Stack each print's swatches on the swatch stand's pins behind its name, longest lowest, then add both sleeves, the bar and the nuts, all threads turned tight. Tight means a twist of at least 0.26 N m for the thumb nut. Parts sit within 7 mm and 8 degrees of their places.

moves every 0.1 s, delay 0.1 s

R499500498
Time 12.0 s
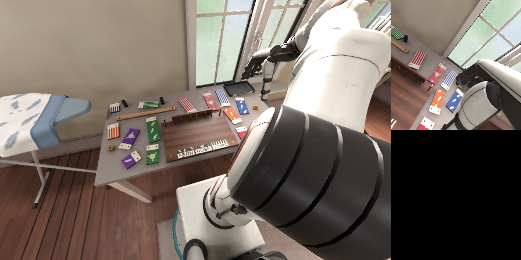C554 R567589377500600500472500596136t521484675i530648677m506649678r482650673l460647646e526531255

hold
R501500497i501500500m501500500r500485502l500497502
Ri503500500m502500500r501441491l502469509
Ri503500500m503500500r502417458l509424494
Rr503433425l510416454
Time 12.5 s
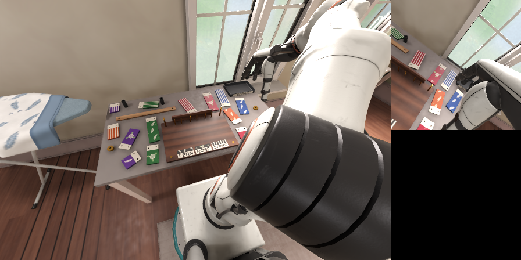C554 R567589377500600499472501596136t521485675i532648677m507649678r483604669l462624654e526531255

Rr502472437l506449436
Rr501496469l501488453
Rr501500493l500501482
Ri501498501r501500497l501501493
R500498498t500506501i501491501m500494500r500500498l501501495
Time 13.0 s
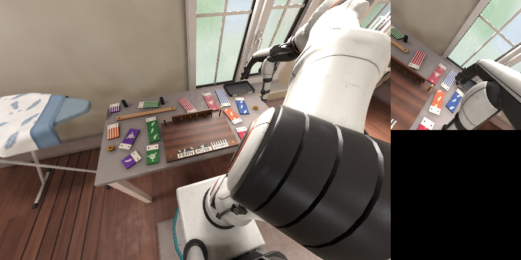C554 R567589377500600499472501596136t521484675i533648677m509649678r486557596l469554589e526531255

R500495498t500511502i500486501m500488500
R499493499500501500500t500512501i500489500m500488500
R499494502500503500500t500512500i500490500m500488500
R499496509500507500500t500510500i500489500m500488500
R499499516500512500500t500511500i500489500m500488500
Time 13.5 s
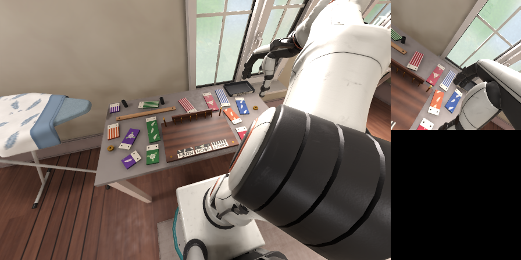C554 R567587378500600499474501597113t522499677i534632678m509635678r486557594l470555584e526531255

R498501521501515500500t500511500i500490500m500488500
R497501525501517500500t500510500i500489500m500488500
R496500526501518499500t500510500i500489500m500488500
R496499527502518499500t500510500i500490500m500488500
R497500526502518499500t500510500m500495500
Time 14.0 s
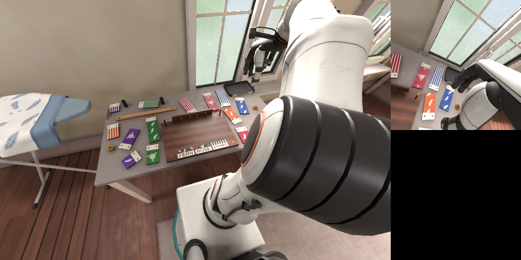C554 R566587392500600499506502600073t522517677i534611678m509612678r486557594l470555584e529531258

R497500526501518500500t500499500i500498500
R496502527501519500500t500509499i500493499m500494499r500500498l500500498
R497503527501519499500t500502500i500499500m500498500r500500499l501500500
R497511527501518499500t500503500i500499500m500498500l500500501
R497523527501518499500i500503500m500502500r500500501
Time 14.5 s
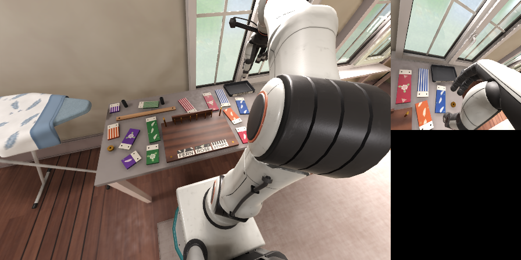C554 R564587408500600499540501592058t522526677i534605678m509605678r486557593l470555584e533531268

R496535527501518499500
R496542527501518499500t500501500
R497547527501518499500l501500500
R497548526501518499500
R497547526501518499500
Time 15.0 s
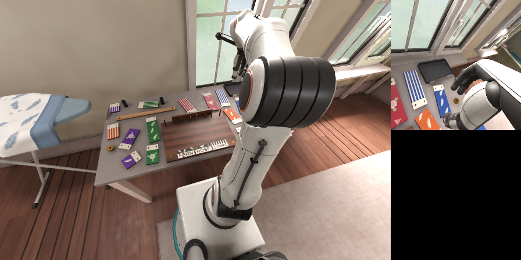C554 R563608423500600500569500573059t522526677i534607678m509607678r486557594l470556585e534533286

R496547527501518499500
R496547527501518500500
R497547526500518500500
R497547526500518499500
R497546526501518499500
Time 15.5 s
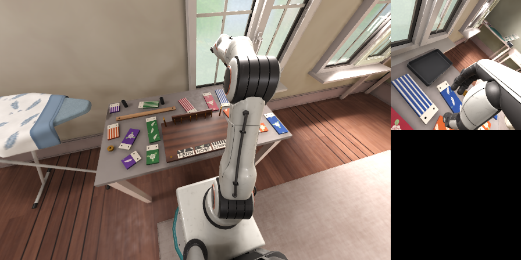C554 R561631438500600499588500548059t522526677i534607678m509607678r486557594l470556585e533543311

R497545523501516499500
R498542518501513500500
R498534512501509500500
R498523507501506500500
R499511503501503500500
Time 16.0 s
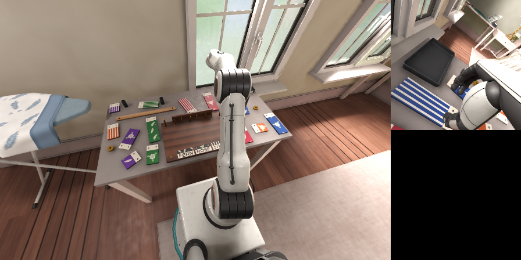C554 R560655450501600499598499520059t522526677i534607678m509607678r486557594l470556585e531562332

hold
hold
R499500497
R499503497
R499506497
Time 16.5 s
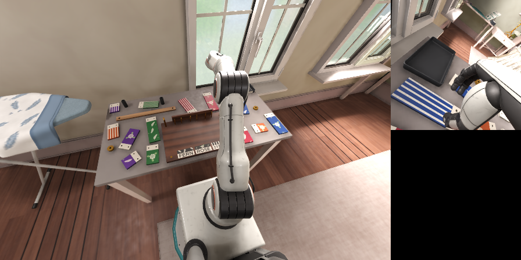C554 R560657451501600500598499519059t522526677i534607678m509607678r486557594l470556585e531565335

R498510496
R497512495
R497511494
R498508494499500499500
hold
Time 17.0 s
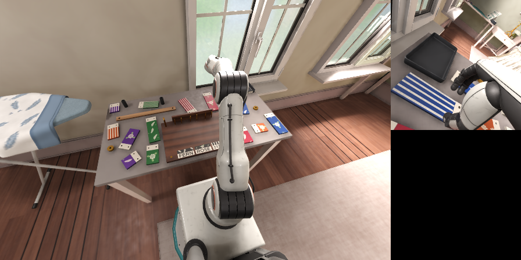C554 R559662450501600500598499519059t522526677i534607678m509607678r486557594l470556585e530565335

R499501498500500500500
hold
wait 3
R500499496
hold
hold
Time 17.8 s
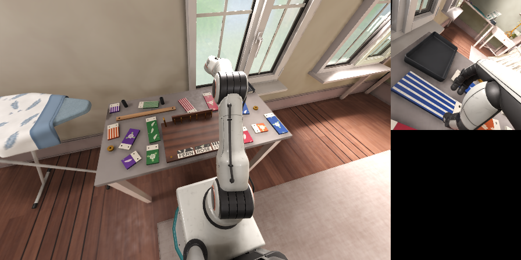C554 R559663450501600499598499519059t522526677i534607678m509607678r486557594l470556585e530565335

hold
R499501497
R499502497
R500504498
R500506498
R500506498
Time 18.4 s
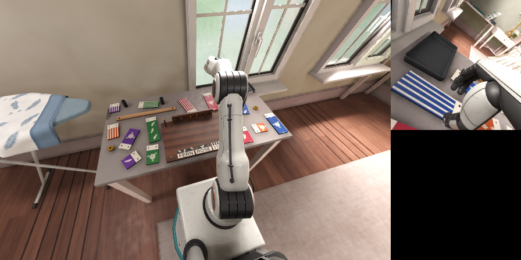C554 R559664449501600499598499519059t522526677i534607678m509607678r486557594l470556585e530565335

R500505498
R500505498
R500506497
R499506497
R499506498
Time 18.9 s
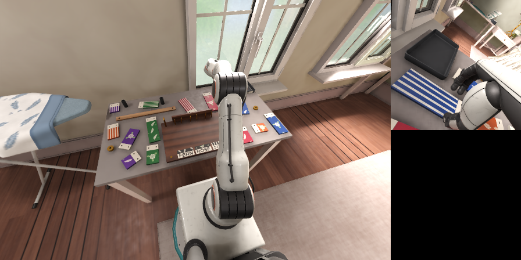C554 R559667449501600499598499519059t522526677i534607678m509607678r486557594l470556585e530567336

R500505498
R500505497
R500504497
R499504498
R500503498
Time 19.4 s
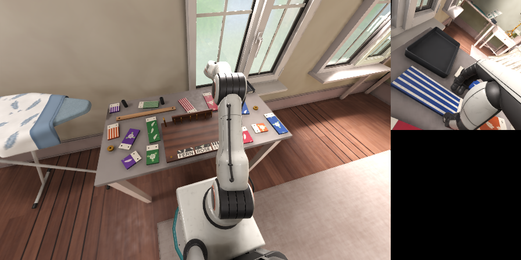C554 R559670449501600499598499519059t522526677i534607678m509607678r486557594l470556585e530568337

R500503498
R500503498
R499500497
hold
hold
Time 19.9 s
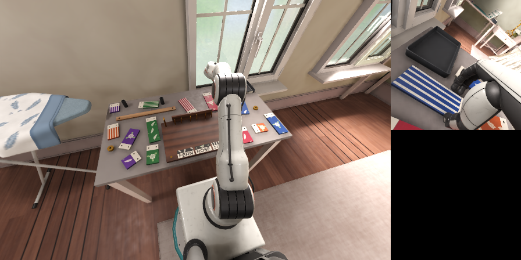C554 R559671450501600499598499519059t521526677i534607678m509607678r486557594l470556585e530568337

Rt500499500
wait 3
R500501498
Rt500503500i500497500m500498500
Rt500505500i500495500m500496500
Ri500495500m500496500
Rt500505500i500499500m500496500
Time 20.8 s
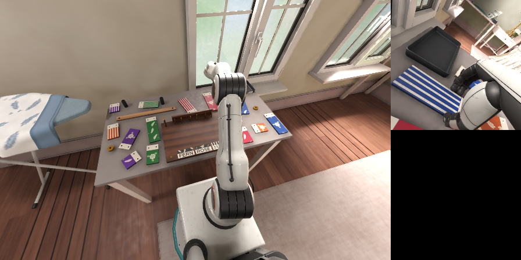C554 R558670449501600499598499519055t521527677i534604678m509604678r486557594l470556585e530568337

Rt500506500i500501500m500496500
Rm500495500
Rt500507499
Rt500507500m501500500
hold
Rt500505500
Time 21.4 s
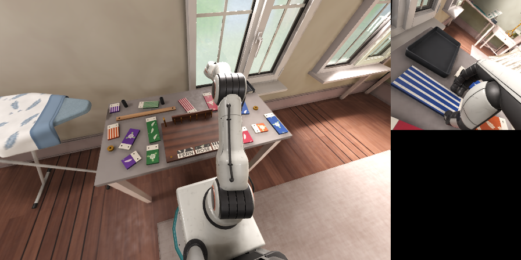C554 R559670450501600499598499519050t521532677i534604678m509602678r486557594l470556585e530568337

Rt500507500m500499500
Rt501507499
Rt501507499
Rt501508498i500497500m499496499
Rt502517496i499493499m499492498r500501497l500501497
Rt502526493i499489498m499488496r500500496l501500496
Rt503528493i499491498m500487496r500500496l501501496
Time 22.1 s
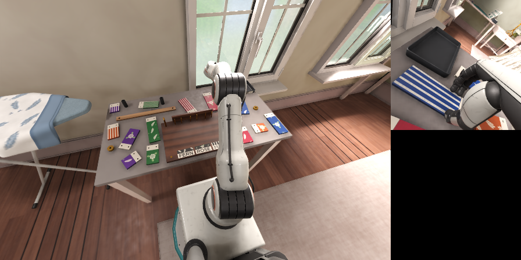C554 R558670450501600499598499519046t521534677i533600678m509603678r486557592l470556583e530568337

Rr500500496l501501496
Rr500500496
Rr500501496l500501497
Rr500501496l500501497
hold
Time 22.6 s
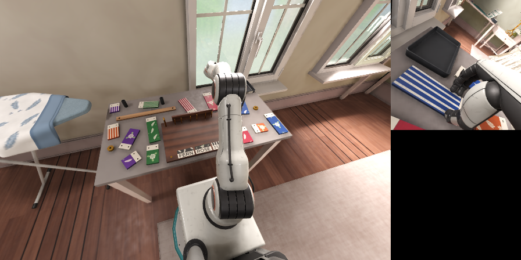C554 R558670450501600499598499519046t521534677i533600678m509603678r486558585l470558577e530568337

R501502497r500501496l500501497
R501499497
R501493497r499501497l500501497
R500483497500499500500
R498469496501496500500r499502499
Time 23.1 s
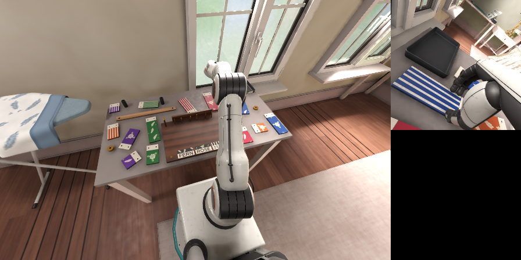C554 R559668449501600499598499519045t519535677i533600678m510604679r486559580l469559573e530567337

R497459494501493500500
R496453491500489499500
R495453488500485499500
R493457486500483500500
R493464485500482500500
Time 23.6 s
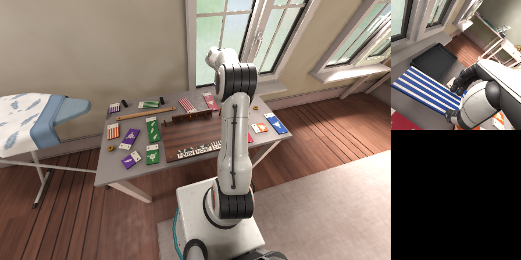C554 R557648446502600500594499535045t519535677i533600678m510604679r485560580l469559572e530554325

R493476486500481500500
R493487486500482500500
R493495486500482501500
R493498486500482501500
R494499486500482500500
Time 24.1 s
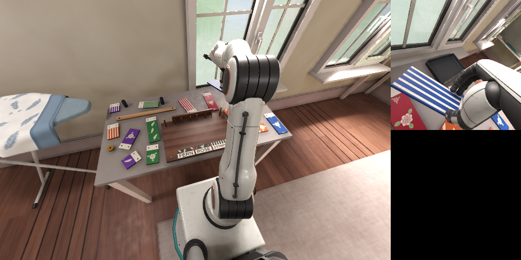C554 R553636440501600500576499565045t519535677i533600678m510604679r485560580l469559572e532543309

R493500486501481500500
R493500486501481501500
R493500486500482501500
R493500486500482501500
R493500486500482501500
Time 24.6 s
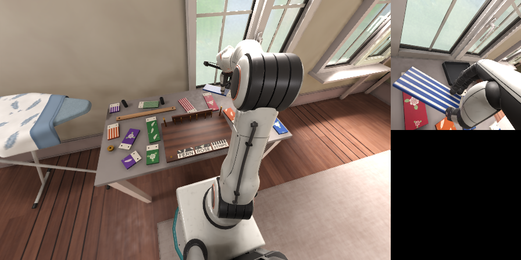C554 R549636433501600500545499589039t521540677i532592676m510608680r485560580l469559572e534537298

R494500486500482501500
R493500486500481501500
R493500486500481501500
R493500487500482501500
R493500487500482501500
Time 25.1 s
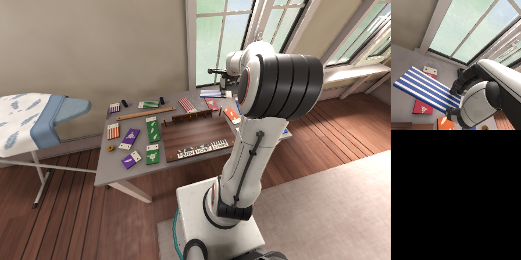C554 R546636426501600501510499599039t521540676i532592676m510609680r485560580l469559572e535535291

R493500486500481501500
R493500486500482501500
R493501486500482502500
R493501485499481502500
R493500486499481501500
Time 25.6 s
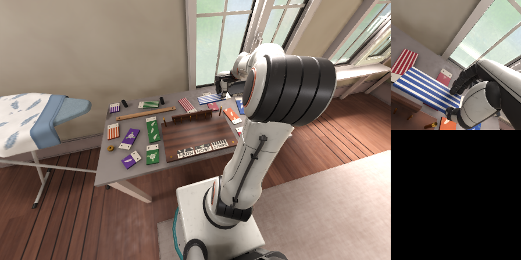C554 R542636419501600502475499597039t521540676i532592676m510609680r485560580l469559572e537534288

R492500486499481501500
R492500486499481501500
R493501486499481501500
R493501486499482501500
R493501486499482501500
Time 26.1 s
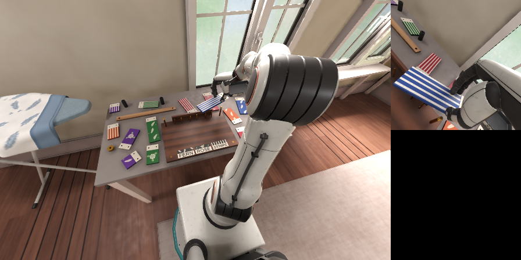C554 R539636413501600502442499582039t521540676i532592676m510609680r485560580l469559572e538534289

R492500486499481501500
R492501486498481501500
R493501486498481501500
R493501486499481501500
R493500485499481501500
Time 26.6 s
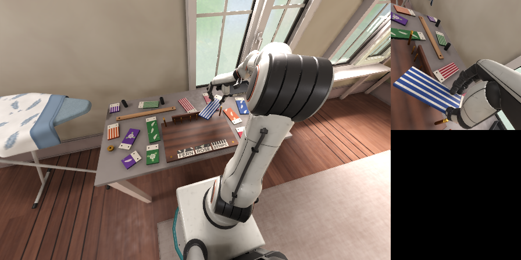C554 R535636407500600501419499559039t521540676i532592676m510609680r485560580l469559572e540535292

R492500485498481500500
R492501486498482500500
R492501486498482501500
R493500486498481501500
R493501486498481500500
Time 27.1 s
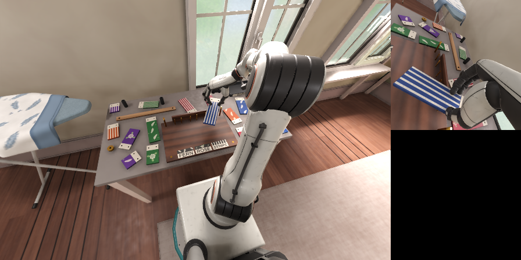C554 R531636400499600501404499527039t521540676i532592676m510609680r485560580l469559572e541537296

R492502486498481500500
R492506486498482500500
R493512486498482500500
R494524488498484500500
R494532490499487500500
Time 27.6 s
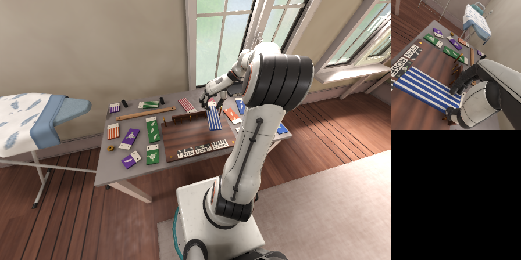C554 R528639393499600501401499489039t521540676i532592676m510609680r485560580l469559572e540539301

R496528492499492500500
R498518495499495500500
R499509496
hold
hold
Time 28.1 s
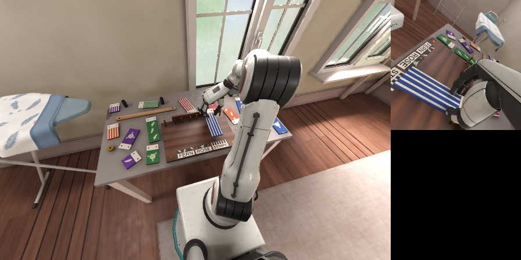C554 R526650391499600499403499477039t521540676i532592676m510609680r485560580l469559572e541542307

hold
R500500499
R501500500498499500500
R503501502497499501500
R504502503496499501500
R504502502
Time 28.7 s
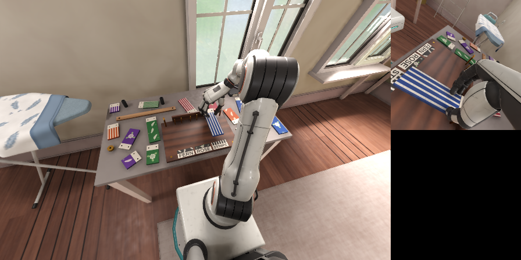C554 R527650392498600496403497476039t521540676i532592676m510609680r485560580l469559572e541543309

R502501501499499500500
R500502499
R499504498
R499505498
R500505498
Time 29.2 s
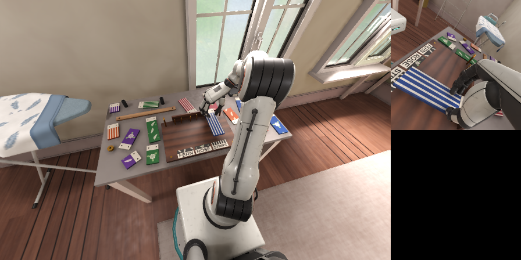C554 R528652392498600494403497475039t521540676i532592676m510609680r485560580l469559572e542545312

R500505498
R500505498
R499505498
R499505498
R499506499
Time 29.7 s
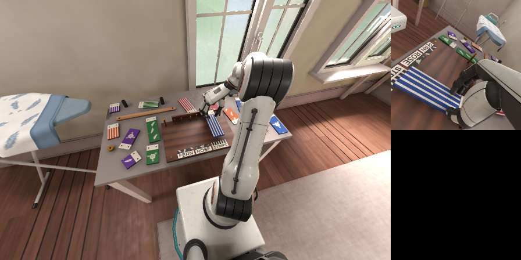C554 R528655392498600494403497475039t521540676i532592676m510609680r485560580l469559572e542546313

R500506499
R500505498
R500505498
R499505498
R499505498
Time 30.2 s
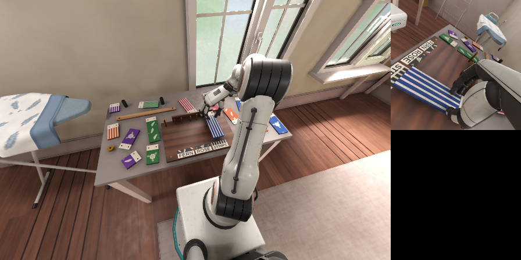C554 R528658392498600494403497475039t521540676i532592676m510609680r485560580l469559572e542546314

R499505498
R500506498
R500505498
R500505498
R499505499
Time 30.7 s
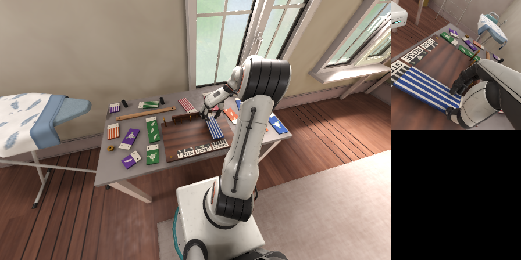C554 R528660392498600494403497475039t521540676i532592676m510609680r485560580l469559572e543547315

R499506499
R499505498
R499505498
R500505498
R500506498m499481494r500501499
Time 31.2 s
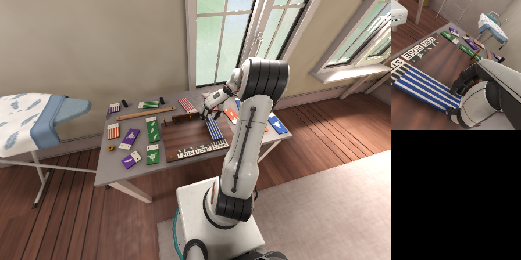C554 R528663392498600494403497475039t521540676i532592676m510609680r485560580l469559572e543548317

R500504498t502517495i500502501m499483495r500500501l501499501
R499503499t501504498i501507501m499489496r500498506l501498505
Rt501490500i501513502m499496498r500497512l501497509
Rt500487500i501512501m500499498l501497510
Rt501486501m500500499r500499506
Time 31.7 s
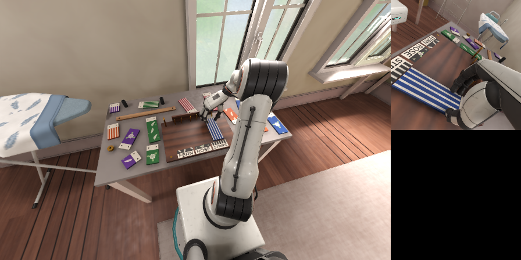C554 R528665392498600494403496475044t521537676i533599677m509607679r486558586l469557578e543549317

R500500498t500493500r500500503
Rt500498500l500500501
Rt500501500
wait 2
R500493498
R499485499
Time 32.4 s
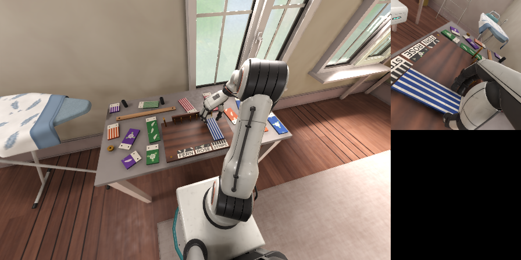C554 R528665392498600494403497475060t521526677i534606678m509607678r486557593l469555584e543549317

R495474503500499500500
R488466508500497500500
R480468516501495500500
R472474523501494500500
R466486527501493499500
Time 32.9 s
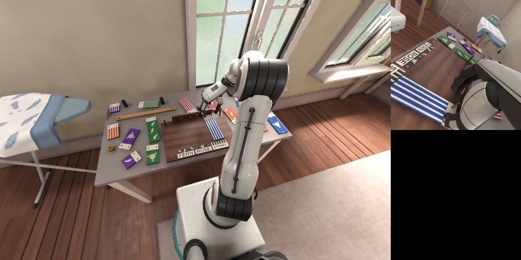C554 R524651397498600495404497471059t522526677i534606678m509607678r486557593l469555584e541547316

R463495530501492499500
R462500531502492500500
R463504531502492501500
R464512529502492501500
R466522526502492500500
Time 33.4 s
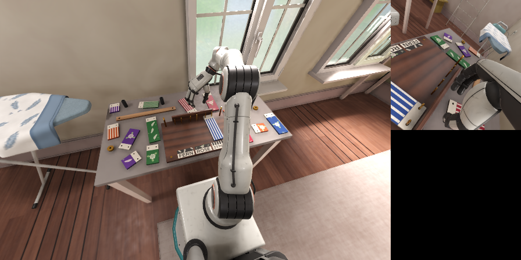C554 R504647414499600496410498457059t521526677i534607678m509607678r486557593l469555584e533559330

R471530522502493500500
R477534516502495500500
R484528510503497501500
R490518504503498501500
R496509499
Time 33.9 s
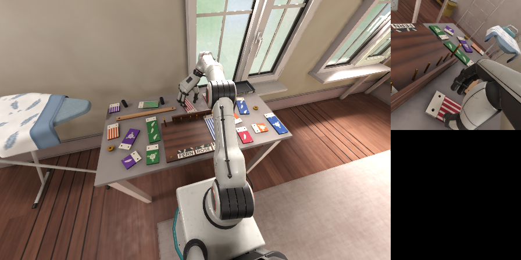C554 R491660425500600497415499448059t521526677i534607678m509607678r486557593l469555584e525579343

R499504497
hold
hold
hold
hold
hold
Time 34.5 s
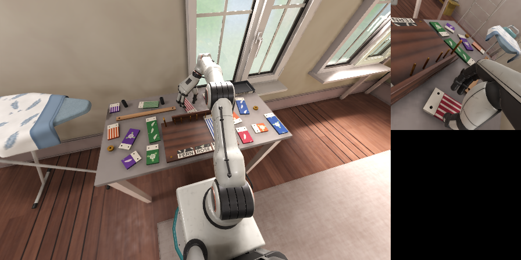C554 R489663427500600499415499447059t521526677i534607678m509607678r486557593l469555584e525580344

R499501496
hold
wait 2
R500506496
R500511496
R500515495
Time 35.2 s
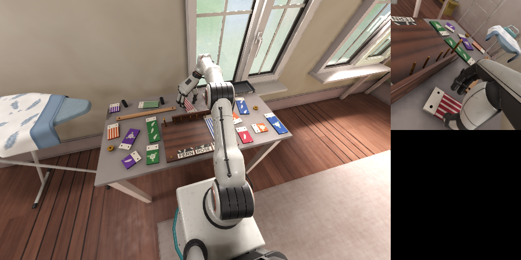C554 R489665428500600499415499447059t521526677i534607678m509607678r486557593l469555584e525581344

R500514495
R500512495
R500508496
R499504496
hold
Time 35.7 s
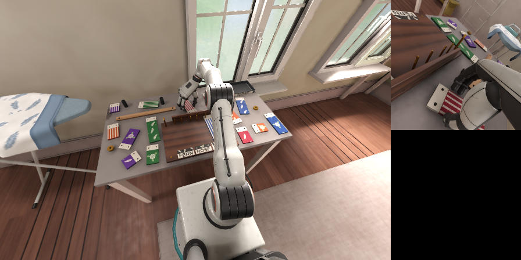C554 R490670428500600499415499447059t522526677i534607678m509607678r486557593l469555584e525583345

hold
Rt499503500i500498500m500498500
Rt500505500i500496500m500495500
Ri500496500
Rt500505500i500496500m500495500
Rt499505500i500496500m500495500
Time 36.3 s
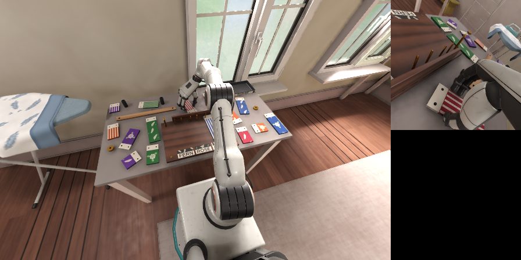C554 R490670428500600499415499447054t522527677i534603678m509603678r486557593l469555584e525583345

Rt499506500i500496500m500495500
Rt500506500i500496500m500499500
Rt500506499i500496500
Rt500506499i500496500
Ri500499500m500497499
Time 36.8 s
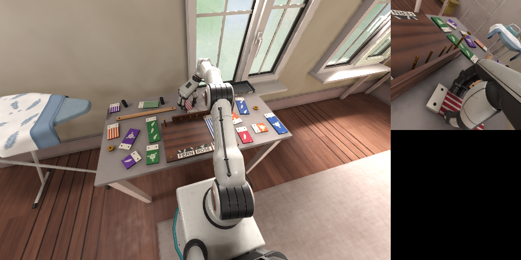C554 R489670428500600499415499447046t521532677i534597678m509601678r486557593l469555584e525582345

Rt501514497i499495499m500493498r500500497l501501498
Rt502523495i499491498m499489497r500500496l501501496
Rt502527494i498489497m499487496r500500496
Rr500500496l501501496
Rr500501496l501501497
Ri499489497r500501496l501501497
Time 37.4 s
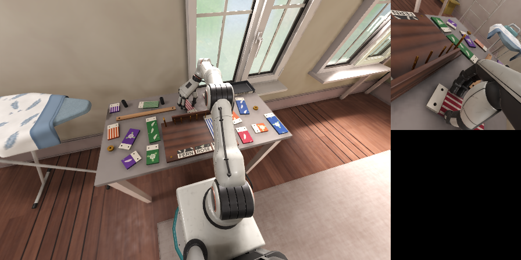C554 R489670428500600499415499447046t521532677i533597678m509601678r486558588l470557579e525582345

Rr500501496l500501497
hold
R500501496r500501496l500501497
R500499496
R499493496r499501497l500501497
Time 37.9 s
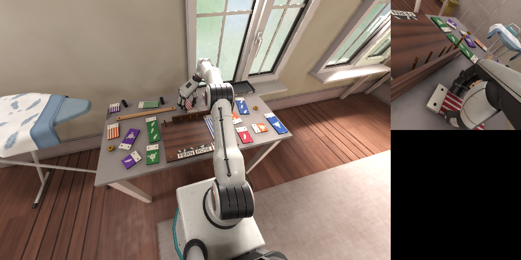C554 R489670428500600499415499447046t521532677i533597678m509601678r486559583l470558575e525582345

R499483495
R501470494500503500500t504526493r499502498
R503460493500506500500
R504454492500511500500
R505453491500515500500
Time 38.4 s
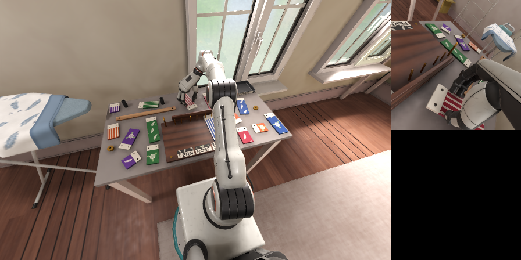C554 R490658427500600499413499450045t519532677i534597678m509601678r485560579l469559572e526576342

R506457491500518500500
R507464491500519500500
R507476491500518500500
R507487491501518501500
R506495492501519501500
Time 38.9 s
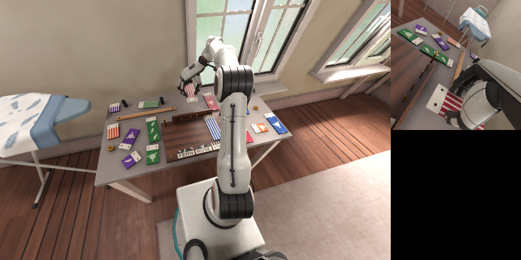C554 R494637424500600499401499485045t519532677i534597678m509601678r485561579l469559572e530558329

R506498492500519500500
R507500491500518500500
R507500491501518500500
R506500491501519500500
R506500491501518500500
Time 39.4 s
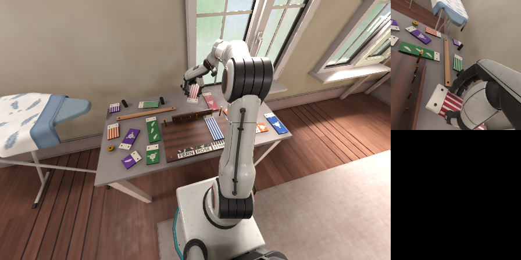C554 R498636420499600499402499521045t519532677i534597678m509601678r485561579l469559572e533546315

R506500491501518500500
R506499491501518499500
R507500491501518499500
R507500492501519500500
R506500492501518500500
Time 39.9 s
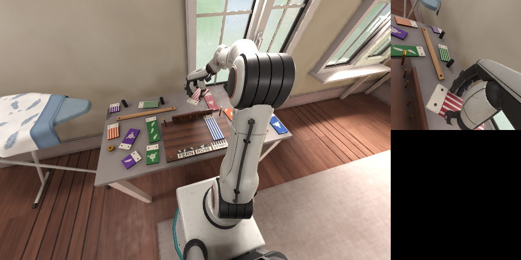C554 R501636417499600500414499551045t519532677i534597678m509601678r485561579l469559572e533538301

R506499491500518499500
R506500491500518499500
R506500491501518499500
R506500491501518499500
R506500492500518499500
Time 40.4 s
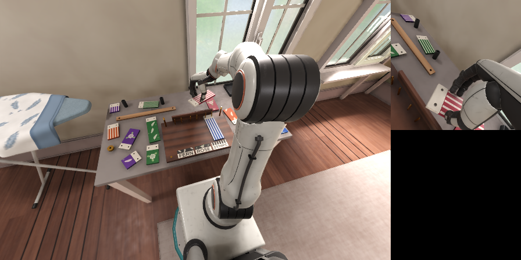C554 R506636413499600500440499580045t519532677i534597678m509601678r485561579l469559572e532534289

R506500492500518500500
R506500492501518500500
R507500491501519499500
R507500491500519499500
R506500492500518499500
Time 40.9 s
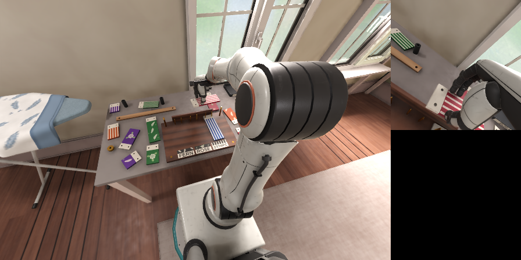C554 R510636409499600501472499596045t519532677i534597678m509601678r485561579l469559572e532532279

R506500492499518499500
R507500492499519499500
R507500491500519498500
R507500492500518498500
R507500492499518499500
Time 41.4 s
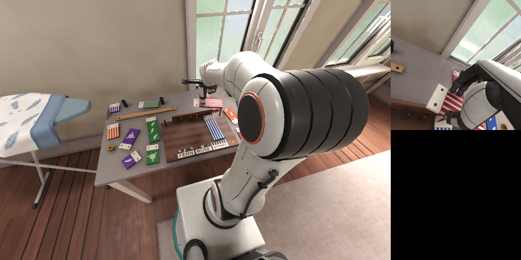C554 R513635406499600501508499600045t519532677i534597678m509601678r485561579l469559572e531531273

R507500492499519499500
R507500492500519499500
R507500492500519499500
R507500492499519498500
R506500492499519498500
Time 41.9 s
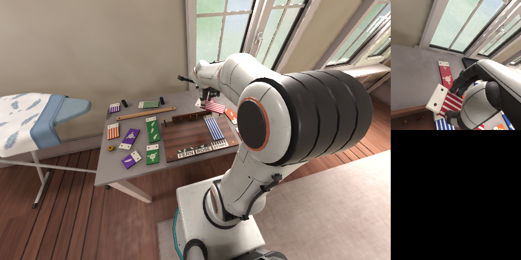C554 R517635402499600501542499591045t519532677i534597678m509601678r485561579l469559572e531531271

R506501492499519499500
R507501491499519499500
R507501491499519499500
R507500492499519499500
R507500492499519499500
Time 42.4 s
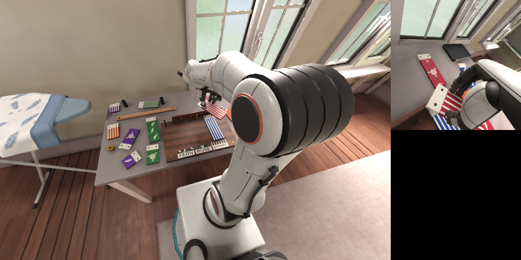C554 R521635399500600501572499570045t519532677i534597678m509601678r485561579l469559572e530531274

R507501491499519500500
R506502491499519500500
R506506492498519499500
R506513493498518499500
R506524493499516500500
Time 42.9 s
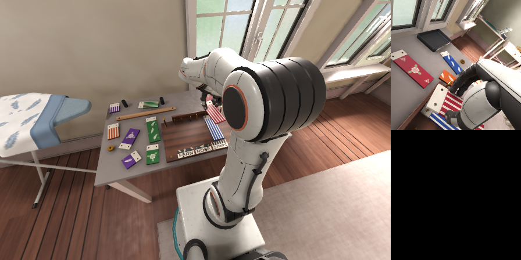C554 R525637395501600500592499540045t519532677i534597678m509601678r485561579l469559572e527532280

R505531493499513500500
R503528495499508499500
R501519497500505499500
R500509497
hold
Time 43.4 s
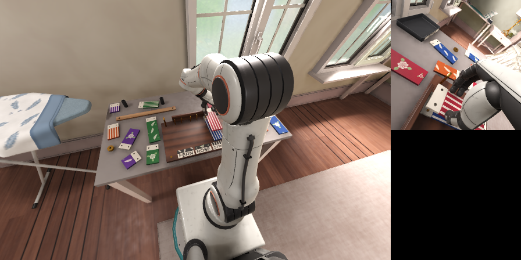C554 R527650393501600499597499523045t519532677i534597678m509601678r485561579l469559572e524534290

hold
hold
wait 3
R500502499499499500500
R500503499
R500503498
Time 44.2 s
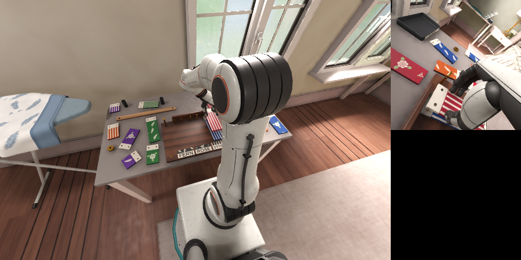C554 R527650393501600498597499524045t519532677i534597678m509601678r485561579l469559572e524535290

R499503498
R499504498
R500505498
R500506498
R499506498
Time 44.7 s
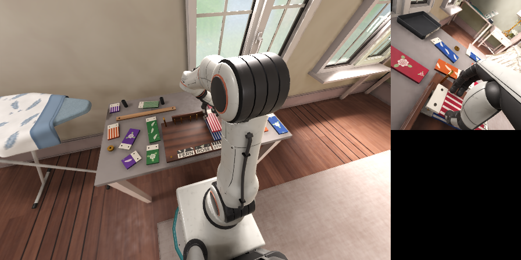C554 R528652393501600498597499524045t519532677i534597678m509601678r485561579l469559572e524535291

R499506498
R500505499
R500505499
R499505498
R499506498
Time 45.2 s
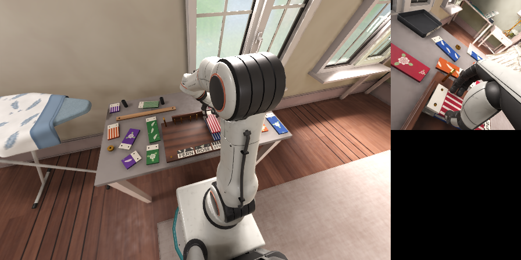C554 R528656393501600498597499524045t519532677i534597678m509601678r485561579l469559572e523536293

R500506498
R500505498
R499505498
R499505499
R500506499
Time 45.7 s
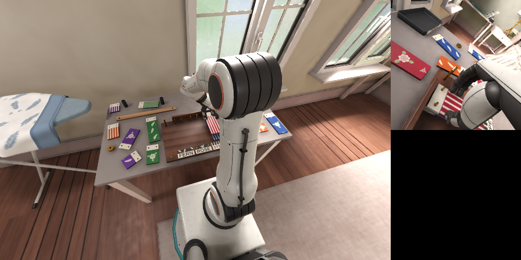C554 R527659393501600498597499524045t519532677i534597678m509601678r485561579l469559572e523536294

R500505498
R499505498
R499505498
R500505498t504523494i499491497m500489496r500500501l500500501
R500504499t503512497i499499499m500496498r500498506l501500504
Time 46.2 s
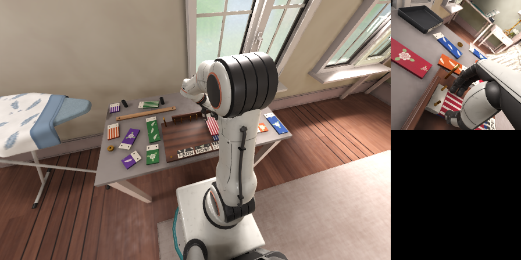C554 R527662393501600498597499524045t519532677i534597678m509601678r485561579l469559572e522537296

Rt502498499i500507500m500503499r500497512l501497509
Rt502493500i500509500m500505499r500499508l501497509
Rt501492501i501509501m500505500r500500503l501498506
Ri500504501r500500503l501499504
R499500498t500498500i500501500
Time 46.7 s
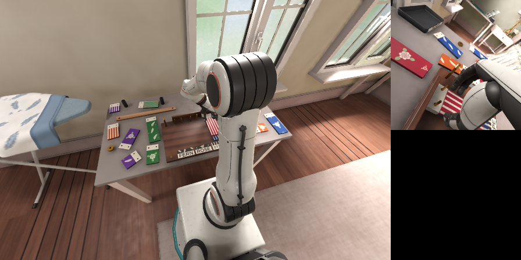C554 R528662393501600498597499524059t521526677i534607678m509607678r486558590l470556583e522537296

hold
Rt500501500r500499502
hold
R499500497
hold
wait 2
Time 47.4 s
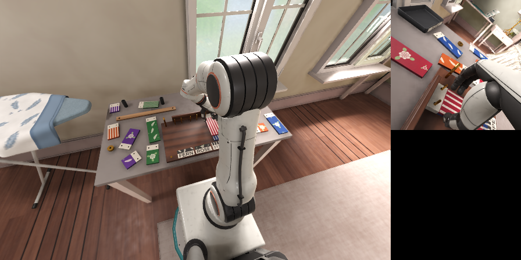C554 R527662393501600498597499524060t521526677i534607678m509607678r486557594l470555585e522537296

R500493499i500499500m500499500
R500484500
R500472506
R500464515
R500467527500499500500
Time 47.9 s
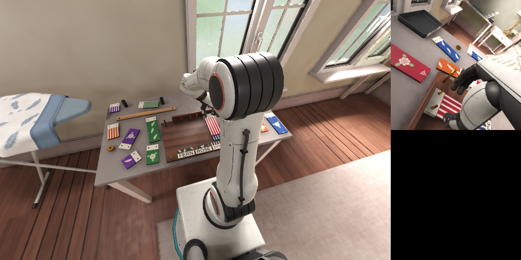C554 R527653395501600499597499524059t521526677i534606678m509607678r486557594l470555585e523536294

R500476538
R501487546
R501495549501499500500
R501500549
R502500550
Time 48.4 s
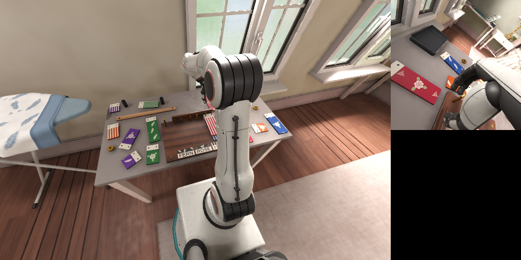C554 R528644419501600498597500525059t521526677i534606678m509607678r486557594l470555585e522541306

R501503549
R501507549502499500500
R501517546
R501526542502499500500
R501534536
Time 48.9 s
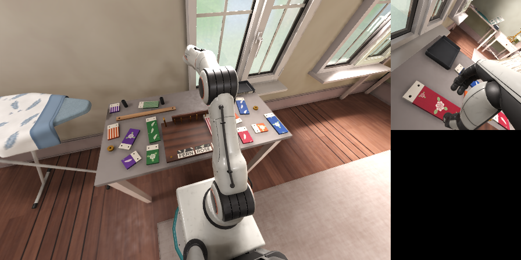C554 R528649446501600498597500526059t521526677i534606678m509607678r486557594l470555585e519558328

R501536528
R501530519
R500519510
R500508502
R500503498
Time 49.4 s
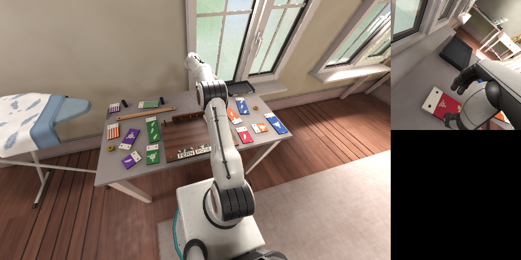C554 R529663459501600498597500526059t521526677i534606678m509607678r486557594l470555585e517577341

hold
hold
hold
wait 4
R500506497
R500511497
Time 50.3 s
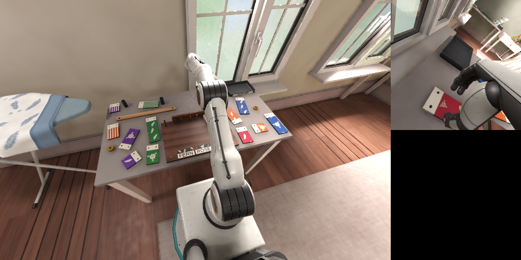C554 R529663459501600499597499526059t521526677i534606678m509607678r486557594l470555585e517577342

R501514496
R501513496
R500512496
R500509496500499499500
hold
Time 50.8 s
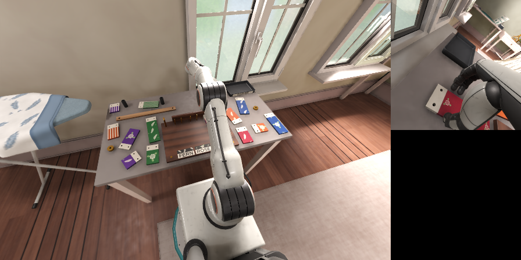C554 R529670459501600499597500526059t521526677i534606678m509607678r486557594l470555585e517580343

R500501496500500500500
Rt500503500i500498500m500497500
Rt500505500i500495500m500495500
Rt500505500m500495500
Rt500505500i500495500m500499500
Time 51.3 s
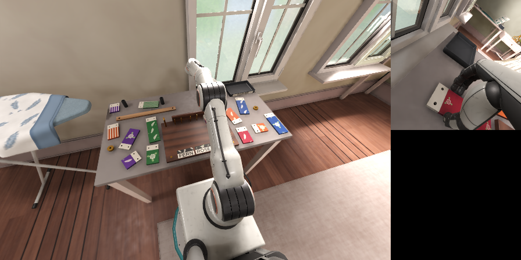C554 R528670459501600499596500527055t521527677i534604678m509604678r486557594l470555585e517580343

Rt500506500i500495500m500501500
Rt500506500i500495500m500501500
Rt500507499i500495500
Rt500507499i500495500
Rt500502500i500499500
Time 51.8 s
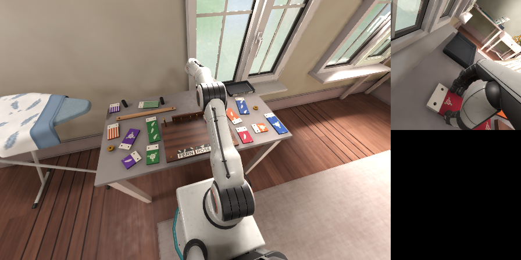C554 R529670460501600499596499527047t521532677i534598678m509604678r486557594l470555585e517580343

Rt501510498i499495499m500495499r500500498l500500499
Rt502520496i499491498m499491498r500500496l501500496
Rt502527494i498487497m499489497r500500496
Rr500500496l501501496
R501501496t503526493r500500496l501501496
R501499496t503526493r500501496
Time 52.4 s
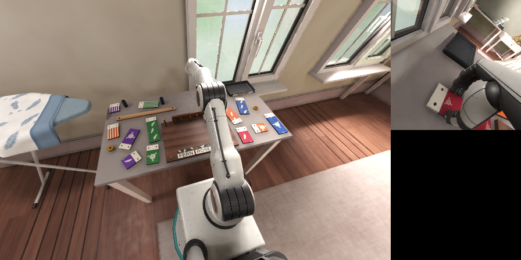C554 R529670460501600499596499526045t521533677i533598678m509602678r486557589l470556580e517580343

R501493496r500501496l500501497
R500484496r500501496l500501497
R500471496
R499462493r500501497l500501497
R497456487
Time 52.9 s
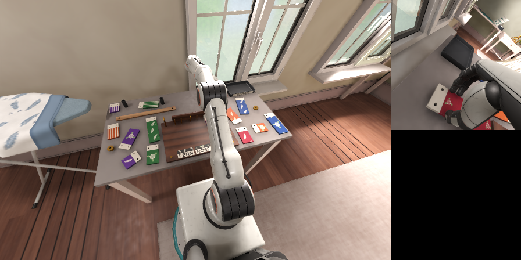C554 R529663459501600499596499526045t519533677i533598679m509602678r486558583l470557575e517578342

R494456479r499502498l500501498
R490460470
R487465463
R484474458500501500500r500502499l500501499
R483481454
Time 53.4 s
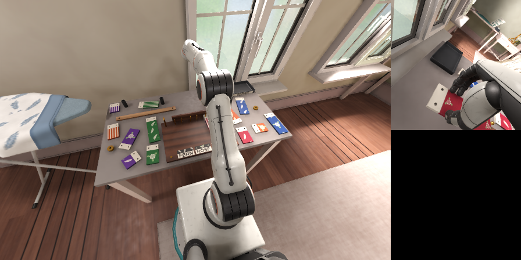C554 R525641448501600500596499527045t519533677i533598679m509602678r486559580l469559573e517560329

R482490451499501499500
R482497451
R481501450498501500500
R481501450
R482501450499501500500
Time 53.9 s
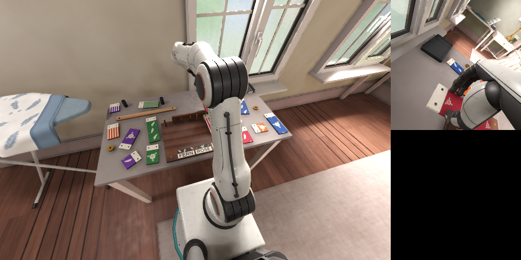C554 R515635423501600501597499525045t519533677i533598679m509602678r486561580l469560572e517544309

R481503450
R481508451498501500500
R482515453
R485524459499501500500
R487531466499501500500
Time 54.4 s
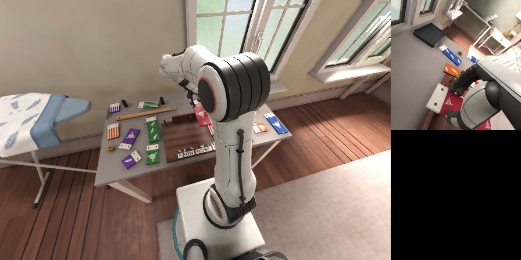C554 R506638397501600501597499524045t519533677i533598679m509602678r486561580l469560572e519536293

R491528477
R494519485
R497509492
hold
hold
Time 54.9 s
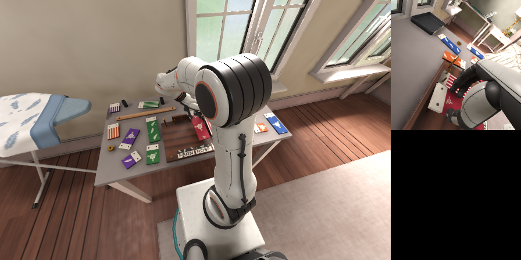C554 R502650386501600500597499523037t519539676i534600679m508593675r486561580l469560572e517536290

hold
R499500499497501499500
R498500501493503496500
R496501502490503495500
R496502502488503495500
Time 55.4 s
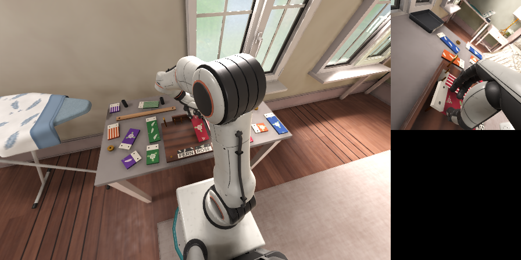C554 R502650387503600495598498521035t519540676i534601679m508592675r486561580l469560572e516537294

R497502502488504494500
R496502502489504494500
R496502502489503495500
R497502502489503495500
R498502501491503496500
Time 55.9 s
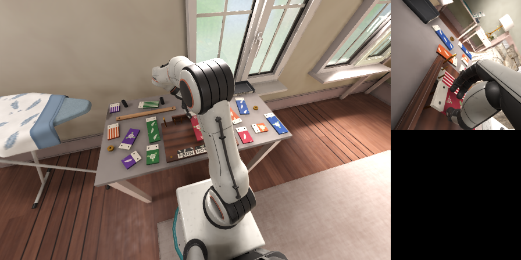C554 R500650387513595473598492516036t519540676i534602679m508592675r486561580l469560572e508546308

R498502500
R499502499
R499504498
R500505498
R500506498
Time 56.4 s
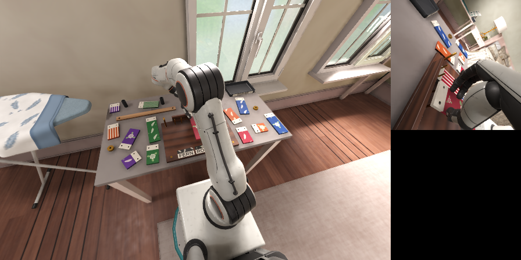C554 R500651388515592465598489514036t519540676i534602679m508592675r486561580l469560572e505550313

R500506498
R499506498
R499505498
R500505498
R500506498
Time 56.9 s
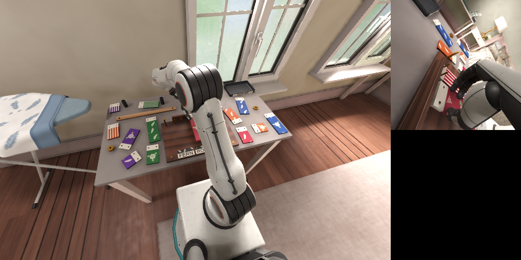C554 R500654388515592465598489514036t519540676i534602679m508592675r486561580l469560572e505551314

R500506498
R500506498
R500505498
R500505498
R500505498
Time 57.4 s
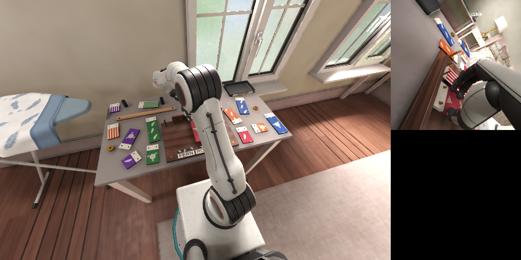C554 R500657388515592465598489514036t519540676i534602679m508592675r486561580l469560572e504552315

R499505498
R499505498
R499506498
R500506498
R500506498
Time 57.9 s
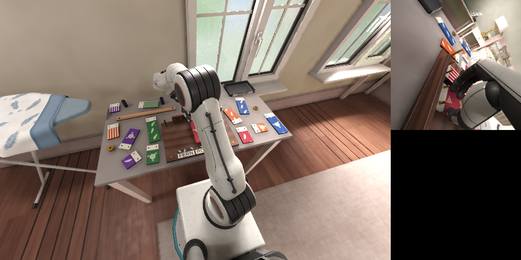C554 R500660388515592465598489514036t519540676i534602679m508592675r486561580l469560572e504553316

R500505498
R500505498
R500505498
R500506498
R500506498
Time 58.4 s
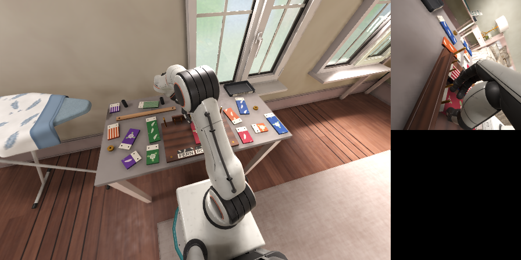C554 R500662388515592465598489514036t519540676i534602679m508592675r486561580l469560572e503553317

R499505498t503516496i498485496m500502500r500500501l501499501
R499503499t503504499i499493498m501507502r500498506l501498505
Rt502491501i499502499m501513503r500495508l501497509
R500501498t502487501i500505499m501513502r500498506l501498507
Rt501486501i500507499m500508501l500499503
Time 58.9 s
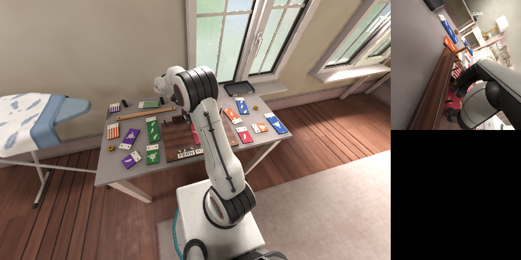C554 R500664388515592465598489514039t520539676i534601679m509597676r486559584l469558575e503554317

Rt500493500i500504500r500500503l500500502
R500500498500500499500t500498500l500500502
Rr500500503l501500502
Rr500500503l501500502
R500497498t500501500i500499500r500500503
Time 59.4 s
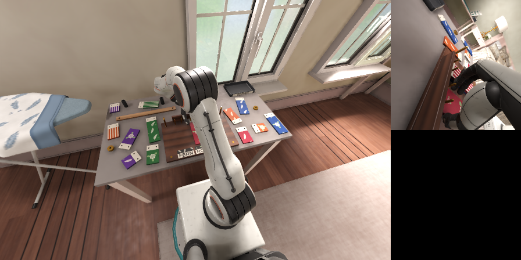C554 R500664388516592465598489514060t521525677i533607678m509607678r486557591l469556582e503554318

R500490498l500499502
R497479498
R492467498501499501500
R483461498503498501500
R473461498504497501500l501500500
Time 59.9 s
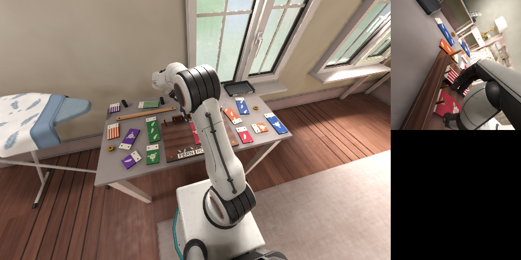C554 R499658388515592465598489514059t521526677i533607678m509607678r486557593l469555585e504551314

R462468498505497502500
R455478499506496503500
R451488499506496503500
R449496499506495503500
R449501499506495504500
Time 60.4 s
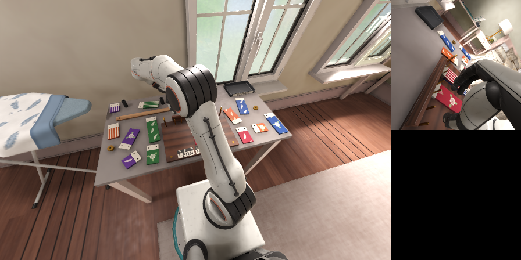C554 R478640389513596476598492520059t521526677i533607678m509607678r486557594l470555585e499549308

R449501499507495505500
R450506499507496505500
R450513499507496504500
R453523499507496504500
R457531499506496505500
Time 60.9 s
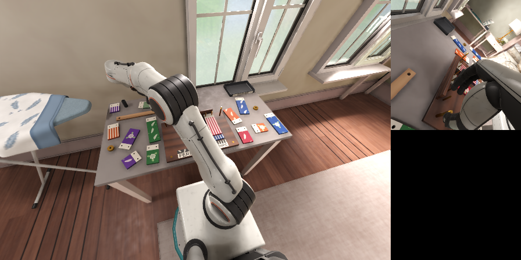C554 R450642390509599489596495527059t521526677i533606678m509607678r486557594l470555585e488556308

R462536499505497505500
R466539498505497504500
R475534498504498503500
R484524498503498503500
R491514499
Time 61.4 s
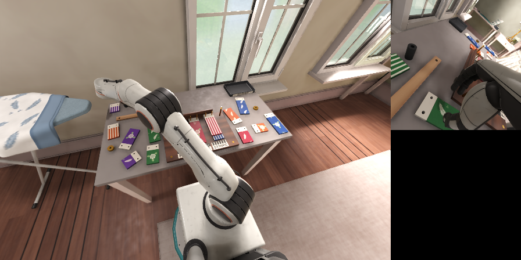C554 R432658391504600498595497532059t521526677i533606678m509607678r486557594l470555585e477566309

hold
R499503498
hold
hold
hold
hold
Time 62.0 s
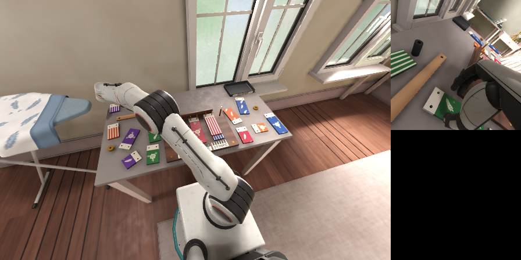C554 R428663391502600500594499533059t521526677i533606678m509607678r486557594l470555585e476567309

R502501498
hold
hold
hold
R501506497
R501512497
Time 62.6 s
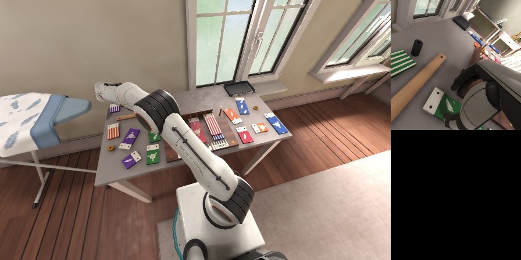C554 R428663391501600500594499533059t521526677i533606678m509607678r486557594l470555585e476567309

R500515498
R500514499
R501512498
R501509498
hold
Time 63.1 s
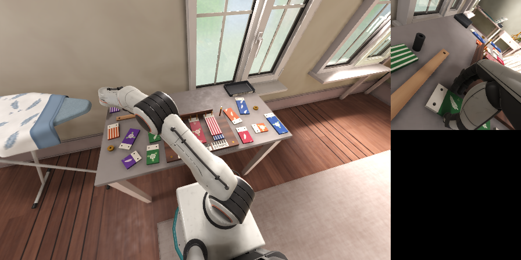C554 R429670391502600499594499533059t521526677i533606678m509607678r486557594l470555585e475569310

hold
Rt500502500i500497500m500497500
Rt500505500i500495500m500495500
Ri500495500m500495500
Ri500495500m500495500
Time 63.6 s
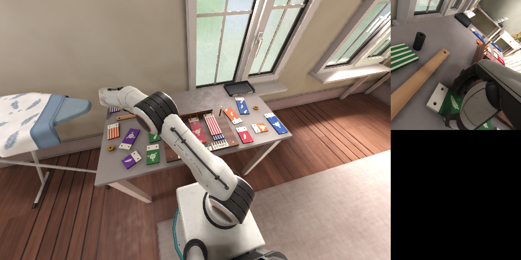C554 R428670391501600499594499533055t521527677i533604678m509604678r486557594l470555585e475569310

Rt500505500i500494500m500495500
Rt500505500i500494500m500495500
Rt500505500i500494500m500499500
Rt500505500i500494500
Rt500501500i500493500
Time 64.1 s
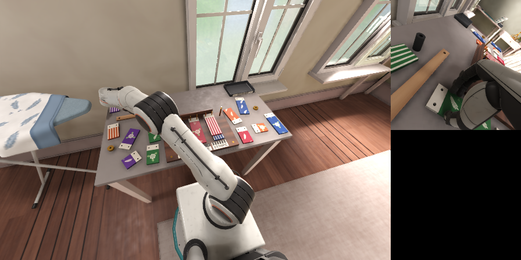C554 R429670391501600500594499533046t521531677i534597679m509600678r486557594l470555585e475569310

Rt501506499i500496499m500496499
Rt501516497i499492498m500492498r500500497l500501497
Rt502525494i498488496m500488496r500500496l501500496
Rt502527493i498486496m499487496r500500496l501501496
Rr500500496l501501496
R500500497r500500496l501501496
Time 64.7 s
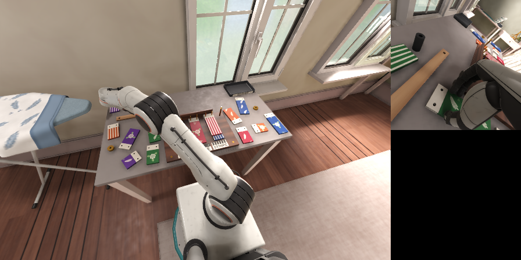C554 R429670391502600500595499533045t521531677i534596679m509600678r486557590l470556582e475569310

R500494497r500501496l500501497
R500484498r500501496l500501497
R501470498
R504459497r499501496l500501497
R512455495500501500500
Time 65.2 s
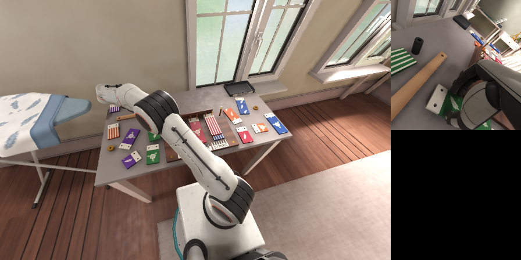C554 R429663391501600500594499533045t519532677i534596679m509600678r486558584l470558576e477567309

R521456494r499501497l500501497
R531460491500502500500r500502498l500501498
R540466489500503499500
R546476487500503499500
R550484486499503499500
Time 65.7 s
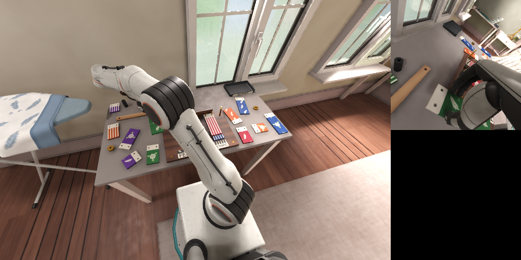C554 R441640388501600500595499530045t519532677i534596679m509600678r486560579l469560572e489552302

R551493486499504499500
R551499486500504499500
R546507487500504498500
R539513489500503498500
R528524492
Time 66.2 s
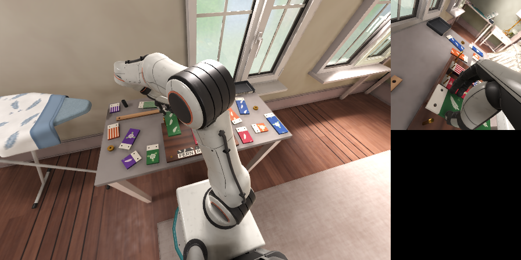C554 R468636381500600500597500525045t519532677i534596679m509600679r486560579l469560572e506539292

R519531494499501499500
R509529496
R502519497500501499500
R499509498
hold
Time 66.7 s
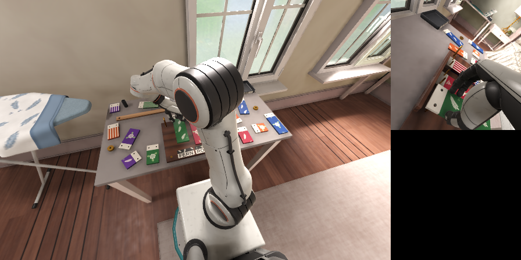C554 R477649379501600499597500523045t519532677i534596679m509600679r486560579l469560572e508539292

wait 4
R499500498
hold
hold
hold
R500501499500500499500
R500502499500499498500
R500503499
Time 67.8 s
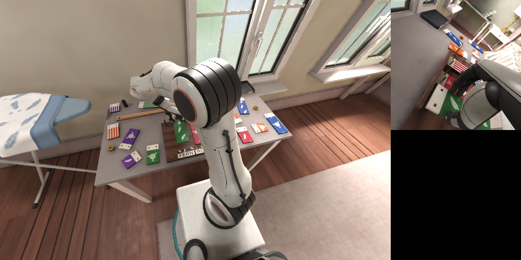C554 R477650379501600499597499522045t519532677i534596679m509600679r486560579l469560572e507539293

hold
R500503498
R500504498
R499505498
R499506498
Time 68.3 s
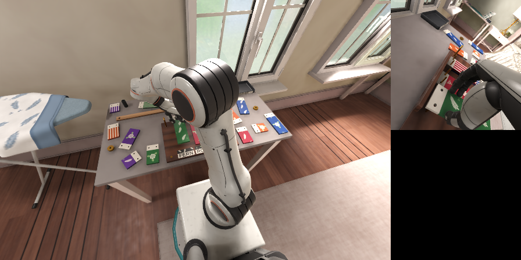C554 R477651379503600499597498523045t519532677i534596679m509600679r486560579l469560572e507539294

R500506498
R500505498
R500505498
R499506499
R499506499
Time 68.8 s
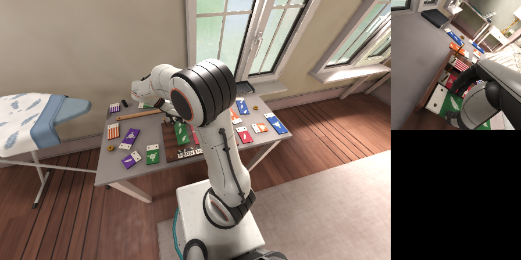C554 R477654379503600499597498523045t519532677i534596679m509600679r486560579l469560572e506540295

R499505498
R500505498
R500505498
R500506498
R499505498
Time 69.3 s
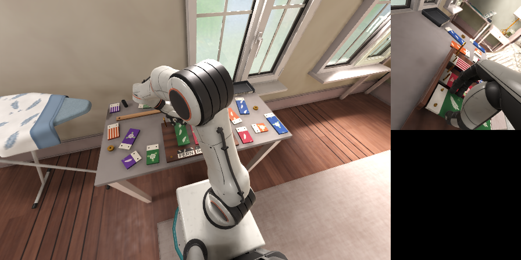C554 R477657379503600499597498523045t519532677i534596679m509600679r486560579l469560572e505541296

R499505499
R499505499
R500506498
R500506498
R499506498
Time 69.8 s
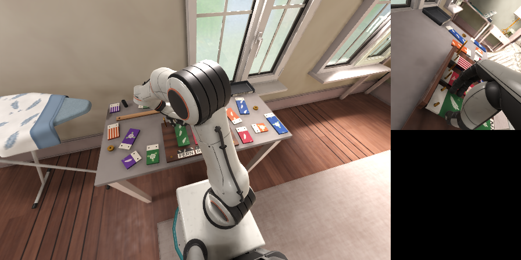C554 R477660379503600499597498523045t519532677i534596679m509600679r486560579l469560572e504541297

R499505498
R499505498
R500506498
R500506498
R500505498
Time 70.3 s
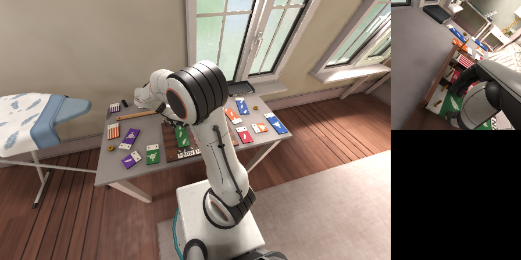C554 R477663379503600499597498523045t519532677i534596679m509600679r486560579l469560572e503542298

R499504499t504524495i499489497m500488496r499501501l501499501
R499503499t503512497i499498498m500496497r500499505l501499502
R500502498t503499499i500508499m500504499r500497512l501498507
R500501498t502494500i500511500m500506500r500499508l501497510
Rt502493500i500510500m500506500r500499504l501498508
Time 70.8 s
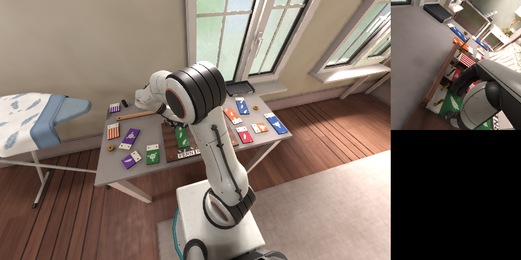C554 R477665379503600499597498523046t520532676i533598677m509602677r486558585l469558575e503543298

Rr500500503l500499505
Ri500501500m500501500
R500497498t500501500i500499500m500499500r500500503
R501490498
R506483499
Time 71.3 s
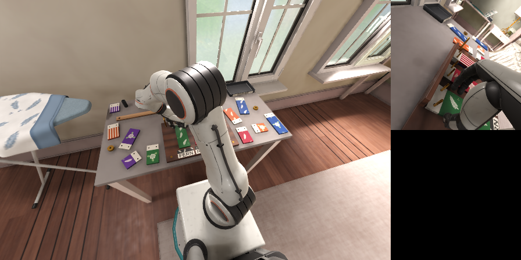C554 R477664379503600499597498523060t522526676i534607678m509607678r486558593l469556584e503542298

R516477501
R528480502
R539487504500499500500
R547496505
R551499505
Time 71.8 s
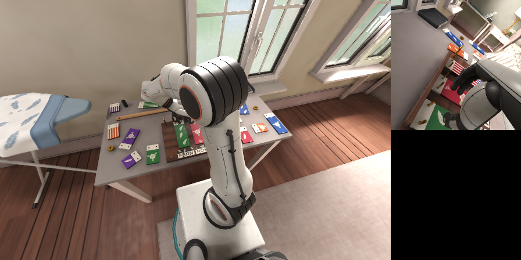C554 R489655381502600499597498524059t522527676i534606678m509607678r486558593l469556584e512538293

R551500505
R550500505
R551500505
R552500506501499499500
R551500506
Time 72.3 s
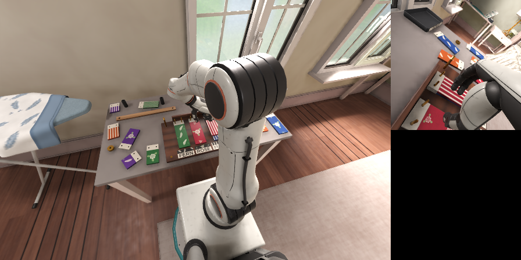C554 R517655385501600498597499525058t522527676i534606678m509607678r486558593l469556584e522534288

R552500505
R552500505
R551500506
R551500506
R551500505
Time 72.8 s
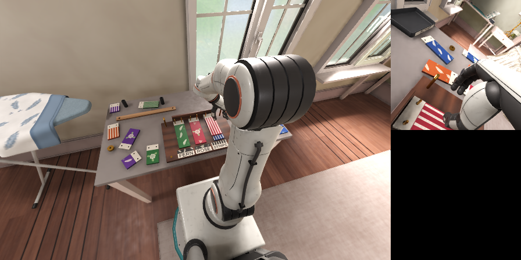C554 R545655389500600499597500526058t522527676i534606678m509607678r486558593l469556584e529533286

R552500505501499499500
R552500506
R552500506
R552500506
R551500506
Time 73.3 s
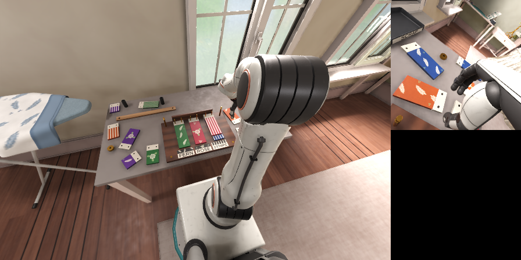C554 R571654392500600499596501527058t522527676i534606678m509607678r486558593l469556584e535534288

R551500506
R552500506
R552500506501499498500
R552500506
R552501505501500499500
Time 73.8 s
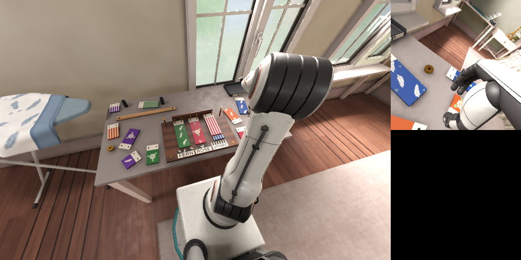C554 R601654397500600499596500527058t522527676i534606678m509607678r486558593l469556584e543536295

R551501506
R551502506
R547507505
R539516504501499499500
R528520503
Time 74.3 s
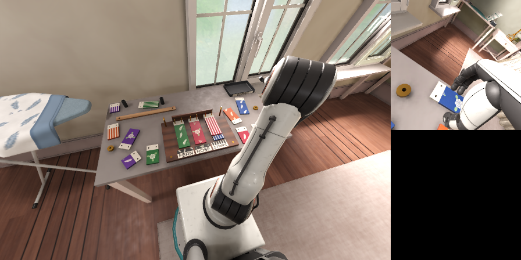C554 R629656401500600499596501528058t522527676i534606678m509607678r486558593l469556584e554542303

R518518502
R509512501
R502505500
hold
R499500499
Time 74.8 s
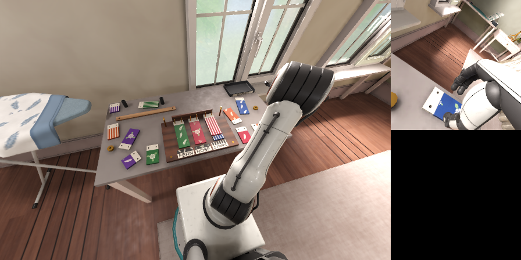C554 R638663402500600499596500528058t522527676i534606678m509607678r486558593l469556584e560546308

hold
R499504499
R499509499
R499513499
R500513499
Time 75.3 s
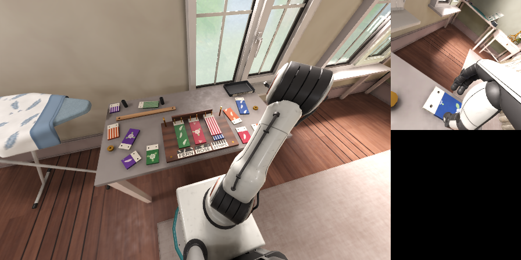C554 R638665402500600499596500528058t522527676i534606678m509607678r486558593l469556584e560547308

R500513498
R499510498
R499505499
R500502499
R500501498
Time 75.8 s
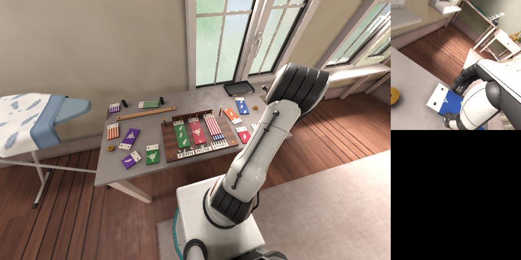C554 R638670402500600500596500528058t522527676i534606678m509607678r486558593l469556584e561549310

hold
Rt500504500i500496500m500495500
hold
Ri500496500m500495500
Rt500504500i500496500m500500501
Rm500501500
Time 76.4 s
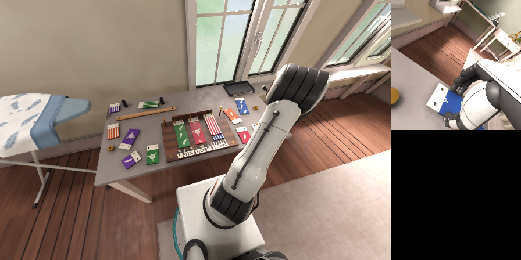C554 R638670402500600500596500528054t521528676i533603678m509603678r486558593l469556584e561549310

Rt500505500i500496500
Rt500505500i500496500
Rt500505500
Rt500505500i500496500
Rt500505500i500496500
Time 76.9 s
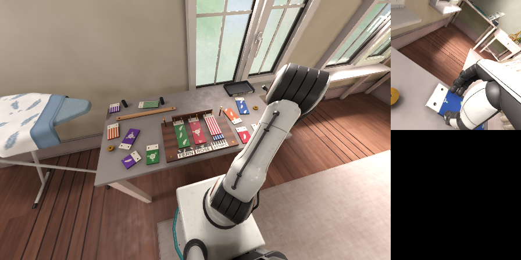C554 R638670402500600500596500528048t521531677i534597678m509603678r486558593l469556584e561549310

Rt500501500i500501500
Rt501510498i499496499m500496499r500500499l501500499
Rt501519496i499492498m500492498r500500496l501501496
Rt502526494i499488497m499489497
Rr500500496l501501496
R499501498r500500496l501501497
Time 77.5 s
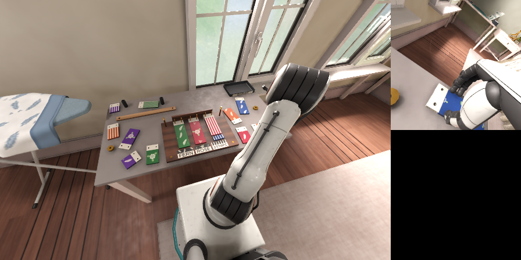C554 R638670402500600500596500528046t521532677i534597678m509601677r486558590l470557581e561549310

R499496498r500501496l500501497
R499489498m500490497r500501496l500501497
R495476498
R487463497r499501496l500501497
R477457496
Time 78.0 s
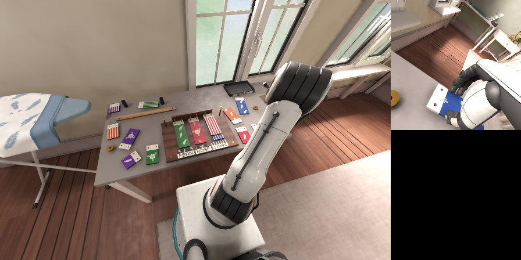C554 R636663402501600500596499528045t519533677i534597678m509602678r486558584l470558576e559547308

R468458495500501500500r500501497l500501497
R461462494r500502498
R458465493
R455469493499500501500
R451476493
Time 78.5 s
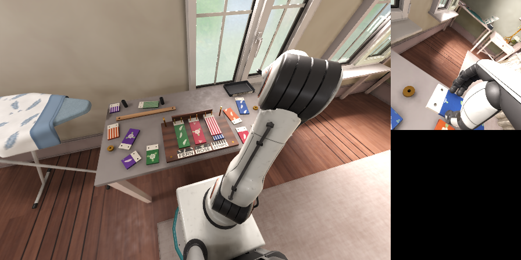C554 R618642400502600501596498527045t519533677i534597678m509602678r486560580l469559573e547537296

R448484493499501501500
R446492492
R446498492
R445501492
R446501493499501502500
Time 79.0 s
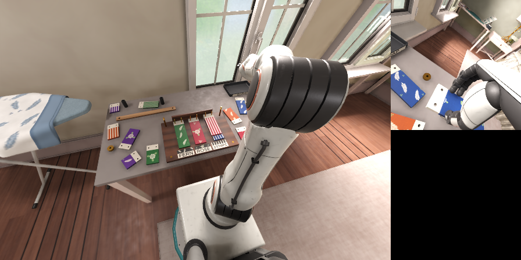C554 R593635397502600500596498527045t519533677i534597678m509602678r486561580l469559573e537533285

R446501493
R445501493499501501500
R445501492
R445501492
R445501492
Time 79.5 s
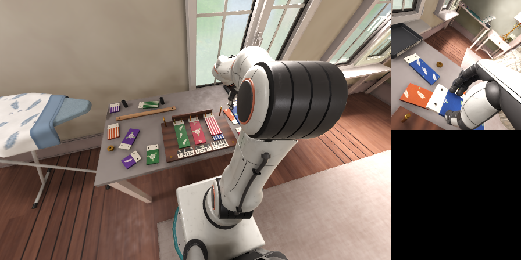C554 R561635393503600500597498525045t519533677i534597678m509602678r486561580l469559573e532532279

R445501493499501502500
R445501493
R444501492
R445501492500500501500
R446504493500501501500
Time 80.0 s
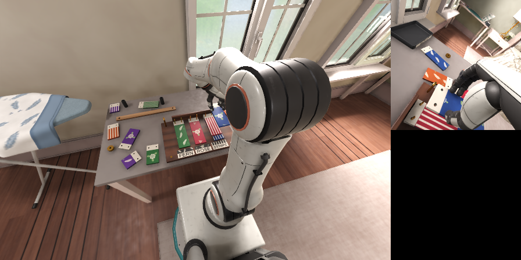C554 R532635390502600500597498524045t519533677i534597678m509602678r486561580l469559573e528532280

R446509493
R450519493
R457530493
R468532495
R478525496
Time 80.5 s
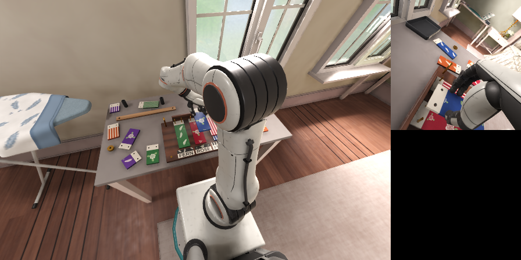C554 R508643387503600500597497523045t519533677i534597678m509602678r486561580l469559573e521534287

R488514497
R495506498
hold
hold
hold
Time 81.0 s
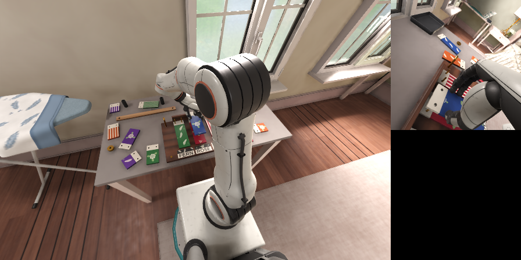C554 R502650386502600500597498523045t519533677i534597678m509602678r486561580l469559573e517536291

R500501498
R500502498499500500500
R500503498
R500503499
R499503499
R499504498
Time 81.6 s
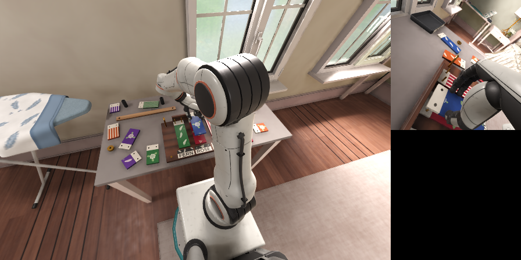C554 R502651386501600499597499523045t519533677i534597678m509602678r486561580l469559573e517536291

R499506498
R500506498
R500505498
R499505498
R499506498
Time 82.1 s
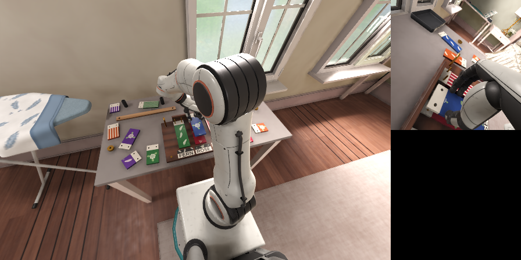C554 R502653386502600499597499523045t519533677i534597678m509602678r486561580l469559573e516536292

R499506499
R500506499
R500505498
R500505498
R499505498
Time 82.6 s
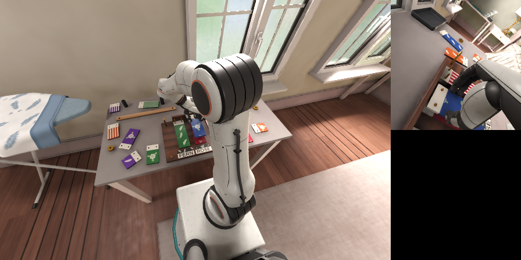C554 R502657386502600499597499523045t519533677i534597678m509602678r486561580l469559573e516537294

R499506498
R499506498
R499506499
R500505499
R500506498
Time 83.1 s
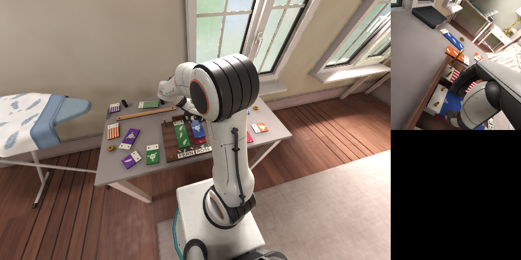C554 R502660386501600499597499523045t519533677i534597678m509602678r486561580l469559573e515538295

R500506498
R499505498t504522494i498490497m499491497
R499503498t503511498i499498499m499497499r500500504l501498505
Rt502498500i500507500m500503500r500498506l502496507
Rt502493500i500509500m500505500r500498507l501498506
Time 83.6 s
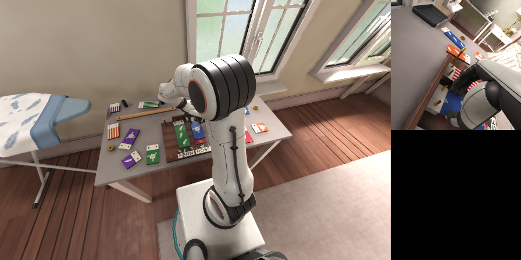C554 R502662386501600499597499523046t519533677i534598678m509602678r486561580l469559573e514538296

Rt501491500i500509500m500505500l500499503
Rt500494500i500504500m500503500r500500503l500499502
Rt500498500r500500503l500500502
R500497499t500501500i500499500m500499500r500500503l500500502
R500490499r500500503l501500503
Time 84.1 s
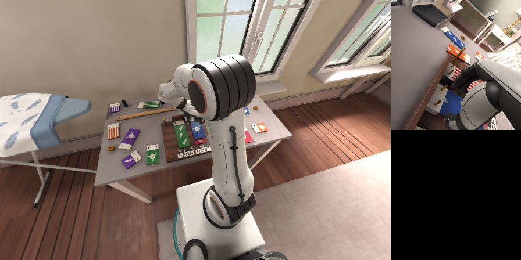C554 R502662386501600499597499523061t521525677i534607678m509607678r486558589l469555581e514538296

R502478500
R506466502r500499502l501500502
R514460507500501500500l500500501
R523461514500502500500r500499501
R532469520500502500500
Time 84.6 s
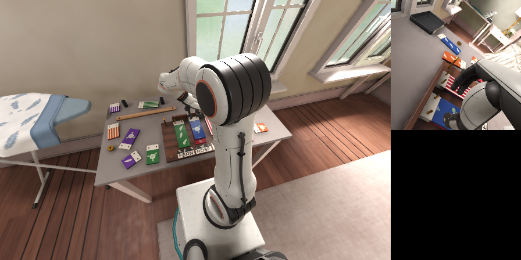C554 R506648388501600499597499523059t521526677i534606678m509606678r486558593l470555584e518536291

R538478524500502500500
R542488526500503499500
R543496526
R544500526501502499500
R543501526501503499500
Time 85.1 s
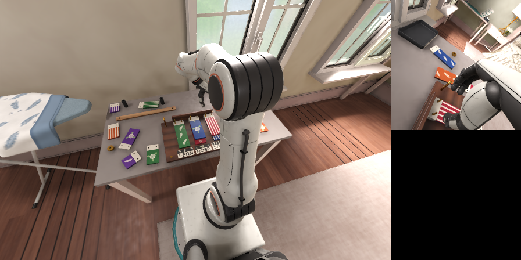C554 R526638402501600498598500519059t521526677i534606678m509606678r486557594l470555585e523536294

R543501527501503499500
R543501527501503499500
R543501527
R543501527502502499500
R543502526502503499500
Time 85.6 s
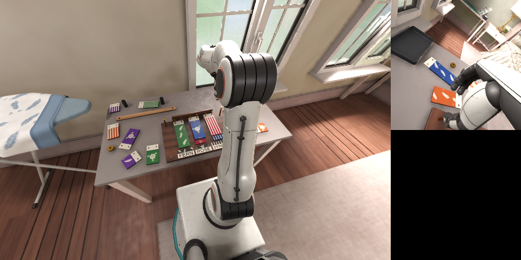C554 R550638418500600498599500514059t521526677i534606678m509606678r486557594l470555585e528541306

R543503526501503499500
R542509526501502499500
R541518525501502499500
R537526523502502499500
R534533521502502499500
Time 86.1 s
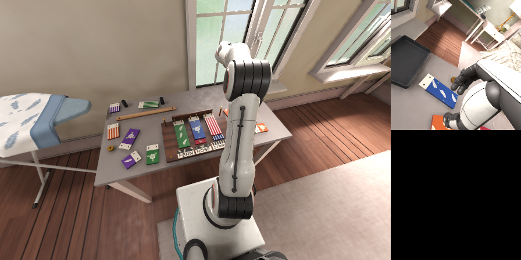C554 R573641433500600497600500509059t521526677i534606678m509606678r486557594l470555585e535551321

R531537519501502499500
R528540517501502499500
R521534512
R513525507
R507514503
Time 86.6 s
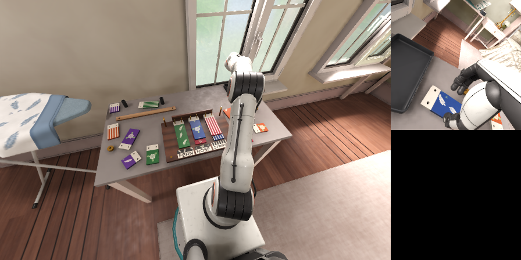C554 R589660443500600497600500506059t521526677i534606678m509606678r486557594l470555585e542566334

hold
hold
R498500498501500500500
hold
hold
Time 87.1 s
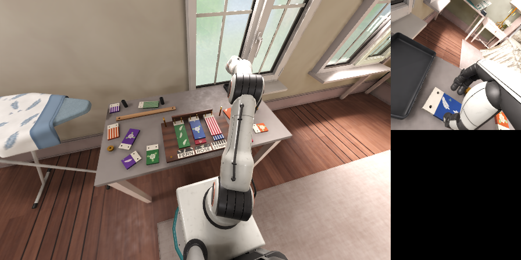C554 R591663445500600499600500506059t521526677i534606678m509606678r486557594l470555585e543568336

R499506497
R499511497
R499515498
R500513498
R500510498
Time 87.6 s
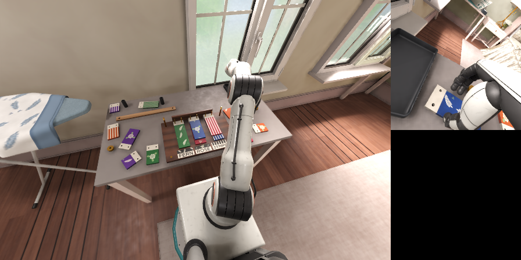C554 R591668445500600499600500506059t521526677i534606678m509606678r486557594l470555585e543569337

R500507497
R499504497
hold
hold
Rt500505500i500496500m500495500
hold
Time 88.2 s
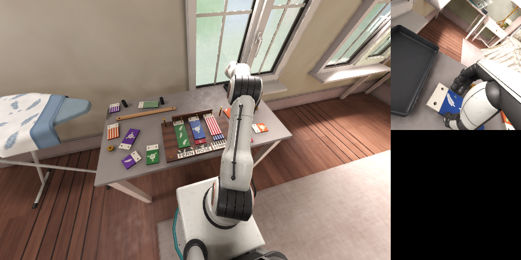C554 R591671445500600499600500506058t521527676i534606678m509606678r486557594l470555585e543570338

Ri500496500m500495500
Rt500505500i500496500m500501500
Ri500496500
Rt500505500i500496500
Rt500505500i500495500
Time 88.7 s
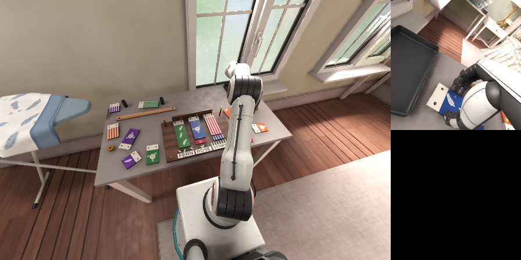C554 R591670445500600499600500506050t521530677i534600678m509604678r486557594l470555585e543570338

Rt500505500i500495500
Rt500506500i500495500
Rt501505499i499498500m500498500
Rt501514496i499493498m500493498r500500497l500501497
Rt502523494i499489497m500489497r500500496l501501496
Rt502526494i499487497m500490497r500500496
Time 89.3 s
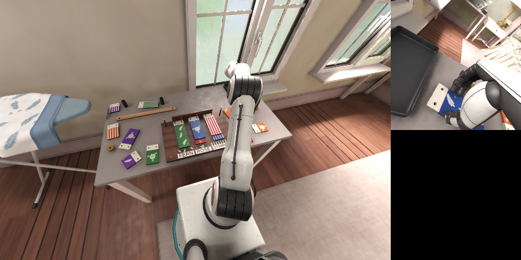C554 R591670445500600499600500505046t521533677i534598678m509602677r486557592l469556583e543570338

R500501497500500500500r500500496l501501496
R500497497i498488497r500500496
R499490497r500501496l501501497
R495478495r499501496l500501497
R488465491
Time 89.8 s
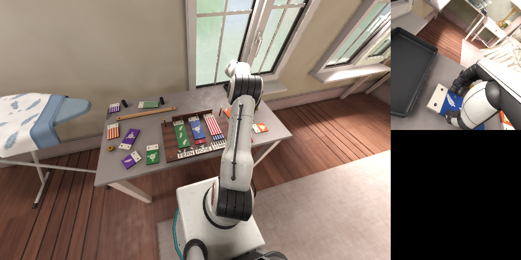C554 R591667445500600499600500505045t519534677i534598678m509603678r486558585l470558577e543569337

R480459487500499500500r499501496l500501497
R472460482500498500500
R466465479r500501497l500501497
R463468477500499500500
R461475476499498500500r500502499
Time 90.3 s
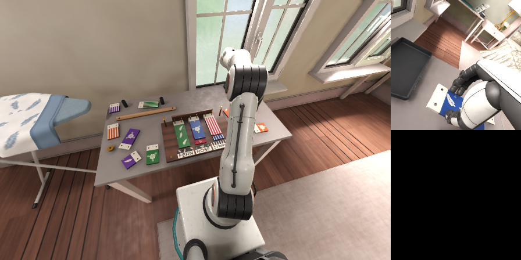C554 R577647437501600500600499507045t519534677i534598678m509603678r486559580l469559573e538555326

R458482475
R456490474499498500500
R455497473499498500500
R454500473499498501500
R454501473499498501500
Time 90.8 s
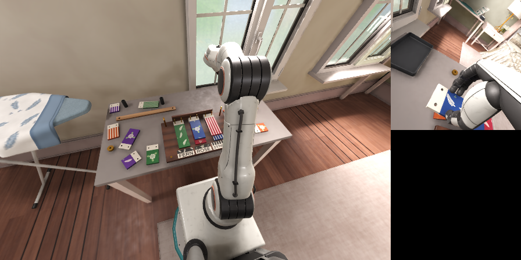C554 R557640425502600500599498511045t519534677i534598678m509603678r486560580l469559572e530544312

R455500473
R454501473499498500500
R454501473
R454501473499498501500
R454500473499498501500
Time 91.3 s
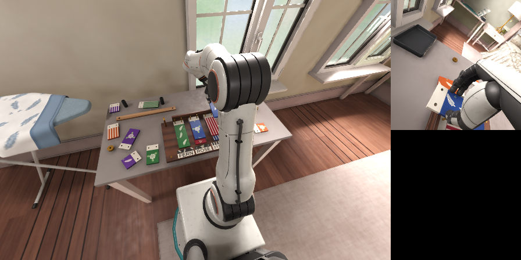C554 R530640410502600501599498514045t519534677i534598678m509603678r486560580l469559572e523539302

R454501472499498501500
R454501473499498501500
R454501473499498501500
R454500473499498501500
R455501473499498501500
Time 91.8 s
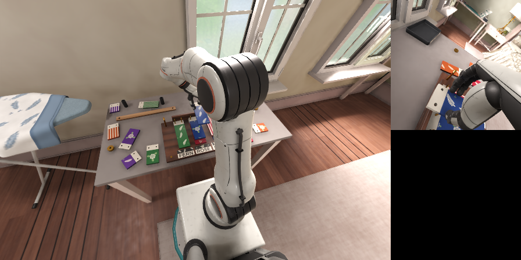C554 R506640396502600501598498518045t519534677i534598678m509603678r486560580l469559572e518537294

R454503473499498501500
R455504474499498501500
R459511476
R465520480499499501500
R474524484
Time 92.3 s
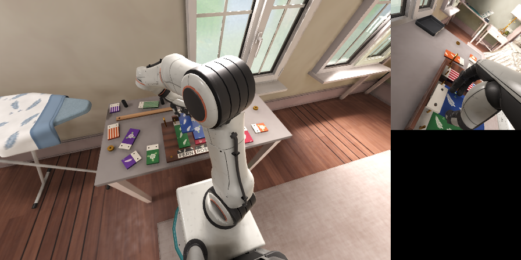C554 R485641384502600501598498521045t519534677i534598678m509603678r486560580l469559572e512537291

R483520489499499501500
R491513494
R496505497
hold
hold
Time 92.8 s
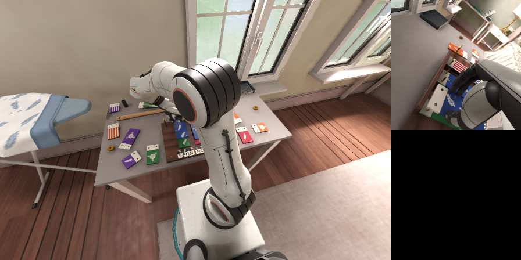C554 R477650379501600500598499522045t519534677i534598678m509603678r486560580l469559572e507539293

hold
R499501498
R499502498500499499500
R499503498
R499503499
R500504499
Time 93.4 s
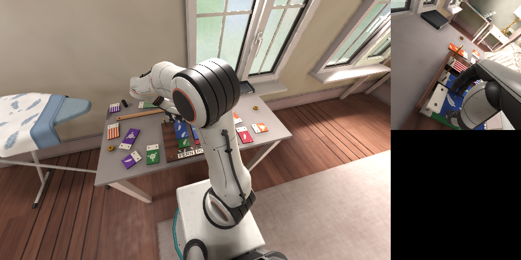C554 R477650379502600499597498523045t519534677i534598678m509603678r486560580l469559572e507539293

R500505498
R500505498
R499505498
R499506498
R499506498
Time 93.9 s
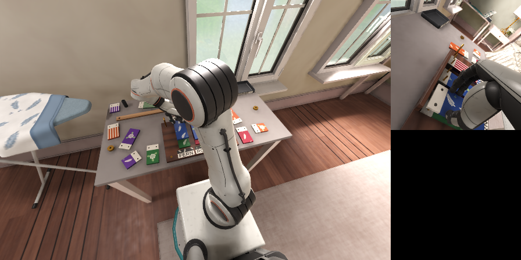C554 R477652379502600499597498523045t519534677i534598678m509603678r486560580l469559572e506540294

R500506498
R500506498
R500506499
R499505499
R499505498
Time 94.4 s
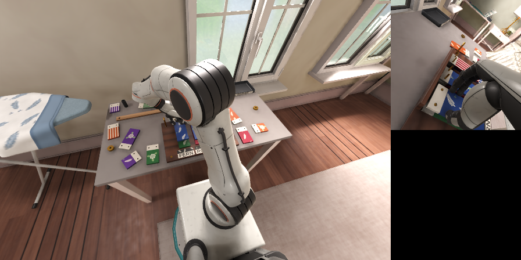C554 R477656379502600499597498523045t519534677i534598678m509603678r486560580l469559572e506540295

R499506498
R499506498
R499506498
R500506498
R500506498
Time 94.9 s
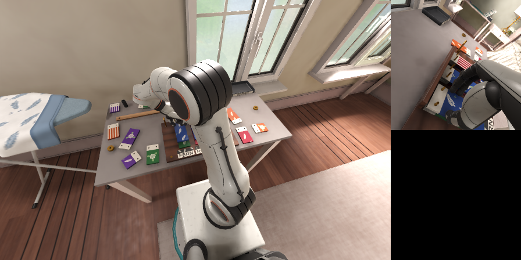C554 R477659379502600499597498523045t519534677i534598678m509603678r486560580l469559572e505541296

R500505499
R499505499
R499505498t504522494i499490497m499491497l500500501
R500504498t503510498i499497499m499496499r500498503l501499502
R500502498t503497500i500506500m500502500r500497509l501497506
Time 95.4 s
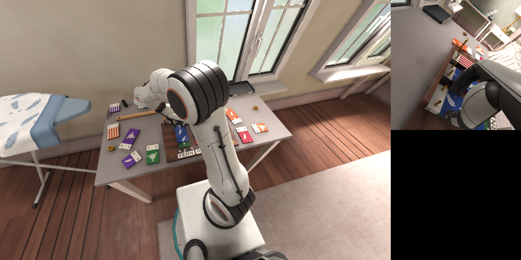C554 R477662379502600499597498523045t519534677i534598678m509603678r486560580l469559572e504542297

Rt502492500i500508500m500504500r500497512l501497510
Rt502491500i500509500m500505500r500499509l501498508
Ri500504500m500503500r500501504l501499505
Rt500498500r500500502
R500496498t500501500i500499500m500499500l500500502
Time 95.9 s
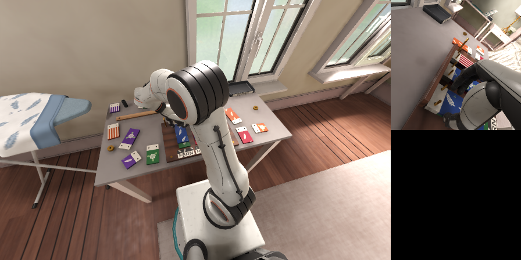C554 R477662379502600499597498523060t522526677i534607678m509608678r486557593l470556583e504542297

R500489498t500501500l500500501
R497477500500499500500
R493464504500497500500
R487458509500493500500
R480460515500488500500
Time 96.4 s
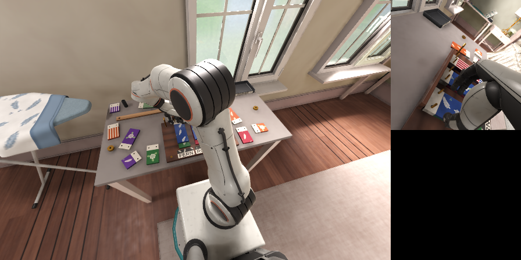C554 R476652380502600499597499525059t522526677i534606678m509607678r486557594l470555585e506540294

R473469521501484500500
R469481524501481500500
R467492526500480500500
R467498526501481500500
R467501526501481501500
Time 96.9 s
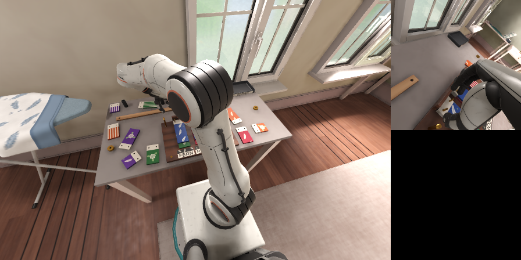C554 R462638392502600499585499552059t522526677i534606678m509607678r486557594l470555585e504541295

R467501525501481501500
R467501526501480501500
R467501526501480501500
R468501526501481501500
R468501525501481502500
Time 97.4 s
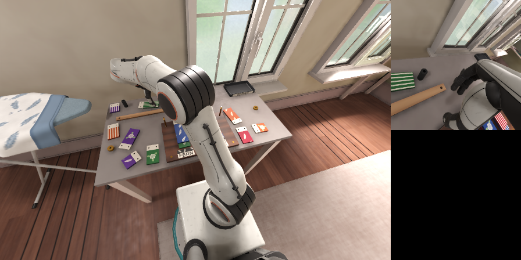C554 R444638407502600499561499579059t522526677i534606678m509607678r486557594l470555585e497546301

R468501526502480502500
R468501526502480501500
R467505526501481501500
R468512525501481502500
R469523524501481502500
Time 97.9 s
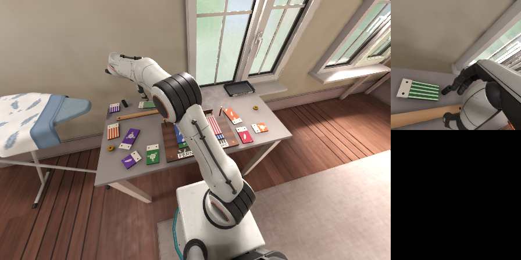C554 R426638422502600499529500596059t522526677i534606678m509607678r486557594l470555585e491555310

R470534524501482502500
R473542522501484502500
R477545518502486502500
R482538513502489502500
R488528508501492502500
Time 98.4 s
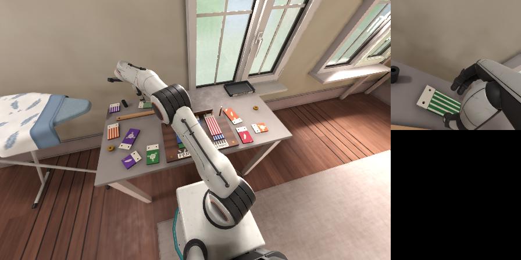C554 R411655435502600499497501600059t522526677i534606678m509607678r486557594l470555585e484571321

R494516503
R498508499501499501500
hold
hold
hold
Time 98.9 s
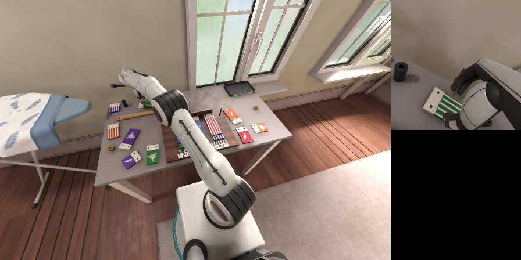C554 R407663438501600499490501599059t522526677i534606678m509607678r486557594l470555585e482576324

hold
R501501497501500500500
R501501498
hold
hold
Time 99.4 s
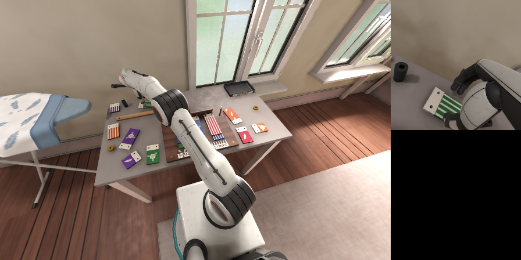C554 R407663438501600500490500599059t522526677i534606678m509607678r486557594l470555585e482576324

hold
R501506497
R502511497
R502515497
R501514497
R501512497
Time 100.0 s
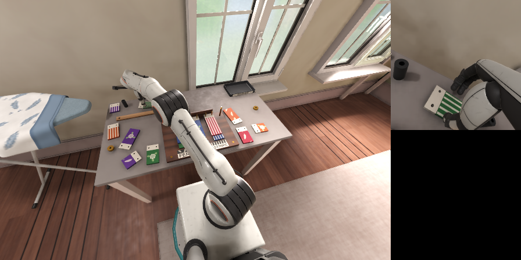C554 R407667438501600500490500599059t522526677i534606678m509607678r486557594l470555585e482577324

R501508497
R501504498
hold
hold
R501501497t500503500i500497500m500497500
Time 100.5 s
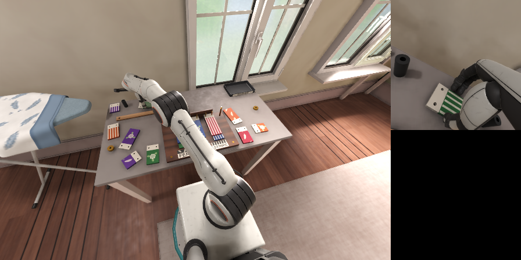C554 R407671438501600500490500599059t521526677i534606678m509607678r486557594l470555585e482578325

Rt500505500i500495500m500495500
Ri500495500m500495500
Rt500505500i500495500m500495500
Rt500505500i500501500m500501500
Rt500505500i500502500
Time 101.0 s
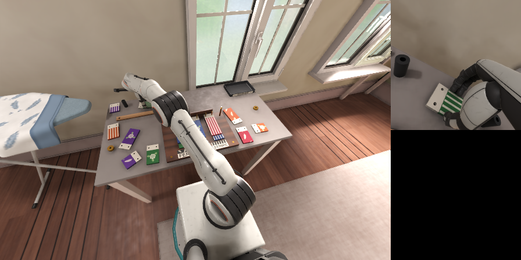C554 R407670438501600500490500599052t521529677i534601678m509602678r486557594l470555585e482578325

Rt500505500m500502500
Rt500506500
Rt500506500
Rt500501500
Rt501508498i499495499m500495499r500501498l500500499
Rt501517495i499491498m500491497r500500496l501500496
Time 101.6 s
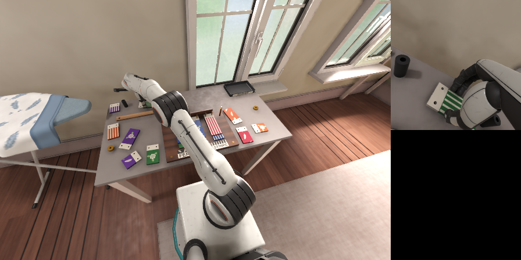C554 R407670438501600500490500599048t521534677i534603678m509604678r486557594l470555585e482578325

Rt502525493i499488497m500488496r500500496l501501496
Ri499490498r500500496l501501496
R501499497r500500496l501501496
R501493497r500500496
R501483497r500501496l500501497
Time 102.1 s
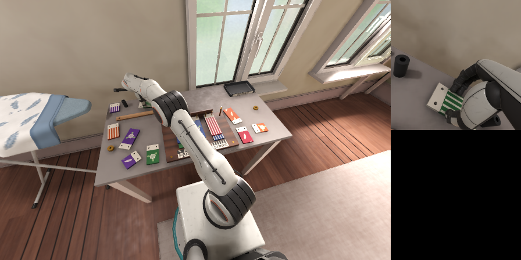C554 R407670438501600500490500599046t520535676i533600678m509604678r486557587l470557578e482578325

R501469497r500501496l500501497
R502460496
R507460494500502500500r499501497l500501497
R513466492500504500500
R525477489500508500500r499502498l500501498
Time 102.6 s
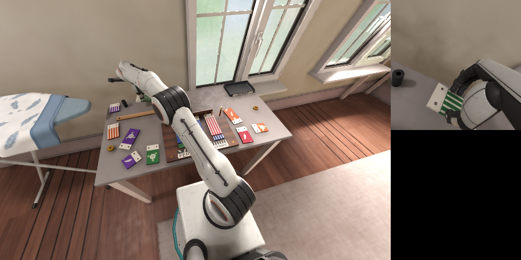C554 R409652437500600501492500600046t519535676i533600678m509604678r486558582l470558574e484572322

R536489485500512500500
R545496482500516500500
R548499480500517499500r500502499
R550501479499517499500
R550502479499518499500
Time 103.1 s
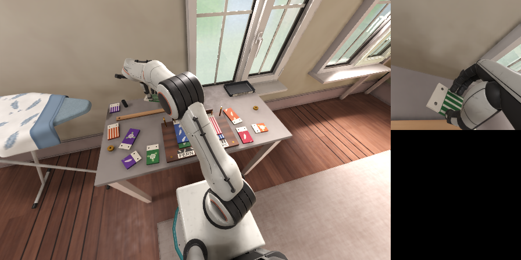C554 R428647430499600501514499599046t519535676i533600678m509604678r486560580l469559573e493556313

R550502480499518498500
R550501480499518498500
R550501480499517498500
R550501479499517498500
R550501479499518498500
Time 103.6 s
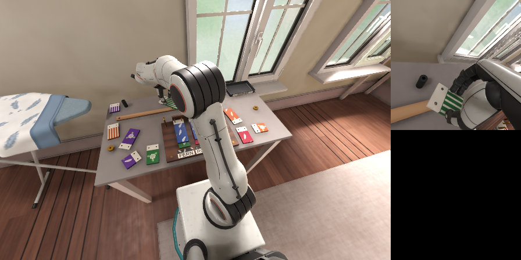C554 R458647419499600501548499588046t519535676i533600678m509604678r486561580l469559572e504545304

R550501479499518498500
R550502479499518499500
R550501479499518499500
R550501480499517498500
R550501480499517498500
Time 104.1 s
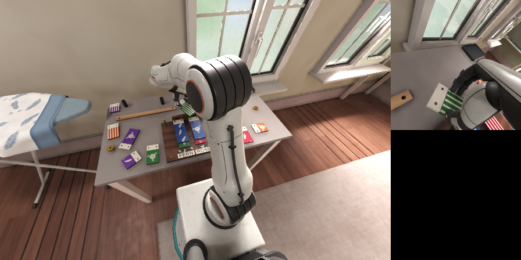C554 R486647409500600501575500567046t519535676i533600678m509604678r486561580l469559572e513539297

R549501479499518499500
R549501479499518499500
R550501479499518499500
R548501481500517498500
R542503483500515498500
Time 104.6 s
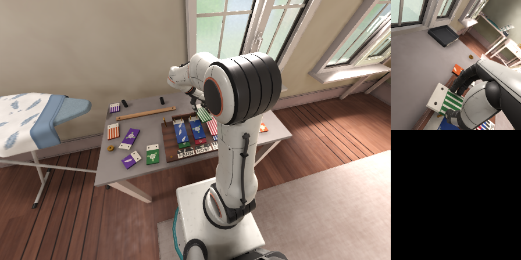C554 R513647399500600500592500539046t519535676i533600678m509604678r486561580l469559572e521535291

R534505485499512499500
R523507490499508499500
R514508493499505499500
R506506496500503499500
R501502498500501499500
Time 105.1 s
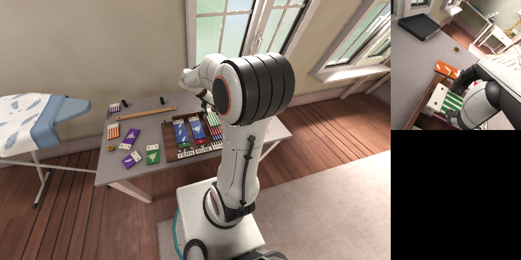C554 R527650393500600500597500523046t519535676i533600678m509604678r486561580l469559572e524534289

hold
hold
R499500498500500499500
R499502498500499499500
R498503498
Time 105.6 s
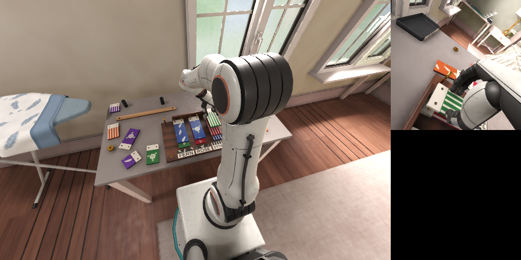C554 R527650393501600500597499523046t519535676i533600678m509604678r486561580l469559572e524535290

hold
R499503498
R500505498
R500506498
R500505498
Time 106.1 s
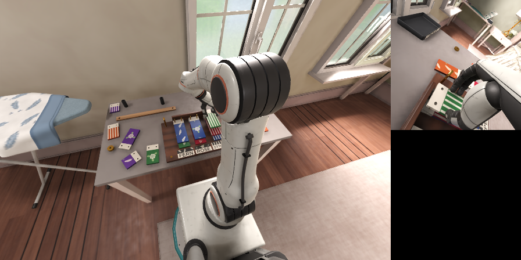C554 R527652393502600500597499524046t519535676i533600678m509604678r486561580l469559572e524535291

R499505498
R499505498
R500505498
R500505499
R499505499
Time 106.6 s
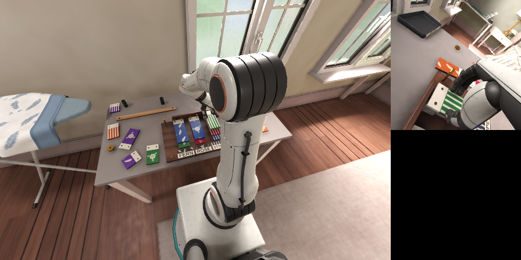C554 R527655393502600499597499524046t519535676i533600678m509604678r486561580l469559572e523535292

R499505498
R500505498
R500505499
R499506499
R499506498
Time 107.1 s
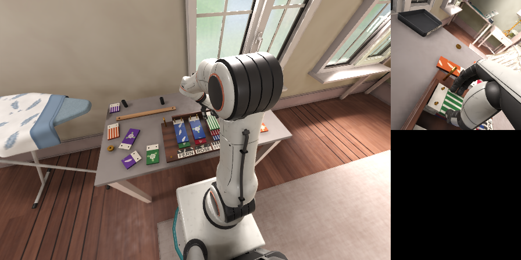C554 R527658393502600500597499524046t519535676i533600678m509604678r486561580l469559572e523536294

R499505498t504521495i499492498m499489497l500500501
R500503498t503509498i500498499m499494498r500498505l501499502
Rt502496500i500505500m500501499r500495508l501498506
Rt501491500i500507500m500503500r500498507l501497510
Rt501490500i500507501m500504500r500499504
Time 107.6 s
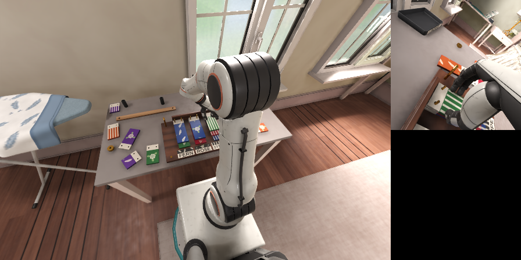C554 R527660393502600499597499524048t521534676i533602677m509604677r486557586l470557577e523536295

Rt501491501r500500503l500499505
Rt500497500i500501500m500501500r500500503
Rt500501500r500500503l501500502
Rr500500503l501500501
R499500498r500500503
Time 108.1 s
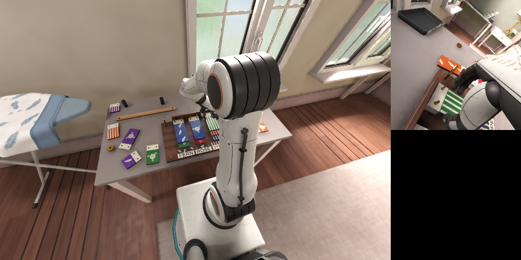C554 R527660393502600499597499524061t521525676i533607678m509608678r486557592l470555585e523536295

hold
hold
hold
R500492498t500502500
R501482498t500506500i500498500m500497500r500500498l500500498
R508471501500499500500t500502500i500499500m500499500r500500499l500500499
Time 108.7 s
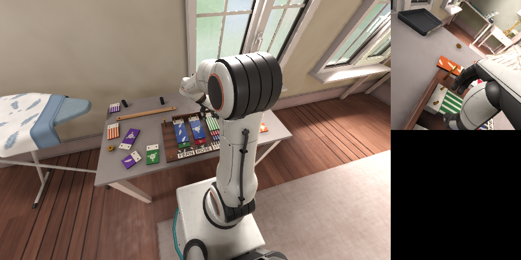C554 R527657393502600500597499524059t522527676i533607678m509607678r486557594l470555585e523536294

R517464504500498500500t500498500r500500501l500500501
R529467508500496500500t500497500r500500501l500500501
R540477511500495500500
R547493513500494500500
R549506514500493499500
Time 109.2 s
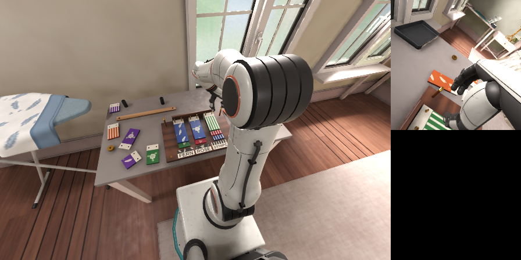C554 R542642398501600499595500530058t521526676i533606678m509606678r486557594l469555585e528533286

R546519513501494499500
R543529512501495499500
R538536510501496499500
R531538508502496499500
R521531505502497499500
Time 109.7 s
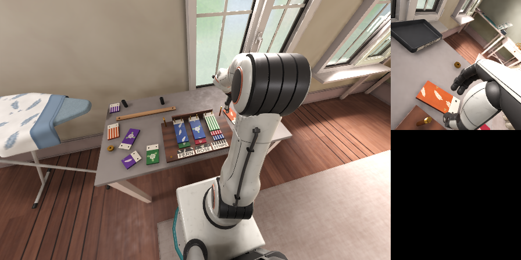C554 R565655405500600498592501540058t521526676i533606678m509607678r486557594l469555585e533535294

R513521502
R505510500
hold
R499501498500500499500
hold
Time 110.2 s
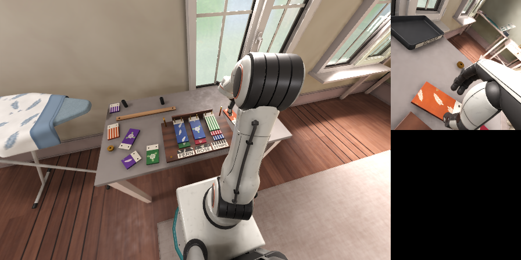C554 R570663407501600500591500542058t521526676i533606678m509607678r486557594l469555585e535538300

hold
R499506498
R500511498
R500515498
R500514499501500500500
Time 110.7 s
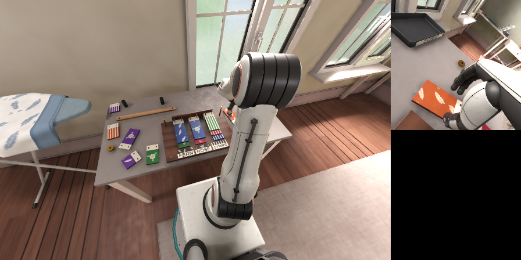C554 R570666407501600499591499542058t521526676i533606678m509607678r486557594l469555585e535538301

R499511499
R500507498
R500503498
hold
R499501499t500503500i500498500m500498500
Rt500505500i500496500m500495500
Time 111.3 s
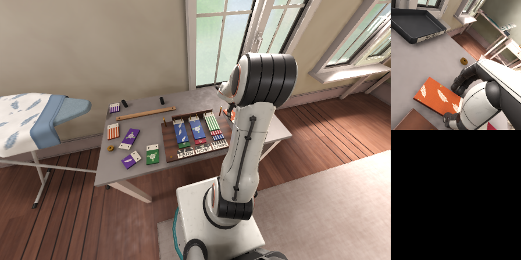C554 R570670407501600500591499542059t522526676i533606678m509607678r486557594l469555585e536540304

hold
Rt500505500i500496500m500496500
Ri500496500m500495500
Rt500505500i500496500
Rt500506500i500496500m500495500
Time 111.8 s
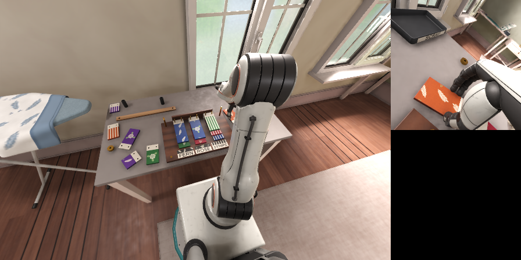C554 R570670407501600500591500542052t521528677i533601678m509602678r486557594l469555585e536540304

Ri500496501m500499500
Rt500506500i500496501
Rt500506500i500499500
Rt501506499i500497499m500496499
Rt502515497i499492498m500492498r500500496l501501497
Rt502524494i499488497m499488496l501501496
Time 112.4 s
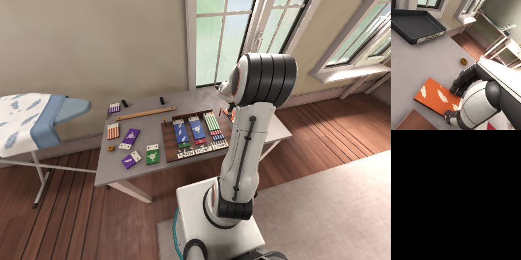C554 R570670407501600500591499542046t521532677i534597679m509601678r486557594l469555585e536540304

Rt503527493i499487496m499487495r500500496
Rr500500496l501501496
R500502498r500500496
R500499497r500501496l501501497
R499493497m499487496r500501496l500501497
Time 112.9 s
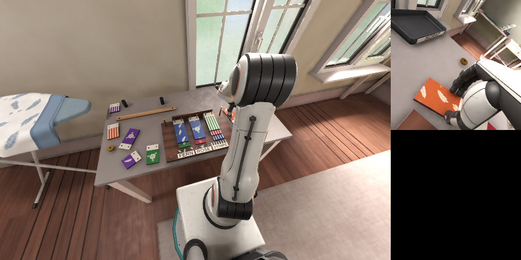C554 R570670407501600500591500542046t520532677i534597678m509600678r486557587l470557579e536540304

R499483498
R499469499r499501496l500501497
R499458498500498500500
R495453497500495500500r499501497l500501497
R491454495500492500500
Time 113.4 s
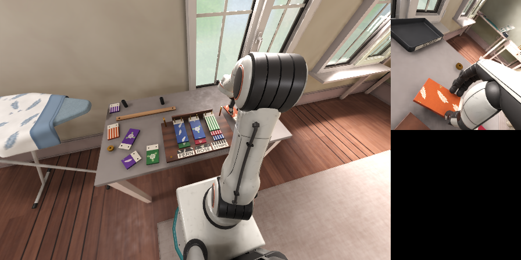C554 R570658407501600500590499543045t519532677i534596678m509601678r486558581l470559574e535536296

R485459494500488500500r500502499
R481465493500484500500
R479476492500482500500
R478486492500481500500
R478495492499481501500
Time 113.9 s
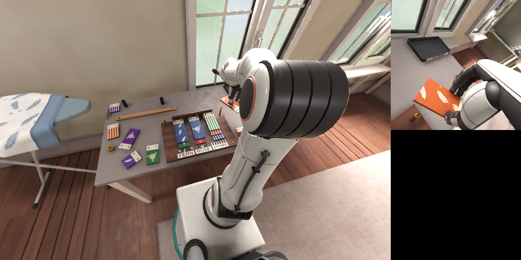C554 R562637404502600501577498564045t519532677i534596678m509601678r486560580l469559572e533532279

R479499492500481501500
R479501492500481501500
R478501492500481501500
R478501492500482501500
R479501492500482501500
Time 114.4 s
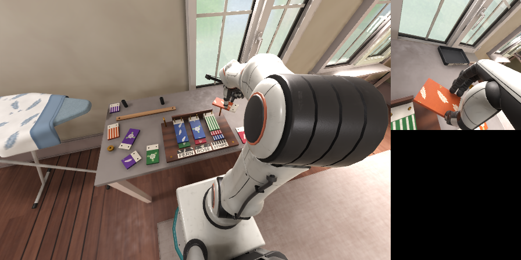C554 R551636401502600500552499585045t519532677i534596678m509601678r486560580l469559572e533531269

R479500492500481501500
R479501492501481501500
R478501492500481502500
R478501491500481502500
R478500492500481501500
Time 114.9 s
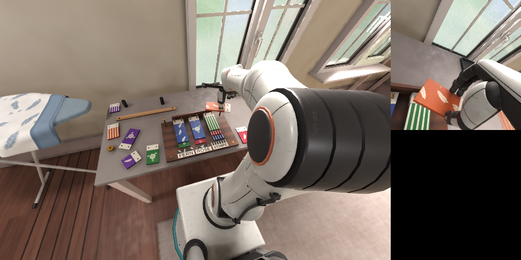C554 R540636398502600501519499598045t519532677i534596678m509601678r486560580l469559572e532531263

R478501492500481501500
R478501492500482502500
R479501492500482502500
R479501492499481502500
R478501492499481502500
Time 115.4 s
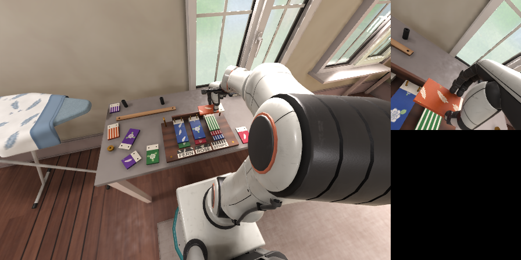C554 R527635394501600501480499598045t519532677i534596678m509601678r486560580l469559572e532531261

R478502492500481501500
R478502492500481501500
R478501492499481502500
R479501492499482502500
R479501491499482501500
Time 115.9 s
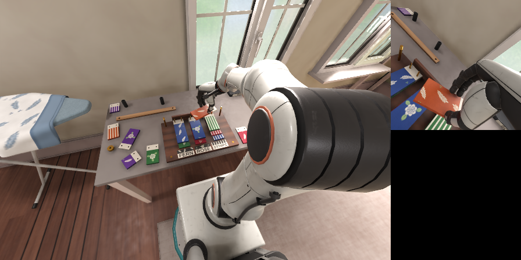C554 R515635390500600501446499584045t519532677i534596678m509601678r486560580l469559572e532531264

R478502491499481501500
R478501492500481501500
R478501492499482501500
R478501492499481501500
R479502492499481501500
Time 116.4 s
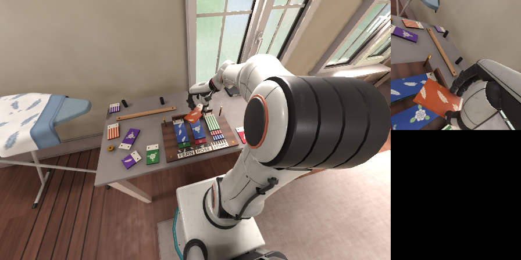C554 R504635387500600501420499560045t519532677i534596678m509601678r486560580l469559572e533531270

R478502492499481501500
R478501492499481500500
R479501492499482500500
R478501492499482501500
R478501492499481501500
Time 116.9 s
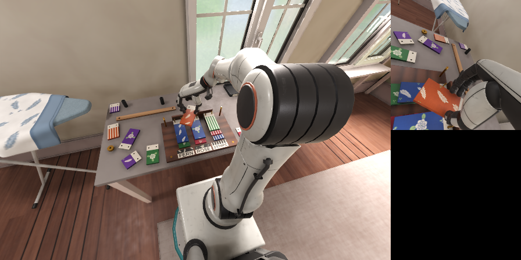C554 R492636383500600500404500528045t519532677i534596678m509601678r486560580l469559572e532531278

R478502492499481500500
R479506492499482500500
R479512492499483501500
R482524493499485501500
R485532494500487500500
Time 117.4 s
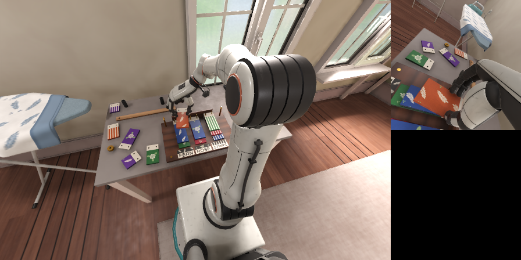C554 R481638379499600500400499492045t519532677i534596678m509601678r486560580l469559572e529534288

R489528495500491500500
R493518496500495501500
R497509498
hold
hold
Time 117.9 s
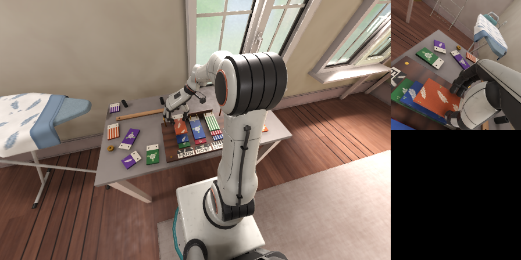C554 R476650378499600499403499477045t519532677i534596678m509601678r486560580l469559572e526537296

R500500498
hold
R499501498500499500500
R498502498
R498503498
R499502498
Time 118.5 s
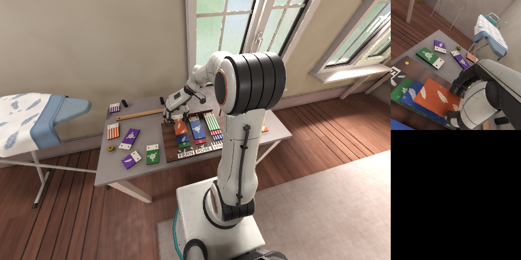C554 R475651378499600499403499477045t519532677i534596678m509601678r486560580l469559572e526537297

R500503498
R500505498
R499506498
R499506498
R499505498
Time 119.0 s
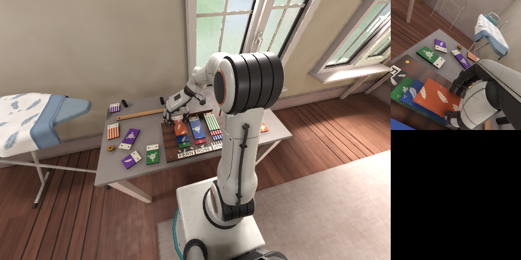C554 R475653378499600499403499477045t519532677i534596678m509601678r486560580l469559572e526537298

R500505499
R500505499
R500506498
R499506498
R499506498
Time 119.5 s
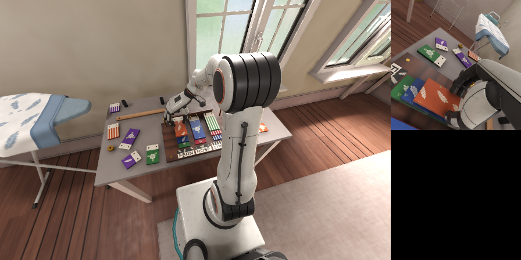C554 R476656377499600499403499477045t519532677i534596678m509601678r486560580l469559572e526538299

R499505498
R500505498
R500505499
R499505499t504526494i498488497r499501499
R499504499t503519496i499493498m500492497r500500502l501499502
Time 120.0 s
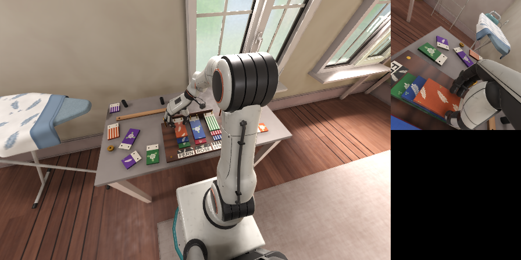C554 R476659378499600499403499477045t519532677i534596678m509601678r486560580l469559572e525538301

R499503498t502505499i500503500m500500499r500499505l501499505
Rt502495500i500510500m500506500r500499509l502496508
Rt502493500i500511500m500506500r500498506l501497509
Ri500507500m500505500r500499503
Rr500500503
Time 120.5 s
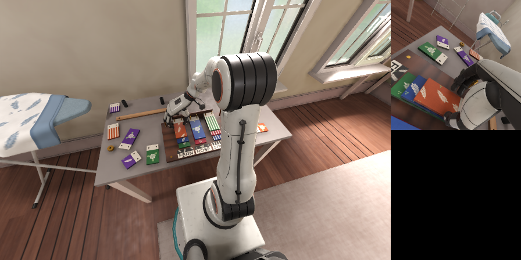C554 R475660377499600499403499477055t521529677i534605678m509606678r486559588l470555581e525539301

R500499499t500499500m500499500r500500503l500500502
R500493498t500501500i500499500m500499500r500500503
R498485498t500501500r500499502
R492473498500499500500r500499502
R484465498
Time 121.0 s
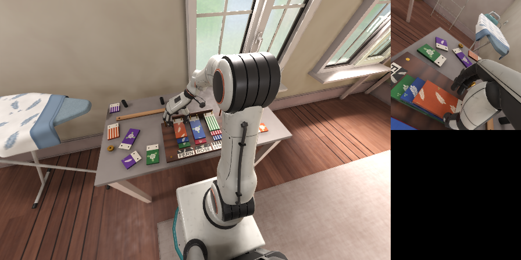C554 R475655377499600499403499477059t521526677i534606678m509606678r486558593l470555585e525538299

R471467498500499499500
R460476497500498499500
R453487497500498500500
R450495497500498501500
R448499497500498501500
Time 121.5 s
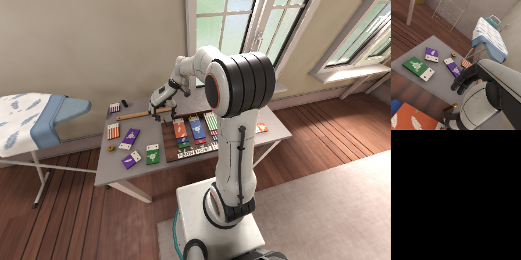C554 R456641377500600499404500474059t521526677i534606678m509606678r486557593l470555585e522537296

R447500497
R447501497501498501500
R448502497
R448502497501498501500
R449501497
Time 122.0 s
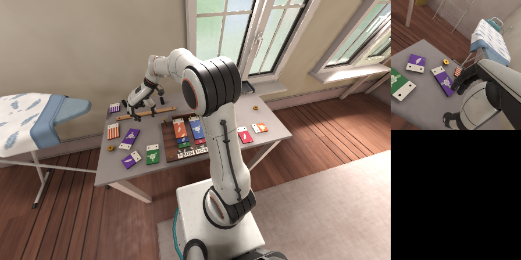C554 R428641376501600499405501470058t521526677i534606678m509606678r486557593l470555585e511542303

R448501497500498502500
R448502497
R448503497501498501500
R449503497
R449508497501499502500
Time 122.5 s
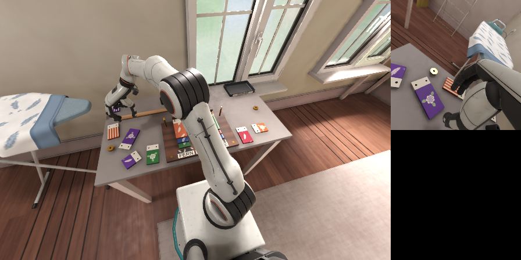C554 R400641376501600499406501466058t521526677i534606678m509606678r486557593l470555585e496552310

R451516497501498502500
R454526497
R459533496501499501500
R465538496501499501500
R471538497500499501500
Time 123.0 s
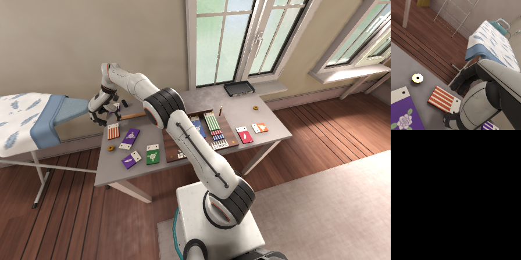C554 R377650375501600499407501464058t521526677i534606678m509606678r486557593l470555585e480570316

R479531497500499502500
R488521497
R496510497
R501505497501500501500
hold
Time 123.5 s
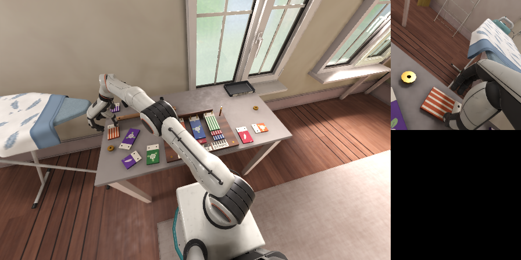C554 R366663374500600499407500462058t521526677i534606678m509606678r486557593l470555585e472585320

hold
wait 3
R503502497
hold
hold
hold
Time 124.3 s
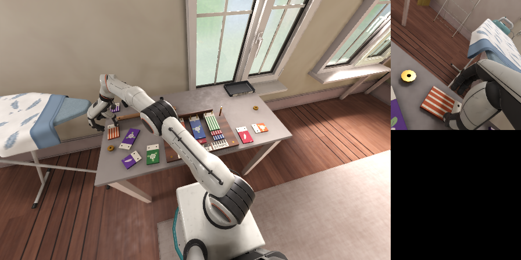C554 R366663375500600499407500462058t521526677i534606678m509606678r486557593l470555585e472584319

R502506496
R502512496
R502515496
R502514497
R502511497
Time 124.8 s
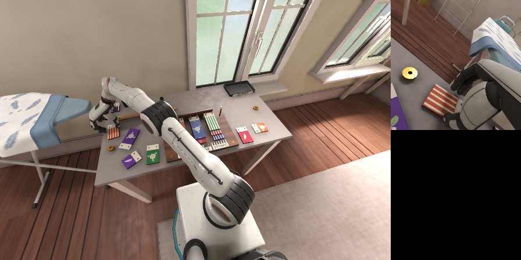C554 R366668375500600499407500462058t521526677i534606678m509606678r486557593l470555585e472585320

R502508497
hold
hold
R502502496t500503500i500498500m500497500
Rt500505500i500495500m500495500
Rt500505500m500495500
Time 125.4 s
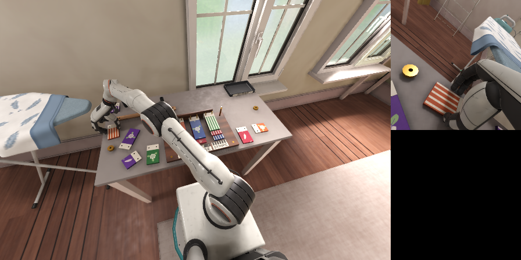C554 R366671375500600499407500462057t522527677i534606678m509606678r486557593l470555585e472586320

Rt500506500i500495500m500495500
Ri500495500m500501500
Rt500506500i500495500m500501500
Rt500506499i500495500
Rt500507499i500495500
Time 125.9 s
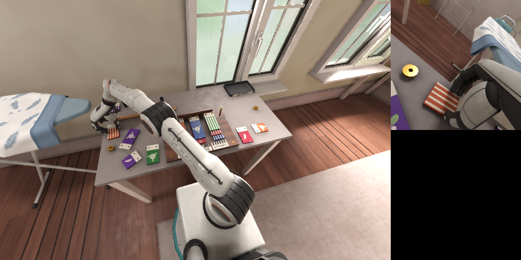C554 R366670375500600500407500462048t521531677i534598678m509603678r486557593l470555585e472586320

Rt500502500i500499500m500499500
Rt501511498i499495499m500495499r500500499l500500499
Rt501520495i499491497m500491497r500500496l501500496
Rt502527493i498487496m499489496l501501496
Rr500500496l501501496
R502502496i498487497r500500496l501501496
R502500497r500500496
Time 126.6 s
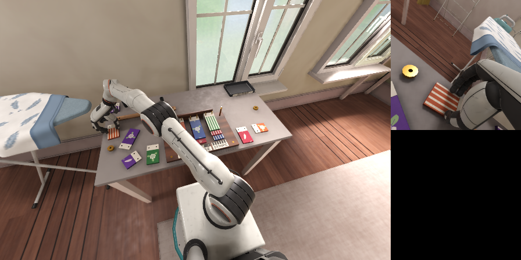C554 R366670375500600499407500463046t521532677i534597678m509601678r486557589l470556580e472586320

R502493497r500501496l500501497
R504484497r499501496l500501497
R511470497
R519460498500501500500r499501497l500501497
R529457500
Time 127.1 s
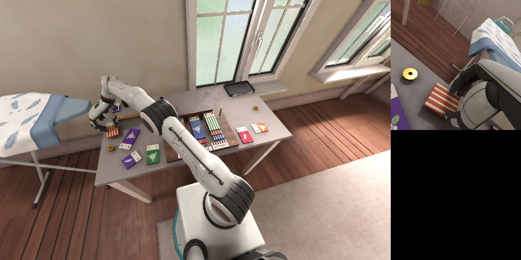C554 R367665375500600499407500462046t519532677i533597678m509601678r486558583l470558575e473582319

R536460502500501500500
R540463502500501500500r500502498l500501499
R543466503500501500500
R547472503499501499500
R550480503499502498500
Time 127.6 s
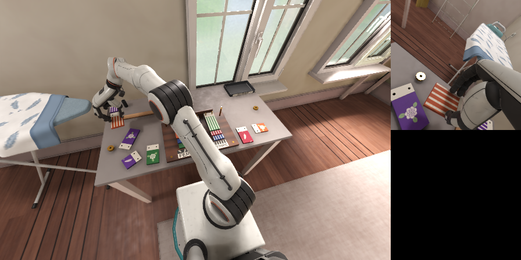C554 R387642377498600500407499464046t519532677i533597678m509601678r486560580l469559573e488560314

R553490504
R553497504500501499500
R554500504499501499500
R553500504499501499500
R553501504499501498500
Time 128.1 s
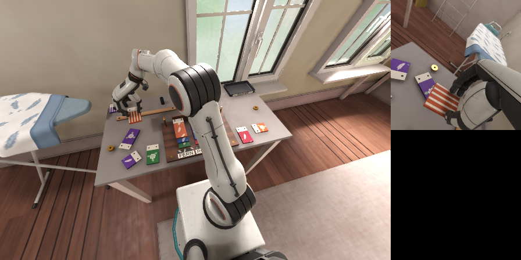C554 R415636380498600500406498467045t519532677i533597678m509601678r486560580l469559572e504547308

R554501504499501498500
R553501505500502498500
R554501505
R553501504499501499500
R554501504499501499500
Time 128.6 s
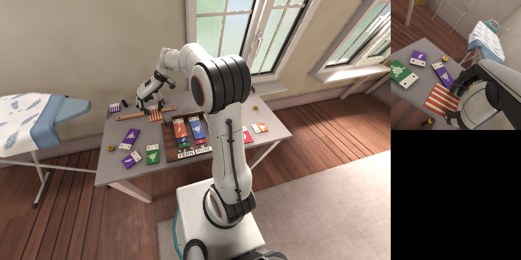C554 R441636383498600501405499470045t519532677i533597678m509601678r486560580l469559572e516541302

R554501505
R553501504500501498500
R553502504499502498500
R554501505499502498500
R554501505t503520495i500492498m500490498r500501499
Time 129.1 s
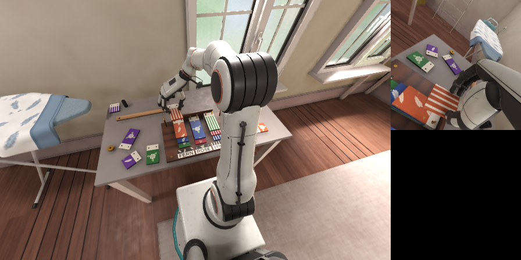C554 R473636387498600500404498473033t521541675i533591677m508598677r486560580l469559572e526538300

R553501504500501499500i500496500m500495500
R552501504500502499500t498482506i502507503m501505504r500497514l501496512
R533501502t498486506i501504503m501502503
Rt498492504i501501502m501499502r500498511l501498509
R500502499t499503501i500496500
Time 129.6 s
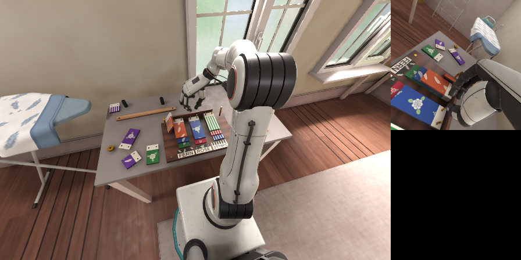C554 R498636390498600501403498475018t522549674i533587677m509591677r486558587l469556579e532538300

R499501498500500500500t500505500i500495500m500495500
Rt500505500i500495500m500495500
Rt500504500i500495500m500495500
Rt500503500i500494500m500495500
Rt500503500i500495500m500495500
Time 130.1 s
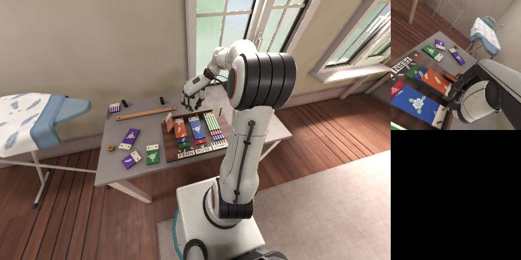C554 R499636390498600500403498475011t521551676i534582678m509585678r486557594l470555584e532538300

Rt500504500i500494500m500495500
Rt500504500m500495500
R500499498t500496500i500506500m500503500
R500494498t500489500i500517501m500510500
R499487498t500484500i500516500m500516500
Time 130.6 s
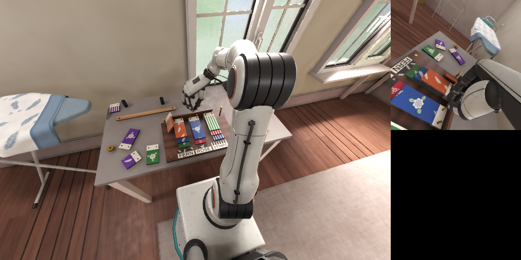C554 R499636390498600500403498475000t522555676i534575678m509578678r486557594l470555584e532538300

R499476498t500483500i500517499m500517500
R499466498t500482500i500516499m500517500
R499457498t500486500i500514500m500513500
R499455497
R500458497
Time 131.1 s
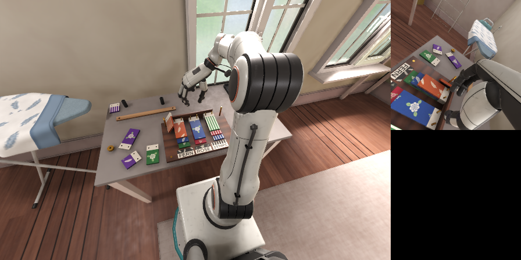C554 R499621390498600500403498475053t521529677i534604678m509604678r486557594l470555584e532536296

R500464498
R499475499
R499486498
R499495498
R499499498
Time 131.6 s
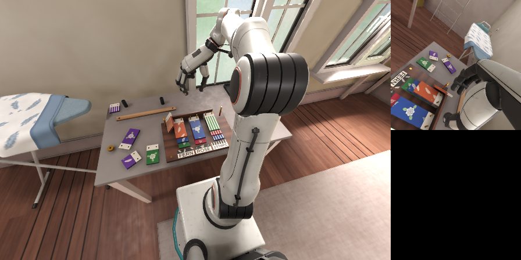C554 R499604390498600500403498475059t521526676i534606678m509607678r486557594l470555584e532535294

hold
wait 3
R499500497
hold
R499500497
hold
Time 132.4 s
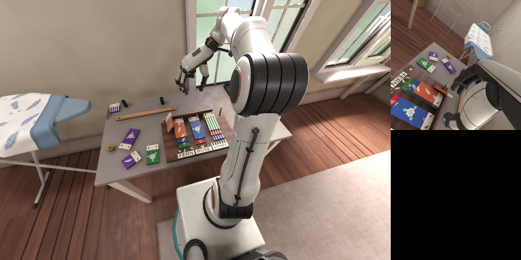C554 R499603389498600500403498475059t521526676i534606678m509607678r486557594l470555584e532535294

hold
R497497498501502500500t500497500i500503500m500503500
R495494497502505500500t500492500i500509500m500509500
R491494496504508500500t500487500i500514500m500513500
R488496495505512501500t500484500i500516500m499516500
R485497494506515501500t500483500i500516500m499517500
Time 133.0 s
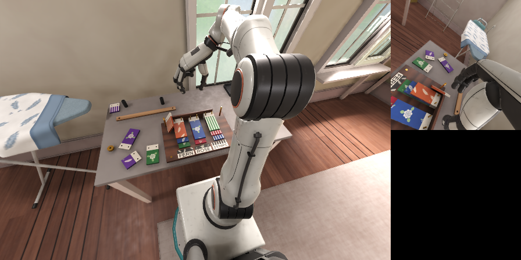C554 R497601389498600503402498482076t521518677i534616678m509616678r486557594l470555584e532534289

R484499494507516500500t500482500i500516500m500517500
R482500494507517500500t500483500i500512500m500517500
R482500494507517500500t500484499i500512500m500515500
R482500494507517499500t500491499
R482500494508516498500i500505500
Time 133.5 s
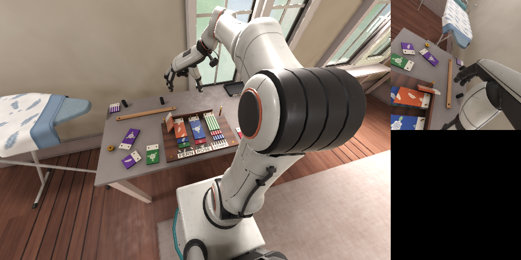C554 R488601388501599513401499513131t521489676i534641678m509644678r486557594l470555584e532531272

R481500494508516498500i500503499
R482500494507517498500
R481501495507517498500
R481502495507516498500
R481509495506516497500
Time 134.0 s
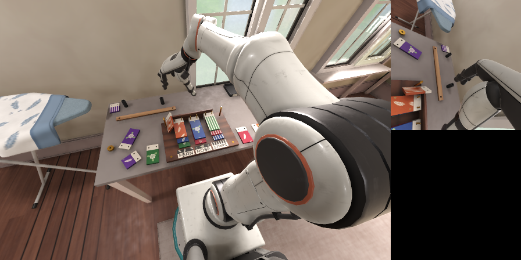C554 R480601387512597523410501544136t521486676i534643679m509647678r486557594l470555584e535531258

R482516495506515497500
R482523496506514497500
R484528496505512496500
R484533496504512496500
R484534496504512496500
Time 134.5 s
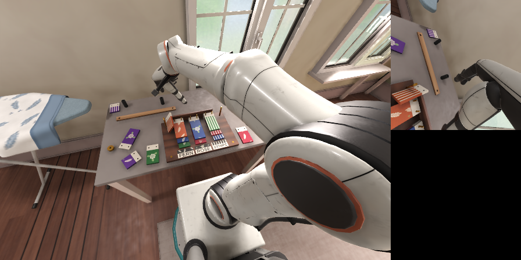C554 R472610386525593526426501567136t521486676i534642679m509647678r486557594l470555584e537531257

R484535496504511496500
R484538496504512496500
R482543496504515495500
R480545497503516494500
R480546497503516494500
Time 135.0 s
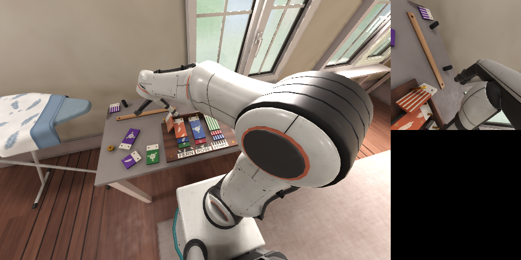C554 R465627385536590525443501582136t521486676i534642679m509647678r486557594l470555584e529531269

R482546497503514494500
R485544498503512495500
R489537498502509496500
R493526497501506498500
R496514498500503499500
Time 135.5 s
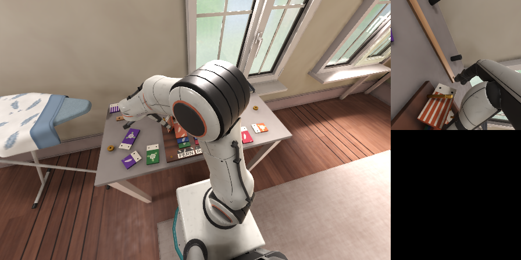C554 R457652384552584516469501595136t521486676i534642679m509647678r486557594l470555584e507537285

R498506498
R499502498
hold
hold
R502506499
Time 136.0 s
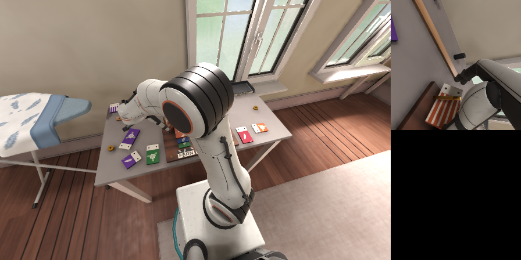C554 R456656383553584515471501596136t521486676i534642679m509647678r486557594l470555584e504538287

R504511500
R506513501
R506511500
R505509499
R504508499
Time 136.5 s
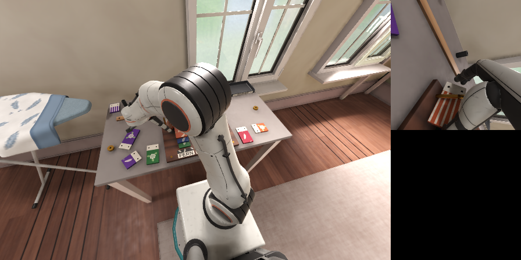C554 R458661384553584515471501596136t521486676i534642679m509647678r486557594l470555584e503539289

R503506500
hold
R500501499
R500501498t500505501i500502499m500497500
R500501498501500500500t500507501i500500499m500495500
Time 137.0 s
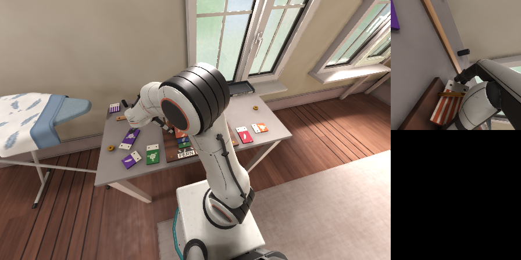C554 R460663385553584515471501596136t521486676i534642679m509647678r486557594l470555584e502539290

Rt500507501m500495500
Rt500505500m500495500
Rt500504500m500495500
Rt500498500i501510497m500495500
Rm500495500
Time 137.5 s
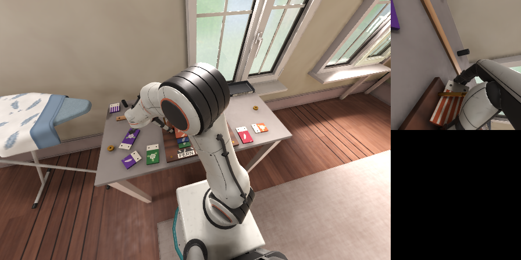C554 R460663385553584515471501596122t521495677i533637680m509640678r486557594l470555584e503539290

Rm500495500
Rm500495500
Rm500495500
Rm500495500
Rt500503501i500503499m500499500
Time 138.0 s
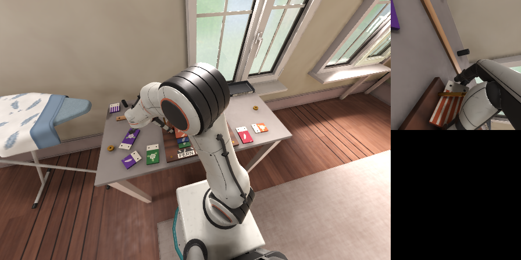C554 R460663385553584515471501596125t521492677i534642679m509633678r486557594l470555584e503539290

Rt500511502i500499500m500497500r500501497l500500498
Rt500519503i500496501m500493500r500500496l501501496
Rt501519503i500496501m500491500r500500496
Rm500488499r500500496l501501496
Rt500515502r500500496l501501497
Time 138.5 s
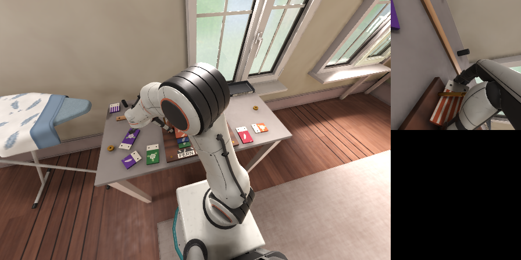C554 R460663385553584515471501596117t521496678i533637681m509633678r486557589l470556581e503539290

Rr500501496l501501497
Rr500501496l500501497
R500500499
R501497499r499501496l500501497
R502493499
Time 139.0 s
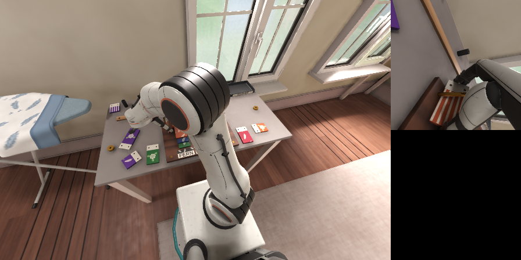C554 R460663385553584515471501596117t522496678i533636681m508632678r486558584l470558576e503539289

R503486499r499501497l500501497
R505479499
R505471499r500502498
R503466499
R501465499499500502500
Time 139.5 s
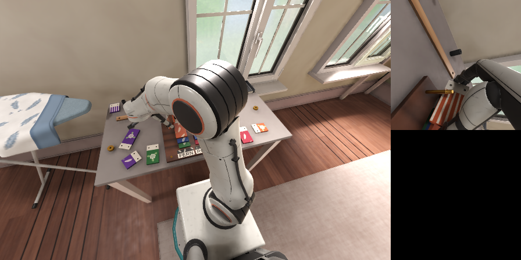C554 R462652385552584516471500596117t522496678i533636681m508632678r486560580l469559572e508537286

R500467499498500504500
R499471499498500507500
R496479498497500510500
R488487495496500513500
R480494492496501514500
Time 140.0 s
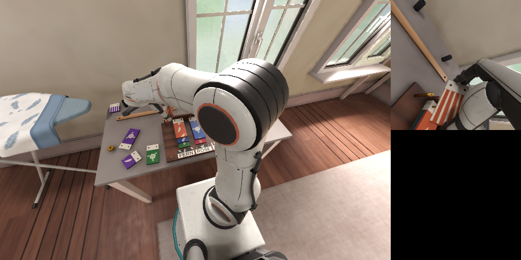C554 R460637385541591512471501596117t522496678i533636681m508632678r486560579l469559572e518533279

R471498490497501513500
R465500488497500513500
R462504487496500514500
R463510487496500514500
R466519488496500514500
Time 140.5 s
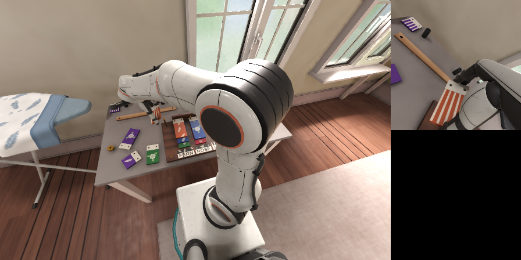C554 R442637380517598505471500596117t522496678i533636681m508632678r486560579l469559572e519532277

R472527490496500514500
R481535492497500513500
R489539494497500510500t499515502
R495540496498500507500
R499539498
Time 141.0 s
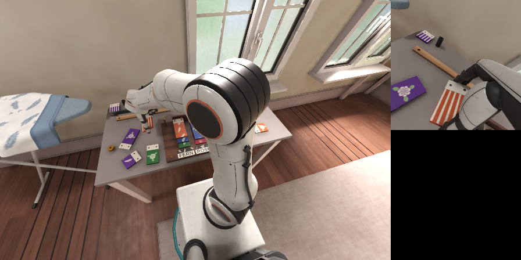C554 R429653376496600498471501596117t521496678i533636681m508632678r486560579l469559572e514534282

R501534497
R501527497
R501519497
R500512498
R500506498
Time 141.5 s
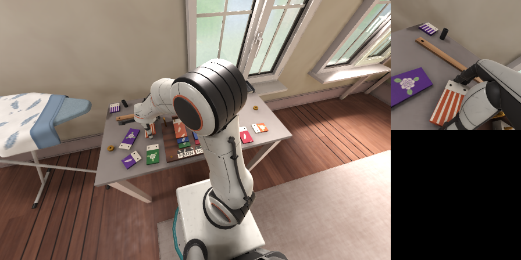C554 R430667375494600497471501596117t521496678i533636681m508632678r486560579l469559572e508537287

hold
hold
R500503498
R500506498
R500507498
R500507498
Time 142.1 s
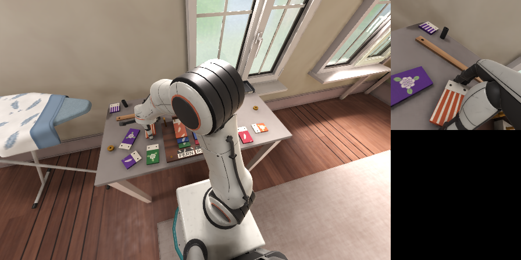C554 R430669375494600498471501596117t521496678i533636681m508632678r486560579l469559572e507537288

R500506497
R500506497t499514502m501488500
R500505498t499507501m500494500
R500504498t500501500m499500500
Rt500499500i500501500m500501500
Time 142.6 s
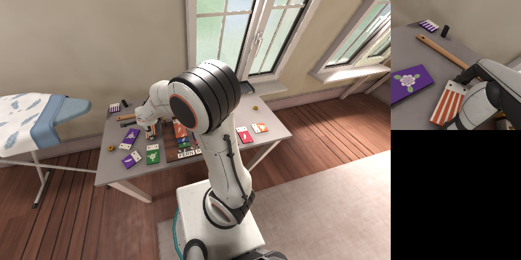C554 R430671375494600498471501596117t521496678i533636681m509633678r486560579l469559572e506538289

Rt500499500i500502499m500502500
Rt500499500m500502500
Rt500498500m500503500
Ri500501500
Ri500503500m500504500r500499502l500499502
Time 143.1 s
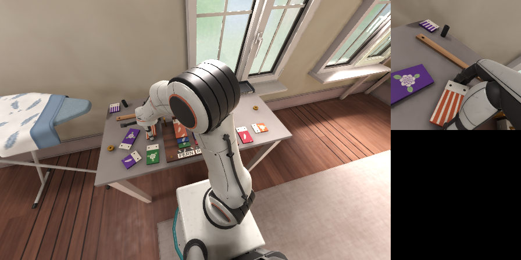C554 R430671375494600498471501596122t521493677i533638680m508635678r486560579l469559572e506538289

Rt500498500i500505499m500508500r500499505l500498505
Rt500497499i500504499m500508500r500498505l500498504
Ri500503499r500498509l501498507
Rt500498500i500503499l501500505
Rt501498500r500500505l500500504
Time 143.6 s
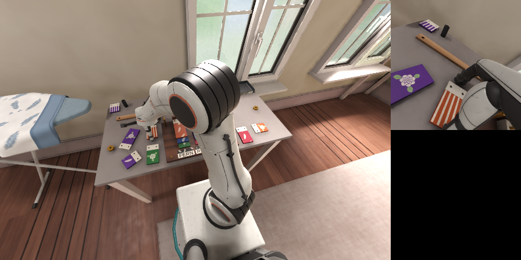C554 R430671376494600498471501596133t521489676i533643679m508645678r486558586l469557578e506538289

Rr500500503l500500502
Rr500500503l500500502
Rl501500502
Rl501499501
R500503497l501499501
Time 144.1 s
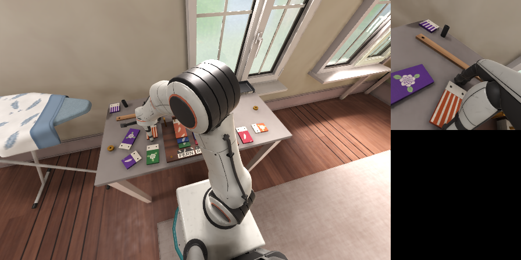C554 R430671376494600498471501596135t522487676i533642679m508646678r486557594l469557584e506538289

hold
hold
hold
R500494498
R500487498
R500483498
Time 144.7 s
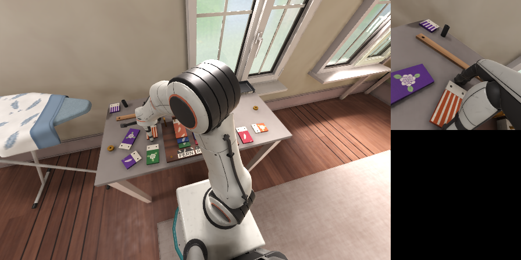C554 R430671375494600498471501596135t522487676i533642679m508646678r486557594l470556584e507538289

R500485498
R499491498
hold
hold
hold
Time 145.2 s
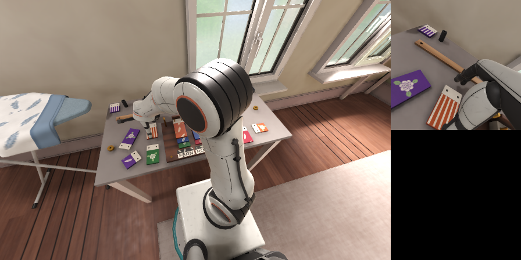C554 R430664376494600498471500596135t522487676i533642679m508646678r486557594l470556584e510536286

R500495498t500507501i500499499m501495500
R500488498500499500500t500512501i500494499m501489500
R500484498500496500500t500512500i500495499m500488500
R499486497500492500500t500509499i501497498m500488500
R499491497500488499500t499509500i501494499m500488500
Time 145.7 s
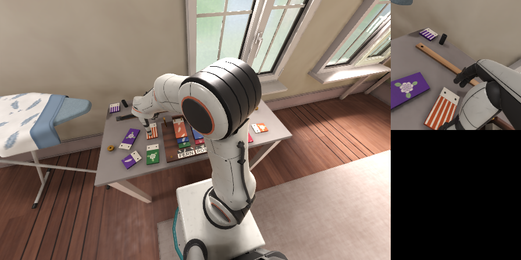C554 R430658376494600497467500594112t522500677i533635679m509634678r486557594l470556584e512535284

R499497497501485499500t499512500i500490500m500488500
R499501498501485500500t500512500i500489500m500488500
R499501498500486500500t500509500i500489500m500488500
R499501498500488500500t500509500i500490500m500488500
R499501498501488500500t500509500i500489500m500495500
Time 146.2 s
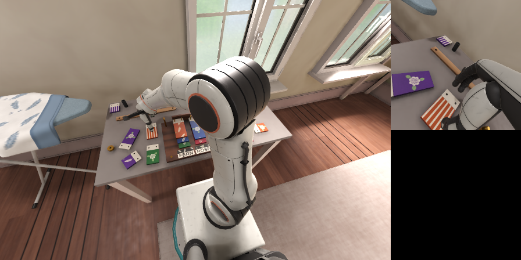C554 R430656376496600497443500582079t521516677i534620678m509614678r486557594l470556584e515535284

R499501498501488499500t500509500i500489500m500495500
R498501498500487499500t500501500i500499500
R498501498500485500500i500498500m500499500
R499500498500484500500t500499500i500498500m500499500
R499500498500484500500t501508499i500494499m500496499r500500498l500500499
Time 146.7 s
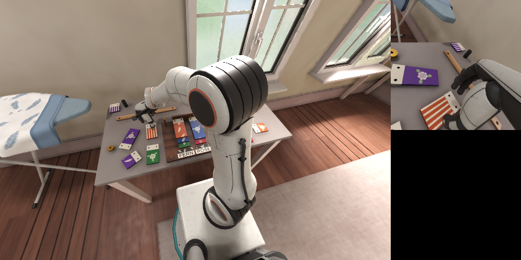C554 R430657376498600497424500565065t521523677i534610678m509607678r486557594l470556584e515535287

R499500499501482500500t500502500i500497500m500499500r499500500l500500501
R498500499501482500500t500504500i500497500m500499500l500500501
R499500498500482501500t500499500i500501500m500502500r500500501
R499500498500482501500i500501500m500501500
R500501499501482500500t500499500i500501500
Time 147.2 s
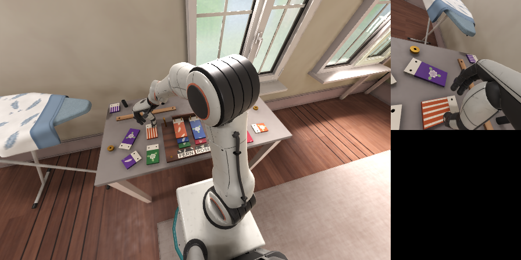C554 R429656376498600497407499536058t522527677i534606678m509606678r486557594l469556585e514537292

R499502499501482500500
R499501498500482500500
R500501498500482500500
R500501498501482499500
R499502499500482500500
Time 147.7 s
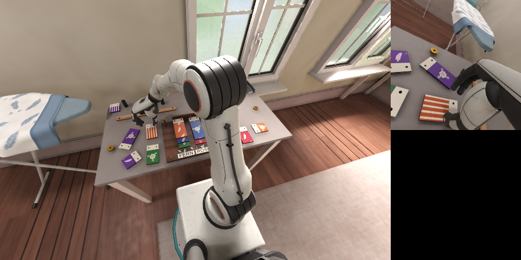C554 R429656376499600499400499502059t521526677i534607678m509606678r486557594l469556585e512540299

R499503499500483500500
R500510499500486500500
R499515498500489500500
R499517498500492500500
R499514498500495500500
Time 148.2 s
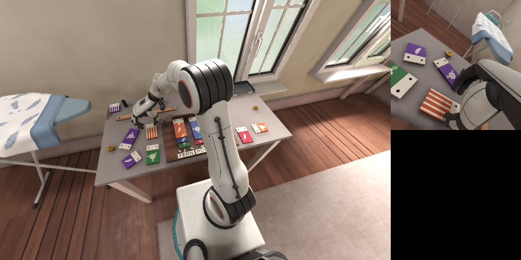C554 R429661376499600499403499475059t521526677i534607678m509606678r486557594l469556585e508545306

hold
R500502499
hold
R500501498
R499502498
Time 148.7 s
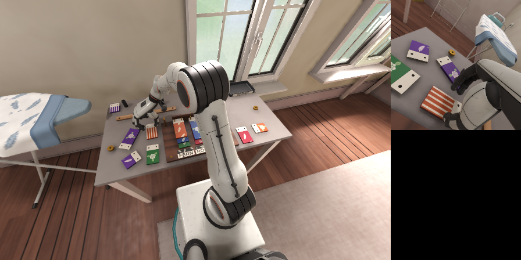C554 R429663376499600499404499472059t521526677i534607678m509606678r486557594l469556585e507547309

R499506498
R499511498501500499500
R499514498
R499514498
R499512498
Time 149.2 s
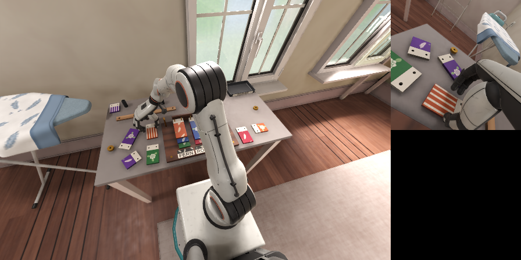C554 R429668376500600500404500472059t521526677i534607678m509606678r486557594l469556585e506548310

R499508498
R500504498
hold
hold
Rt500503500i500497500m500497500
Rt500505500i500495500m500495500
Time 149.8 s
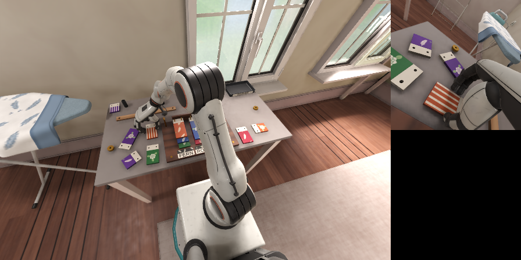C554 R429670376500600500404500472058t521527676i534607678m509606678r486557594l469556585e505549311

Ri500495500m500495500
Rt500505500i500495500m500500501
Ri500500499m500501500
Rt500506500i500501500
hold
Rt500506500
Rt500507500
hold
Rt500508499
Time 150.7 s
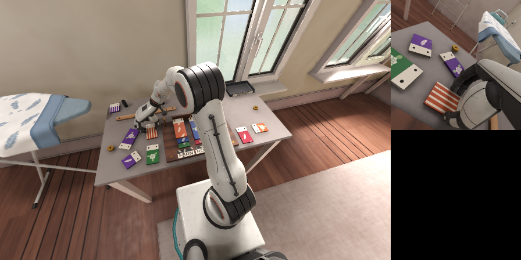C554 R429670376500600500404500472052t521530677i534603678m509604678r486557594l469556585e505548311

Rt500509499
hold
hold
Rt501509498i499495499m500496499r500500499l501500499
Rt501518495i499490498m500492497r500500496l501500496
Rt502526493i499487498m499489497
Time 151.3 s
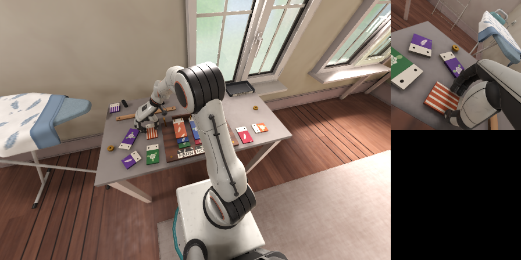C554 R429670376501600500404501472048t521534677i534602678m509603678r486557594l470556585e505548311

Ri499490498r500500496l501501496
Rr500500496l501501496
Rr500500496
Rr500501496l500501497
R499503498r500501496l500501497
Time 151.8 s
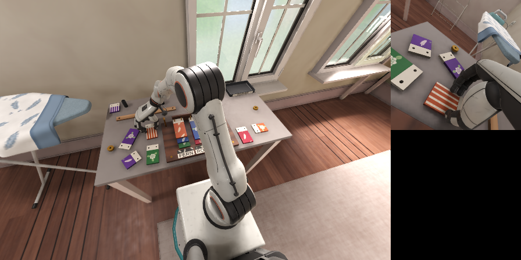C554 R429670376500600500404500473046t520534677i533599678m509603678r486557586l470557578e505548311

R499502498
R499500498r499501496l500501497
R499494498
R500485498
R500472498r500502499l500501499
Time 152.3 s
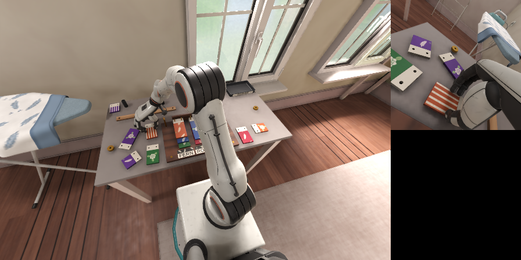C554 R429669376500600500404500472046t520534677i533599678m509603678r486558581l469559573e505548310

R501463499
R508458500
R517457501r499502499
R527460502
R535466504
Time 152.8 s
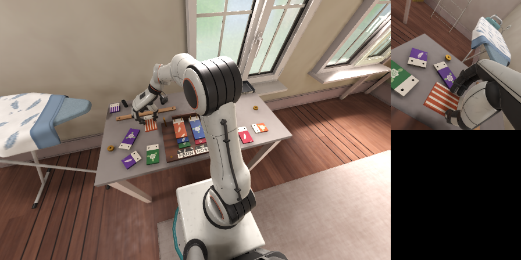C554 R434647377499600501404499472046t520534677i533599678m509604678r485561580l469560572e511542303

R542474506499501499500
R546482506
R548491506499501499500
R549497507
R550501507
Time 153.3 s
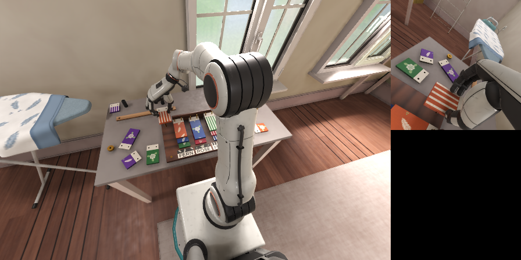C554 R458636381499600500403499474046t520534677i533599678m509604678r485561580l469560572e521537297

R550501507499501499500
R551502507
R551502507
R550502506499501498500
R550502506
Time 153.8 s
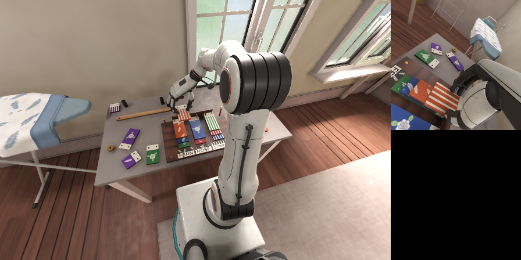C554 R485636386498600500403498475046t520534677i533599678m509604678r485561580l469560572e528537297

R550502507
R550503507500501499500
R550508507
R548515506
R541526505
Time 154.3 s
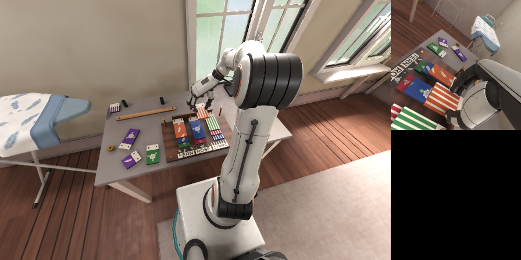C554 R513638390498600500403498477046t520534677i533599678m509604678r485561580l469560572e535538300

R533532504
R523528503
R513519501500501499500
R506509499
hold
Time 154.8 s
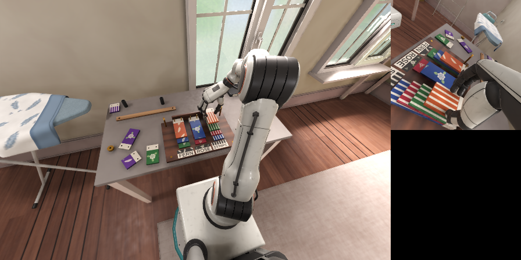C554 R526650393498600499403498478046t520534677i533599678m509604678r485561580l469560572e541542308

hold
R499500498500500499500
hold
hold
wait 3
R499499499
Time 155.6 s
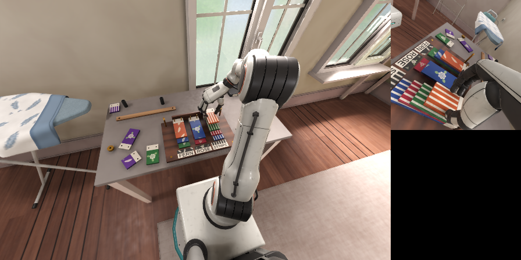C554 R526650393499600499402499478046t520534677i533599678m509604678r485561580l469560572e541542308

hold
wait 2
R500501498500499500500
R500502498
R500503498500499500500
R500503498
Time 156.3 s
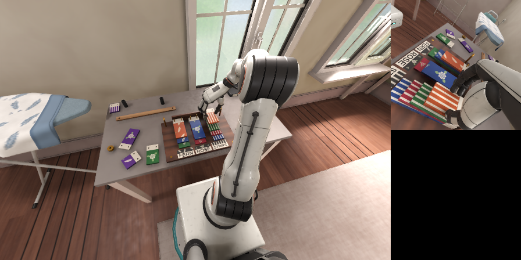C554 R526650393499600499403499477046t520534677i533599678m509604678r485561580l469560572e541543309

R500503498
R500504498
R500505499
R499505499
R499505498
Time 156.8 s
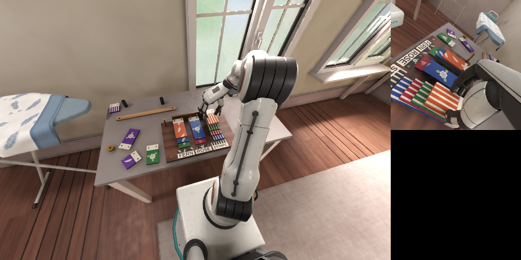C554 R526652393499600499403499476046t520534677i533599678m509604678r485561580l469560572e541543310

R500505498501500500500
R500505498
R499505498
R499505498
R499504499
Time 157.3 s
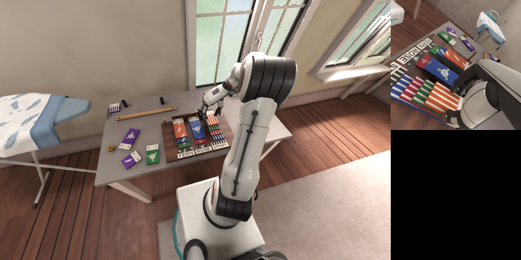C554 R526655393499600500403499476046t520534677i533599678m509604678r485561580l469560572e541544310

R500504499t503522494i499492498m500490497r500500501l501499501
Rt502510497i500498499m500495498r500498506l500500503
R500502498t502496500i500505500m500501500r501496512l502496507
R499501498t501491500i500507500m500503500r500498507l501498506
Rt501490501i500507501
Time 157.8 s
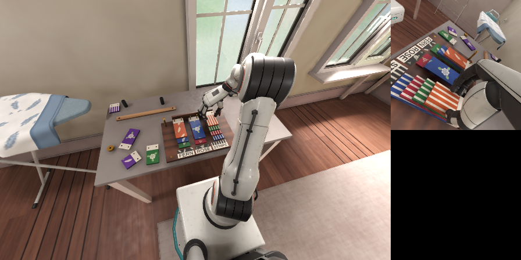C554 R526657393499600500403499476046t521535676i533601677m509604678r486558586l469558576e541544311

Rt500492500r500500503l500500502
Rt500498500i500501500r500500503l500500502
R499496498t500501500i500499500r500500503l500500502
R499489498r500499502l500500502
R494480497l501500502
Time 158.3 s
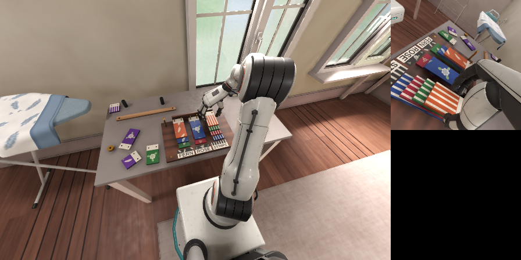C554 R526656393499600500403499476060t521525677i533607678m509607678r486558592l469557582e541544311

R486472495500501500500
R475472491500502500500l501499501
R464480488500503500500l500499501
R455489486500504500500
R453496485500504500500
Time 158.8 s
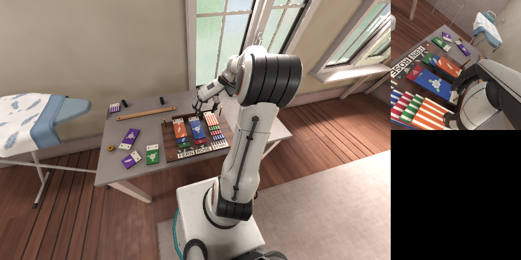C554 R516644390499600500402499479059t521526677i533606678m509607678r486557594l470556584e537539302

R451499484500504501500
R450500484500505501500
R449501484500505501500
R449501484500504501500
R450500484501504501500
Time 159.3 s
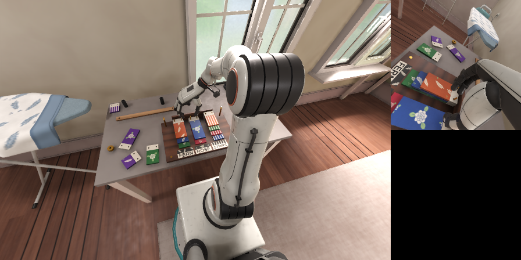C554 R490643382501600499401500488059t521526677i533606678m509607678r486557594l469556584e530535293

R450500485501505501500
R450500484501505502500
R449501484501504502500
R449501484501504501500
R450500485501505501500
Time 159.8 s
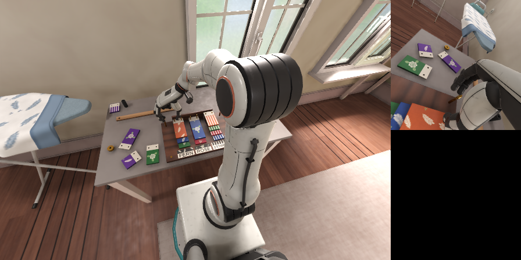C554 R463643374501600500400501496059t521526677i533606678m509607678r486557594l469556584e525534287

R450500484500505502500
R449501484500504502500
R449501485501504501500
R450501485501505501500
R449503484501505502500
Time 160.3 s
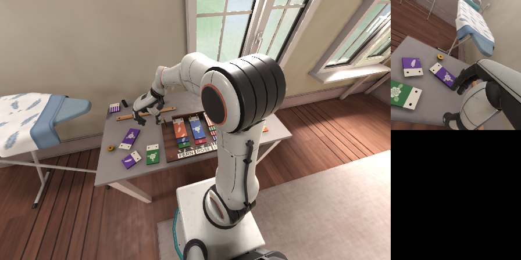C554 R438643367501600499400501503059t521526677i533606678m509607678r486557594l469556584e519534286

R449507484501504502500
R452515485501504501500
R455524486501504501500
R460532488500504501500
R466537489500504501500
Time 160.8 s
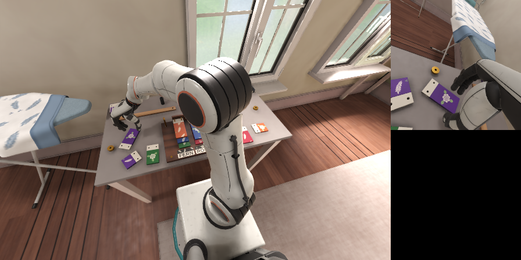C554 R410648359501600500401501512059t521526677i533606678m509607678r486557594l469556584e509537289

R474534492
R482525494501501502500
R490515496501501502500
hold
hold
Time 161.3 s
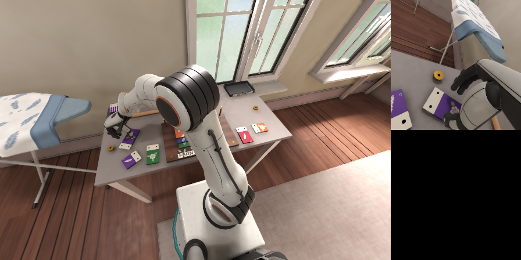C554 R397663356500600500401501516059t521526677i533606678m509607678r486557594l469556584e499543294

hold
hold
hold
R500501499
hold
R500502499
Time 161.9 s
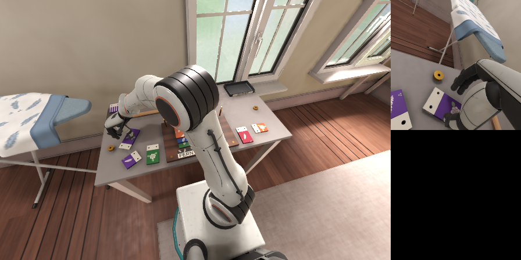C554 R397663356500600500401500516059t521526677i533606678m509607678r486557594l469556584e499543294

hold
hold
R500506498
R500511498
R500515498
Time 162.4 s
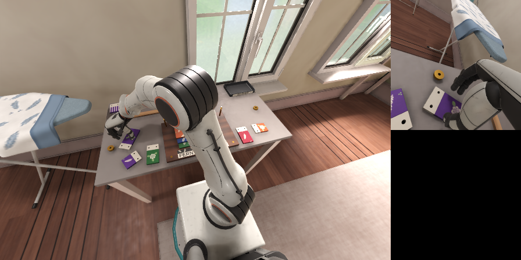C554 R397664356500600500401500516059t521526677i533606678m509607678r486557594l469556584e498543294

R499514499
R500511499
R500508499
R500505498
hold
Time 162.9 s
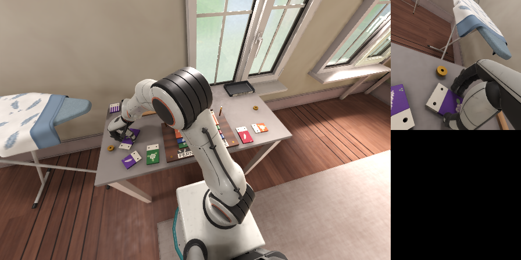C554 R397670356500600500401500516059t521526677i533606678m509607678r486557594l469556584e496545296

Rt500503500i500496500m500497500
Rt500505500i500494500m500495500
Ri500494500m500495500
Rt500505500i500499500m500495500
Rt500506500m500499500
hold
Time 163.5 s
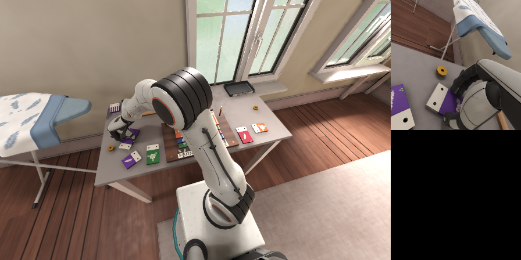C554 R397670356500600500401500516052t521528677i533602678m509602678r486557594l469556584e496545296

Rt500506500m500501500
Rt500507500
hold
Rt500507500
Rt500507499
Rt500508499
Rt501507498i500497499m500497499
Rt501516496i500492498m500493498r500501497l501500498
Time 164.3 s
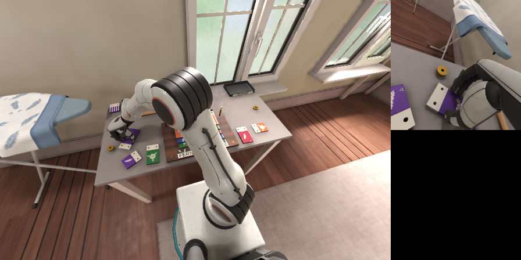C554 R398670356500600500401500516048t521533677i533602678m509603678r486557594l469556584e496545296

Rt502525494i499489498m500489497r500500496l501501496
Rt502528493i499489498m499487496r500500496
Rr500500496l501501496
R499502498r500500496l501501497
R499500498r500501496l501501497
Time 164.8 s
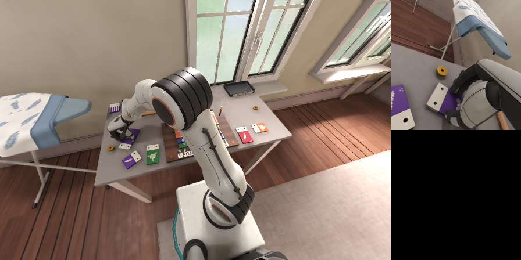C554 R397670356500600500401500517046t521534677i533599678m509603678r486557588l470557579e496545296

R500493498r500501496l500501497
R501483499500501500500
R504470500500503500500m500487496r500501496l500501497
R508460501500506500500
R515454502500511499500r499501497l500501497
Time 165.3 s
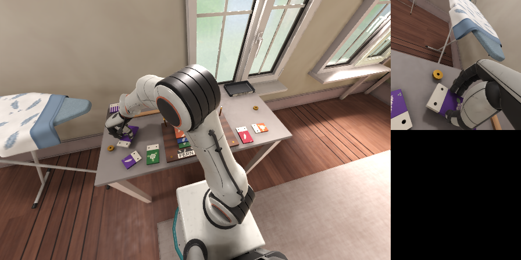C554 R399660356499600500402500520045t519534677i534599678m509603678r486558582l470559574e500542294

R520455504500515499500
R523458505500517499500r499502499
R524464505500518499500
R525475505501519499500
R525486505501519499500r500502499
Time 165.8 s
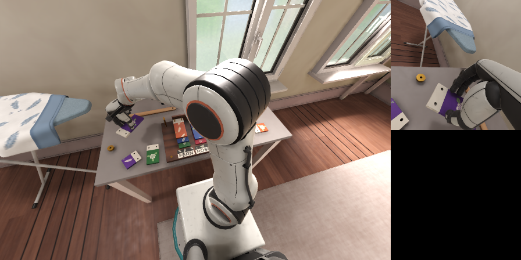C554 R410638360499600500412499548045t519534677i534599678m509603678r485560580l469559572e514534282

R524495505500519498500
R524499505500519498500
R525502505501519499500
R525502505501519499500
R524501505500518498500
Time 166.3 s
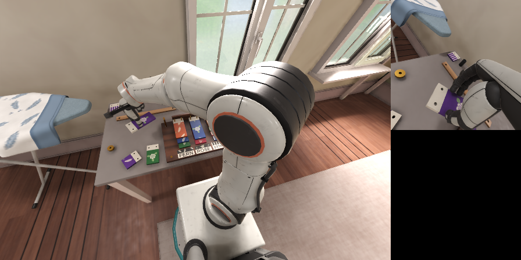C554 R423636363499600500433499574045t519534677i534599678m509603678r486561579l469559572e523532274

R524501505500519498500
R524501505501519498500
R525502504501519498500
R524501504501519499500
R524502505500519499500
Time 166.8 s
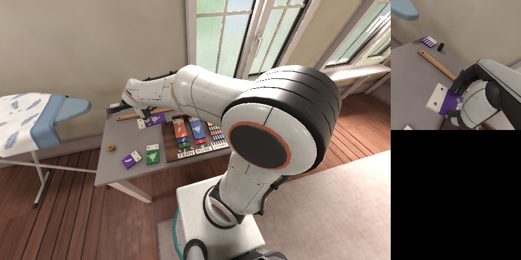C554 R438635368499600500466500594045t519534677i534599678m509603678r486561579l469559572e527531270

R524502505500519498500
R524502505500519498500
R524501505500519499500
R524501505500518499500
R524501505500518498500
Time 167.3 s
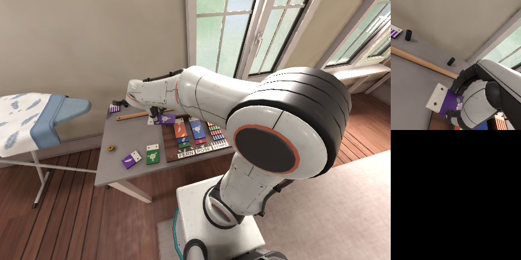C554 R451635372499600500501500600045t519534677i534599678m509603678r486561579l469559572e528531269

R525502505500519498500
R524502505500519499500
R524501505500519499500
R524501505500519498500
R525502505500519498500
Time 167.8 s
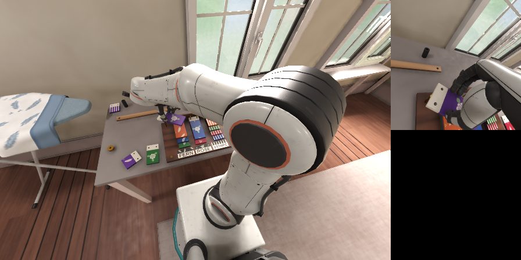C554 R465635376499600500536500593045t519534677i534599678m509603678r486561579l469559572e527531270

R525502505500519499500
R524501505500519499500
R524501506500519499500
R525502506499519499500
R525501505499519499500
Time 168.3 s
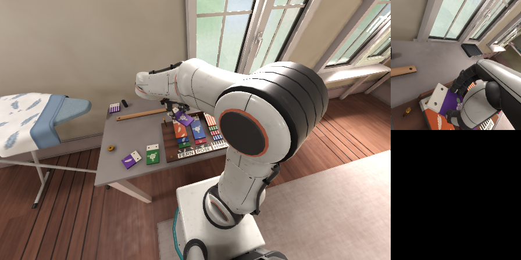C554 R477636379500600500564500577045t519534677i534599678m509603678r486561579l469559572e525531274

R524501505500519498500
R524501505500519498500
R524502505500519499500
R524506505500518499500
R523513505499518499500
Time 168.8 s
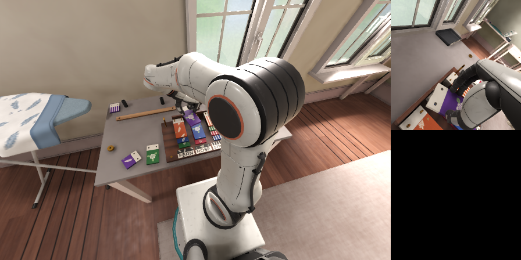C554 R492636384500600500589500546045t519534677i534599678m509603678r486561579l469559572e522532279

R520524505500516499500
R517532503500513499500
R511528502500508499500
R506518500500505500500
R502508499
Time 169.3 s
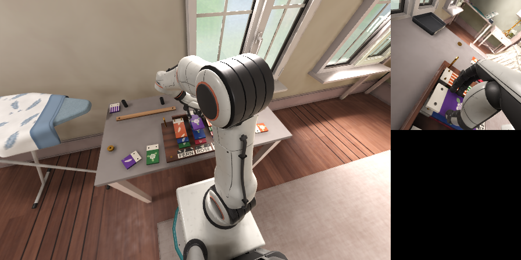C554 R502649386501600499597500524045t519534677i534599678m509603678r486561579l469559572e518535290

R500502498
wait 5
R499500498
hold
hold
hold
R499500498500500499500
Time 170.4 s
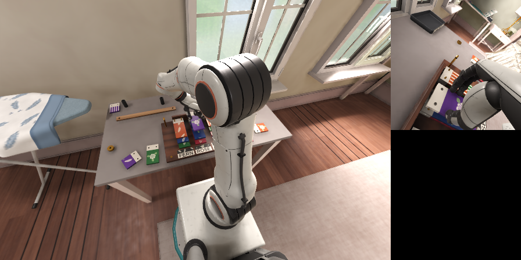C554 R502650386501600499597500523045t519534677i534599678m509603678r486561579l469559572e517536291

R499501498
R498503498501499499500
hold
R499503498
R500504498
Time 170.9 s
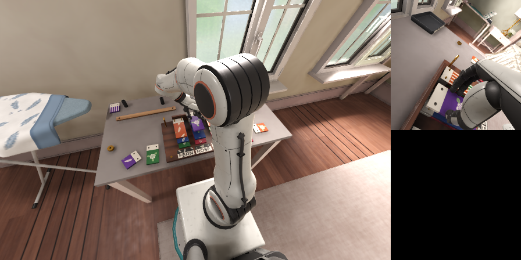C554 R502651386502600500597498524045t519534677i534599678m509603678r486561579l469559572e517536291

R500506498
R500506498
R499505498
R499505498
R499505499500500500500
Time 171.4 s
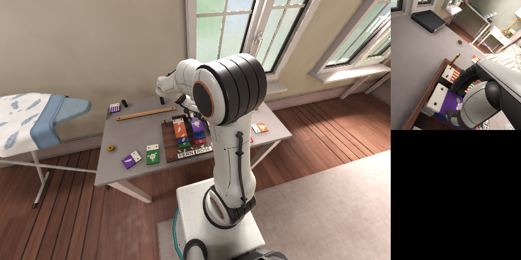C554 R502653386502600499597498523045t519534677i534599678m509603678r486561579l469559572e516536292

R500505499
R500505498
R499506498
R499506498
R499505498
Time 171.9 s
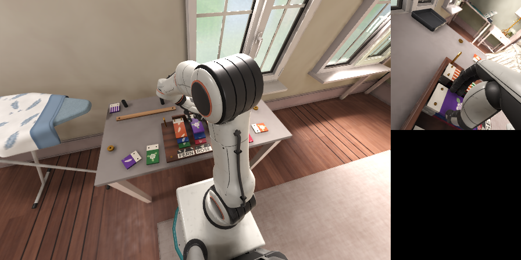C554 R502656386502600499597498523045t519534677i534599678m509603678r486561579l469559572e516537293

R500505498
R500505498
R500505499t504524494i499491498m499488496r500499501l500500501
R499503499t503511497i499498499m499494498r500499502l501500504
R499502498t503497499i500505500m500501499r500499507l501497509
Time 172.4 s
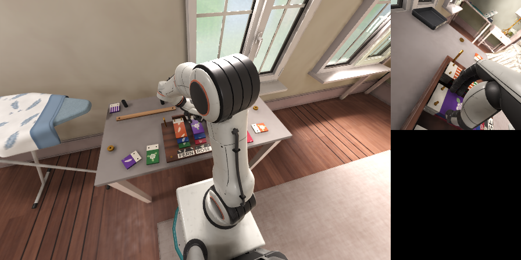C554 R502659386502600499597498523045t519534677i534599678m509603678r486561580l469559572e515537294

Rt502491500i500508500m500504500r500498508l501497510
Rt501490501m500504500
Rt500494500r500500503l501499504
Rr500500503
R500496498t500501500m500499500r500500503
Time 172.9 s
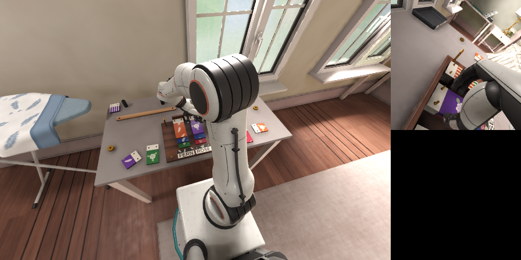C554 R502660386502600499597498523060t521526677i534607678m509607678r486559589l469556583e515538295

R501490498i500499500
R506483497r500499502
R515477496
R526480493
R537488490r500499501
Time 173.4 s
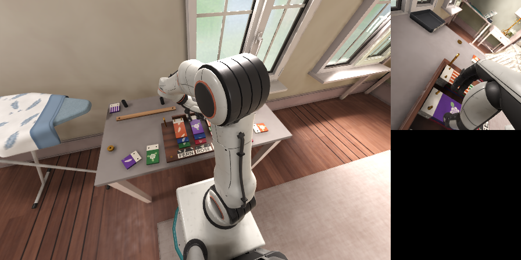C554 R505652385502600499597498523059t521526677i534606678m509606678r486558593l470555584e518535290

R544495489
R548498489
R549500489
R550500488
R550500488
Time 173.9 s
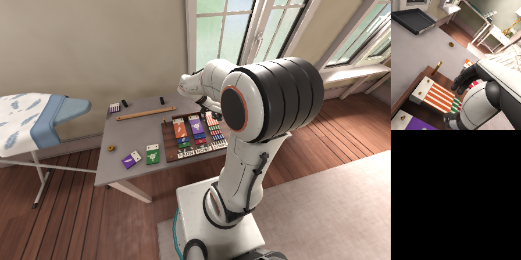C554 R529649381501600499597500524059t521526677i534606678m509606678r486557594l470555584e528532279

R550500488
R549500489
R550500489
R551503488
R549509489
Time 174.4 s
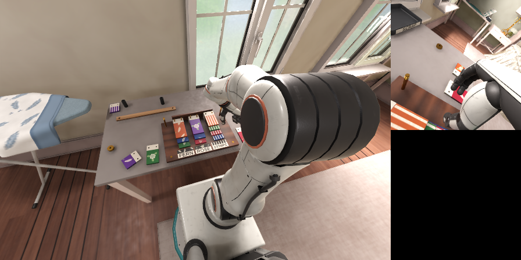C554 R556649375500600499597500524059t521526677i534606678m509606678r486557594l470555584e532531270

R544518490
R538528491
R527529493
R517522495
R509513496501500499500
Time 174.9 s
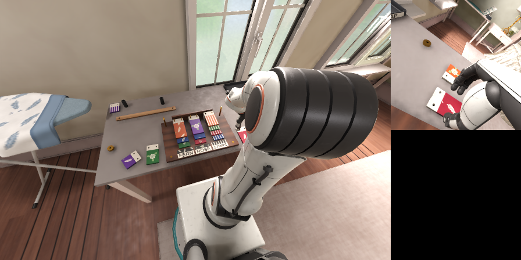C554 R578660371500600499597500524059t521526677i534606678m509606678r486557594l470555584e534531274

hold
R500501499
hold
hold
hold
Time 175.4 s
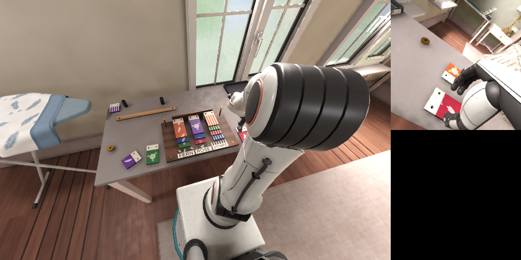C554 R581663371501600500597500524059t521526677i534606678m509606678r486557594l470555584e535531276

R500506498
R500512498
R500514498
R500513499
R500511498
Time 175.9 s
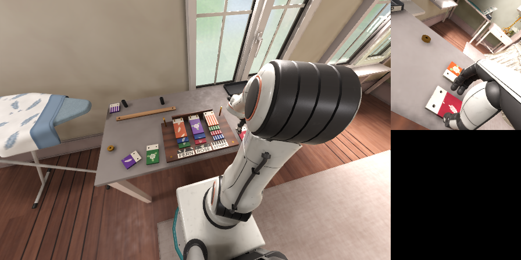C554 R581667371501600499597500524059t521526677i534606678m509606678r486557594l470555584e535532279

R500508498
hold
hold
hold
Rt500503500i500498500m500497500
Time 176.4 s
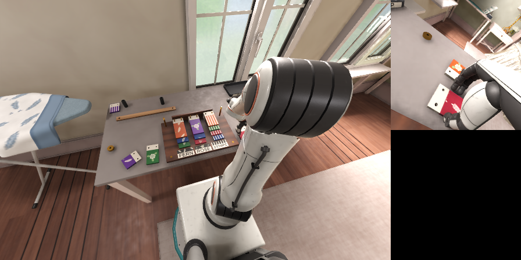C554 R581670371500600500597500524058t521527677i534606678m509606678r486557594l470555584e536532282

Rt500505500i500496500m500495500
Rt500505500i500496500m500495500
Rt500506500i500496500m500495500
Ri500496501m500500499
Rt500507499i500496500
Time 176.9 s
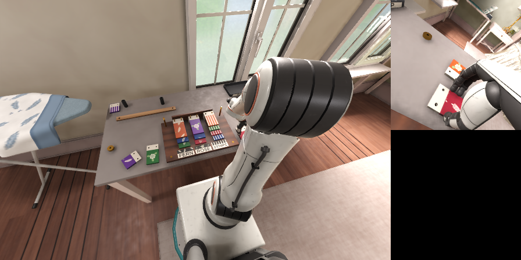C554 R581670371500600500597500524051t521529677i534601678m509602678r486557594l470555584e536532282

Rt500507499i500495500m500501500
Ri500493500
Rt501500500i500494500
Rt501502500i500498500
R499503498t501511498i499495498m500496499r500500498l500500498
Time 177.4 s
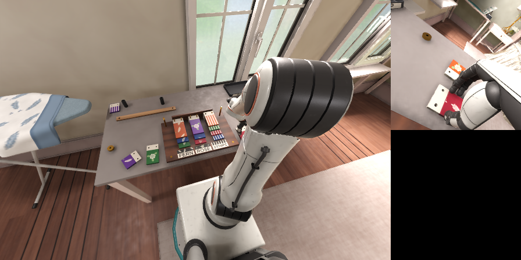C554 R581670371501600500597499523047t521531677i534596679m509603678r486557594l470555584e536532282

R499503498499500500500t502520496i499491497m500491498r500500496l500500496
Rt503526494i498487497m499489497r500500496l501501496
R499502498i498487497r500500496l501501496
R499500498r500500496l501501496
R498493498r500501496
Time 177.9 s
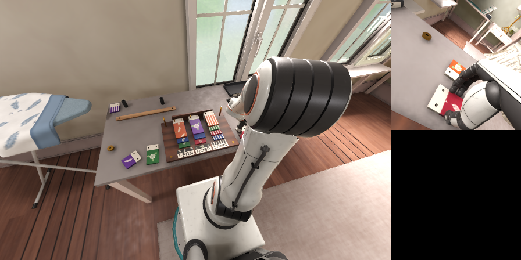C554 R581670371501600499597499523046t520532677i534597678m509601678r486557588l470556579e536532282

R495484498r500501496l500501497
R487472499r499501496l500501497
R477463501
R466462502r499501497l500501497
R458467503
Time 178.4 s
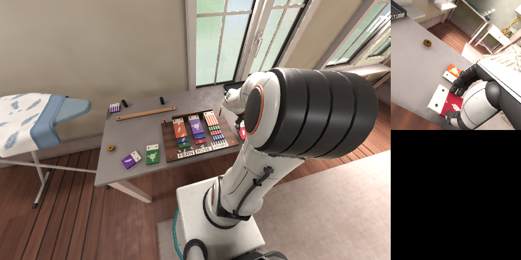C554 R574656371502600500597499523045t519532677i533597678m509601678r486558582l469558574e533531273

R453477503r500502498l500501498
R450485504
R448493504
R447498504r500502499
R446501503
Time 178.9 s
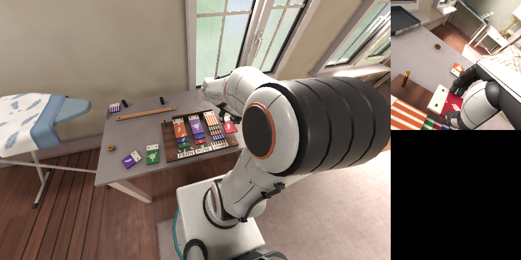C554 R548647374503600500597498523045t519532677i533597678m509601678r486560580l469559572e532531268

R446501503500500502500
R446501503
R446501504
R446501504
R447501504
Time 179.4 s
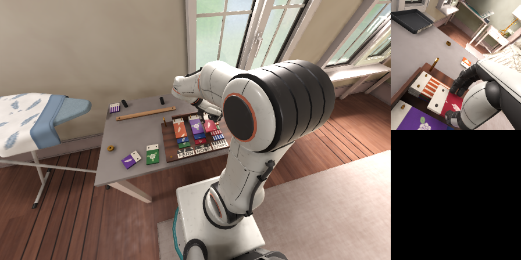C554 R519647376502600500597498523045t519532677i533597678m509601678r486561579l469559572e527531277

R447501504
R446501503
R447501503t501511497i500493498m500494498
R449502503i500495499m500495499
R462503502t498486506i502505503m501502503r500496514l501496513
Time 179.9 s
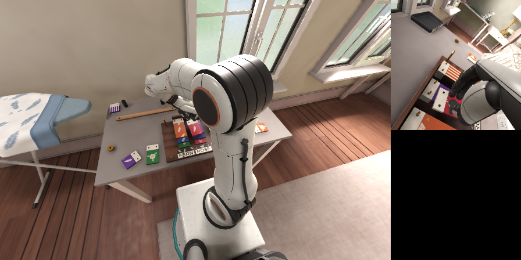C554 R494647379502600500597498523008t523558671i532583675m508590675r486561579l469559572e516535287

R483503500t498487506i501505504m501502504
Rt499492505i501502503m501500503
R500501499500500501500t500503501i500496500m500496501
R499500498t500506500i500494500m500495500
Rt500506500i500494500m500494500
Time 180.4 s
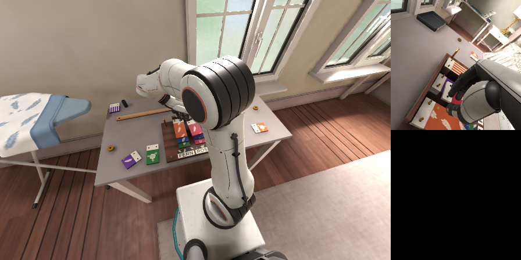C554 R484647380502600499597499523015t522549677i534583678m509587678r486557593l470555585e512537290

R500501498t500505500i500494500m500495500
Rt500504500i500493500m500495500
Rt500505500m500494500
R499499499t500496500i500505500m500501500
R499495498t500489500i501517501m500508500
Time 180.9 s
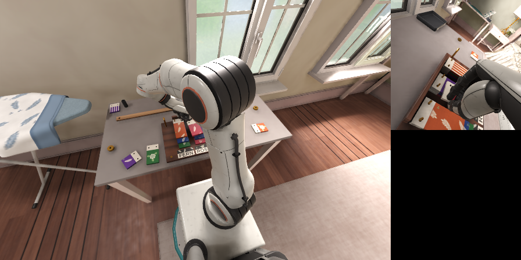C554 R484648379501600499597499523000t522556677i534575679m509580678r486557593l470555585e512537290

R500488498t500483500i500518500m500514500
R500476498t500482500i500517499m500516500
R499465498t500482500i500515499m500517500
R499457498t500486500i500513500m500514500
R499455498m500508500
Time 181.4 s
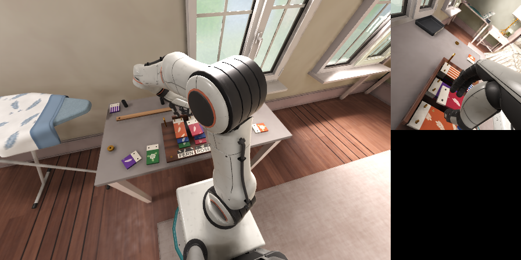C554 R484637379501600500597499523043t522534677i534599678m509599678r486557593l470555585e515535287

R500458498
R499465498
R499476498
R499485498
R499494498
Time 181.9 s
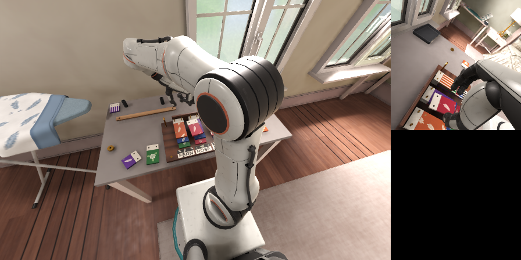C554 R484616380501600500597499523059t522526677i534606678m509607678r486557593l470555585e518534283

hold
hold
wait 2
R500501498
R500503498
R499513498
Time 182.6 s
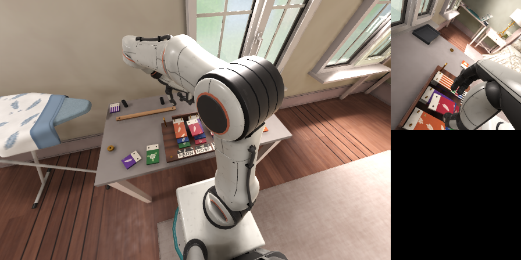C554 R484615380501600499597499523059t522526677i534606678m509607678r486557593l470555585e518534283

R499524499
R500534498
R502540497
R510543495500498500500
R520541494500495500500
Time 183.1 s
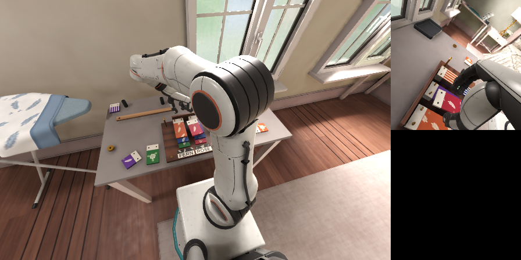C554 R485629379502600499597499523059t522526677i534606678m509607678r486557593l470555585e516534285

R529537492501494500500
R532532490501493500500
R526524491501494500500
R517515494501497500500
R508507497
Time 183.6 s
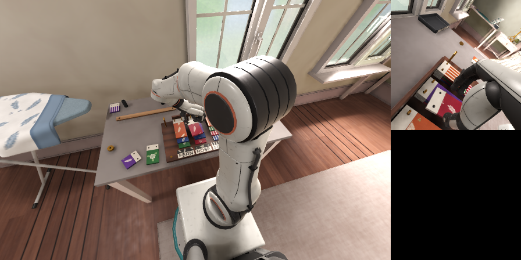C554 R499649376501600500594499534059t522526677i534606678m509607678r486557593l470555585e521533282

hold
hold
hold
R499506498500499500500
R499511498
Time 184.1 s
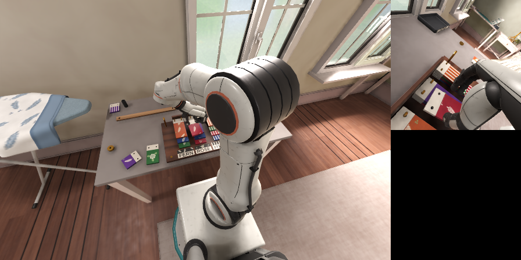C554 R501650376501600500594499534059t522526677i534606678m509607678r486557593l470555585e521533281

R499514498
R499513498
R499511498
R499507498
R500503498
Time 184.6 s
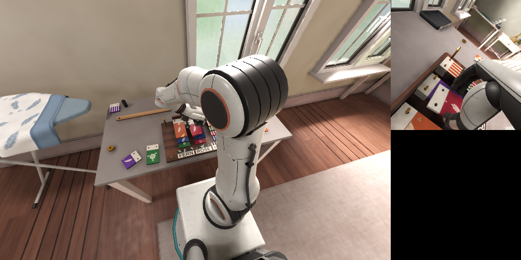C554 R501657376501600500594499535059t522526677i534606678m509607678r486557593l470555585e520534284

hold
hold
Rt500505500i500496500m500497500
Rt500507500i500494500m500495500
Ri500494500m500495500
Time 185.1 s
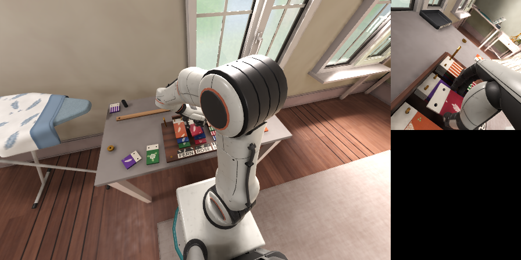C554 R501657376501600500594499535055t522528677i534605678m509605678r486557593l470555585e519534284

R499501499t500501500i500498500m500499500
Rt500511498i499495499m500496499r500500499l501501498
Rt501520496i499491498m499492498r500500496l501501496
Rt502527493i499487497m499489496
Rr500500496l501501496
Rt503528493i498487497m500488496r500500496l501501496
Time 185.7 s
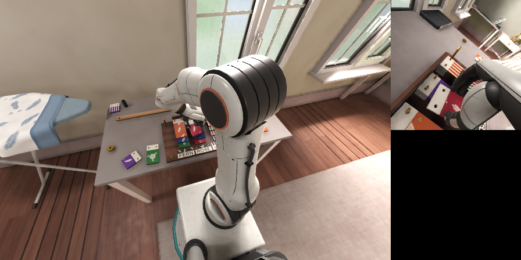C554 R501657376501600500594499535051t520530677i534602678m509602678r486557590l470556581e519534284

Rt504528493m500488497r500500496
Rr500501496l500500497
Rr500501496l500500497
R499499498
R499497498t505528494r499501497l500501497
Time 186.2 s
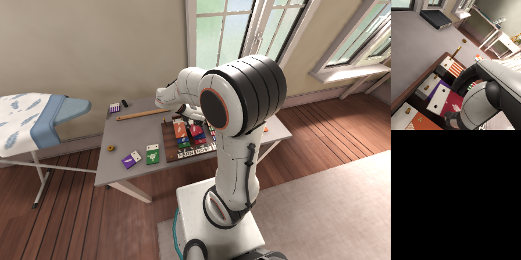C554 R501657376501600500594499535051t520529677i534601678m509602678r486558584l470557576e519534284

R499492498
R497486499r499502498l500501498
R489478500500502500500
R479474502500503500500
R467480505500505500500t504529493m499489497r500502499l500501499
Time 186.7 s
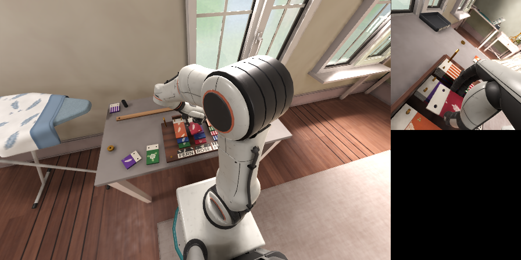C554 R500653376501600500594499535051t521529677i534601678m509601678r486559581l469558573e520533282

R459491506499506500500
R460502506499505500500
R467510504500504500500
R476513503500503500500
R485511501500502501500
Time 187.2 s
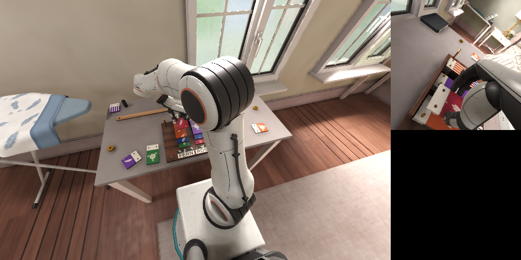C554 R480647379502600500597498525051t521529677i533601678m509601678r486561580l469559572e510537291

R493507499500501501500
hold
hold
hold
R501501499500499503500
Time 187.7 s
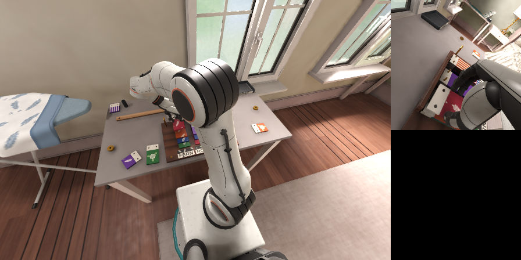C554 R477650380502600499597498523051t521529677i533601678m509601678r486561580l469559572e507539294

R503502499500499508500
R505503499499498511500
R506503499499498511500
R505503499499498509500
R503504498
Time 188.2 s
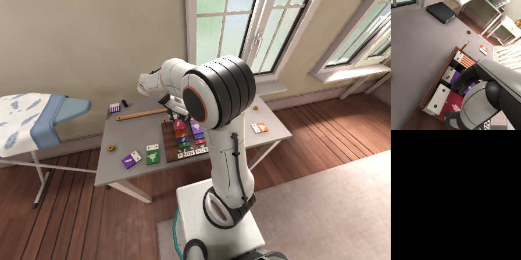C554 R478651380488599498596513525051t521529677i533601678m509601678r486561580l469559572e513536290

R500505498
R500505498
R500505498
R500505498
R499506498
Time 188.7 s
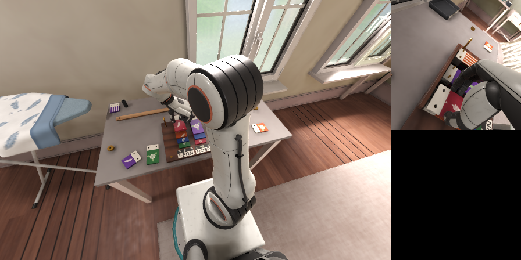C554 R478654380484599497595517526051t521529677i533601678m509601678r486561580l469559572e514536290

R499505499
R499505499
R500505498
R500505498
R499505498
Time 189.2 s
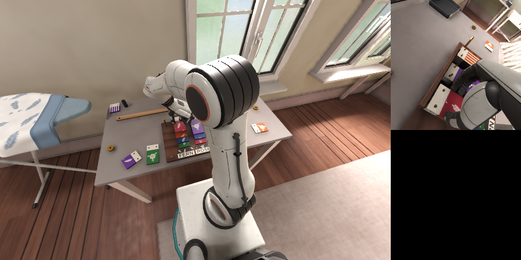C554 R478656380484599497595516526051t521529677i533601678m509601678r486561580l469559572e513537291

R499505498t502515498i499494499m500495499
Rt499500500i500499500m500499500
R500502499t500499500i500501500m500501500
Rt500498500i500502500m500502500
Rt500498500i500503500m500503500
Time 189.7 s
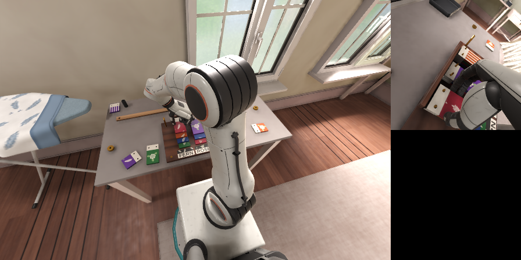C554 R478658380484599497595516526053t521528677i533602678m509602678r486561580l469559572e513537292

R499500498t500497500i500503500m500503500
Rt500496500i500504500m500503500r500497504l501498504
Rt500498499r500496505
R499496498t501501499i500501500r500498509l501498508
R498489497500501500500r500500506l501498506
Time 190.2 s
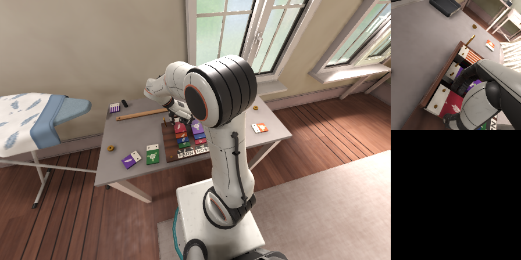C554 R478658380484599497595517526061t521524677i533607678m509606678r486558583l469558575e513537292

R493481493500503499500r500500503l500500504
R485477486500506498500t500501500r500500503l500500502
R475480477500511498500r500500503l500500503
R465489469500515498500r500500503
R459497465500517497500r500500503
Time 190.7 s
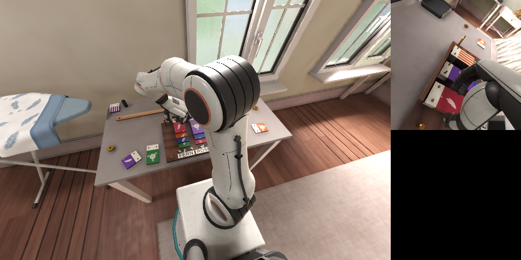C554 R472649375485599499598515516059t522526676i533607678m509607678r486558591l469556582e512536289

R457501463499518497500r500499502l501499501
R456502462498519498500
R456502462498519498500
R457502462498519498500
R456503462498519498500
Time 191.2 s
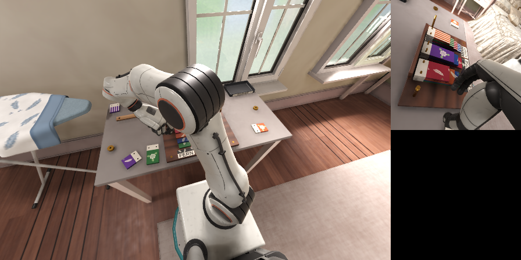C554 R451647357492600503598509482059t521526676i533607678m509607678r486557594l470555584e499541291

R457503463498518498500
R456502462497519498500
R458505463497519499500
R459512464497518499500
R461522466497517499500
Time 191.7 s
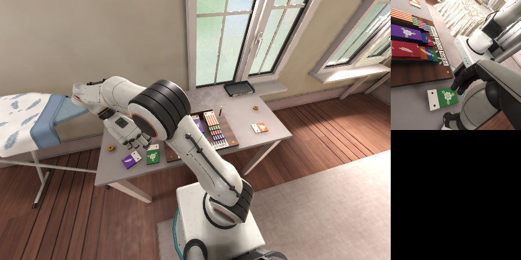C554 R430647339498600503587503451059t521526676i533607678m509607678r486557594l470555584e484551294

R467532470498514500500
R476534477498511501500
R484526485498507501500
R492515492499504502500
R498507496
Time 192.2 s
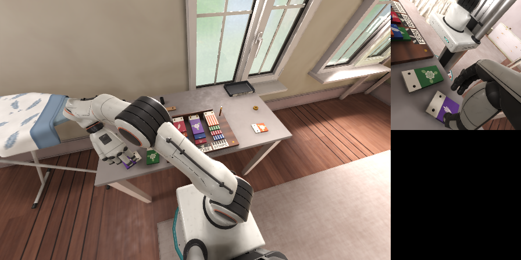C554 R413661324503600500571498430059t521526676i533607678m509607678r486557594l470555584e472562296

hold
hold
hold
hold
hold
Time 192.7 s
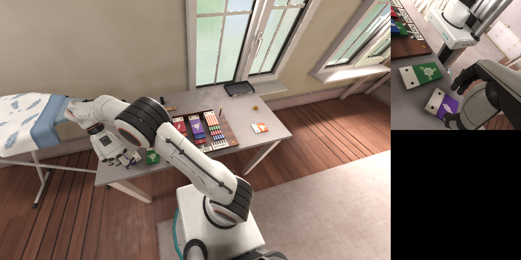C554 R412663323501600499570499429059t521526676i533607678m509607678r486557594l470555584e472562296

R501502498
R502502498
hold
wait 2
R501507498
R500512498
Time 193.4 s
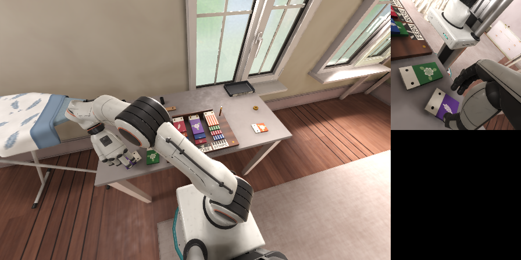C554 R412663323501600499570499429059t521526676i533607678m509607678r486557594l470555584e472562296

R501515498
R501515498
R501512498
R501508499
R501504499
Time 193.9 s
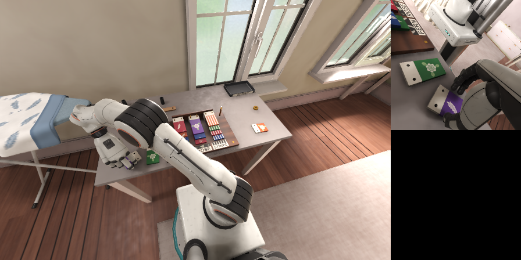C554 R412670323501600499570499429059t521526676i533607678m509607678r486557594l470555584e470564296

hold
R501502498
Rt500502500i500497500m500497500
Rt500504500i500495500m500495500
Ri500495500m500495500
Rt500504500i500495500m500495500
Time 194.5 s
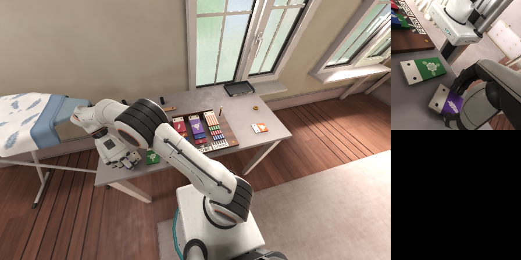C554 R412670323501600500570499429055t521527676i533604678m509604678r486557594l470555584e470564296

Ri501500500m500501500
Rt500505500i500501500m500501500
Rt500505500
Rt500505500
Rt500506500
hold
Rt500505500
Rt500505500
Rt500506500
hold
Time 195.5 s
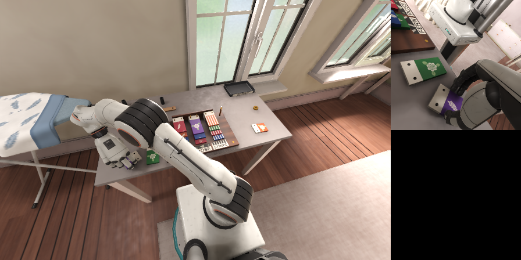C554 R412670323500600500570500428049t521533677i534603678m509603678r486557594l470555584e471564296

Rt501503499
Rt501511498i500495499m500495499r500500498l500501499
Rt502520495i499490498m500491497r500500496l501501496
Rt503527493i499488497m500488496r500500496
Rr500500496l501501496
R501502498r500500496l501501496
R501500498r500500496
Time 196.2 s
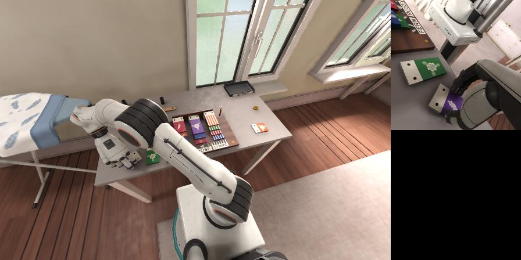C554 R412670323500600500570499428046t521534677i534599677m509603678r486557589l470557579e471564296

R501494498r500501496l500501497
R502485499r500501496l500500497
R507472503500497500500r500501496l500501497
R513463508500494500500
R520461514500491499500r499501498l500501498
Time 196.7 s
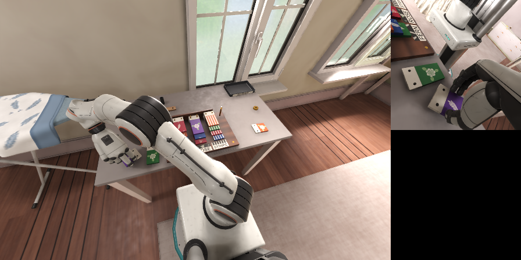C554 R414661325500600499572499431046t520535677i534600677m510604678r486558582l470558574e473561296

R527462520500489499500
R530465524500487499500r499502498l500501499
R533467526501486499500
R535474527501485498500
R537480529501484498500r500502499
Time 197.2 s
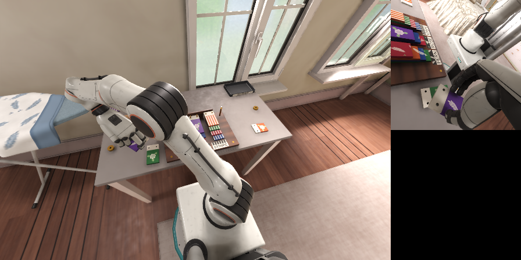C554 R427642336499600499585500447046t520535677i534600677m510604678r486559580l469559573e484551294

R539489531501483498500
R540496532501483498500
R540500533501482498500
R540501533501482498500
R540501532501483498500
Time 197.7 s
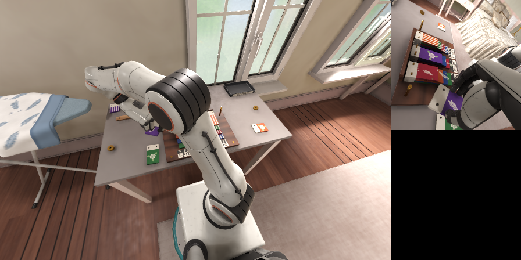C554 R449636356499600499598500480046t520535677i534600677m510604678r486561579l469559573e495544293

R540502533501482498500
R539506532501482499500
R538513531502483499500
R533524527502486499500
R526531522501488499500
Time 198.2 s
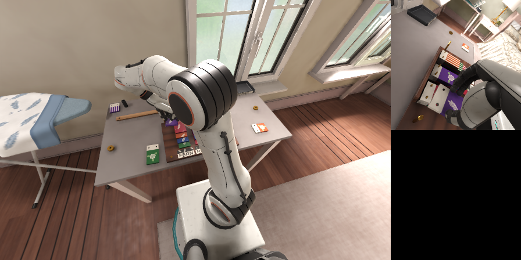C554 R470640374500600499599500512046t520535677i534600677m510604678r486561579l469559573e506539292

R517527514501492499500
R511518508502495499500
R505509503
hold
hold
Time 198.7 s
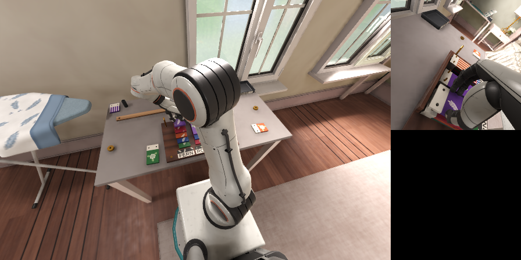C554 R477650380501600499597499523046t520535677i534600677m510604678r486561579l469559573e507539294

R499501498
hold
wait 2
R498500499
hold
R499500498
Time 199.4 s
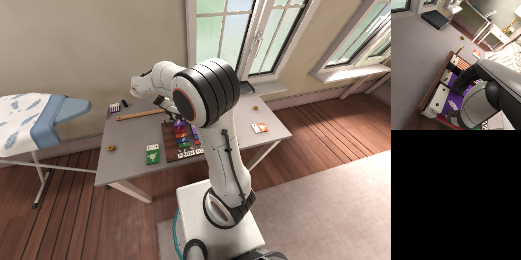C554 R477650381501600500597499523046t520535677i534600677m510604678r486561579l469559573e507539294

hold
hold
R499501498500499500500
R499502498499499500500
R499503498499499500500
R499503498
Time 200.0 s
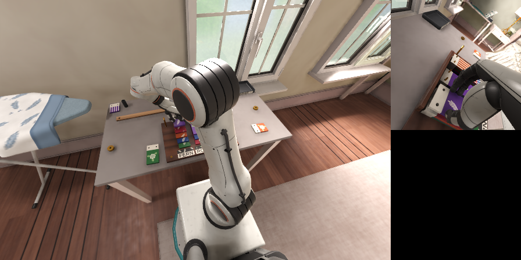C554 R476650380501600499597499524046t520535677i534600677m510604678r486561579l469559573e507539294

R499503498
R499503498
R499504498
R500504498
R500504498
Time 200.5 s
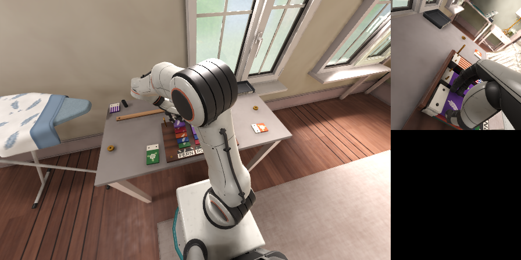C554 R476652380501600499597499524046t520535677i534600677m510604678r486561579l469559573e507540294

R500504498
R499504498t503523494i499492498m499489497r500500501
R499503499t503510497i499498499m499495498r500497504l500500503
R499502499t502496499i500505500m499501499r500499507l501498506
Rt502491500i500507501m500503500r500498508l501496510
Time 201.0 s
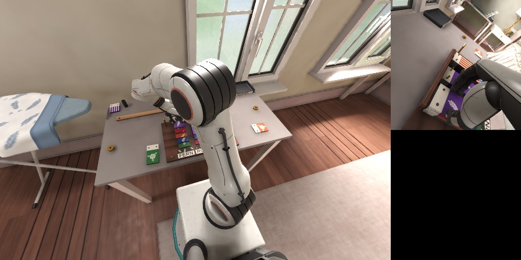C554 R476654380501600499597499524046t520535676i533600677m509604678r486559582l469559575e506540295

R500501498t501490500
Rt500494501r500500503l500499505
Rr500500503
R499497497t500501500r500500503
R499490497r500500503l501500501
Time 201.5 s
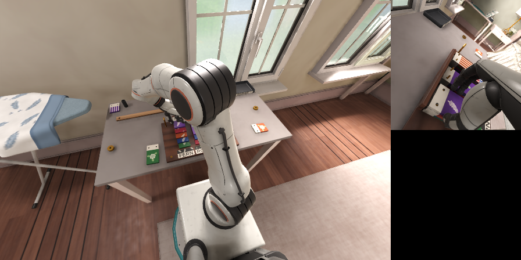C554 R476654380501600499597499524060t521525677i534607678m509607678r486558591l469556584e506540295

R495483493r500499502
R489477486i500499500
R482479477
R475488468
R470496462500501500500
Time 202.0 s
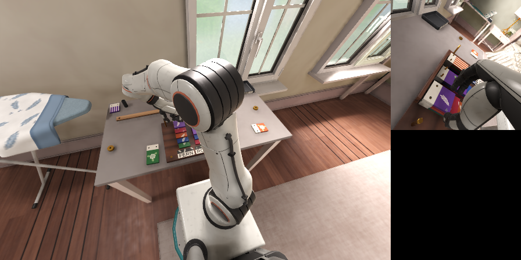C554 R471644373501600499597499524059t522527676i534606678m509607678r486557593l470556585e508538290

R467500459
R467503458500501500500
R467506458
R468513459499501500500
R470523462
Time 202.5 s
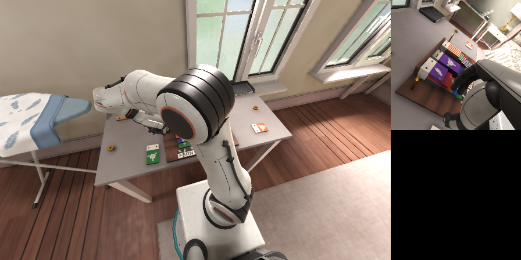C554 R456644354502600500597498523059t522527676i534606678m509607678r486557593l470556585e503538284

R473532466499501501500
R477537471
R483534477499501501500
R489524484
R494514491
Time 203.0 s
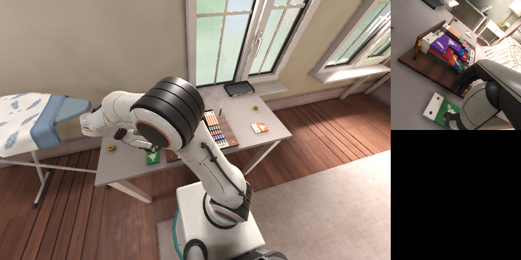C554 R442661337502600500598498521059t522527676i534606678m509607678r486557593l470556585e492543284

R498506496
hold
R500501499500500500500
hold
hold
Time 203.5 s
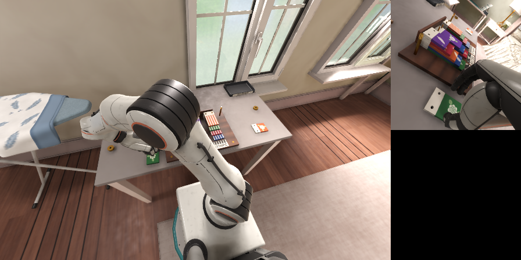C554 R441663336501600500598499521059t522527676i534606678m509607678r486557593l470556585e490544284

R500506498
R500512498
R500515499
R500514499
R500511499
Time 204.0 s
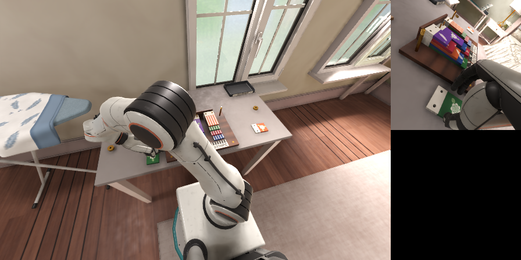C554 R441668336502600500598499521059t522527676i534606678m509607678r486557593l470556585e488545285

R500508499
R500505498
hold
hold
Rt499502501i500496500m500497500
Rt499504501i500494500m500495500
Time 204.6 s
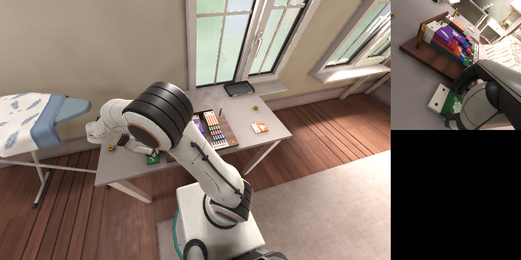C554 R441670336501600500598499520058t522527676i534606678m509607678r486557593l470556585e487546285

Rt500504500i500494500m500495500
Rt500506500i500499500m500495500
Rm499500500
hold
Rt500507499m500500499
Rt500508499
hold
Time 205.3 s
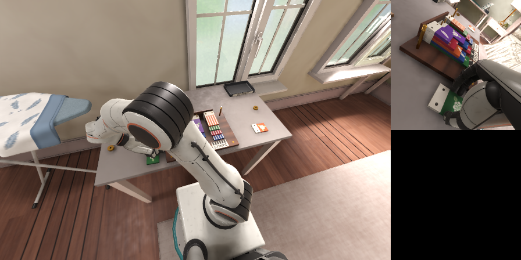C554 R441670336501600500598499521051t522531677i534603679m509603678r486557593l470556585e487546285

hold
Rt500500499i500498499m500501500
Rt500509498i499494498m500496499r500500499l500500498
Rt501518496i499490498m500492498r500500496l500500496
Rt502526494i499488498m500489497r500500496l501500496
Rr500500496l501501496
R501502499r500500496l501501496
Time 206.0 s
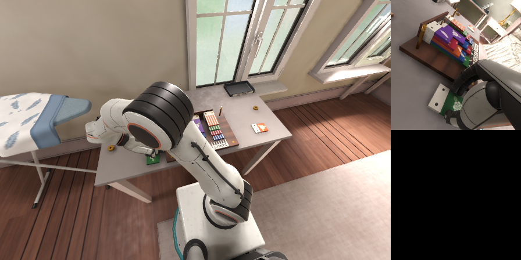C554 R441670336501600500598499520046t521533677i533599678m509603678r486557590l470556581e487546285

R501500499m499489497r500500496
R502494499r500501496l500501497
R504485501r499501496l500501497
R510473507
R517465513r499501497l500501497
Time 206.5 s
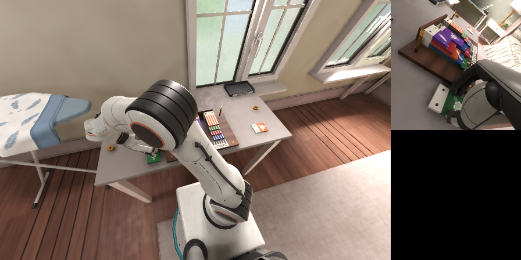C554 R442665337501600500598499521046t520534677i533599678m509603678r486558583l470558575e489544285

R524464519
R530468523
R535477527r500502498l500501499
R538485530501499499500
R539493531
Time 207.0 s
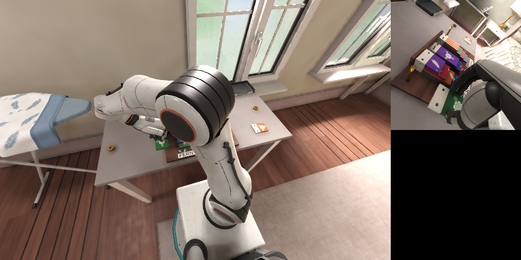C554 R457648350500600499598500521046t520534677i533599678m509603678r486559580l469559573e503537283

R539498531
R539500531
R540501532
R539501532501499499500
R539500531
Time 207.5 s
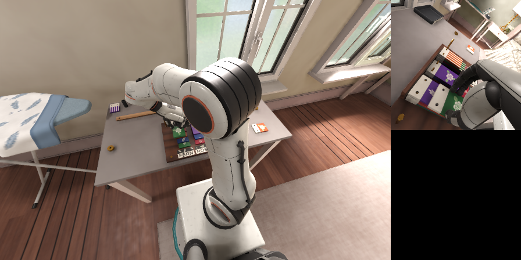C554 R479647368500600499598500522046t520534677i533599678m509603678r486560579l469560572e512535285

R539500530
R537501529
R532504526
R526506521
R517507514
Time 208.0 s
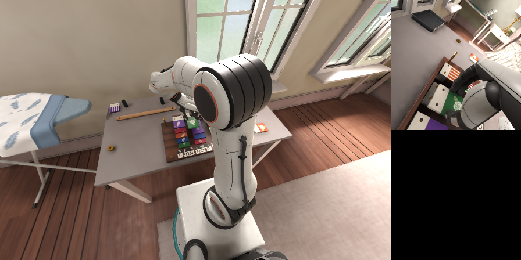C554 R498648384500600498597500523046t520534677i533599678m509603678r486560579l469560572e517535289

R510507508
R505505502
R501502499
hold
hold
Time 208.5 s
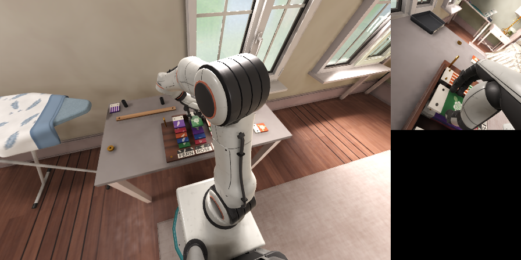C554 R502650387501600499597499522046t520534677i533599678m509603678r486560579l469560572e517536291

hold
R498502498500499499500
R498503498500498499500
hold
R499502498
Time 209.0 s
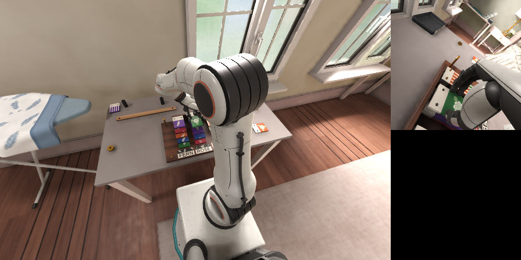C554 R502651387502600499597498524046t520534677i533599678m509603678r486560579l469560572e517536291

R499503498
R500505498
R500505499
R499505499
R499505498
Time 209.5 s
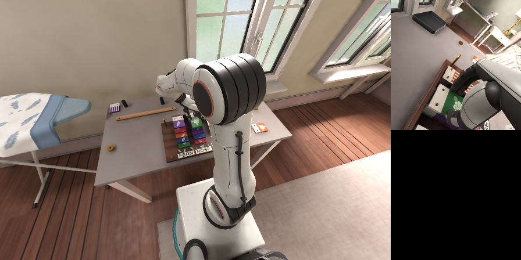C554 R502653387502600499597498524046t520534677i533599678m509603678r486560579l469560572e516536292

R499505498
R500505498
R500505498
R500505498
R499505499t504524494r500501500
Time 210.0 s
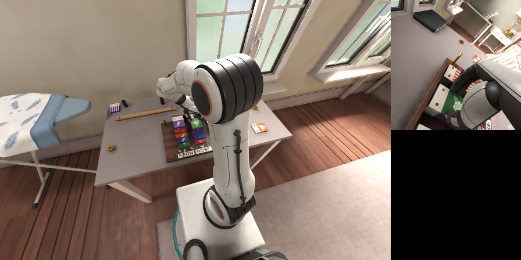C554 R502655387502600499597498524046t520534677i533599678m509603678r486560579l469560572e516537293

R499504499t503517496i499494498m499492497r500500502l501499502
R499502498t502503499i500502500m500499499r500498509l501498504
R499501498t502493500i500507500m500503500r500498508l501497510
Rt501491500i500508500m500504500r500499505
Rt501490500r500498505
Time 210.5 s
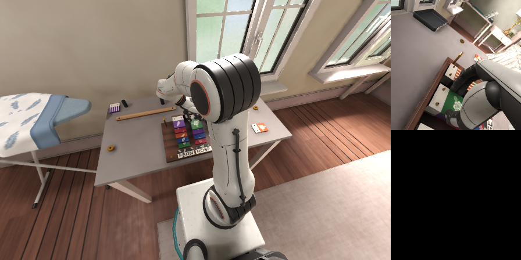C554 R502657387502600499597499524051t521532676i533604678m509605678r486558588l469556580e515537294

Rt500493500i500502500m500501500l500500503
R500499498t500499500i500499500r500500503
R500493498t500502500r500501502l501499501
R502486498500499500500r500501502
R509480498500496500500
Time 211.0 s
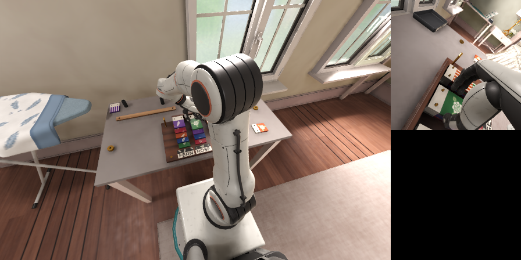C554 R502655387502600499597499524060t521526676i533606678m509607678r486557593l470556584e516537293

R518477498500492500500
R529483497500488500500
R538491497500485500500
R543497497501483500500
R544499497501483499500
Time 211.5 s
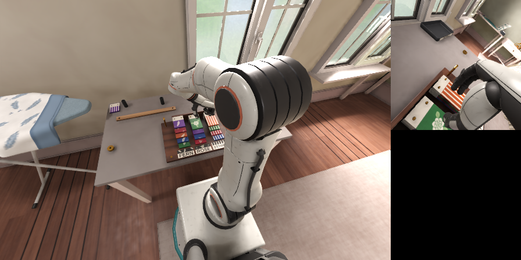C554 R516646387501600499590500544059t521526676i533606678m509607678r486557594l470555584e525532282

R544500496501483499500
R544500496501482499500
R544500496501482499500
R545500497501482499500
R545500497501483499500
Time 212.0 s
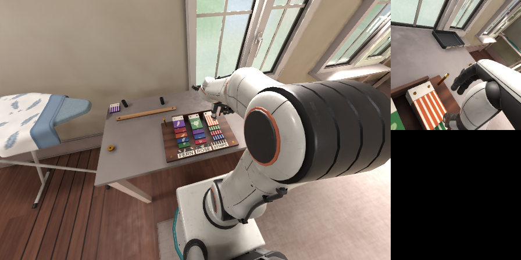C554 R540647386500600499569500572059t521526676i533606678m509607678r486557594l470555584e532531266

R543500496501484499500
R538499496501485499500
R531499497501488500500
R528500497501490500500
R526500497501491499500
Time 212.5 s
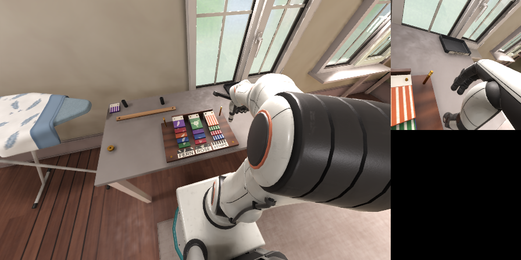C554 R560647386500600500546500589059t521526676i533606678m509607678r486557594l470555584e532531261

R524499497501491499500
R523499496500491499500
R523500496500492500500
R522500497500492500500
R523500497500491500500
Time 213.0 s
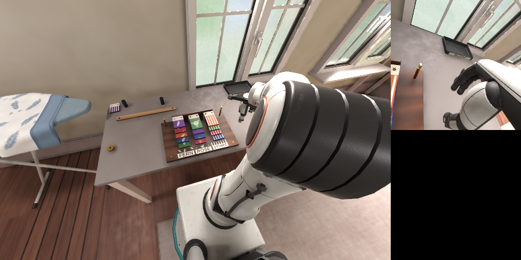C554 R573646385500600500531500595059t521526676i533606678m509607678r486557594l470555584e532531264

R523501497500490500500
R523501496501491499500
R527501496501490499500
R532501497500487500500
R537504497500485500500
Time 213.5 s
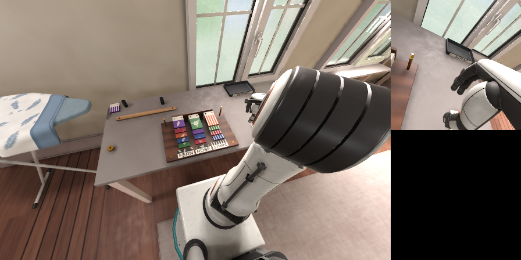C554 R586646385500600501513499599059t521526676i533606678m509607678r486557594l470555584e536531271

R540513496500484500500
R540522496500484500500
R536531497500486499500
R529535497500488499500
R519528497500492499500
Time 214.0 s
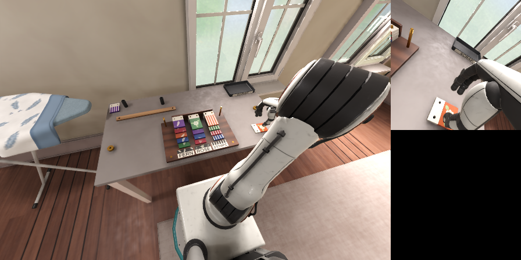C554 R606657385499600500484500599059t521526676i533606678m509607678r486557594l470555584e553536286

R510517498500496499500
R504507499
hold
hold
hold
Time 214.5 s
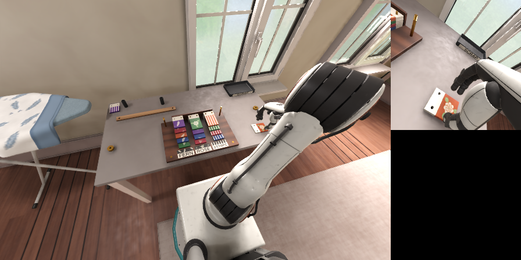C554 R611663384500600500478500598059t521526676i533606678m509607678r486557594l470555584e561540291

hold
R499501498
R499506498
R499511497
R499514498
R499514498
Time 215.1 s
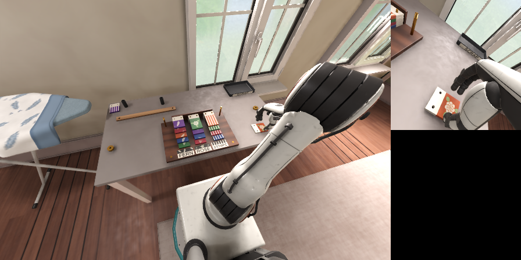C554 R611666384500600500478500598059t521526676i533606678m509607678r486557594l470555584e562540292

R500512498
R500508498
hold
hold
hold
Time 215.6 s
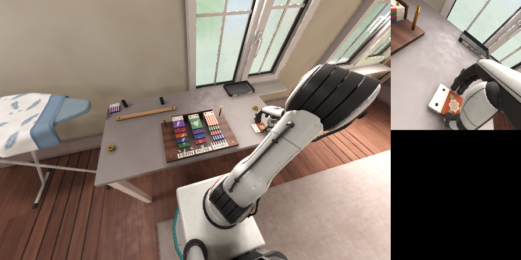C554 R611670384500600500478500598059t521526676i533606678m509607678r486557594l470555584e564541294

Rt500504500i500496500m500495500
hold
Ri500496500m500495500
Rt500504500i500496500m500501500
Rm500501500
Rt500505500i500496500
Rt500505500i500496500
Rt500505500i500496500
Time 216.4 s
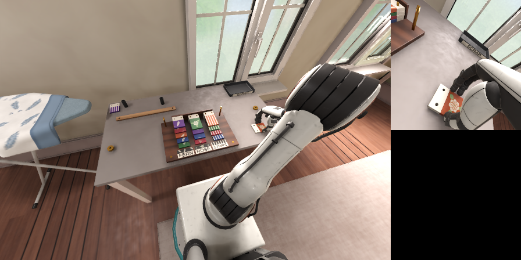C554 R610670384500600500478500598053t521528677i533601678m509604678r486557594l470555584e563541294

Rt500505500i500495500
Rt500505500i500495500
Rt500505500i500495500
Rt500504499i500498499m500498499
Rt501513497i499493498m500494498r500500497l500501498
Rt502522495i499489497m499490497r500500496l501500496
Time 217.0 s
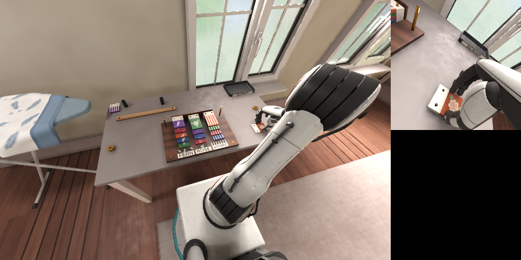C554 R611670384500600500478500598048t521532677i534597679m509604678r486557594l470555584e563541294

Rt502526494i498487497m499490498r500500496l501501496
R499502498r500500496l501501496
R499497498r500500496l501501496
R498490498r500501496l500501497
R492479499501502500500i499487497m500490497r499501496l500501497
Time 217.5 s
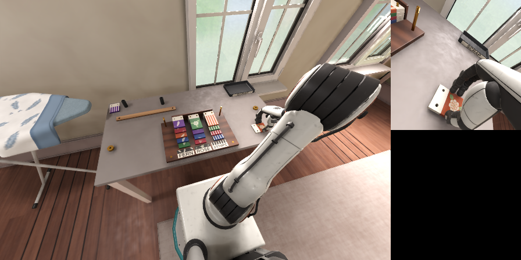C554 R610670384500600500478500598046t520532677i533597678m508602678r486557588l470557579e563541293

R484466499501506500500r499501496l500501497
R474461499500510500500
R465462499500514500500r500501497l500501497
R460471500500516501500
R459482500500516501500r500502498
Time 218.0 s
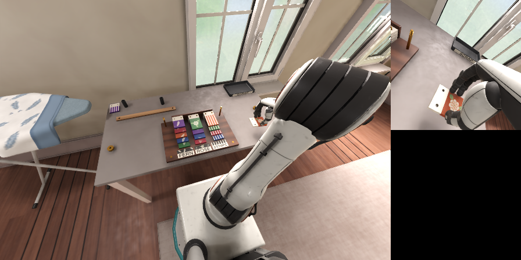C554 R600653385500600501493499600045t519533677i534597678m509602678r486558582l469558574e548534282

R462491500500515500500
R468496499500513500500
R473499499500511501500r499502499
R475501498500510501500
R477501498500509501500
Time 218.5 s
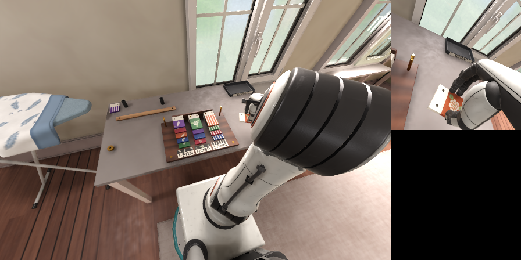C554 R581647385501600501520499598045t519533677i534597678m509602678r486560580l469559572e535531269

R479501499500508500500
R480501499500508500500
R480500499500508501500
R480500498500508501500
R480500499500509501500
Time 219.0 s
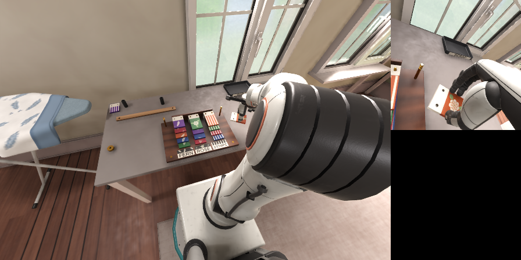C554 R569647386501600500535499594045t519533677i534597678m509602678r485561579l469559572e532531264

R479500499500509500500
R478500499500509500500
R475500499500511500500
R468500500500514501500
R461499501500516500500
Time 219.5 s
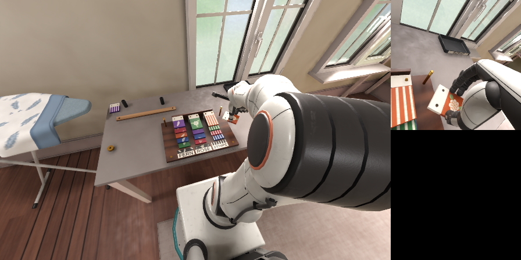C554 R558647386501600500549499587045t519533677i534597678m509602678r485561579l469559572e532531261

R458499501500517500500
R456501500500518501500
R455502500499518501500
R455501500498517501500
R455501500499517501500
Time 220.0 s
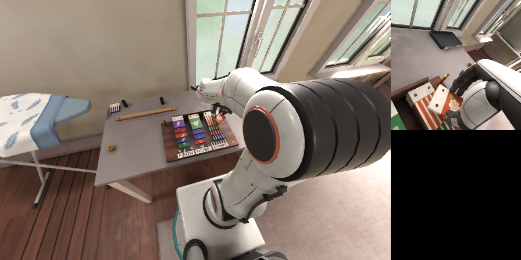C554 R534647387502600501577498564045t519533677i534597678m509602678r485561579l469559572e532531268

R454502499499518501500
R455502500498518501500
R458503500498516501500
R464506499498514502500
R471508498499511502500
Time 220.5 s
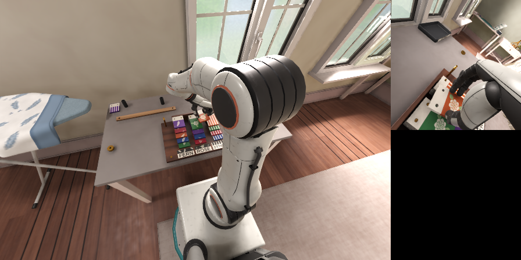C554 R511647387503600501593497536045t519533677i534597678m509602678r485561579l469559572e522533284

R481509499499507501500
R490508499499504501500
R495505498
R498502498
hold
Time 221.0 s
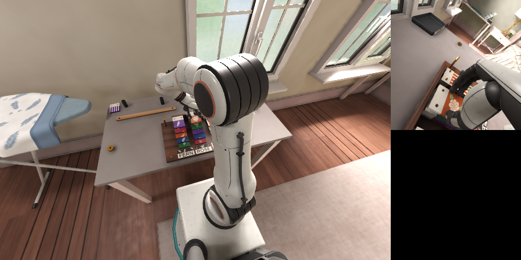C554 R502650387502600500597498524045t519533677i534597678m509602678r485561579l469559572e517536291

hold
R500500498500501500500
R500501498
R499502498499501499500
R499502498
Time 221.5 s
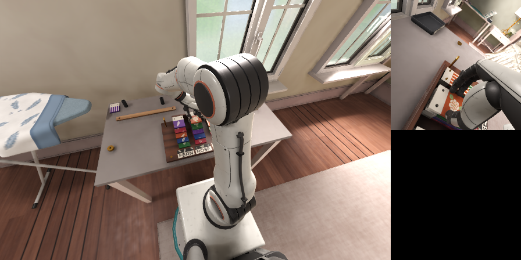C554 R502650387501600499597499523045t519533677i534597678m509602678r485561579l469559572e517536292

R499502499
R500503498
R500504498
R500505498
R499505498
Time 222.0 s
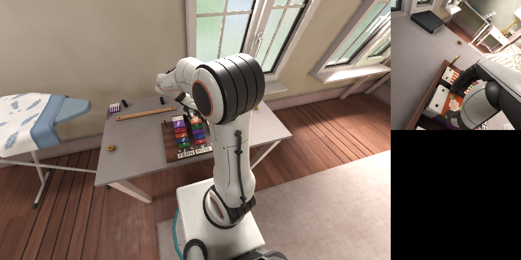C554 R502652387502600498597498522045t519533677i534597678m509602678r485561579l469559572e516537293

R499504498
R499503499t504524494i498488497
R500503499t503515497i499495498m500495498r500498503l501499502
R500502498t503501499i500504499m500501499r501495506l501498504
Rt502493500i500509500m500505500r500498509l501498508
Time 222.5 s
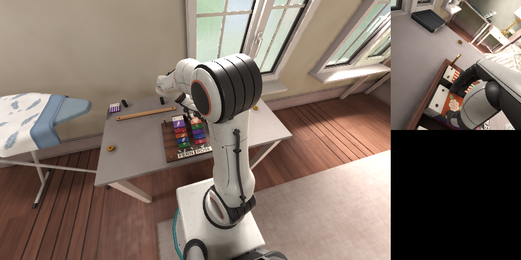C554 R502654387502600498597498523045t519533677i534597678m509602678r485561580l469559573e516537294

Rt502492500i500510500r500499507l501498506
Ri500506501r500500504l500499503
Rr500500503l500500502
R499498499r500500503l500500502
R499492498r500500503l501500502
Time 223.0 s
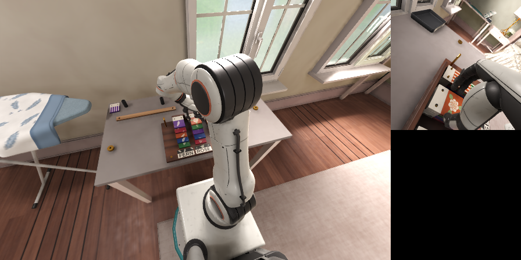C554 R502654387502600498597498522060t521526676i534608678m509607678r486557590l469556581e516537294

R500483498r500500502l501500502
R500472498l501500502
R499466498
R499472498
R499483499
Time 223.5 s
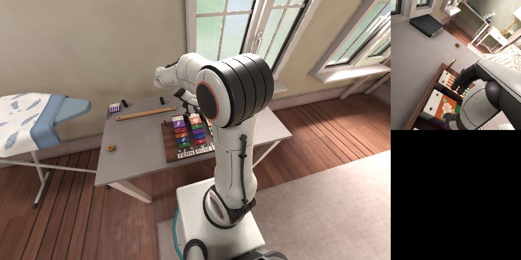C554 R502642387502600499597498522060t522525676i534607679m509607678r486558593l470556584e518535289

R500494498
R500499498
hold
hold
B501501500
B504508500
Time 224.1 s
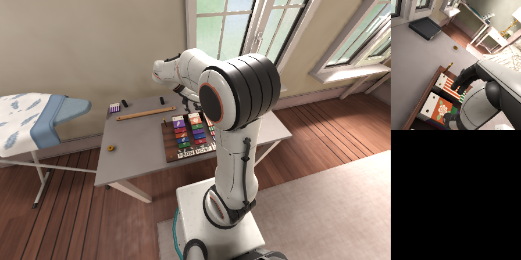C554 R502638387502600498597498522060t522525676i534607679m509607678r486558593l470556584e519535288

B509520500
B515532500
B520542499
R499500499 B524548499
B527553499
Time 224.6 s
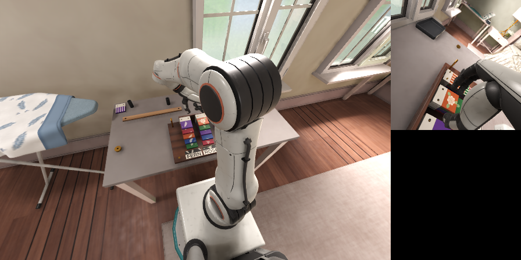C554 R502638387502600498597498523060t522525676i534607679m509607678r486558593l470556584e520534287

B527555499
B526555499
B524551500
B521546500
B516536500
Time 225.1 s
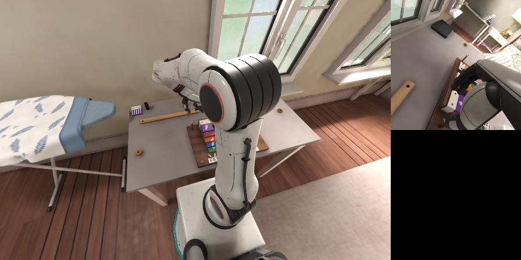C554 R502638387502600498597498522060t522525676i534607679m509607678r486558593l470556584e520534287

Rt500501500 B511525500
B506514500
hold
hold
hold
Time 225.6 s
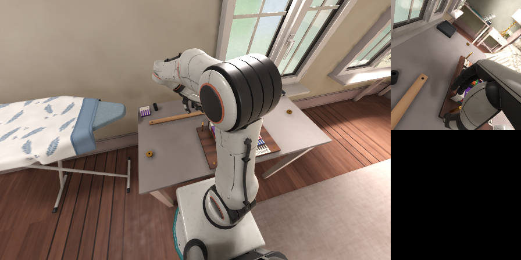C554 R503638387503600498597498522060t522526676i534607679m509607678r486558593l470556584e521534287

hold
hold
R501494499i500499499
R500487499500498500500
R496484500500495500500
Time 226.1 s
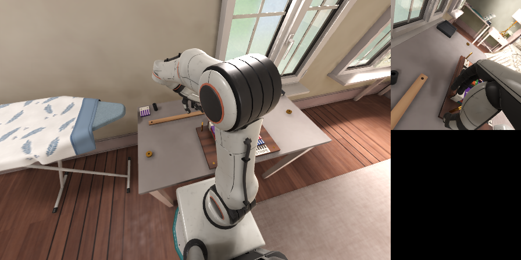C554 R502637387502600498597498523059t522526676i534607678m509607678r486558593l470556584e520534287

R492486501500491500500
R487491503500486500500
R484497503501483500500
R483500503501481500500
R482500504500481501500
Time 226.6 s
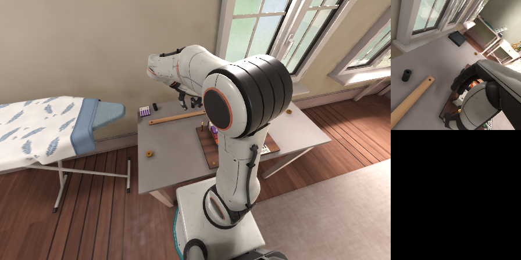C554 R498631389503600499592498539059t522526676i534606678m509607678r486558593l470556584e522533283

R482500504500481501500
R482500504501481501500
R482500504501481501500
R483500504501482501500
R483500504501481501500
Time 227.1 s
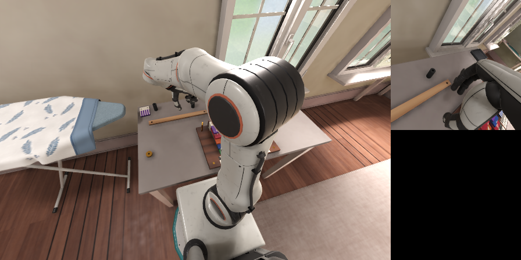C554 R486631392503600500570498572059t522526676i534606678m509607678r486558593l470556584e523532279

R482500504501481501500
R482500504500481501500
R483500504500481501500
R483500504501482501500
R483500504501482501500
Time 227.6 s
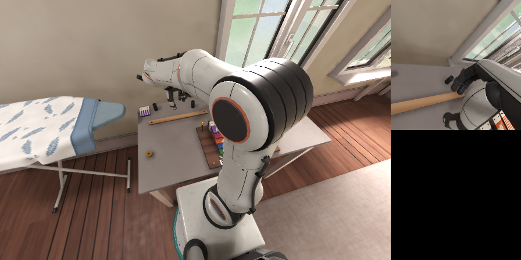C554 R476631395503600500540499592059t522526676i534606678m509607678r486558593l470556584e524532277

R482499504501481501500
R483499504501481502500
R483500504500481502500
R483500505500482501500
R483500505501482501500
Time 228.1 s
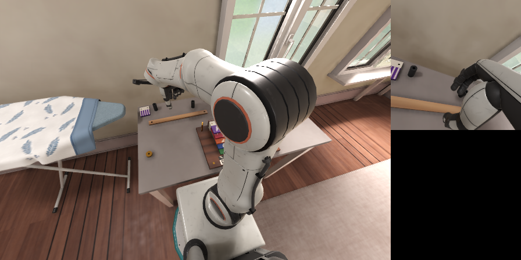C554 R465631398502600501505499600059t522526676i534606678m509607678r486558593l470556584e525532277

R483500504500481502500
R483500504500481502500
R483500505500482501500
R482500505500482501500
R482500505500481502500
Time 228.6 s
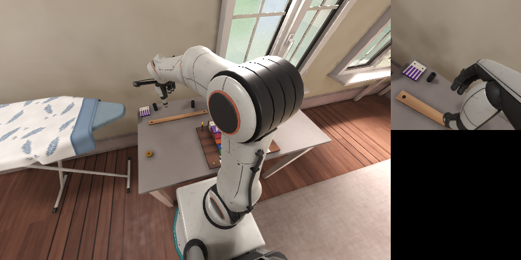C554 R455631401502600501469500595059t522526676i534606678m509607678r486558593l470556584e523533281

R483500505500481502500
R483500504500481501500
R482500504500481501500
R482500504500482502500
R483500505500482502500
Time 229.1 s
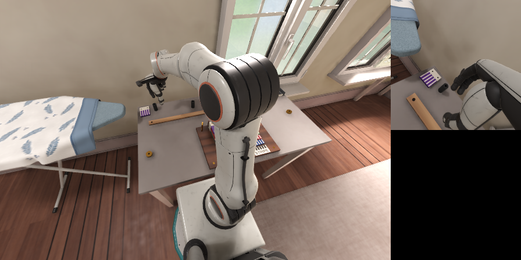C554 R445631404502600501437500578059t522526676i534606678m509607678r486558593l470556584e520535289

R483500505500481502500
R482500505499481501500
R482500504499481501500
R483501504500481501500
R483500504500482502500
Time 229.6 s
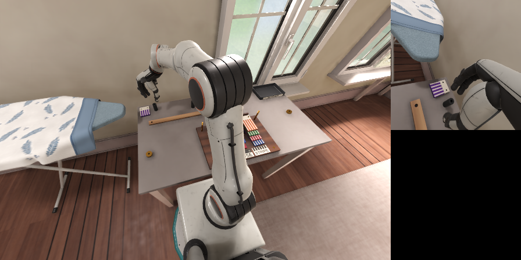C554 R435631407501600501416500554059t522526676i534606678m509607678r486558593l470556584e514540300

R483500504499482502500
R483501504499481501500
R483504504499481501500
R483508504499482501500
R483520504499481501500
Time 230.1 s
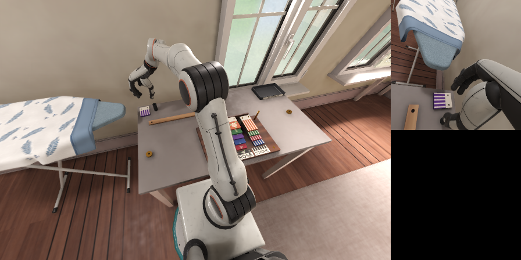C554 R424631410500600501401500517059t522526676i534606678m509607678r486558593l470556584e508550313

R483532503499481500500
R484541502499482500500
R485544501500483501500
R487543500500486501500
R491539499500489501500
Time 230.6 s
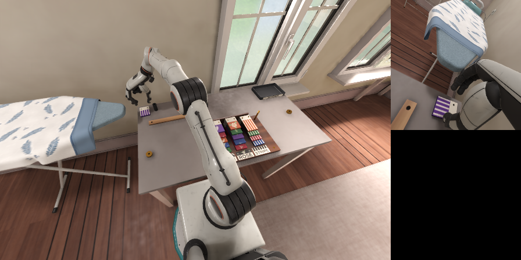C554 R414648412500600500402500481059t522526676i534606678m509607678r486558593l470556584e497570329

R495531498499491501500
R498523496499494500500
R501514494500497500500
R504505492
hold
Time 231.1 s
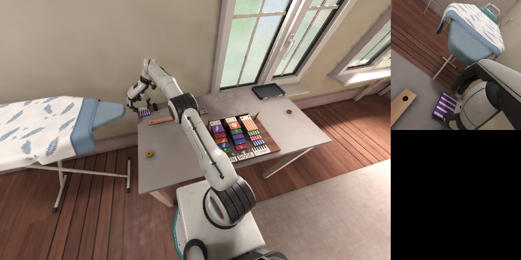C554 R410663414501600498406500467059t522526676i534606678m509607678r486558593l470556584e492590337

R505500492
hold
hold
hold
R507500492
hold
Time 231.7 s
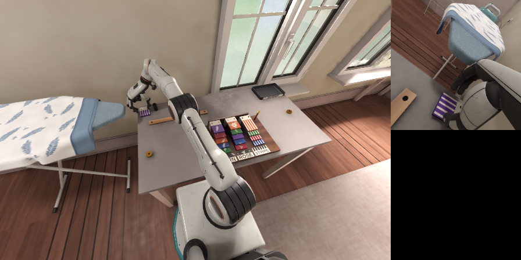C554 R410663414501600498406500466059t522526676i534606678m509607678r486558593l470556584e492590337

hold
R505501492
hold
R505501492
R504505492501500501500
R503510493502500501500
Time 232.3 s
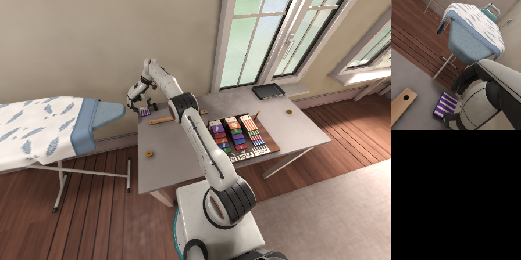C554 R410663414500600499406500467059t522526676i534606678m509607678r486558593l470556584e492589337

R503513493
R503514494
R503512494
R504508494
R504504494
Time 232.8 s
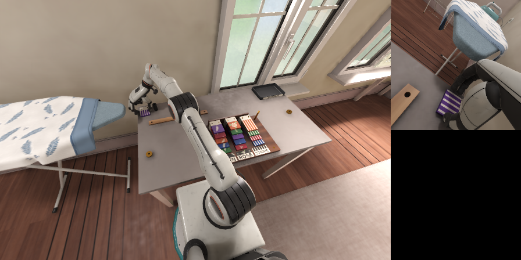C554 R410670414500600500406500466059t522526676i534606678m509607678r486558593l470556584e492588336

hold
hold
Rt500501500i500499500m500499500
Rt500504500i500496500m500495500
hold
Rt500504500i500496500m500495500
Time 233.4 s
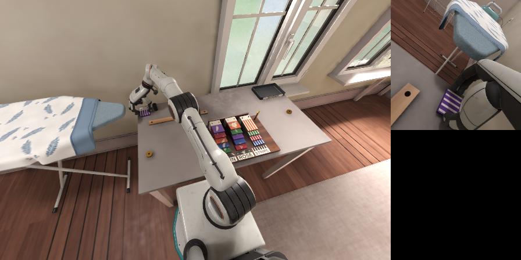C554 R410670414500600500406500467055t522528676i534604678m509604678r486558593l470556584e492588336

Rt499504500i500496500m500495500
Rt500504500m500495500
Rt500504500i500496500m500499500
Rt500505500i500496501
Rt500505500
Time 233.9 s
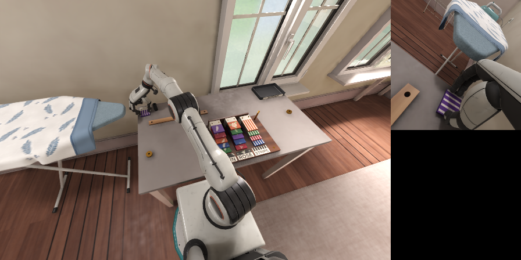C554 R410670414500600500406500466047t521531677i534598678m509601678r486558593l470556584e492588336

Rt500502500i500499500m500498500
Rt501511497i499495498m500494498r500500498l500500498
Rt501520495i499491497m500490496r500500496l500500496
Rt502525494i499488497m499487496r500500496l501500496
R504502494r500500496l501501496
R504501494r500500496l501501497
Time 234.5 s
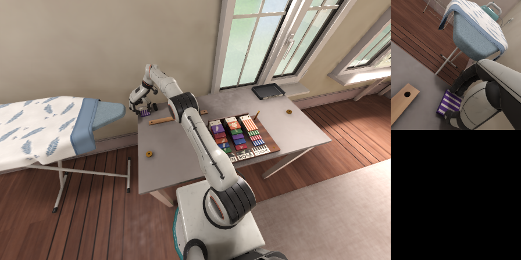C554 R410670414500600500406500467046t520532677i534597678m509601678r486557589l470556580e492588337

R504495493r500501496l501501497
R505487493r500501496l500501497
R510474492
R517466490500501500500r499501496l500501497
R526463486
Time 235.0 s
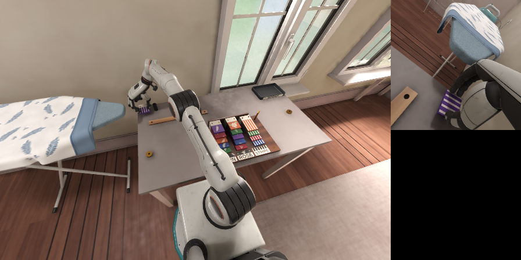C554 R411661414499600501406500467045t519532677i534597678m509601678r486558584l470558575e493585335

R534465484499501500500
R539467484r500502498l500501498
R541468485
R541468486499501499500
R543471486
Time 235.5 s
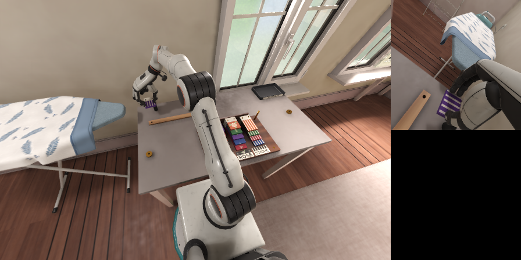C554 R430641408498600502405499468045t519532677i534597678m509601678r486560580l469559572e504562325

R546479485499501499500
R549487485
R550494484498501500500
R551499484
R552501484499501499500
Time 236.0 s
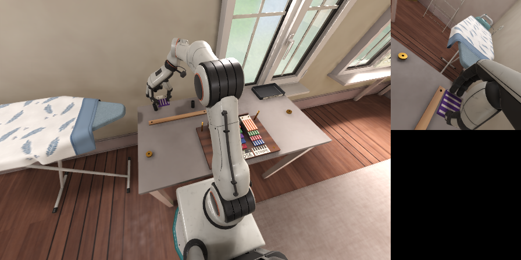C554 R455632400498600501404498471045t519532677i534597678m509601678r486560580l469559572e517547313

R551501484
R550501484
R551501484499501498500
R552501484
R551501484499501499500
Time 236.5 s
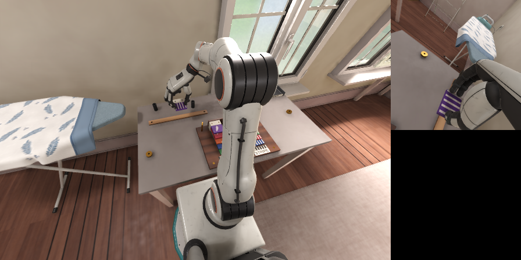C554 R482632393498600502404499473045t519532677i534597678m509601678r486560580l469559572e528539302

R552501484498501499500
R552501484498501499500
R550501484
R550501484499501499500
R551501484
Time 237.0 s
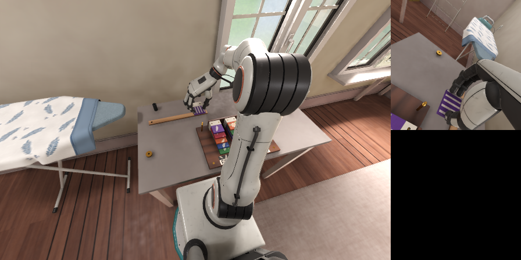C554 R509632384497600502403498475045t519532677i534597678m509601678r486560580l469559572e535535294

R552502484499501498500
R551507484
R549513485498501499500
R544523486
R536532488499501499500
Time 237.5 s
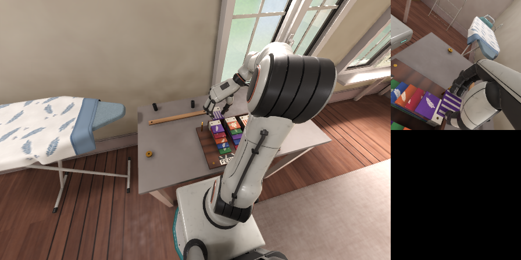C554 R533635378498600502403498477045t519532677i534597678m509601678r486560580l469559572e540535291

R526530492
R517521494
R508511496
hold
hold
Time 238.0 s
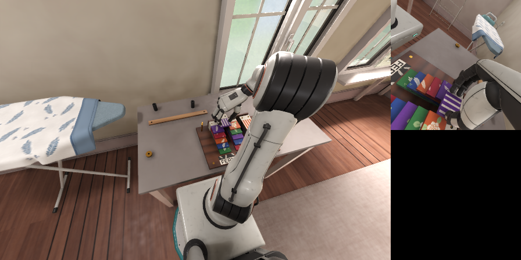C554 R545647374498600501403498478045t519532677i534597678m509601678r486560580l469559572e545536294

hold
hold
hold
B499493500
B498481500
B497466500
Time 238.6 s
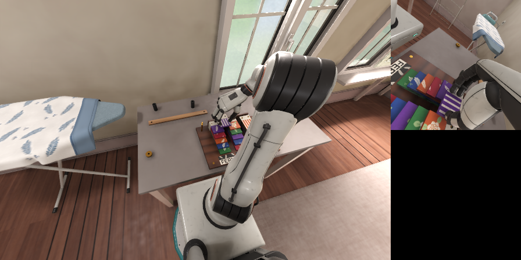C554 R545647374499600501403499477045t519532677i534597678m509601678r486560580l469559572e546536294

B495454500
B494446500
B494443500
R501500499 B495446500
B496454500
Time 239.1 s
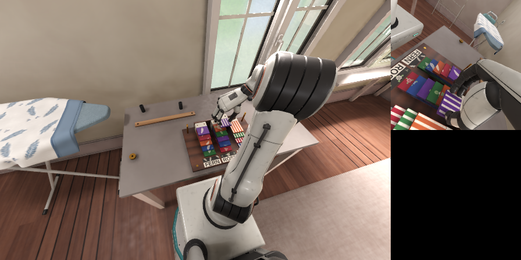C554 R545647374499600501403499477045t519532677i534597678m509601678r486560580l469559572e548536295

B497465500
B498479500
hold
hold
hold
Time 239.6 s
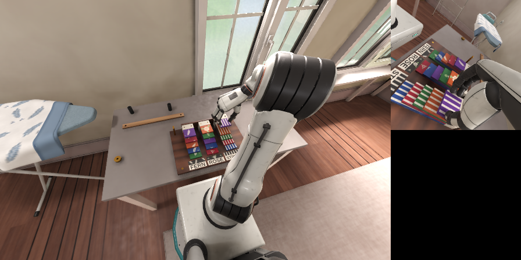C554 R544647374498600500403498478045t519532677i534597678m509601678r486560580l469559572e544536294

hold
hold
hold
hold
R499501498
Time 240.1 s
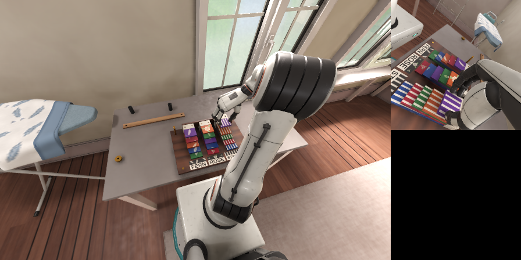C554 R545647374498600501403499477045t519532677i534597678m509601678r486560580l469559572e545536294

R499503498
R499504498500499500500
R499505498
R500506499
R500506499
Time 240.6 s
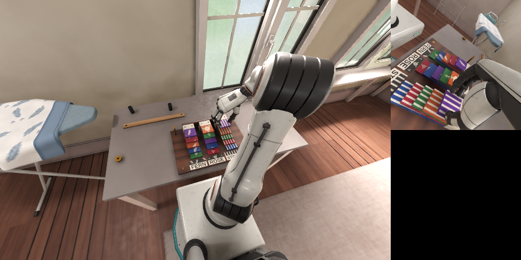C554 R544649374499600500403499477045t519532677i534597678m509601678r486560580l469559572e545537295

R500506498
R500505498
R500505499
R501504499
R501504498
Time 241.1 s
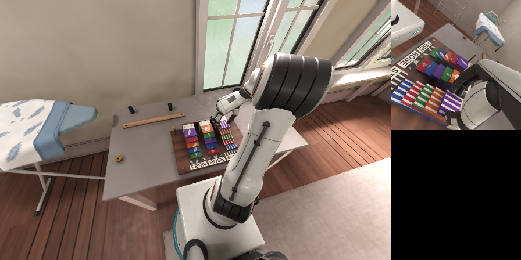C554 R544652374498600500403499477045t519532677i534597678m509601678r486560580l469559572e545537296

R501504498
R500504499
R500504499t504523495i499491498m500489497l500500501
R500503498t503511498i499499499m500496498r500499502l501500504
Rt502499500i500507500m500503499r500497509l501497509
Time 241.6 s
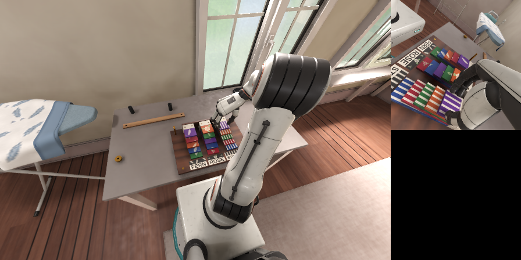C554 R544654374498600500403499477045t519532677i534597678m509601678r486560580l469559573e546538297

Rt502494500i500510500m500506499r500497512l501497510
Rt501492500i500509500m500506500
Ri500504500r500500505l501499504
Rt500498500m500501500
hold
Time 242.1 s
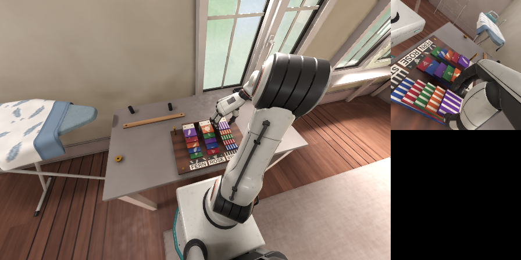C554 R544654374498600500403499477060t521526676i534607678m509608678r486557593l470556584e546538297

hold
R499501499
hold
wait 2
R500493498t500506500i500495500m500495500
R498486499t500511500i500490500m500489500
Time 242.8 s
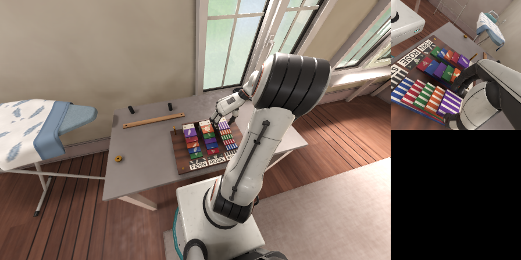C554 R544654374499600500403499477060t521525677i534607678m509608678r486557594l470555585e545538297

R491479504500502500500t500506499i500498500m500498500r500500499l500500499
R482477509500504500500t501500500i500500501m499500500r500500501l499500500
R471483516500506500500t500502500i500497500m500497500r500500501l500500501
R464491520500507500500t500507499m500494499r500500499l501500499
R459497523500508500500t499500500i500497499m500499500r499500500l501500500
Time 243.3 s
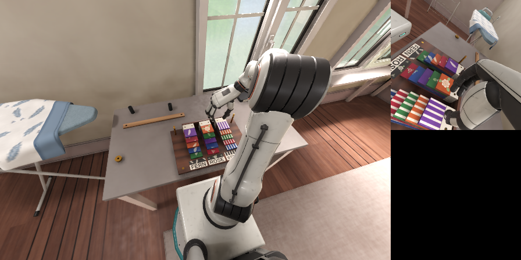C554 R534644380499600500401499484044t522534676i534599678m509599678r486557594l470555585e542536294

R457499524501509500500t500501500i500499500m500499500
R456500524501510500500t501508499i499495499m500496499r500500498l500500498
R456500524501509501500t500500501i500499500m500499500r501500500l500500501
R456501524502509501500t500503500i500498500m500499500l501500500
R456500525502510501500t499496501i500502501m500501501r500500501l500500501
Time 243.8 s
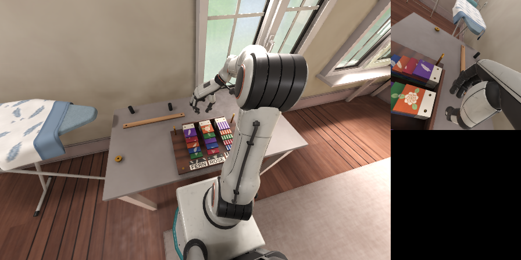C554 R511643393500600498400500500035t522539676i533595677m509596677r486557593l470555584e537537298

R456500524502510501500
R456500525502509501500
R456500525502509501500t500499500
R456501524502509501500
R456501524502510501500
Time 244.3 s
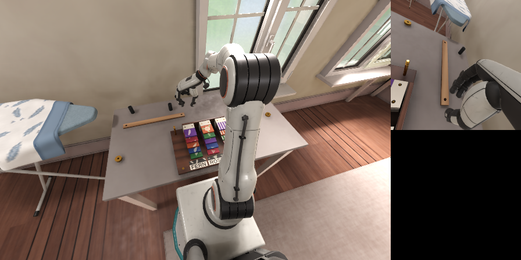C554 R487643407501600498402501518038t521537677i533596678m509596678r486557593l469555585e530540305

R457501525502510501500
R457505524502509501500
R459511523502508501500
R465521520502508501500
R472529516502507501500
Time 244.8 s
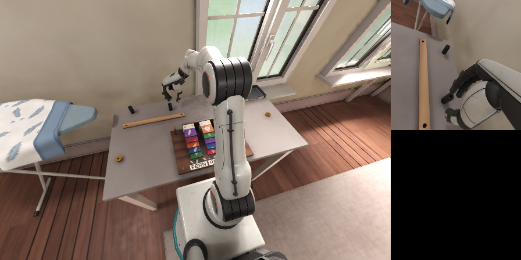C554 R463646421501600498406502534038t521537677i533596678m509596678r486557593l469555585e522546314

R481526510502504501500
R490518506502502501500
R496509502502502501500
hold
hold
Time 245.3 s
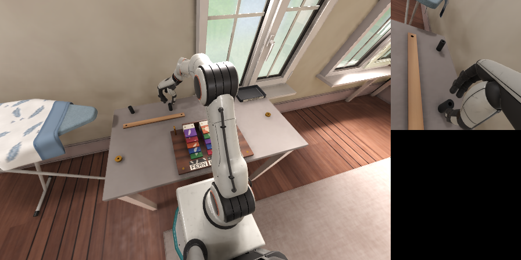C554 R455656425501600499408501540039t521536677i533596678m509596678r486557593l469555585e517552320

hold
hold
hold
R502500499
hold
hold
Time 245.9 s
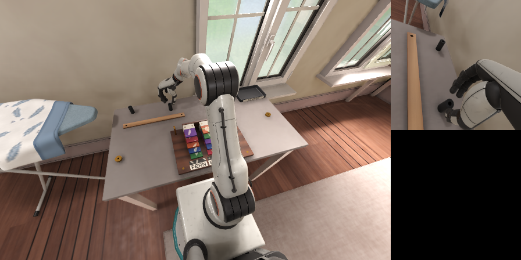C554 R456656425501600500408501540039t521536677i533596678m509596678r486557593l469555585e517552320

hold
R501505498
R502511498500499500500
R502514498
R502514498
R501511498
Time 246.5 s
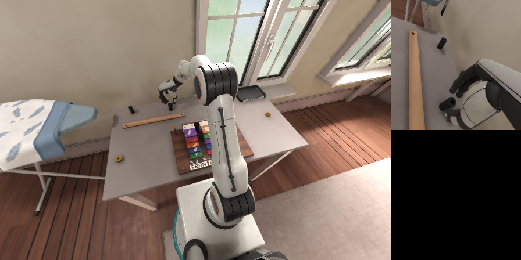C554 R456660425501600500408501539039t521536677i533596678m509596678r486557593l469555585e517553321

R501507498
R501503498
hold
hold
Rt500503500i500497500m500498500
Rt500505500i500495500m500495500
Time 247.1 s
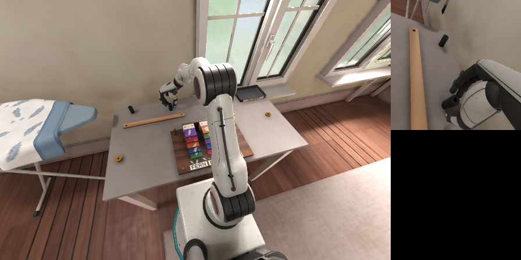C554 R456663425501600500408501539038t521537677i533596678m509596678r486557593l469555585e517554322

Rt500505500i500495500
Rt500505500i500494500m500495500
Rt500504500i500495500m500495500
Rt500504500i500494500m500495500
Rt500504500i500494500m500495500
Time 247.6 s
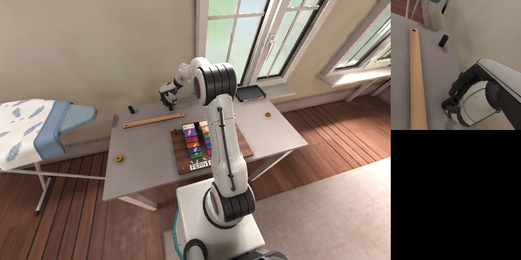C554 R456663425501600500408501539022t521544677i533588678m509588678r486557593l469555585e517554322

Rt500504500i500494500m500495500
Rt500502499i500498499m500500499
Rt500506498i500498499m500499499r500500499l501500499
Rt501510497i499497498m500497498r500500496l501501496
Ri499496498
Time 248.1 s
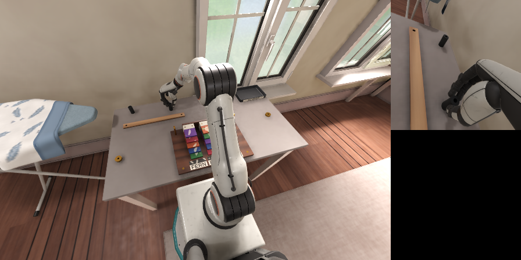C554 R456663425501600500408501539018t521546676i534584678m509586678r486557593l470555584e517554322

R501499498t501509498i499495499m500495499r500500496l501501496
R502493498i499495499r500500496l501501497
R505484497500501500500r500500496l501501497
R513472495r500501496l500501497
R522463491500502500500r500501496l500501497
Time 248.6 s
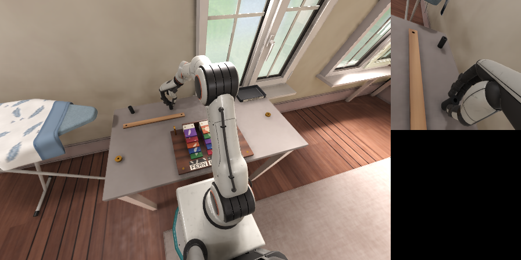C554 R458659425501600500408501540017t521547676i534584678m509586678r486557586l470557578e517552320

R531460489500503500500
R536463487499503500500m499496498r499501497l500501497
R539466486499504500500
R542469485499504500500r499502498l500501498
R545476484499504500500
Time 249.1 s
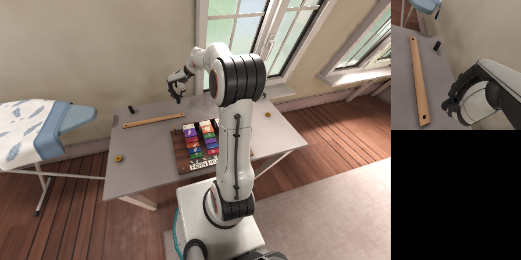C554 R473640420500600500411500545017t521547676i533584678m508585678r486558581l469559574e525542307

R548484484499504499500
R550492483499504499500r500502498l500500499
R550498483499505499500
R551501483499505499500
R551501482499504499500
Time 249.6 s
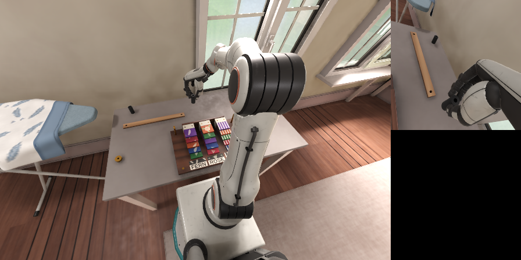C554 R501632411500600501415499553017t521547676i533584678m508585678r486561579l469559572e533536294

R550500482499504499500
R550500483499505499500
R551501483499505499500
R551501482499505500500
R551501482499505500500
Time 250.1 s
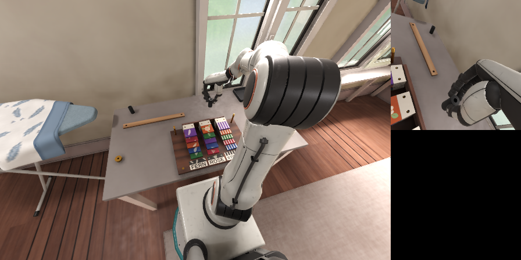C554 R528632402500600501420499561017t521547676i533584678m508585678r486561579l469559572e537533286

R551501482499504499500
R550501483498504499500
R548502483498505499500
R543504485499504499500
R534506487499503499500
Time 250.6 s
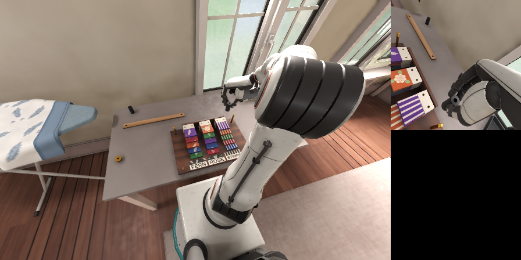C554 R554632394499600500426499567017t521547676i533584678m508585678r486561579l469559572e541533282

R523509491499502499500
R514509494499501499500
R507505496
hold
hold
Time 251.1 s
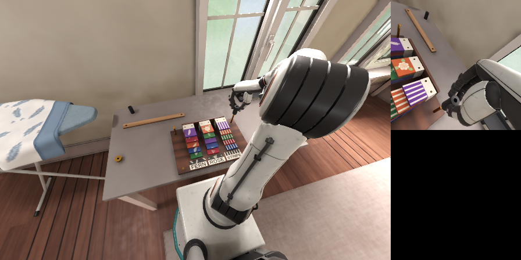C554 R563635391500600500428500569017t521547676i533584678m508585678r486561579l469559572e544533283

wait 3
R500501498
hold
hold
R500500498
hold
hold
R500501498
R500502498502501501500
R500503498
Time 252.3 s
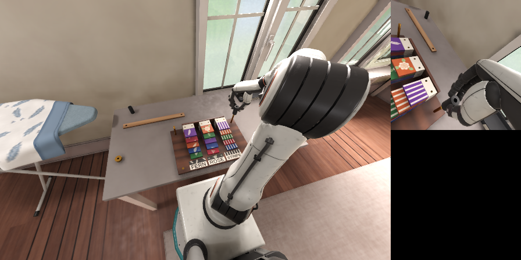C554 R563636391500600500428500569017t521547676i533584678m508585678r486561579l469559572e544533283

hold
R500503498
R500505498
R500506498
R500505498
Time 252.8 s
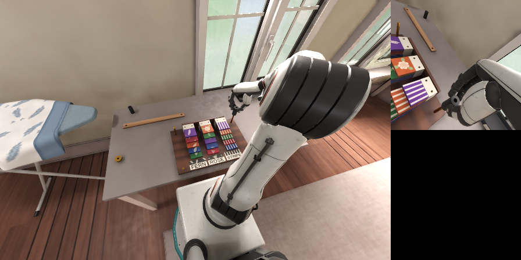C554 R562638391499600501428499570017t521547676i533584678m508585678r486561579l469559572e544533283

R500505498
R500506498
R501506498
R501506498
R501506499
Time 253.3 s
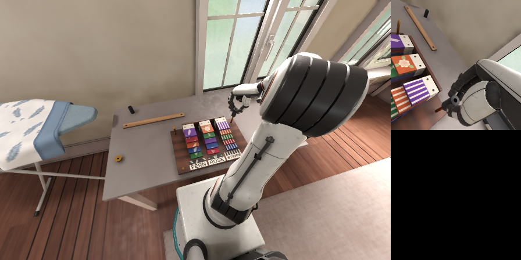C554 R562641391499600501428499570017t521547676i533584678m508585678r486561579l469559572e544533284

R500506499
R500505498
R500505498
R500505498
R500506498
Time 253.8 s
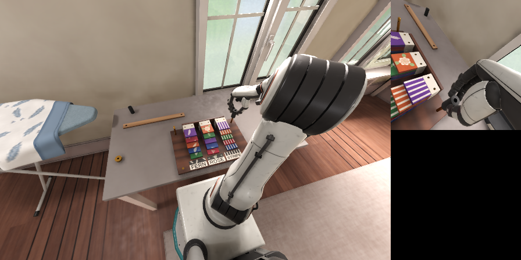C554 R562644391499600501428499570017t521547676i533584678m508585678r486561579l469559572e545534285

R501506498
R501506498
R500505498t500508498i499494498m501496498
R500506498
R500506499
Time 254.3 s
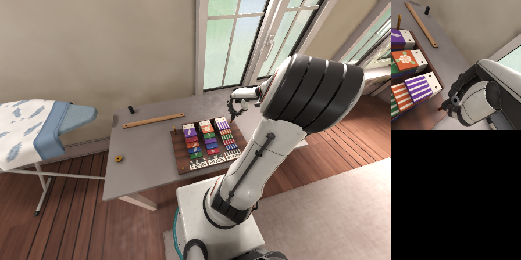C554 R562646391499600501428499570017t521546676i533584678m509585678r486561579l469559572e546534286

R500506499
R500505498
R501505498
R501505498
R500506498
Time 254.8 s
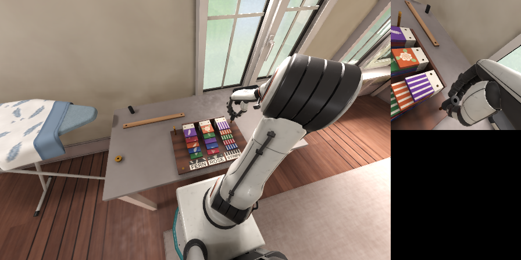C554 R562650391499600501428499570017t521546676i534584678m509586678r486561579l469559572e546534287

R500506498
R500506498
R500505498
R500506498
R500506499
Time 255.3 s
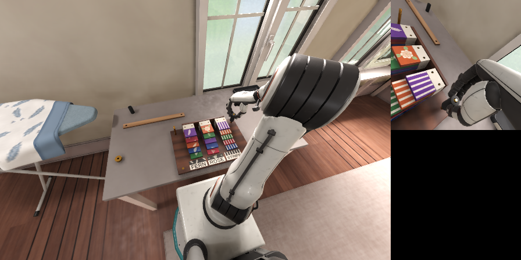C554 R562652391499600501428499570017t521546676i534584678m509586678r486561579l469559572e547535288

R501506499
R501505498
R500505498
R500505498
R500506498
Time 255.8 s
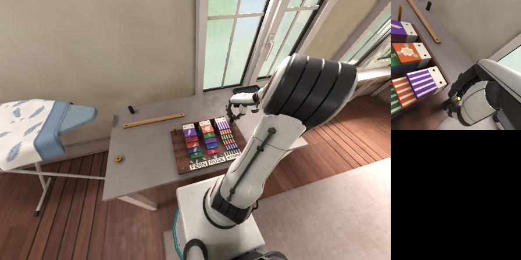C554 R562655391499600501428499570017t521546676i534584678m509586678r486561579l469559572e548535290

R501506498
R500506498
R500505498t501504499i500498499m500498499
R500503499t501500500i500499500m500499500
Rt500499500i500501500m500501500
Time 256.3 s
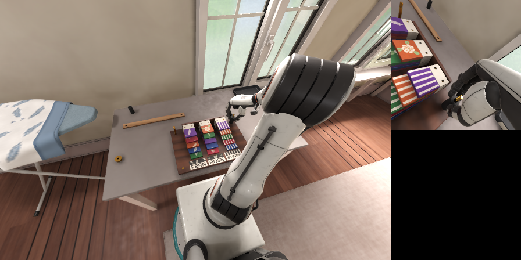C554 R562658391499600501428499570017t521546676i534584678m509586678r486561579l469559572e548536291

R500501498t500498500i500502500m500502500
Rt500498500i500503500m500503500
Rt500497500i500503500m500503500
Rt500494500i500509500m500507500r500498505l501498505
hold
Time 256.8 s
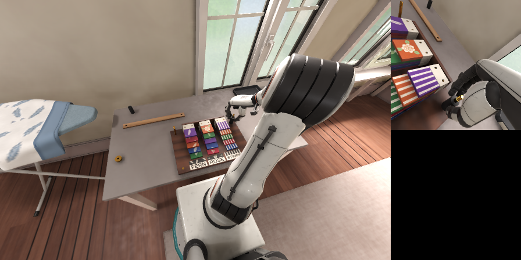C554 R562659391499600501428499570025t521542677i534588678m509590678r486561579l469559572e549536291

Ri500505500r500498510l501497508
Rr500498507l500499505
R501498499t500498500i500502500m500502500r500500505l500500504
R500491499r500500503l501500502
R497481499r500500503l501499503
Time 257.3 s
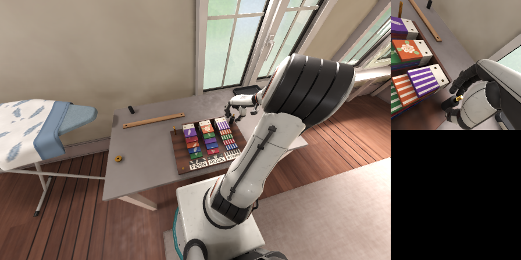C554 R562658391499600501428499570037t521537677i534596678m509596678r486558590l469556581e548536291

R490469499l501500502
R480463501r500499502l501500502
R466469503
R456479505
R450490506
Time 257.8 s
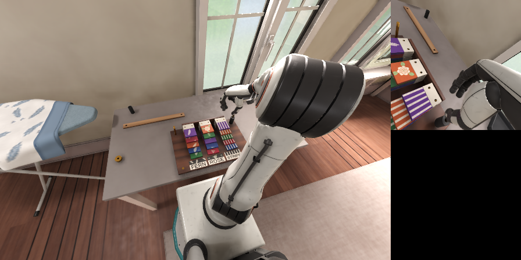C554 R551642393500600501428499570039t521536677i534597678m509597678r486557594l470556584e542533283

R448496507
R447500506
R447501506
R447500507
R447500507
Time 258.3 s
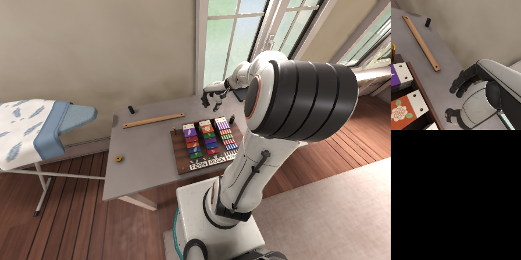C554 R522640397501600500428500570039t521536677i534597678m509597678r486557594l470556585e536532279

R447500507501499501500
R447500507
R447500507
R447501506
R448501507
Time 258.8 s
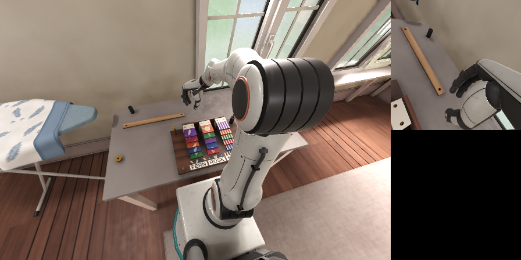C554 R496640401501600500428501569039t521536677i534597678m509597678r486557594l470556585e532532282

R447501507
R447501507500500501500
R447500507
R448501507
R448501507
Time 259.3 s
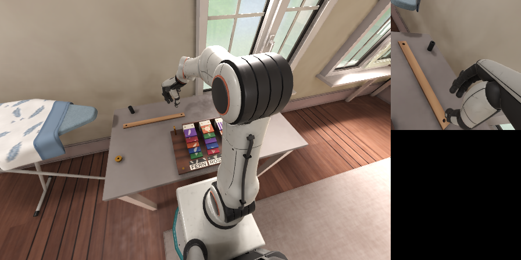C554 R467640405501600499428501569039t521536677i534597678m509597678r486557594l470556585e525534290

R447501507
R448501507
R448501507
R448501507
R448501507
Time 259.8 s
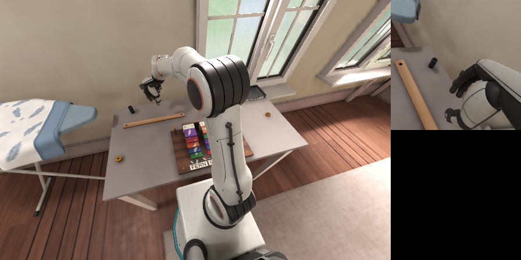C554 R435640409501600500428501569039t521536677i534597678m509597678r486557594l470556585e514540299

R449501507
R449501507
R449504507
R449511507
R453520506
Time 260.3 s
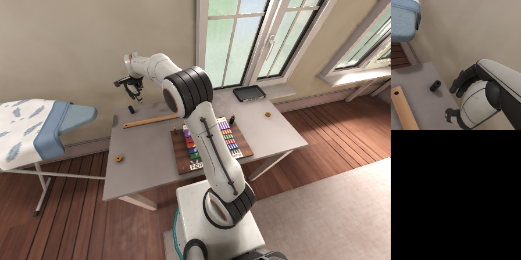C554 R406641414501600500428501569039t521536677i534597678m509597678r486557594l470556585e499550309

R461531505500499501500
R470535504
R481530502501500501500
R490518500
R498508500
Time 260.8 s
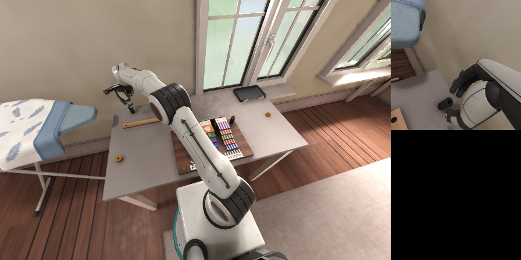C554 R388655416502600499427502569039t521536677i534597678m509597678r486557594l470556585e486567317

hold
hold
hold
R502506498
R502511499
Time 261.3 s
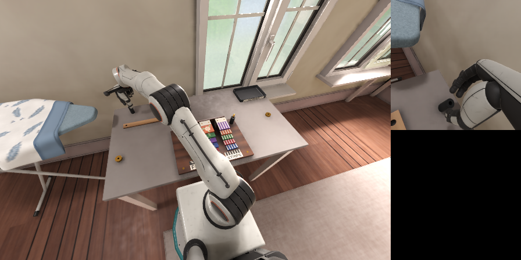C554 R387656417501600500427501569039t521536677i534597678m509597678r486557594l470556585e485568318

R503515499
R503514499
R502511498
R502508498
hold
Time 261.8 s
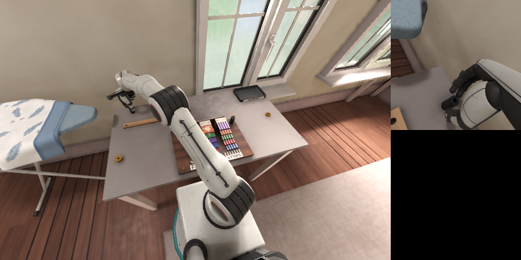C554 R387663417501600500427501569039t521536677i534597678m509597678r486557594l470556585e484570319

R502501498
hold
Rt500505500i500494500m499495500
hold
Rt500505500i500494500m500495500
Rt500504500i500494500m500495500
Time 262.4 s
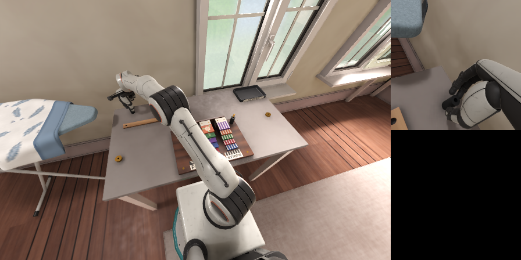C554 R387664417501600500427501569030t521541677i534591678m509592678r486557594l470556585e484570319

Rt500504500i500494500m500495500
Rt500504500i500494500m500495500
Rt500504500i500494500m500495500
Rt500499500i499499500m500499500
Rt501504499i499498499m500499499r500500499l500500499
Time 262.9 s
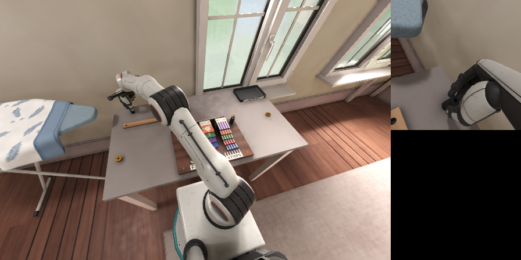C554 R387664417501600500427501569019t521544677i534584679m509586678r486557594l470556585e484570319

Rt501509497i499497498m500498498r500500496l500500497
Rt501511497i499495498m500496498l501500496
Rr500500496l501501496
R503496497r500500496l501501496
R504489497r500500496
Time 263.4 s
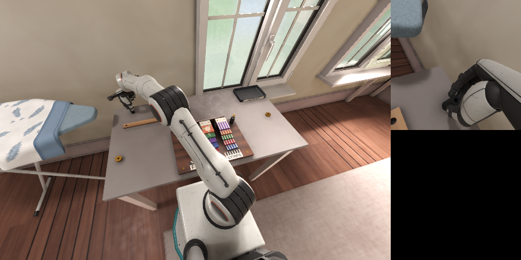C554 R387664417501600500427501569018t521546676i534584678m509586678r486557589l470556580e484570319

R509478494r500501496l500501497
R516467490r500501496l500501497
R524460485501499500500
R530461481500498500500r499501496l500501497
R534465479499498500500
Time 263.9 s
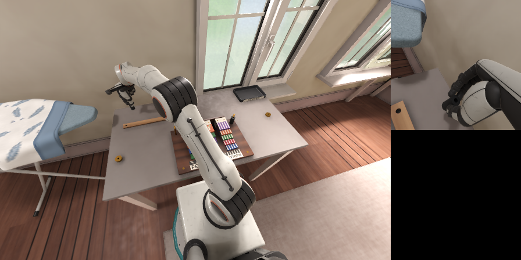C554 R395648412500600501427500568018t521546676i534584678m509586678r486558583l470558575e490559313

R536468478499498499500
R538472476499498499500r500502499l500501499
R541478474499497499500
R543486473499497499500
R544494473499498499500r499502499
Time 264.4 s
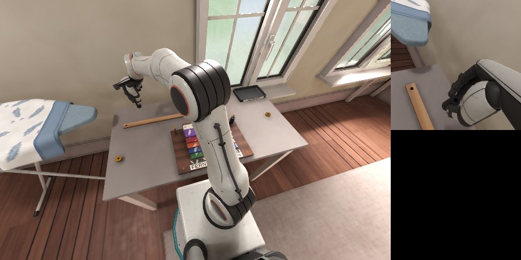C554 R415633400500600501424499565018t521546676i534584678m509586678r486560580l469560573e506542299

R544499472499497499500
R544500472499497499500
R545500472499497499500
R545500473
R544501473498498499500
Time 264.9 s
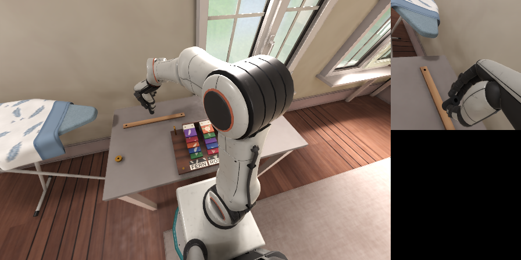C554 R439632386499600502421498561018t521546676i534584678m509586678r485561580l469560573e522533283

R545501472498497498500
R544500472499497498500
R544500473499497499500
R540502476
R534505479499498499500
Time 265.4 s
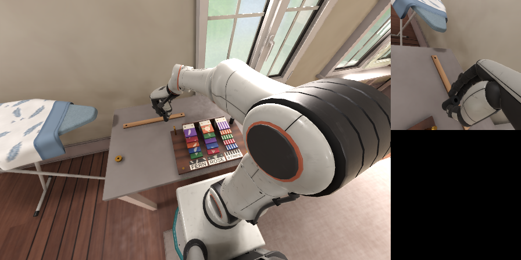C554 R462632372499600501419499558018t521546676i534584678m509586678r485561580l469560573e533530265

R525507484
R516507489
R509506494
R504503497499499499500
R502501498
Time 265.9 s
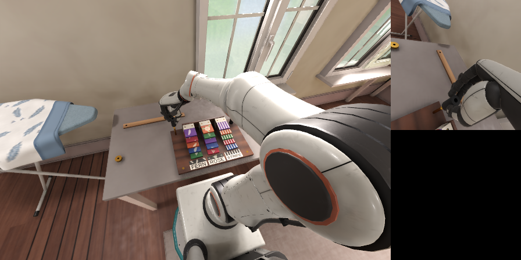C554 R471636366500600501418499557018t521546676i534584678m509586678r485561580l469560573e537531256

hold
hold
hold
R500502498
R500503498500500501500
R500503498
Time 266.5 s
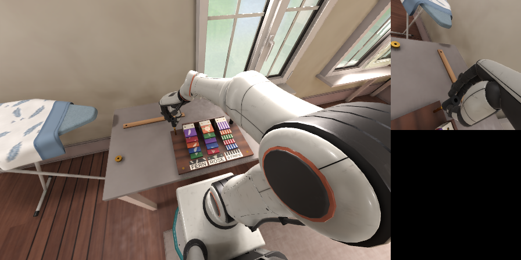C554 R472636366500600500417500556018t521546676i534584678m509586678r485561580l469560573e536531257

R501503498
R501504498
R501505499
R501505499
R501505499
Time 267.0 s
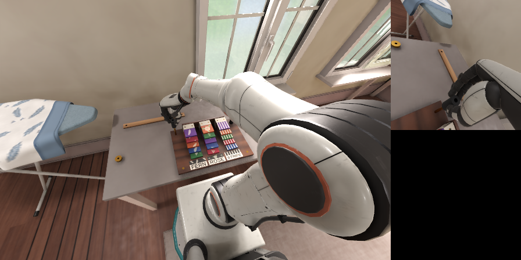C554 R471638366500600500417500556018t521546676i534584678m509586678r485561580l469560573e536531257

R501505498
R501505498
R501505498
R501505499
R501506499
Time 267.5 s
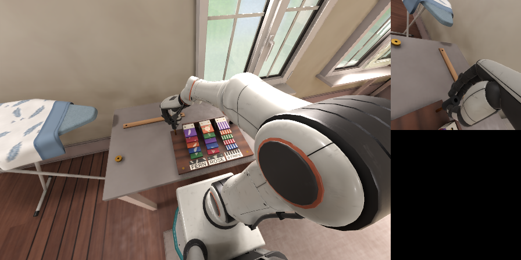C554 R471641365499600500417500556018t521546676i534584678m509586678r485561580l469560573e536531259

R501506498
R501505498
R501505499501500500500
R501505499
R501505498
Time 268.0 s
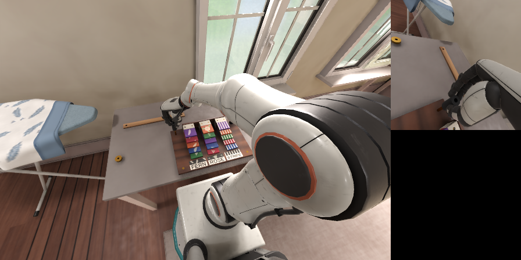C554 R471644366500600500417499556018t521546676i534584678m509586678r485561580l469560573e535530260

R501505498
R501505499
R501505499
R501505499
R501505498
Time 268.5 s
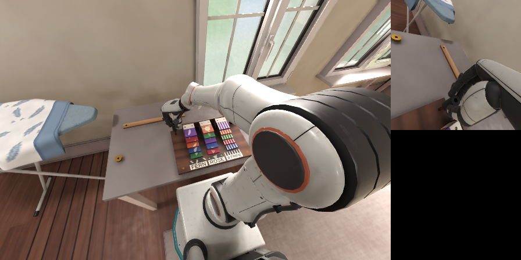C554 R471647366500600501417499556018t521546676i534584678m509586678r485561580l469560573e534530262

R501506498
R501506498
R501505499
R501504499
R501505499
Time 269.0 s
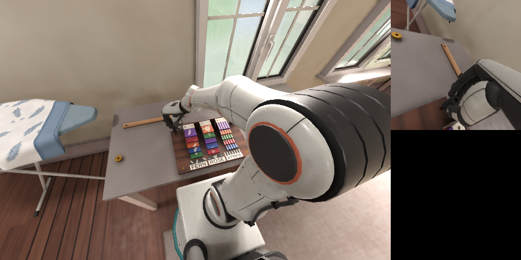C554 R472650365500600501417499556018t521546676i534584678m509586678r485561580l469560573e534530263

R501505499
R500505499
R501505498
R501506498
R501505499
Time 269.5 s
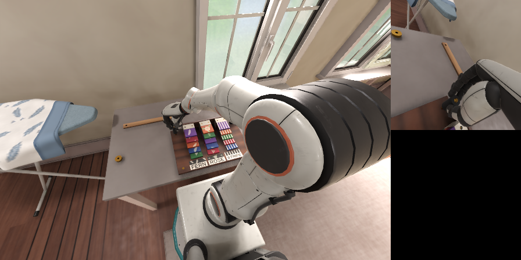C554 R471653365500600501417499556018t521546676i534584678m509586678r485561580l469560573e533530265

R501505499
R501505498
R501506498
R501506498
R501505499
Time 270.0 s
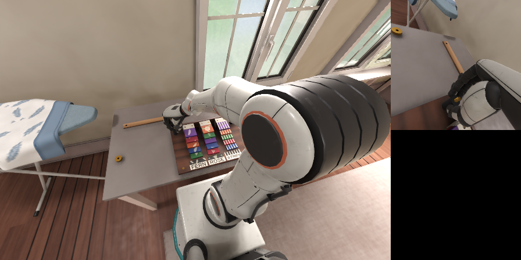C554 R472656365500600501417499556018t521546676i534584678m509586678r485561580l469560573e532530267

R501505499
R501505499t501504499i500498499m500498499
Rt500501500i500500501m500499500
R501501499t500499500i500501500m500501500
Rt500498500i500502500m500502500
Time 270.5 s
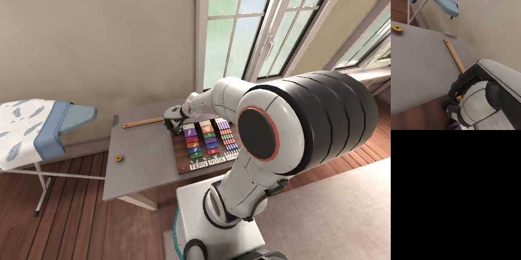C554 R472659365500600501417499556019t521545676i534585678m509587678r485561580l469560573e532530269

Rt500498500m500503500
Rt500498500i500503500m500503500
Rt500495500i500508500m500506500r500497504l501497503
Rr501496505l500498504
Rt501497500r500498508l501497508
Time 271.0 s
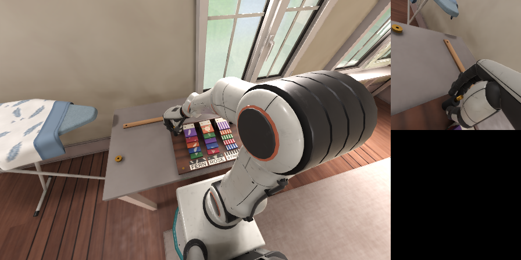C554 R472659365500600501417499556028t521541676i534590678m509591678r485560581l469559573e532530269

Rr500499506l501499505
R500498498t501504500i500496500m500496500r500500508l501499507
R500491498i499497499m500498499r500500505
R501482499t500501500i500498500m500499500r500500504
R501471499t499500500i500499500m500499500r500500501
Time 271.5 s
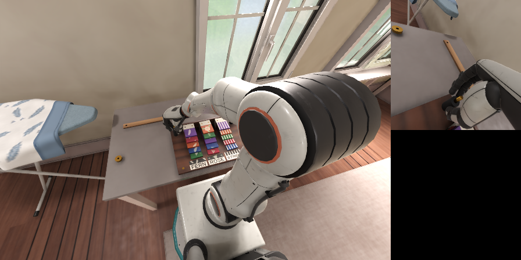C554 R471657365500600501417499556029t522542676i534591678m509592678r486557593l470556584e532530268

R499465500500501500500t500504499i500497500m500498500r500500499l501500499
R493468505499504500500t500499500i500499500m500501500r500500501l501500500
R486477512499508500500t500500501i500501500m500500501r500500501
R477488519500511500500l500500501
R472495522500514500500t500501500m500499500
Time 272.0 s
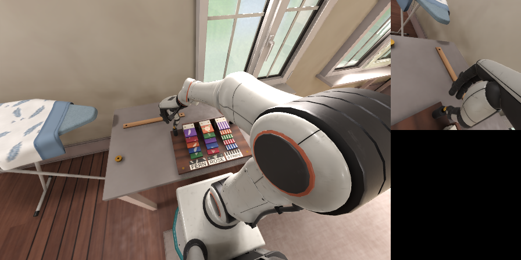C554 R468642369499600500421499562028t521542677i534590678m509592678r486557594l470556584e535530261

R470499523500515500500
R472500522501514500500
R472503522501514500500
R472507522501514500500
R472511522501514500500
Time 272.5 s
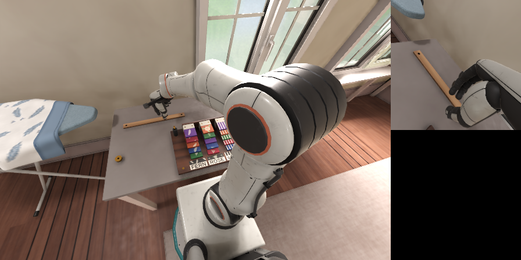C554 R452641382501600499440501580027t521543677i534591678m509591678r486557594l470556585e528531274

R472520522501514501500
R473529522502514501500
R474537520502513500500
R477538517501512500500
R484532513501509500500
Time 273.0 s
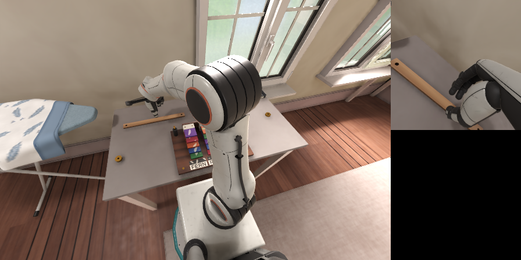C554 R437653394501600499463501593027t521543677i534591678m509591678r486557594l470556585e513537290

R491522508502506501500
R497511502
R500505499
R501502498500500500500
hold
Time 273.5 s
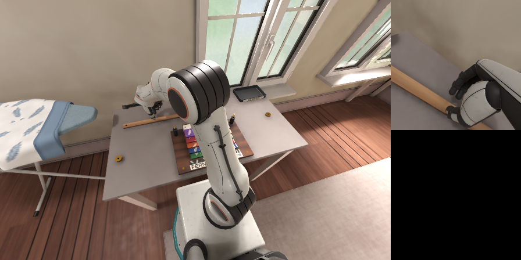C554 R431663399500600500472500596027t521543677i534591678m509591678r486557594l470556585e505542297

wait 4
R502500498
hold
hold
R502501499
hold
R501503498
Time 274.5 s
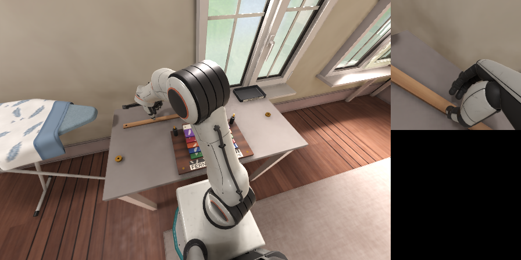C554 R432663399501600500472500596027t521543677i534591678m509591678r486557594l470556585e505542297

R501508498
R501512498
R502514498
R502514498
R502512498
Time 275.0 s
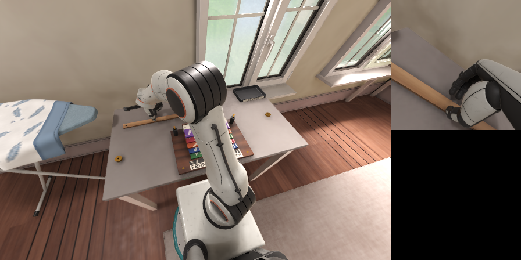C554 R432666399501600500472500596027t521543677i534591678m509591678r486557594l470556585e504543299

R501507498
R501503498501500500500
hold
hold
Rt500504500i500495500m500496500
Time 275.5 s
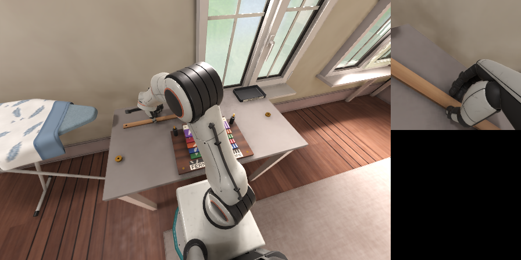C554 R432670399501600500472500596027t521543677i534591678m509591678r486557594l470556585e503544300

Rm500495500
Rt500505500i500495500m500495500
Rt500505500i500499500m500499500
Rt500505500m500501500
Rt500505500i500501500
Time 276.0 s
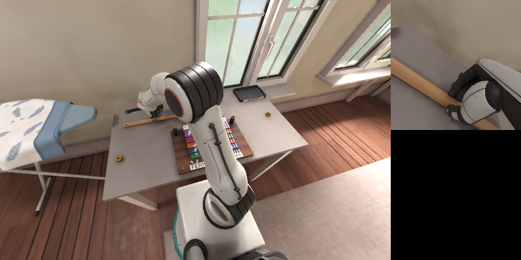C554 R432670399501600500472500596018t521547677i534586678m509587678r486557594l470556585e503544300

Rt500505500
Rt500506500
Rt500506500
Rt500506500
Rt500503499i500498500m500497499
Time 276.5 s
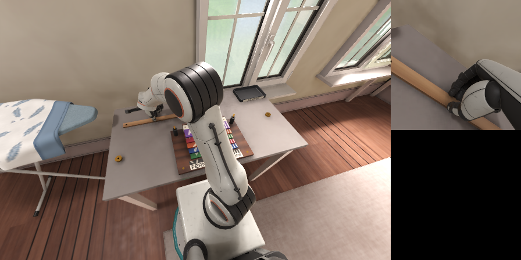C554 R432670399501600500472500596013t521554677i534587678m509589679r486557594l470556585e503544300

Rt501509496i499495498m499493497r500500497l500500498
Rt502517493i499491497m499490496r500500496l501500496
Rt502522492i498490497m499488495r500500496
R502500498r500500496l501501496
R503493497r500500496l501501496
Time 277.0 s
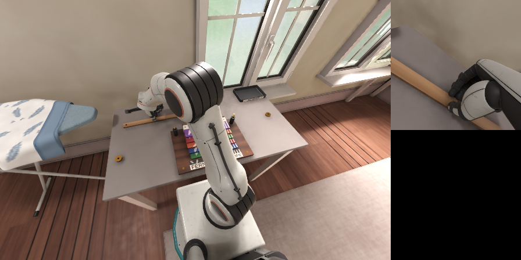C554 R432670399501600500472500596012t521554677i534586678m509589678r486557590l470556581e503544300

R508482496r500500496
R516469495r500501496l500501497
R526461493501501500500r500501496l500501497
R533462491
R537464489500501500500r499501497l500501497
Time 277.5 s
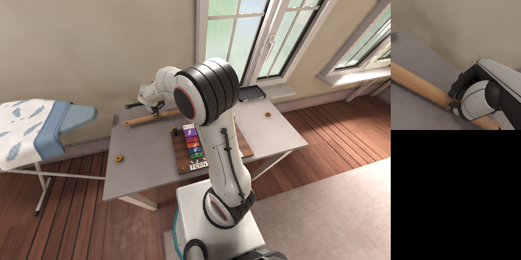C554 R438658397500600501473499596011t519554677i533585678m509590679r486558584l470558576e510538293

R540466489500502500500
R543470489r499502498
R546476488500501500500r500502498l500501499
R548483487500501500500
R550491487501502499500r500502499
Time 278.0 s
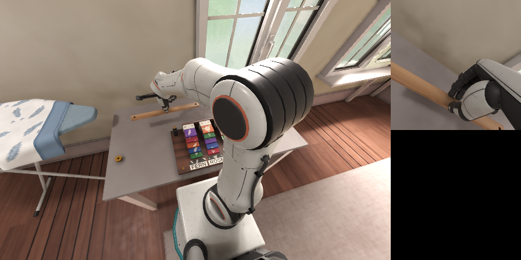C554 R460641392499600503475497597011t519554677i533585678m509590679r486559580l469559573e526531276

R551497487
R551500487500502500500
R551500487500502500500
R552500487501502499500
R551500487
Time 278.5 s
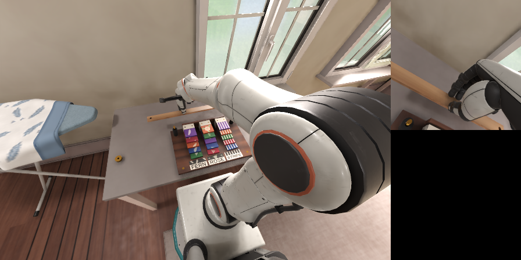C554 R486638386498600504477495597011t519554677i533585678m509590679r486561580l469560572e535531260

R551500487500502499500
R548501488
R541503490500501499500
R533506492500501499500
R522507494500501499500
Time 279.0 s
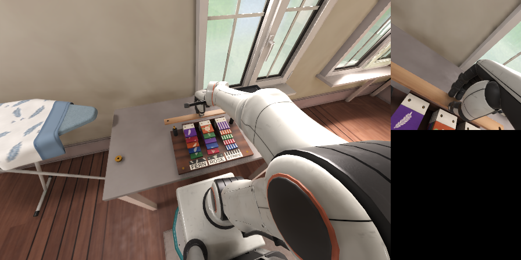C554 R509638381498600506480494598011t519554677i533585678m509590679r486561580l469560572e535532247

R514507496
hold
R504501498
hold
hold
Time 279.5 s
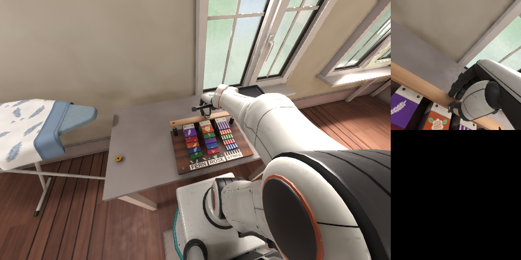C554 R517641379499600506481494598011t519554677i533585678m509590679r486561580l469560572e534532246

R501501499499500500500
R501502498497499500500
R502503497496498500500
R502503497
R501504498
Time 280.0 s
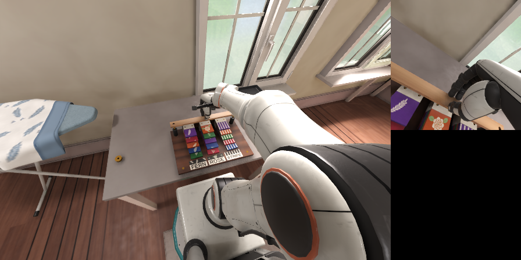C554 R517642379499600502479498598011t519554677i533585678m509590679r486561580l469560572e534532248

R501505498
R502505498
R502505498
R501505499
R501505499
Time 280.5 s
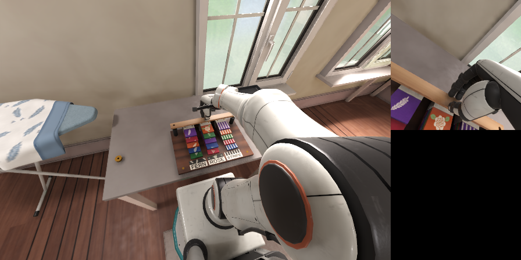C554 R517644378499600502479498598011t519554677i533585678m509590679r486561580l469560572e534532249

R501504499
R502504498
R502505498
R502505499
R501505499
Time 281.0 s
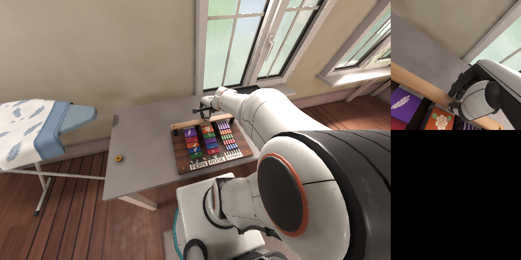C554 R517647378499600502479498598011t519554677i533585678m509590679r486561580l469560572e534531251

R502505498
R502505498
R502505498
R501505499
hold
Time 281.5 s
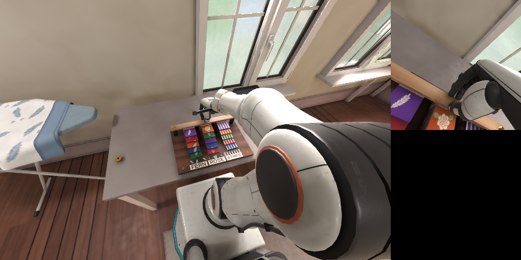C554 R517650378499600502479498598011t519554677i533585678m509590679r486561580l469560572e534531253

R502502498
R502501498
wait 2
Rt504521492
Rt504516494i499494497m500490496r500499502l501499501
Rt503502498i500500499m500496498l501497504
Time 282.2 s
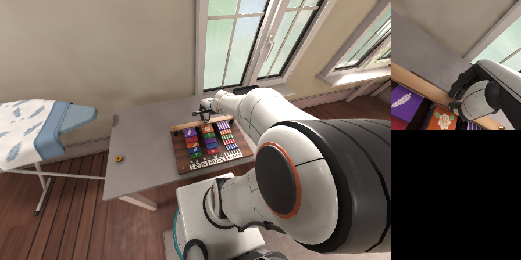C554 R517651378499600502479498598011t519554677i533585678m509590679r486561580l469560573e534531253

Rt502490500i500505500m500500499r500495509l502496508
Rt502488500i501506501m500501499r500497511l501498509
Rt501488501m500502500l500499507
Rt500495500i500502500r500501505l500500504
Rt500499500
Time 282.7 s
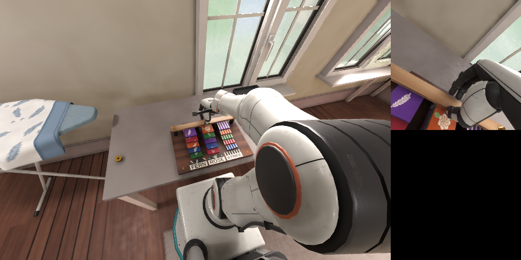C554 R517651378499600502479498598026t521543677i534590678m509590678r486557591l470556583e534531253

Rt500501500
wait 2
R501493498t500495500i500505500m500505500
R498485497t500493500i500507500m500507500
R489478493500499500500
R479477488500497500500
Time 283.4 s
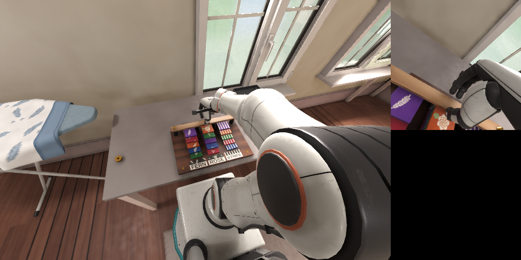C554 R516648378499600502479498598036t521538677i533595678m509595678r486557594l470555585e534531251

R467484484500496500500
R457492480499495500500
R450498477499495500500
R449500477499495501500
R448501476499495501500
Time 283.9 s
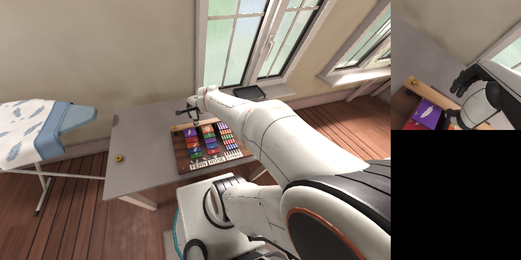C554 R497640370501600502472498596041t521535677i533598678m509597678r486557594l470555585e540533243

R449500476499495501500
R449500476499494501500
R449501476499494501500
R448502475499495501500
R448502475499495502500
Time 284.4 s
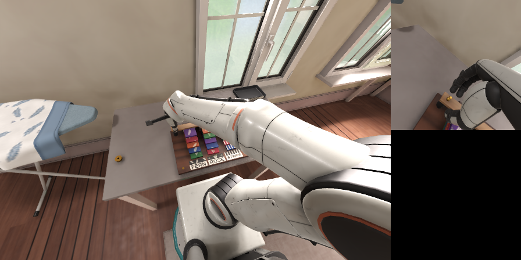C554 R470640358501600502463499593041t521535677i533598678m509597678r486557594l470555585e546533249

R449502475498494501500
R449502475498494501500
R449502475499495501500
R450502475499495501500
R449502476498494501500
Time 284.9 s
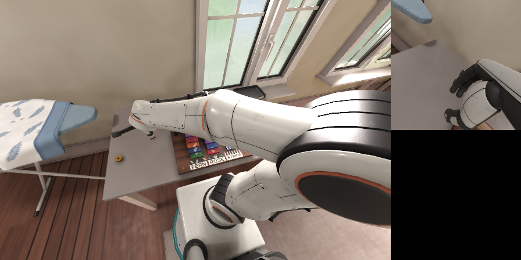C554 R442640346501600502455499589041t521535677i533598678m509597678r486557594l470555585e540531260

R450504476498494501500
R452510476499495501500
R453518477499495501500
R456528479499495501500
R460535481499495501500
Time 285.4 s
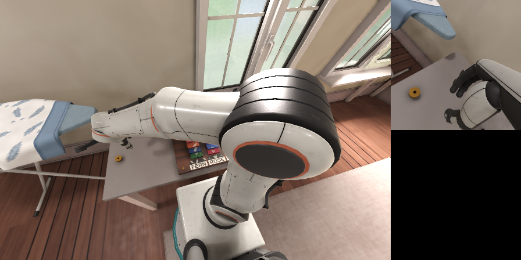C554 R415643334501600501447500585041t521535677i533598678m509597678r486557594l470555585e524531269

R465540483499496501500
R471540485499497501500
R480533489500498501500
R488521493
R495511496
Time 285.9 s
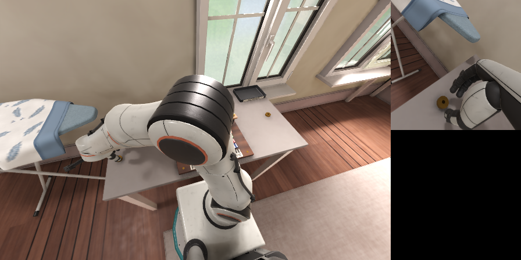C554 R398661326502600500441501581041t521535677i533598678m509598678r486557594l470555585e503536274

hold
hold
hold
R502507499500499501500
R502512499
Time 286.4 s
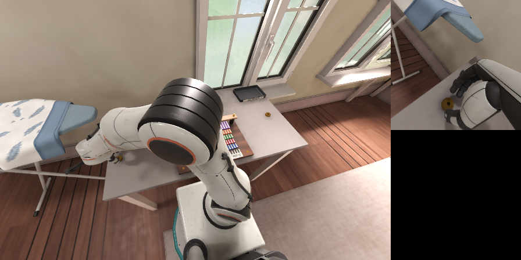C554 R395664325501600500441500581041t521535677i533598678m509598678r486557594l470555585e500537274

R502515498499500500500
R501514498
R502512499
R502509499
R502505498
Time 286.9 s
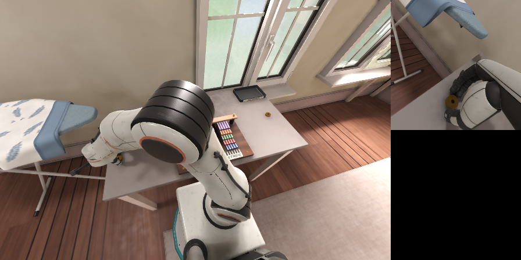C554 R395670325501600499440501580041t521535677i533598678m509598678r486557594l470555585e497539275

hold
hold
Rt500503500i500498500m500497500
Rt500506500i500496500m500495500
Rm500495500
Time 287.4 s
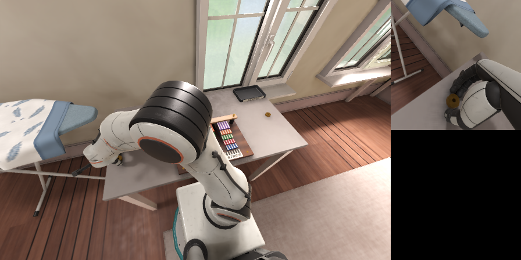C554 R395672325501600499440501580040t521536677i533597678m509597678r486557594l470555585e496539275

R501501499t500505500i500496500m500495500
Rt500499500i500496500m500495500
Rt500499500i500496500m499500500
Ri500496500m500501500
Rt500501500i500501500m500499500
Rt500508498i500498499m500496499r500500499l500500499
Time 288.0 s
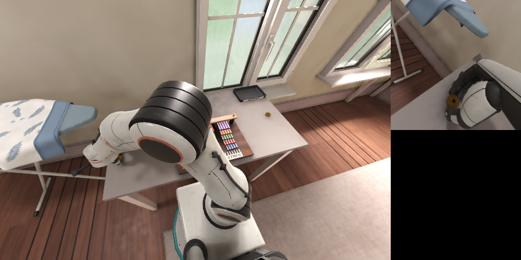C554 R395672325501600499440501580031t521539677i534590678m509592678r486557594l470555585e496539276

Rt501512497i499496499m500494498r500500496l501500496
R502500498t501510498
R503494499t501510498i499495499m500494498r500500496l501501496
R505486500r500500496l501501496
R512474504500498500500t501511497i499494498r500500496
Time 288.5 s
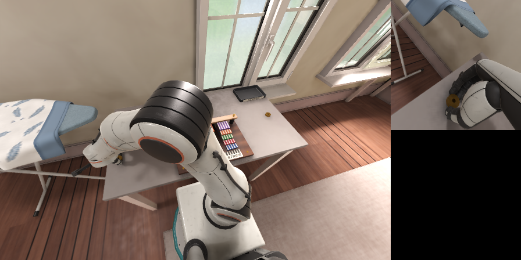C554 R396671325501600500440501580028t522541676i533591678m509590678r486557589l470556580e497539275

R521464508500497500500t501512497m499494498r499501496l500501497
R529461513500497500500t501514496i499494498m499493497r499501496l500501497
R533464515500496500500t501515496i499493498r500501496l500501497
R536468516500496499500r500501496l500501497
R538471518500496499500
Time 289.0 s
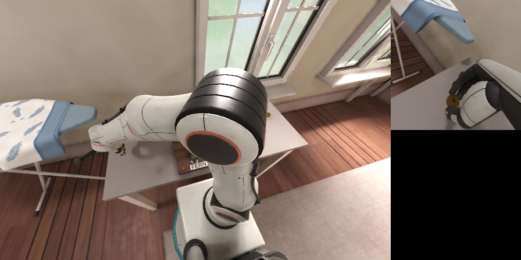C554 R407653331500600500436500577027t522541676i533590678m508590678r486558583l470558575e515533272

R541477519500495499500r499502498l500501498
R543484520500495499500
R544492520500495500500
R544497521500495500500
R542499520500495499500
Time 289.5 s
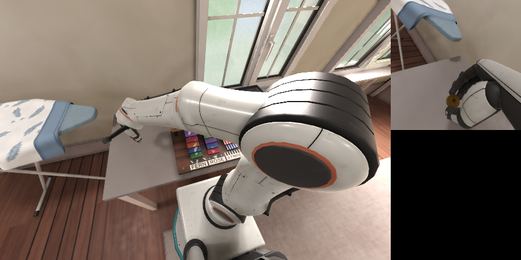C554 R429642343499600500429500571027t522541676i533590678m508590678r486560580l469559572e533530265

R541500520500495499500
R542501520500495499500
R542500521501495499500
R543500520501494499500t500514496r500502499
R543499520501494499500
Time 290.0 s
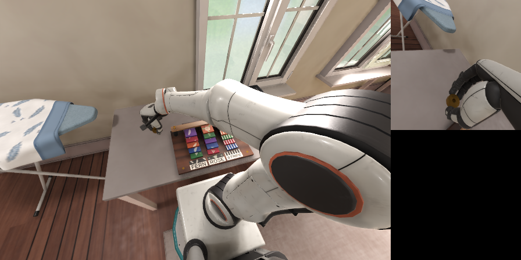C554 R449642354499600499424500564027t522541676i533590678m508590678r486560580l469559572e538531259

R539501519500495499500
R533505516500496499500
R524507512500497499500
R515507506500498498500
R508506502
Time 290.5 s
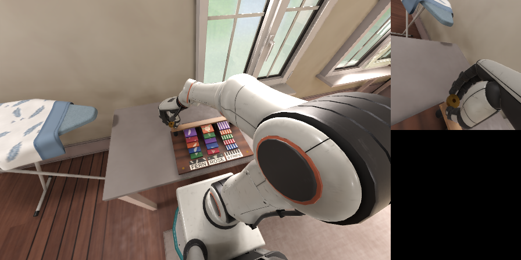C554 R470643365499600499418499557027t521541676i533590678m508590678r486561579l469559572e535531260

R504503500
hold
hold
hold
hold
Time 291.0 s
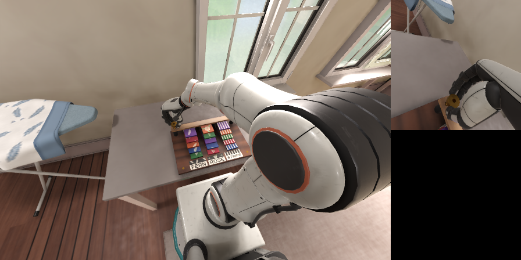C554 R472645366500600499417501556027t521541676i533590678m508590678r486561579l469559572e535530261

hold
R500499498
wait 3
R501500499
R501501499
R501502499
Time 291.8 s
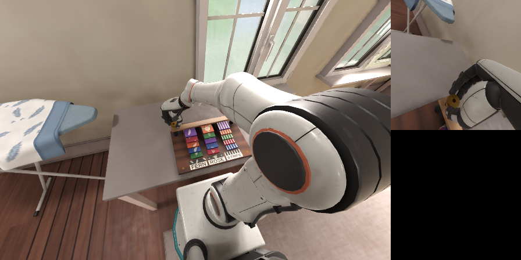C554 R472645366501600499417501556027t521541676i533590678m508590678r486561579l469559572e535530261

R501502499
R501503498
R501504498
R501505498
R501505499
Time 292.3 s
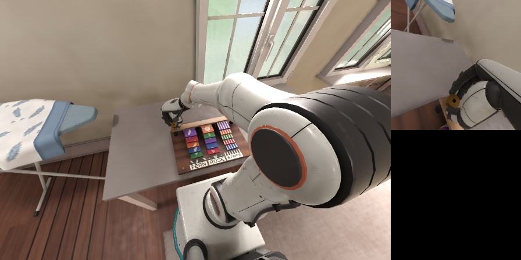C554 R472646366501600499417501556027t521541676i533590678m508590678r486561579l469559572e534530262

R501505499t499514497i499492498
R501504499501500501500
R501504499
R501504499
R501504499
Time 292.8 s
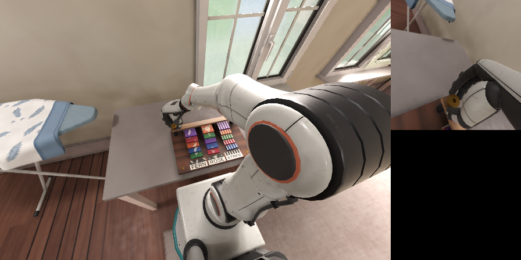C554 R472649366500600500417500556027t520541676i533590678m508590678r486561579l469559572e534530264

R501501499
hold
hold
hold
Rt502514496
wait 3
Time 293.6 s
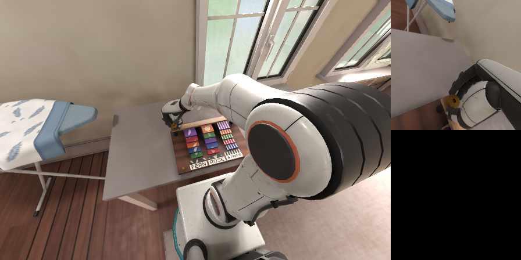C554 R472649366500600500417500556027t521541676i533589678m508589677r486561579l469559572e534530264

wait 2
Rt501510498i499495499m500495499
Rt500503500i500499500m500499500
Rt500499500i500501500m500501500
Rt500499500i500501500m500501500
Rt500498500i500502500m500502500
Rt500498500i500502500m500503500
Ri500502500
Ri500502500m500503500r500499502l500499502
R500500499500501500500i500502500r501498506l500498505
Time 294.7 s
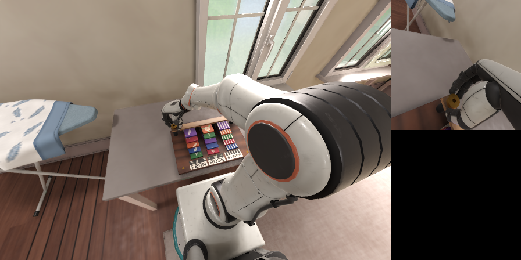C554 R472649366500600500417500556034t521537677i534592678m508593678r486561579l469559572e534530264

R498502500500504500500t501500500i500502500r501495507l500497508
R495504500500507500500r500498508l501499505
R486503497500509500500r499500505l501500504
R477500496500509500500r499501505
R476499505501509500500t501505499l500500502
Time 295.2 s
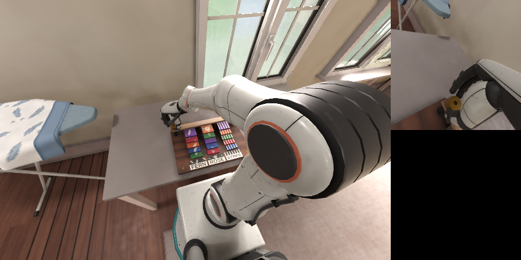C554 R468651366500600499423501564041t521533677i534595678m508595678r486558589l469557580e534530264

R481499518501509500500t500508499r500499502l500499502
R494499527501509500500t498509499
R508498529502509500500t495513498l501499501
R521498523503508501500t490522497
R529498514503507500500t488527496
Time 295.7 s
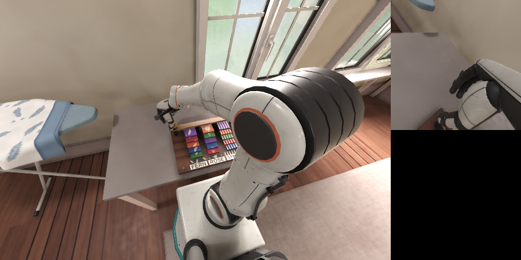C554 R463651374501600497436503577054t536519678i534595678m508595678r486557592l469556583e530531271

R531498501503506500500t479530496
R526498490503505499500t471528496
R513497486503504499500t466525496
R498496486502505499500t470527494
R485497488500506499500t484522493
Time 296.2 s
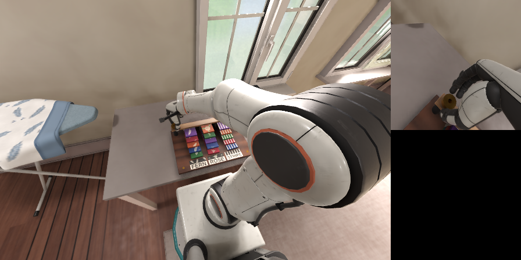C554 R473651371500600500450500587037t522536677i534595678m508595678r486557592l470555583e535530262

R478497495500506499500
R476497505501507500500t498515495
R479496518501508500500t506515497
R486496527501508501500t515520498
R499497530501508501500t522528498
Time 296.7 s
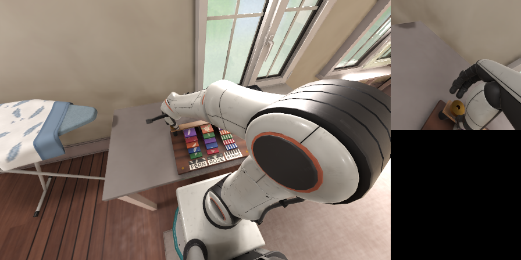C554 R466651369501600499461501592040t492534672i534595678m508595678r486557592l470555583e533530265

R511497524502508501500t530532498
R522501507t525516499
R527500492501502499500t512489504r500500501l500500501
R520499480t505480506
R508499475t501481505
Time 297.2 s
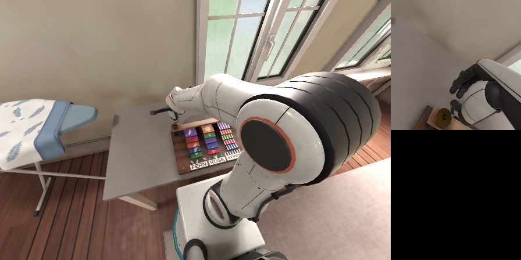C554 R473650377500600499472501596017t520557671i534595678m508595678r486557593l470555583e533530266

R494501474t502484504l501500501
R485501477t505488503
R489501484t507494501
R497501490t505499500
Rt500503499
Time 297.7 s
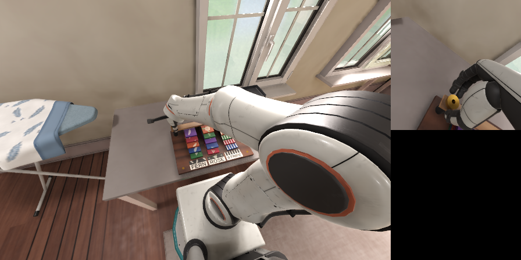C554 R472650367501600500472500596041t522533677i534595678m508595678r486557593l470555584e537531259

Rt498504499
hold
Rt499502500
R500500499
R499500502
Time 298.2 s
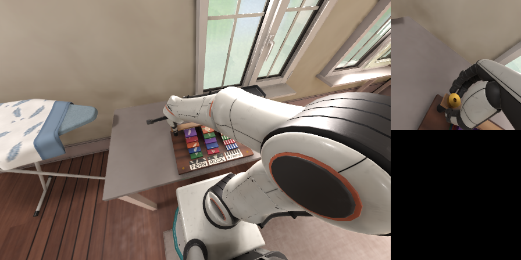C554 R472650366501600500473500596037t521536676i534595678m508595678r486557593l470555584e538531259

R495500504
R486501505
R479501508
R481500517t501505499
R492500524t501509499
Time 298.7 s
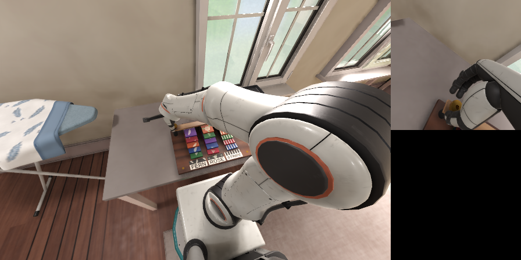C554 R466650369501600500473501596043t521531677i534595678m508595678r486557593l470555584e534530264

R508500524t498510498
R520500517
R527500505t494502499
R528501491t494498501
R521502479t495494502
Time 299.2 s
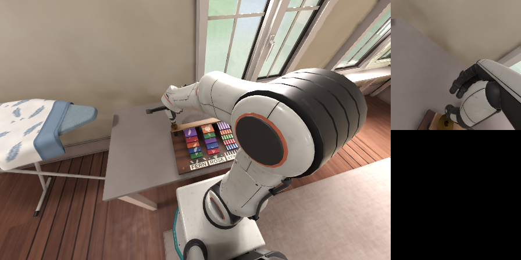C554 R470650379501600499473501596029t524545675i534595678m508595678r486557593l470555584e531530268

R509502473t498491502
R494501473t500491502
R482501479t502493501
R475501491t505496501
R474501503t507500500
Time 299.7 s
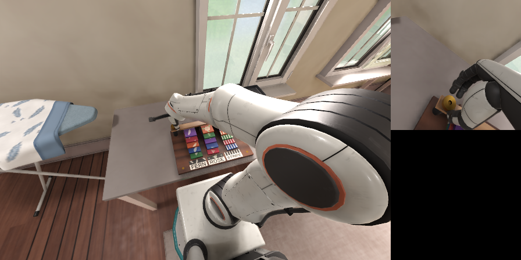C554 R472650369501600500473500596040t515534677i534595678m508595678r486557593l470555584e536531260

R481501516t507505500
R492501523t504508499
R507500523t500510498
R520500517t496509498
R528501505t492505499
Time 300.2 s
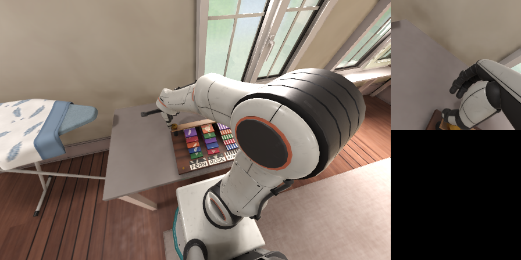C554 R465650377501600499473501596038t530536677i534595678m508595678r486557593l470555584e531530269

R529502492t490499500
R521502479t492494501
R509502472t495491502
R494501472t499490502
R483501479t502492502
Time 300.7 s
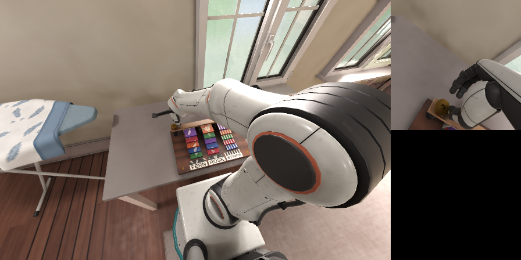C554 R475650374500600500473500596029t518544675i534595678m508595678r486557593l470555584e535530261

R475501491t505495501
R474501504t506499501
R481501516t506504500
R492501523t504509499
R507501523t500512499
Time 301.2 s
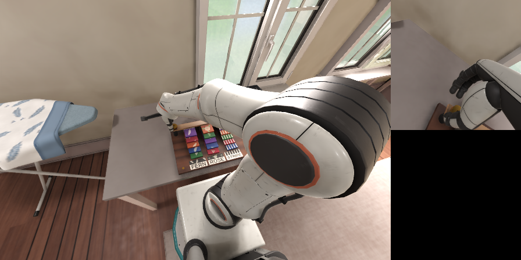C554 R465650371501600500473501596047t523527678i534595678m508595678r486557593l470555584e533530266

R519500517t497510498
R528500505t491506499
R529502492t491499500
R521502479t493494501
R509502472t496492501
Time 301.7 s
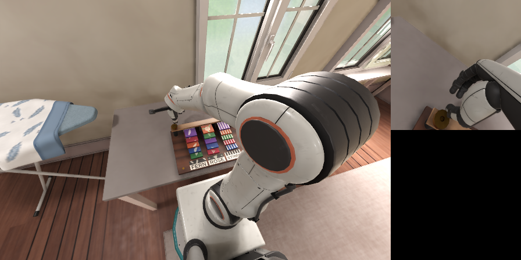C554 R473650378501600500473501596028t522546675i534595678m508595678r486557593l470555584e532530266

R494501473t499491501
R482501479t502492501
R475501491t504495501
R474501504t506500501
R481501516t506504500
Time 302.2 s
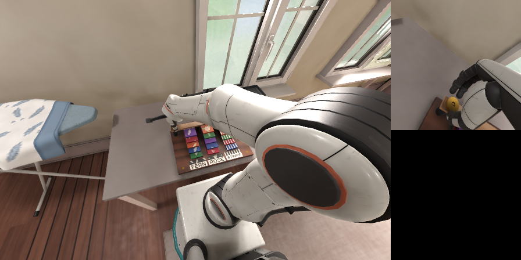C554 R470650368501600500473500596041t515533676i534595678m508595678r486557593l470555584e536530261

R492501523t505509499
R507501524t500512499
R520500518t496511499
R528501505t492506499
R528501491t492500500
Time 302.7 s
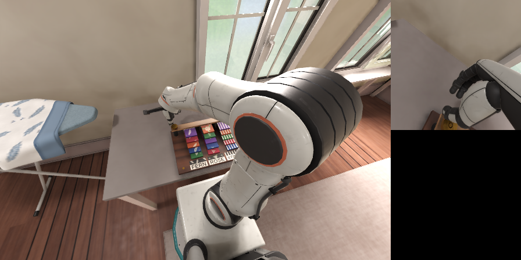C554 R467650379501600499473501596032t528542676i534595678m508595678r486557593l470555584e531530269

R520501479t494495501
R509501473t496492501
R494502473t499491501
R486502477t502492501
R490501484t506495501
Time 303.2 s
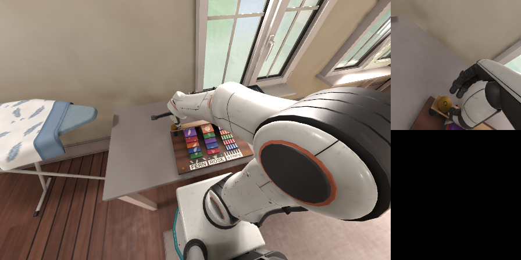C554 R474650370500600500472500596034t515539676i534595678m508595678r486557593l470555584e536531260

R497501490t506498501
Rt504500500
Rt501502500
Rt500503500
hold
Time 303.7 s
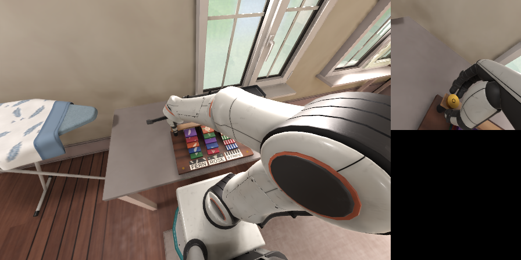C554 R472650366501600500473500596039t521535677i534595678m508595678r486557593l470555584e538531259

R501500496
R502500494
R506499494
R517500499
R522501505m501500500
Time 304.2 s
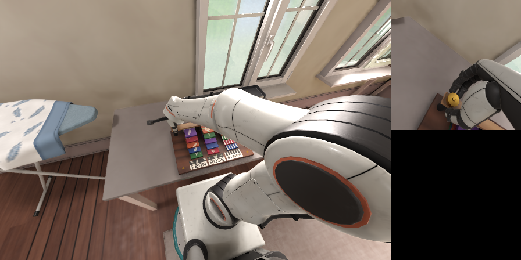C554 R473650365501600500472500596038t521537677i534597678m508595678r486557593l470555584e539531257

R511501513
R495500515i500497500
R488500505i500499500
R487500493
R483499490
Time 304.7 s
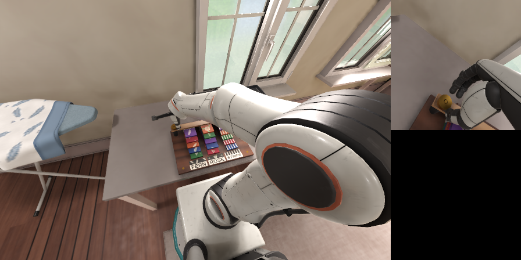C554 R476650370501600499472501596037t521537677i534595678m509595678r486557593l470555584e536531260

R479500492t503502499i500501500
R479500497t504504499
R484500497t504506499
R492500487
R502501481t501505499
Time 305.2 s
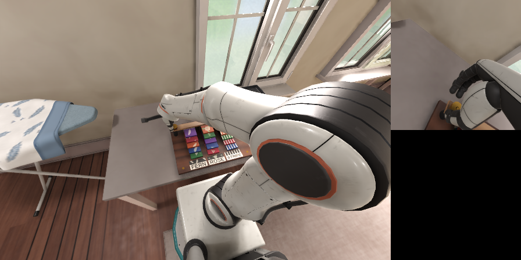C554 R466650367501600500473500596039t522536677i534596678m509595678r486557593l470555584e535530262

R517500489t499500500
R527501502
R533502507t499498501m499497499
R529501509m499496499
R511500513i499497499
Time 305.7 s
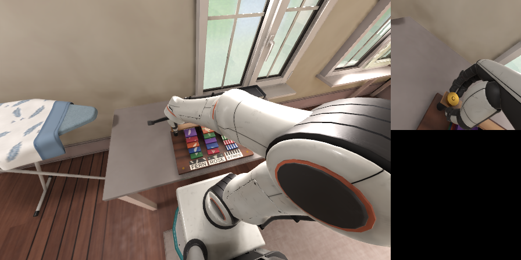C554 R473650365501600500472500596037t522539676i534597678m510597678r486557593l470555584e539531256

R495500515m499500500
R489500505i500499500m500501500
R487500494
R483500490
R478500492t504501499
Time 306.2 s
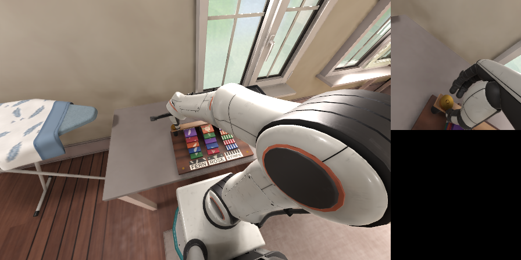C554 R474650369501600499472501596038t518536677i534595678m509596678r486557593l470555584e536531260

R479500497t504504499
R484500497t504506499
R493500487t502506499
R502501482502500501500
R516501492507500503500t499500500
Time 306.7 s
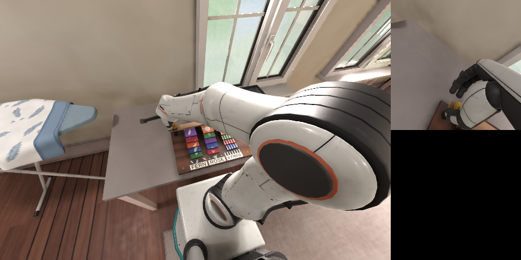C554 R465650366501600500473501596036t523538676i534595678m509596678r486557593l470555584e536530261

R523502504508500503500t499498500
R516502504505500502500
Rm500499500
hold
R500501498
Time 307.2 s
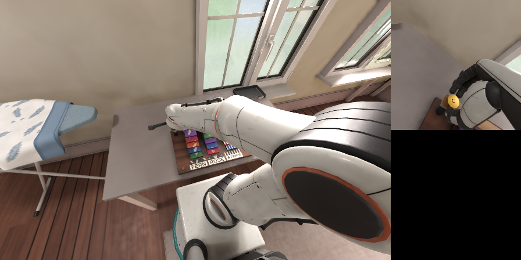C554 R472650366497600509473491596037t522537676i534595678m509596678r486557593l470555584e540531256

hold
Rt499502501i500496500m500496500
Rt499503501i500495500m500495500
Rt500504500i500495500m500495500
Rt500506500i500499500m500495500
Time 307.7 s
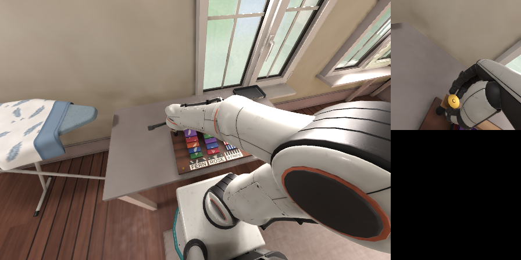C554 R472650366498600509473491596032t521539677i534592678m509592678r486557593l470555584e540531256

Rt500501500m500495500
Rt501508498i499495499m500497499l500500499
Rt502519494i498489497m500492496r500501496l500501497
Rt502525492i498487496m499490494r500500496l501501496
R501501498500502500500m499490495r500500496l501501496
R500500498500507500500i498487496m500489496r500500496l501501496
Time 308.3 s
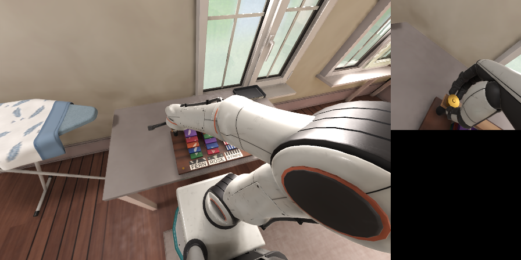C554 R472650366498600509473491596026t521542676i533590678m509589677r486558590l470556582e540531256

R500500498500511500500r500500496
R500500498500515500500t503526492i498486496m500488496r500501496l500501497
R500500499500517500500t504529490i498484495m499486494r500501496l500501497
R500500499500518500500t504532489i498482494m499485493r500501496l500501497
R499500498500518499500t505533489r499501496l500501497
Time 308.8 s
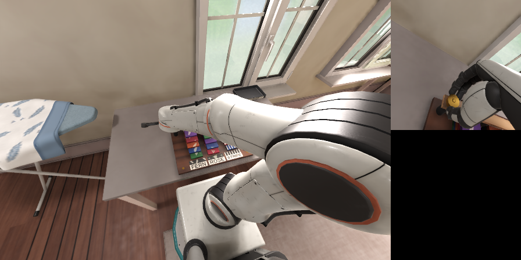C554 R472650366499600509491491599026t520542676i534590678m509588678r486558585l470558577e538531259

R499500498500517499500m499485494r499501497
R499500498500517500500i496483495r499502498l500501498
R500500499500517500500
R500500499500517499500
R500500499500518499500
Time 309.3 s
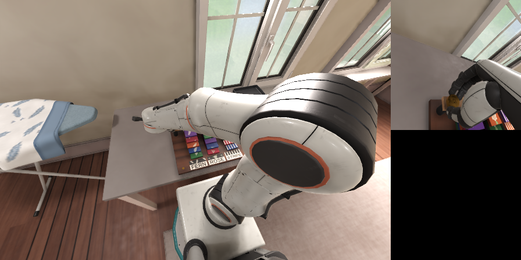C554 R471650366503600509528490596025t520542676i534589678m508588678r486560580l469559572e532530266

R500500499500518500500
R500500499499518500500
R500500499499517500500
R500500499500517500500t506530490i498484495m500487494r500501499
R500500499500518500500t508533489i497483494m500485493
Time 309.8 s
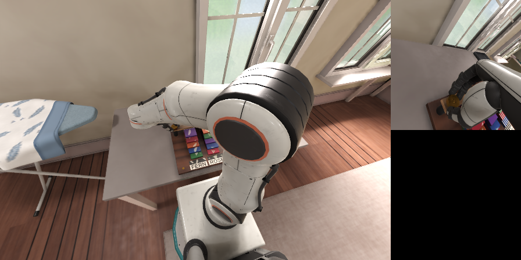C554 R471650366506600508558490581025t519542676i534589678m509588678r485560580l469560572e522531273

R500500499500518500500m499484493
R500500499500518500500t510533489
R501500499499518500500t511533489
R501500499499517500500
R501500498500512500500t512533489
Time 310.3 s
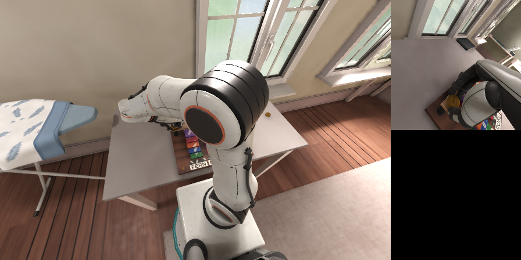C554 R471650366508599506581490558025t517543676i534589678m509589678r486561579l469560572e513534280

R501500498500508500500
R501500498500507500500
R501500499500507500500
R501500499500506500500t513533488
R501500499500506500500
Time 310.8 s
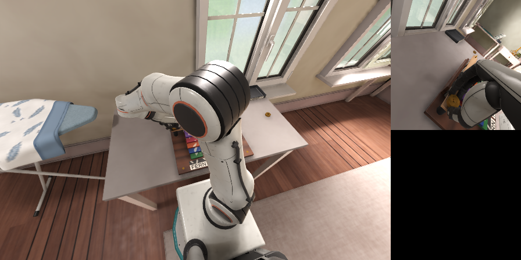C554 R471650366510599504590490543025t517543676i534589678m508589678r486561579l469560572e509536284

R501500499500507500500
R502501499500499500500
hold
hold
hold
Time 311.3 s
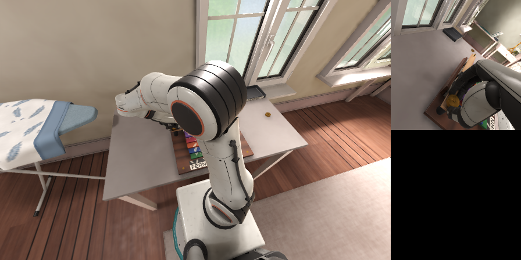C554 R471650366510599504590490541025t519543676i534589678m508589678r486561579l469560572e509536285

hold
R502500499500505500500t513533488i497482494
R502499500500510501500
R501500500500514501500
R501500500500516500500
R501499500500516500500
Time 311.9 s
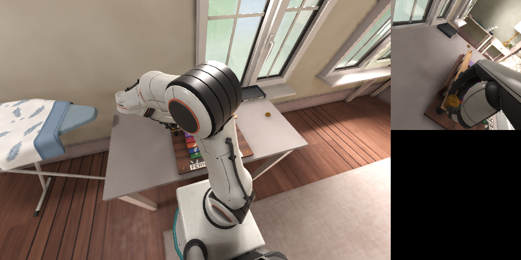C554 R471650366509600503594490533025t519542676i534589678m508588678r486561579l469560572e507537287

R501499500500517500500
R502500500501517500500
R502500500501516500500t515534488
R501499499500511500500
hold
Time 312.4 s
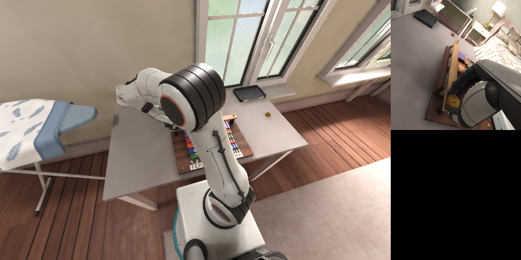C554 R471650366510599500599490503025t517542676i534588678m508589678r486561579l469560572e502541293

hold
Rt517534488
hold
R502499500
hold
Rt518534488
hold
R502499500
Rt519534488
Rt510518495i498491497m500492496
Rt499500500i500500501m500499500
Rt500499500i500501500m500501500
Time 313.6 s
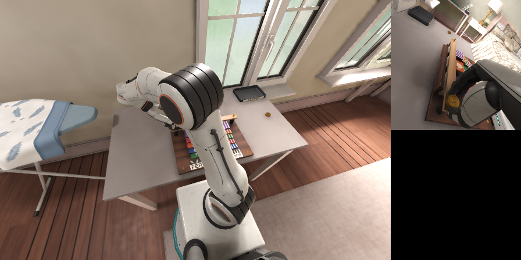C554 R471650366510599499599490500026t517542676i535588678m509589678r486561579l469560572e502542294

Rt501499500i500502500m500501500
Rt502499500i500502500m500502500
Rt502498500i500503500m500502500
Rt503493500i500508500m500509500r500500504l501498504
Rt504494500i499507500m500507500r500498505l500498504
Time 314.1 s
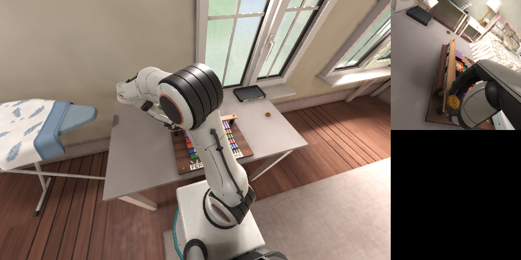C554 R471650366510599499599490498033t518538677i535592678m509592678r486561579l469559572e501542294

Rt503497500r500497510l501497508
Rl500499505
Rt500501500r500500505l500500504
Rt500501500r500500503l501500502
Rr500500503l501500502
Rl501500502
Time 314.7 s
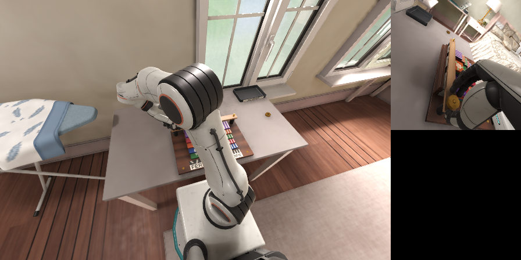C554 R471650366510599499599490498043t521534677i534598678m509599678r486558591l469557581e501542294

Rr500499502l500500502
Rl500499502
Rr500500501
R502501498
Rl501500500
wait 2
R502493499t500501500i500499500m500499500
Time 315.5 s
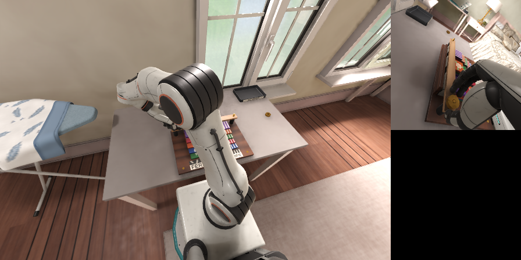C554 R472650366510599499599490498043t521534677i534598678m509599678r486557594l470556584e502542294

R505484500500499500500
R514478502500495501500
R525478505500492501500
R539484508500488500500
R548493511500485500500
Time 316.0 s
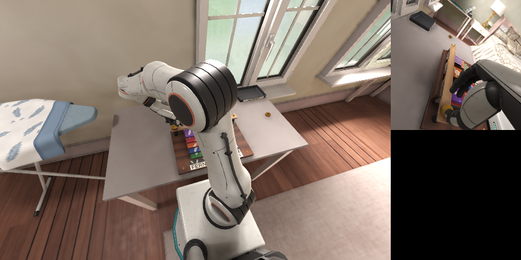C554 R477642368509600500599491505041t521535677i534597678m509598678r486557594l470556584e508538290

R553498512501483501500
R553499513501483501500
R554499513501483500500
R555500513501483499500
R554500513501483499500
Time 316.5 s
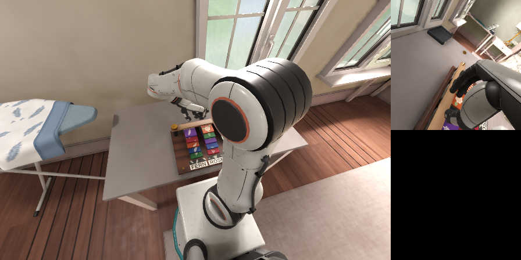C554 R504640376506600502593494535041t521535677i534597678m509598678r486557594l470556584e525531276

R554499513501482500500
R554499513501483500500
R554499513501483500500
R555500514501483499500
R555500513501483499500
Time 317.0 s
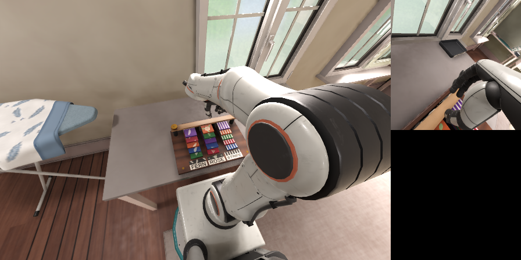C554 R532640384503600502576496565041t521535677i534597678m509598678r486557594l470556584e534530262

R555500513501483500500
R553499512501484500500
R546499511501486499500
R538500508501489499500
R535500507501490500500
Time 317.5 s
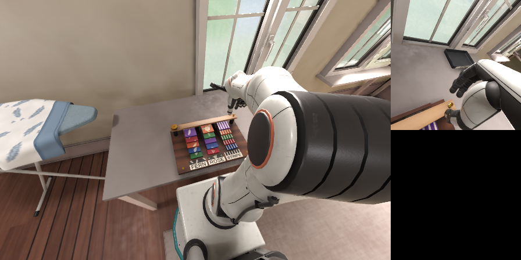C554 R559640392501600502552498585041t521535677i534597678m509598678r486557594l470556584e533530262

R534500507501490500500
R532499507501491500500
R531500506500491500500
R531500505500491499500
R532501506500491499500
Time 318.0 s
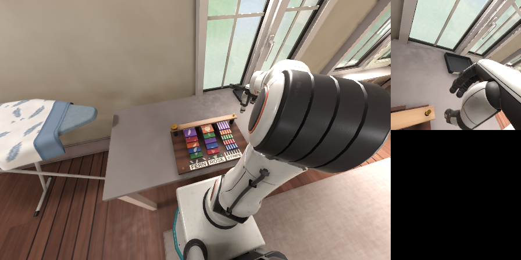C554 R576640397500600502536498593041t521535677i534597678m509598678r486557594l470556584e536531271

R533500507501490500500
R533501507501489500500
R540501508500487500500
R548502510499485500500
R552508512499483500500
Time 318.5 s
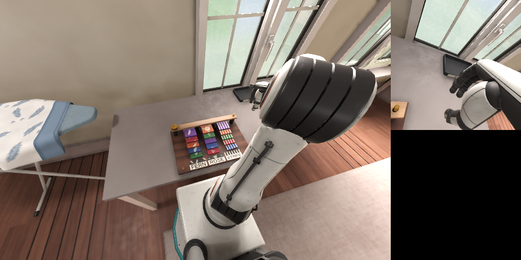C554 R594639402500600502516499599041t521535677i534597678m509598678r486557594l470556584e545533283

R550516512500483499500
R547526511500485499500
R543533510500487500500
R538538509500488500500
R534540507500489499500
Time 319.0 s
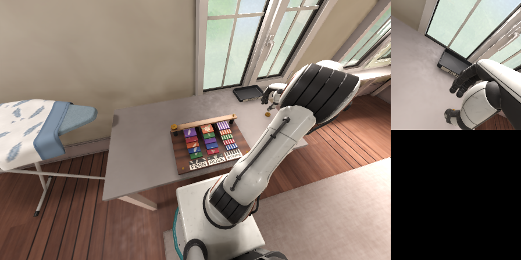C554 R621650409499600499485501599041t521535677i534597678m509598678r486557594l470556584e567546302

R524533505501492499500
R516523503501495499500
R508511501501497499500
R501504499
R499500498
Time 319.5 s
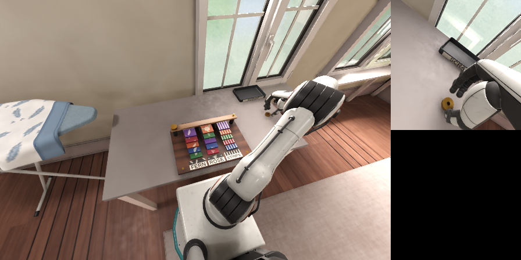C554 R633665413499600499471501596041t521535677i534597678m509598678r486557594l470556584e580561311

hold
hold
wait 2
R497500498
hold
hold
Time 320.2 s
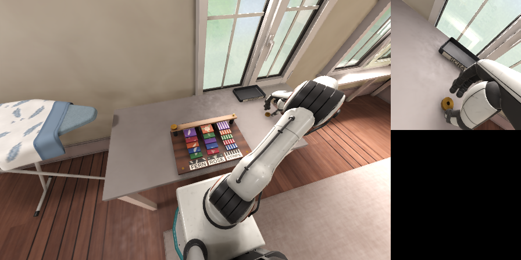C554 R633665413499600499471500596041t521535677i534597678m509598678r486557594l470556584e580560311

R499501498
R499506498
R500511498500500499500
R500514498
R499514498
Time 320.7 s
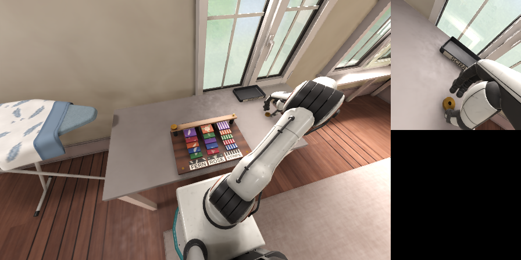C554 R632667413500600499471501596041t521535677i534597678m509598678r486557594l470556584e580561311

R499511498
R499507498
hold
hold
hold
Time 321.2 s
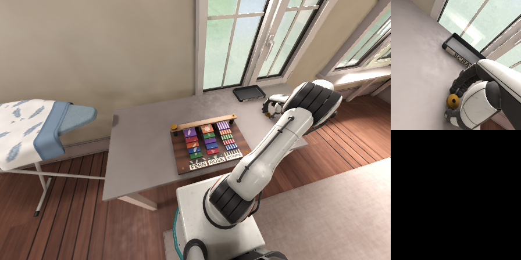C554 R632672413500600499471501596041t521535677i534597678m509598678r486557594l470556584e581562312

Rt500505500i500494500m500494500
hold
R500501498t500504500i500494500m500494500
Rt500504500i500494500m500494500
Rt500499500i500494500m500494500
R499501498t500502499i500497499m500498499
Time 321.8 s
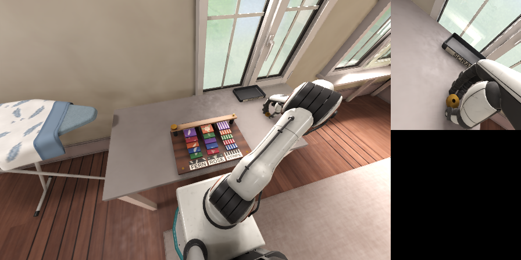C554 R633672413500600499471501596030t521539677i534591679m509591679r486557594l470556584e581562312

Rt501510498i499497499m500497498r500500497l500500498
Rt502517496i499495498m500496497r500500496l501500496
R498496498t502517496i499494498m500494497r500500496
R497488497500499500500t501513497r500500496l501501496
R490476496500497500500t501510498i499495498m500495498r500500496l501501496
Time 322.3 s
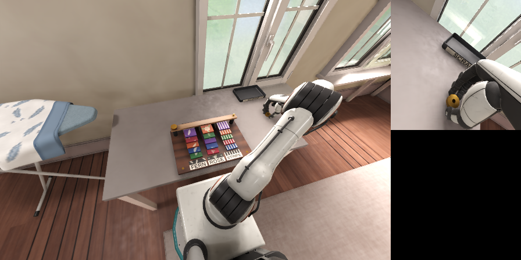C554 R632672412500600499471501596027t521540676i534589678m509589678r486557591l470556581e581562312

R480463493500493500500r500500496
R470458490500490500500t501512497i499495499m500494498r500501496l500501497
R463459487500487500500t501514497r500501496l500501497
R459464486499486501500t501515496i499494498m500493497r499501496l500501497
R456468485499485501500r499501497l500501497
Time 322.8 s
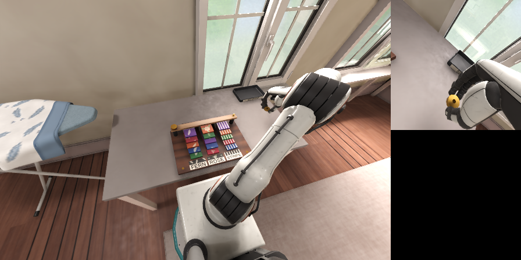C554 R620654409501600500458500591027t522541676i534588678m509590678r486558584l470558575e573552306

R452474484499483501500r499501497
R449483483499482502500r500502498l500501499
R448492483499482502500
R447497483499481501500
R446500483499481501500m499492497r499502499
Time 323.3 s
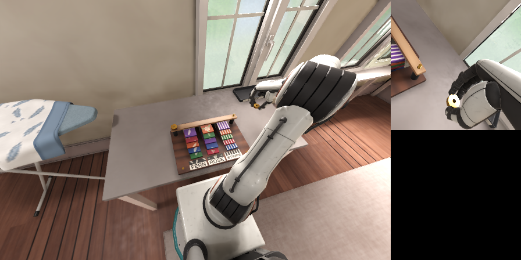C554 R595642401501600501432500573026t522541676i534588678m509590678r486559580l469559572e560542299

R447500483499481502500
R451501483498483502500
R458503486499486501500
R468506489499489501500
R480508492499492502500
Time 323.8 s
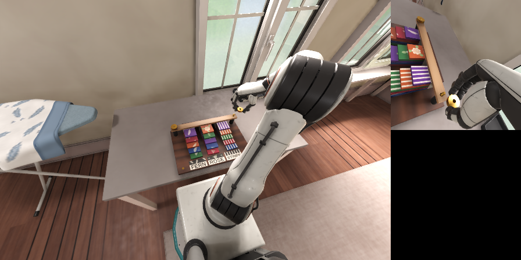C554 R568642393502600500412501548026t522541676i534588678m509590678r485561580l469559572e551537294

R489507495
R496504498500499501500
Rt500512497i499494499m500493498
Rt500514496m500492497
hold
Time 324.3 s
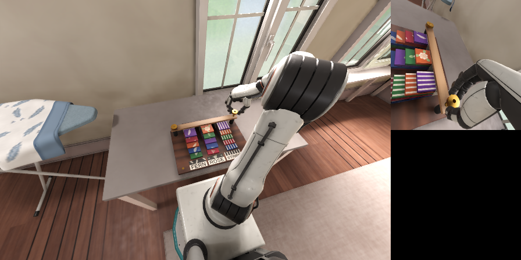C554 R562645391501600500409501541027t522541676i534589678m509590678r485561580l469559572e550537295

R500500498
hold
R500501498
hold
R500502498
R500502498
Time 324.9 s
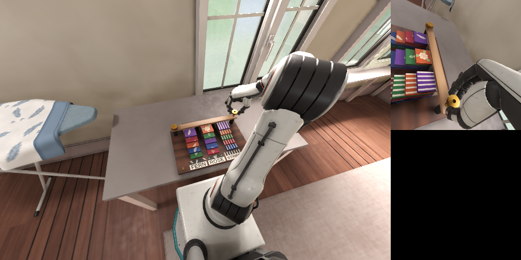C554 R562645391500600500409500541026t521541676i534589678m509590678r485561580l469559572e550537295

R500504498
R500505498
R500505498
R500505498
R500505498
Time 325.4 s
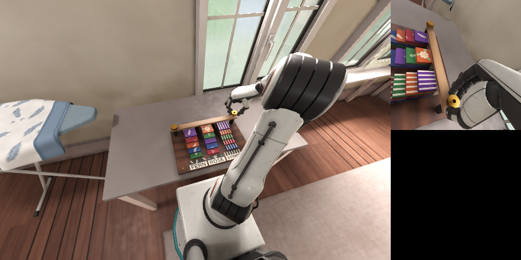C554 R562647391500600500409500541026t521541676i534589678m509590678r485561580l469559572e550538295

R500505498
R500505498
R500505498
R501504498
R499500499
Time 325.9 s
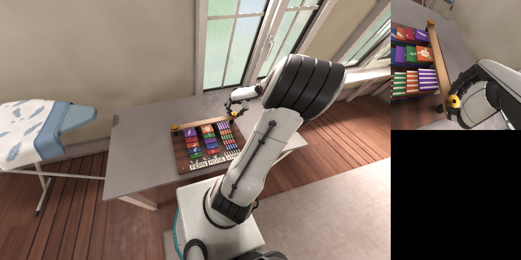C554 R562649391500600500409500541026t521541676i534588678m509590677r485561580l469559572e551538296

R500500498
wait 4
Rm500494498
Rt500507498i499497499m500497499
Rt500499500i500501500m500499500
Rm500501500
Rt500499500i500502500m500502500
Rt500498500i500502500m500502500
Rt500497500i500503500m500503500
hold
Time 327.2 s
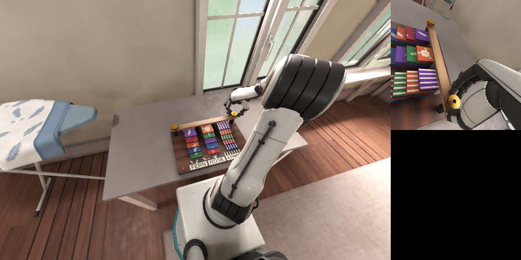C554 R562649391500600500409500541033t521537676i534591678m509593678r485561580l469559572e551538296

Rt501500500i500504500m500502500r500499502l500499502
R499502500500497501500t500501500r501495505l499499505
R497504501500493501500m500501500r501497508l500498504
R491504495500491500500r501499505l501498507
R484502486500491499500t500501500r500499504
R477500486500491500500r499500503l502498504
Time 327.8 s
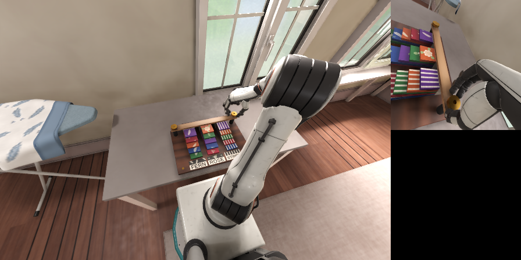C554 R561650391500600500406500535038t521536676i534595678m509595678r486557586l468557577e551539298

R474500495500491501500t501506500r499500503l501500502
R477500507499491500500t500507499l501500501
R484500517499491500500t497508499r500501502l500500501
R496500521500491501500t494505499
R509501520501490501500t492500500
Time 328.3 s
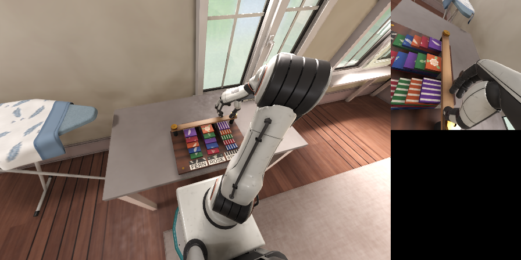C554 R550650390501600499402501519036t527538677i534595678m509595678r486557590l470556583e548539301

R520501513501490500500t493495501
R526501503500491500500t496492501
R525501490500491500500t499491501
R520501479500491500500t501492501
R509500473500492500500t504494501
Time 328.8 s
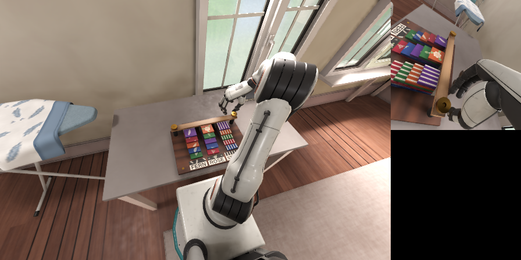C554 R558650396500600500400500499034t516540676i534595678m509595678r486558592l469556583e553545309

R496500471500494500500t506498501
R484501478499497500500t506501500
R475500489t505504500
R474500502t502506499
R478500515t499508499
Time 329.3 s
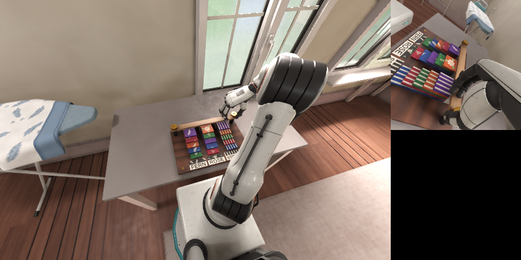C554 R555650385500600500400500490043t524530677i534595678m509595678r486558592l469556583e550541303

R488499524t495507499
R502500528t490503500
R516501522t488496501
R526502510501499500500t491491501
R527502495t496489502
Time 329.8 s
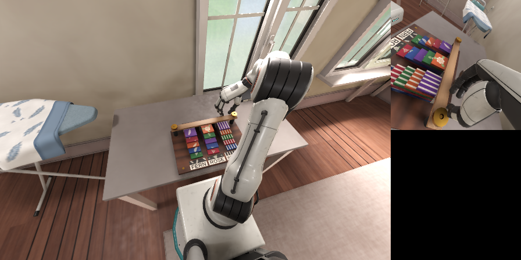C554 R552650395500600499400500490027t521547675i534595678m509595678r486558592l469556583e551545310

R522501483t500490502
R516500482t504493501
R510500491t506498501
R505501498t505501500
Rt503503500r500500501
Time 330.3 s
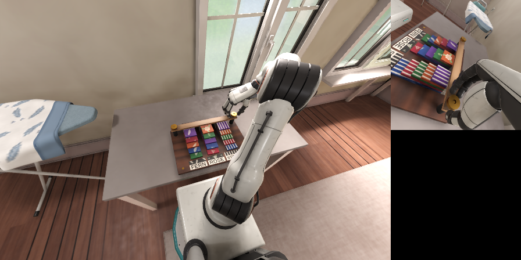C554 R562650391500600500401500490040t519533677i534595678m509595678r486558592l469556583e554545309

Rt501503499r500500502l501500501
hold
Rt500501500
R498500498
R496500498
R492500491
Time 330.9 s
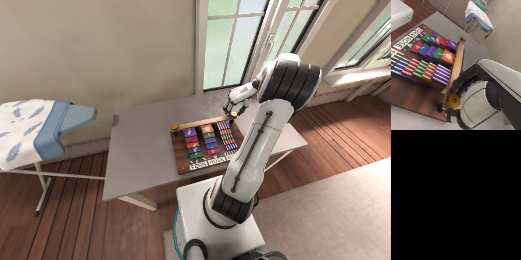C554 R562650391500600499401500490037t521537677i534595678m509595678r486558593l470555584e554545309

R489500481
R483499480t501503499
R476500488t501506499
R474500501t500508499
R478500514t497508499
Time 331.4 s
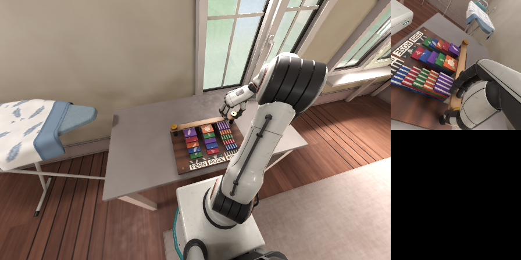C554 R555650385500600500400500490041t524533677i534595678m509595678r486558593l470555584e550541303

R489500523t494506499
R503500527t492500499
R516501520t493495500
R526502509t495493501
R528501495t498492501
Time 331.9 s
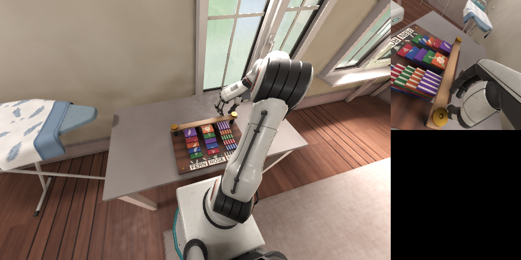C554 R552650395500600499400500490029t520545675i534595678m509595678r486558593l470555584e551545310

R523501483t501491502
R511501475t504493501
R498501472t506497501
R485500477t507501500
R475500488t506505500
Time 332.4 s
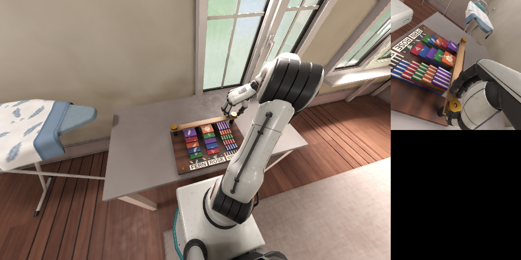C554 R560650388500600500401500490043t517531677i534595678m509595678r486558593l470555584e553543306

R473500502t503507500
R478500514t499509499
R489499523t494508499
R503500527t490503499
R517502520t491497500
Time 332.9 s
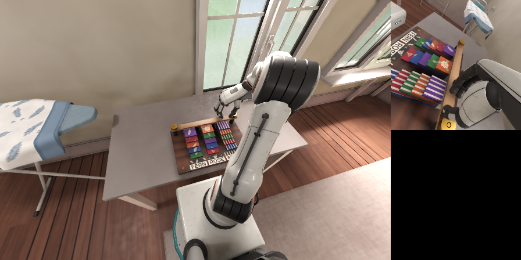C554 R549650390500600499400500491031t528543676i534595678m509595678r486558593l470555584e549542306

R526502509t494493501
R527501495t497491502
R523501483t500491502
R517501482t504493501
R511501489t506497501
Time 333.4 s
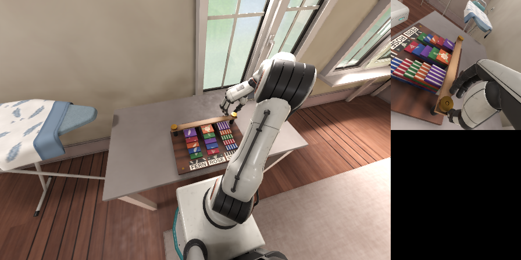C554 R559650393500600500401500490037t514537676i534595678m509595678r486558593l470555584e554546310

R505500497t505500500
Rt502502500
Rt501503500
hold
hold
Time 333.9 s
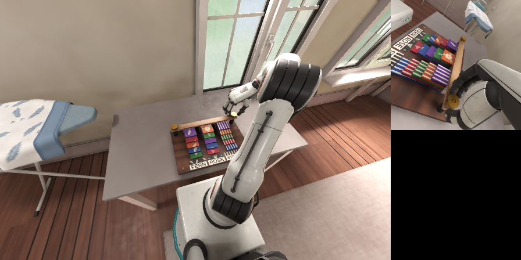C554 R562650391500600500401500490038t521536677i534595678m509595678r486558593l470555584e555545309

R502500499
R505500499
R505500507
R501500520
R493501519
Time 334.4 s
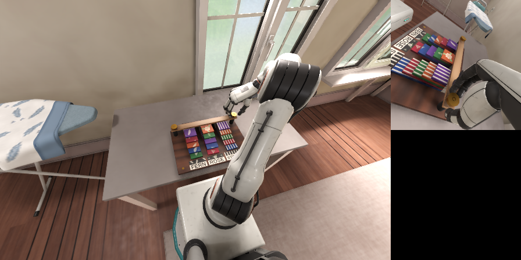C554 R564650393500600499401500490038t521537677i535597679m509596678r486558593l470555584e555546310

R483501504i498496499
R485500491
R497499486i499500500
R504500482i501500500
R504500477
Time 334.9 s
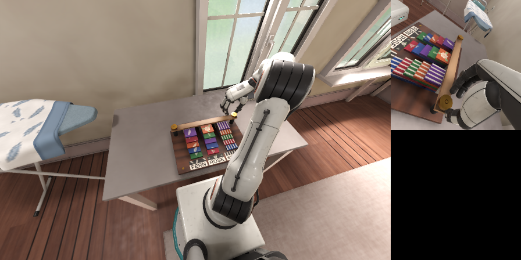C554 R559650395500600500401500490038t520536677i533595678m509596678r486558593l470555584e554546311

R500500476t503503499
R496500480t504505499
R502500486t503506498
R515500491
R517500504t500501500
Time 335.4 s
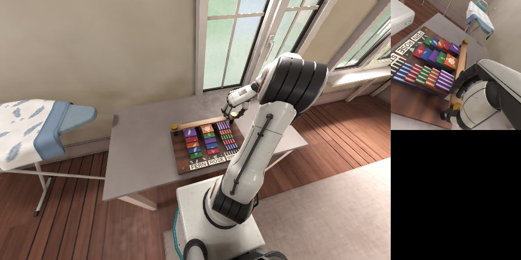C554 R560650386500600500401500490038t522536677i534595678m509596678r486558593l470555584e552542304

R507501519t499499501
R498502529t499498501m500499500
R497501532
R492501521i499499500m500497499
R484500503m500499500
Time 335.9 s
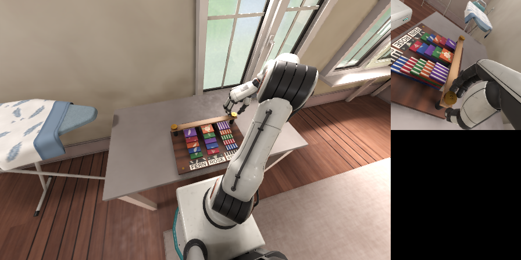C554 R564650396500600499401500490038t522537677i535599679m509596678r486558593l470555584e556548313

R485499490
R496499486m500501500
R504500483
R504501478
R500501476t503503500
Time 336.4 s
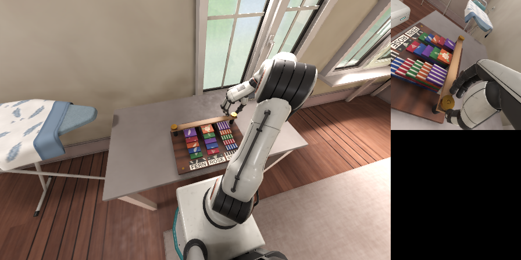C554 R560650393500600500401500490039t519535677i534596678m509596678r486558593l470555584e554546309

R496500480
R502500486t503506499
R515500491
R517500503t500502499
R507500519t499499500
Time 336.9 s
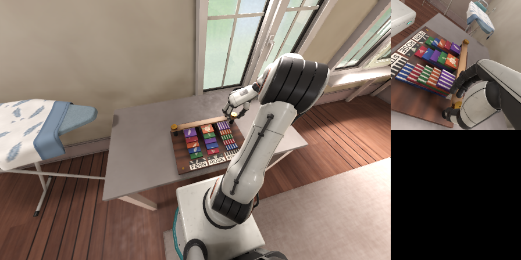C554 R563650385500600500401500490036t523539676i534596678m509596678r486558593l470555584e553542304

R498501529m500499500
R497501532m499495499
R492501520
R483501503m500499500
R485500491
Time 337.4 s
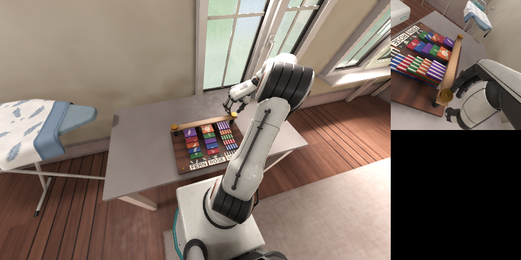C554 R563650397500600498401500490037t522538676i534597678m509595678r486558593l470555584e556549314

R497499486m500501500
R504499482
R504500477
R500500476
R496500480t504504500
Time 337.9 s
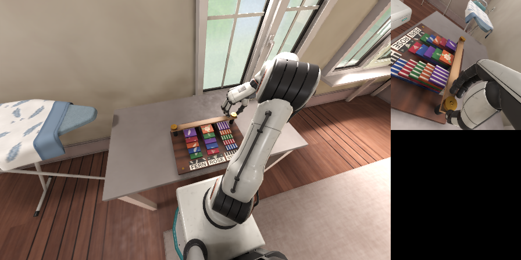C554 R560650390500600500401500490040t518534677i534596678m509596678r486558593l470555584e553544308

R501500486t504505500
R515501491t502504500
R516501503499500504500t500501500
R504502519499500509500t499499500
R496503521499500508500
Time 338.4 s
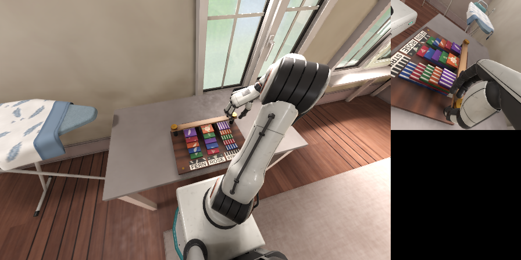C554 R564650386498600500401498490036t523539677i534596678m509596678r486558593l470555584e555544306

R497502510499500504500t499499500m500498500
hold
hold
Rt499501500i500499500m500499500
Rt499506500i500494500m500495500
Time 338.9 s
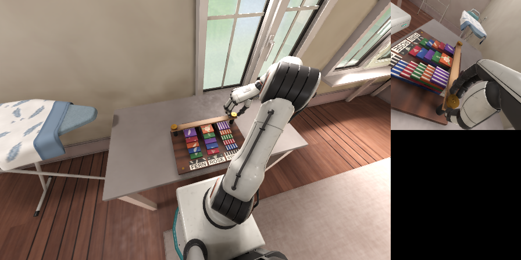C554 R563650391490599498401490490037t522537677i534596678m509595678r486558593l470555584e558548312

Rm500495500
Rt500505500i500494500m500495500
Rt501507498i500496499m500497499
R500501498t502520494i499490497m500491496r500500497l500501497
Rt503531489i497485495m500486494r500500496l501500496
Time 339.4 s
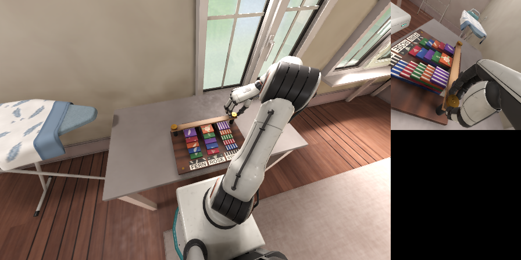C554 R563650391490600498401490490029t521541677i534591679m509591679r486558593l470555584e558548312

R500500498500503500500t503533488i497484494m499485493r500500496l501501496
R500500498500509500500t504533488i497483494m499484493r500500496l501501496
R500500498500513500500r500500496
R499499498501516500500r500501496l500501497
R499499498501517500500r500501496l500501497
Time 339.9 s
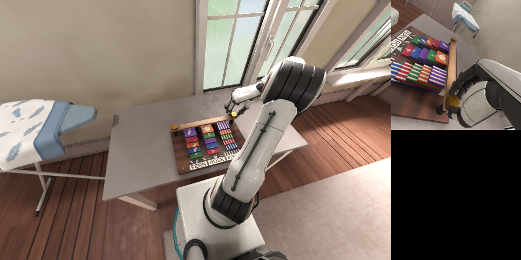C554 R563651391490600499401490505025t521544676i534590678m508590677r486558586l470557578e558547309

R499500498501518500500
R499500498501518500500m500485494r499501496l500501497
R499499498501518500500
R500499498501517500500
R500499498501518500500t508533489r500502498l500501498
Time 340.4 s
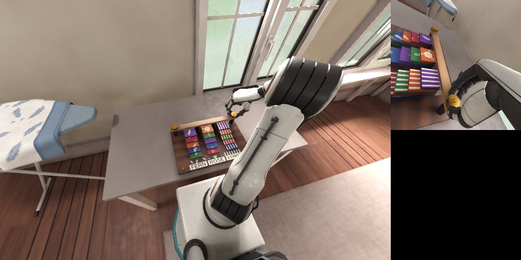C554 R563651391491600502408491537024t518544676i535589678m509590678r486559581l469559574e555541300

R500500499501518500500
R500500499501518500500
R500500499501515500500t511533489
R500500499501510500500
R500500499500507500500
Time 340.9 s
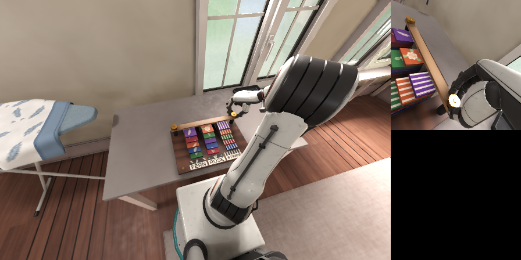C554 R563651391492600505422491562024t516544676i535589678m509590678r486561579l469560572e550536292

R500500499500507500500t514533488m499484493
R500500499501507500500
R499500498500500500500
hold
Rt515533488
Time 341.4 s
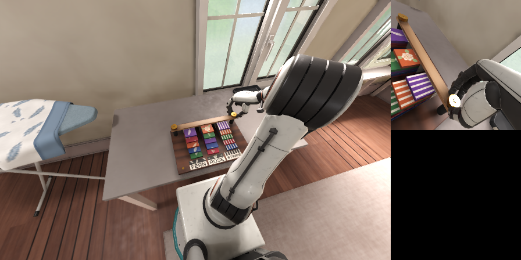C554 R562651391493600505426491566024t516544676i535589678m508590678r486561579l469560572e549535289

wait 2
Rt516533488i496483494
R500500499501505500500
R500499499501510500500
R500499499501514500500
R499499499501516500500t517534488
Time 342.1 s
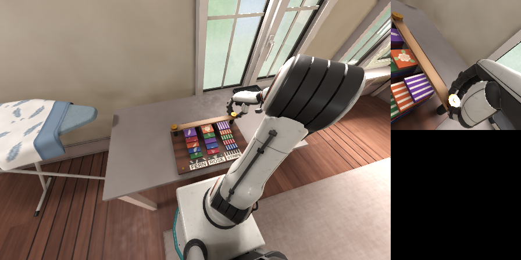C554 R562651391493600506432491573024t517544676i535589678m508590677r486561579l469560572e548535288

R499499499501516500500
R499499498500515500500
R498499497500510500500
hold
hold
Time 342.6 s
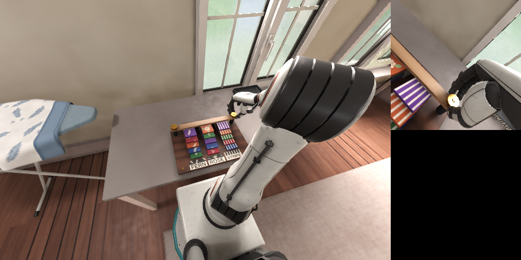C554 R563650391495600507449491586024t518544676i534590678m508588677r486561579l469560572e543533281

R499500498500500500500
Rt517534488i496481494m500487495
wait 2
Rt515530490i496484495m499489495
Rt506513497i498493498m500495498
Rt500499500i501500500m500501500
Ri501501500
Rt501499500i500502500m500502500
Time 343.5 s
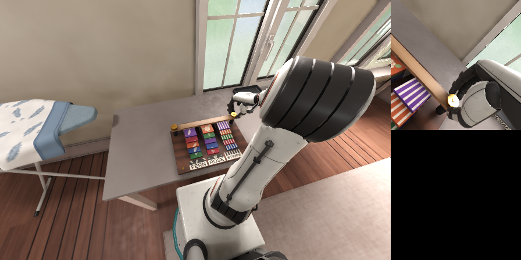C554 R563650391495600508449491586026t518542677i534590678m509589677r486561579l469560572e543533281

Rt501499500i500502500m500502500
R500501498t502496500i500504500m500504500r500500501l500500501
Rt503492500i500507500m500508500r500496504l500499502
Ri499505500r500497509l501497507
Rt502497500m500504500r500499506l502495507
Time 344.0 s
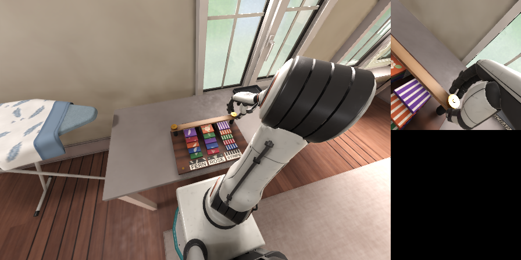C554 R562650391495600508450491586038t520536677i534596678m509595678r486559581l468559573e543533281

Rt501501500r500500504l501498507
Rr500500503l500501504
Rl500501504
Rr500500503
Rr500500503
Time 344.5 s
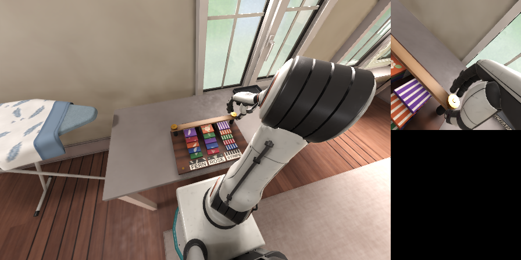C554 R562650391495600508450491586043t521534677i534598678m509599678r486557589l469556582e543533281

Rr500500503l501499501
hold
hold
R502501498
R502501498501501500500
hold
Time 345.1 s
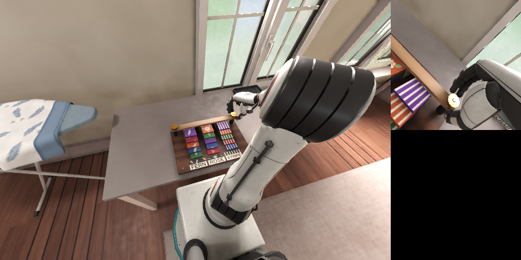C554 R563651391495600508450491586043t521534677i534598678m509599678r486557593l470555585e543533281

R500500498500500500500
hold
R500499498t500496500i500505500m500504500
R500495498t500493500i500508500m500507500
R500488498
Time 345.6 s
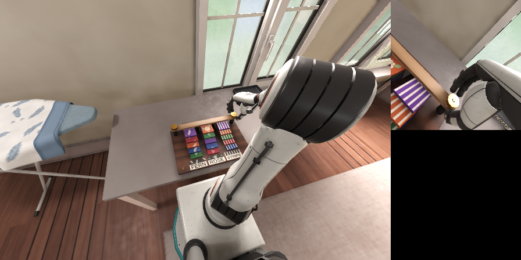C554 R563650391495600508450491586048t521532677i534601678m509601678r486557593l470555585e543532281

R500479498t500496500i500503500
R500472498
R500466498
R500465498
R501467498
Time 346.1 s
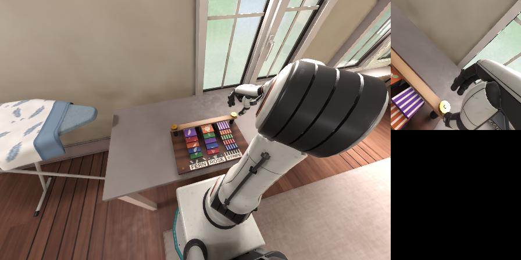C554 R563636391496600508450491586058t521527677i534606678m509606678r486557593l470555585e539531275

R501475498
R501483499
R500491499
R500497498
hold
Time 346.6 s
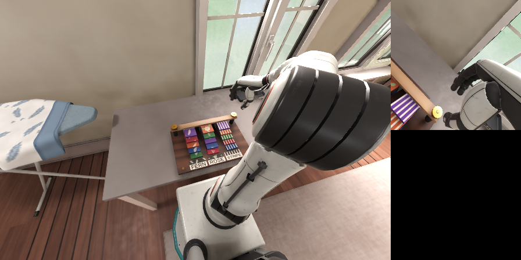C554 R562625391496600508450491586058t521527677i534606678m509606678r486557593l470555585e537531271

R501500498
hold
hold
hold
hold
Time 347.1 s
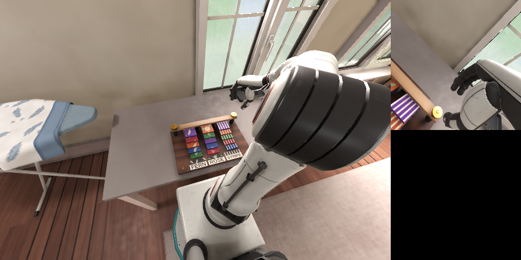C554 R563625391495600508450491586058t521527677i534606678m509606678r486557593l470555585e537531271

hold
hold
hold
hold
hold
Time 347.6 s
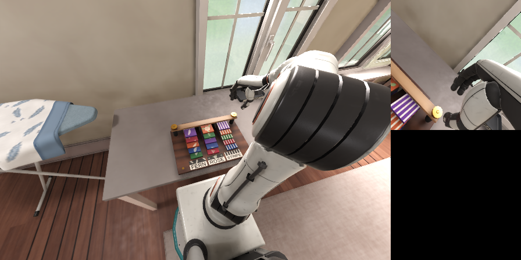C554 R563625391495600508450491586058t521527677i534606678m509606678r486557593l470555585e537531271

done
